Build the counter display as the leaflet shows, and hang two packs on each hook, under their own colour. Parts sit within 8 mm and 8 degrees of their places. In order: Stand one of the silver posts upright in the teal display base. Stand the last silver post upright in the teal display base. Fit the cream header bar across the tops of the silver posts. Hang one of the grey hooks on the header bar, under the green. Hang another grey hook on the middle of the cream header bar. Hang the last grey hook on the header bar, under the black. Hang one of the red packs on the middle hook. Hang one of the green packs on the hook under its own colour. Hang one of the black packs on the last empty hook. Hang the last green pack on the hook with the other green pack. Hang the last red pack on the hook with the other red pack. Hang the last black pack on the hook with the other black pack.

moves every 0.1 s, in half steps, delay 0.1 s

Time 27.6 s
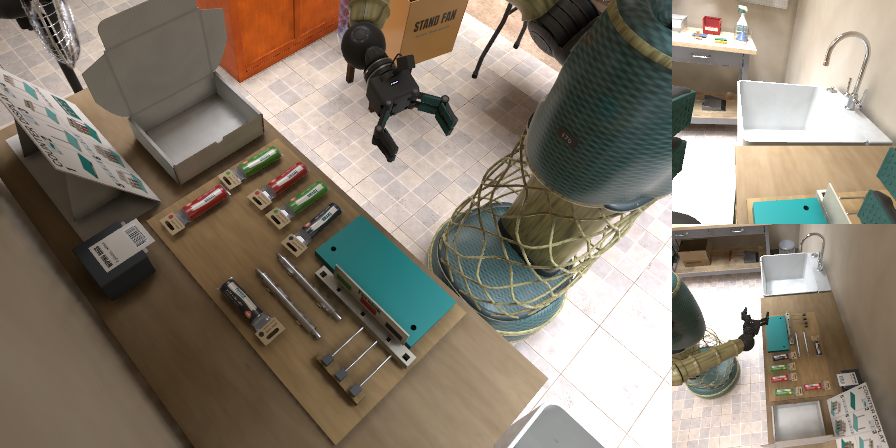C559 R550667390547519414412513455112e549612549

hold
R501496498
R501488498e500490500
R502478501e500478500
R502468501e500466500
R503460499e500460500
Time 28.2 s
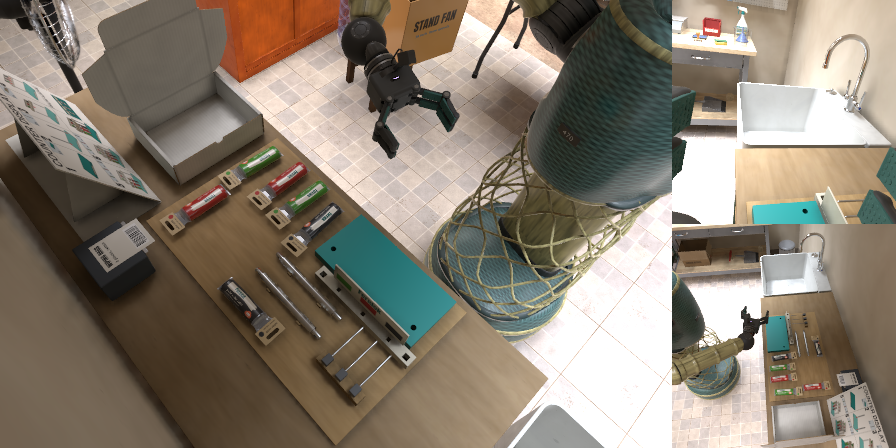C559 R550664390547519414412513455112e550610549

R501452498e502456501
R501450498e504454501
R500454500e502456501
R500456500e502456501
R501460498e500460500
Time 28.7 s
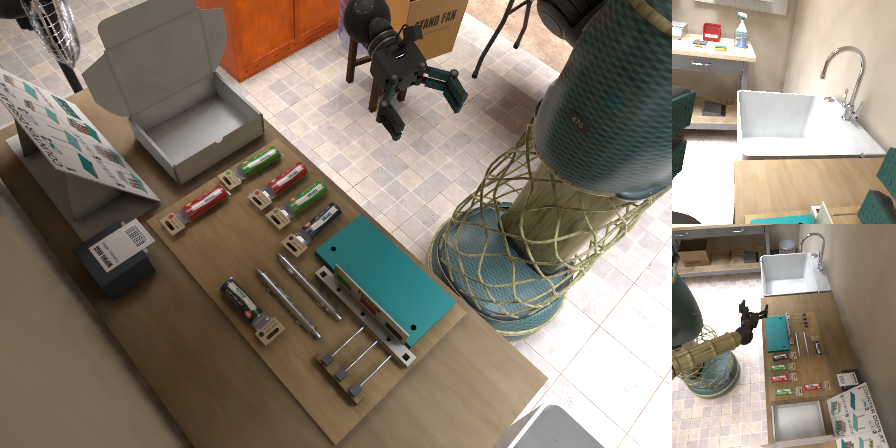C559 R550651390547519414412513455112e550598549

R503464499e498462499
R503458499e500458500
R500456500e500458500
R500458500e500458500
R501458498e500458500
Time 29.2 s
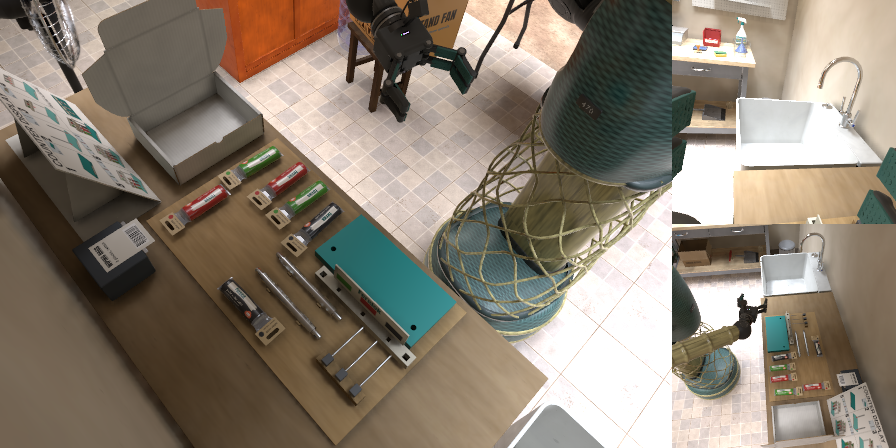C559 R550640390547519414412513455112e550587549

R501460498e500460500
R501460498e500462500
R503462499e500462500
R502462501e500462500
R500462500e498462499
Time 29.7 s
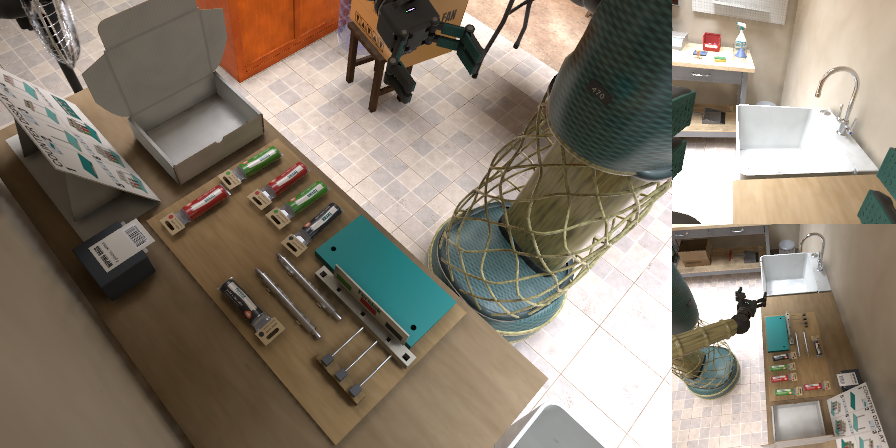C559 R550629390547519414412513455112e550576549

R501460498e500460500
R501462498e500462500
R503464499e500464500
R503462499e500462500
R500466500e498464499
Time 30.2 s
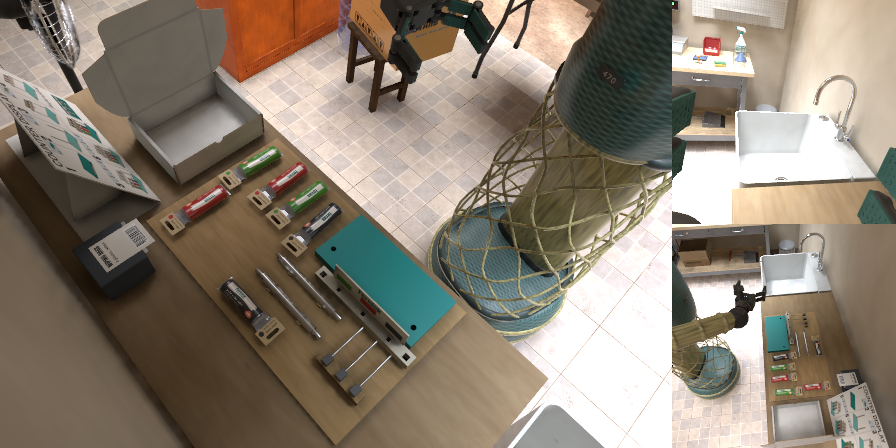C559 R550618390547519414412513455112e550565549

R500476500e494470500
R501486498e496482501
hold
hold
hold
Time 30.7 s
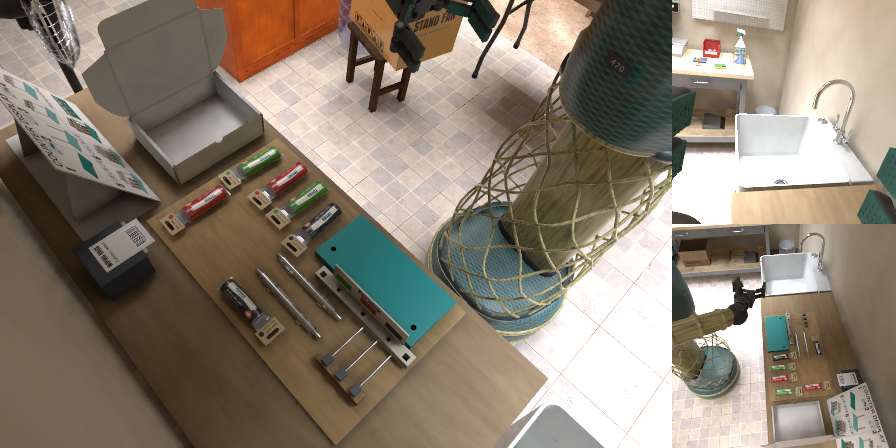C559 R550614390547519414412513455112e549559549

hold
hold
B503500500
B513500500
B527500500
B540500500
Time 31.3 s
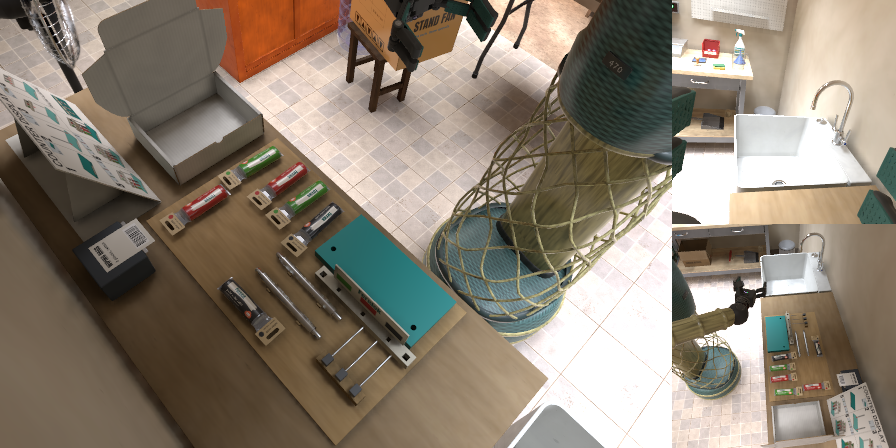C559 R548613389547519414412512455112e547559547

B548500500
B551500500
B548500500
B540500500
B527500500
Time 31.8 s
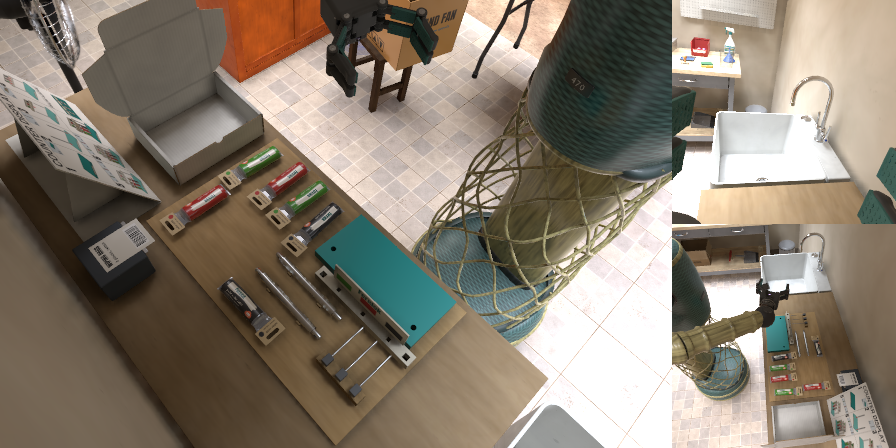C559 R525614375547519414412513455112e526559535

B514500500
hold
hold
hold
hold
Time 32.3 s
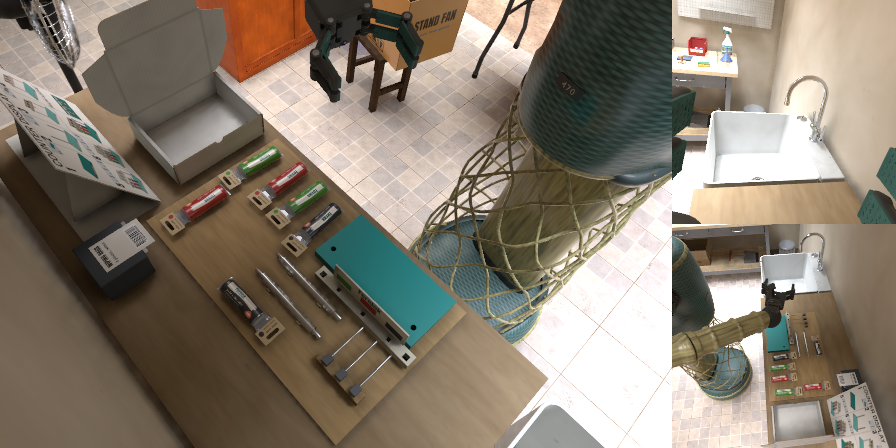C559 R521614373547519414412513455112e520559531

hold
hold
hold
hold
hold
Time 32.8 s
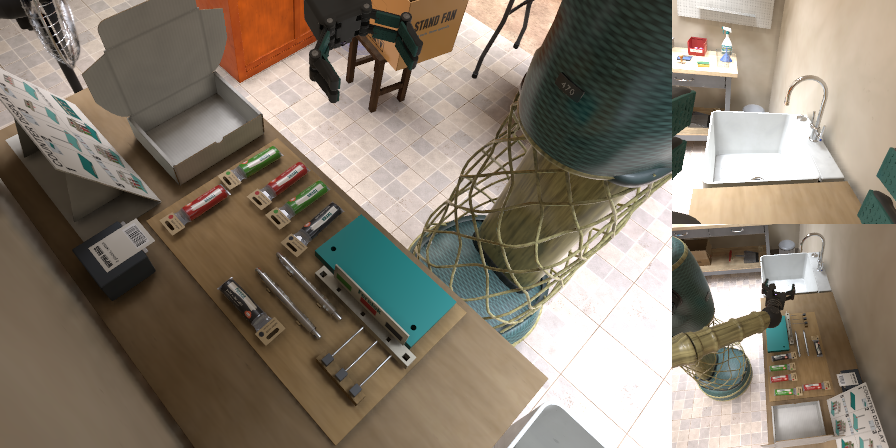C559 R521614372547519414412513455112e520559531

R488532493506514489460
R477564492512530479460
R473578492515538471460
R471576492516540468460
R473574492517542466468
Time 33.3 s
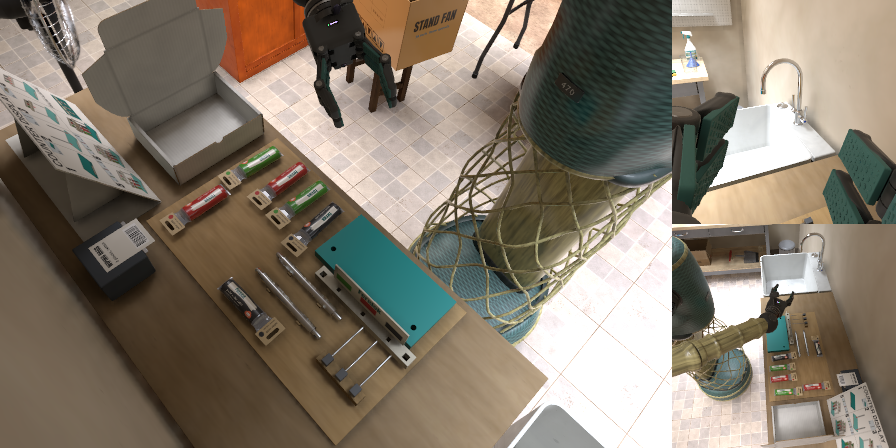C559 R516627371531520407408531476065e517565533

R475568493517540466500
R480552497515532471500
R485536499510522478500
R491528497508518484500
R492526497508518484500
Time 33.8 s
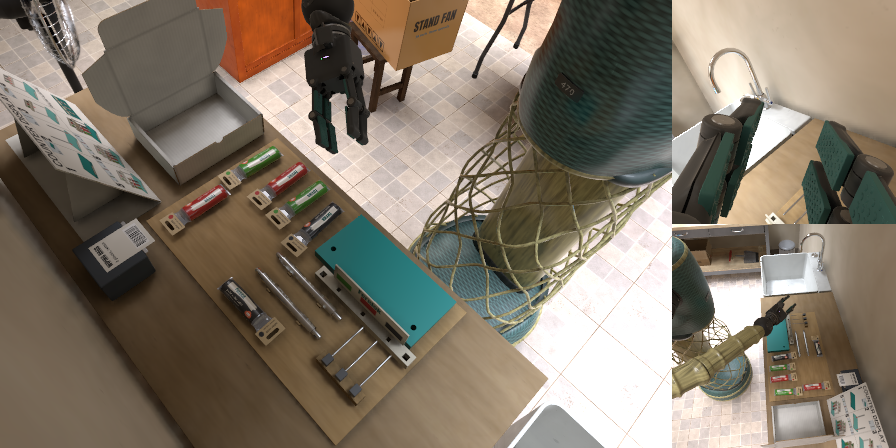C559 R510641369509527404417555507040e510584537

R490528498509518482500
R487530500509518482500e487580512
R485532499509520480500e489562507
R484540496513528475500e488552493
R483548494516534468500e484552486
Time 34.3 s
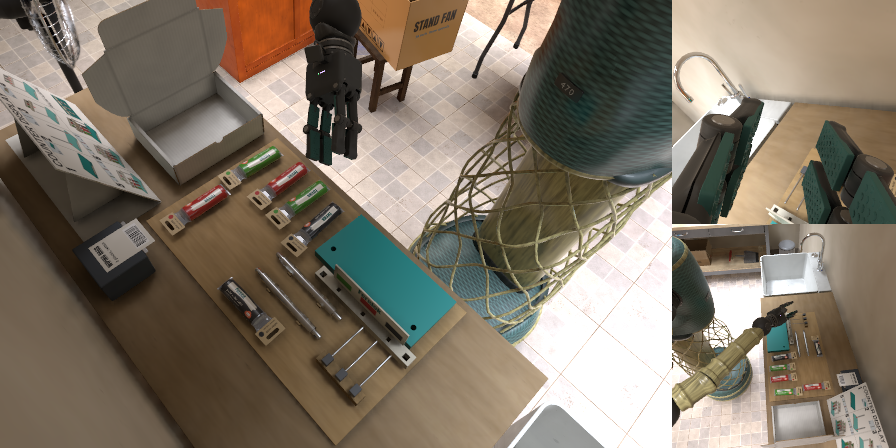C559 R507650369497535407432568527040e506604541

R481554495518536462500
R478556496520536463500
R481556495520536463500
R483554494523536461500
R485554495523534461500
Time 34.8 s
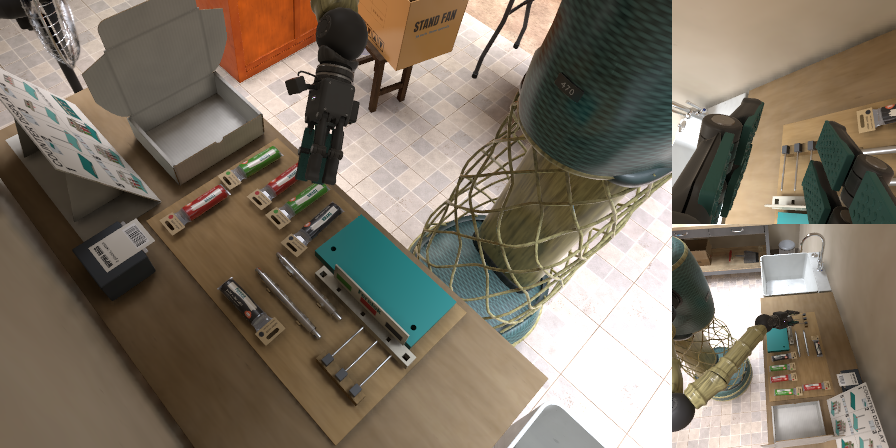C559 R501665368484555418472577557040e502613534

R484556496523534461500
R484556496524534462500
R485554495526532463500
R486556493526530463500
R486558493526530463500
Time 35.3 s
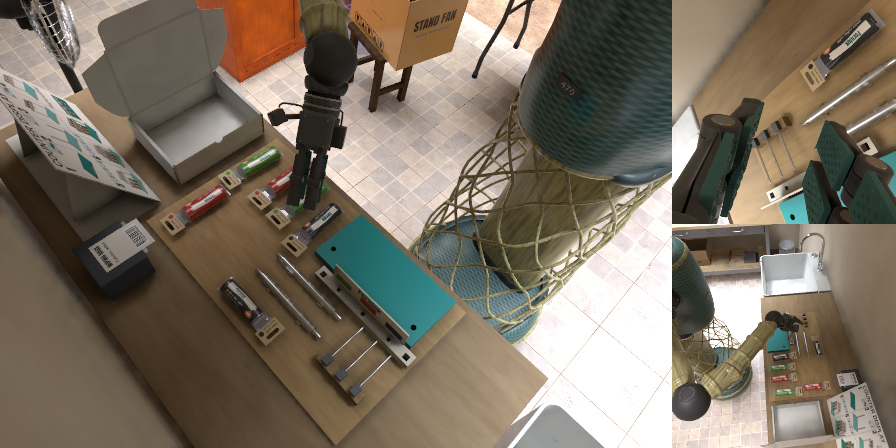C559 R497680367485577438520563575040e497612521

R488558493529530462500e482506438
R488560493529528462500
R486562491529528462500
R487564489531526462500
R491566488530524464500
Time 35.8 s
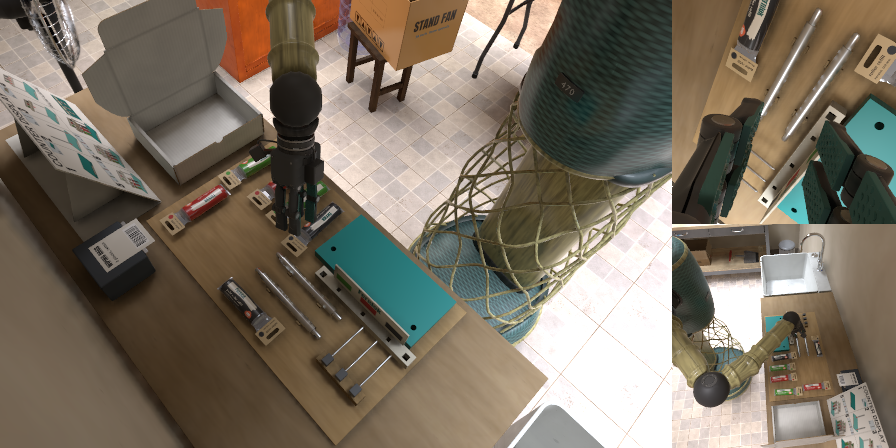C559 R493697365503593463558528576040e492613505

R494564487529522468500
R496556488522516474500
R498542489516510480500e495532456
R499524496510506489500
hold
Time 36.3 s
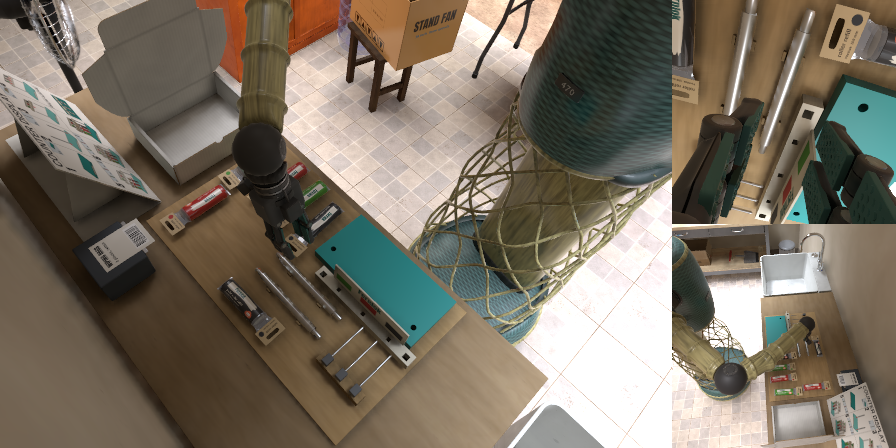C559 R491712362524595482573495568040e490621488

hold
hold
R506522489497500503500
R514544480495502502500
R520552473497502501500
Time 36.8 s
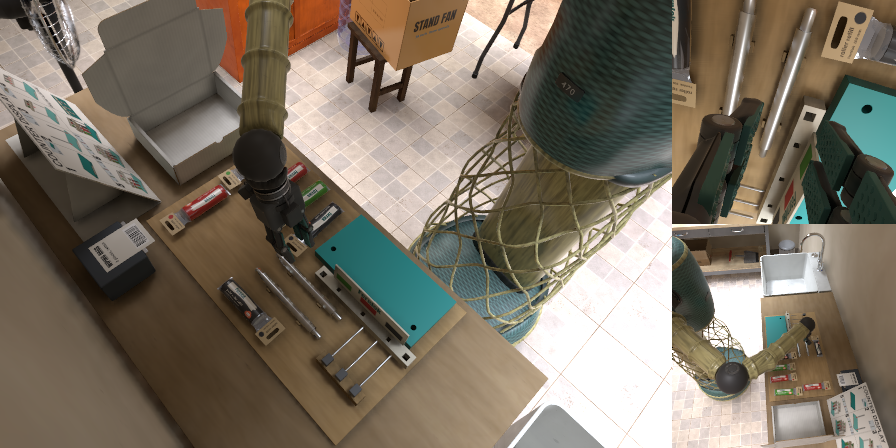C559 R492716361523595481573496568040e490622486

R517548472
R516546478
R513542488502502501500
R508524496
R503508499500500500500
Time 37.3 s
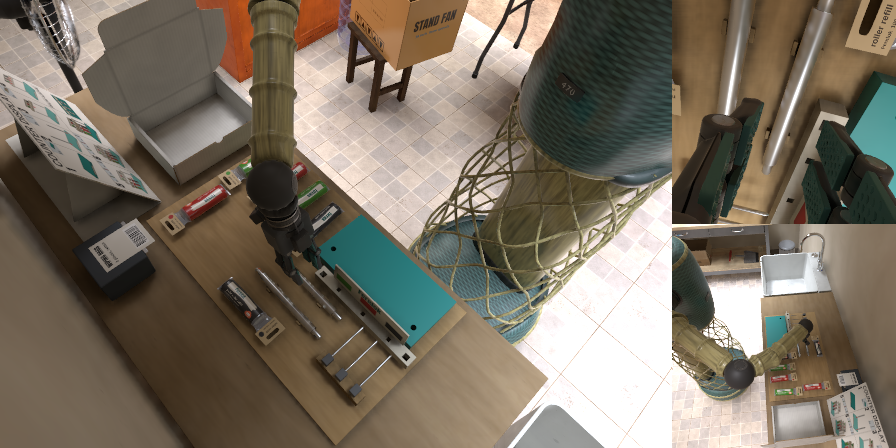C559 R496728355522596481574496567040e489628479

hold
hold
hold
hold
R505514498500500500483
R508530495
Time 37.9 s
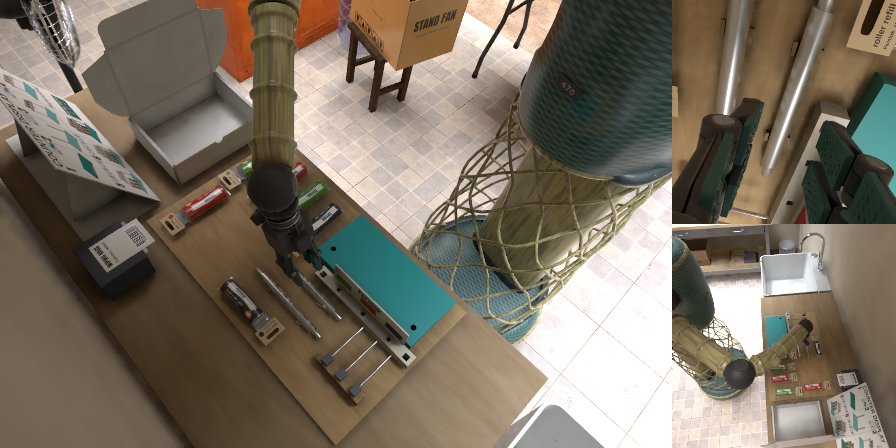C559 R496728355522596481574496567040e489629478

R512540491e501524485
R509536493e501524485
R510532495503500499500e502524488
R508524495e502518488
R506520496e501508492
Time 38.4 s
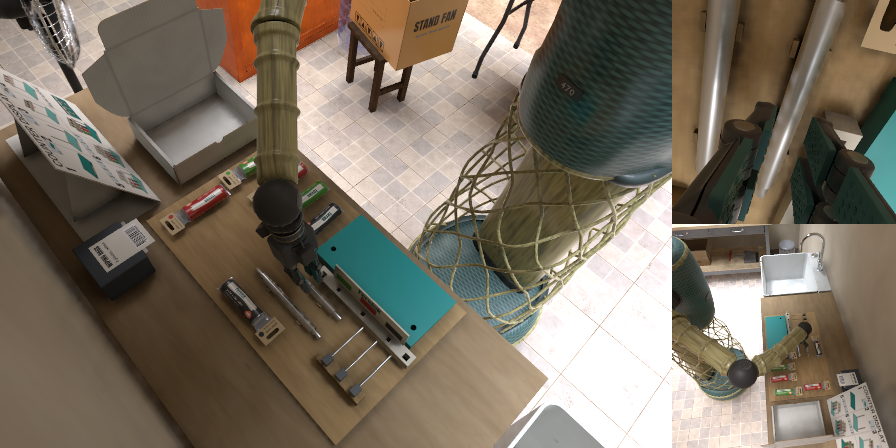C559 R499738354523596482574495567023e490634475

R503516497e500504494
R503512497e501506498
R503512497
R505514498
R503512497
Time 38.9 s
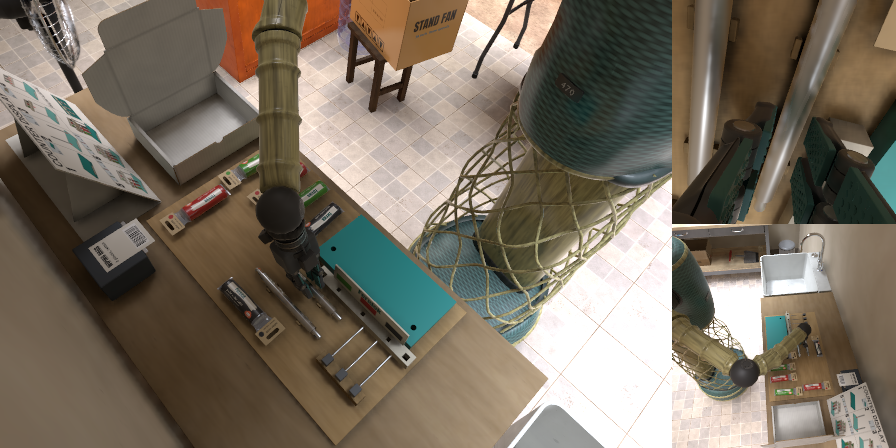C559 R500742353523596482574495567023e490637473

R503512497
R505512498
hold
R501502498
R500500500499500502477
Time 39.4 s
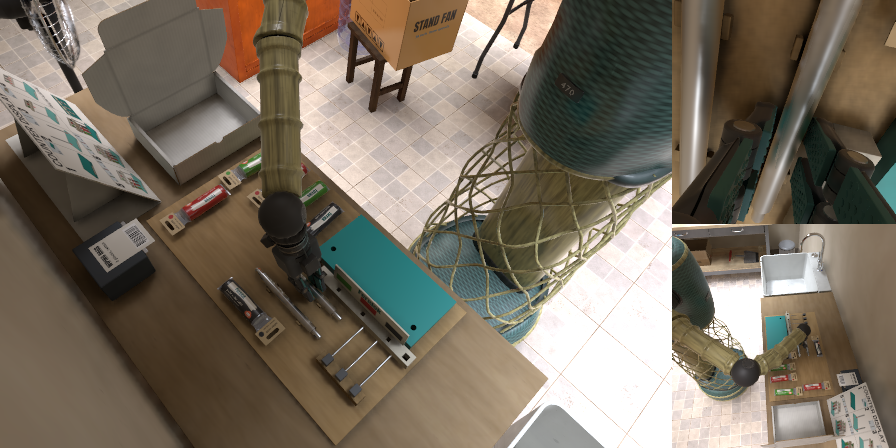C559 R501745352523596482574495567023e490638472

hold
hold
R501498498
hold
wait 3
R503470499499498504500
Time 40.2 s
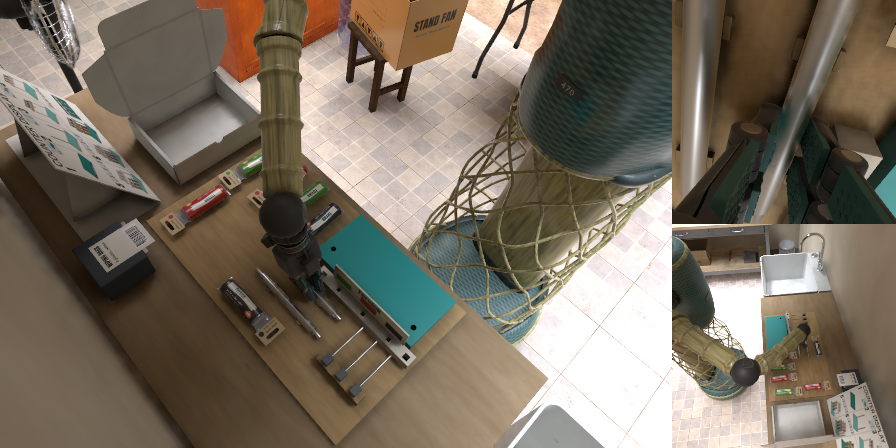C559 R501745352522596482574495567017e490638472

R506440494496494511500
R516418487489486524500
R526414482484478537500e497434509
R531416479481474542500e500432506
R534426478481472540500e501440503
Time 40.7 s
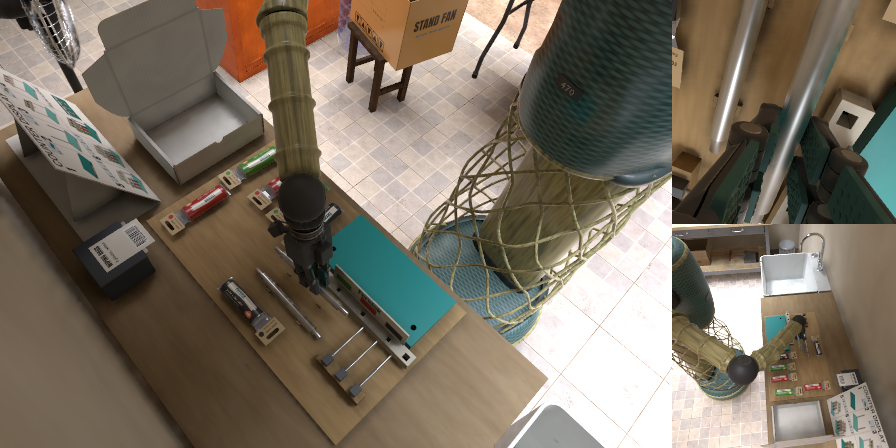C559 R504729350508597476566513574017e490626474

R535436479484468539500
R537442480484466539500
R538446482486464539500
R542454485488464540500
R545462487490464539500
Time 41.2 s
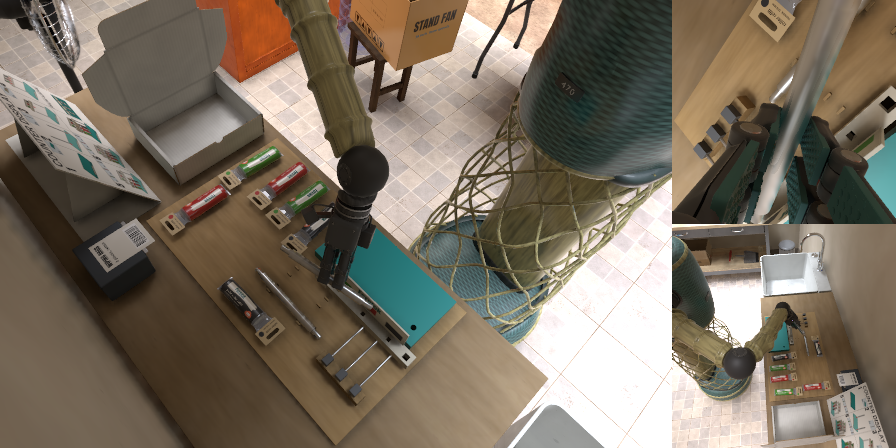C559 R513712344482589459530545584017e490612473

R549470488492464540500
R553482489496464541500
R555492490498466542500
R553498489497466544500
R552504491496468545500
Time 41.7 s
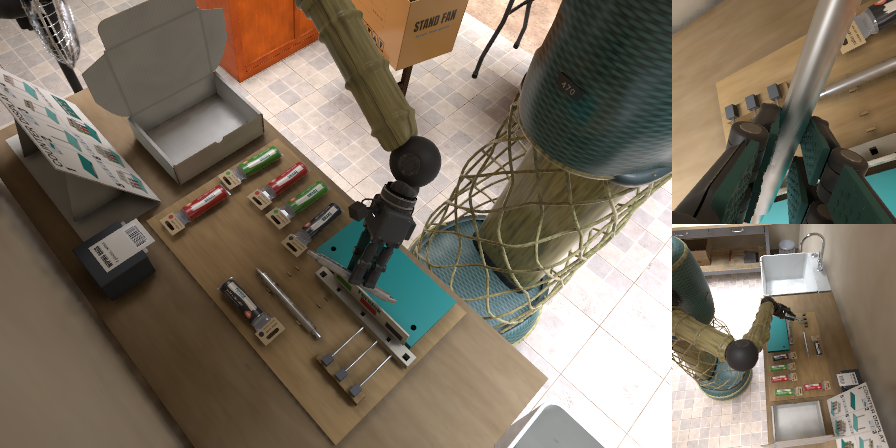C559 R527705341467576445482552583017e491608466

R550506491497470544500
R551508489498470546500
R550510486498472546500
R552512485496472547500
R553514483496472547500
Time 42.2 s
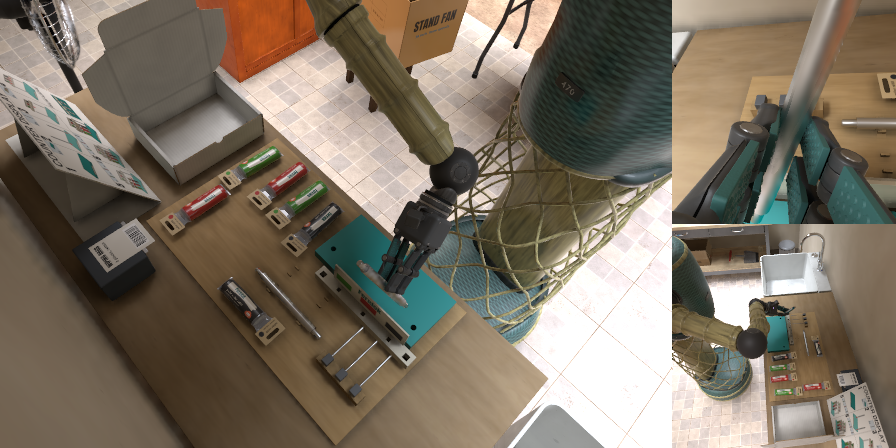C559 R541707338456558431439537570017e494610450

R552518485496474547500
R552522485494476547500e527522414
R550526484492478544500e531530415
R542534485495484532500e528534429
R529536489496490518500e522538451
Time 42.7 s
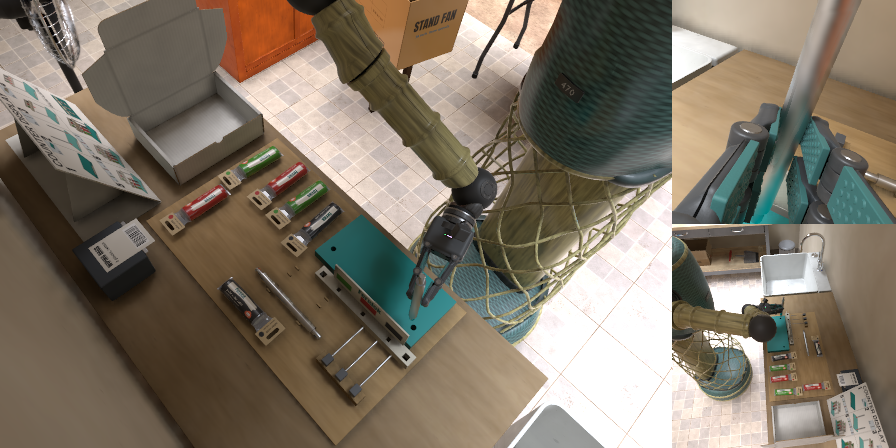C559 R555712334454533418414507551017e500617428

R517524495497496508500
hold
hold
hold
R500500500
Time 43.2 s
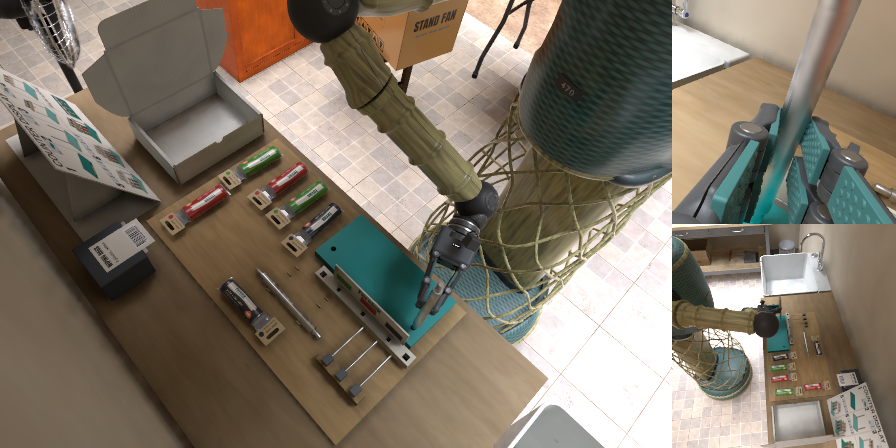C559 R559717333455528415412500547017e503622421

R499504502
R499510502
R499512502
R499510502502500501500
R499510502
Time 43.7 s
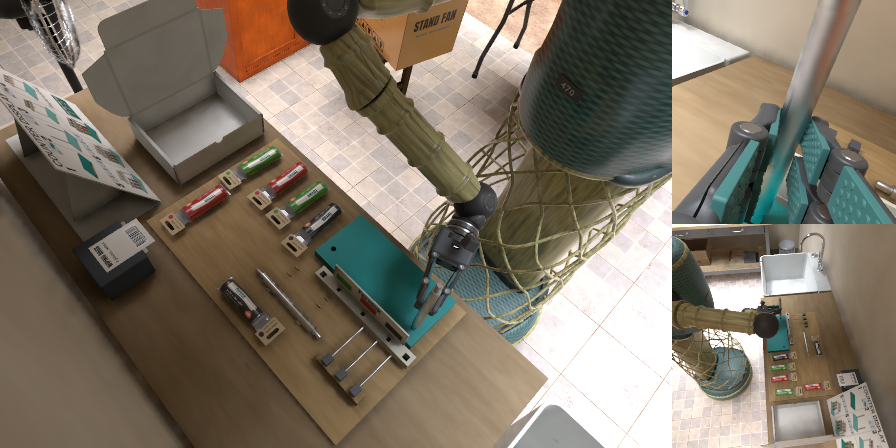C559 R559719333455528415412500547017e503623421

R499510502
R500512500
R500512500
R500500500
hold
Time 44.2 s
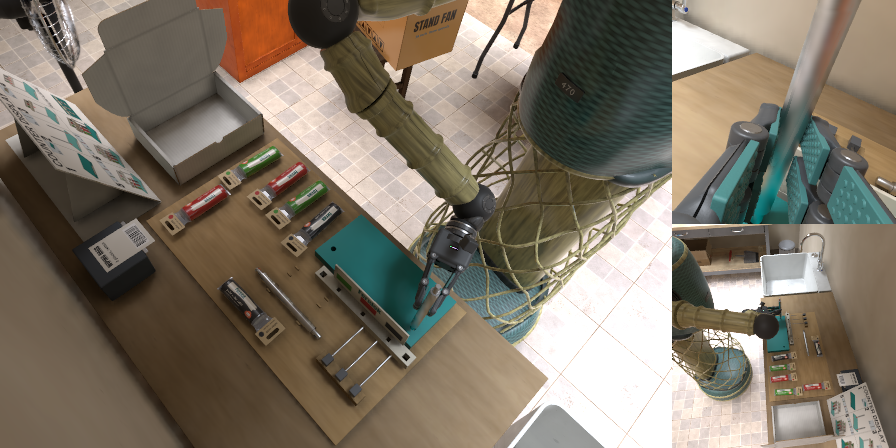C559 R559721333455527415412499547017e503625421

hold
hold
hold
hold
R501494498
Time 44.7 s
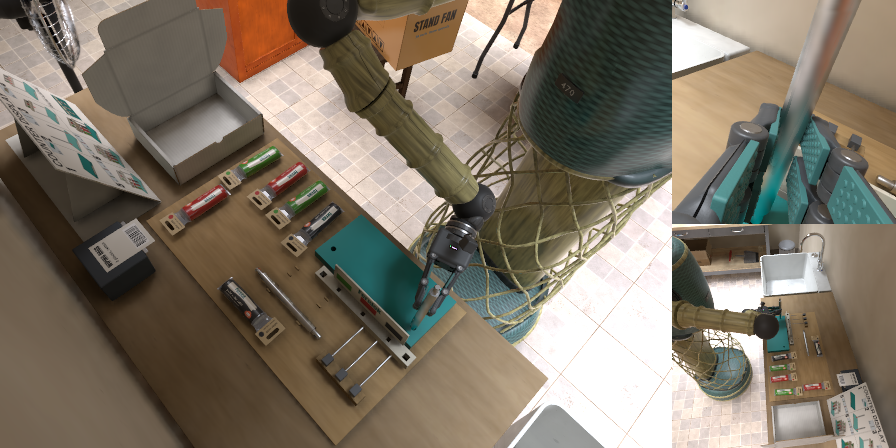C559 R558721333455528415412500547017e503625422

R500490500
hold
hold
hold
hold
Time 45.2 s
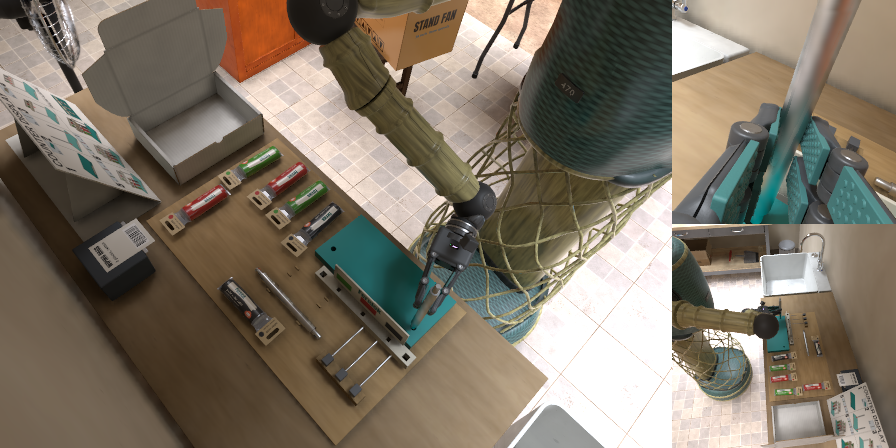C559 R558719333455528415412500547017e503624422

R503502499
R503506499498498499500
R503510499
R500510500
R500510500
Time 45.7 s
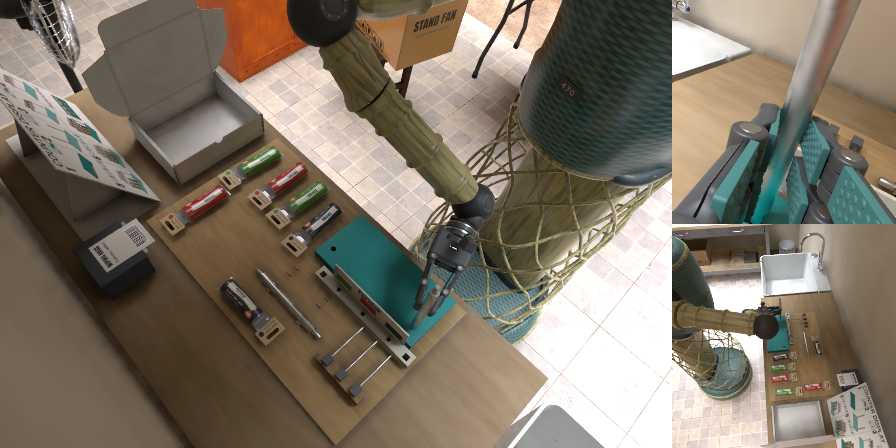C559 R559721333456528415411500546017e503625422

R501510498
R500510500
R500510500
R500512500
R500512500
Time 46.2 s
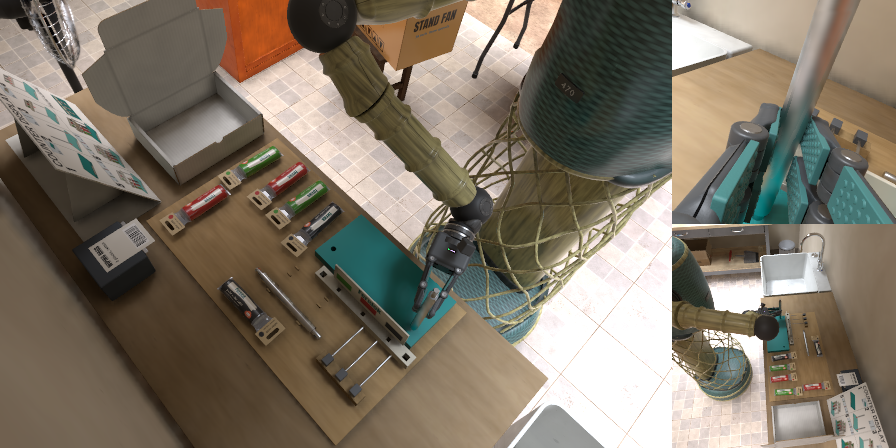C559 R559724333456528415411500546017e503628422

R500512500
R500510500
R500508500
hold
hold
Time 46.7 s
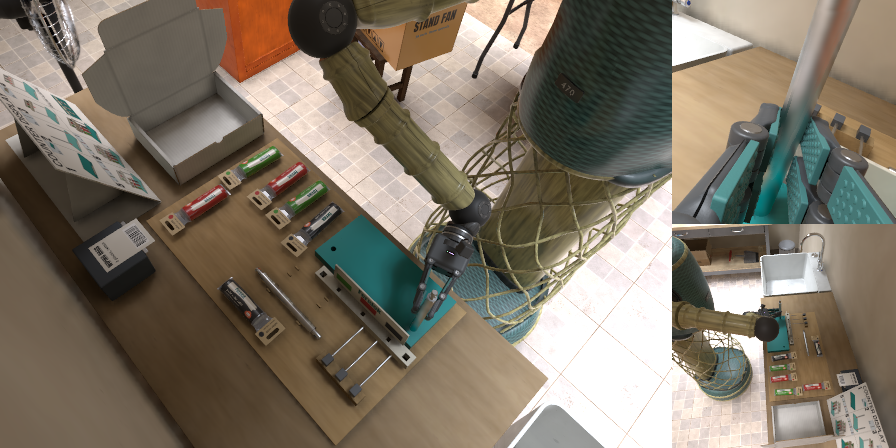C559 R559726333456527414411500546017e503630421

R500506500502500501533
R502506501
hold
R501498503
R502498505e501494496
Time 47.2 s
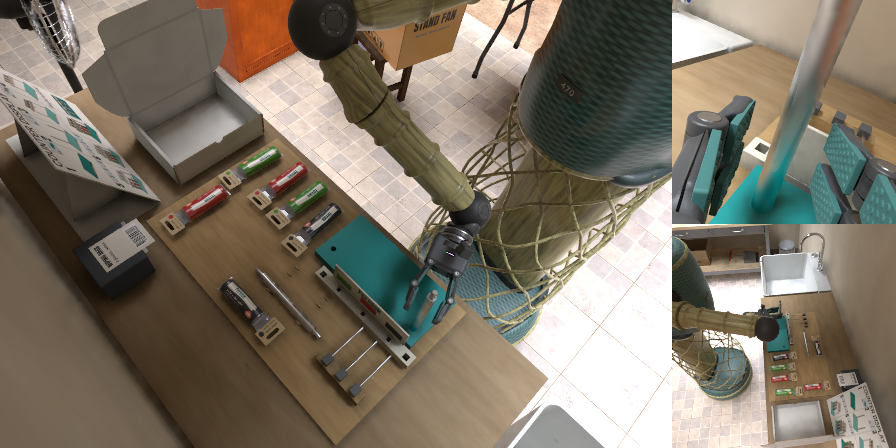C559 R559727333456528415411500546050e503631421

R503496510
R510488525501500498500
R512478543499504496500
R488474555503516486500
R462474558507530475500e468486569
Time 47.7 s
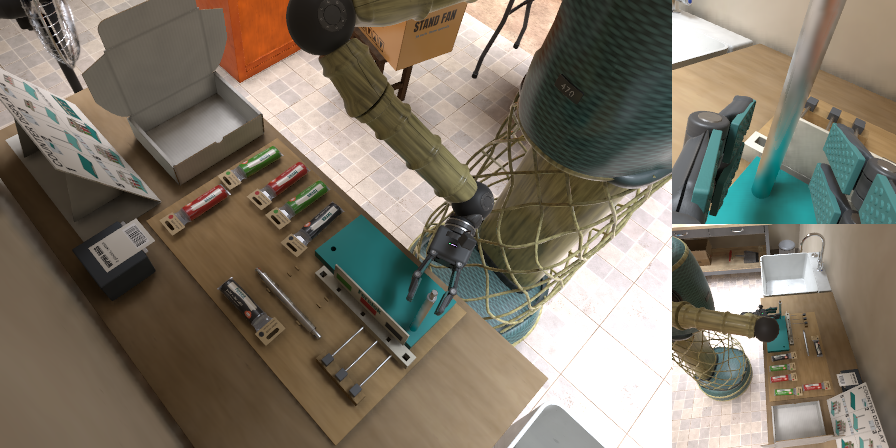C559 R560724339455528415412501547050e502629423

R443476552508538467500e469484578
R438482541509540465500
R437486532509538463500
R437486526507538462500
R437490522507540462500
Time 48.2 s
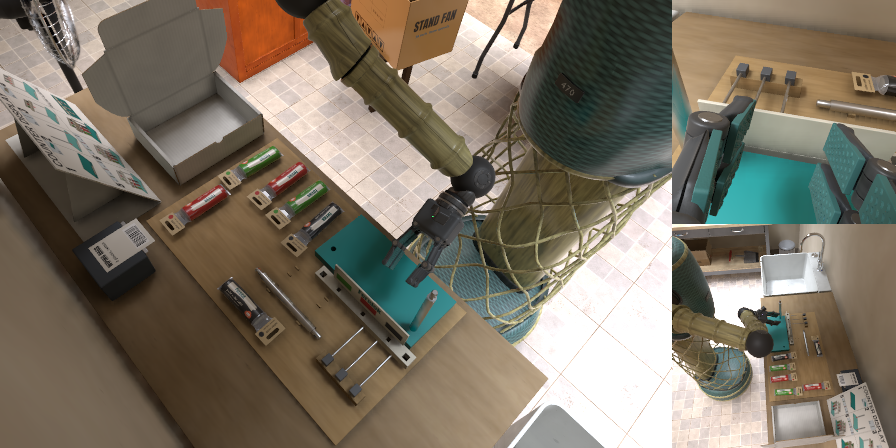C559 R546719351442550435435520573050e494626444

R439494516507540462500
R440494512505538462500
R439496510505538462500
R440498508505538462500
R441498504504538461500
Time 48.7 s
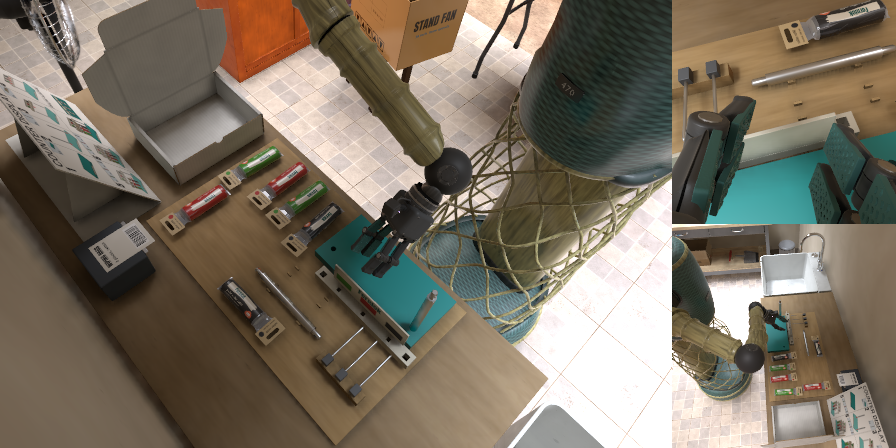C559 R529717356446574460476531592050e490624463

R441500500502538460500
R441502498502536460500
R440504495502536460500
R440504491500536460500
R438506488498534459500
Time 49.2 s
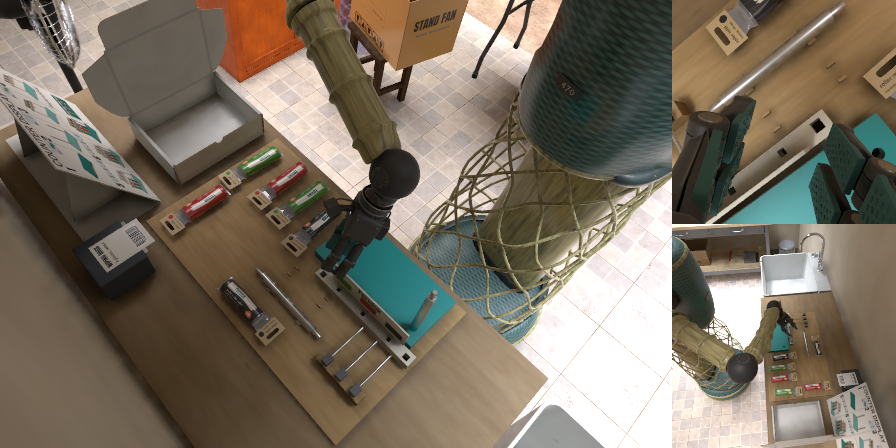C559 R513717356466592479521529593050e489625474

R435508485496534458500
R435512480494532457500
R436516477494530459500
R441522474494528464500
R452528474493526468500
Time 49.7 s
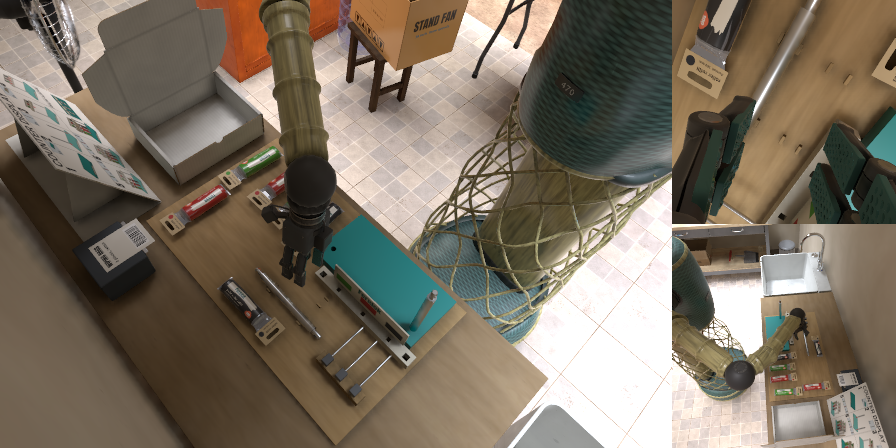C559 R495720352499598481558516580050e490632478

R470534478492520474500
R485534484494516483500
R495524490496508492500
R499506496499502497500
hold
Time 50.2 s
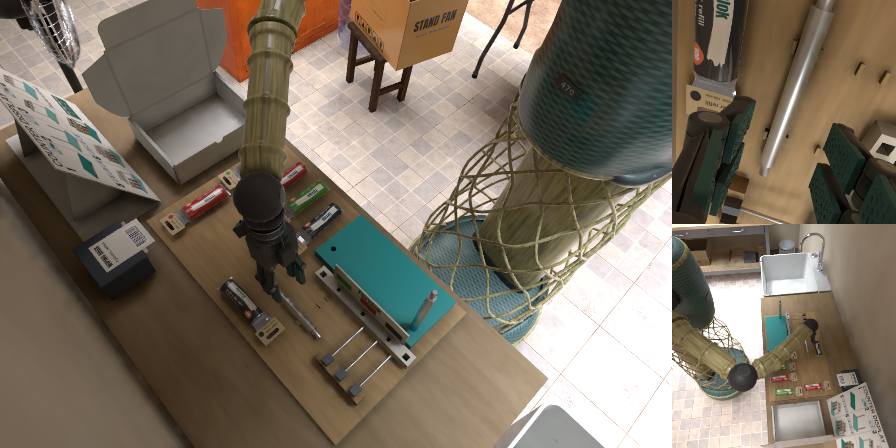C559 R487729347516596475573505568050e490642476

hold
hold
hold
R507534492500500500480
R514566484
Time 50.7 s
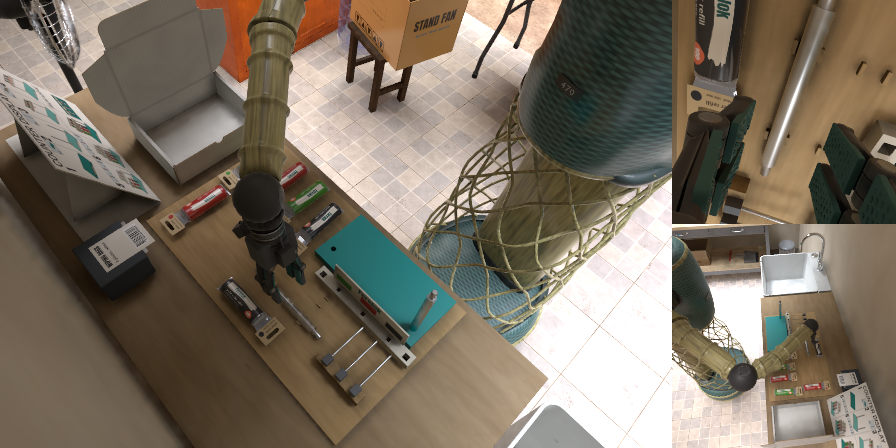C559 R487729346516596475573505568050e490642476

R515574482e508544477
R510560484499502502500
R508540490
R506522496
R503508499
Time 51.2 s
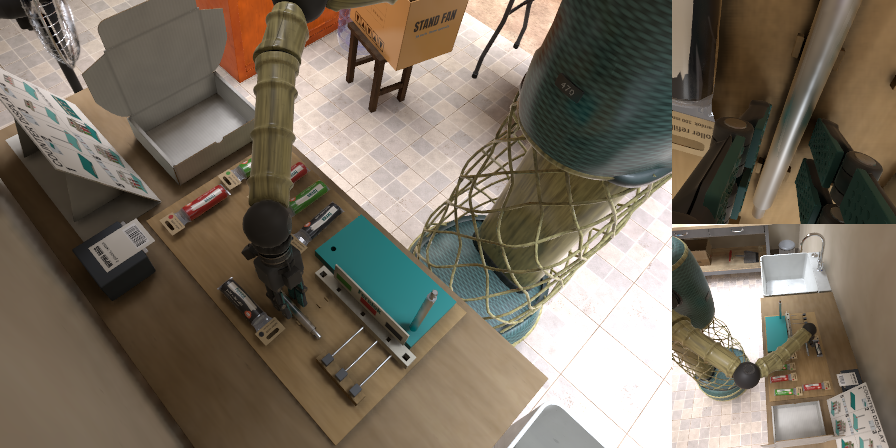C559 R490745343516596475574506567030e492650471

hold
hold
R500500500500500500470
hold
hold
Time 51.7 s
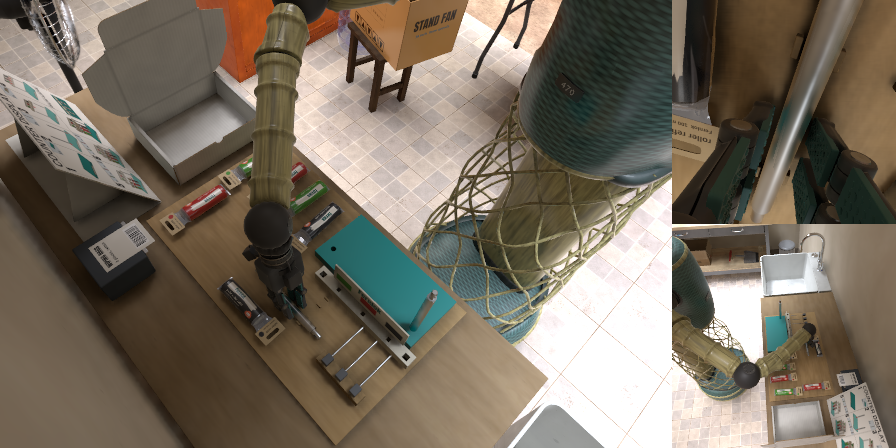C559 R490745343515596475574506567018e492651470

hold
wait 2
R499472502501496509500
R500446506503490520500
R500434513507482534500
R503440522507476545500
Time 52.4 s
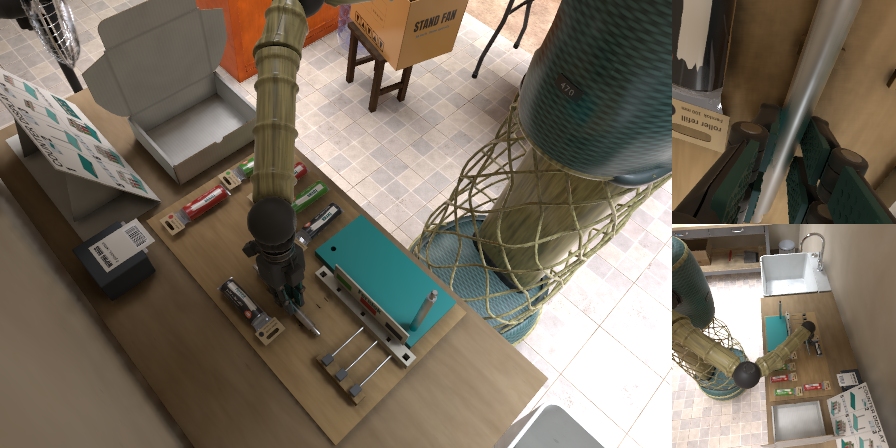C559 R490740343509597476571510570017e491646471

R501448528507474550500e493440512
R501456532507474550500e496450511
R500460534505472551500e497452514
R501460532503472550500e498456516
R505462534504470548500e498462518
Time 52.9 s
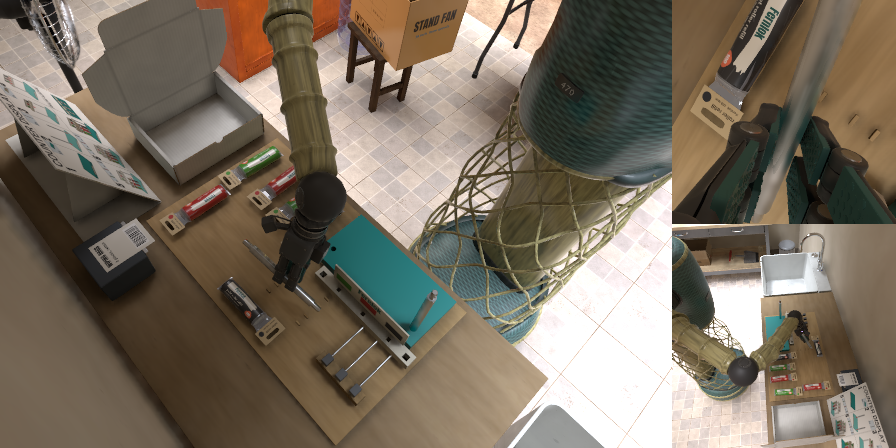C559 R490726351471593479542532585017e490630474

R509466535504468548500e500464517
R512472536504468546500e500476523
R520478537504468546500e500486523
R528482534505466544500
R535484532505466544500
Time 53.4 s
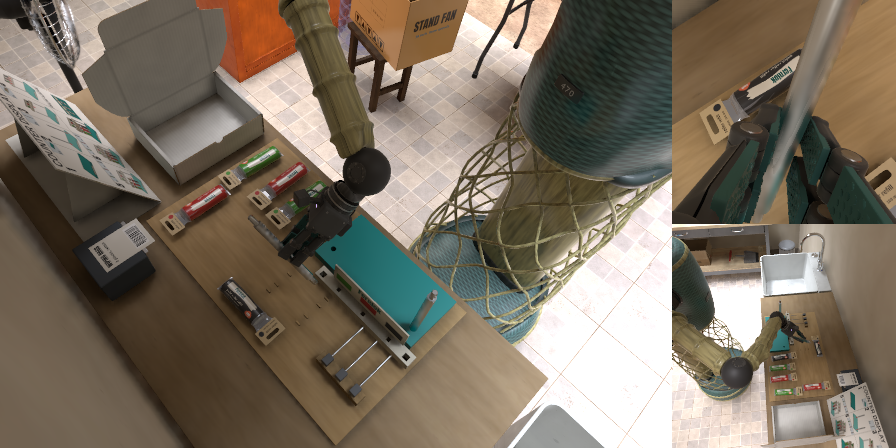C559 R493718361441574468498539592017e489622481

R540490531507466545500
R542490530507466545500
R547492530509466546500
R552492532509466546500
R556496533508468543500
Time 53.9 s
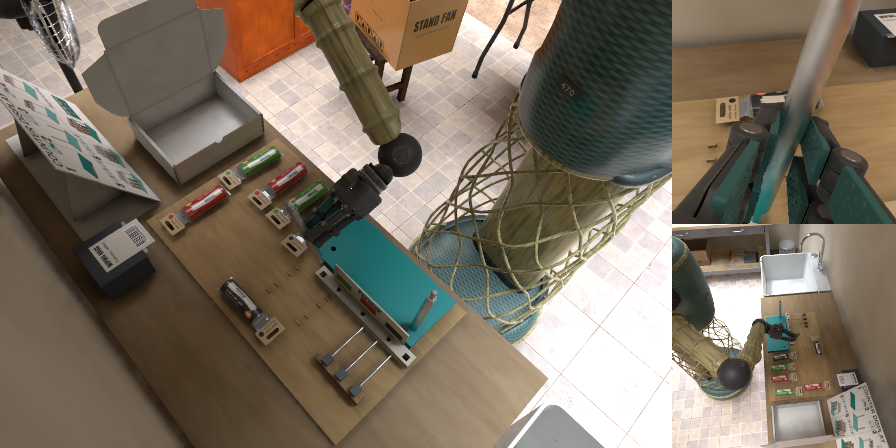C559 R504715369429548449454522586017e489620482

R558502534507472539500
R547516528504480529500
R533526521502490518500e501528475
R517520511
hold
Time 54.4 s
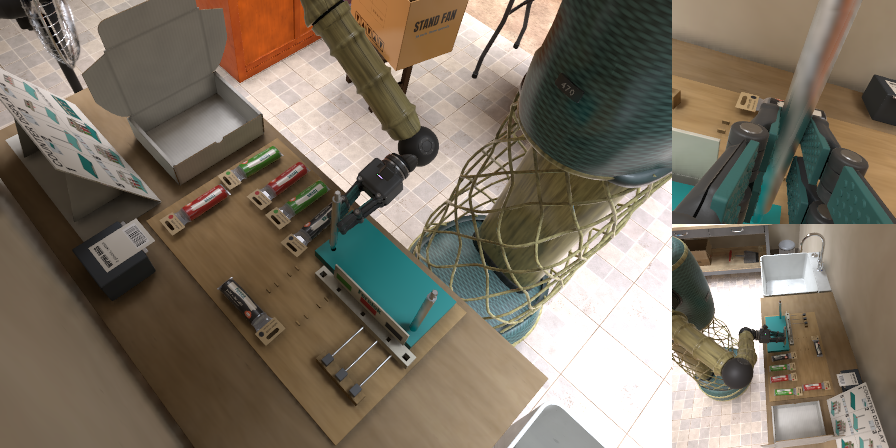C559 R517717378429529435433501574017e489624479

hold
hold
R500500500
R500504500
R500508500501498503500
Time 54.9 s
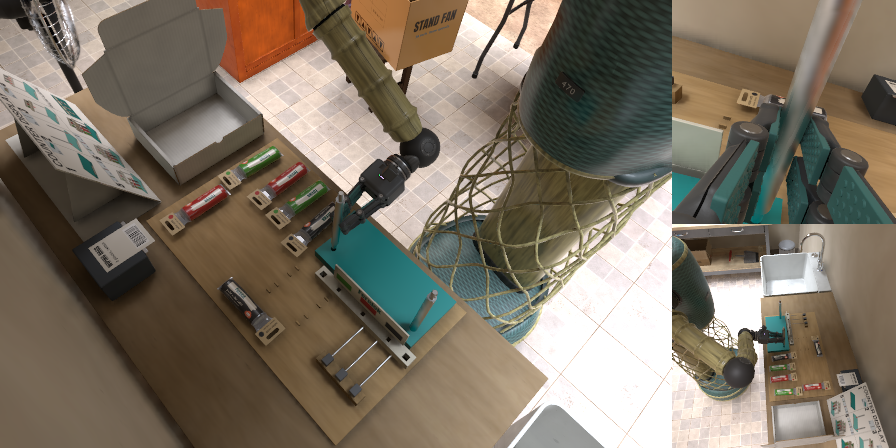C559 R518718378429529436433500574017e489625478

R500510500
R500512500
R500512500
R500510500
R500510500
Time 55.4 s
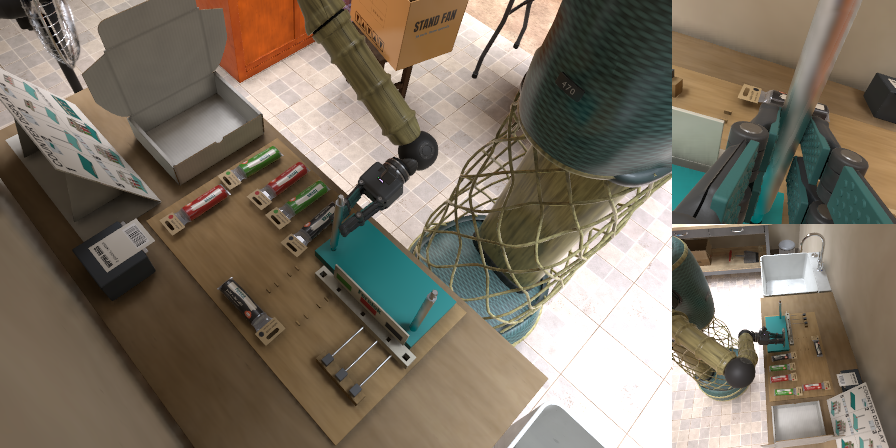C559 R518721378430529435432499573017e489627477

R500510500
R502512501
R502512501
R500510500
R500510500
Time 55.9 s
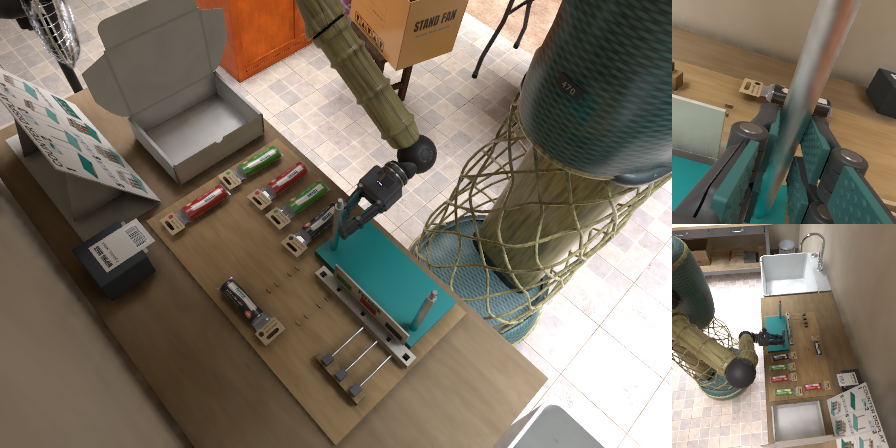C559 R518724378430529435432499573017e489629477

R500510500
R500510500
R500508500
hold
R502504501
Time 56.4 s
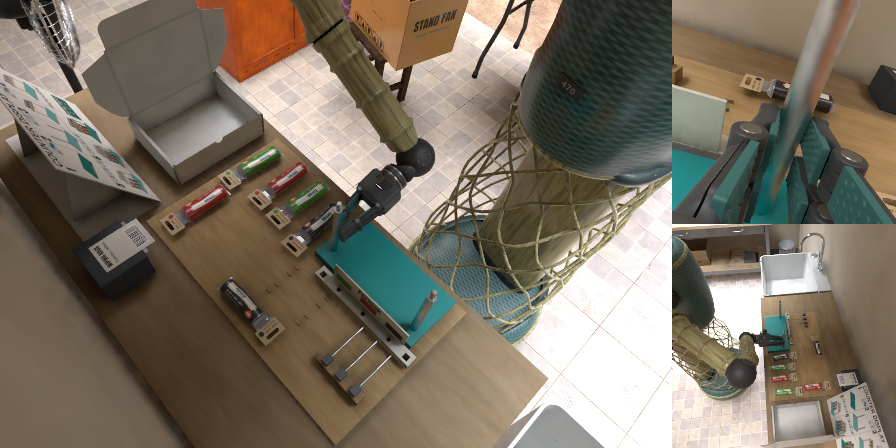C559 R517726378430528435432499573017e490631476

hold
hold
R502504501503500499533
hold
R502500501
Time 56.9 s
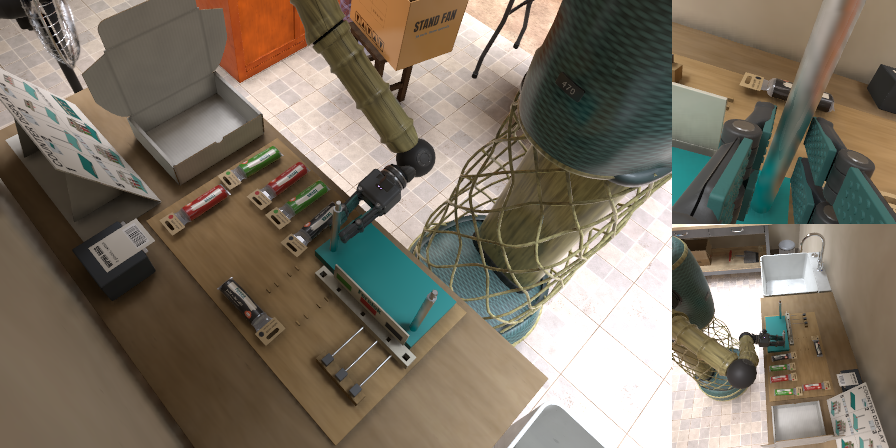C559 R518727378429529435432499573033e490632476

R504498501
R505498504
R506496506
R522490516498502495500
R535480526497506486500
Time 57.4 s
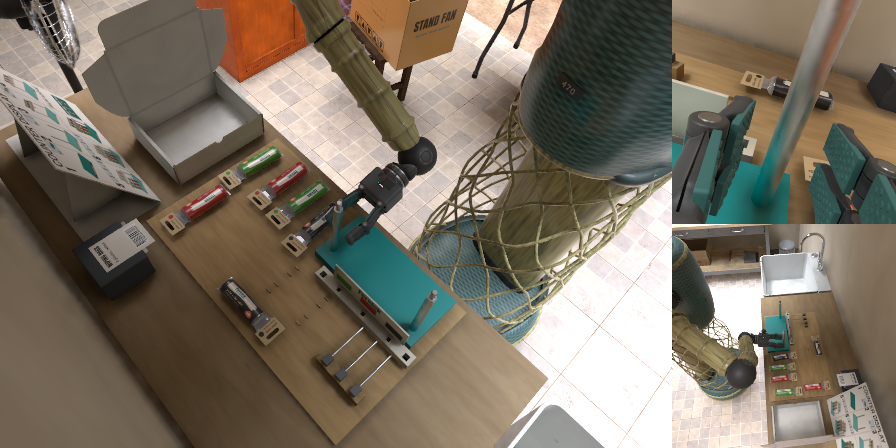C559 R519726380430529435432499574050e490632476

R543474518496512471500e499496525
R541472498495518456500e499488519
R532476477495522449500
R522478463493522449500
R515486459491524450500
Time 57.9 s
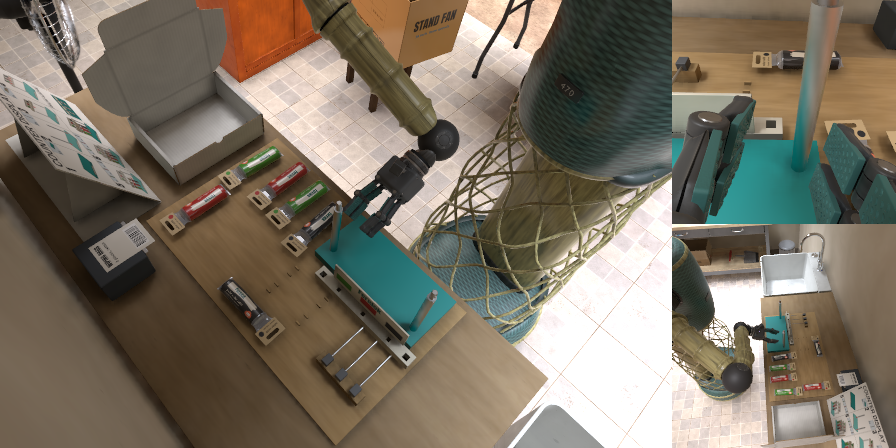C559 R529720380434551444449524582050e489630482

R508488456491526450500
R503492456493528450500
R501492456493528450520
R501492456494530453500
R499492457496532454500
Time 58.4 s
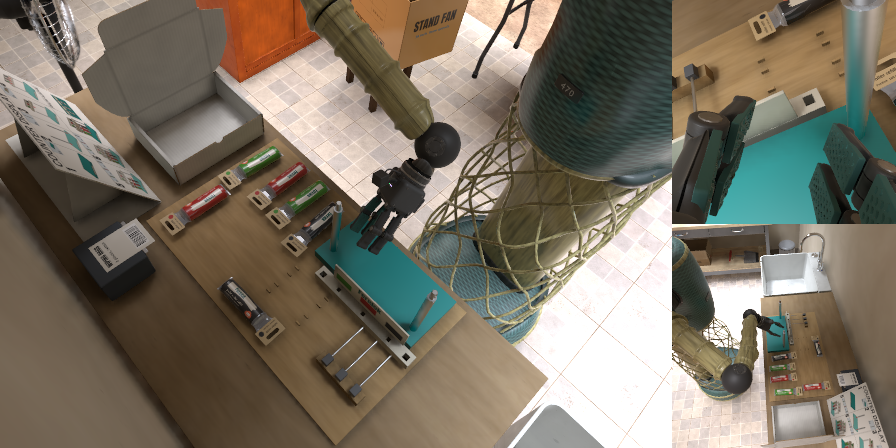C559 R530717368450574455489546588050e490631483

R497492456497532454500
R495490456501534456500
R496490454503534456500
R494490451506534455500
R493490450508532454500
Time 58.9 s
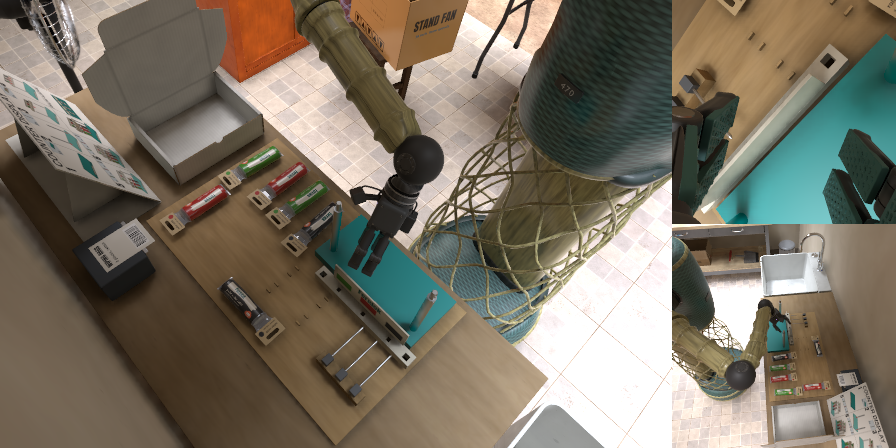C559 R529715356473591468536540584070e490632478

R493490450510532455500
R495496449512528455500
R497504450511524457500
R502518460511520464500
R504526476508516471500
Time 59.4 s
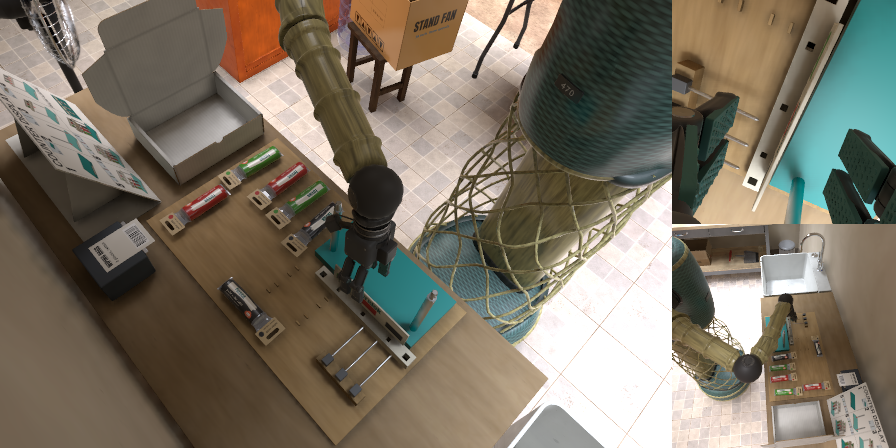C559 R527715342506598481569509572070e490636468

R505518487504508484500
hold
R502500501
R502500501500500500500
R500500500
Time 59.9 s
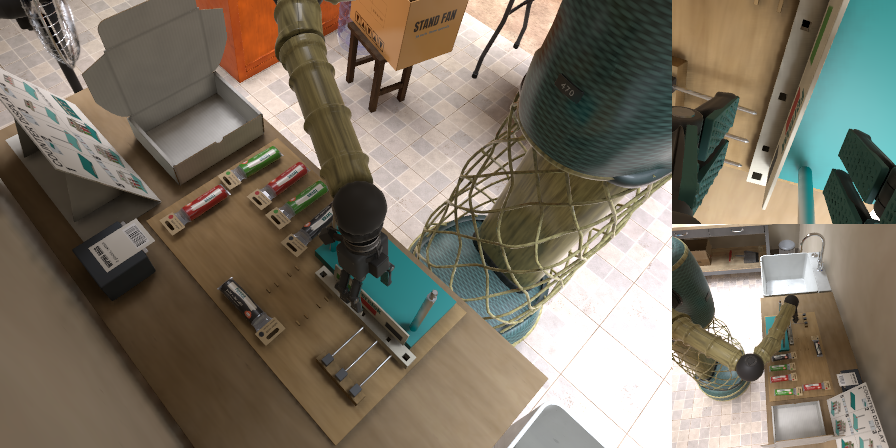C559 R528718340515598484573500568070e491640464

hold
R502506501500500500460
R513536500
R522566499e507542492
R521576495
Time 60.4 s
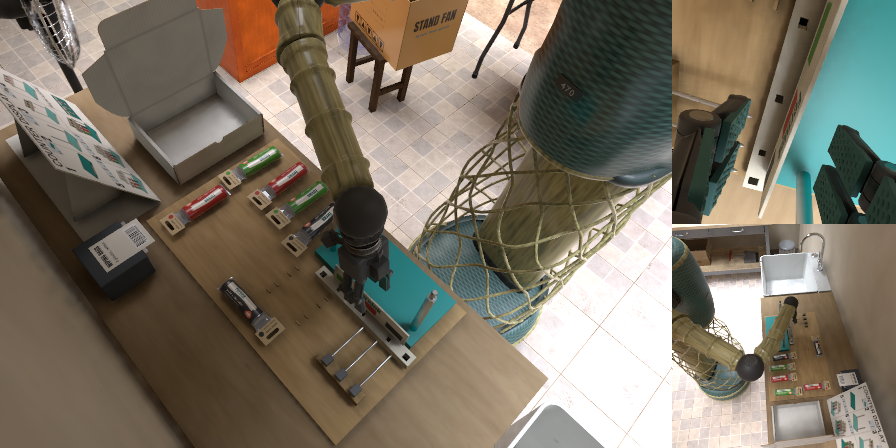C559 R530723340515598484573500568045e491642464

R514564492
R509544493
R506524496
R503510499500502500500
hold
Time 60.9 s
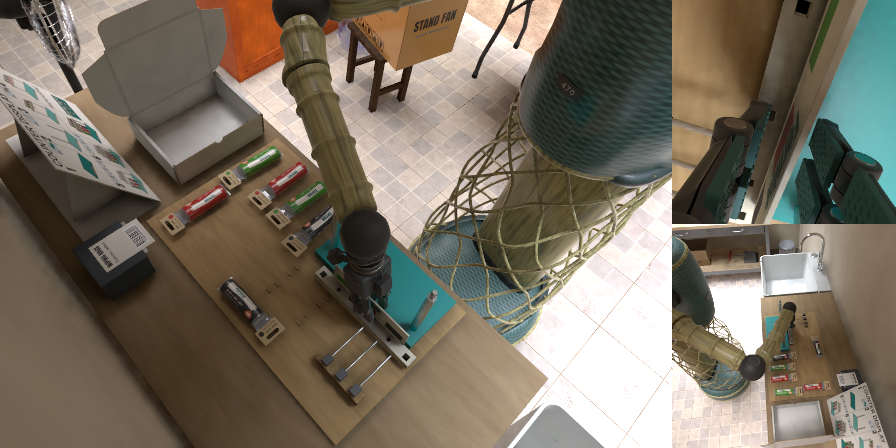C559 R533736338515598484573500568030e493650461

hold
R500498500500500500470
hold
hold
hold
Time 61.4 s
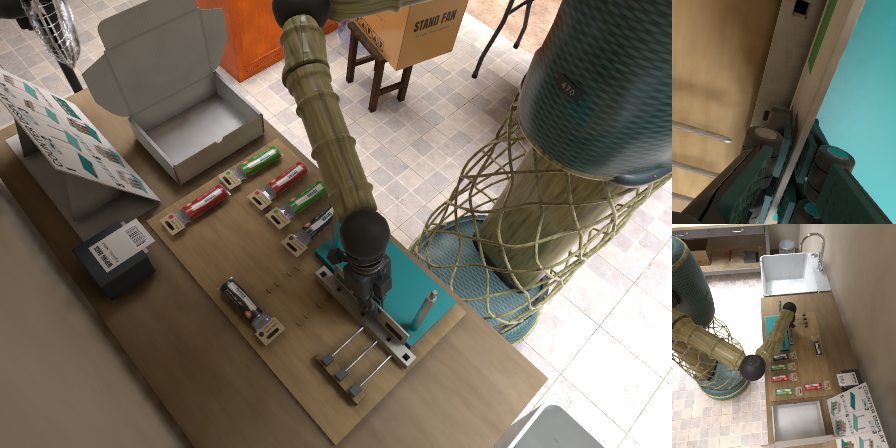C559 R532736339515598484573500568004e493651461

hold
hold
R497472501
R493442502499498502500
R483426505504490508500
R476426506510480514500e494446487
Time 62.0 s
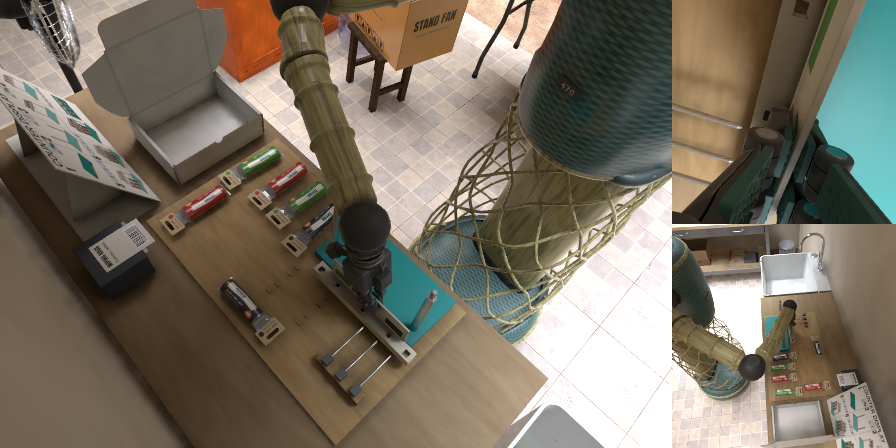C559 R531728339514598484572501569004e492647461

R473434505515470523500
R475446506518460528500
R477450504518456532500
R477452504517456534500
R480454503515458535500
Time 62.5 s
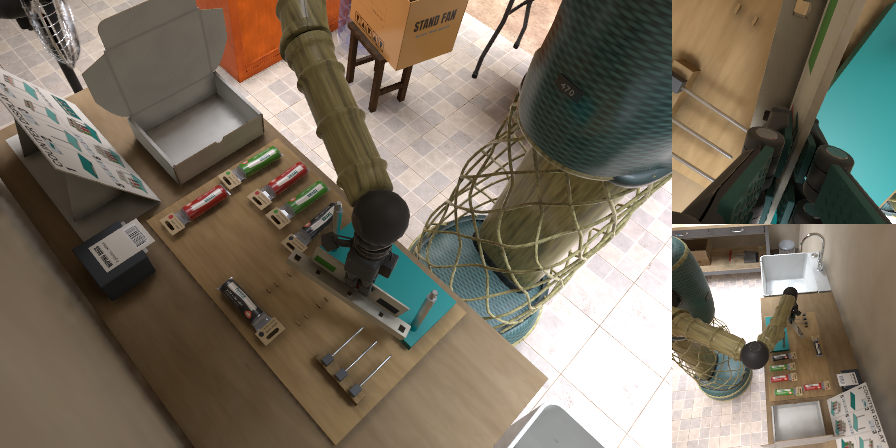C559 R524712340493600499546504589004e492630454

R480456503515458535500
R480458501512456536500
R480458501511454534500
R482456502508452531500
R482456502506452530500e504452506
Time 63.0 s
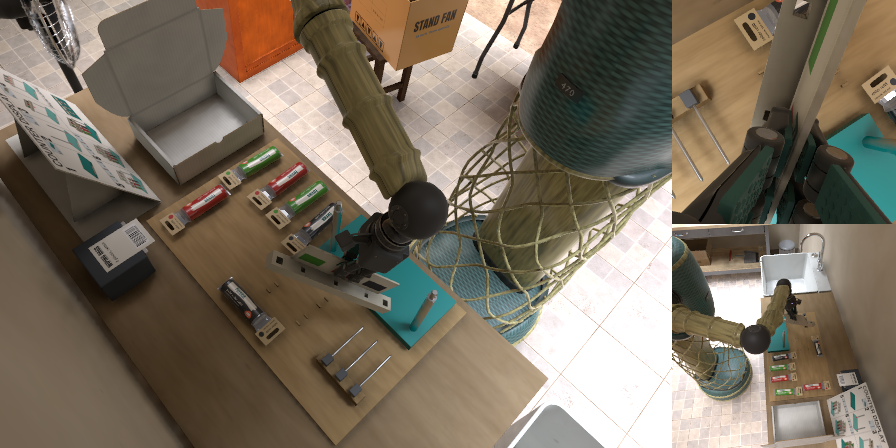C559 R518701341462592500505501600004e494612446

R483456500505452527500
R485456499506450525500
R488456498505448521500
R491454497506448517500
R492454497509446512500
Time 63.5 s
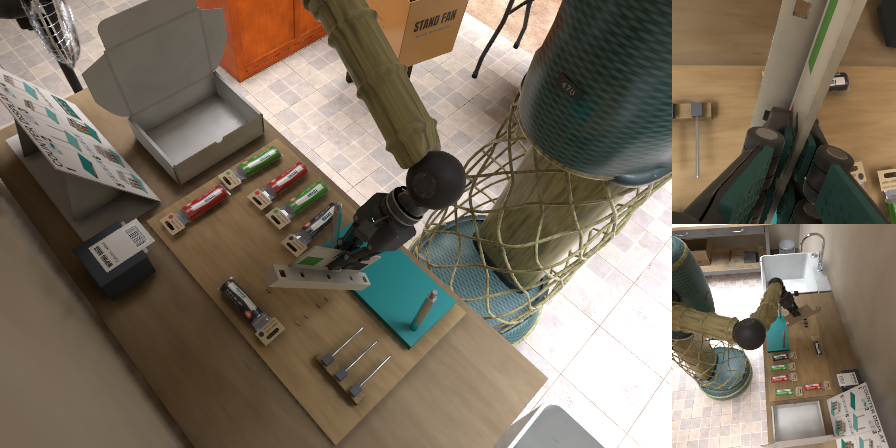C559 R514689341445582482458492591004e495599451

R496454494510446508500
R498456493512446502500
R505456493515446499500
R509458493516448497500
R512462491518452496500
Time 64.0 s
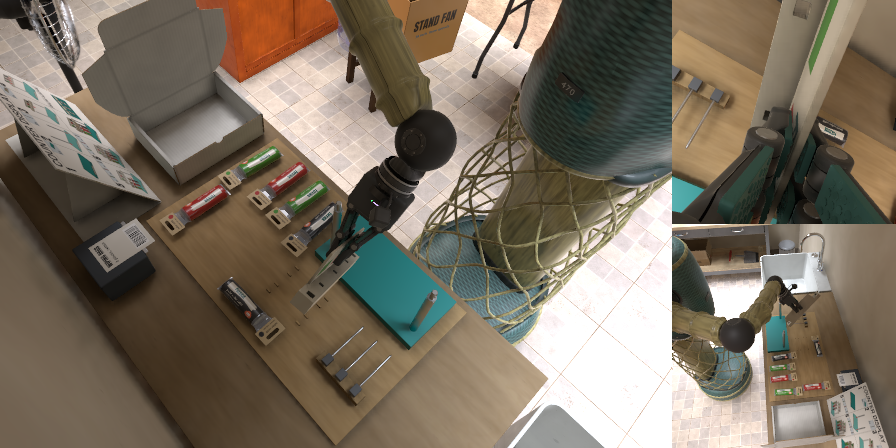C559 R514677339456583466420481557004e496587462

R514466490520454497500
R521470490523454496500e507480505
R524474494525454494500
R529478498527456495500
R532482501529456496500
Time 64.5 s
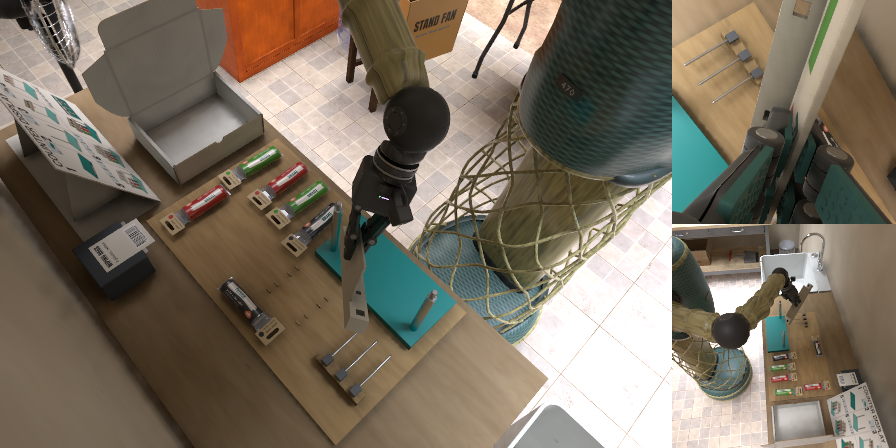C559 R519669337475592469403477513004e499580465

R536488507531454496500
R535496515533454497500
R532504522536456496500
R526512527535456498500
R523518530537456498500e505508463
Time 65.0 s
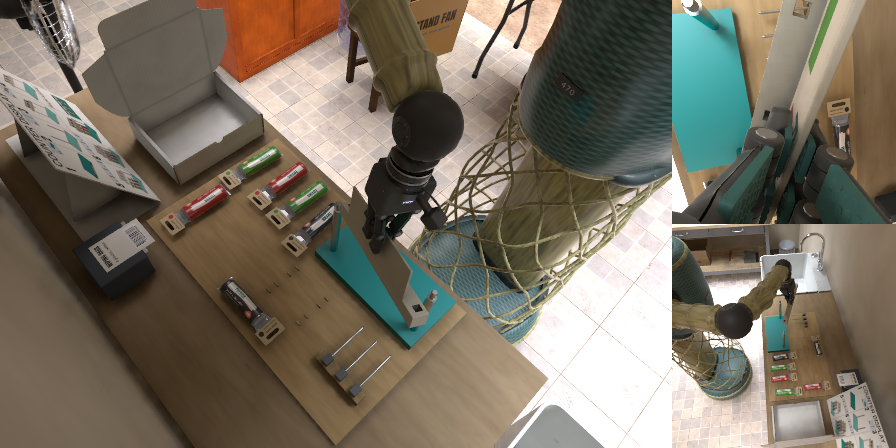C559 R527668341487599491407484466004e501576457

R521524531538458501500
R517530530535460502500
R515538524525472501500
R510544521515484501500
R505528515506492500500
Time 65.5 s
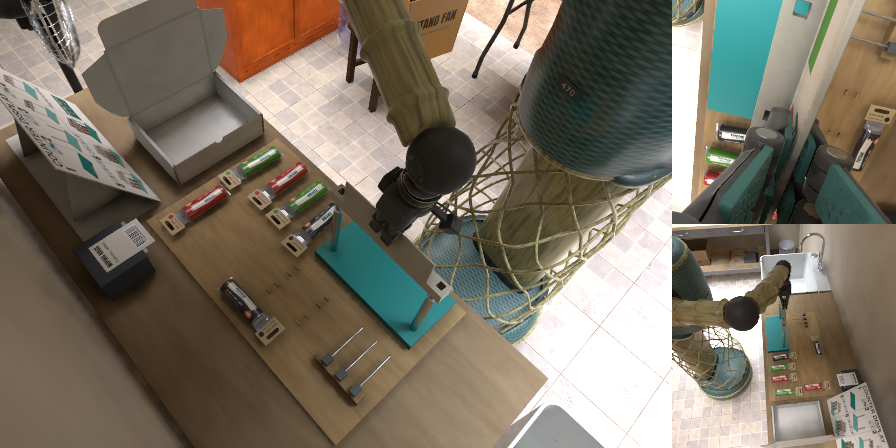C559 R532676349486598515424499434004e503578448

R502508507
hold
hold
hold
hold
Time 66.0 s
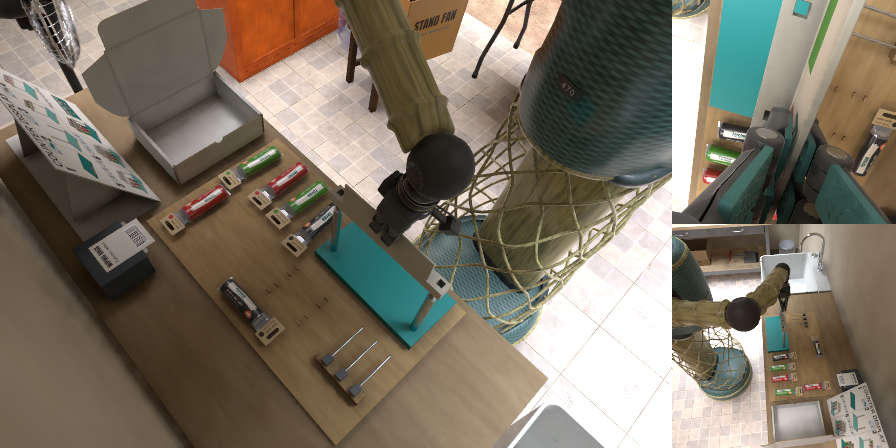C559 R532679350485598516426500433004e502580447

R500502500
R501506498
R501508498501500503500
R499510497
R499510497
R500510500
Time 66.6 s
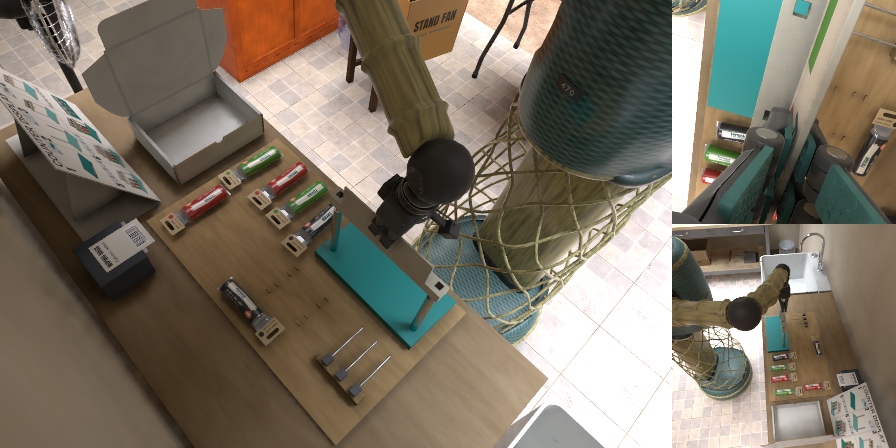C559 R532681350484597516426499433004e502580445

R500510500
R500510500
R501510498
R503510499
R502510501
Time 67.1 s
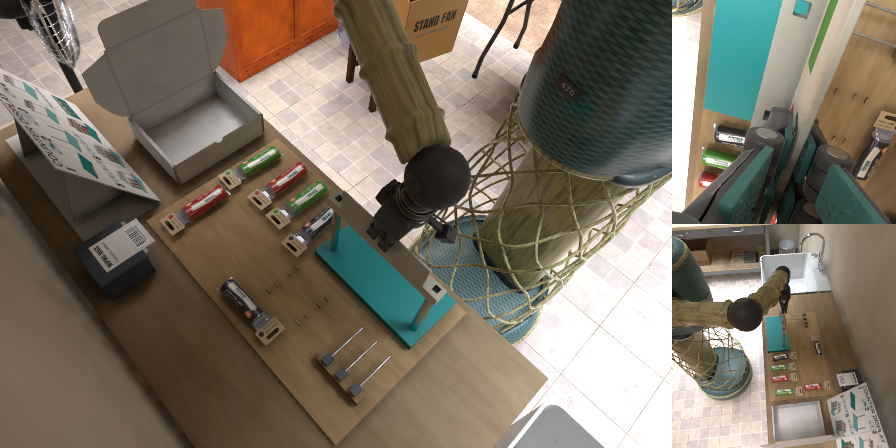C559 R532684349484597516426499433004e502582444

R502510501
R500510500
R500510500
R500508500
hold
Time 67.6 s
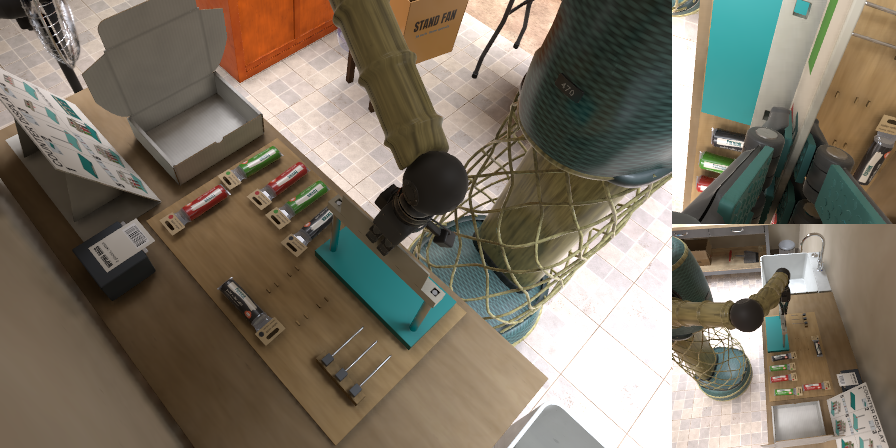C559 R532687349484597516426499433004e502584444

R500504500
hold
hold
R500504500502500501534
hold
R500502500
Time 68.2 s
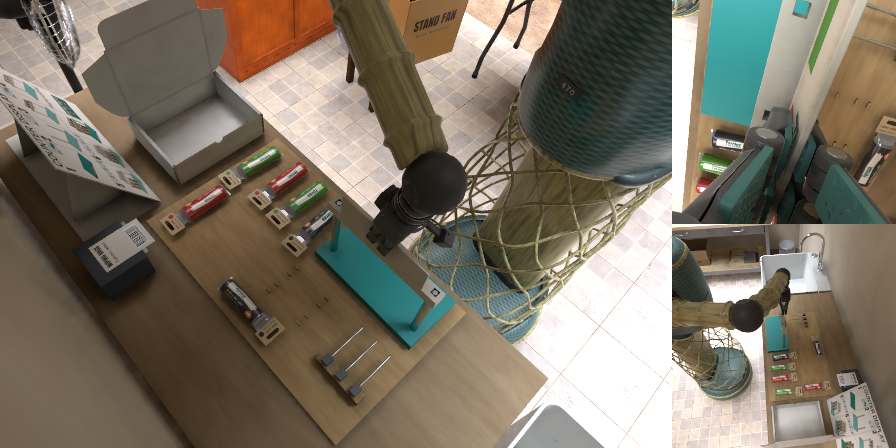C559 R532687349485597516426499433005e502584444

R503496499
R503494499
R503490499
R504468495
R508446490498502499500
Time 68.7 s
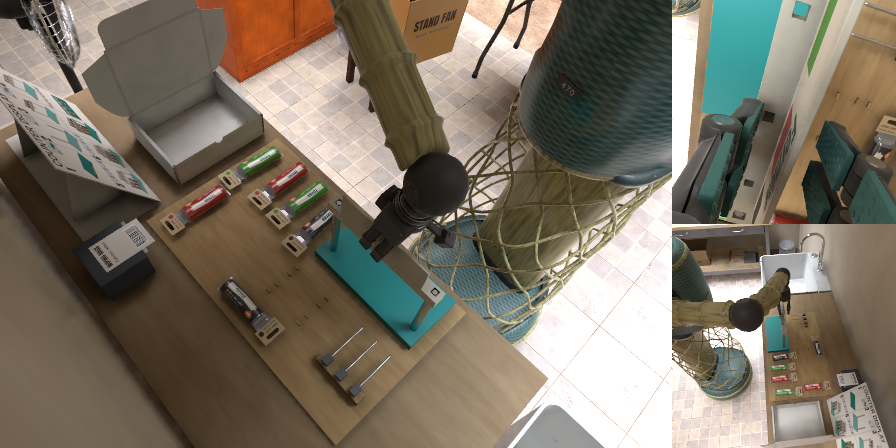C559 R532686349484597517426499433040e502583443

R509436480496506501500
R509440469495514502500e512476490
R502456441492530504500
R494480413490544505510
R491512403487552506500
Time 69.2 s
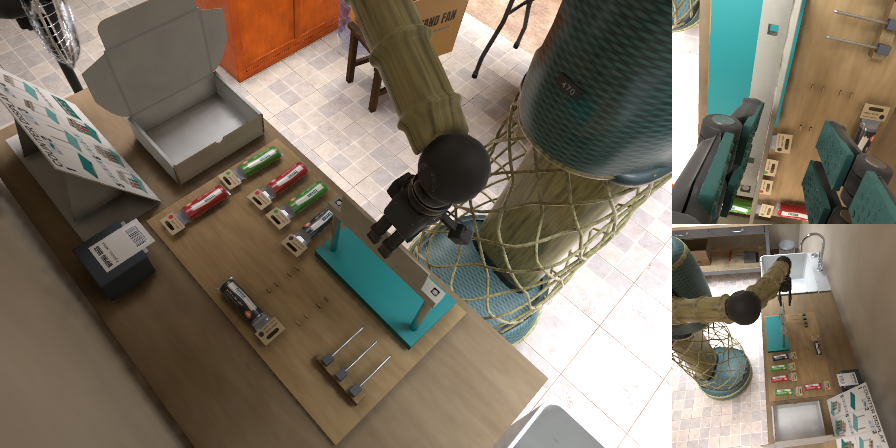C559 R534672342485598514418495442040e505577441

R492538412485554505500
R494558430482554504500
R493568442479554505500
R493578450480554503500
R493580455478554503500
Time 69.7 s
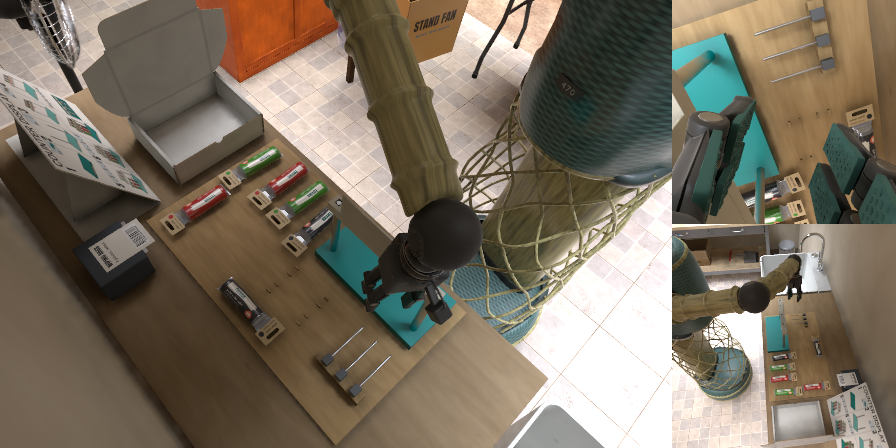C559 R532682320486599508401487490050e510583424

R494584457476554502500
R495584460476554502500e497550478
R495588460473552503500
R494590459473550503500
R494594459473550503500
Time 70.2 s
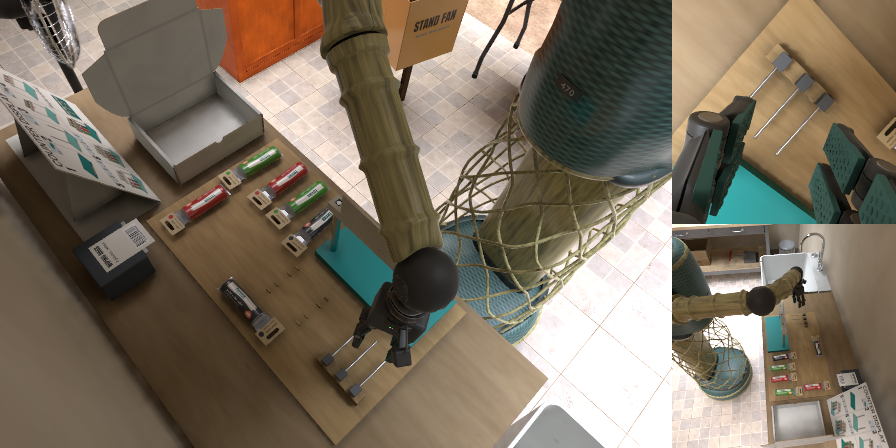C559 R530705308485599494410489541050e510595416

R494596464476546502500
R496584475478536503500
R497566486484526503500
R499538496491514501500
hold
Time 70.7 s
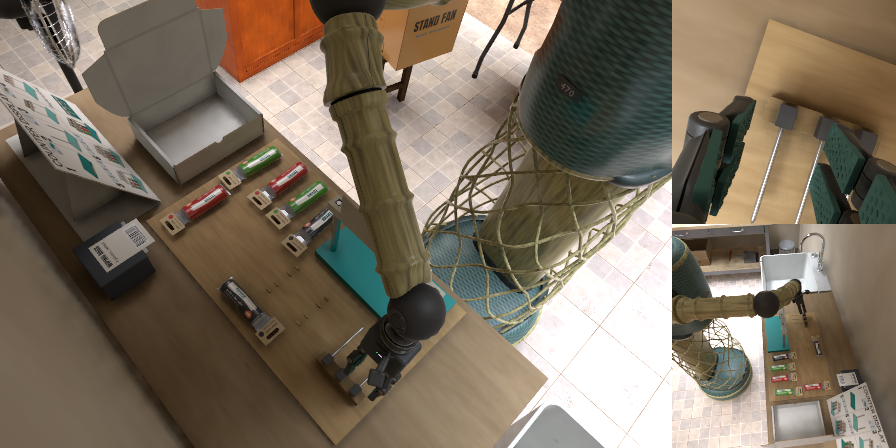C559 R528727299479596482432499573050e512608408

R500500500
hold
R500506500500500500477
R501528503
R500548506
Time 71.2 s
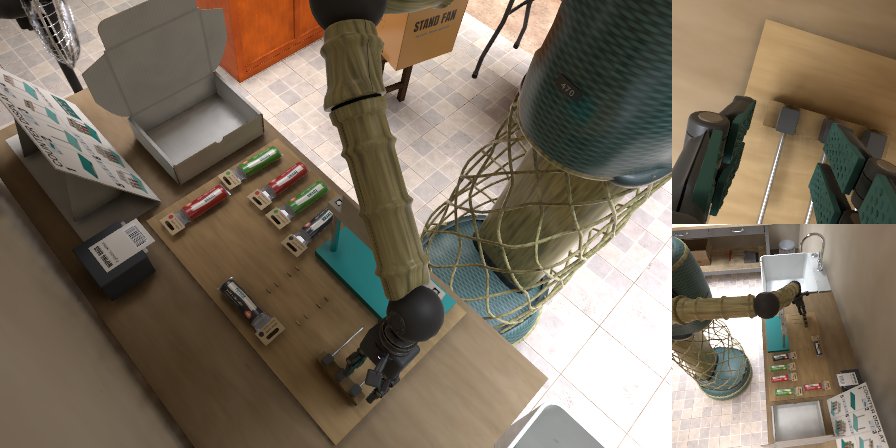C559 R528729299478596481433500574050e512609408

R499552504
R496542499
R497528497
R499516497
R498506499
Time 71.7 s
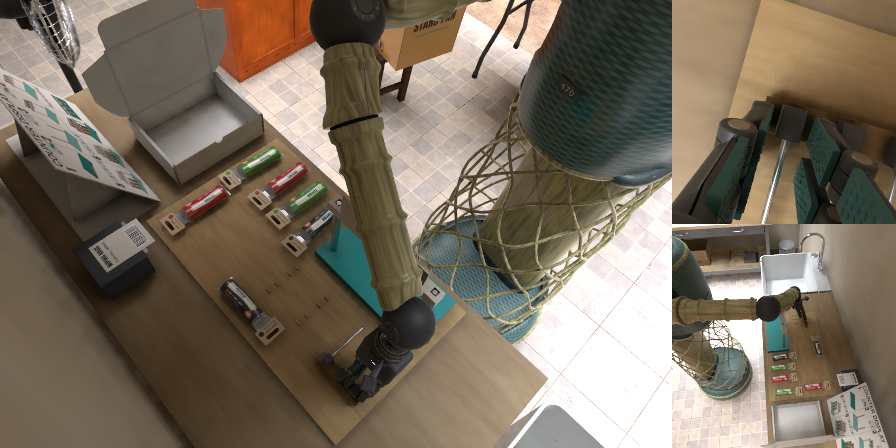C559 R528741300479596481433500574027e513617406

hold
hold
R500500500500498500473
hold
hold
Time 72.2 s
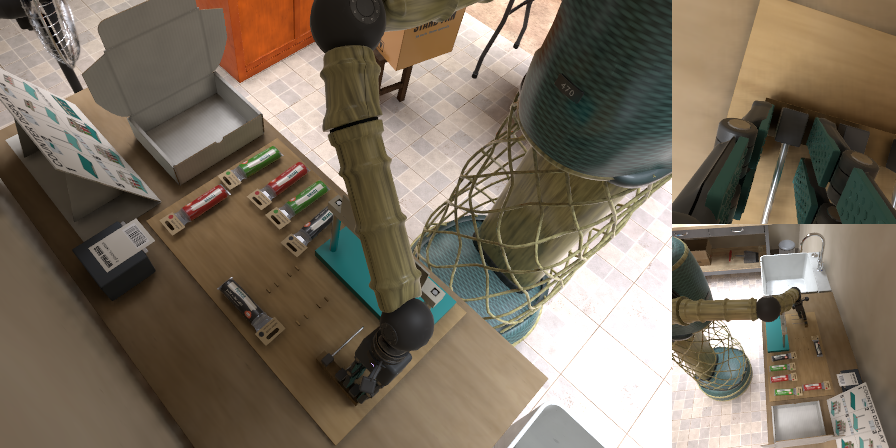C559 R528741300479596481432500574027e513617406

hold
hold
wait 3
R500482500
R502460501
R508438501
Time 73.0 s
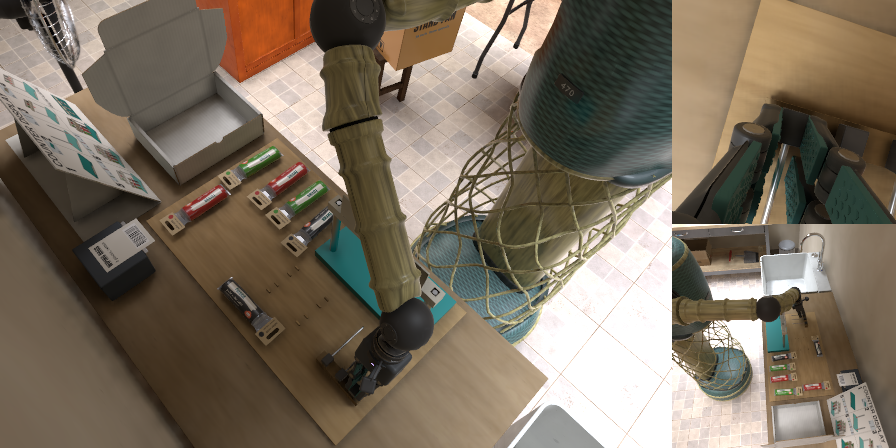C559 R527740300479596481432500574015e513617406

R520426503498502499500
R535416504496502499500
R549410507497504497500
R559408513495504496500
R563412519495504496500
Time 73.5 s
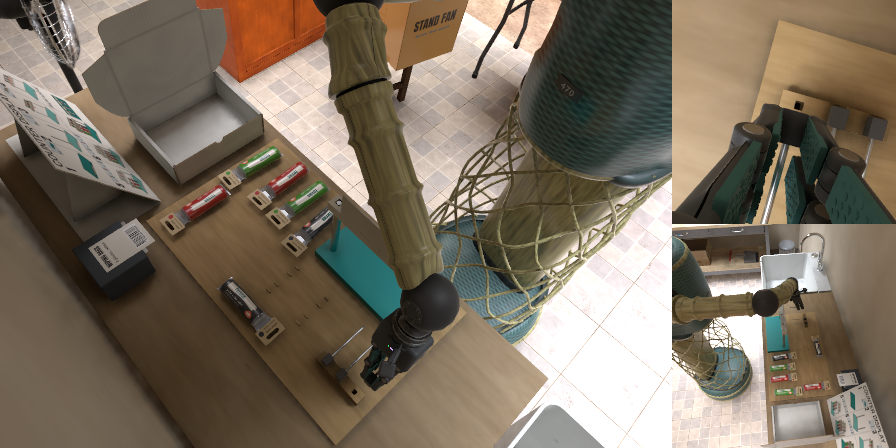C559 R534720300479595479434502575015e512602410

R566418524
R568422529499502497500
R571426539
R570434549503500497500
R567442563505498498500
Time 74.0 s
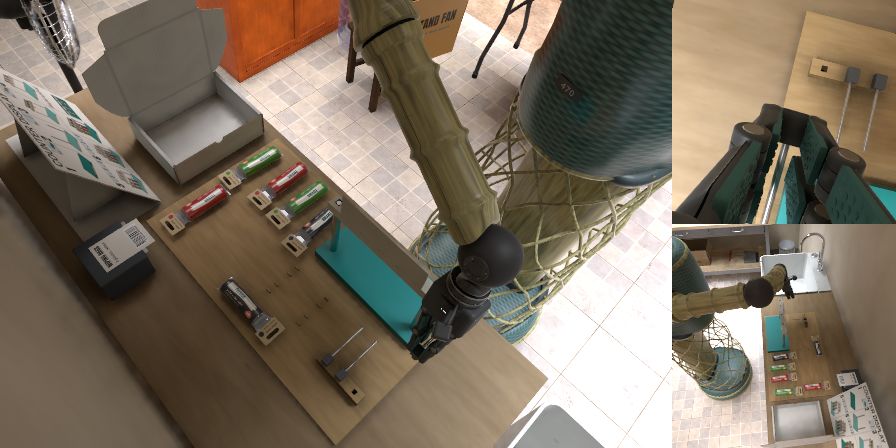C559 R552697308480595476436506576015e514585415

R561450573506498500500
R548460584508498501500
R529468589508496501500e491464548
R497474584508496501500e479476563
R466478575506498500500
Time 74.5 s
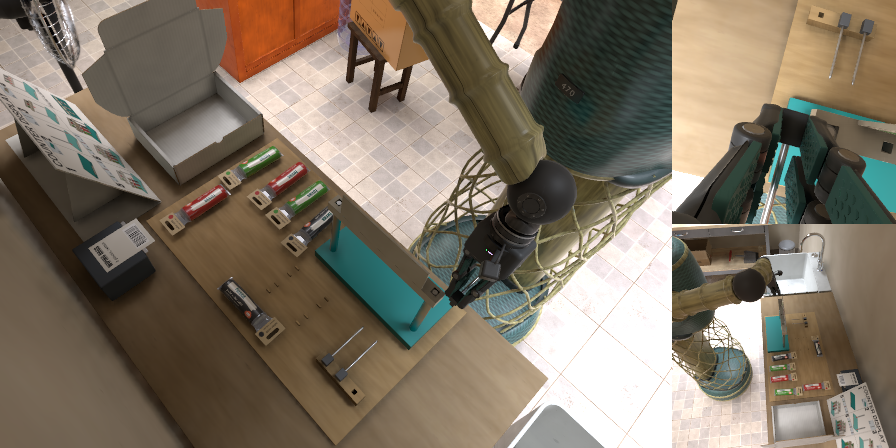C559 R566685328481596480434502575015e515571425

R443488556
R435500538
R448516521
R467526509502500501500
R486518503
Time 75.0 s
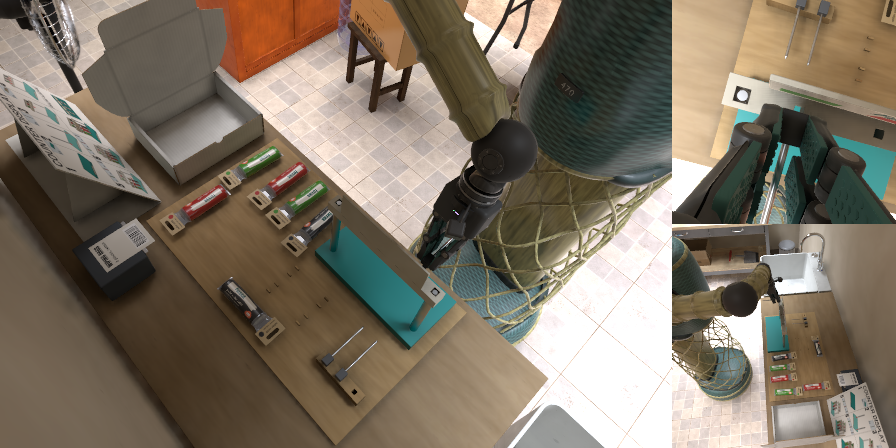C559 R554683342481597482433501574015e508570442

hold
R502500501
hold
hold
hold
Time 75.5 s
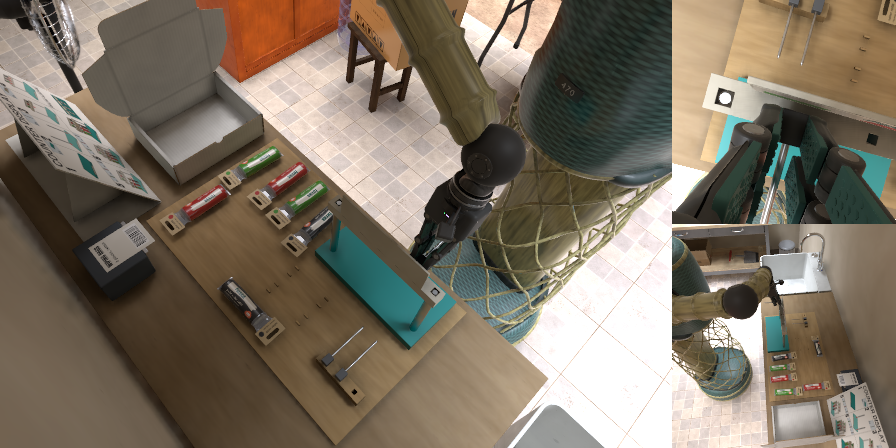C559 R552685342481597483433500574015e507572442

R501500498
R499502497
R499508497
R497510497500498500500
R499510497
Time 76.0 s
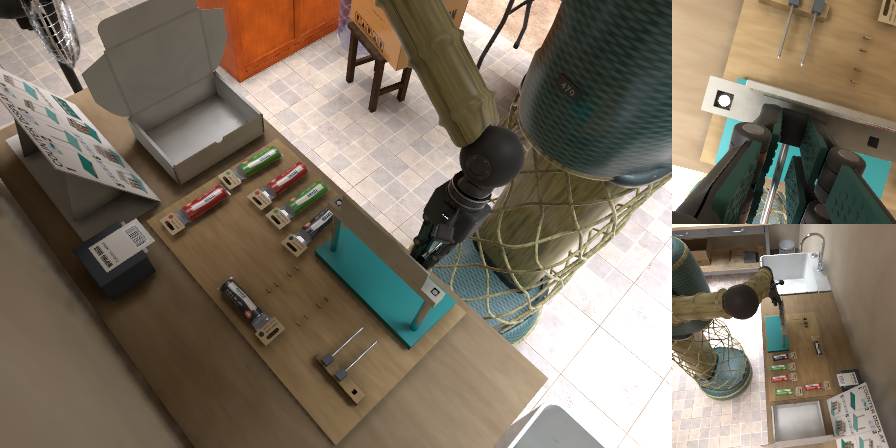C559 R551686342481597483433500574015e507572441

R501510498
R501510498
R501510498
R500512500
R500512500
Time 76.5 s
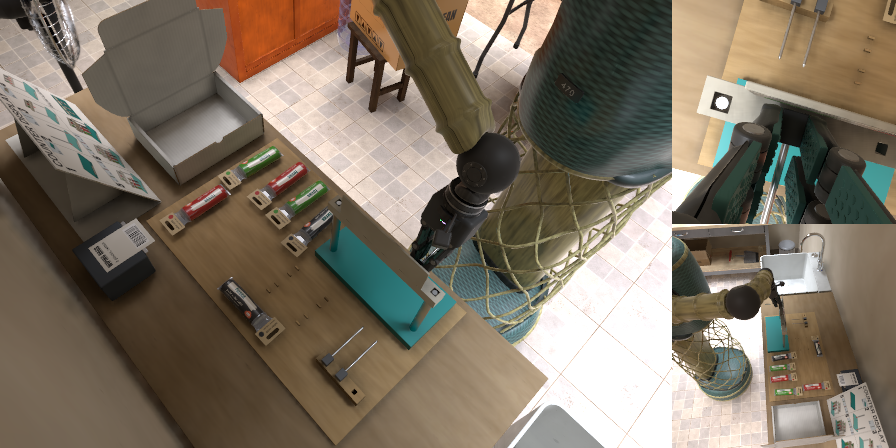C559 R551689341481597482432500574015e507574440

R500512500
R500510500
R500510500
R500510500
hold
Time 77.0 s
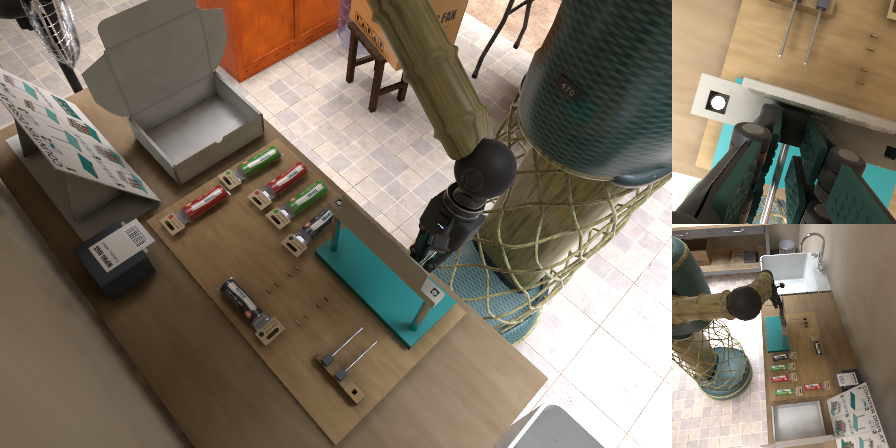C559 R551692341481597482432500574015e507576439

hold
hold
R500502500500500500525
hold
R500500500
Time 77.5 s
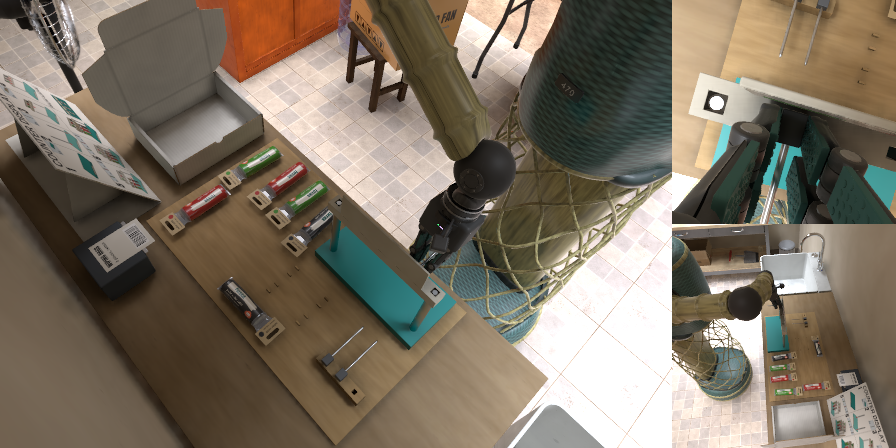C559 R551693341481596482432500574024e506576439

R502500501
R502496501
R502490501
R504466501
R508442501
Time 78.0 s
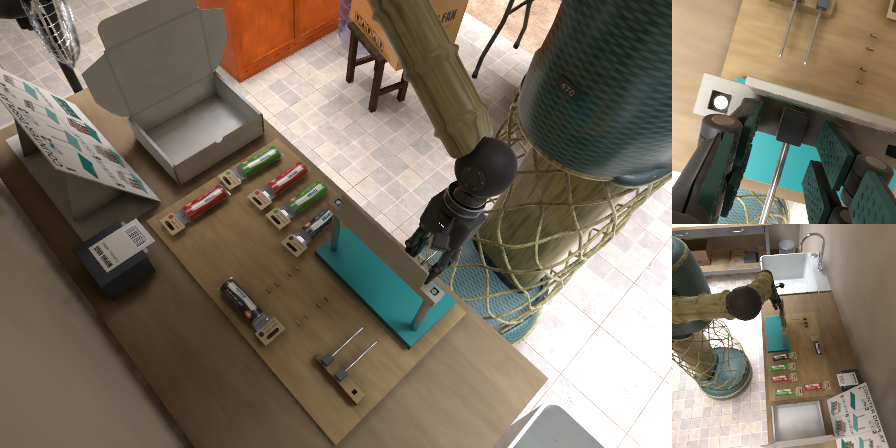C559 R551691342481597482432500574040e507575439

R514426497501500498500
R517424489499500496500
R498436470500500494500
R477452447502502494510e500502494
R453478430500502494500
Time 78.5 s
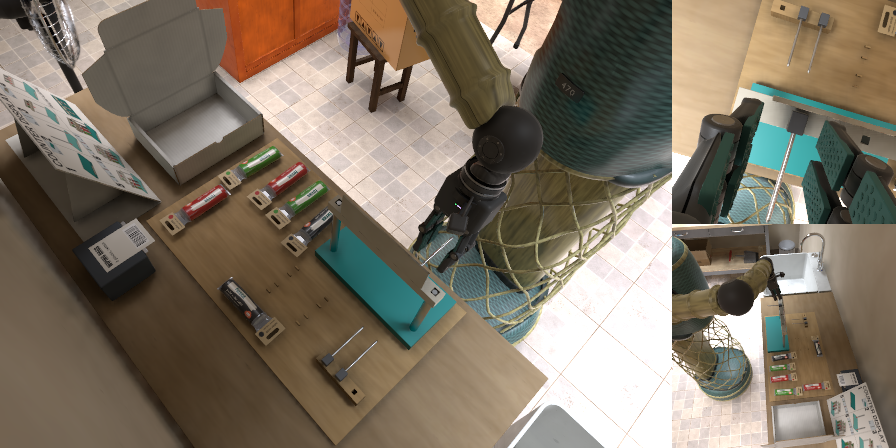C559 R552672337484597482433502574040e509566444

R441506423500500494500
R437534428499500496500
R440558438
R446578450500500500500
R451588459
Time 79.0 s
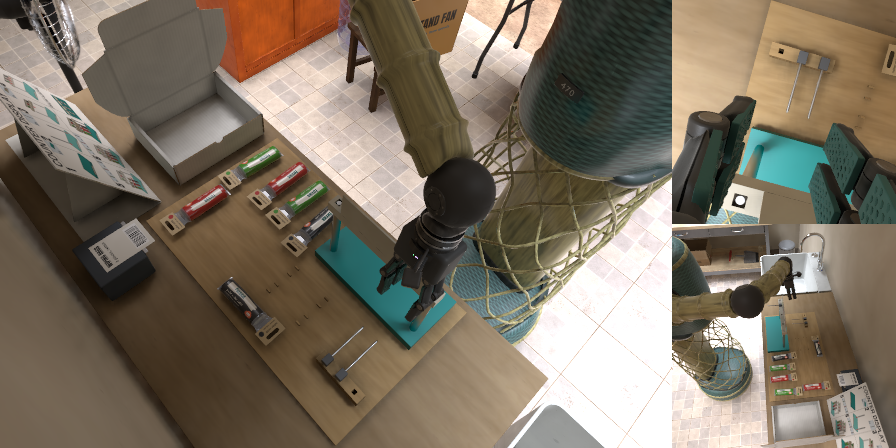C559 R537680319488598483433504574050e507577435

R457594465
R462600469499500504500
R465602474500500506500
R468602478500500506500
R471600479500500506500
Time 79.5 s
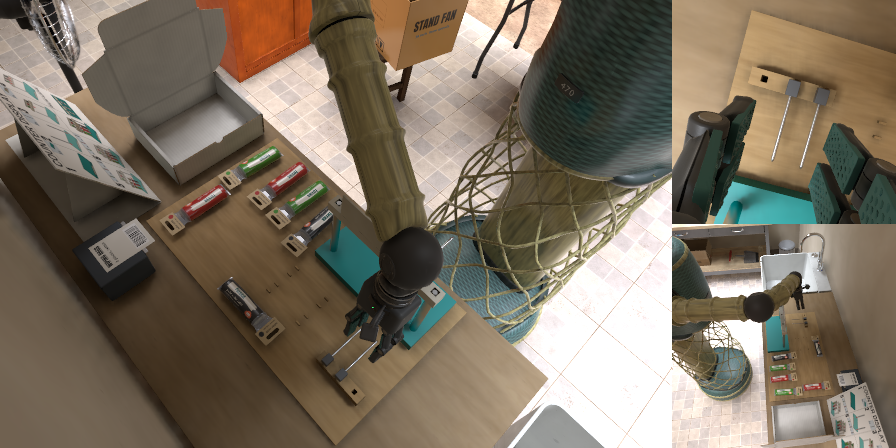C559 R526706310486598484433502574050e506594424

R476596483500500506500
R483584489
R489568494
R494538498
R500514500499500502500
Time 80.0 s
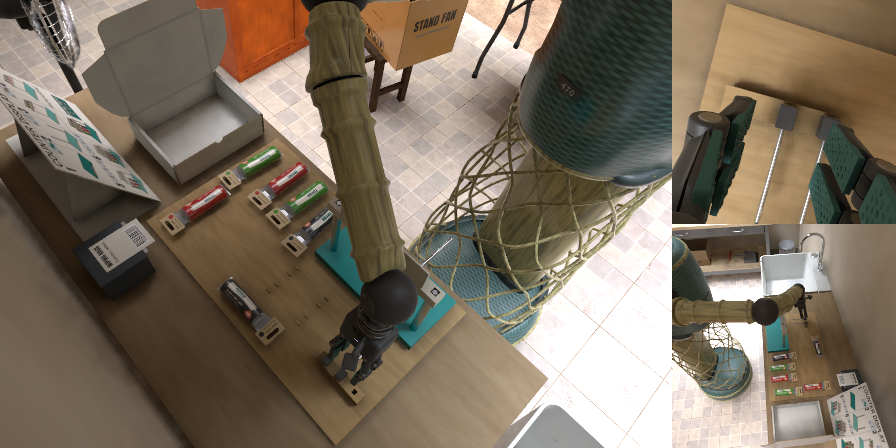C559 R521728307483597485433500574050e507608416

R502500501
hold
hold
hold
R503526503500498500477
R504552506
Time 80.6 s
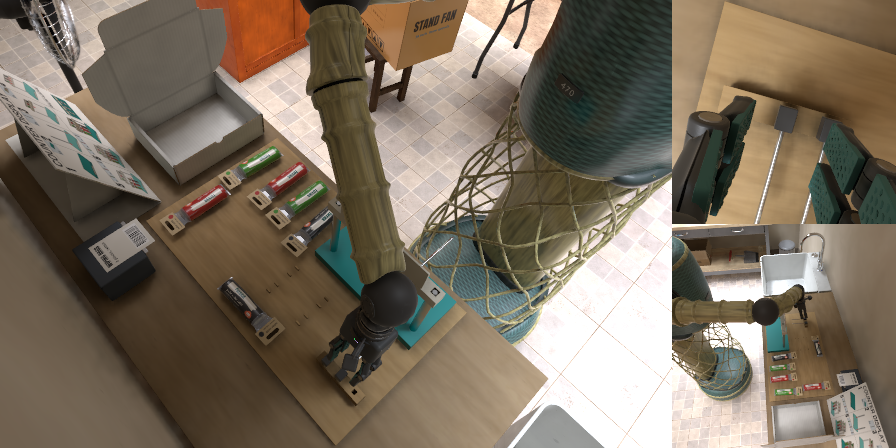C559 R521728307483597485433500574050e507609416

R503556503
R499542497
R499528497
R498516499
R498506499
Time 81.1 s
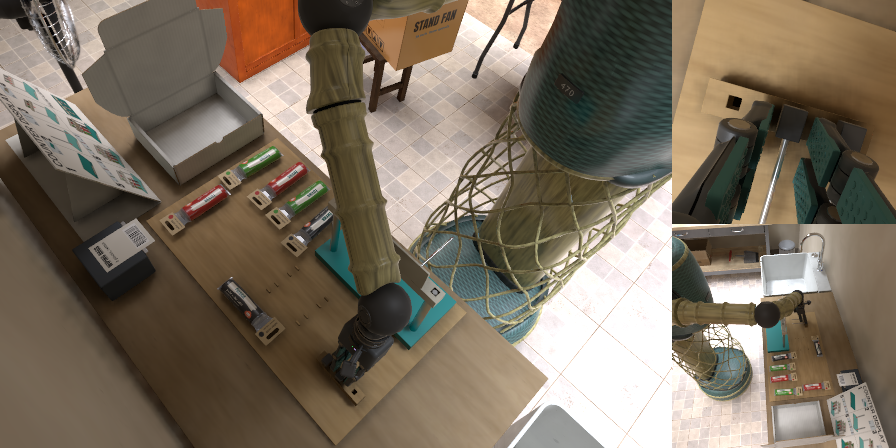C559 R521740307483597485432500574027e508617413

hold
hold
R502500501500500500473
hold
hold
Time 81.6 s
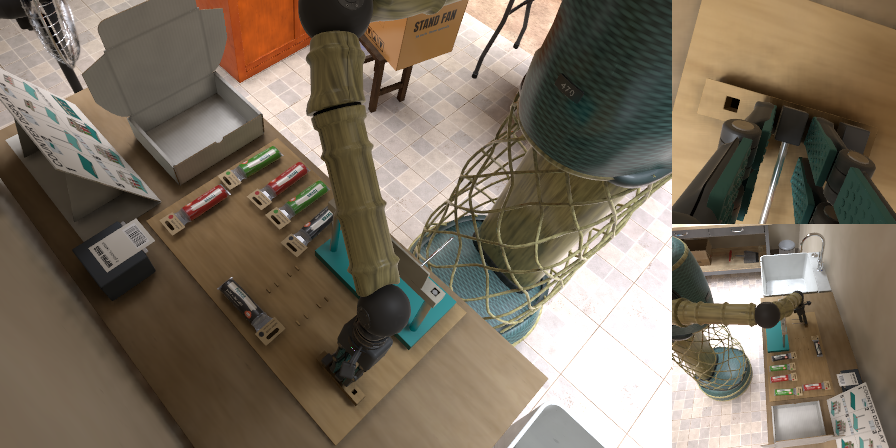C559 R521741307483597484432500574016e508617413

hold
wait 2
R500482500
R500460500
R497440501
R492428505
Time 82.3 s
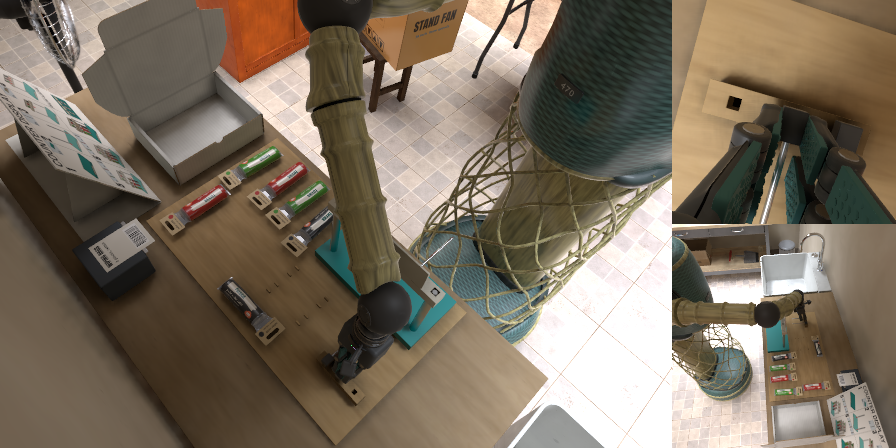C559 R521737307483597485432500574015e508615414

R485414512502502501500e489454530
R481402517504502499500e490448535
R480398520504502499500e493438536
R480400525504502499500
R483398528504502501500
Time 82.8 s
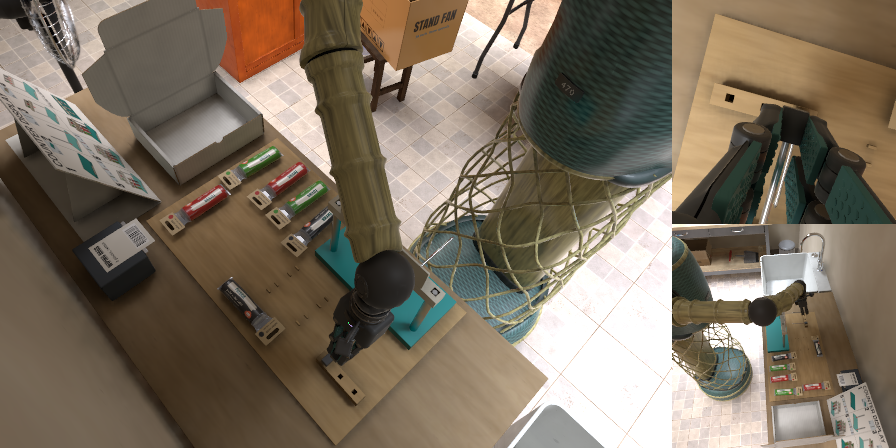C559 R517714310482597486434499575015e505600423

R486400531504504501500
R493400538504502499500
R499404542504502499500
R509410550
R521418559
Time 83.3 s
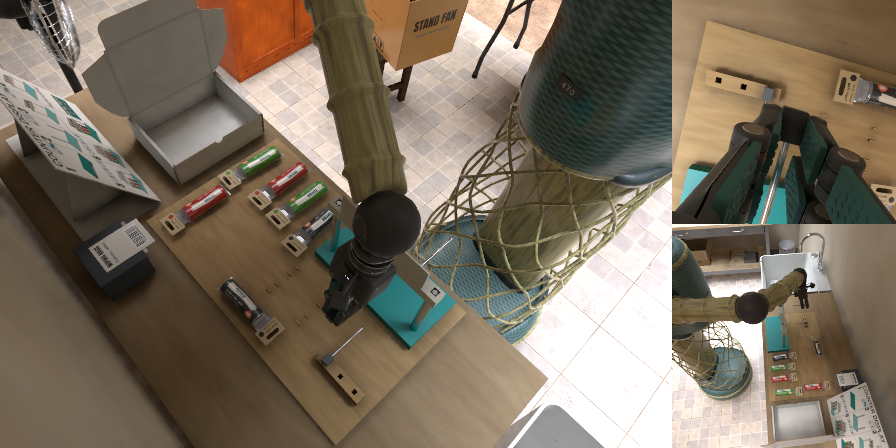C559 R514686320482598489435496576015e505583435

R536428566
R548442573501498498500
R558458574
R566470577501498498500
R570484577499498497500e500480558
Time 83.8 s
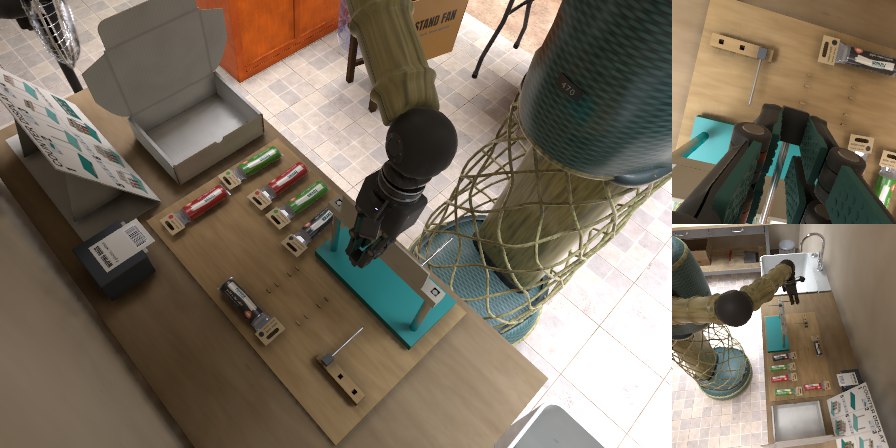C559 R524669338482598489435497576015e505569453

R573498575
R563516566499498497500
R548532549499498497500
R521552525
R499566504499498497500
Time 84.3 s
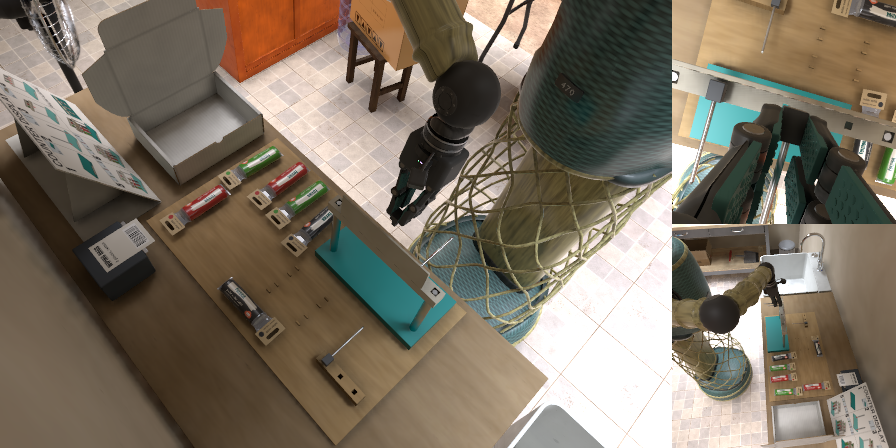C559 R541669356483598486433499574015e505565464

R488568493
R486560491
R493534495
hold
R502498501500500500500
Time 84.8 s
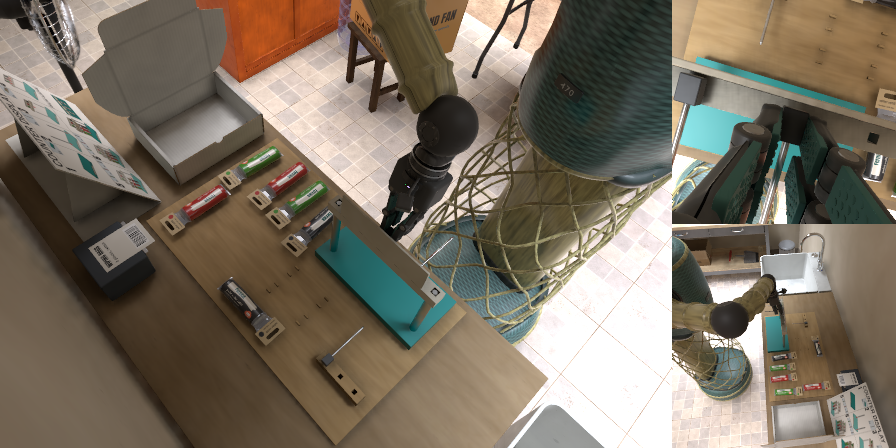C559 R539685356485598486433500574015e502573460

hold
hold
hold
hold
hold
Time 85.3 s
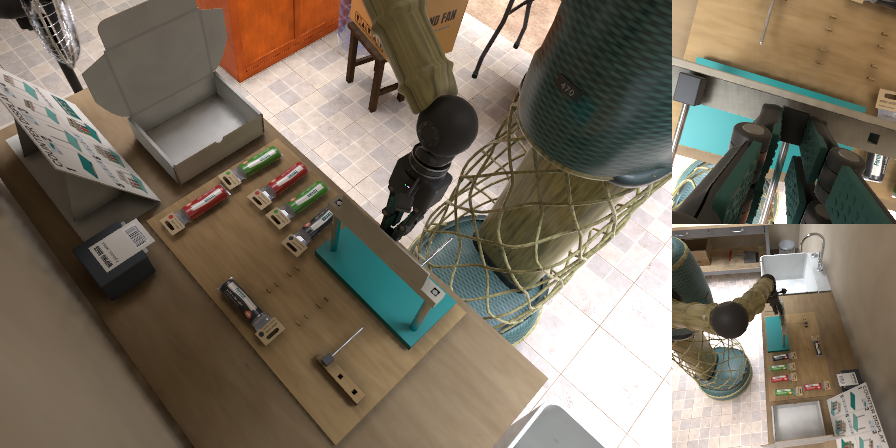C559 R539685356485598486433500574015e502573460

R503498499
hold
hold
hold
R500502500
R498506499e496510499
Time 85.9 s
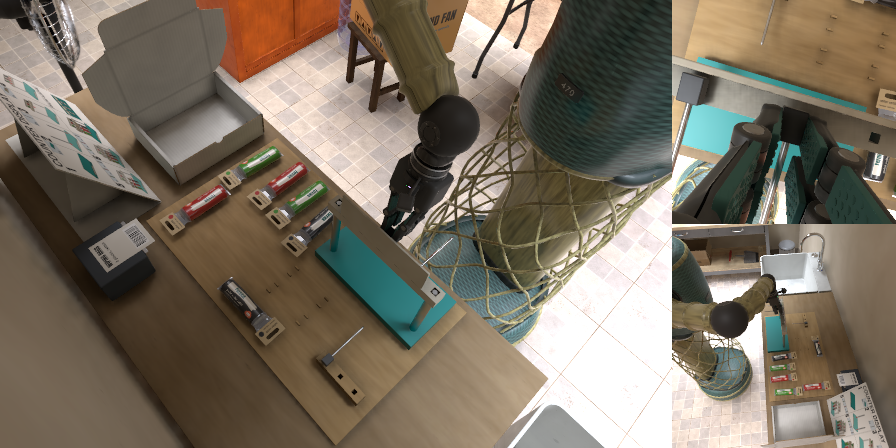C559 R539685356485598486433500574015e502573460

R499510497
R499512497
R500512500
R500510500
R500510500
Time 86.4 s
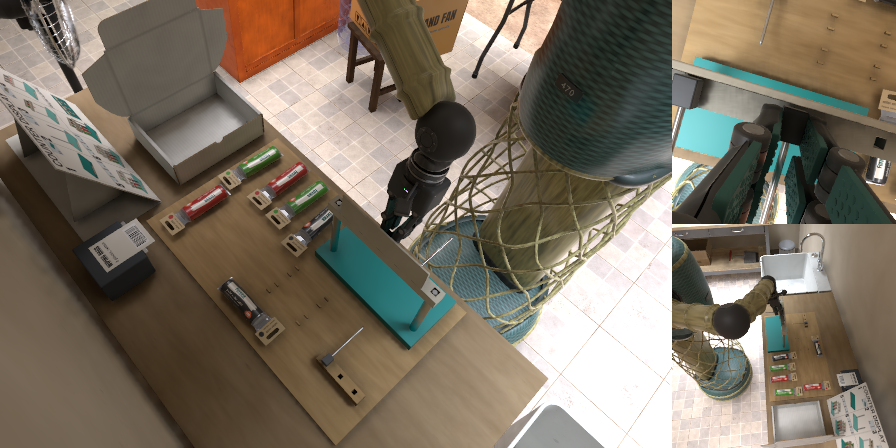C559 R539688355485598486433500574015e501575460

R500510500
R500512500
R500512500
R502512501
R502510501
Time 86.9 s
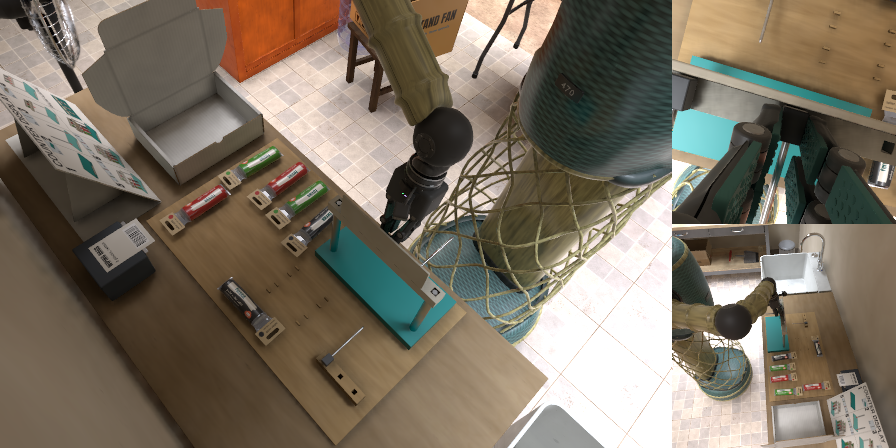C559 R539691355485598486433500574015e501576458

R500510500
R500508500
hold
hold
R501502498500500500525
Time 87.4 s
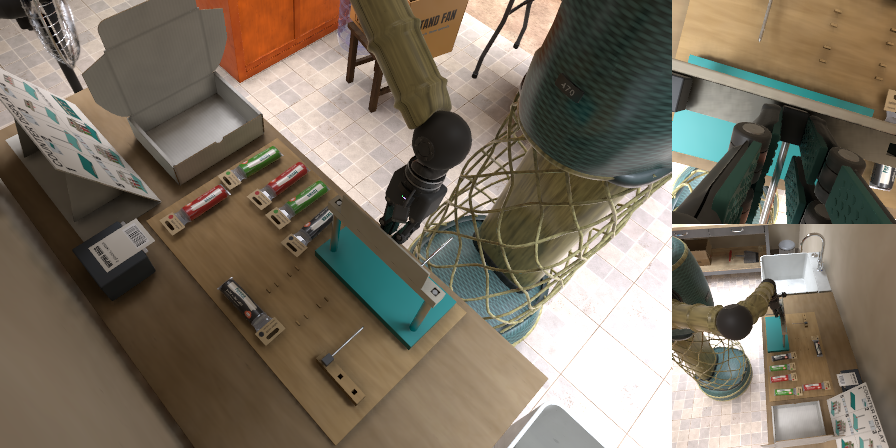C559 R539692355484598486433500574015e501577458

hold
R502500501
R502498501
hold
R500494500
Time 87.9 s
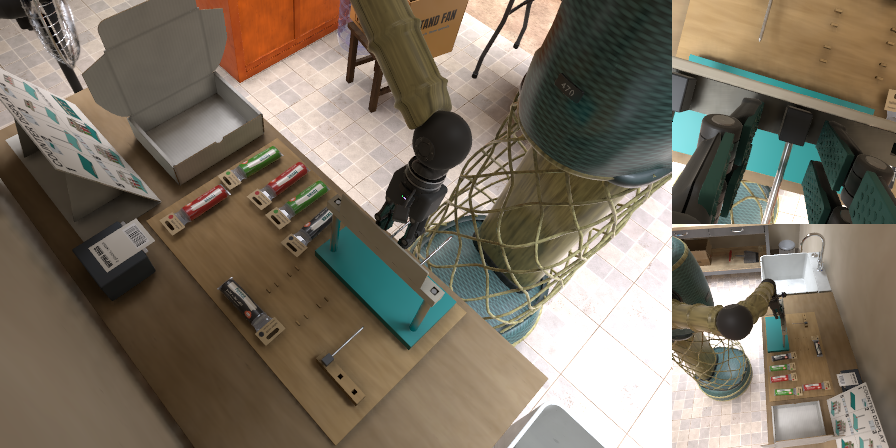C559 R539692355484598486433500574040e501577458

R502488501
R504466501
R505442504
R505428504
R500428500
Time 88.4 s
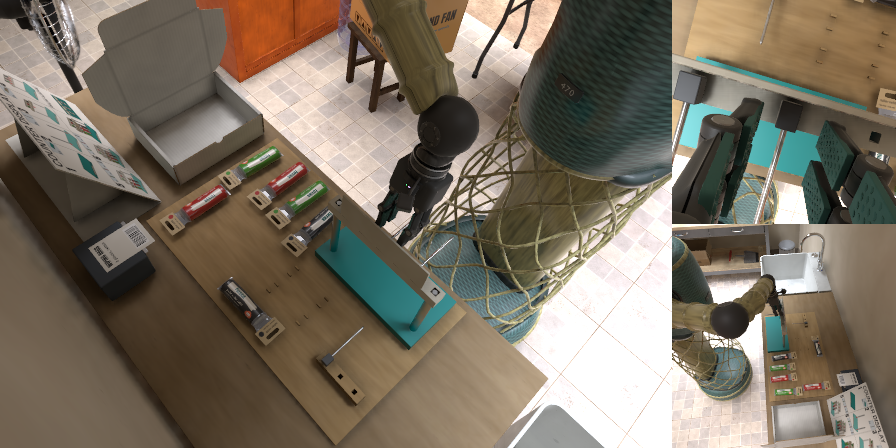C559 R539683356484598486433500574040e502573460

R481440482503502499500e507482511
R459458460503502499510
R444482437
R437504422502500501500
R442530419
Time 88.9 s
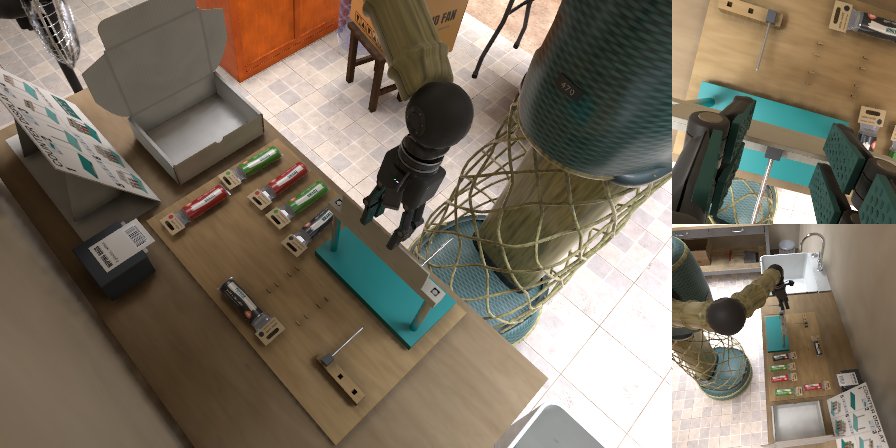C559 R530672346485598487433500574050e504569461

R449554424
R459574432
R469586440
R477594447
R482598451497500503500
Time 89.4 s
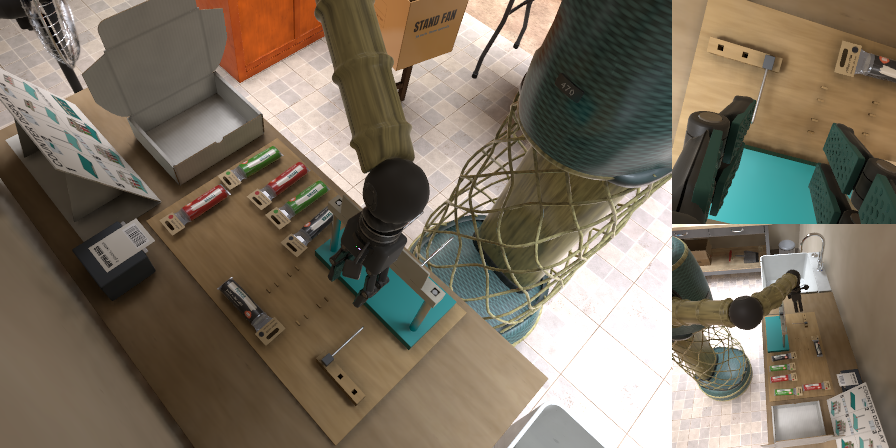C559 R518689328485598488433499575050e503581443

R486602457495500502500e497570450
R489602460495500502500e498572452
R490602464497500503500e502568454
R492598469497500503500e505562457
R497588478e503558467
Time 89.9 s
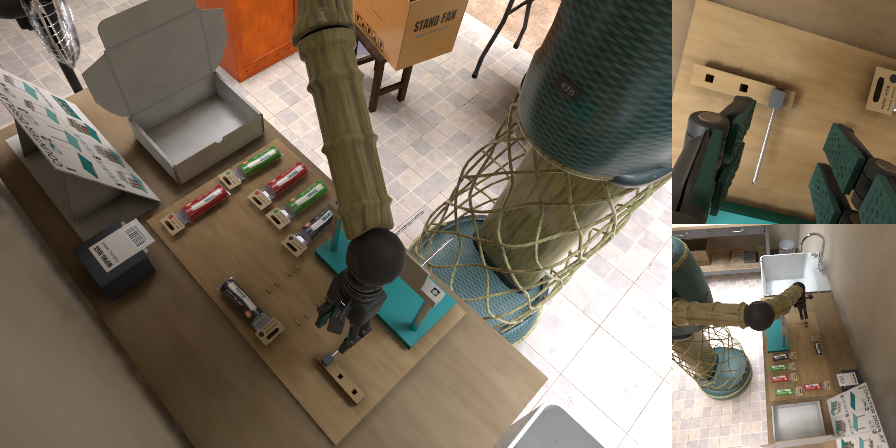C559 R514716317483598486433499575050e503599429

R498570487
R502540494
hold
hold
hold
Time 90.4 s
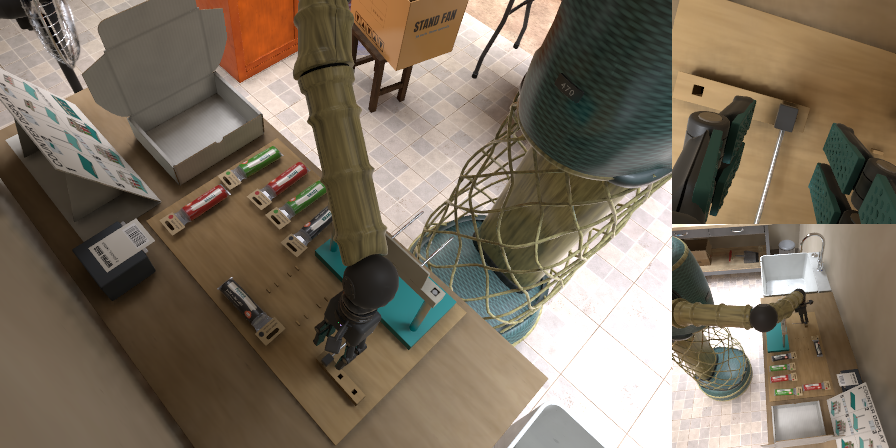C559 R514728314483597485433499574050e503609423

R501528503499500502477
R502554505
R503556503498498499500
R501542498
R499528497500500500500
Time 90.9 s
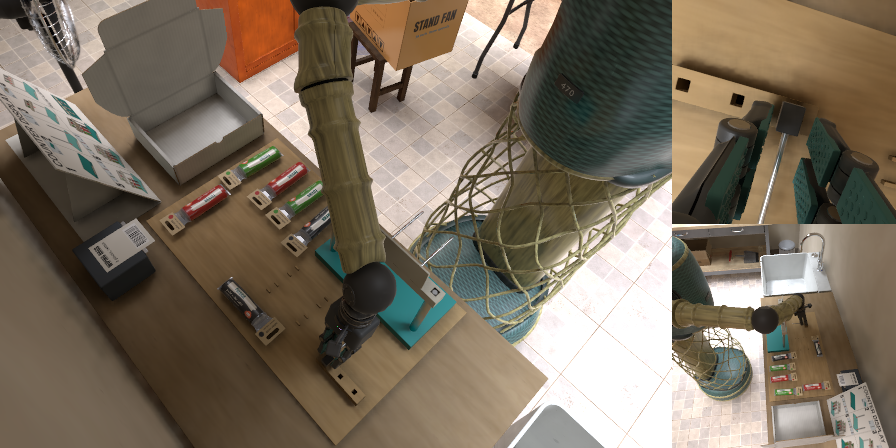C559 R514738315483597484433500574027e504614422

R499516497
R499506497
R500502500
hold
R502500501500500500473
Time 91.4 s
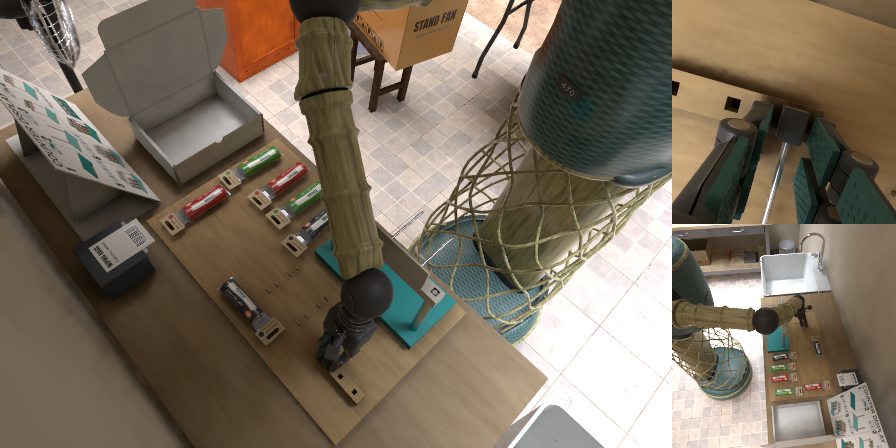C559 R514741314483597485433500574027e504617421

hold
R500500500
hold
hold
hold
hold
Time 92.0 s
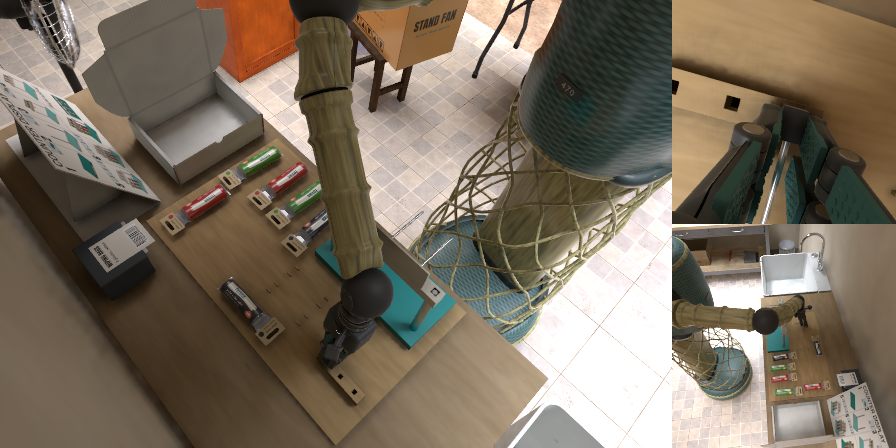C559 R514741315483597485433500574015e504617421

R500480500
R500460500
R498438499
R496426501
R493410502501500498500
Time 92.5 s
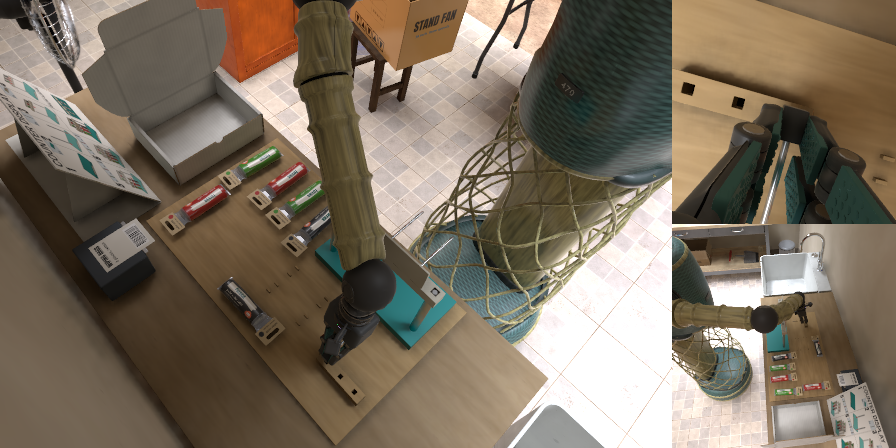C559 R514731314482597484433500574015e503612423

R492400505501502496500
R490392509500502494500
R493394514500502494500
R495394519502502494500
R497396526502502494500
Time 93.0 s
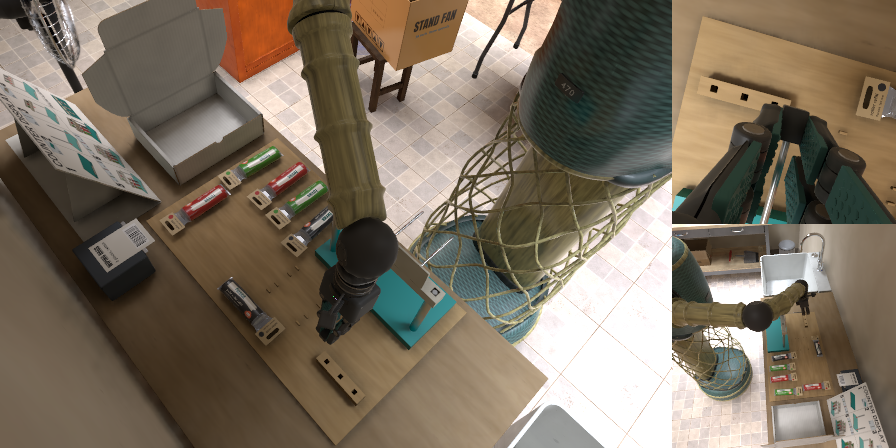C559 R512704317486598485434502575015e502597432

R502400537502502494500
R506406549
R516416561501500496500
R523426572
R527438582502500501500e498460580
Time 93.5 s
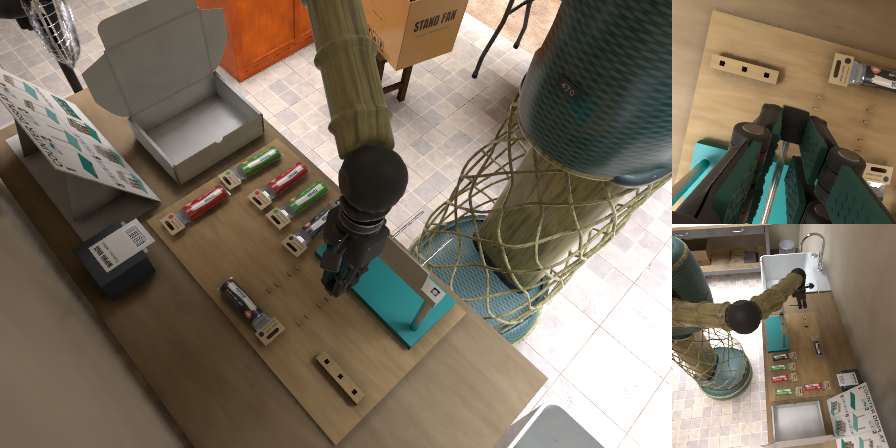C559 R513679330489598485435504576015e501581448

R532448588
R536462594501498503500
R537472597502496505500
R538484599
R539494597503498503500
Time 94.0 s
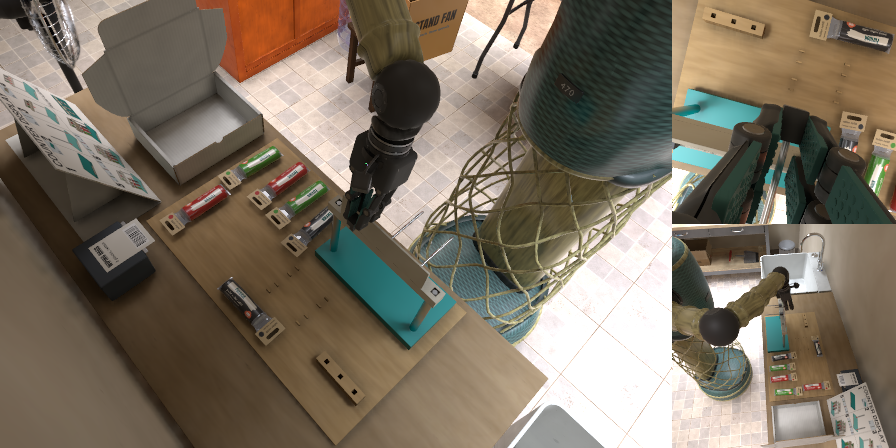C559 R522667354486598485434502575015e502571470

R532510586501498503500
R524528568501500503500
R509552535502500501500e488524515
R495570507e481538487
R489574490
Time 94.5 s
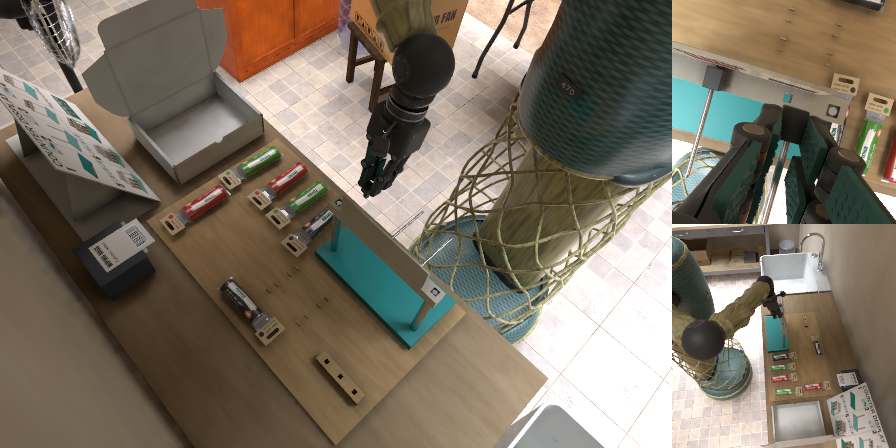C559 R528674372485598486433500574015e502570485

R490562486
R496534492
R501510498
hold
hold
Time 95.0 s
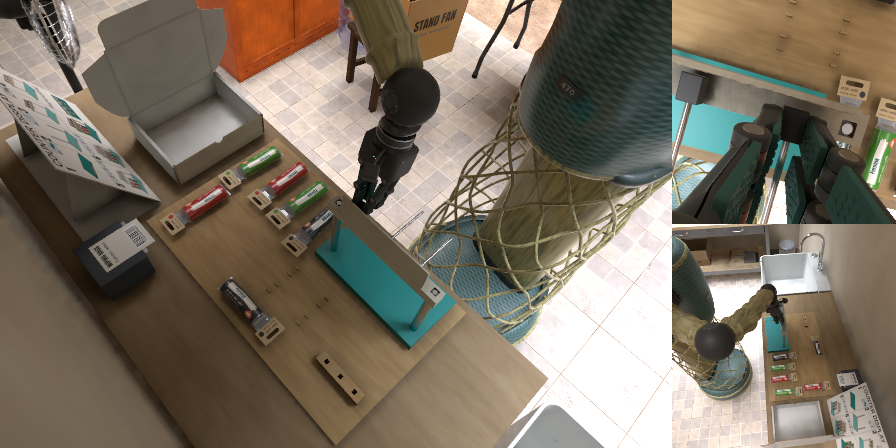C559 R527685370485598486433500574015e499576480

hold
hold
hold
R500500500
R498506499
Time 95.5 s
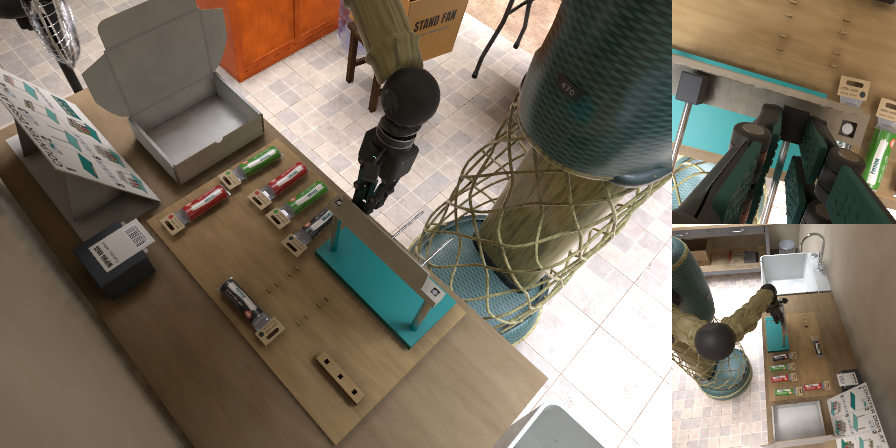C559 R527685370485598486433500574015e499576480

R497510497
R497510497
R498510499
R502512501
R502512501
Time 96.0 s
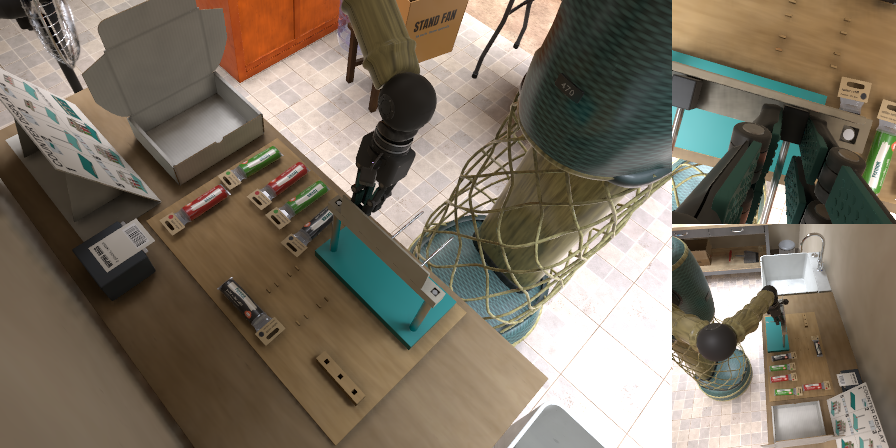C559 R526688369485598486433500574015e498578479

R500512500
R501510498
R503510499
R502510501
R500510500
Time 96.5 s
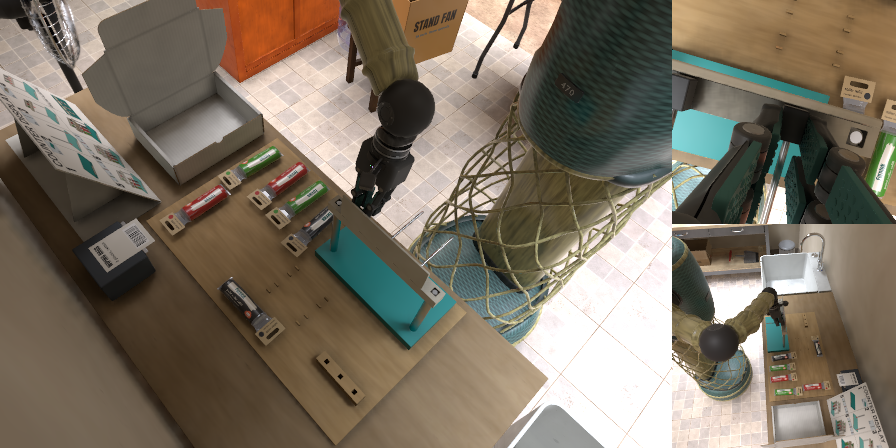C559 R526691369485598486433500574015e498579478

R500510500
hold
R501502498
hold
hold
hold
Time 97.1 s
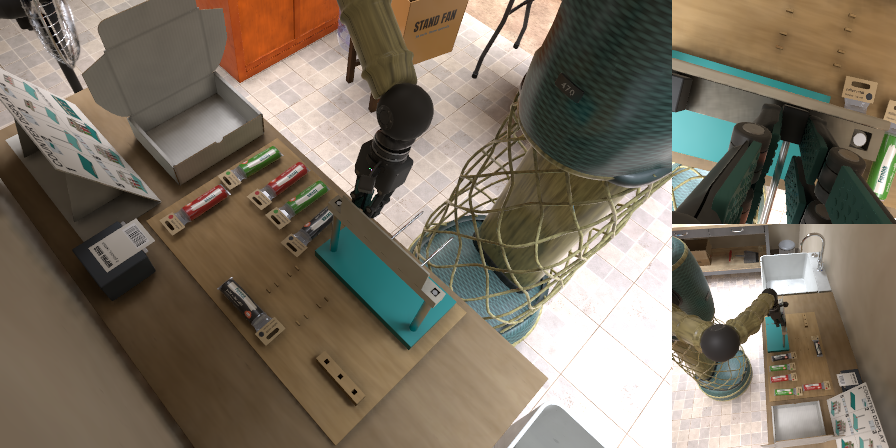C559 R526692369484598486433500574015e498580477

hold
R502500501500500500525
hold
R500498500
R500496500
R502494501
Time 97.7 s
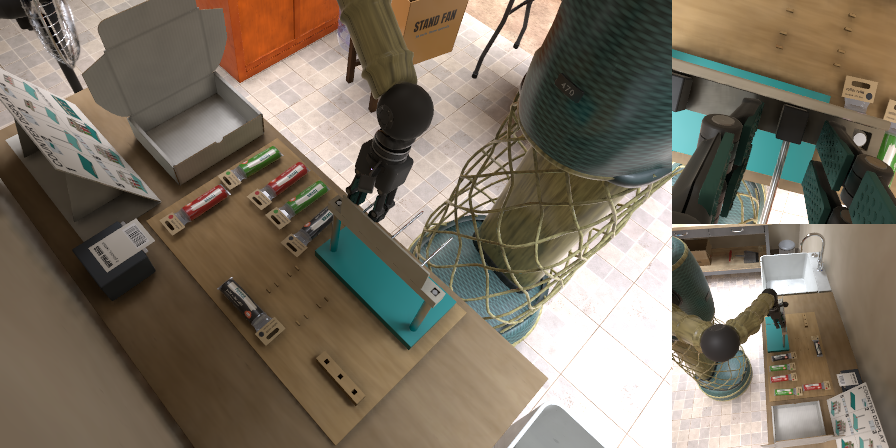C559 R526692369485598486433500574040e498580478

R502490501
R502474501
R501458504499498497500
R496458516498498495500
R488470528496498492500
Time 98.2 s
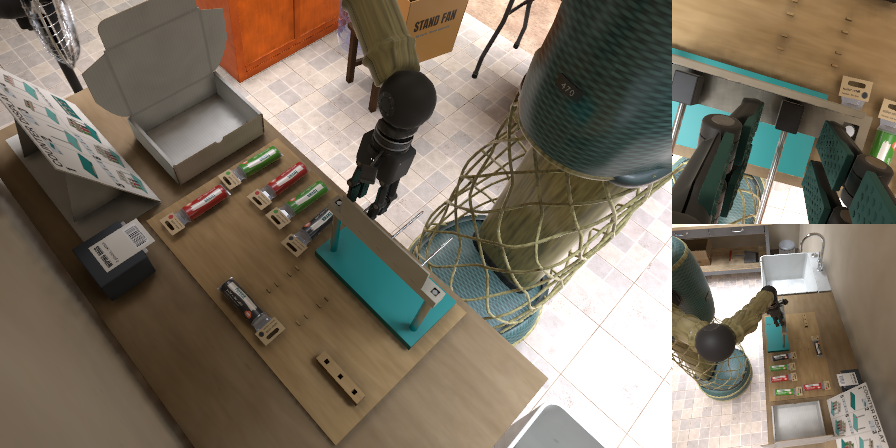C559 R526686370486598485432501574040e499577480

R473486544495496490500e497522584
R462500558494496487500e498538606
R453516570493494485500
R445528574494492483530
R441540570495494485500
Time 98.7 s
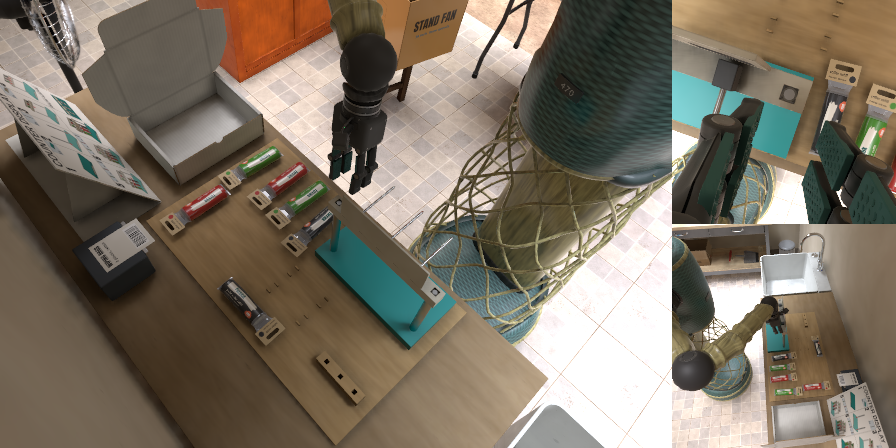C559 R517685385498598479430513570040e499584504

R437546562495494490500
R435550555495494496500
R434556553497496503500
R432558547499498508500e507540545
R430558545499500515500
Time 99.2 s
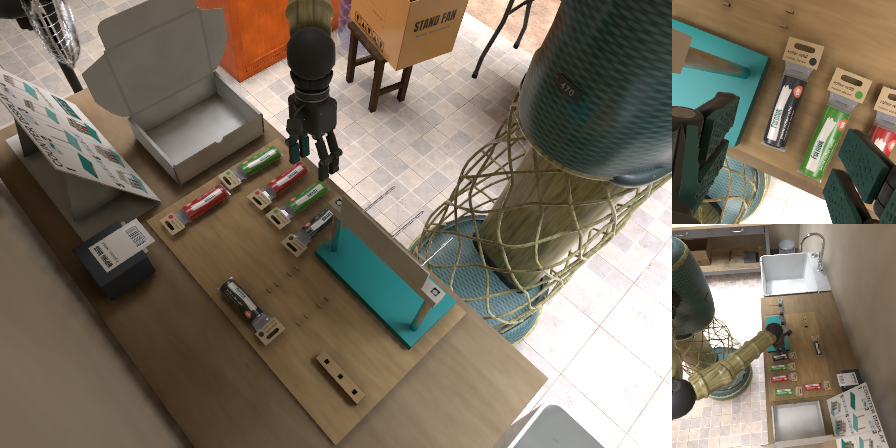C559 R499699402504597475427520566070e501597526

R429558542499500519500
R430558540501500522500
R432562535502502524500
R437564528502502524500
R450564516504502518500
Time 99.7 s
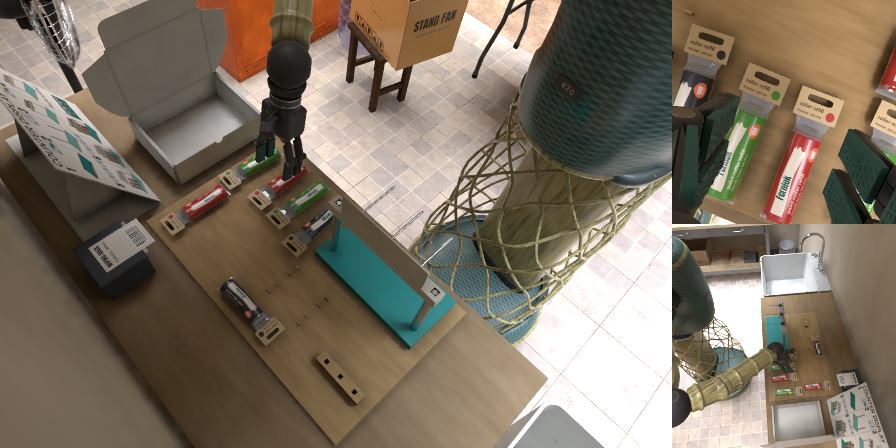C559 R480716413487596476425506566070e503605533

R467554503502502513500
R486530497
hold
hold
hold
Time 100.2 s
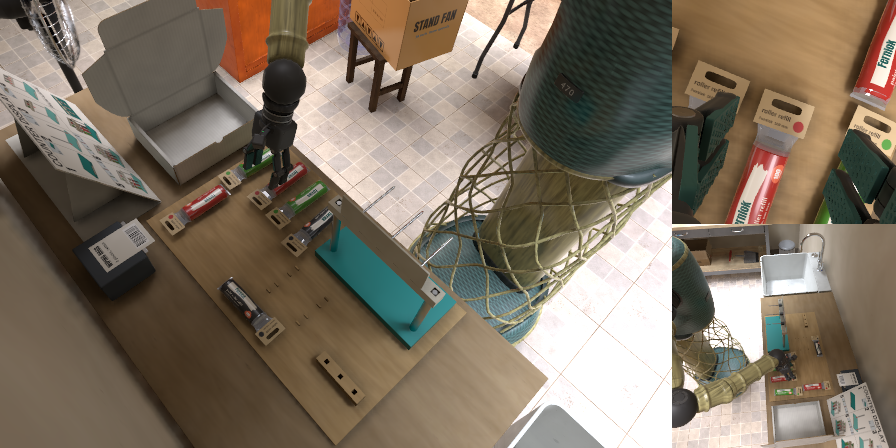C559 R474725415479595477425500566070e501609531

hold
R499500497
R509512505500502500477
R526532522500506500500
R535552532500508500500e505534517
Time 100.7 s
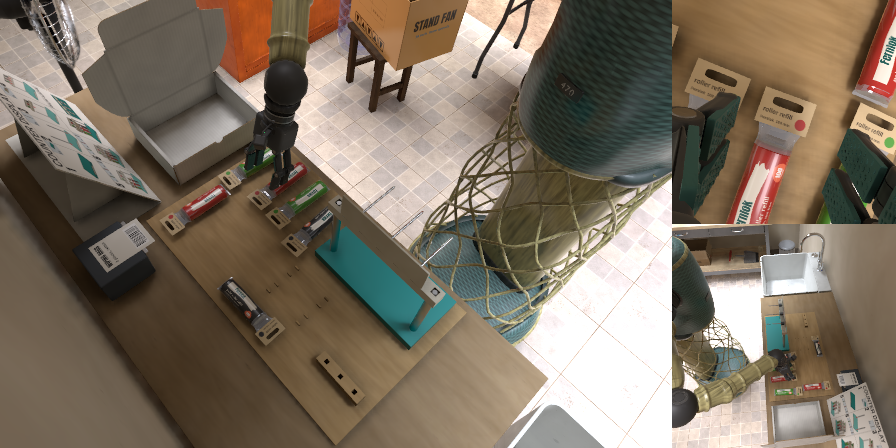C559 R475727415479595477426500567062e501609531

R533564531500508500500e503540516
R522564521500508500500
R507552505
R498538495
R498524495
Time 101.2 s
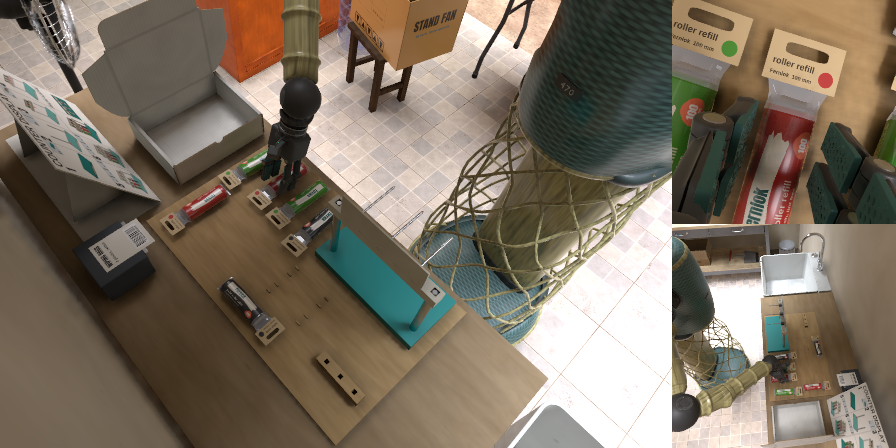C559 R480742421478595478430500571047e501618532

R499510497
hold
hold
R501500498502500501486
hold
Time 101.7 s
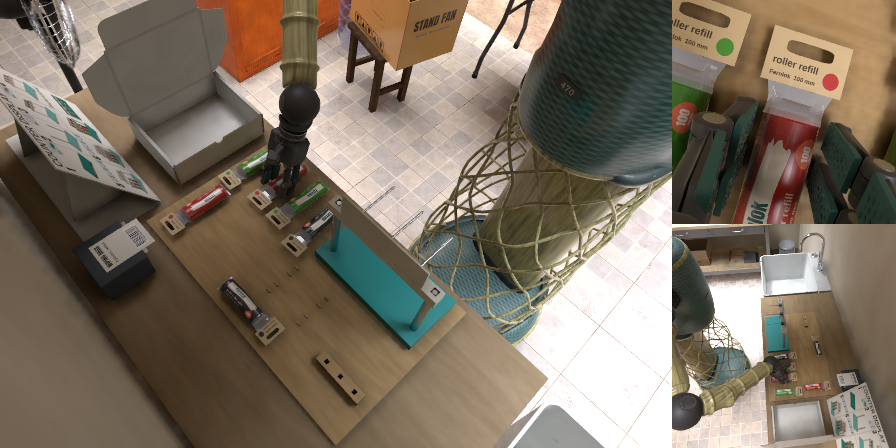C559 R480745420478595478430500572047e500619530

hold
hold
hold
R500498500500500500495
hold
hold
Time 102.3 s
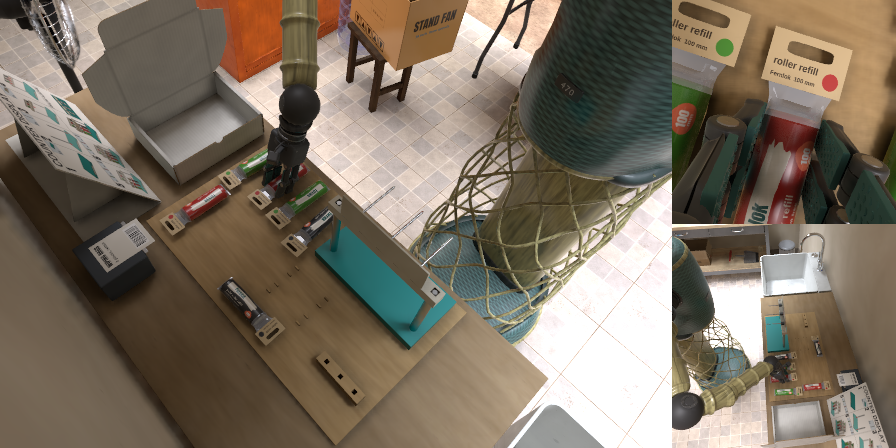C559 R480745420478595479430499572036e499619530

R503500499
R503496499
R504470499499500502500
R510444497495498507500
R524436494489496517500
R542440490484496526500
R549450488480496531500
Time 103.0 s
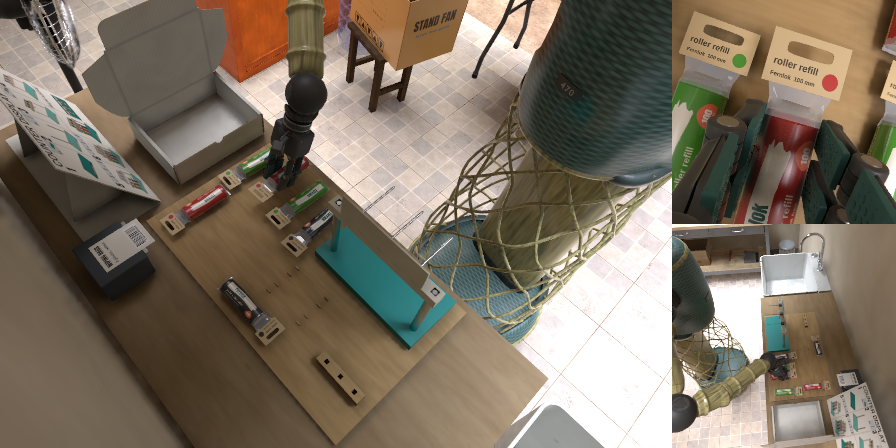C559 R482735420472593475429498571036e502617535

R552460485478494532500e525544549
R552472485476494530500e522550544
R552476487475494529500
R549478488475494529500
R549480488476494530500
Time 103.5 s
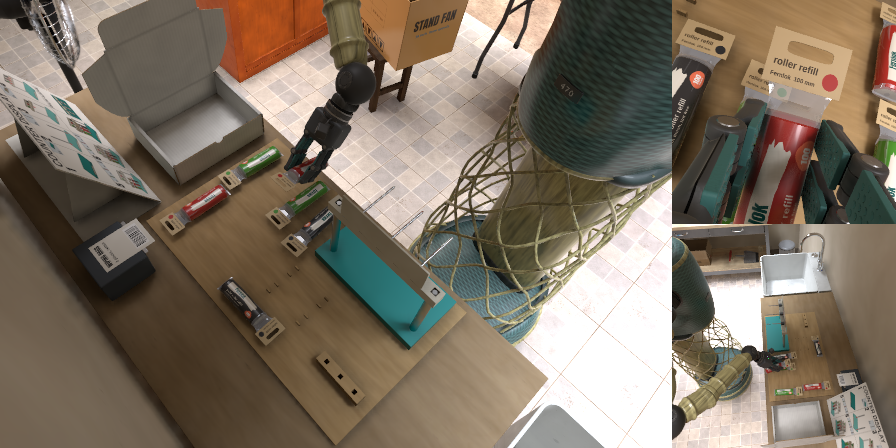C559 R496725416450575456427492568036e508626547

R551486489476494530500
R551488489475492529500
R553488488473492528500
R555490488473492528500
R559490485472494530500
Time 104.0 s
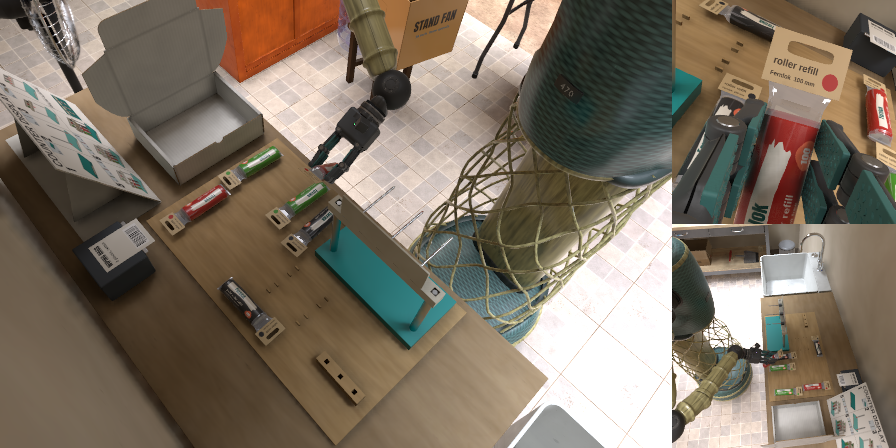C559 R510721413437548439426487566036e511639550

R562492482471494532500
R570492479469494533500
R580492474465494532500
R590490464462496529500e491602424
R596490454463498527500e494616404
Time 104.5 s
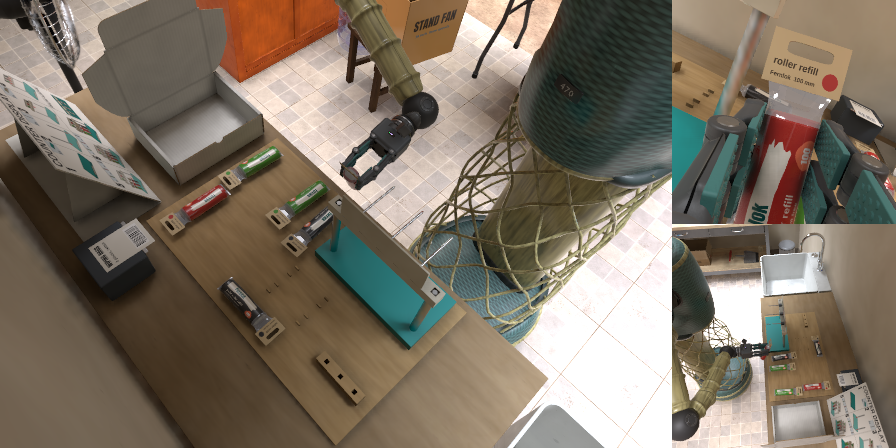C559 R527718409433510427426484566036e509657541

R590492446465502521500e498618389
R582492438467506516500e503614380
R572488430469508510500e512606379
R565488428473508505500
R555488424482504502500e520576399
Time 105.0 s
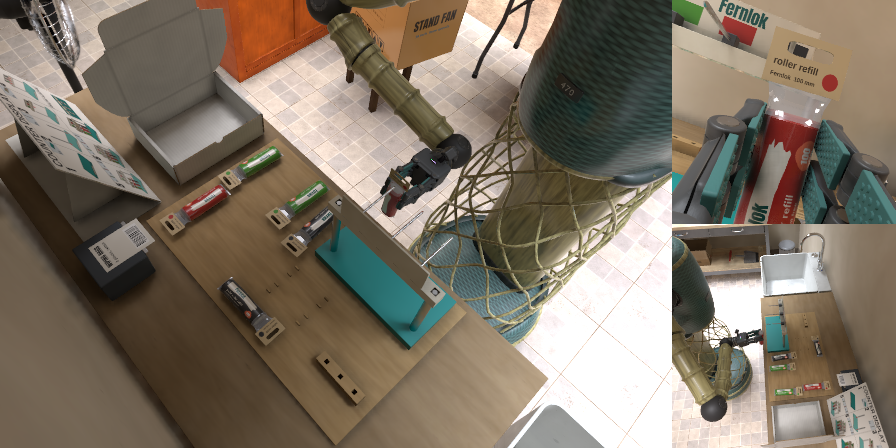C559 R550715394431475431431494572036e509687513

R543488424492502499500e533572433
R525490432e529554455
R513492447e514526461
R503496469
R500500487
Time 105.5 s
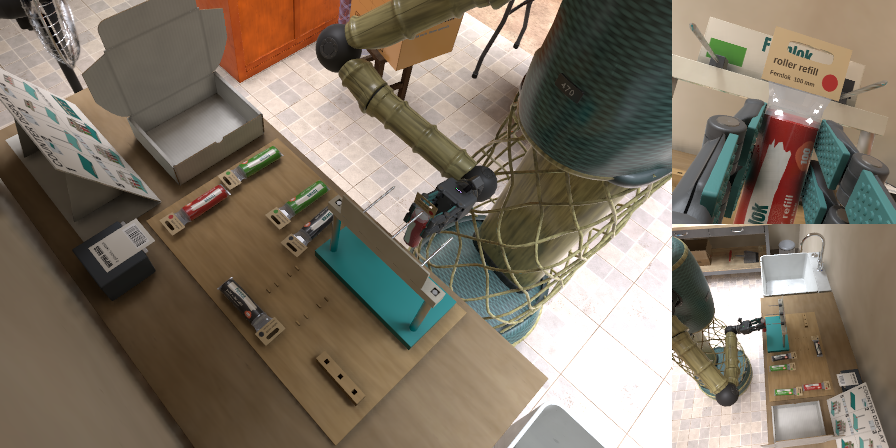C559 R560712375430469436433500574036e516703494

hold
hold
hold
hold
hold
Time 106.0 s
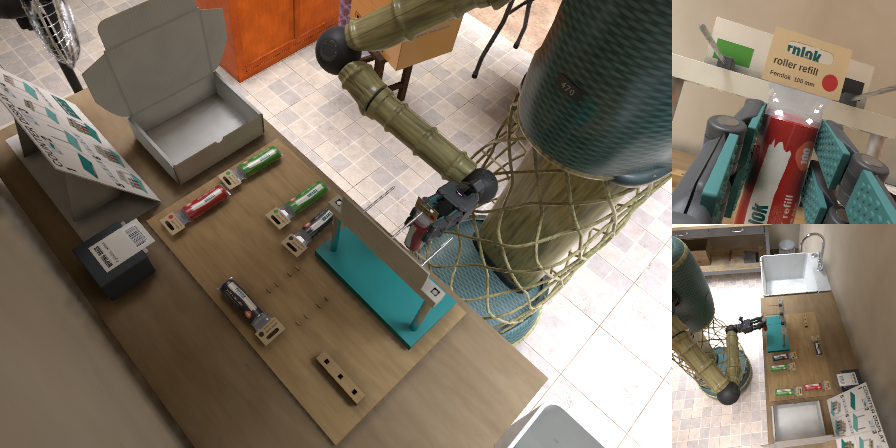C559 R560712374430470436432500574036e515703492

R500502500
hold
hold
hold
R494498494
R486498486
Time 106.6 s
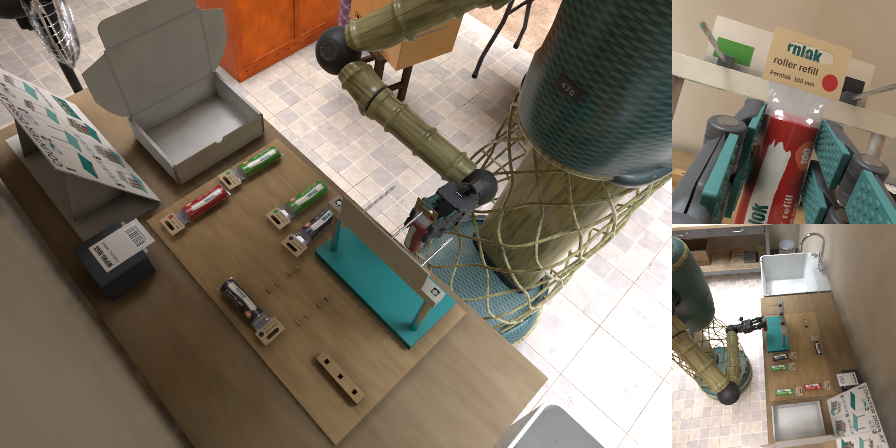C559 R559712374430470436432500574036e515703492

R483500483
R483500483
R478500479
R473500475
R470500472
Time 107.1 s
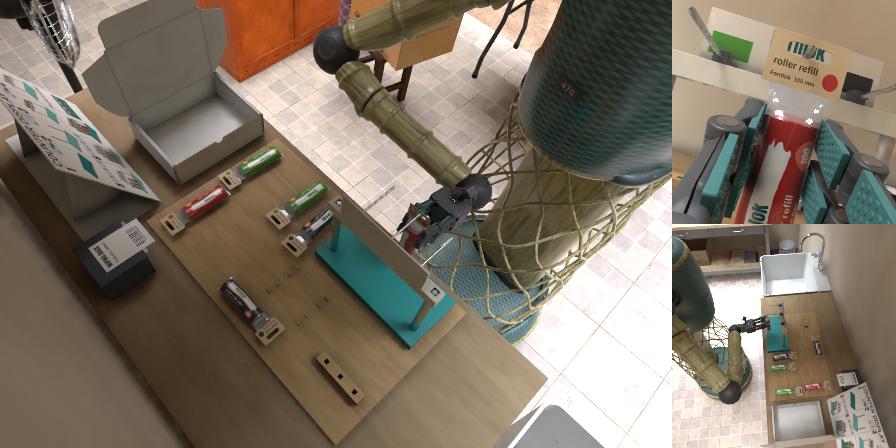C559 R555712369430469436432500574036e514701491

R470502472500500500500
R469500469
R469500469
R473502475e498496495
R481504482
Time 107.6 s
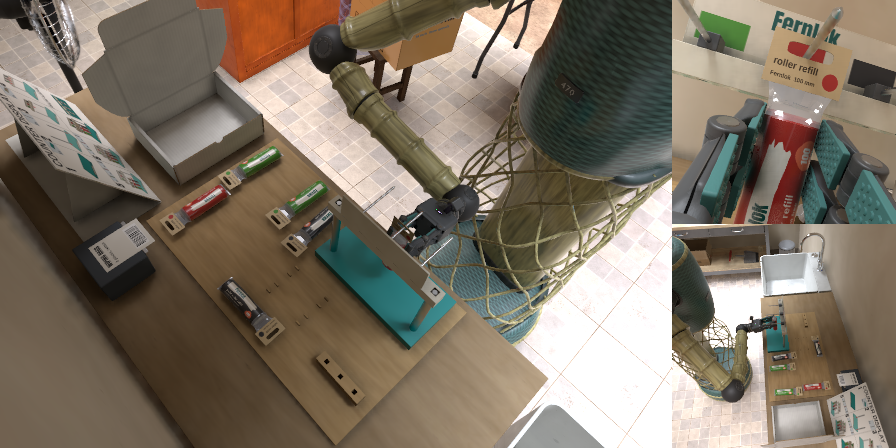C559 R546712361430469436432500574036e511698487

hold
hold
R500498500
hold
hold
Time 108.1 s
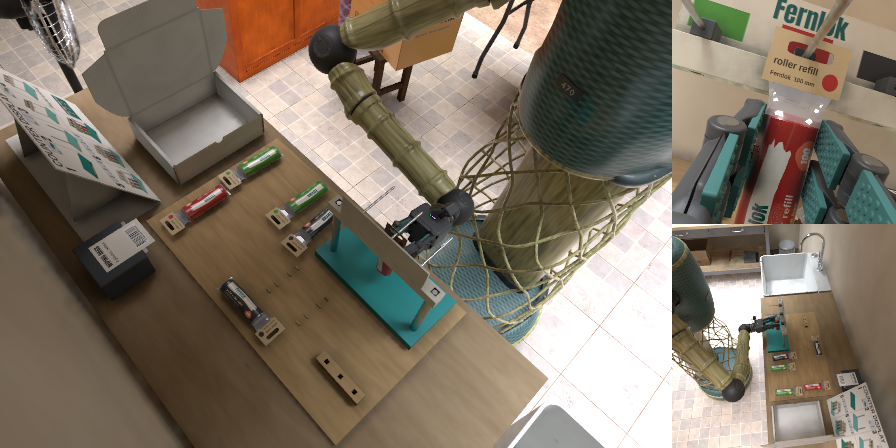C559 R543713359430469436432500574036e511697487

hold
R502500501500500500514
R502502501
R502502501
R502500501
R504500501
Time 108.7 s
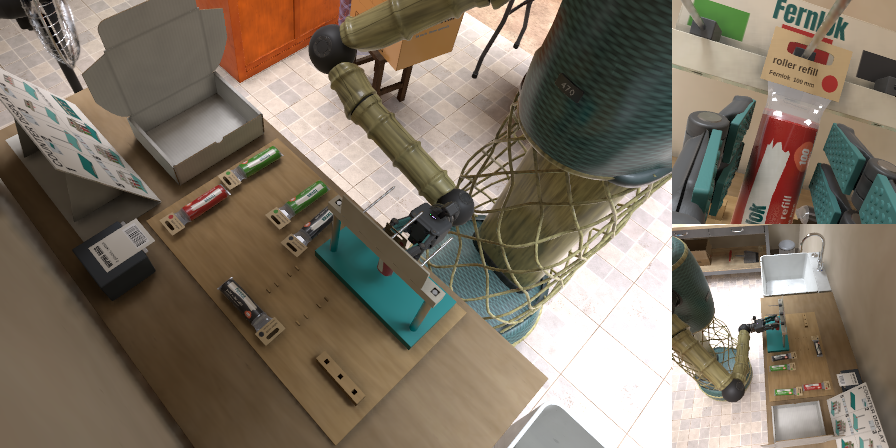C559 R544713359430469436432500574050e511697487

R509504505
R521510518
R535516534
R540520547504504495500
R533520555510510489500
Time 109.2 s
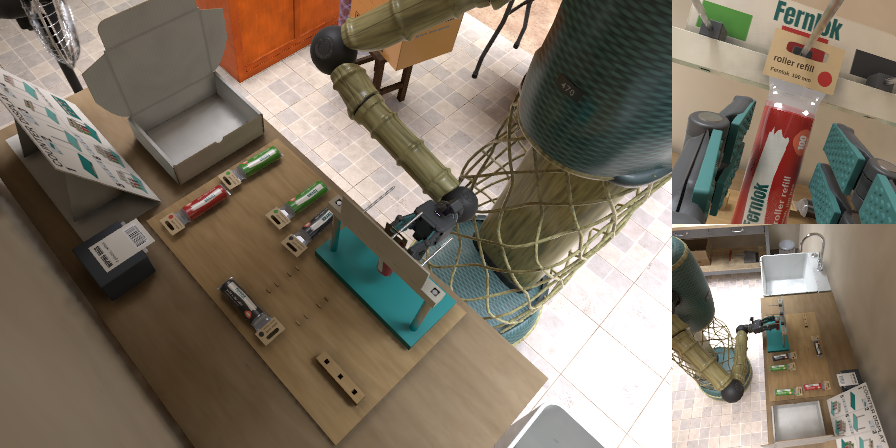C559 R548715364430469436432500574050e513699488

R501518566519518477500
R466514575527524467520
R448510573533526463500e502486571
R443508564535524462500
R438506558535522462500
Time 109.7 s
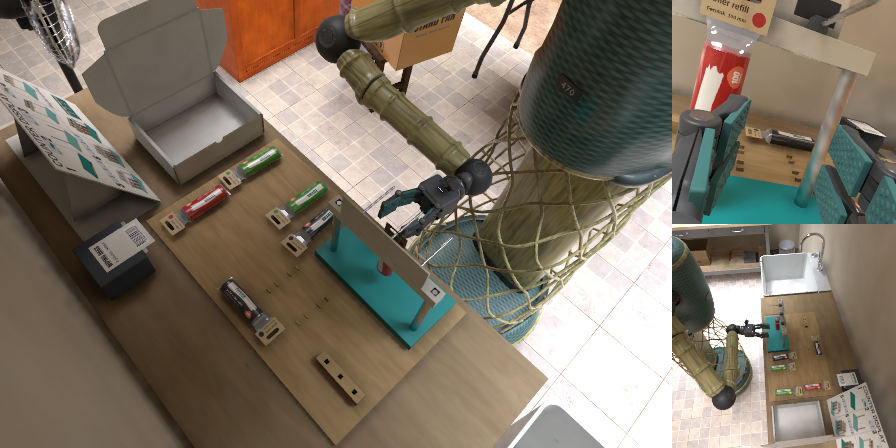C559 R545719381416499446446498584066e515700502

R440504553535520462500
R442504547533516463500
R443504541532512465500
R440504529530506464500
R437502520528502463500
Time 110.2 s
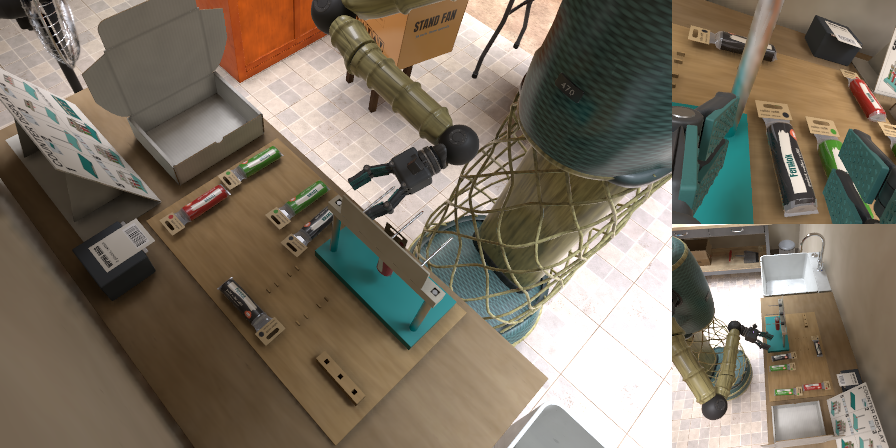C559 R529721396416543467458487590070e511689515

R435498515526500465500e482442538
R435496510522496463500e486442538
R433496510521490461500e488438540
R428496510517488459500
R424498511513486458500
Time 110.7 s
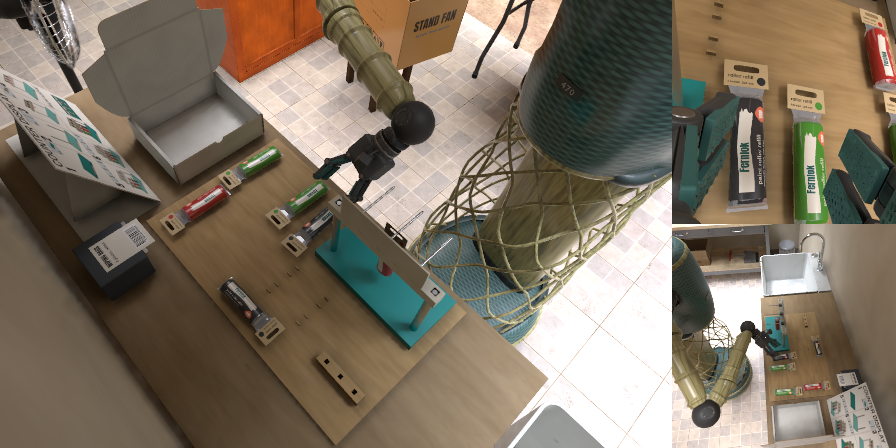C559 R510721400437575479450482585070e507673525

R424500509511484459500
R432504505507484464500
R442508502502488471500
R455520501499492478500e504496508
R468526499499494485500e504506501
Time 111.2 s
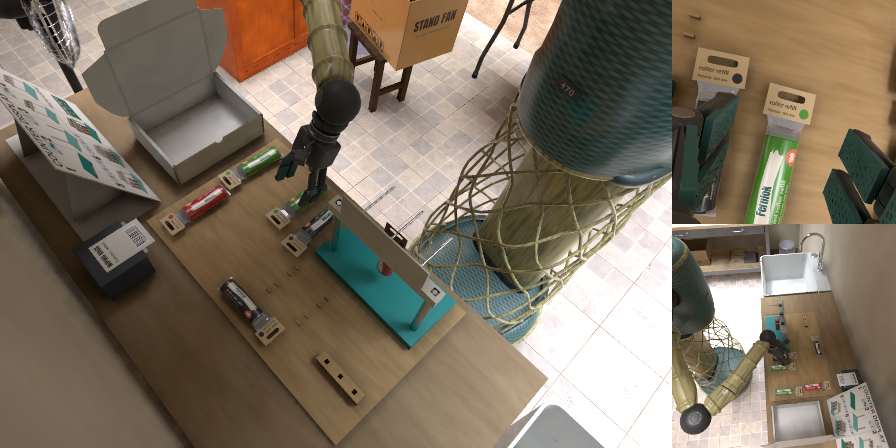C559 R491722402469593480435495576070e506660533

R484520498501496492500e501506498
hold
hold
hold
hold
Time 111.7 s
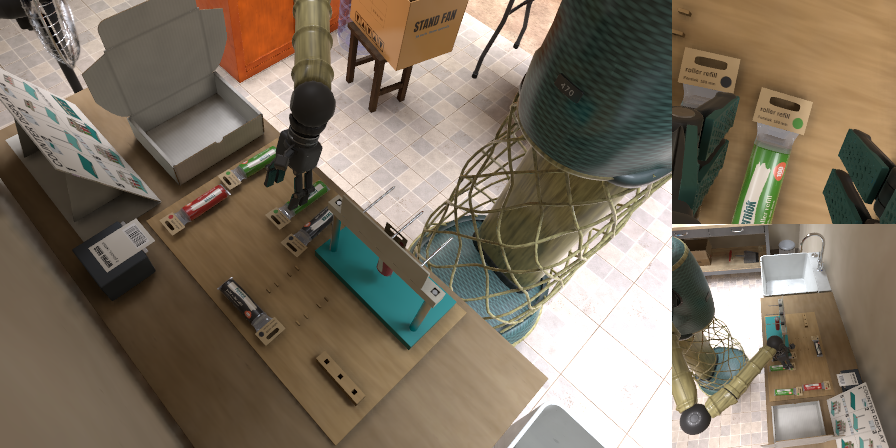C559 R487725401477595479433500574070e506661533

hold
R517522512500500500477
R531546526
R536562530
R528566523e518524519
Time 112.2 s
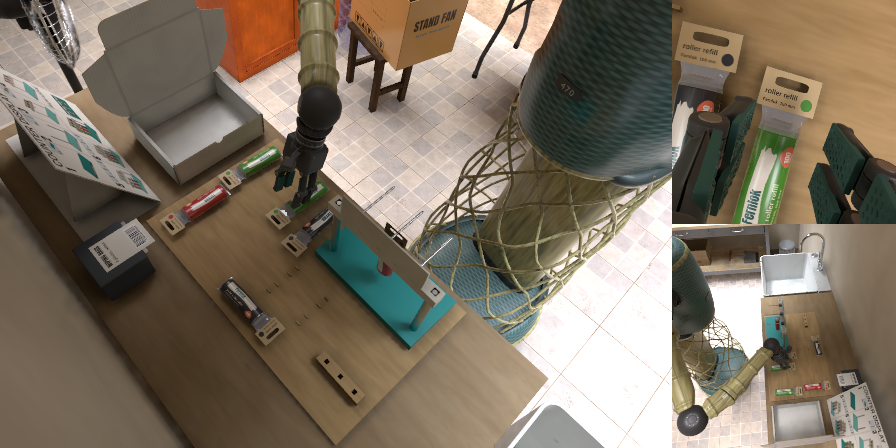C559 R491732405477595479433500574047e508662536

R513560511e513526505
R500546500e506520496
R498528495
R499516496
R501506498
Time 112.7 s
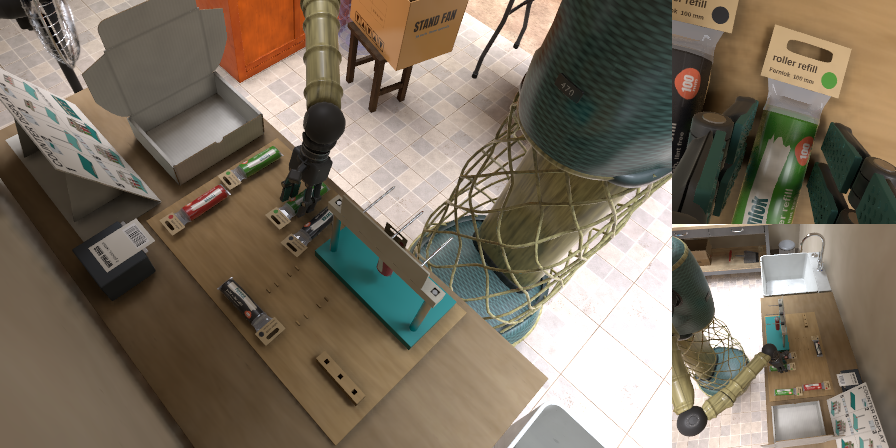C559 R493745407477595479433500574047e510667537

hold
R501500498500500500486
hold
hold
hold
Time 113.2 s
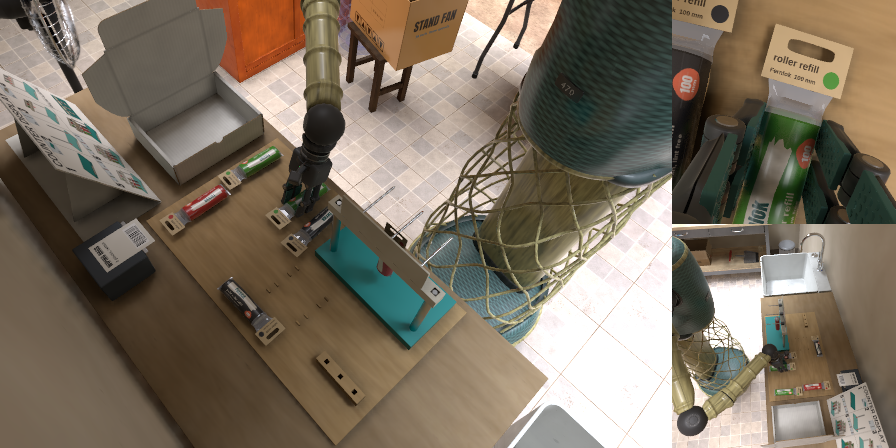C559 R493745407477595479433500574037e510667537

hold
R500500500500500500495
hold
hold
R504470499500500506500
R511440500499502515500
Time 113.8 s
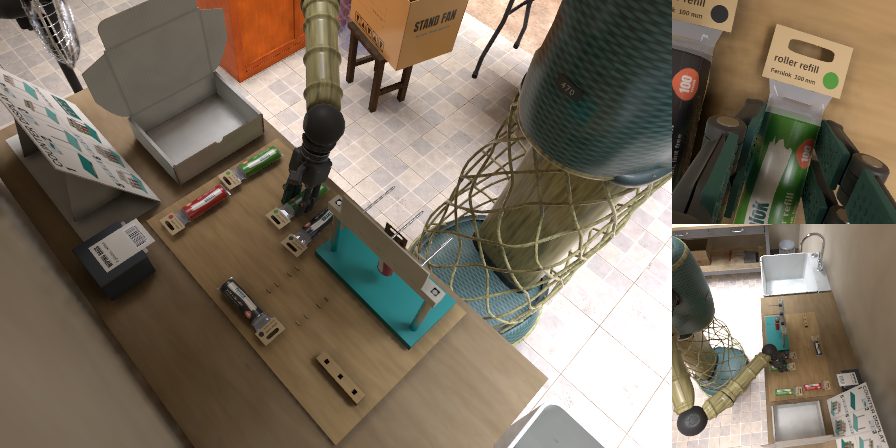C559 R493745407476595479433500574036e510667537

R534428500497502526500e503492510
R556432499495504538500
R569446497492504544500
R574460495490502545500
R574474491486502544500
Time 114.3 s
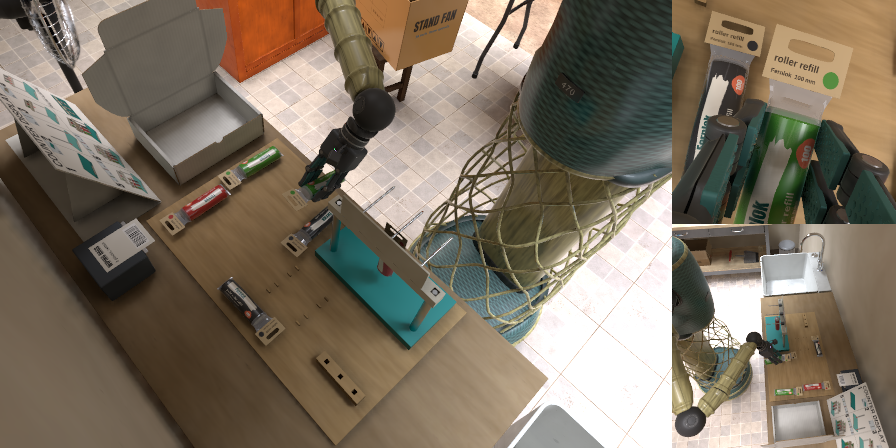C559 R505728407448582475437483576036e511667538

R572482488483502541500e514562473
R569492485484500539500
R568498482483500536500
R568502478481498536500
R567504473479496535500
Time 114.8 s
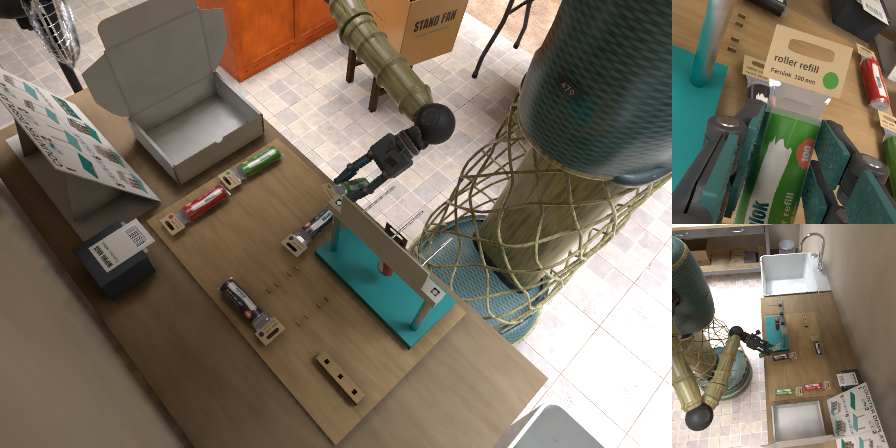C559 R524724403424554465445474580036e514681531

R570506470474494535500
R574506465472492535500e531574456
R578502454471490534500e532576448
R584498445466488535500
R588492434463484531500
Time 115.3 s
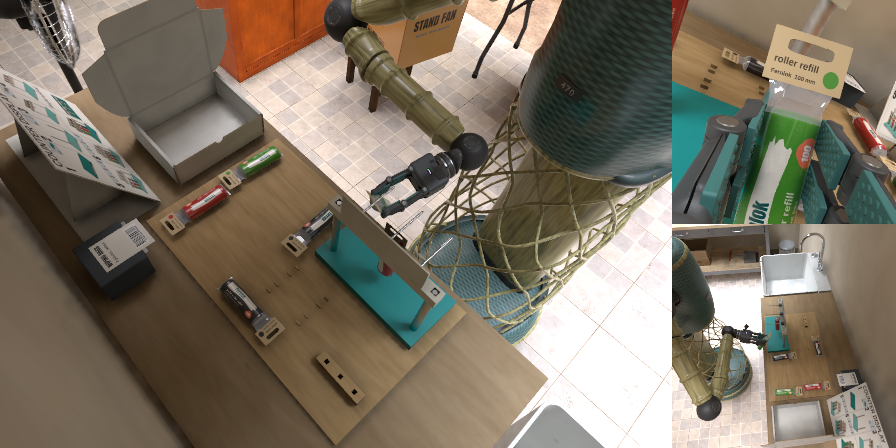C559 R544724393415517450447478582036e520700520

R586484427462482529500
R579474422464480523500e519546420
R574468419465480519500e517538417
R566464418469482514500e513530413
R556464422473484509500e510524414
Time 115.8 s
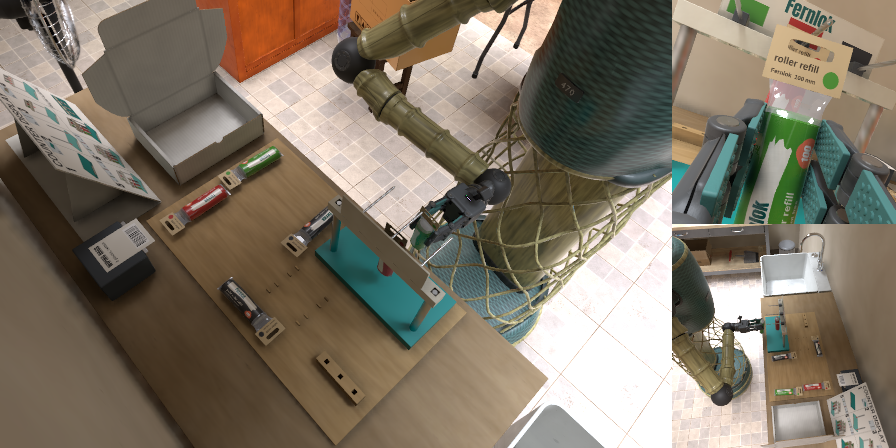C559 R565718373425479438438493578036e526714498

R535470432481488506500e506514430
R517478447488492504500
R507488470
hold
hold
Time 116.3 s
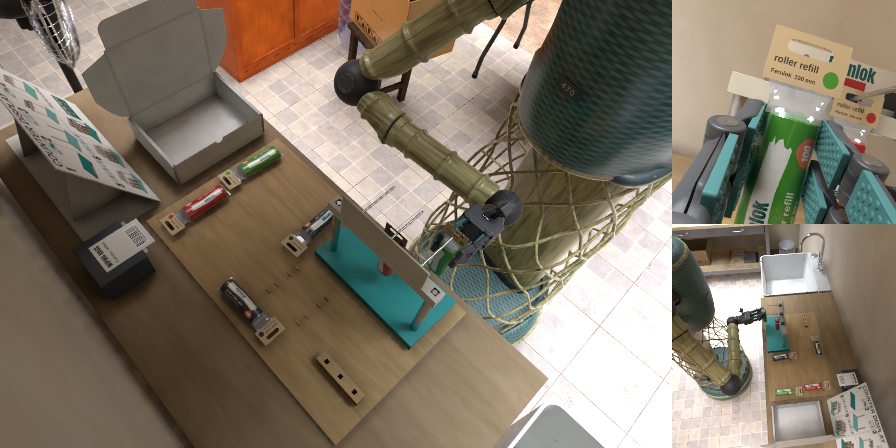C559 R572712360430468436432500573036e528718481

hold
R492500493
R486500486
R482500485
R482500485
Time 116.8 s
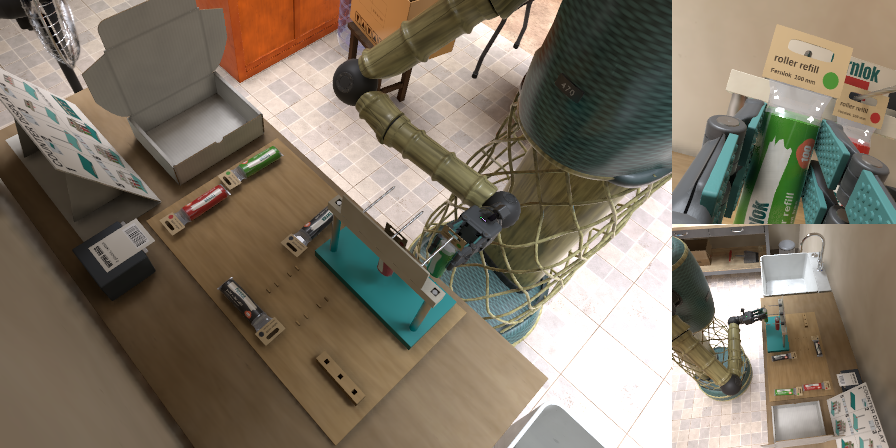C559 R570712358430468436432500573036e527717481

R480500480
R475500476501500498500
R470500472
R469502469e493492491
R469502469e493492491
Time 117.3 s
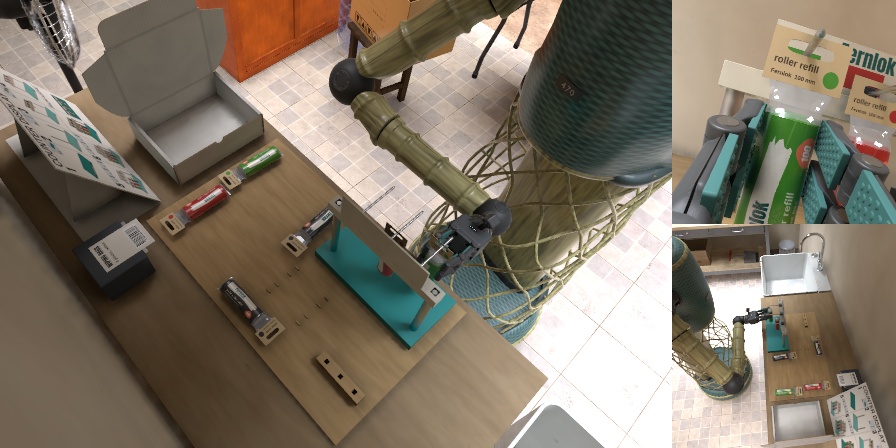C559 R563712352430469436432500573036e524715478

R470500472e491490490
R473502475e493492491
R481502482
R491500490
R497500497
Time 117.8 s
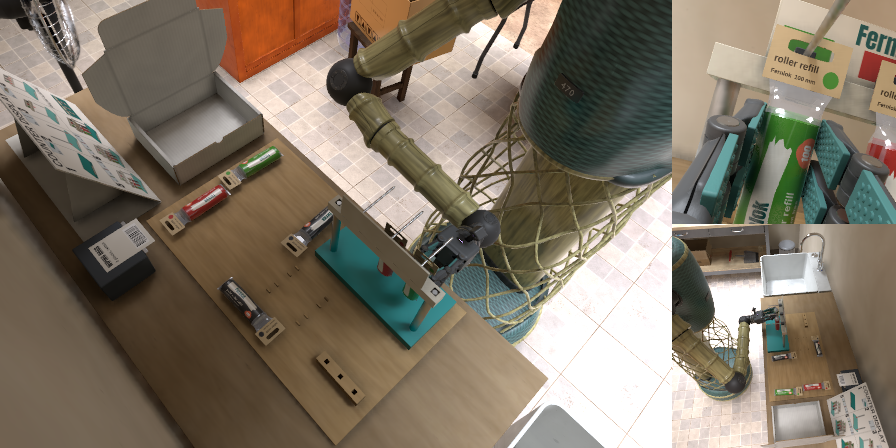C559 R556713345430469436432500573036e523713476

hold
hold
R502500501500500500514
hold
R502502501
R501502503
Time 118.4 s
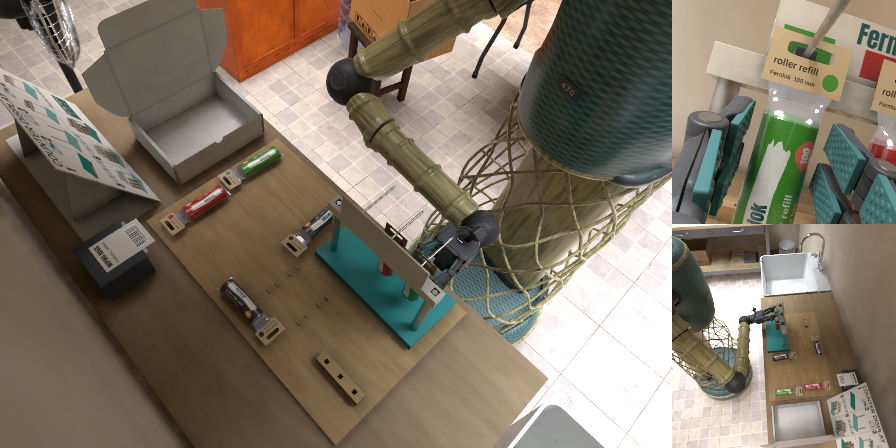C559 R556713345430469435432500573050e523712476

R503502503
R509502505
R522508516
R534514529
R540518542503502499500
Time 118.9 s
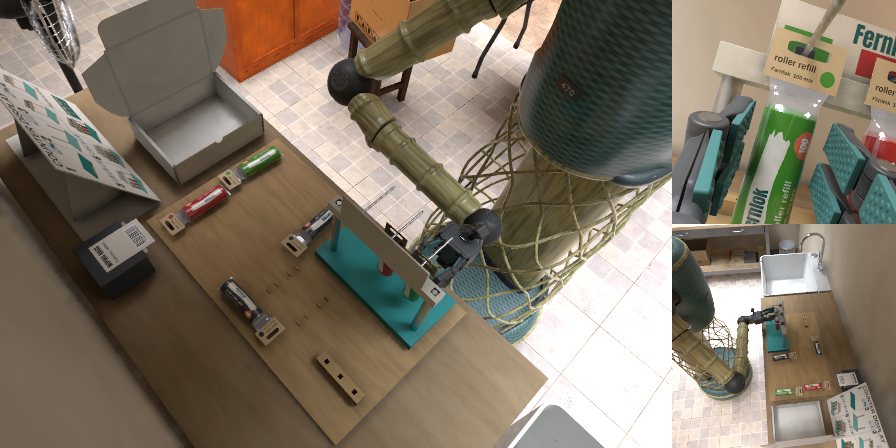C559 R559714348430469435432500573050e523713477

R533518550506504496500
R506518564512510490500e515512552
R474516578521516484520e505502574
R450512584527518478500e494486581
R435508585531520473500e488474581
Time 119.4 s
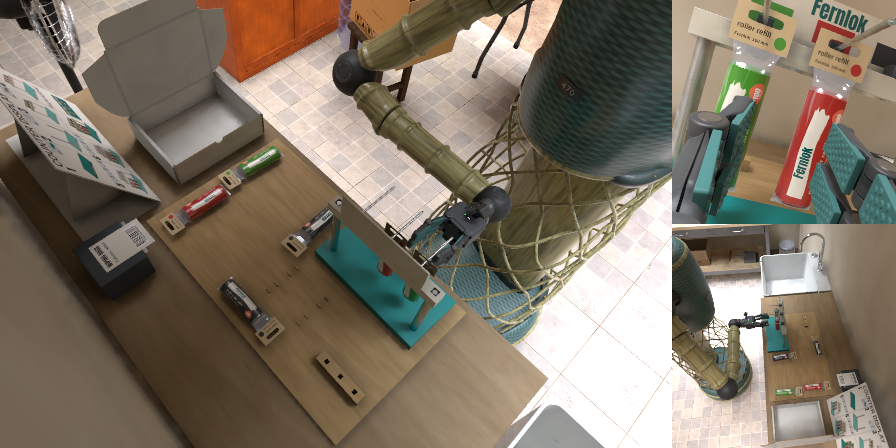C559 R561719365422484439438497579054e527716488

R427506578532520471500e485466577
R424504574535520468500e482460572
R426502569535516468500e478452566
R428500563533514467500e476446561
R431500556531510467500e476444559
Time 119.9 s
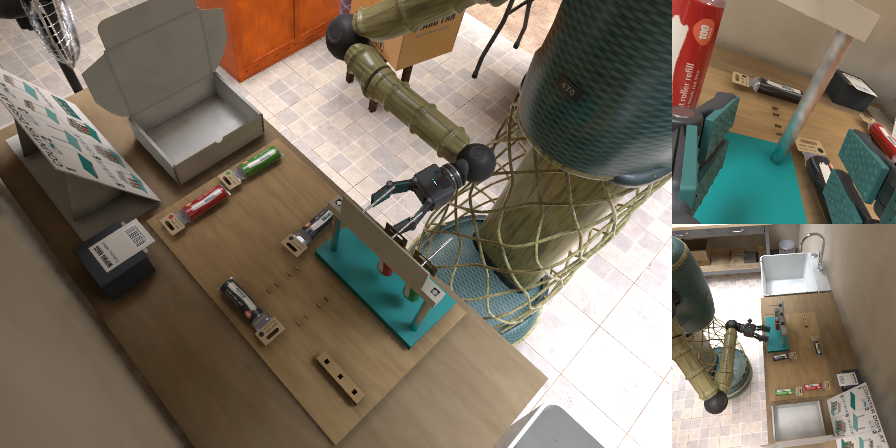C559 R540721386415525454450486585070e522706510

R435500551529506468500
R437498545527502467500
R437498543524500468500
R439498539522498468500
R438498535521496467500
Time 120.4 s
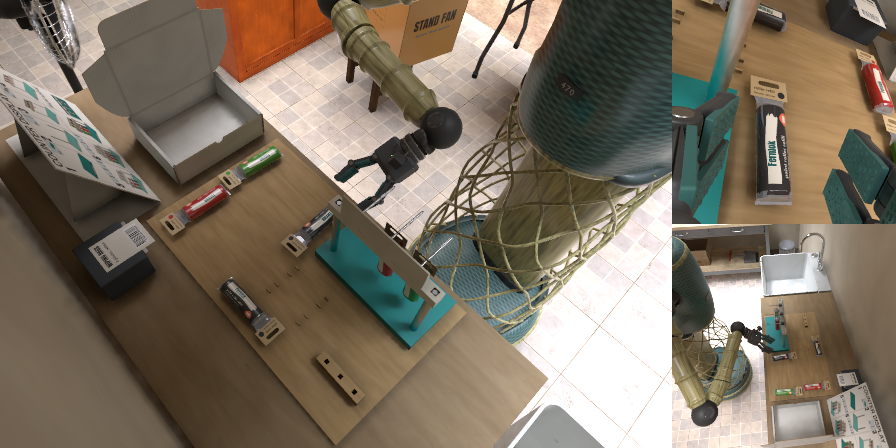C559 R522721399426559467447480583070e515688526

R437496528519492466500e490430552
R432494522517492466500e492436544
R432494505515490465500e487444523
R433494484513490464500e480456497
R448496456511488464500e472476460
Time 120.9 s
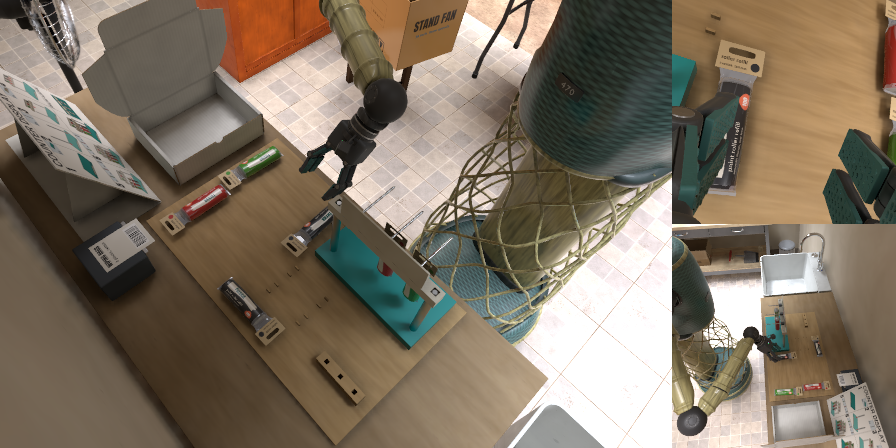C559 R504719404451583474436486575070e512670537

R468500431510488465500e466496430
R483510424507490470500e470510423
R491518431504492476500e479516430
R494526451503494486500
R496528469
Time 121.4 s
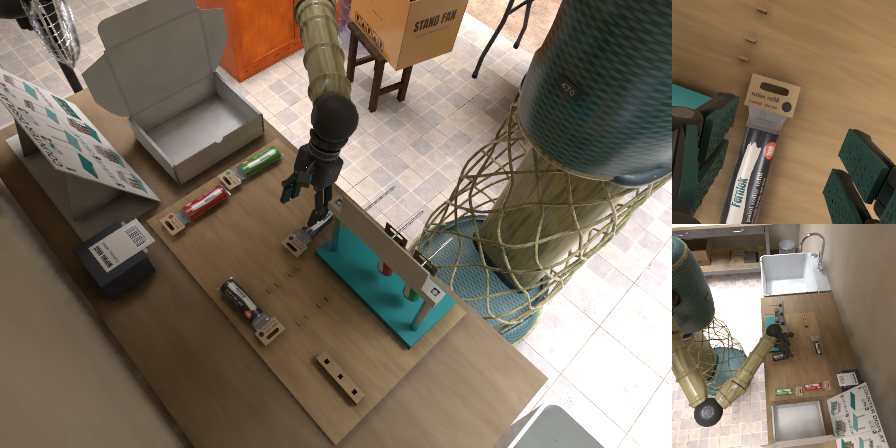C559 R497722387478595478427499569070e504669522

R499518485
R500506494
hold
R502500501
hold
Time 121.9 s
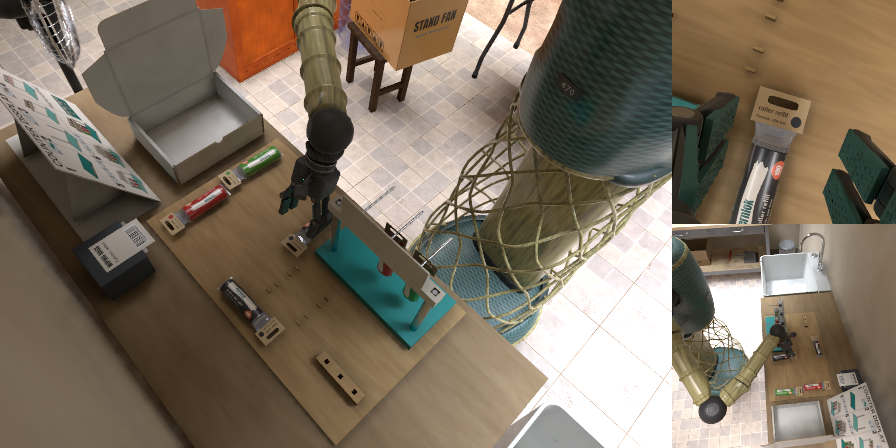C559 R496725384479595478427500568070e504671517

hold
hold
R502498501
hold
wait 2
R514522514500500500477
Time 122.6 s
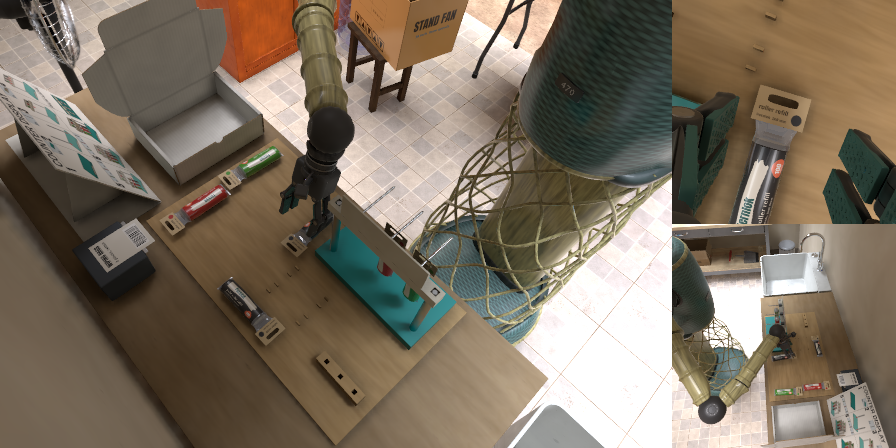C559 R496725384479595478427500568070e504671517

R528546529
R533562533e522526534
R525566526e523530525
R512560513
R501546498
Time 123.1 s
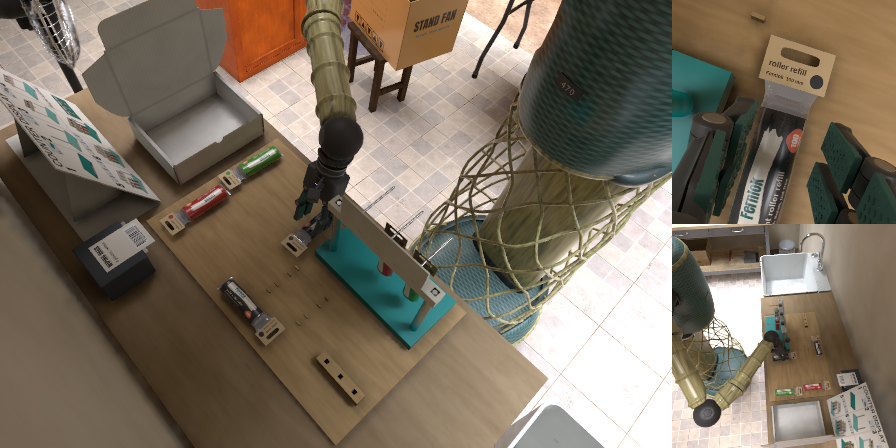C559 R502739391479595478427500568047e508676523

R498530495
R498516495
hold
hold
R500498500500502500486
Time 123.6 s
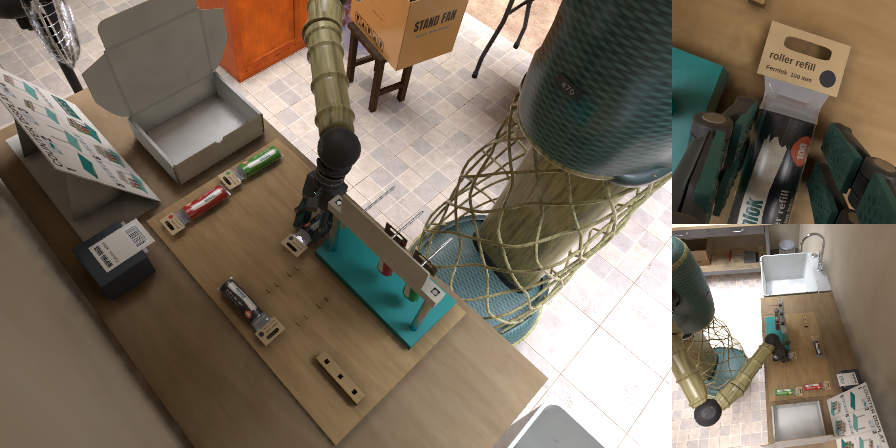C559 R502745390479595478427500568047e509678523

hold
hold
hold
hold
R500500500500500500495
hold
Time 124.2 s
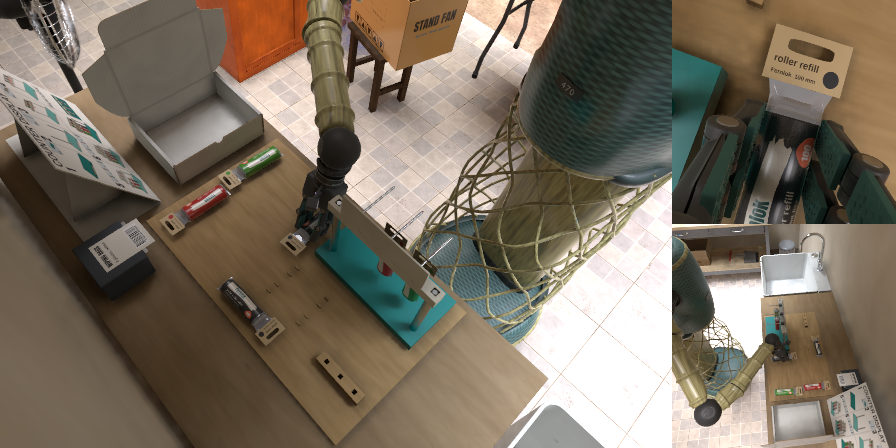C559 R502745390479595478427500569037e509678523

hold
R501474503
R502450507499500502500e496482511
R502444524497504514500e502482529
R506456543493508525500e515486548
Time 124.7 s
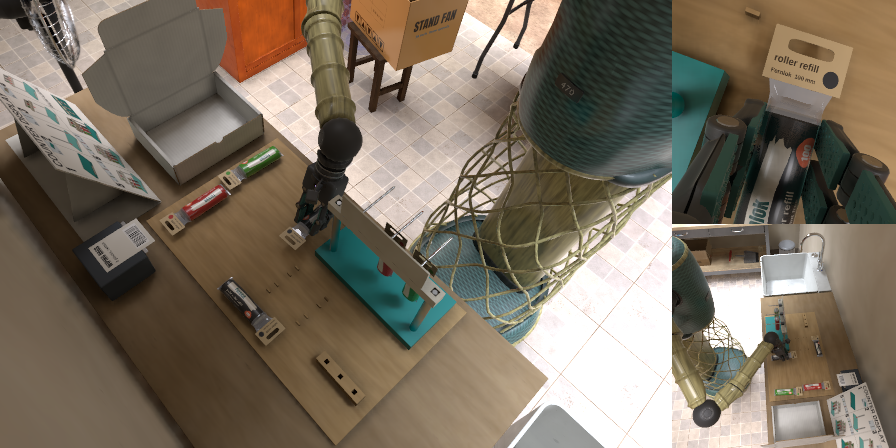C559 R502738392477595477428499569036e508676524

R509466552489512536500
R515476552485514541500
R521480548484514543500
R525480541483512541500
R531480532480510537500e534526536
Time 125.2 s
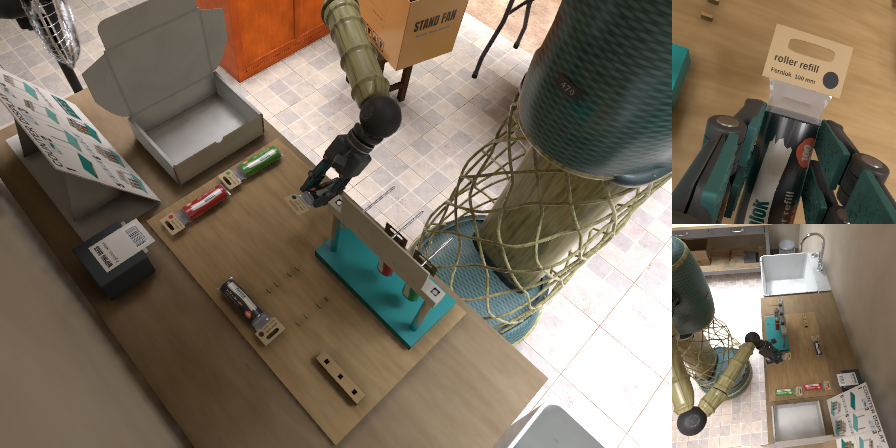C559 R505730405444577471439485578036e514674538

R535478526477510539500
R540476519477508539500
R542476513476506536500
R544476508474502535500
R545476504472500535500
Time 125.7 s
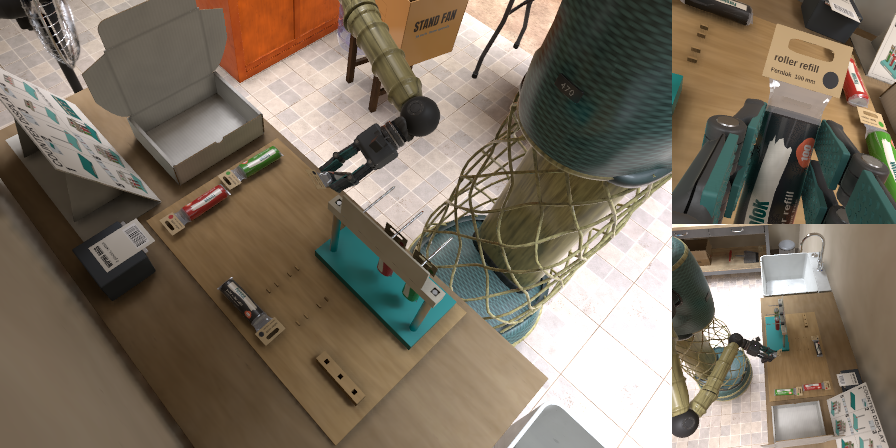C559 R515723411420547462450484585036e522682545

R551476500471498534500e533542508
R554476492469494533500e534544506
R557476483466488535500
R561476473466484535500
R565478462464480534500
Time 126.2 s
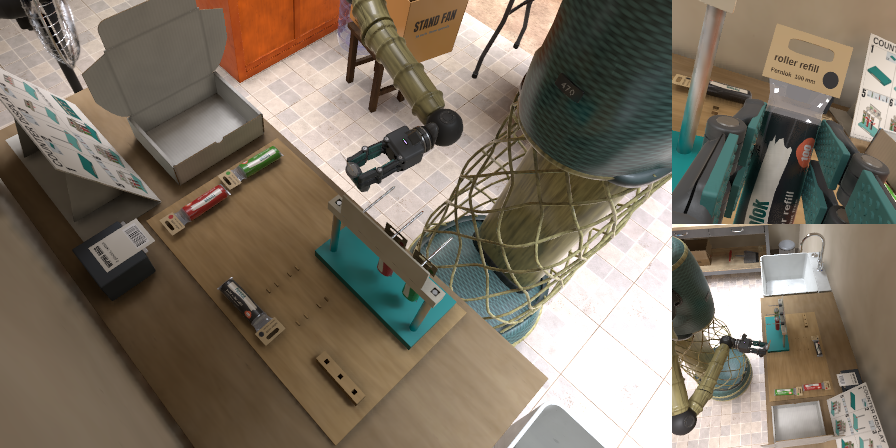C559 R529716409415508449448493585036e530691547

R567484450464476534500
R566488435468474531500e509550452
R560492424473476526500e505552440
R539496429486486516500
R519498443495494507500
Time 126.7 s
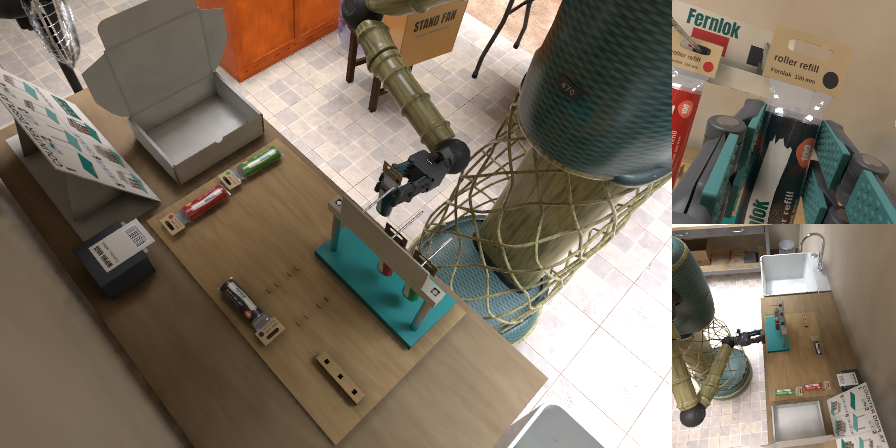C559 R546712394429471436433500574036e532704537

R505500468
hold
hold
hold
R495500492
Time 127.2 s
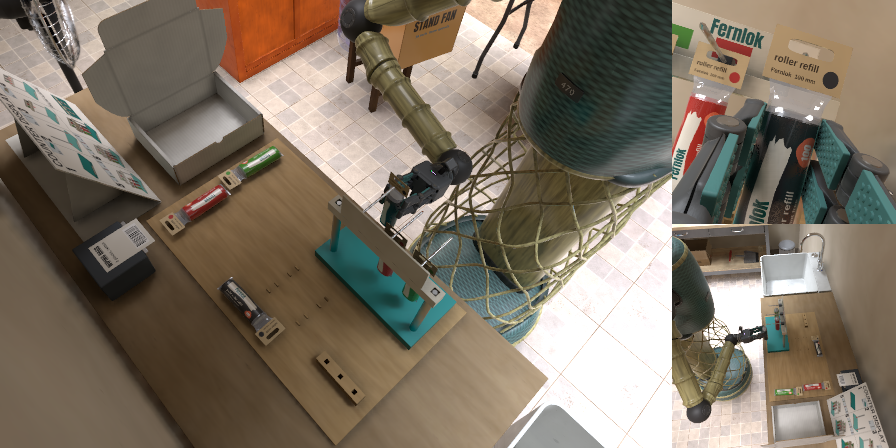C559 R547712388430469435432500573036e532708529

R488502485501498498500
R485502484
R483502483
R478500479e496502488
R474500473
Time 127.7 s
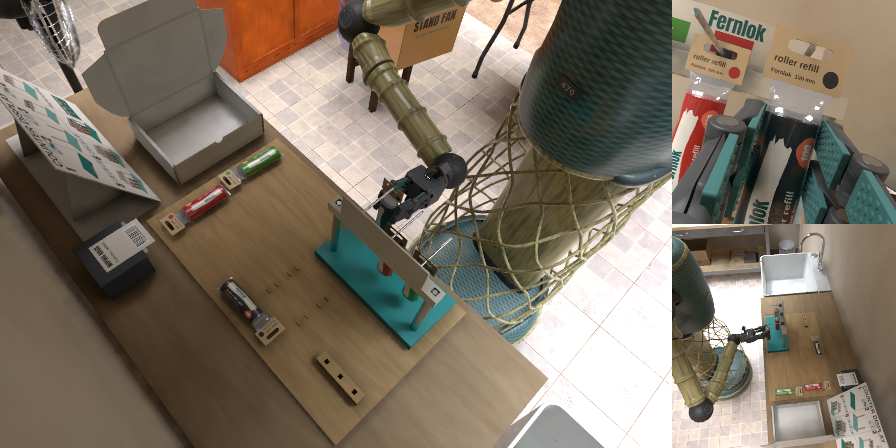C559 R543713384431470435431500573036e530707527

R470500470
R469502469
R469502469
R470500472
R473500475e495502485
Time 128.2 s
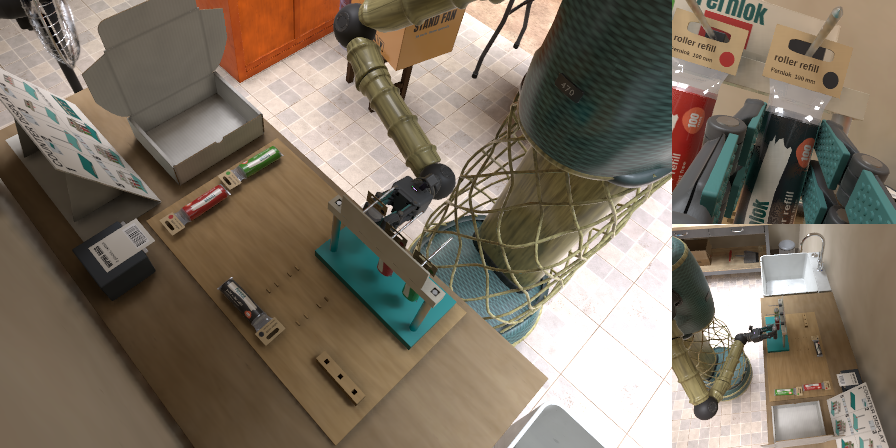C559 R535713376431470435431500573036e527707522

R479502482
R491502490
hold
hold
hold
R502500501500500500514
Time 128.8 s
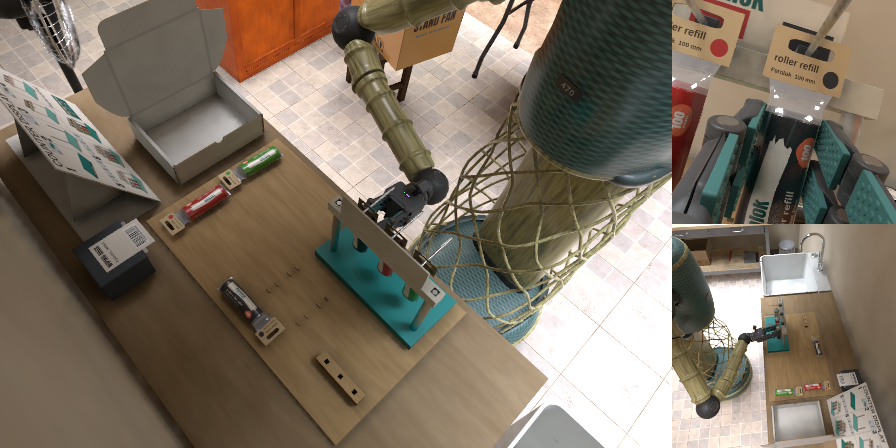C559 R531713373430470435431500573036e526707519

hold
R502502501
R504502501
hold
R507502505
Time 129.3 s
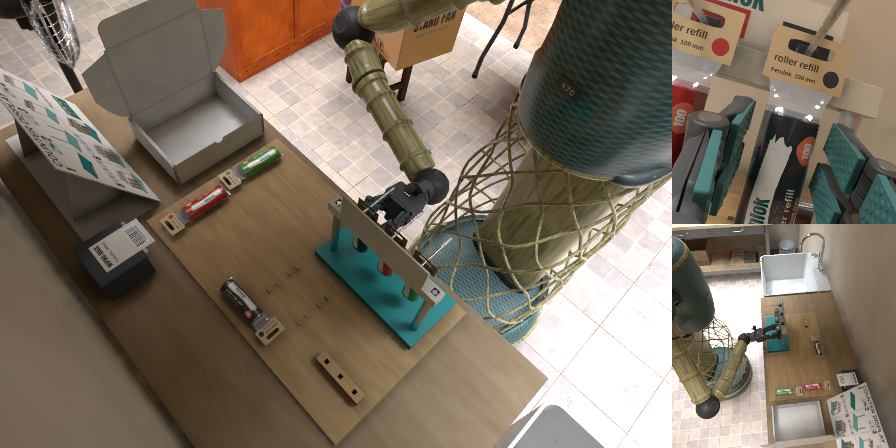C559 R531714373430470435431500573050e526707520

R521508518
R535514532
R542518543504504499500
R531520550510510497500e526510533
R495518554520520492500
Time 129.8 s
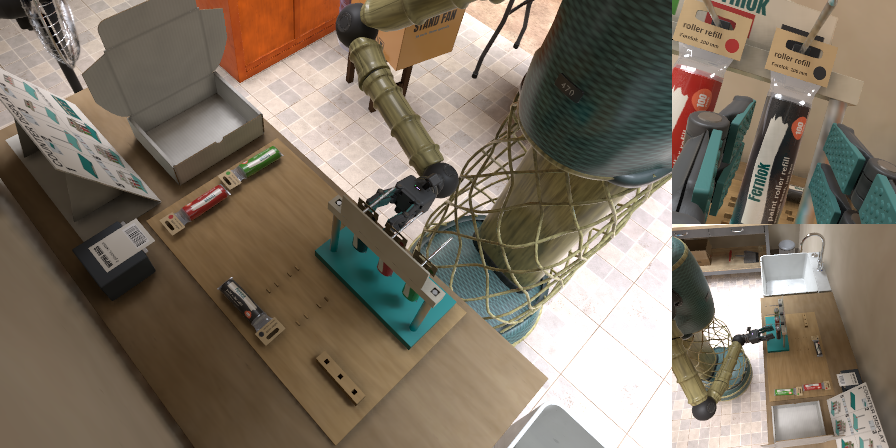C559 R539717381429472435433499574050e528708524

R456510556528528489500
R431504549533534484500
R418502543538536482520e490480511
R418500538540534478500e486482503
R421500535539532474500e481480495
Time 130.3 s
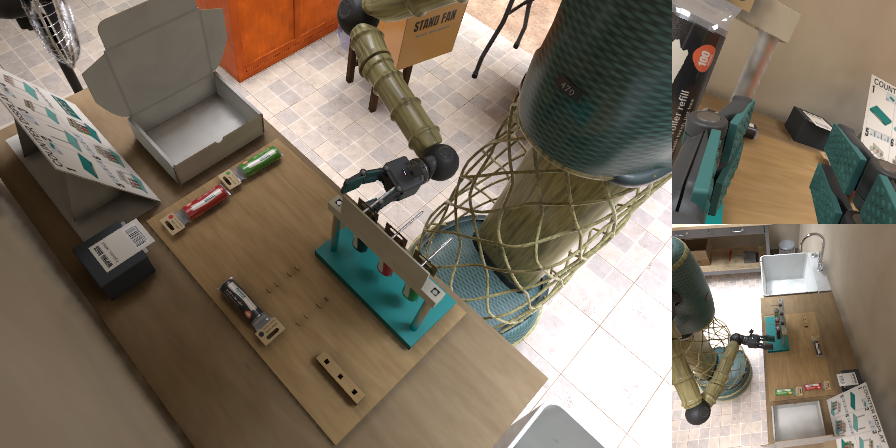C559 R524719395411499454454482587058e529704531

R424498534538530471500e476478489
R424498534537528469500e473474486
R424498534536526466500e471472487
R424498534533522463500e472468488
R426498533530518460500
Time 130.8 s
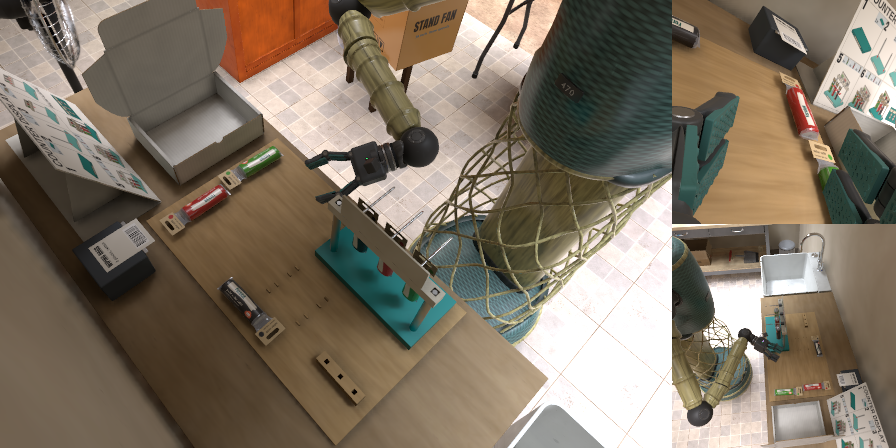C559 R503719404408536483469462587070e523697530

R428498533528516459500
R426498533525512456500
R426498533521506454500e479460510
R428498533515502452500e485460518
R428498533511500453500e484456520
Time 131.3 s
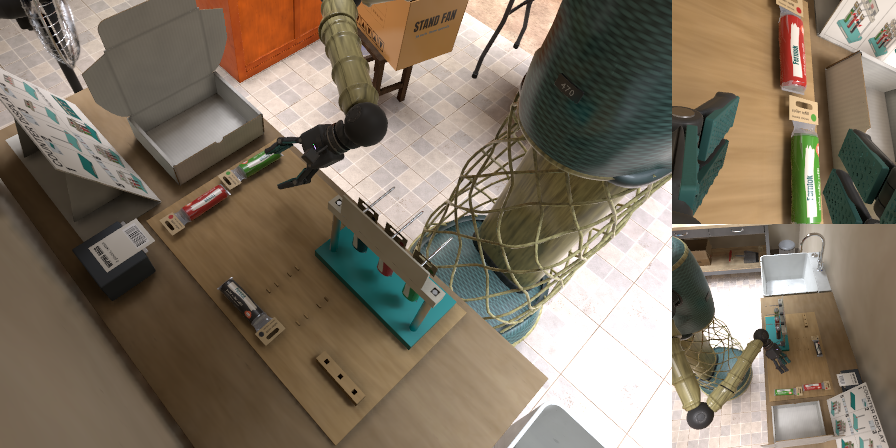C559 R482719414429570504461456581070e516687531

R426500533506496455500e480438520
R430506530502494458500e481436523
R437510528500494464500e491460518
R447518523498494470500
R458526515496492477500
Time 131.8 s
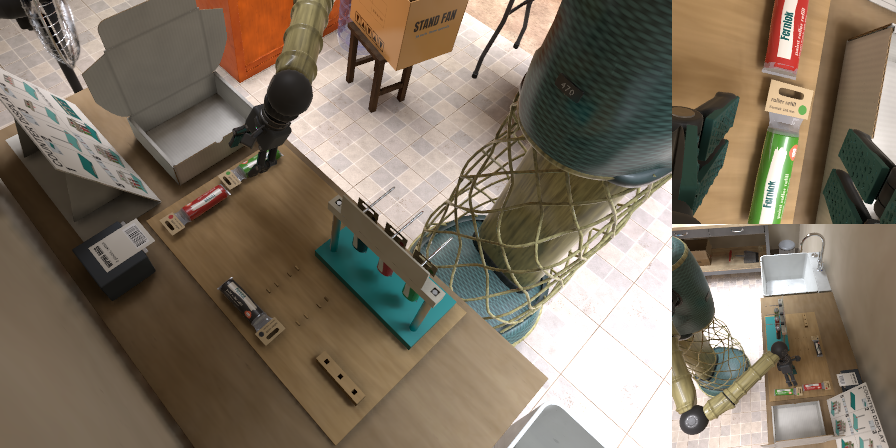C559 R463721422461592506443471577070e512673536

R471528509495494483500
R488518504497496490500
hold
R503500499
hold
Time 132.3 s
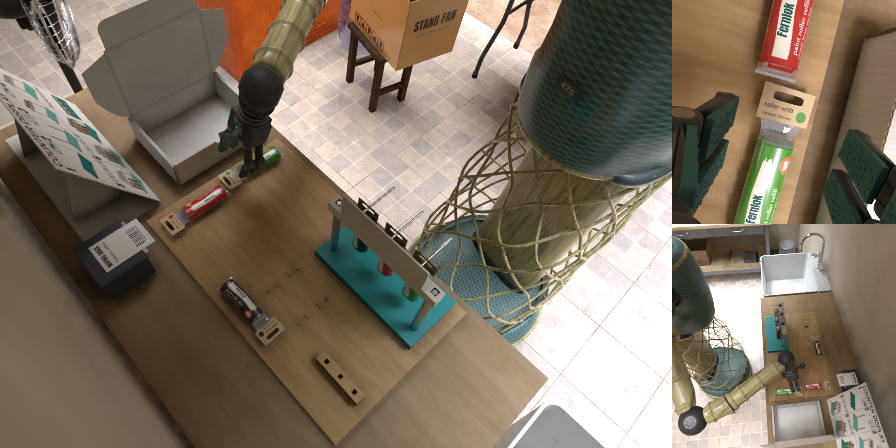C559 R458726424471596502438479575070e512672537

hold
hold
R513518516502500501477
R526540533
R528556540
R520562533e523512530
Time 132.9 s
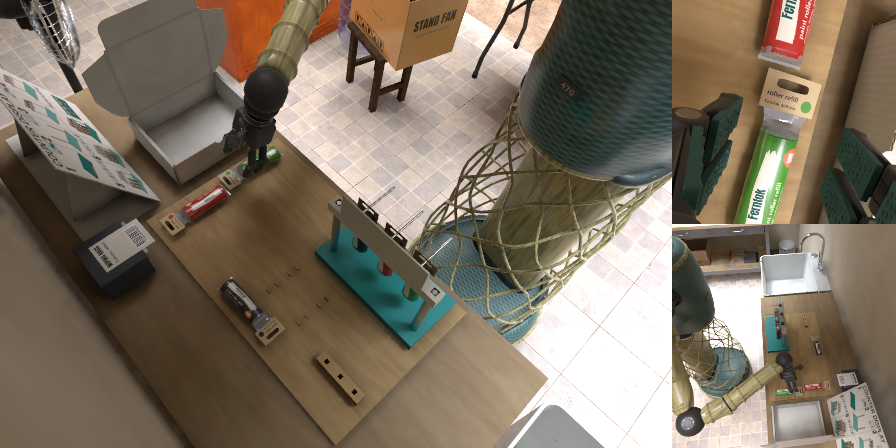C559 R461730428470595503438478575057e514672540

R506554519e517518512
R497542508
R496526501
R498514499
R498504499
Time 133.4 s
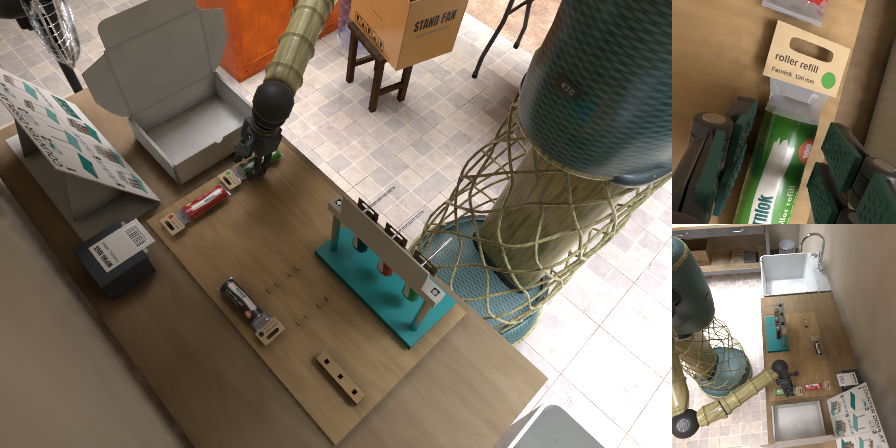C559 R462743433471596503438478575047e518675544

hold
hold
R501500498500500500487
hold
hold
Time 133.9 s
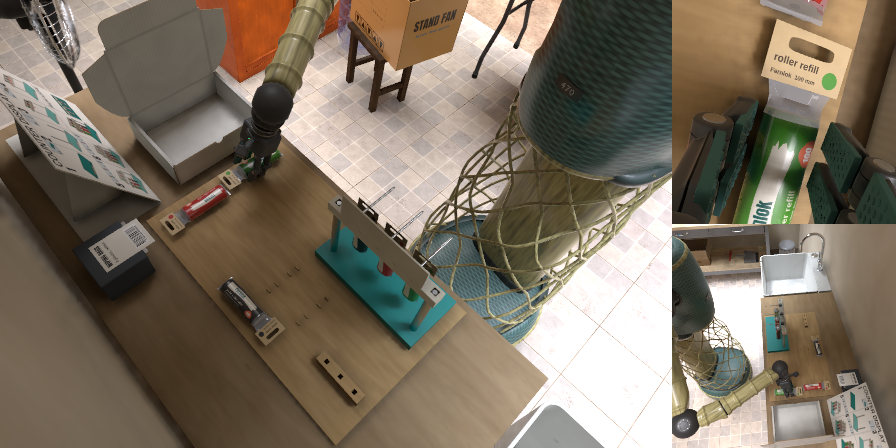C559 R462744433470596503438478575043e518676544

hold
R502498501
R502498501500500500494
hold
hold
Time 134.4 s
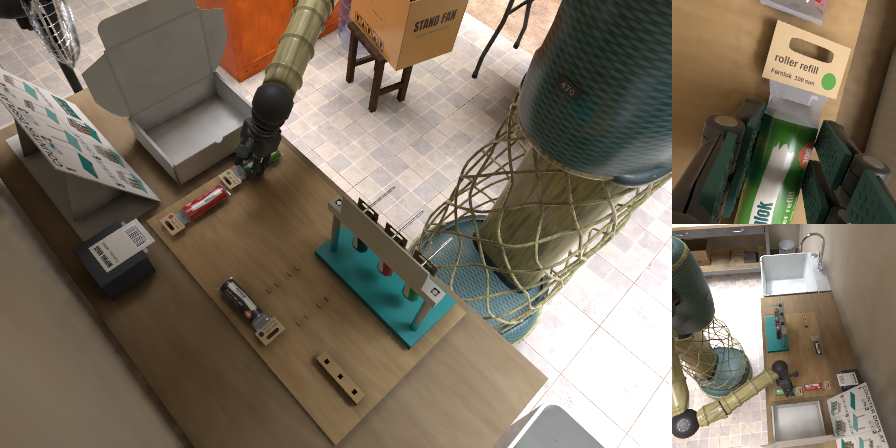C559 R462744433471596503438479575038e518675544

R503478499499500502500
R508456496501500504500
R523452489501500509500
R545460480501498515500e502500505
R570466472500496523500e507510505
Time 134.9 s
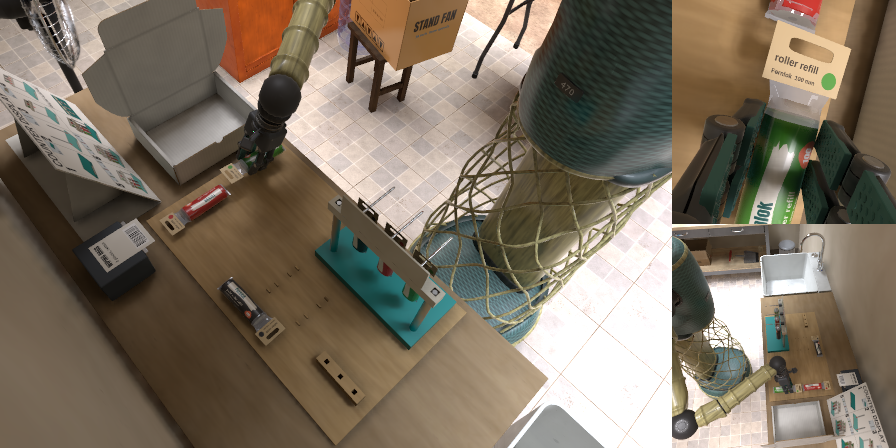C559 R465736431466594503439475575037e517673545

R587470466498494529500e508518501
R597476461494494534500e510524495
R600482460491492535500e512532491
R602486460489492536500e513540488
R602486460486490538500e517548483
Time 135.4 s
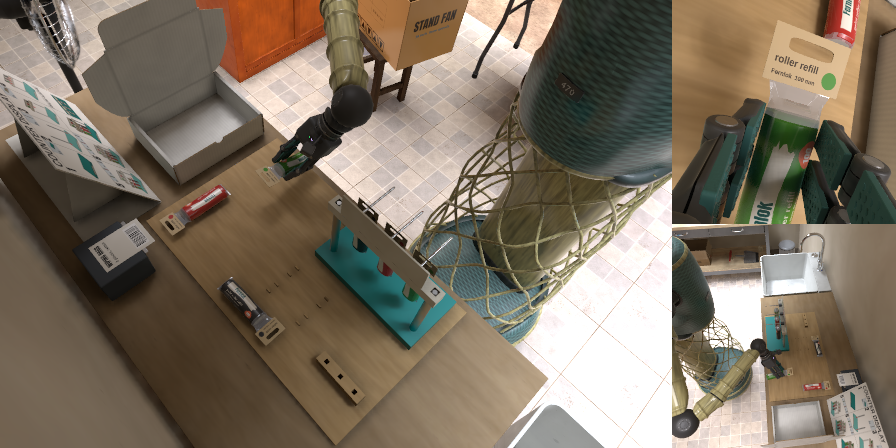C559 R490729422440580495443462573037e520678545

R599486462484490539500e519552482
R597486461480490537500e522556480
R594486464478490537500e526558480
R594488464476490536500e529562479
R593488461473490533500e530562475
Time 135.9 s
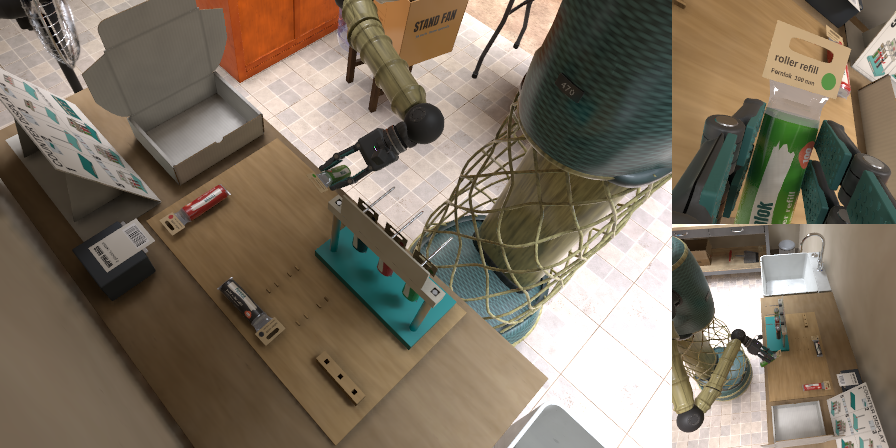C559 R516725412418552477451457576037e525692540

R595486460471490532500e534566472
R597484455468490531500e536568464
R598484448466490528500e537572456
R596484441465490526500e537572445
R593484436464490523500e536570436
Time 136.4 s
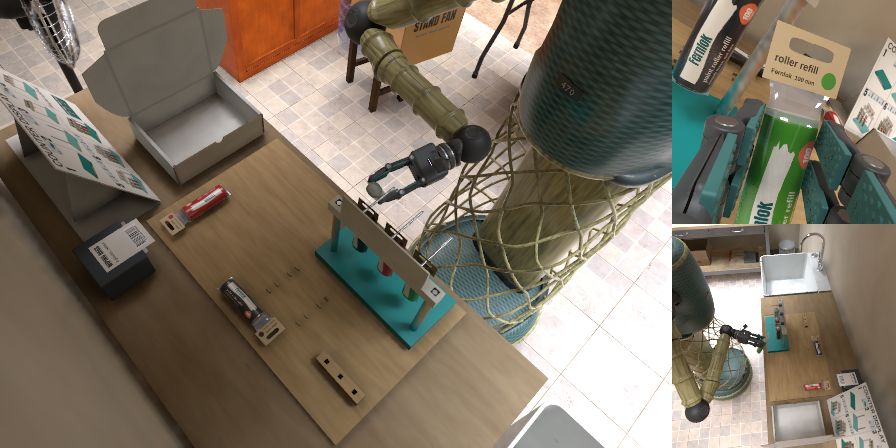C559 R543720400411519458454467583037e534710531

R588484428461490520500e536566426
R581484423462492516500e537564416
R576482415463492514500e537560405
R568482412466492511500e532552401
R558484410471494509500e530544400
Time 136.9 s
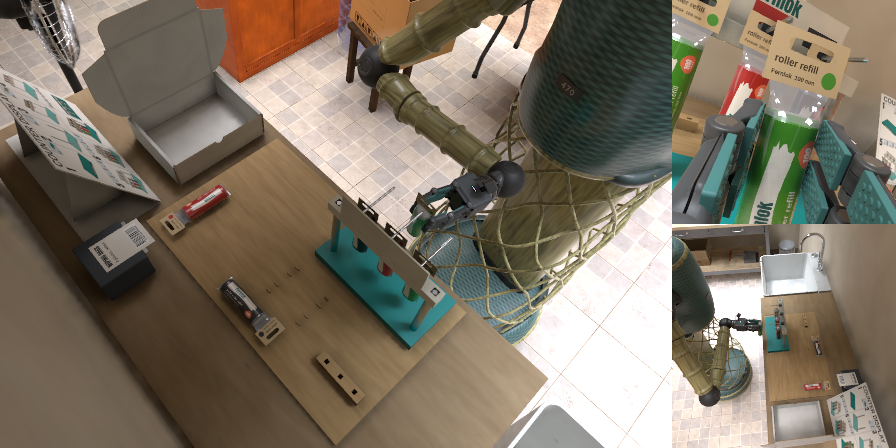C559 R565715379414488451451490587037e545728509

R546484415479496505500e528534406
R529488426489496502500e518522421
R513492441e510512442
R503496467e503504469
hold
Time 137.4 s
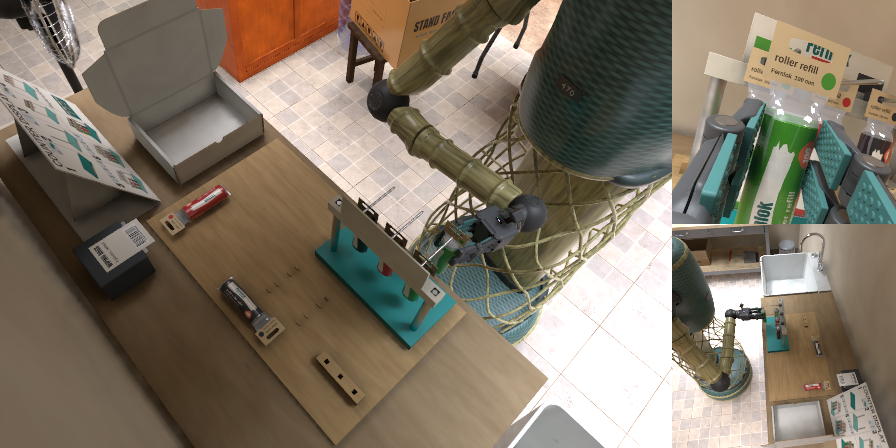C559 R574711360416479451449500586037e551737486

hold
hold
R494500494
R487500489
R485500488
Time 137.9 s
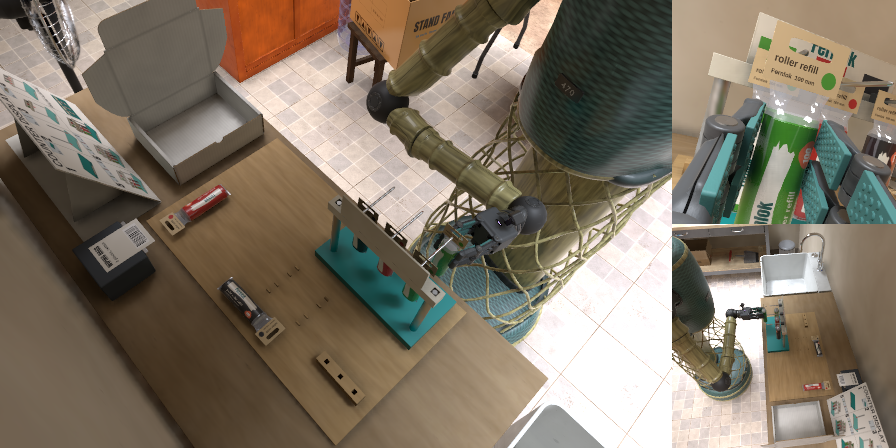C559 R573711359416479450449500586037e551736484

R485500488
R484500486
R483500483
R480500480
R477500477
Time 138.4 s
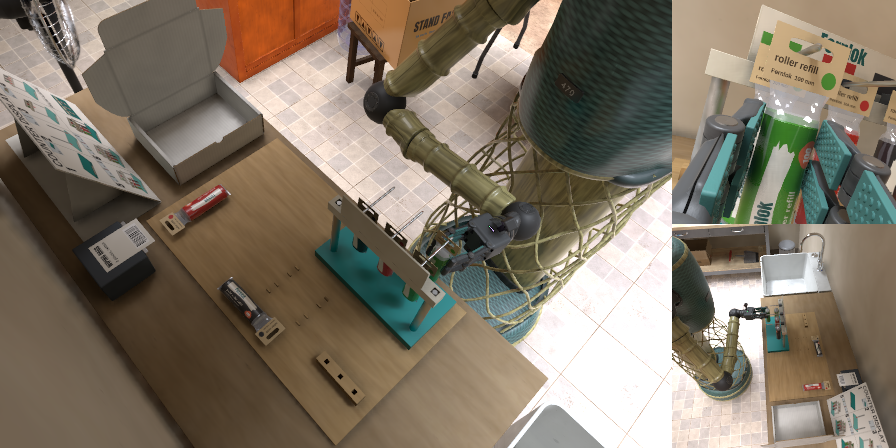C559 R568712355416479450449500586037e549735482

R480502480
R486502486e501500496
Re504502499
R498500499
hold
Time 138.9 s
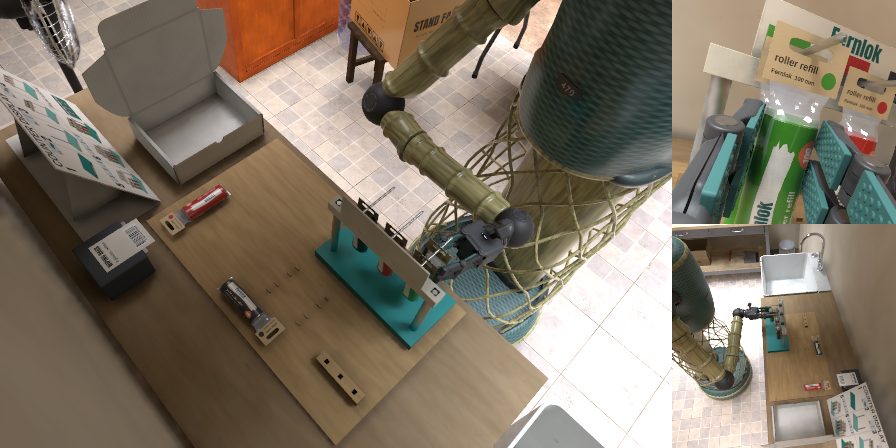C559 R564712351416479450449500586037e547734480

hold
R502500501498500499512
hold
R504500501
hold
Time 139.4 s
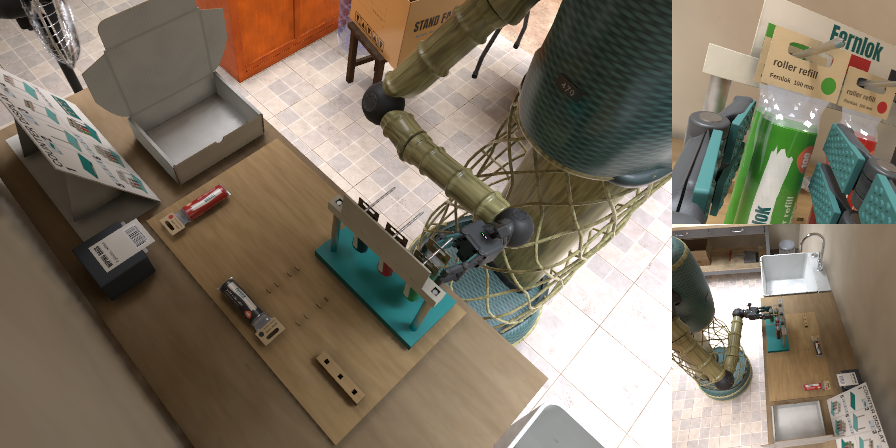C559 R564712351416479450449501586050e547734480

R504500501
R509502503
R525506513
R540510525502502501500
R546512536
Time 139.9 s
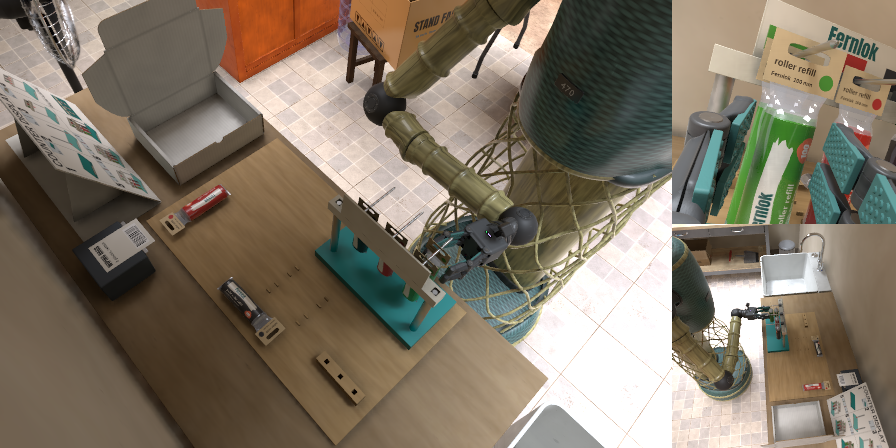C559 R568713354416479450449501586050e549735481

R537510543505504498500e526514529
R500504559510508495500e509502550
R463498574515510495500e488488568
R435494579518514492500e475476576
R424490579519516490520e473472573
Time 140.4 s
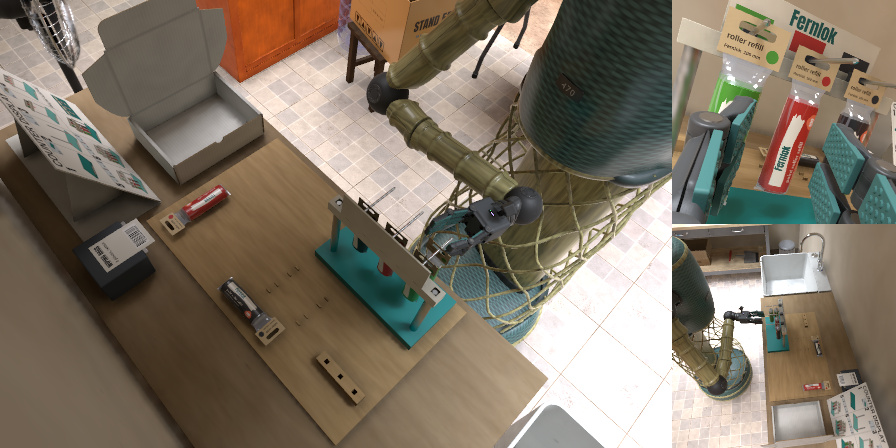C559 R568714369412487454454494589050e551736492

R419488575521516489500e473468569
R418490572522518487500e473468563
R415488569523518485500e494476564
R412488566523518483500e508484565
R411488563524518481500e495478554
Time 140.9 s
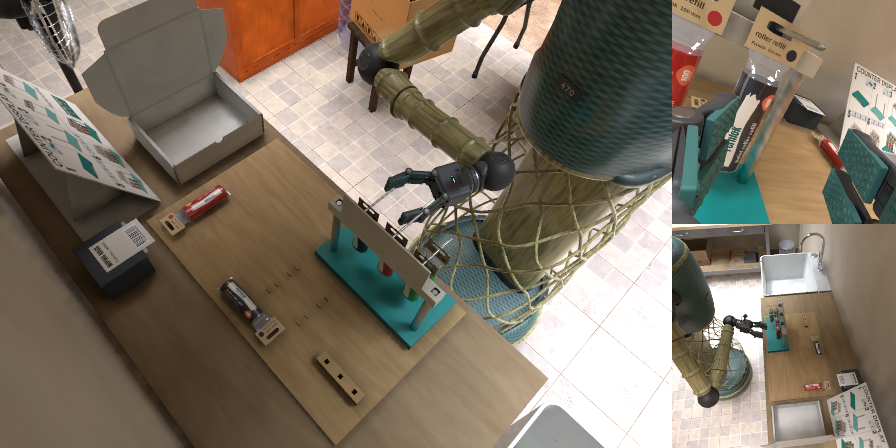C559 R546711389406506467467481592070e545728511

R410488561525518479500e477466540
R404488552525516477500e466458530
R401488545526516475500e462458522
R401492532524514475500e462460512
R399494521522510474500e451452501
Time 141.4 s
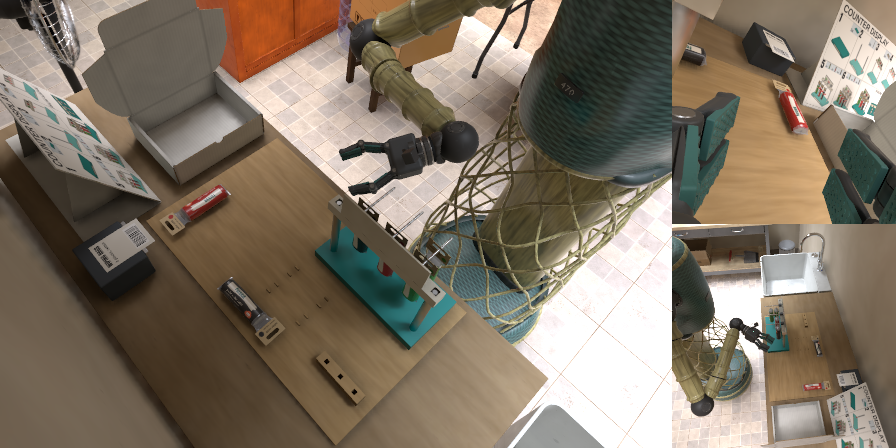C559 R520708404406531486475465590070e539718523

R395498507521508471500e446452491
R393502497522508470500e454462481
R393506491521504467500e463472474
R397510484519500466500e456460475
R399512480515498465500e435430479
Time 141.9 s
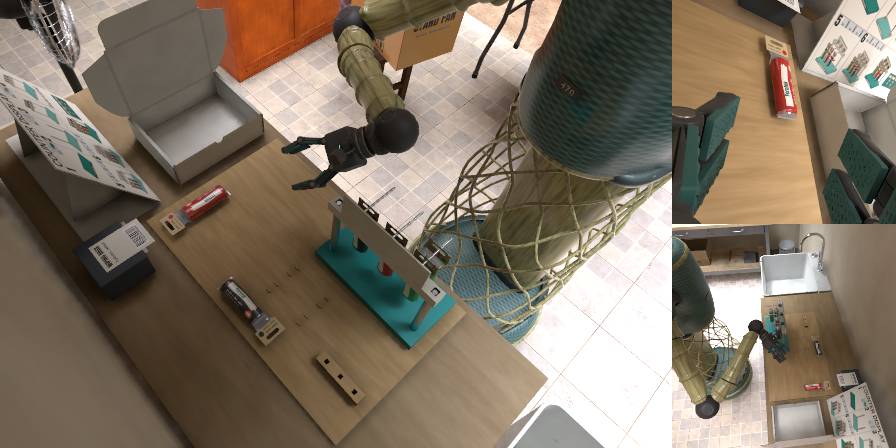C559 R491710404418558501469455584070e527707520

R395512479512498466500e424404485
R397516479510496465500e426396486
R397516478509492465500e435398485
R397518478504490465500e456430480
R398520476502490467500e473464469
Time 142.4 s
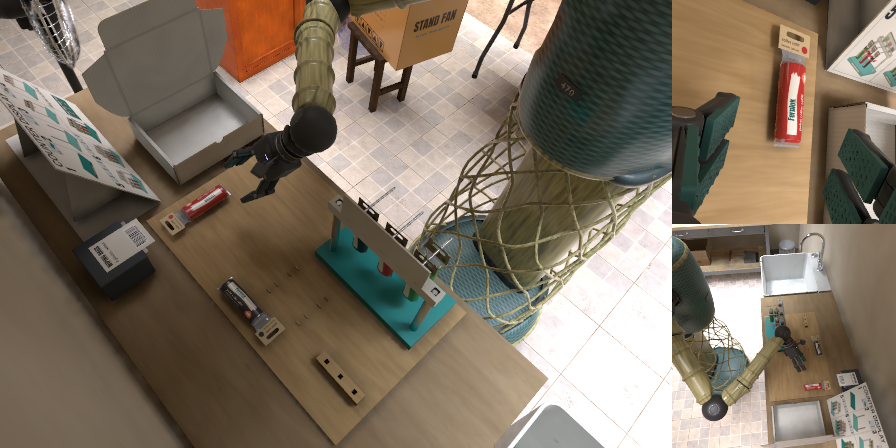C559 R462714399440580506452458577070e508684514

R400526476501490468500e481484459
R404526476499490472500e485492454
R413528477498490476500
R427530480497490480500
R443534486497492484500
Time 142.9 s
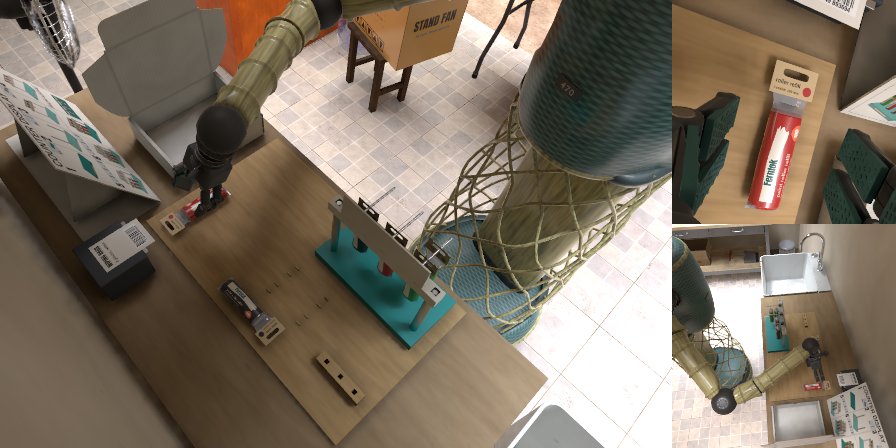C559 R436721393464593503436473572070e503678503

R458534491498494489500
R479524494
hold
hold
R502500501
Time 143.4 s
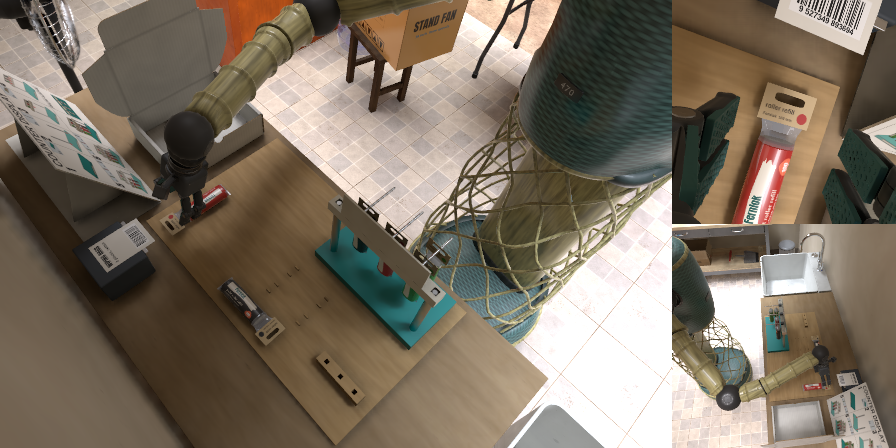C559 R429726391471596500432479570070e501678497

R501504503500500500477
R512518515500502500500
R523536532e517522536
R526554539500504500500e522530540
R520562537500504500500e519526535
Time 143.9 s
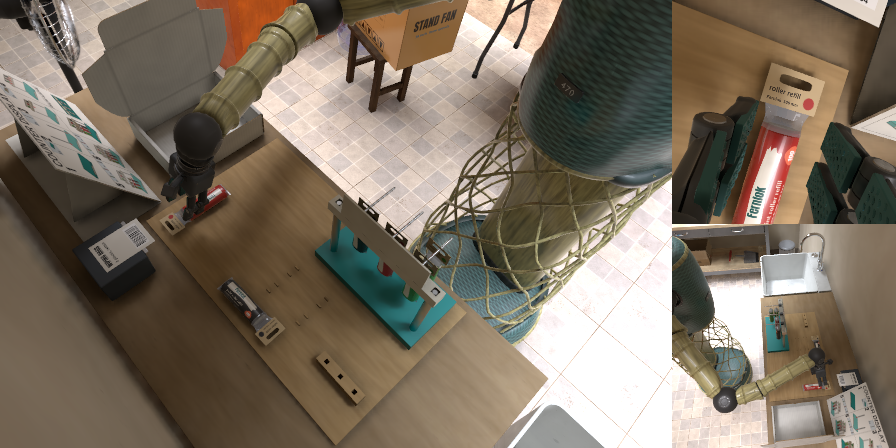C559 R432732396471596501433479571047e503680501

R507556522
R497544508
R496526501
R498516499
R498508499
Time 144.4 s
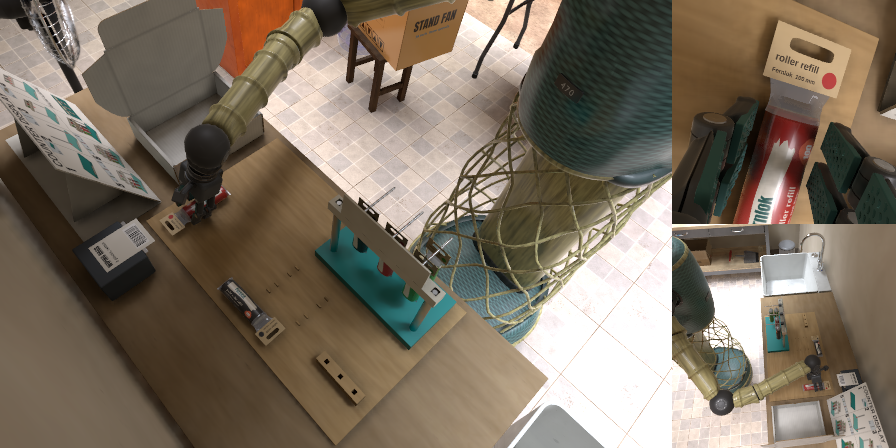C559 R432744400471596501434479572047e506684505

hold
hold
R502498501500500500487
R502498501
hold
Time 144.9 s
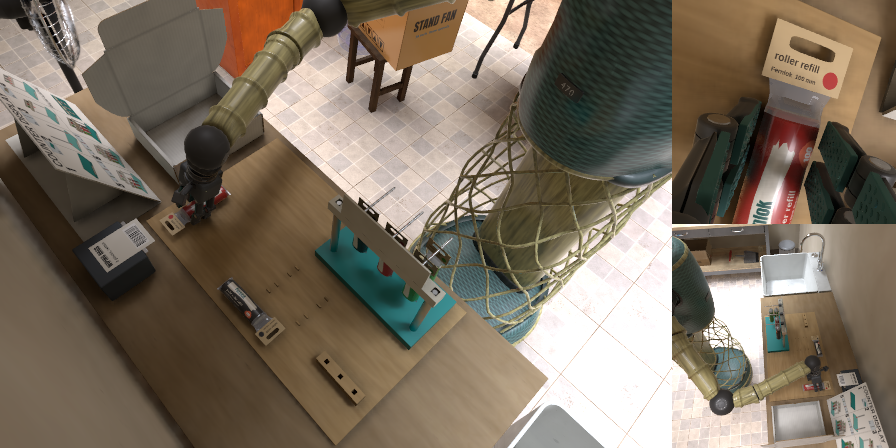C559 R432744400471596501434479572039e506685505

hold
hold
R501500498500500500495
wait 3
R506476500501502503500
R514454503501502504500e498490512
R540446506502504507500e502492524
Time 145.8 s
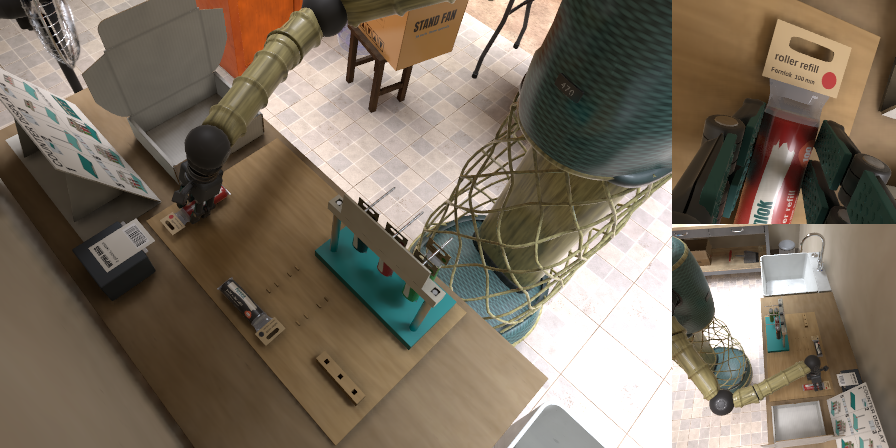C559 R433743400470595501434478572038e506684506

R569456510504508512500e507498532
R590466511505510517500e512502538
R598472510502508518500e515506540
R602478512499506521500e518508543
R604484512496506522500e521512542
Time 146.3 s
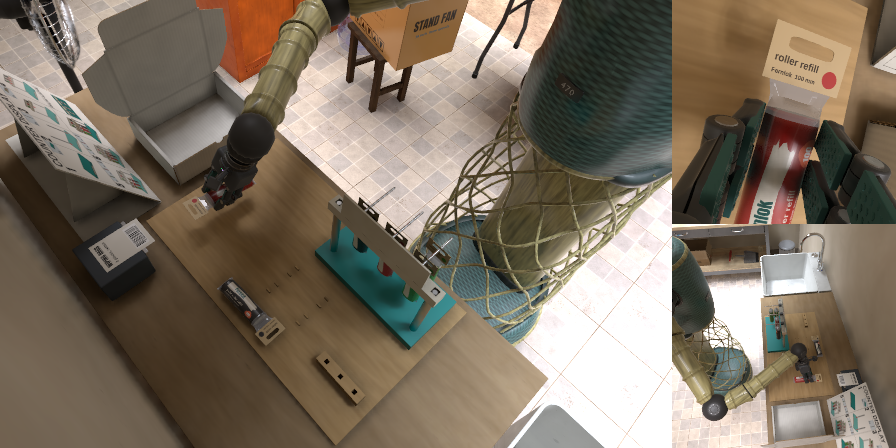C559 R451731403458591505442469576038e509684515

R605486510491504524500e523514542
R605486509487500525500e527516544
R605488509484498526500e529518544
R604490506482496527500e532520541
R602492505476494530500e536522543
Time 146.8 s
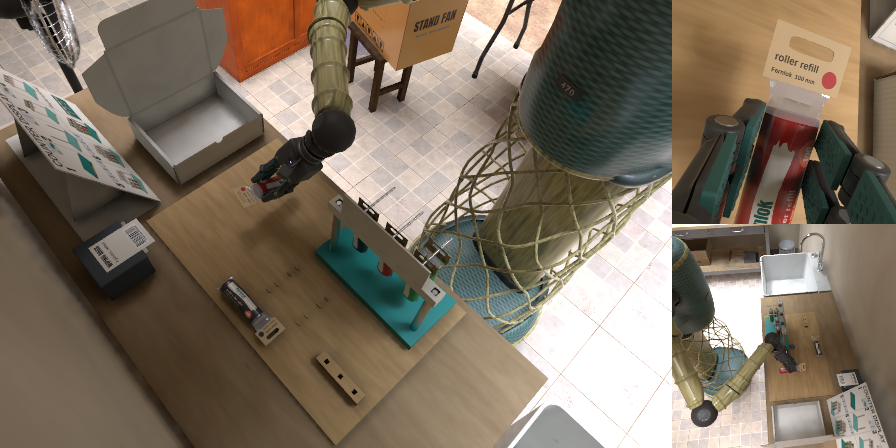C559 R479727405439579497451465580038e515687527

R601494503474492531500e538524542
R600496500474490531500e539528540
R597494497471488532500e543530535
R593496496471488532500e543534528
R592496493472488530500e543538522
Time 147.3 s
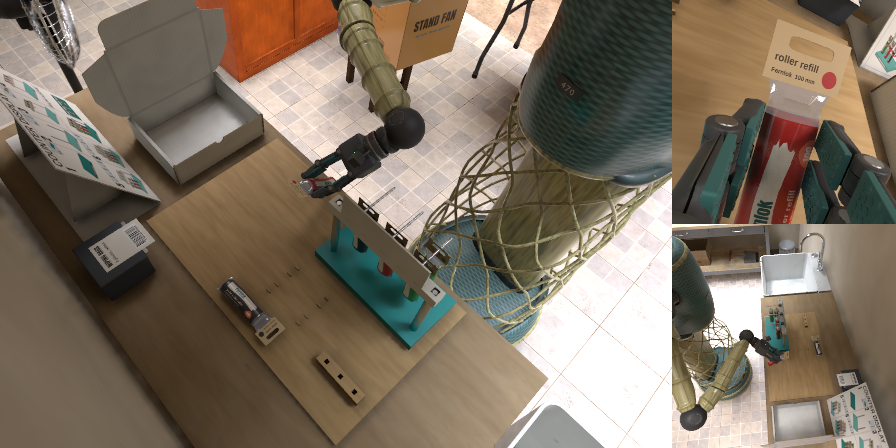C559 R506725406421555475453471584038e525694538

R589496490471490528500
R586494485471490528500
R589494477470490530500
R589492471470492530500e545560480
R591488461468492529500e546568466
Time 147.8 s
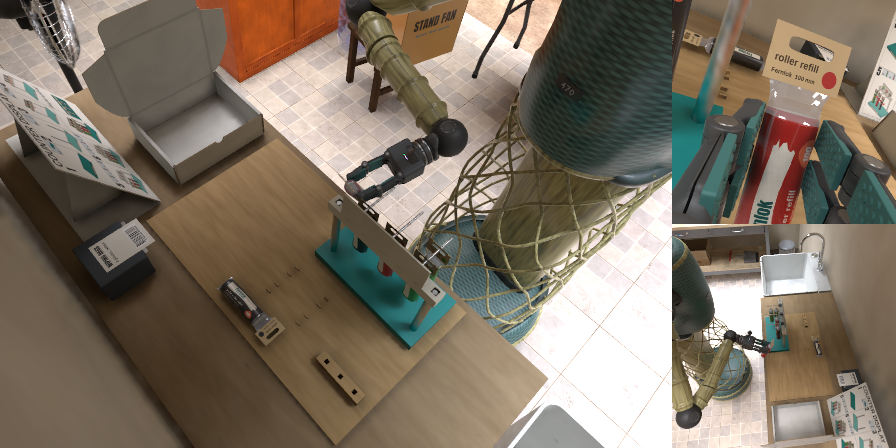C559 R531723403414524456451482586038e536705540

R591484448466492528500e543572447
R585480437467494526500e539574429
R577474428468496523500e535570415
R563474425474498518500e528560410
R550474427482498515500e521548412
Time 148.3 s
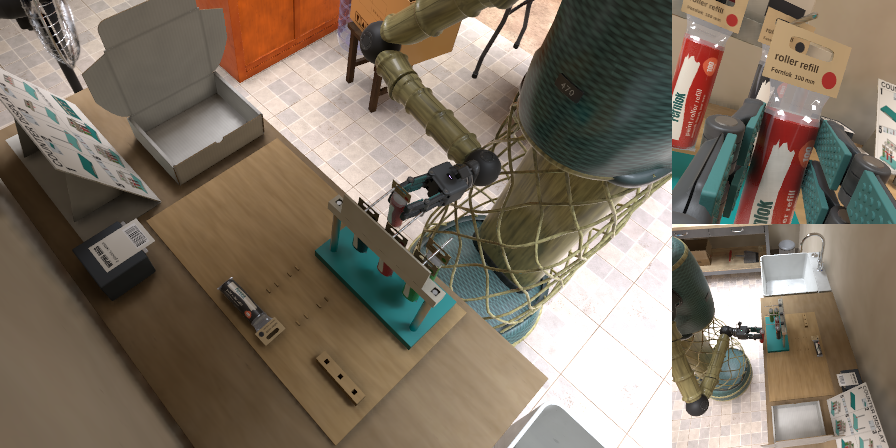C559 R554718389415489449449496586038e547724525

R530480434491498507500e511532428
R513486447e505520444
R502492471
hold
hold
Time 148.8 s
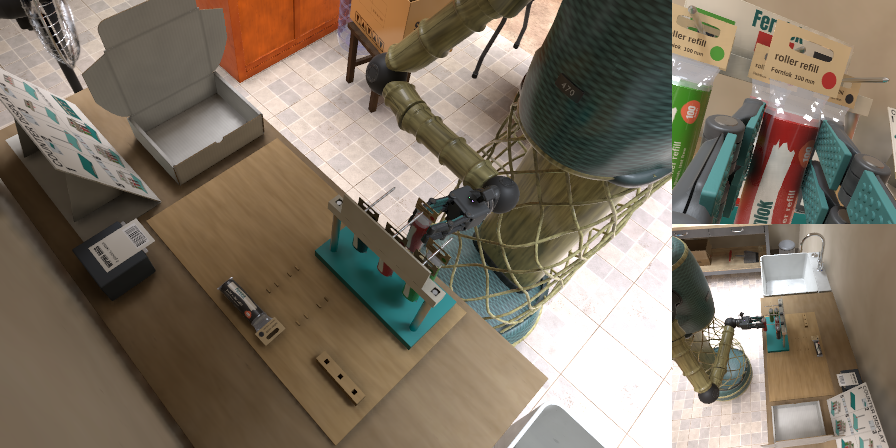C559 R561713374416479450449500586038e551733507

R500500500
hold
hold
R501500498
hold
hold
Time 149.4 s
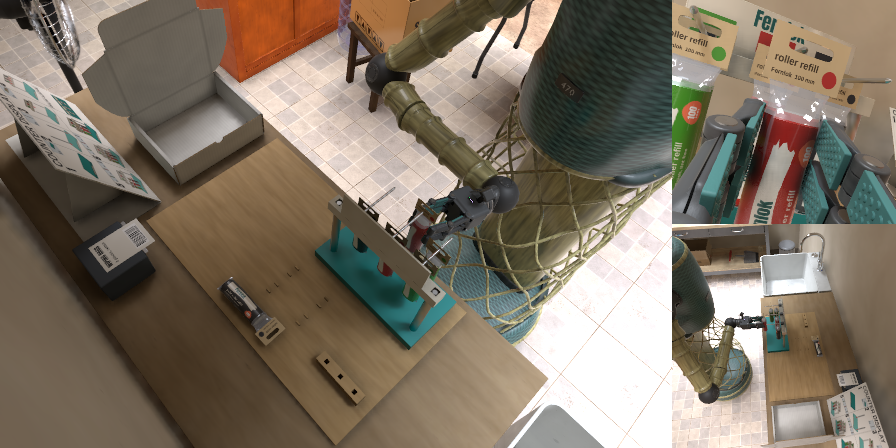C559 R561713374416479450449500586038e551733507

R494498494
R487498489
R485498488
R486498486
R486500486
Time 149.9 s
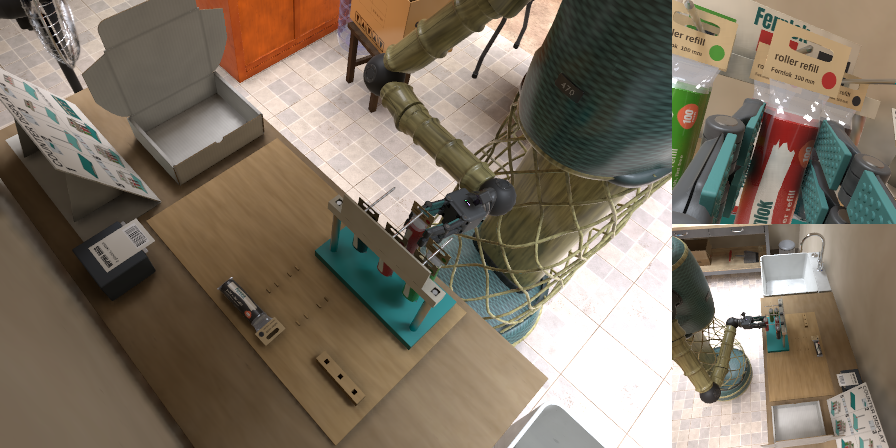C559 R559713372416479450449500586038e549732506

R483500483
R478500479e493498491
R475500476e491498488
R479500482e491496490
R486500486e494498494
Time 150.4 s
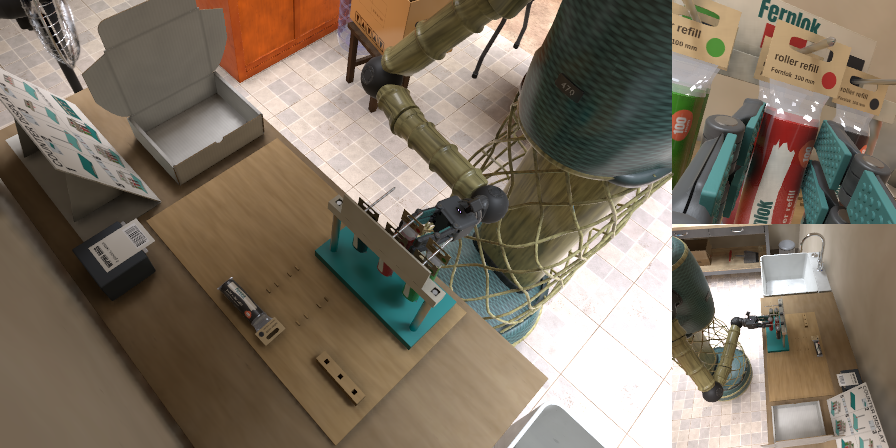C559 R553713366416479450449500586038e547731502

R494502494
hold
hold
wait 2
R500500500500500500512
R502500501
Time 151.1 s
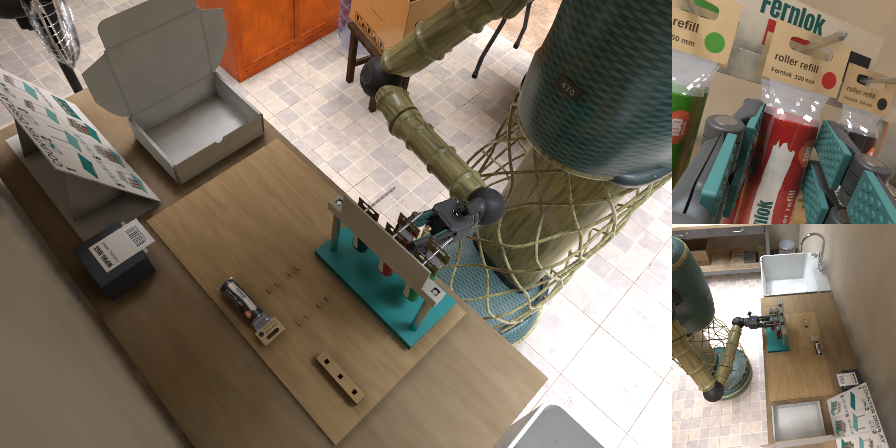C559 R552713365416479450449500586038e547731501

hold
R504500501
R504500501
R509502503
R525506513
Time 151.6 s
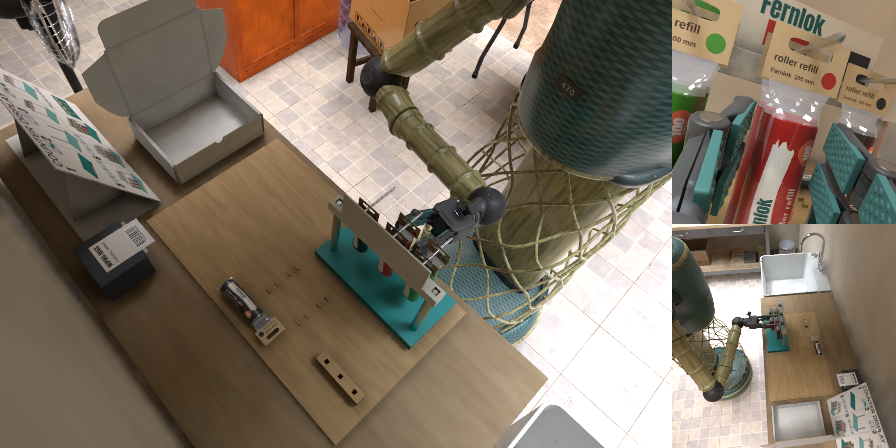C559 R552713366416479450449500586050e547731502

R540512523
R544512531
R536508536503504499500e525512524
R500498547508510496500e515502535
R464490557513514494500e497486544
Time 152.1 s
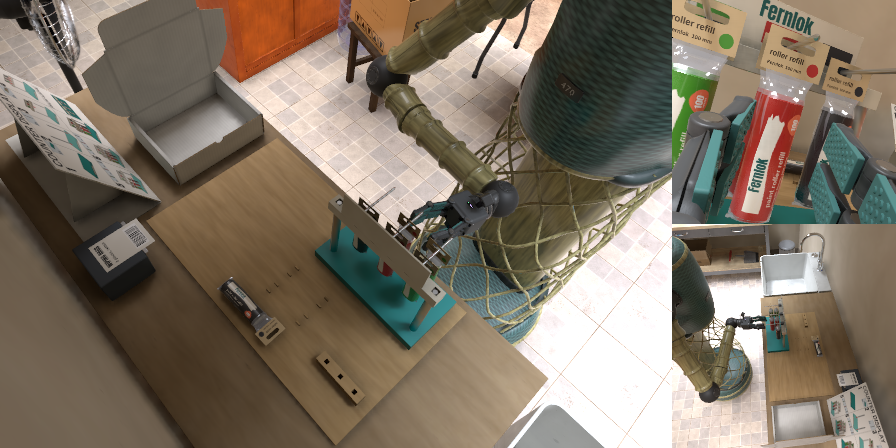C559 R561715373415481451450499587050e551733506

R434482563518518492500e482474549
R420478562521520489520e478470547
R414476562524522487500e474466542
R410476559524522485500e471464534
R408476554526520486500e466462530
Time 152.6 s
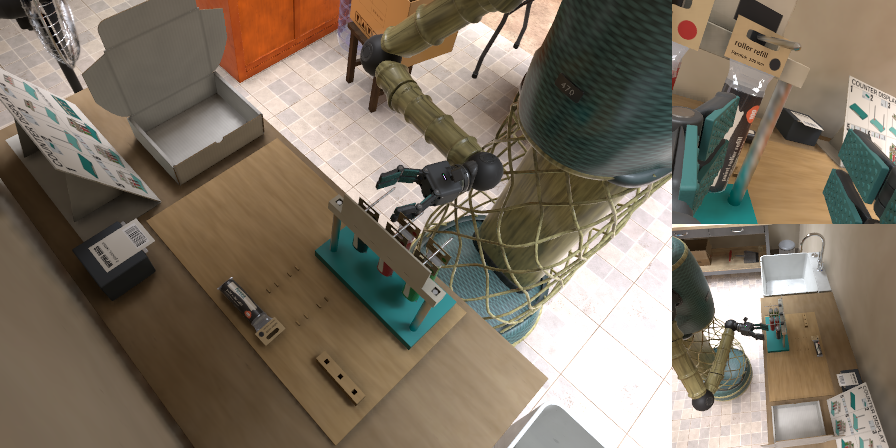C559 R542710390407497465465486593070e547727518

R405474551531518486500e461456526
R402476547533516484500e456450527
R404476542535512485500e454444526
R402478535538506484500e451436529
R399478527538500482500e449430528
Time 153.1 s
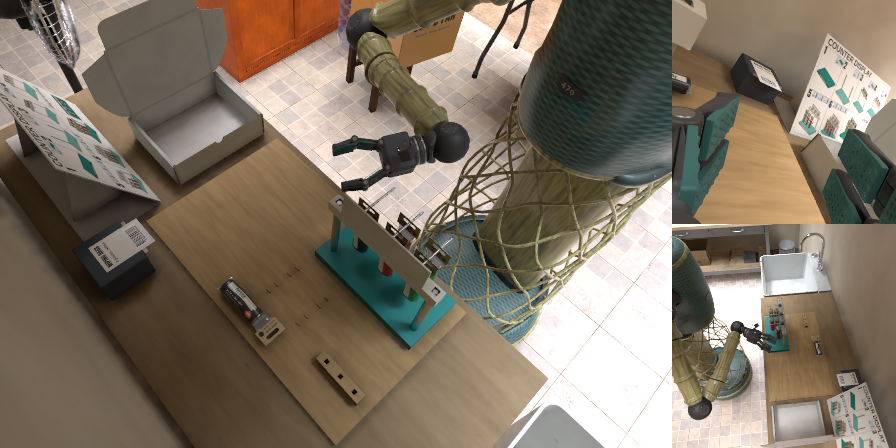C559 R515704403404518480475462589070e536713527

R395482515540494483500e448426526
R397486501541486481500e451428518
R400490476542480479500e449432500
R409498456542474479500e449442482
R427506437540468478500e454454464
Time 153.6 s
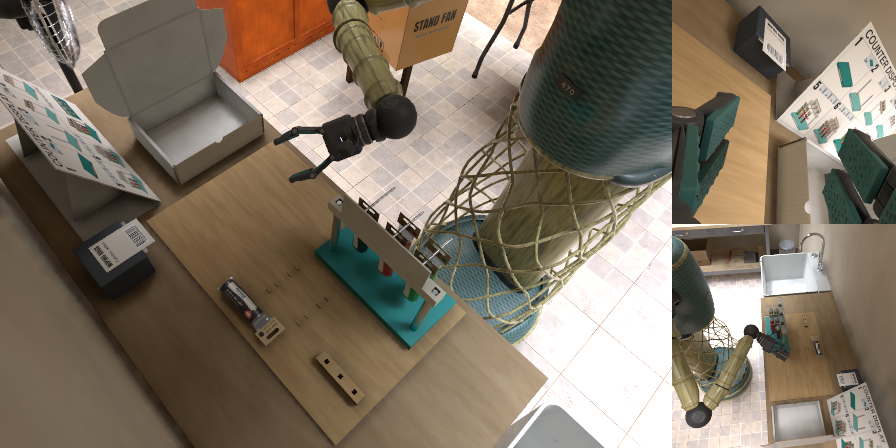C559 R487701403411541482457437565070e522694532

R445512424537466480500e456466452
R464516417535462479500e459472443
R478520413535460479500e461474437
R489522413533458480500e464476434
R497524416531458479500e467478433
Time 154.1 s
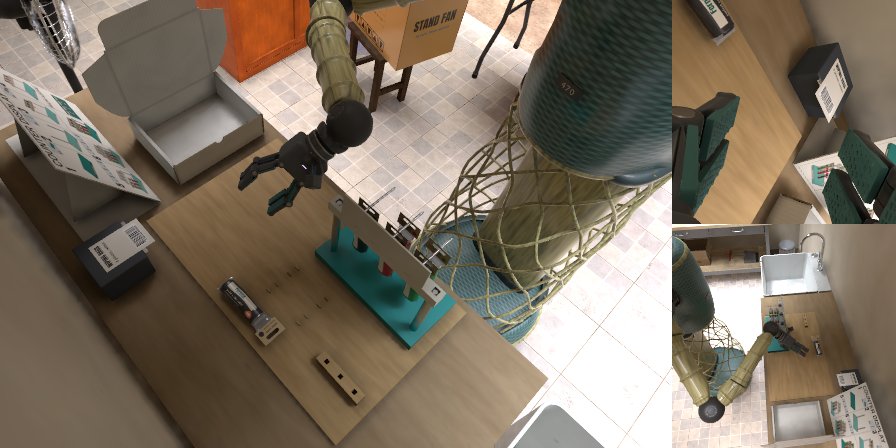C559 R474705382429565474430432522070e510685518

R503526416529458479500e470478431
R507528417527456478500e473480428
R511530417527456478500e476482425
R516532416525454477500e481484418
R516532416523454478500e484486415
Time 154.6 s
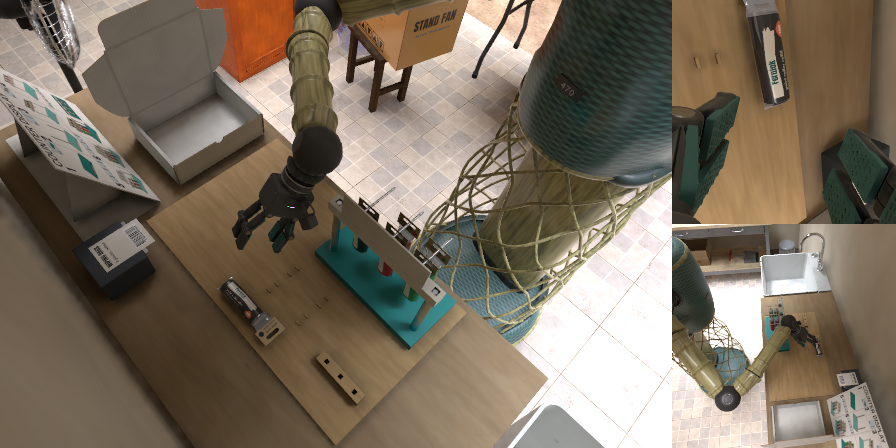C559 R475712360455584471419448474070e502679499

R517536417523454478500e488490410
R519540418520456480500e494494406
R517544423518460481500e501496411
R514546439511472487500e505504427
R509542458505486493500e507510451
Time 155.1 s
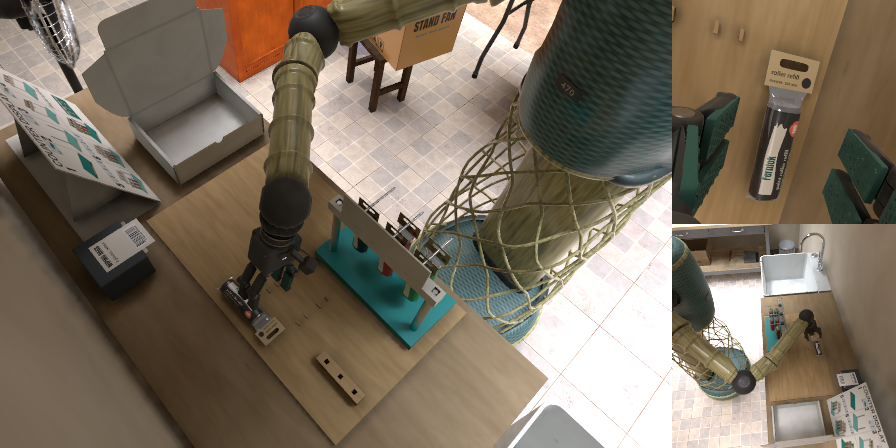C559 R480723339483596476429472435070e500676474

R505528481503494497500e506510477
R500508494500498500500
hold
hold
hold
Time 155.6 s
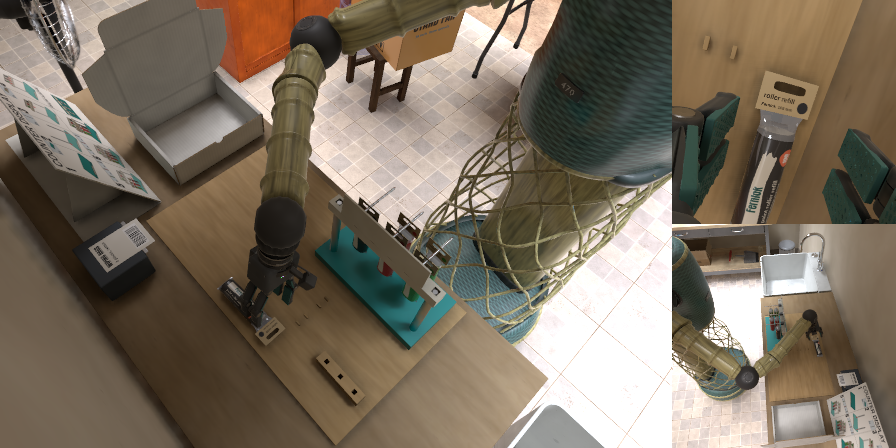C559 R480728335486596477431474432070e501678467

hold
hold
R502498501
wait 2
R500500500
hold
R491508507500500500477
R474526518
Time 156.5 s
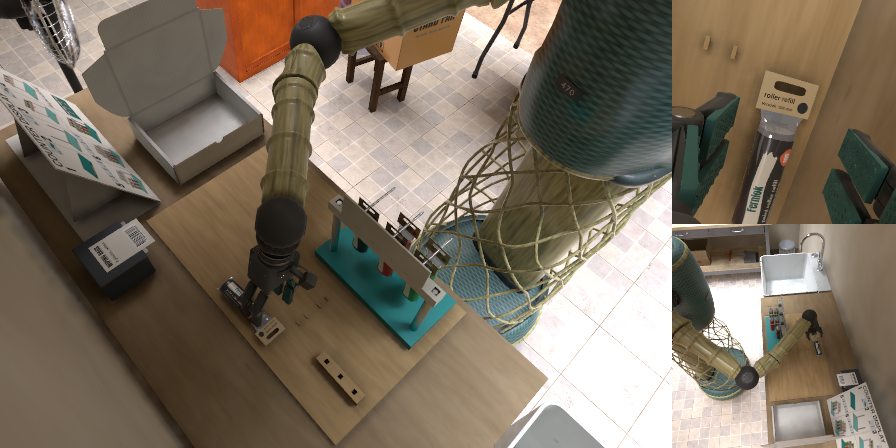C559 R480728335486596477431474432070e501678468

R461542524
R461554520
R471554511e509522503
R483546500
R493532495
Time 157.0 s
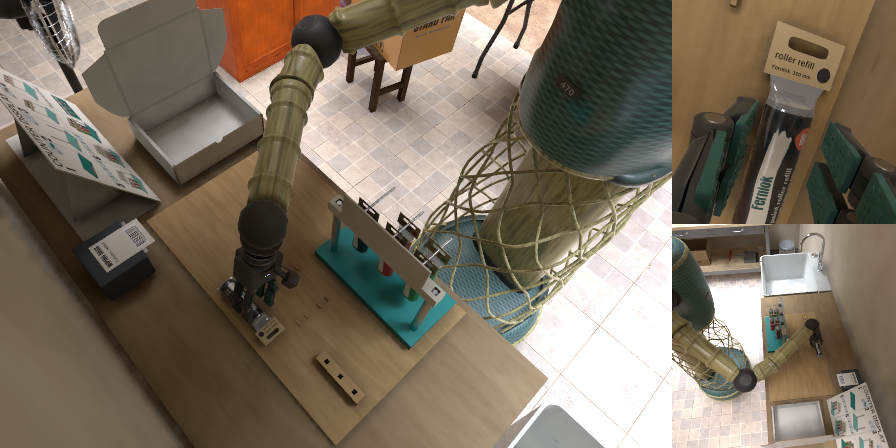C559 R472739339486596477431474432047e502681471

R498518495
R501510498
hold
hold
R501500498500500500488
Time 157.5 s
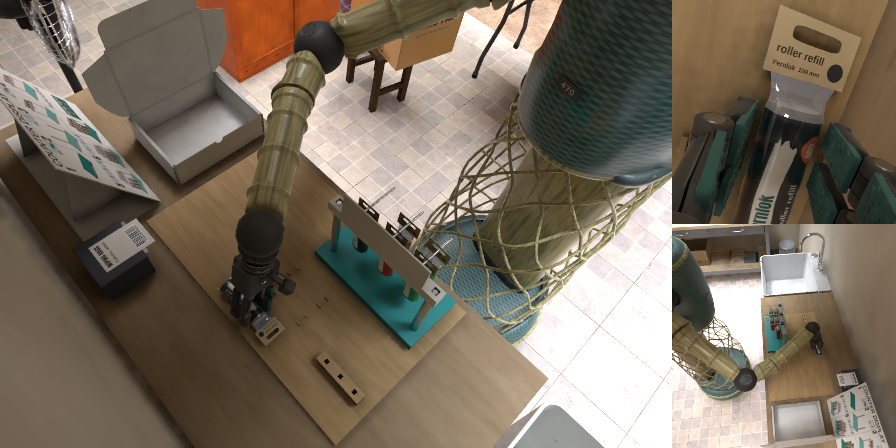C559 R471745339486596477431474432047e503683470

hold
hold
hold
hold
R502498501500500500494
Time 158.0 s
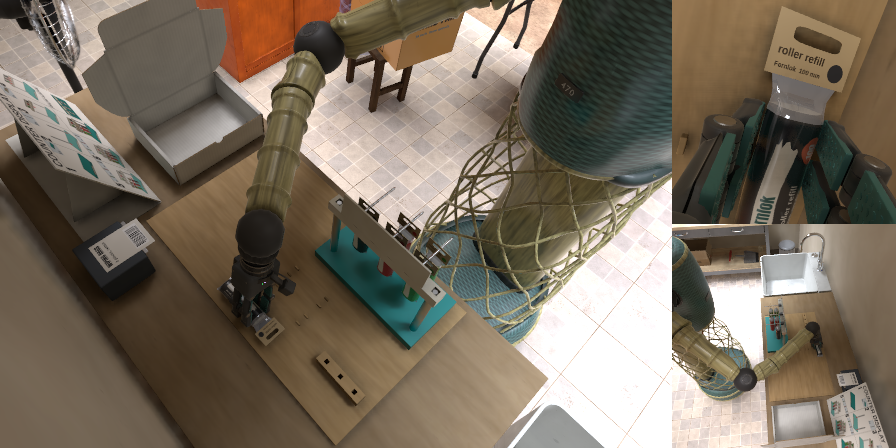C559 R471745339486596477431474432038e503683470

hold
R500500500
hold
R500496500
R501474504499504502500
R497454514498508506500e493488519
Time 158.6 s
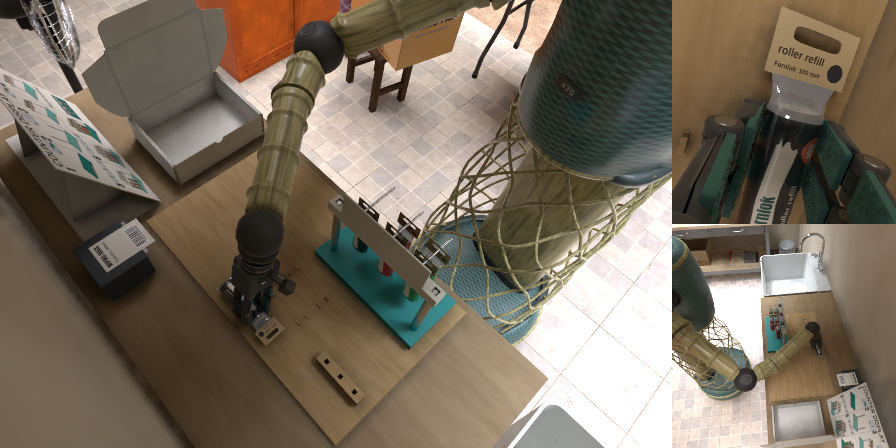C559 R471744339486596477431474432038e503683470

R493450542496516511500e493490549
R490458573494526517500e495494579
R489466594489534524500e501500603
R491474601484538526500e511506610
R494480604482540527500e519512611
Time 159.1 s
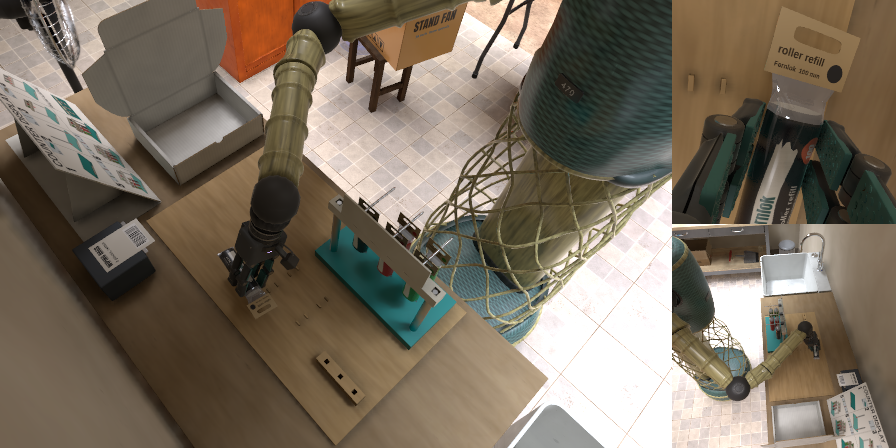C559 R469733353469592476424461448038e502680486

R498482606480540527500e526514610
R505486602475540527500e532518605
R508486601471540528500e540520602
R516488597469538527500e545520599
R525486594465536526500e549518594
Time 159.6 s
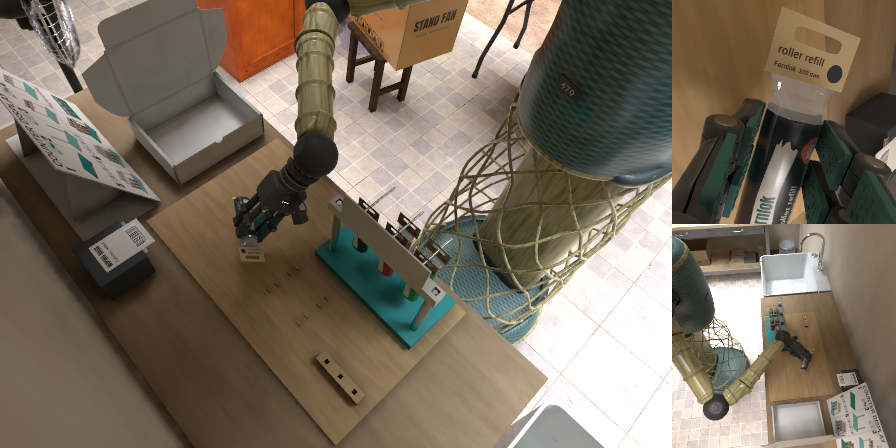C559 R469728381439575474425435489038e509684516

R537486590463534525500e552520591
R547484587460530522500e557520589
R561484578456528520500e560520581
R573484569453524519500e561520573
R586484555450520516500e560524562
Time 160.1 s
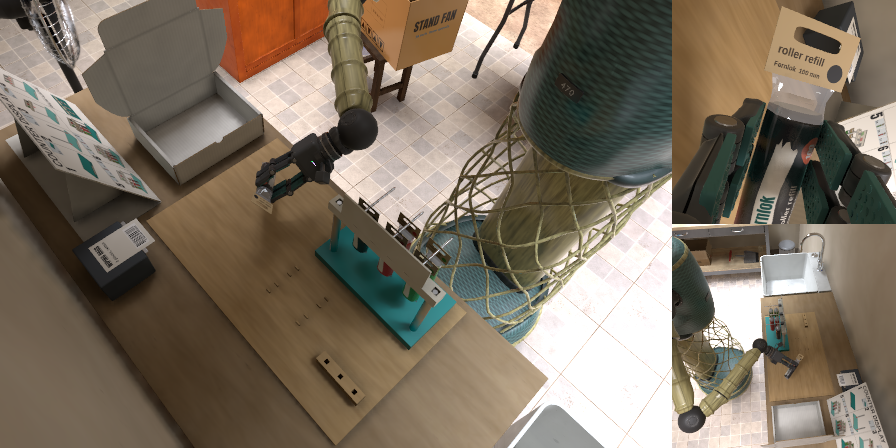C559 R480723405418550473443426535038e523689541

R594484539448516513500e559530547
R601484522447512512500e559538532
R604486506445508510500e557550519
R607488488446504508500e555562501
R605490474446500508500e557568489
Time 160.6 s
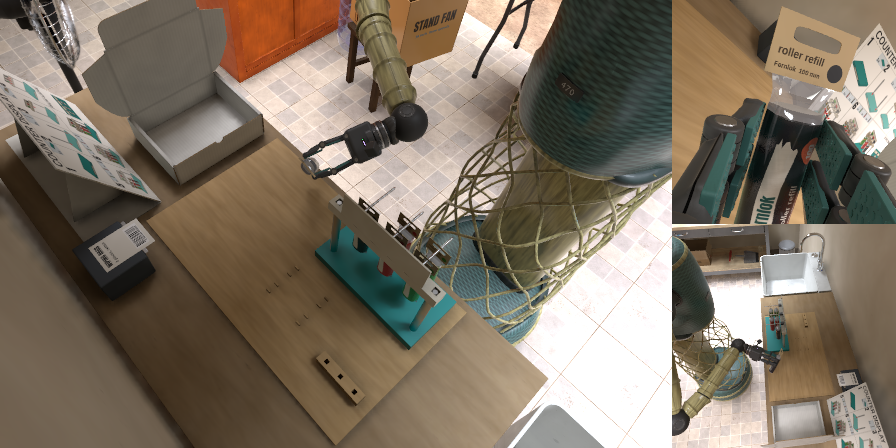C559 R505718415410525465457448574038e539697553

R604490461447496506500e558574476
R601490452449494507500e556580463
R596492441451494506500e555582450
R590492433456492505500e552580440
R580494431469492504500e545572434
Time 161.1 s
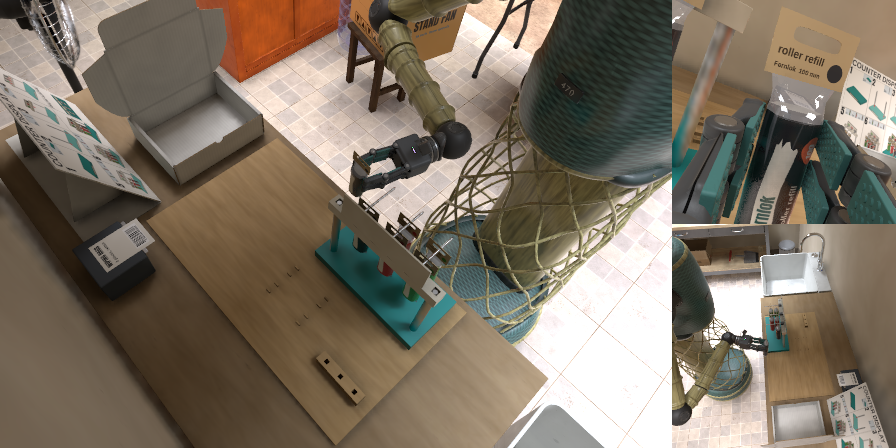C559 R533714405410501456457486589038e554717546

R566496435482496502500e538564431
R547496442e525548437
R525500454e514532450
R510500474
hold
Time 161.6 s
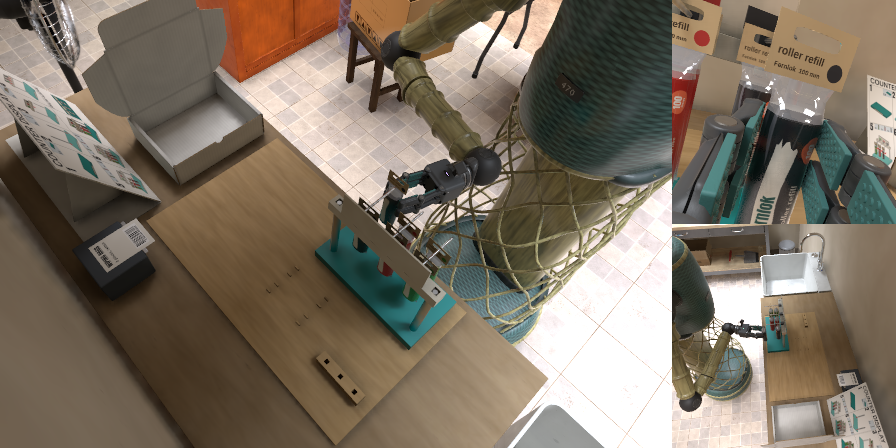C559 R548713389411493454454500589038e563732529

hold
hold
R494500494
R490500488500498500500
R486500486
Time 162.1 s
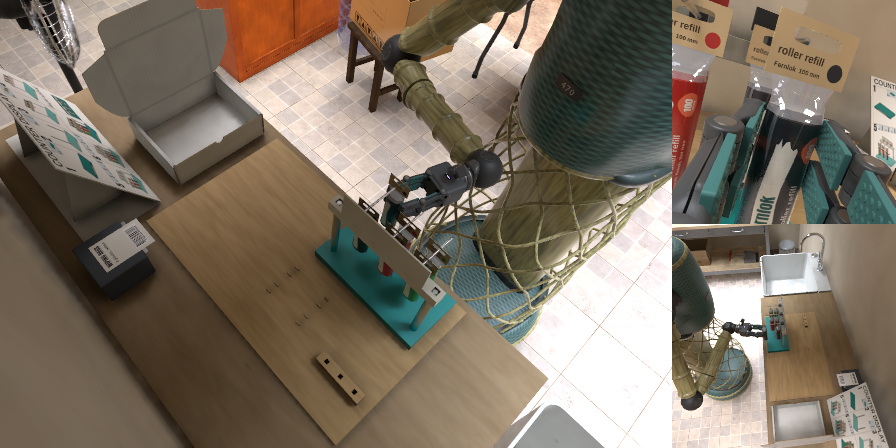C559 R548713387412493454454500589038e562732527

R486500486
R485500484
R483500483
R478498479e494504483
R477498477
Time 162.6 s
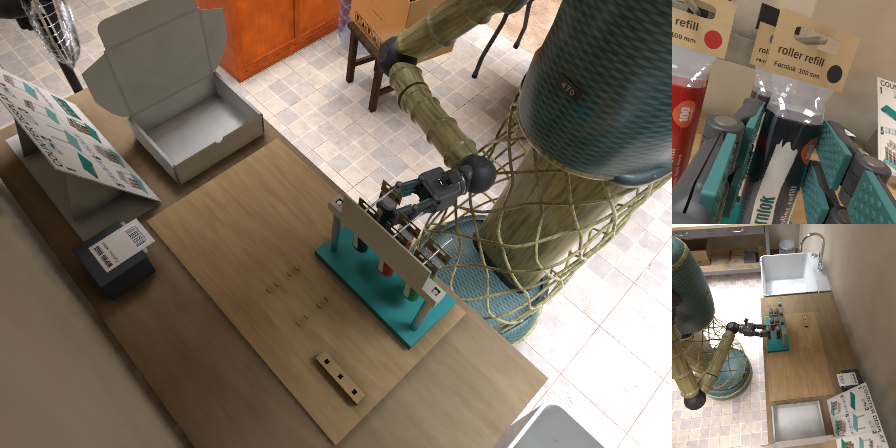C559 R544713383412493453453500588038e559732524

R480500480
R486500486
R492502493
hold
hold
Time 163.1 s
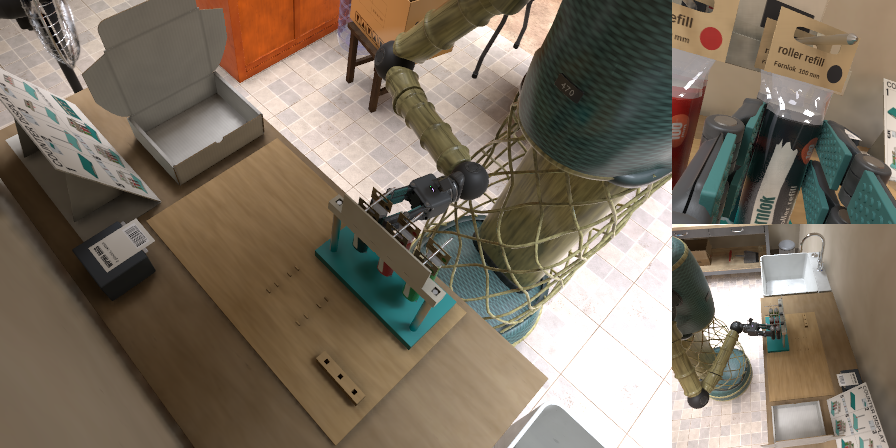C559 R539713379412493453453500588038e558733521

hold
R502500501500500500512
R504500501
hold
hold
R504500501
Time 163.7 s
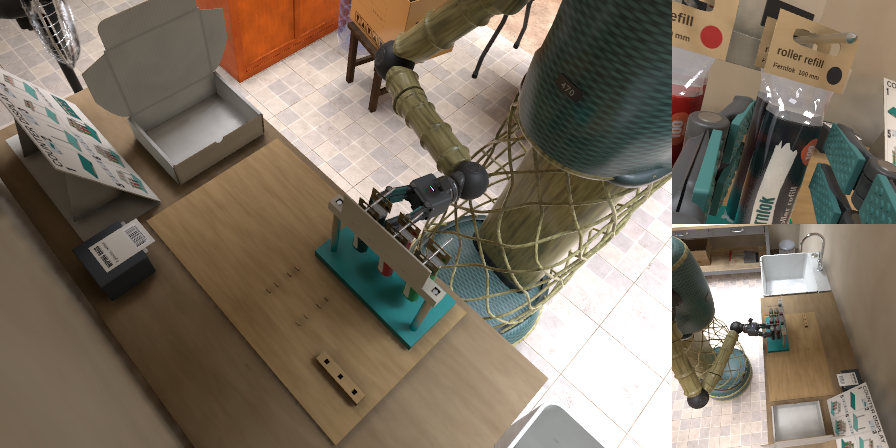C559 R539713379412493453453500588050e558733521

R509500503
R526500511
R542502519e524508515
R555504524e534510519
R561504520e535514510
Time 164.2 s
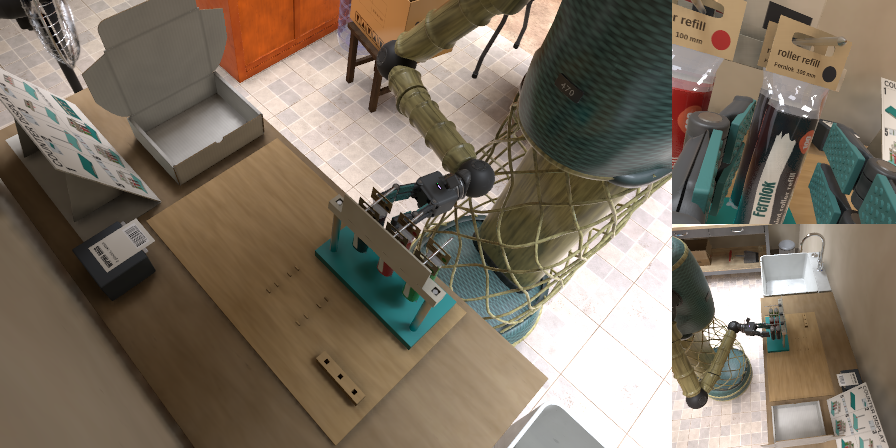C559 R544714381412493453453500588050e560733523

R570502496502500501500e539526480
R577498469502500501520e546540451
R581496453e554546434
R580496450e554542433
R570496460e547532441
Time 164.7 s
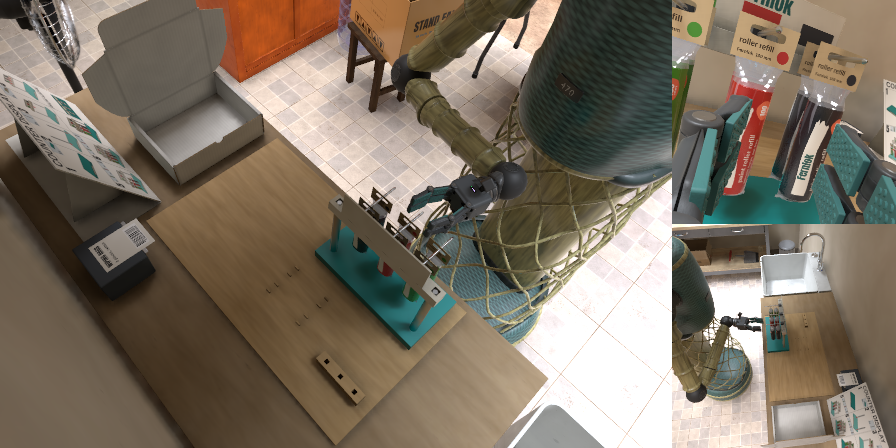C559 R564714378412493453453499588064e572742515

R556498469498500499500e537524456
R530500483
hold
R500500500
hold
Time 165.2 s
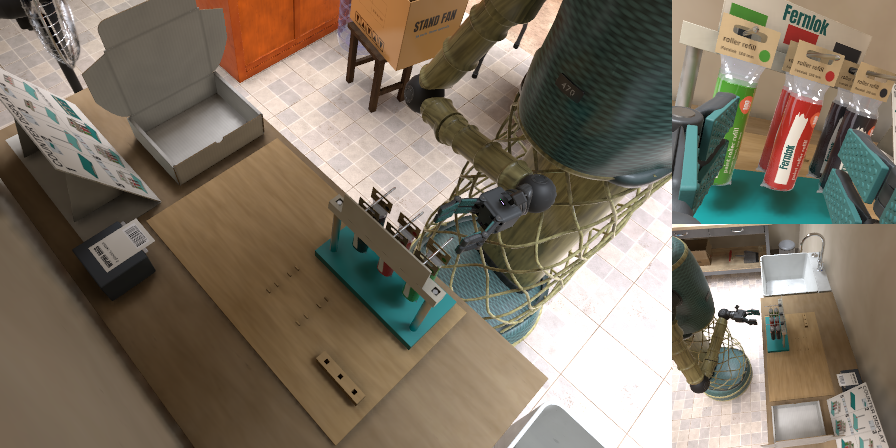C559 R576713372412493453453500588070e581747506

hold
hold
hold
hold
hold
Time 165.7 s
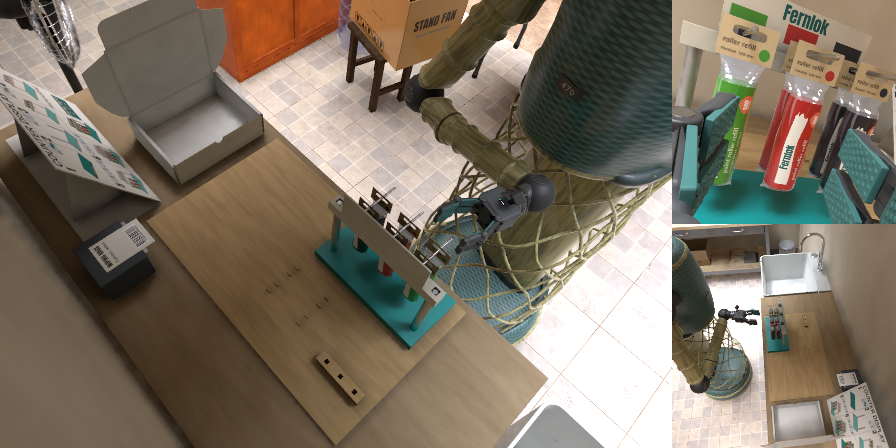C559 R576713372412493453453500588070e580747506

hold
hold
hold
hold
hold
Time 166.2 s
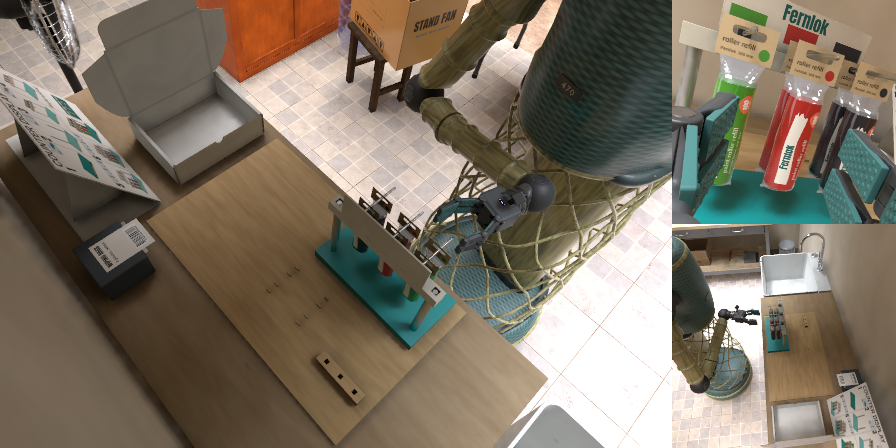C559 R576713372412493453453500588070e580747506

done
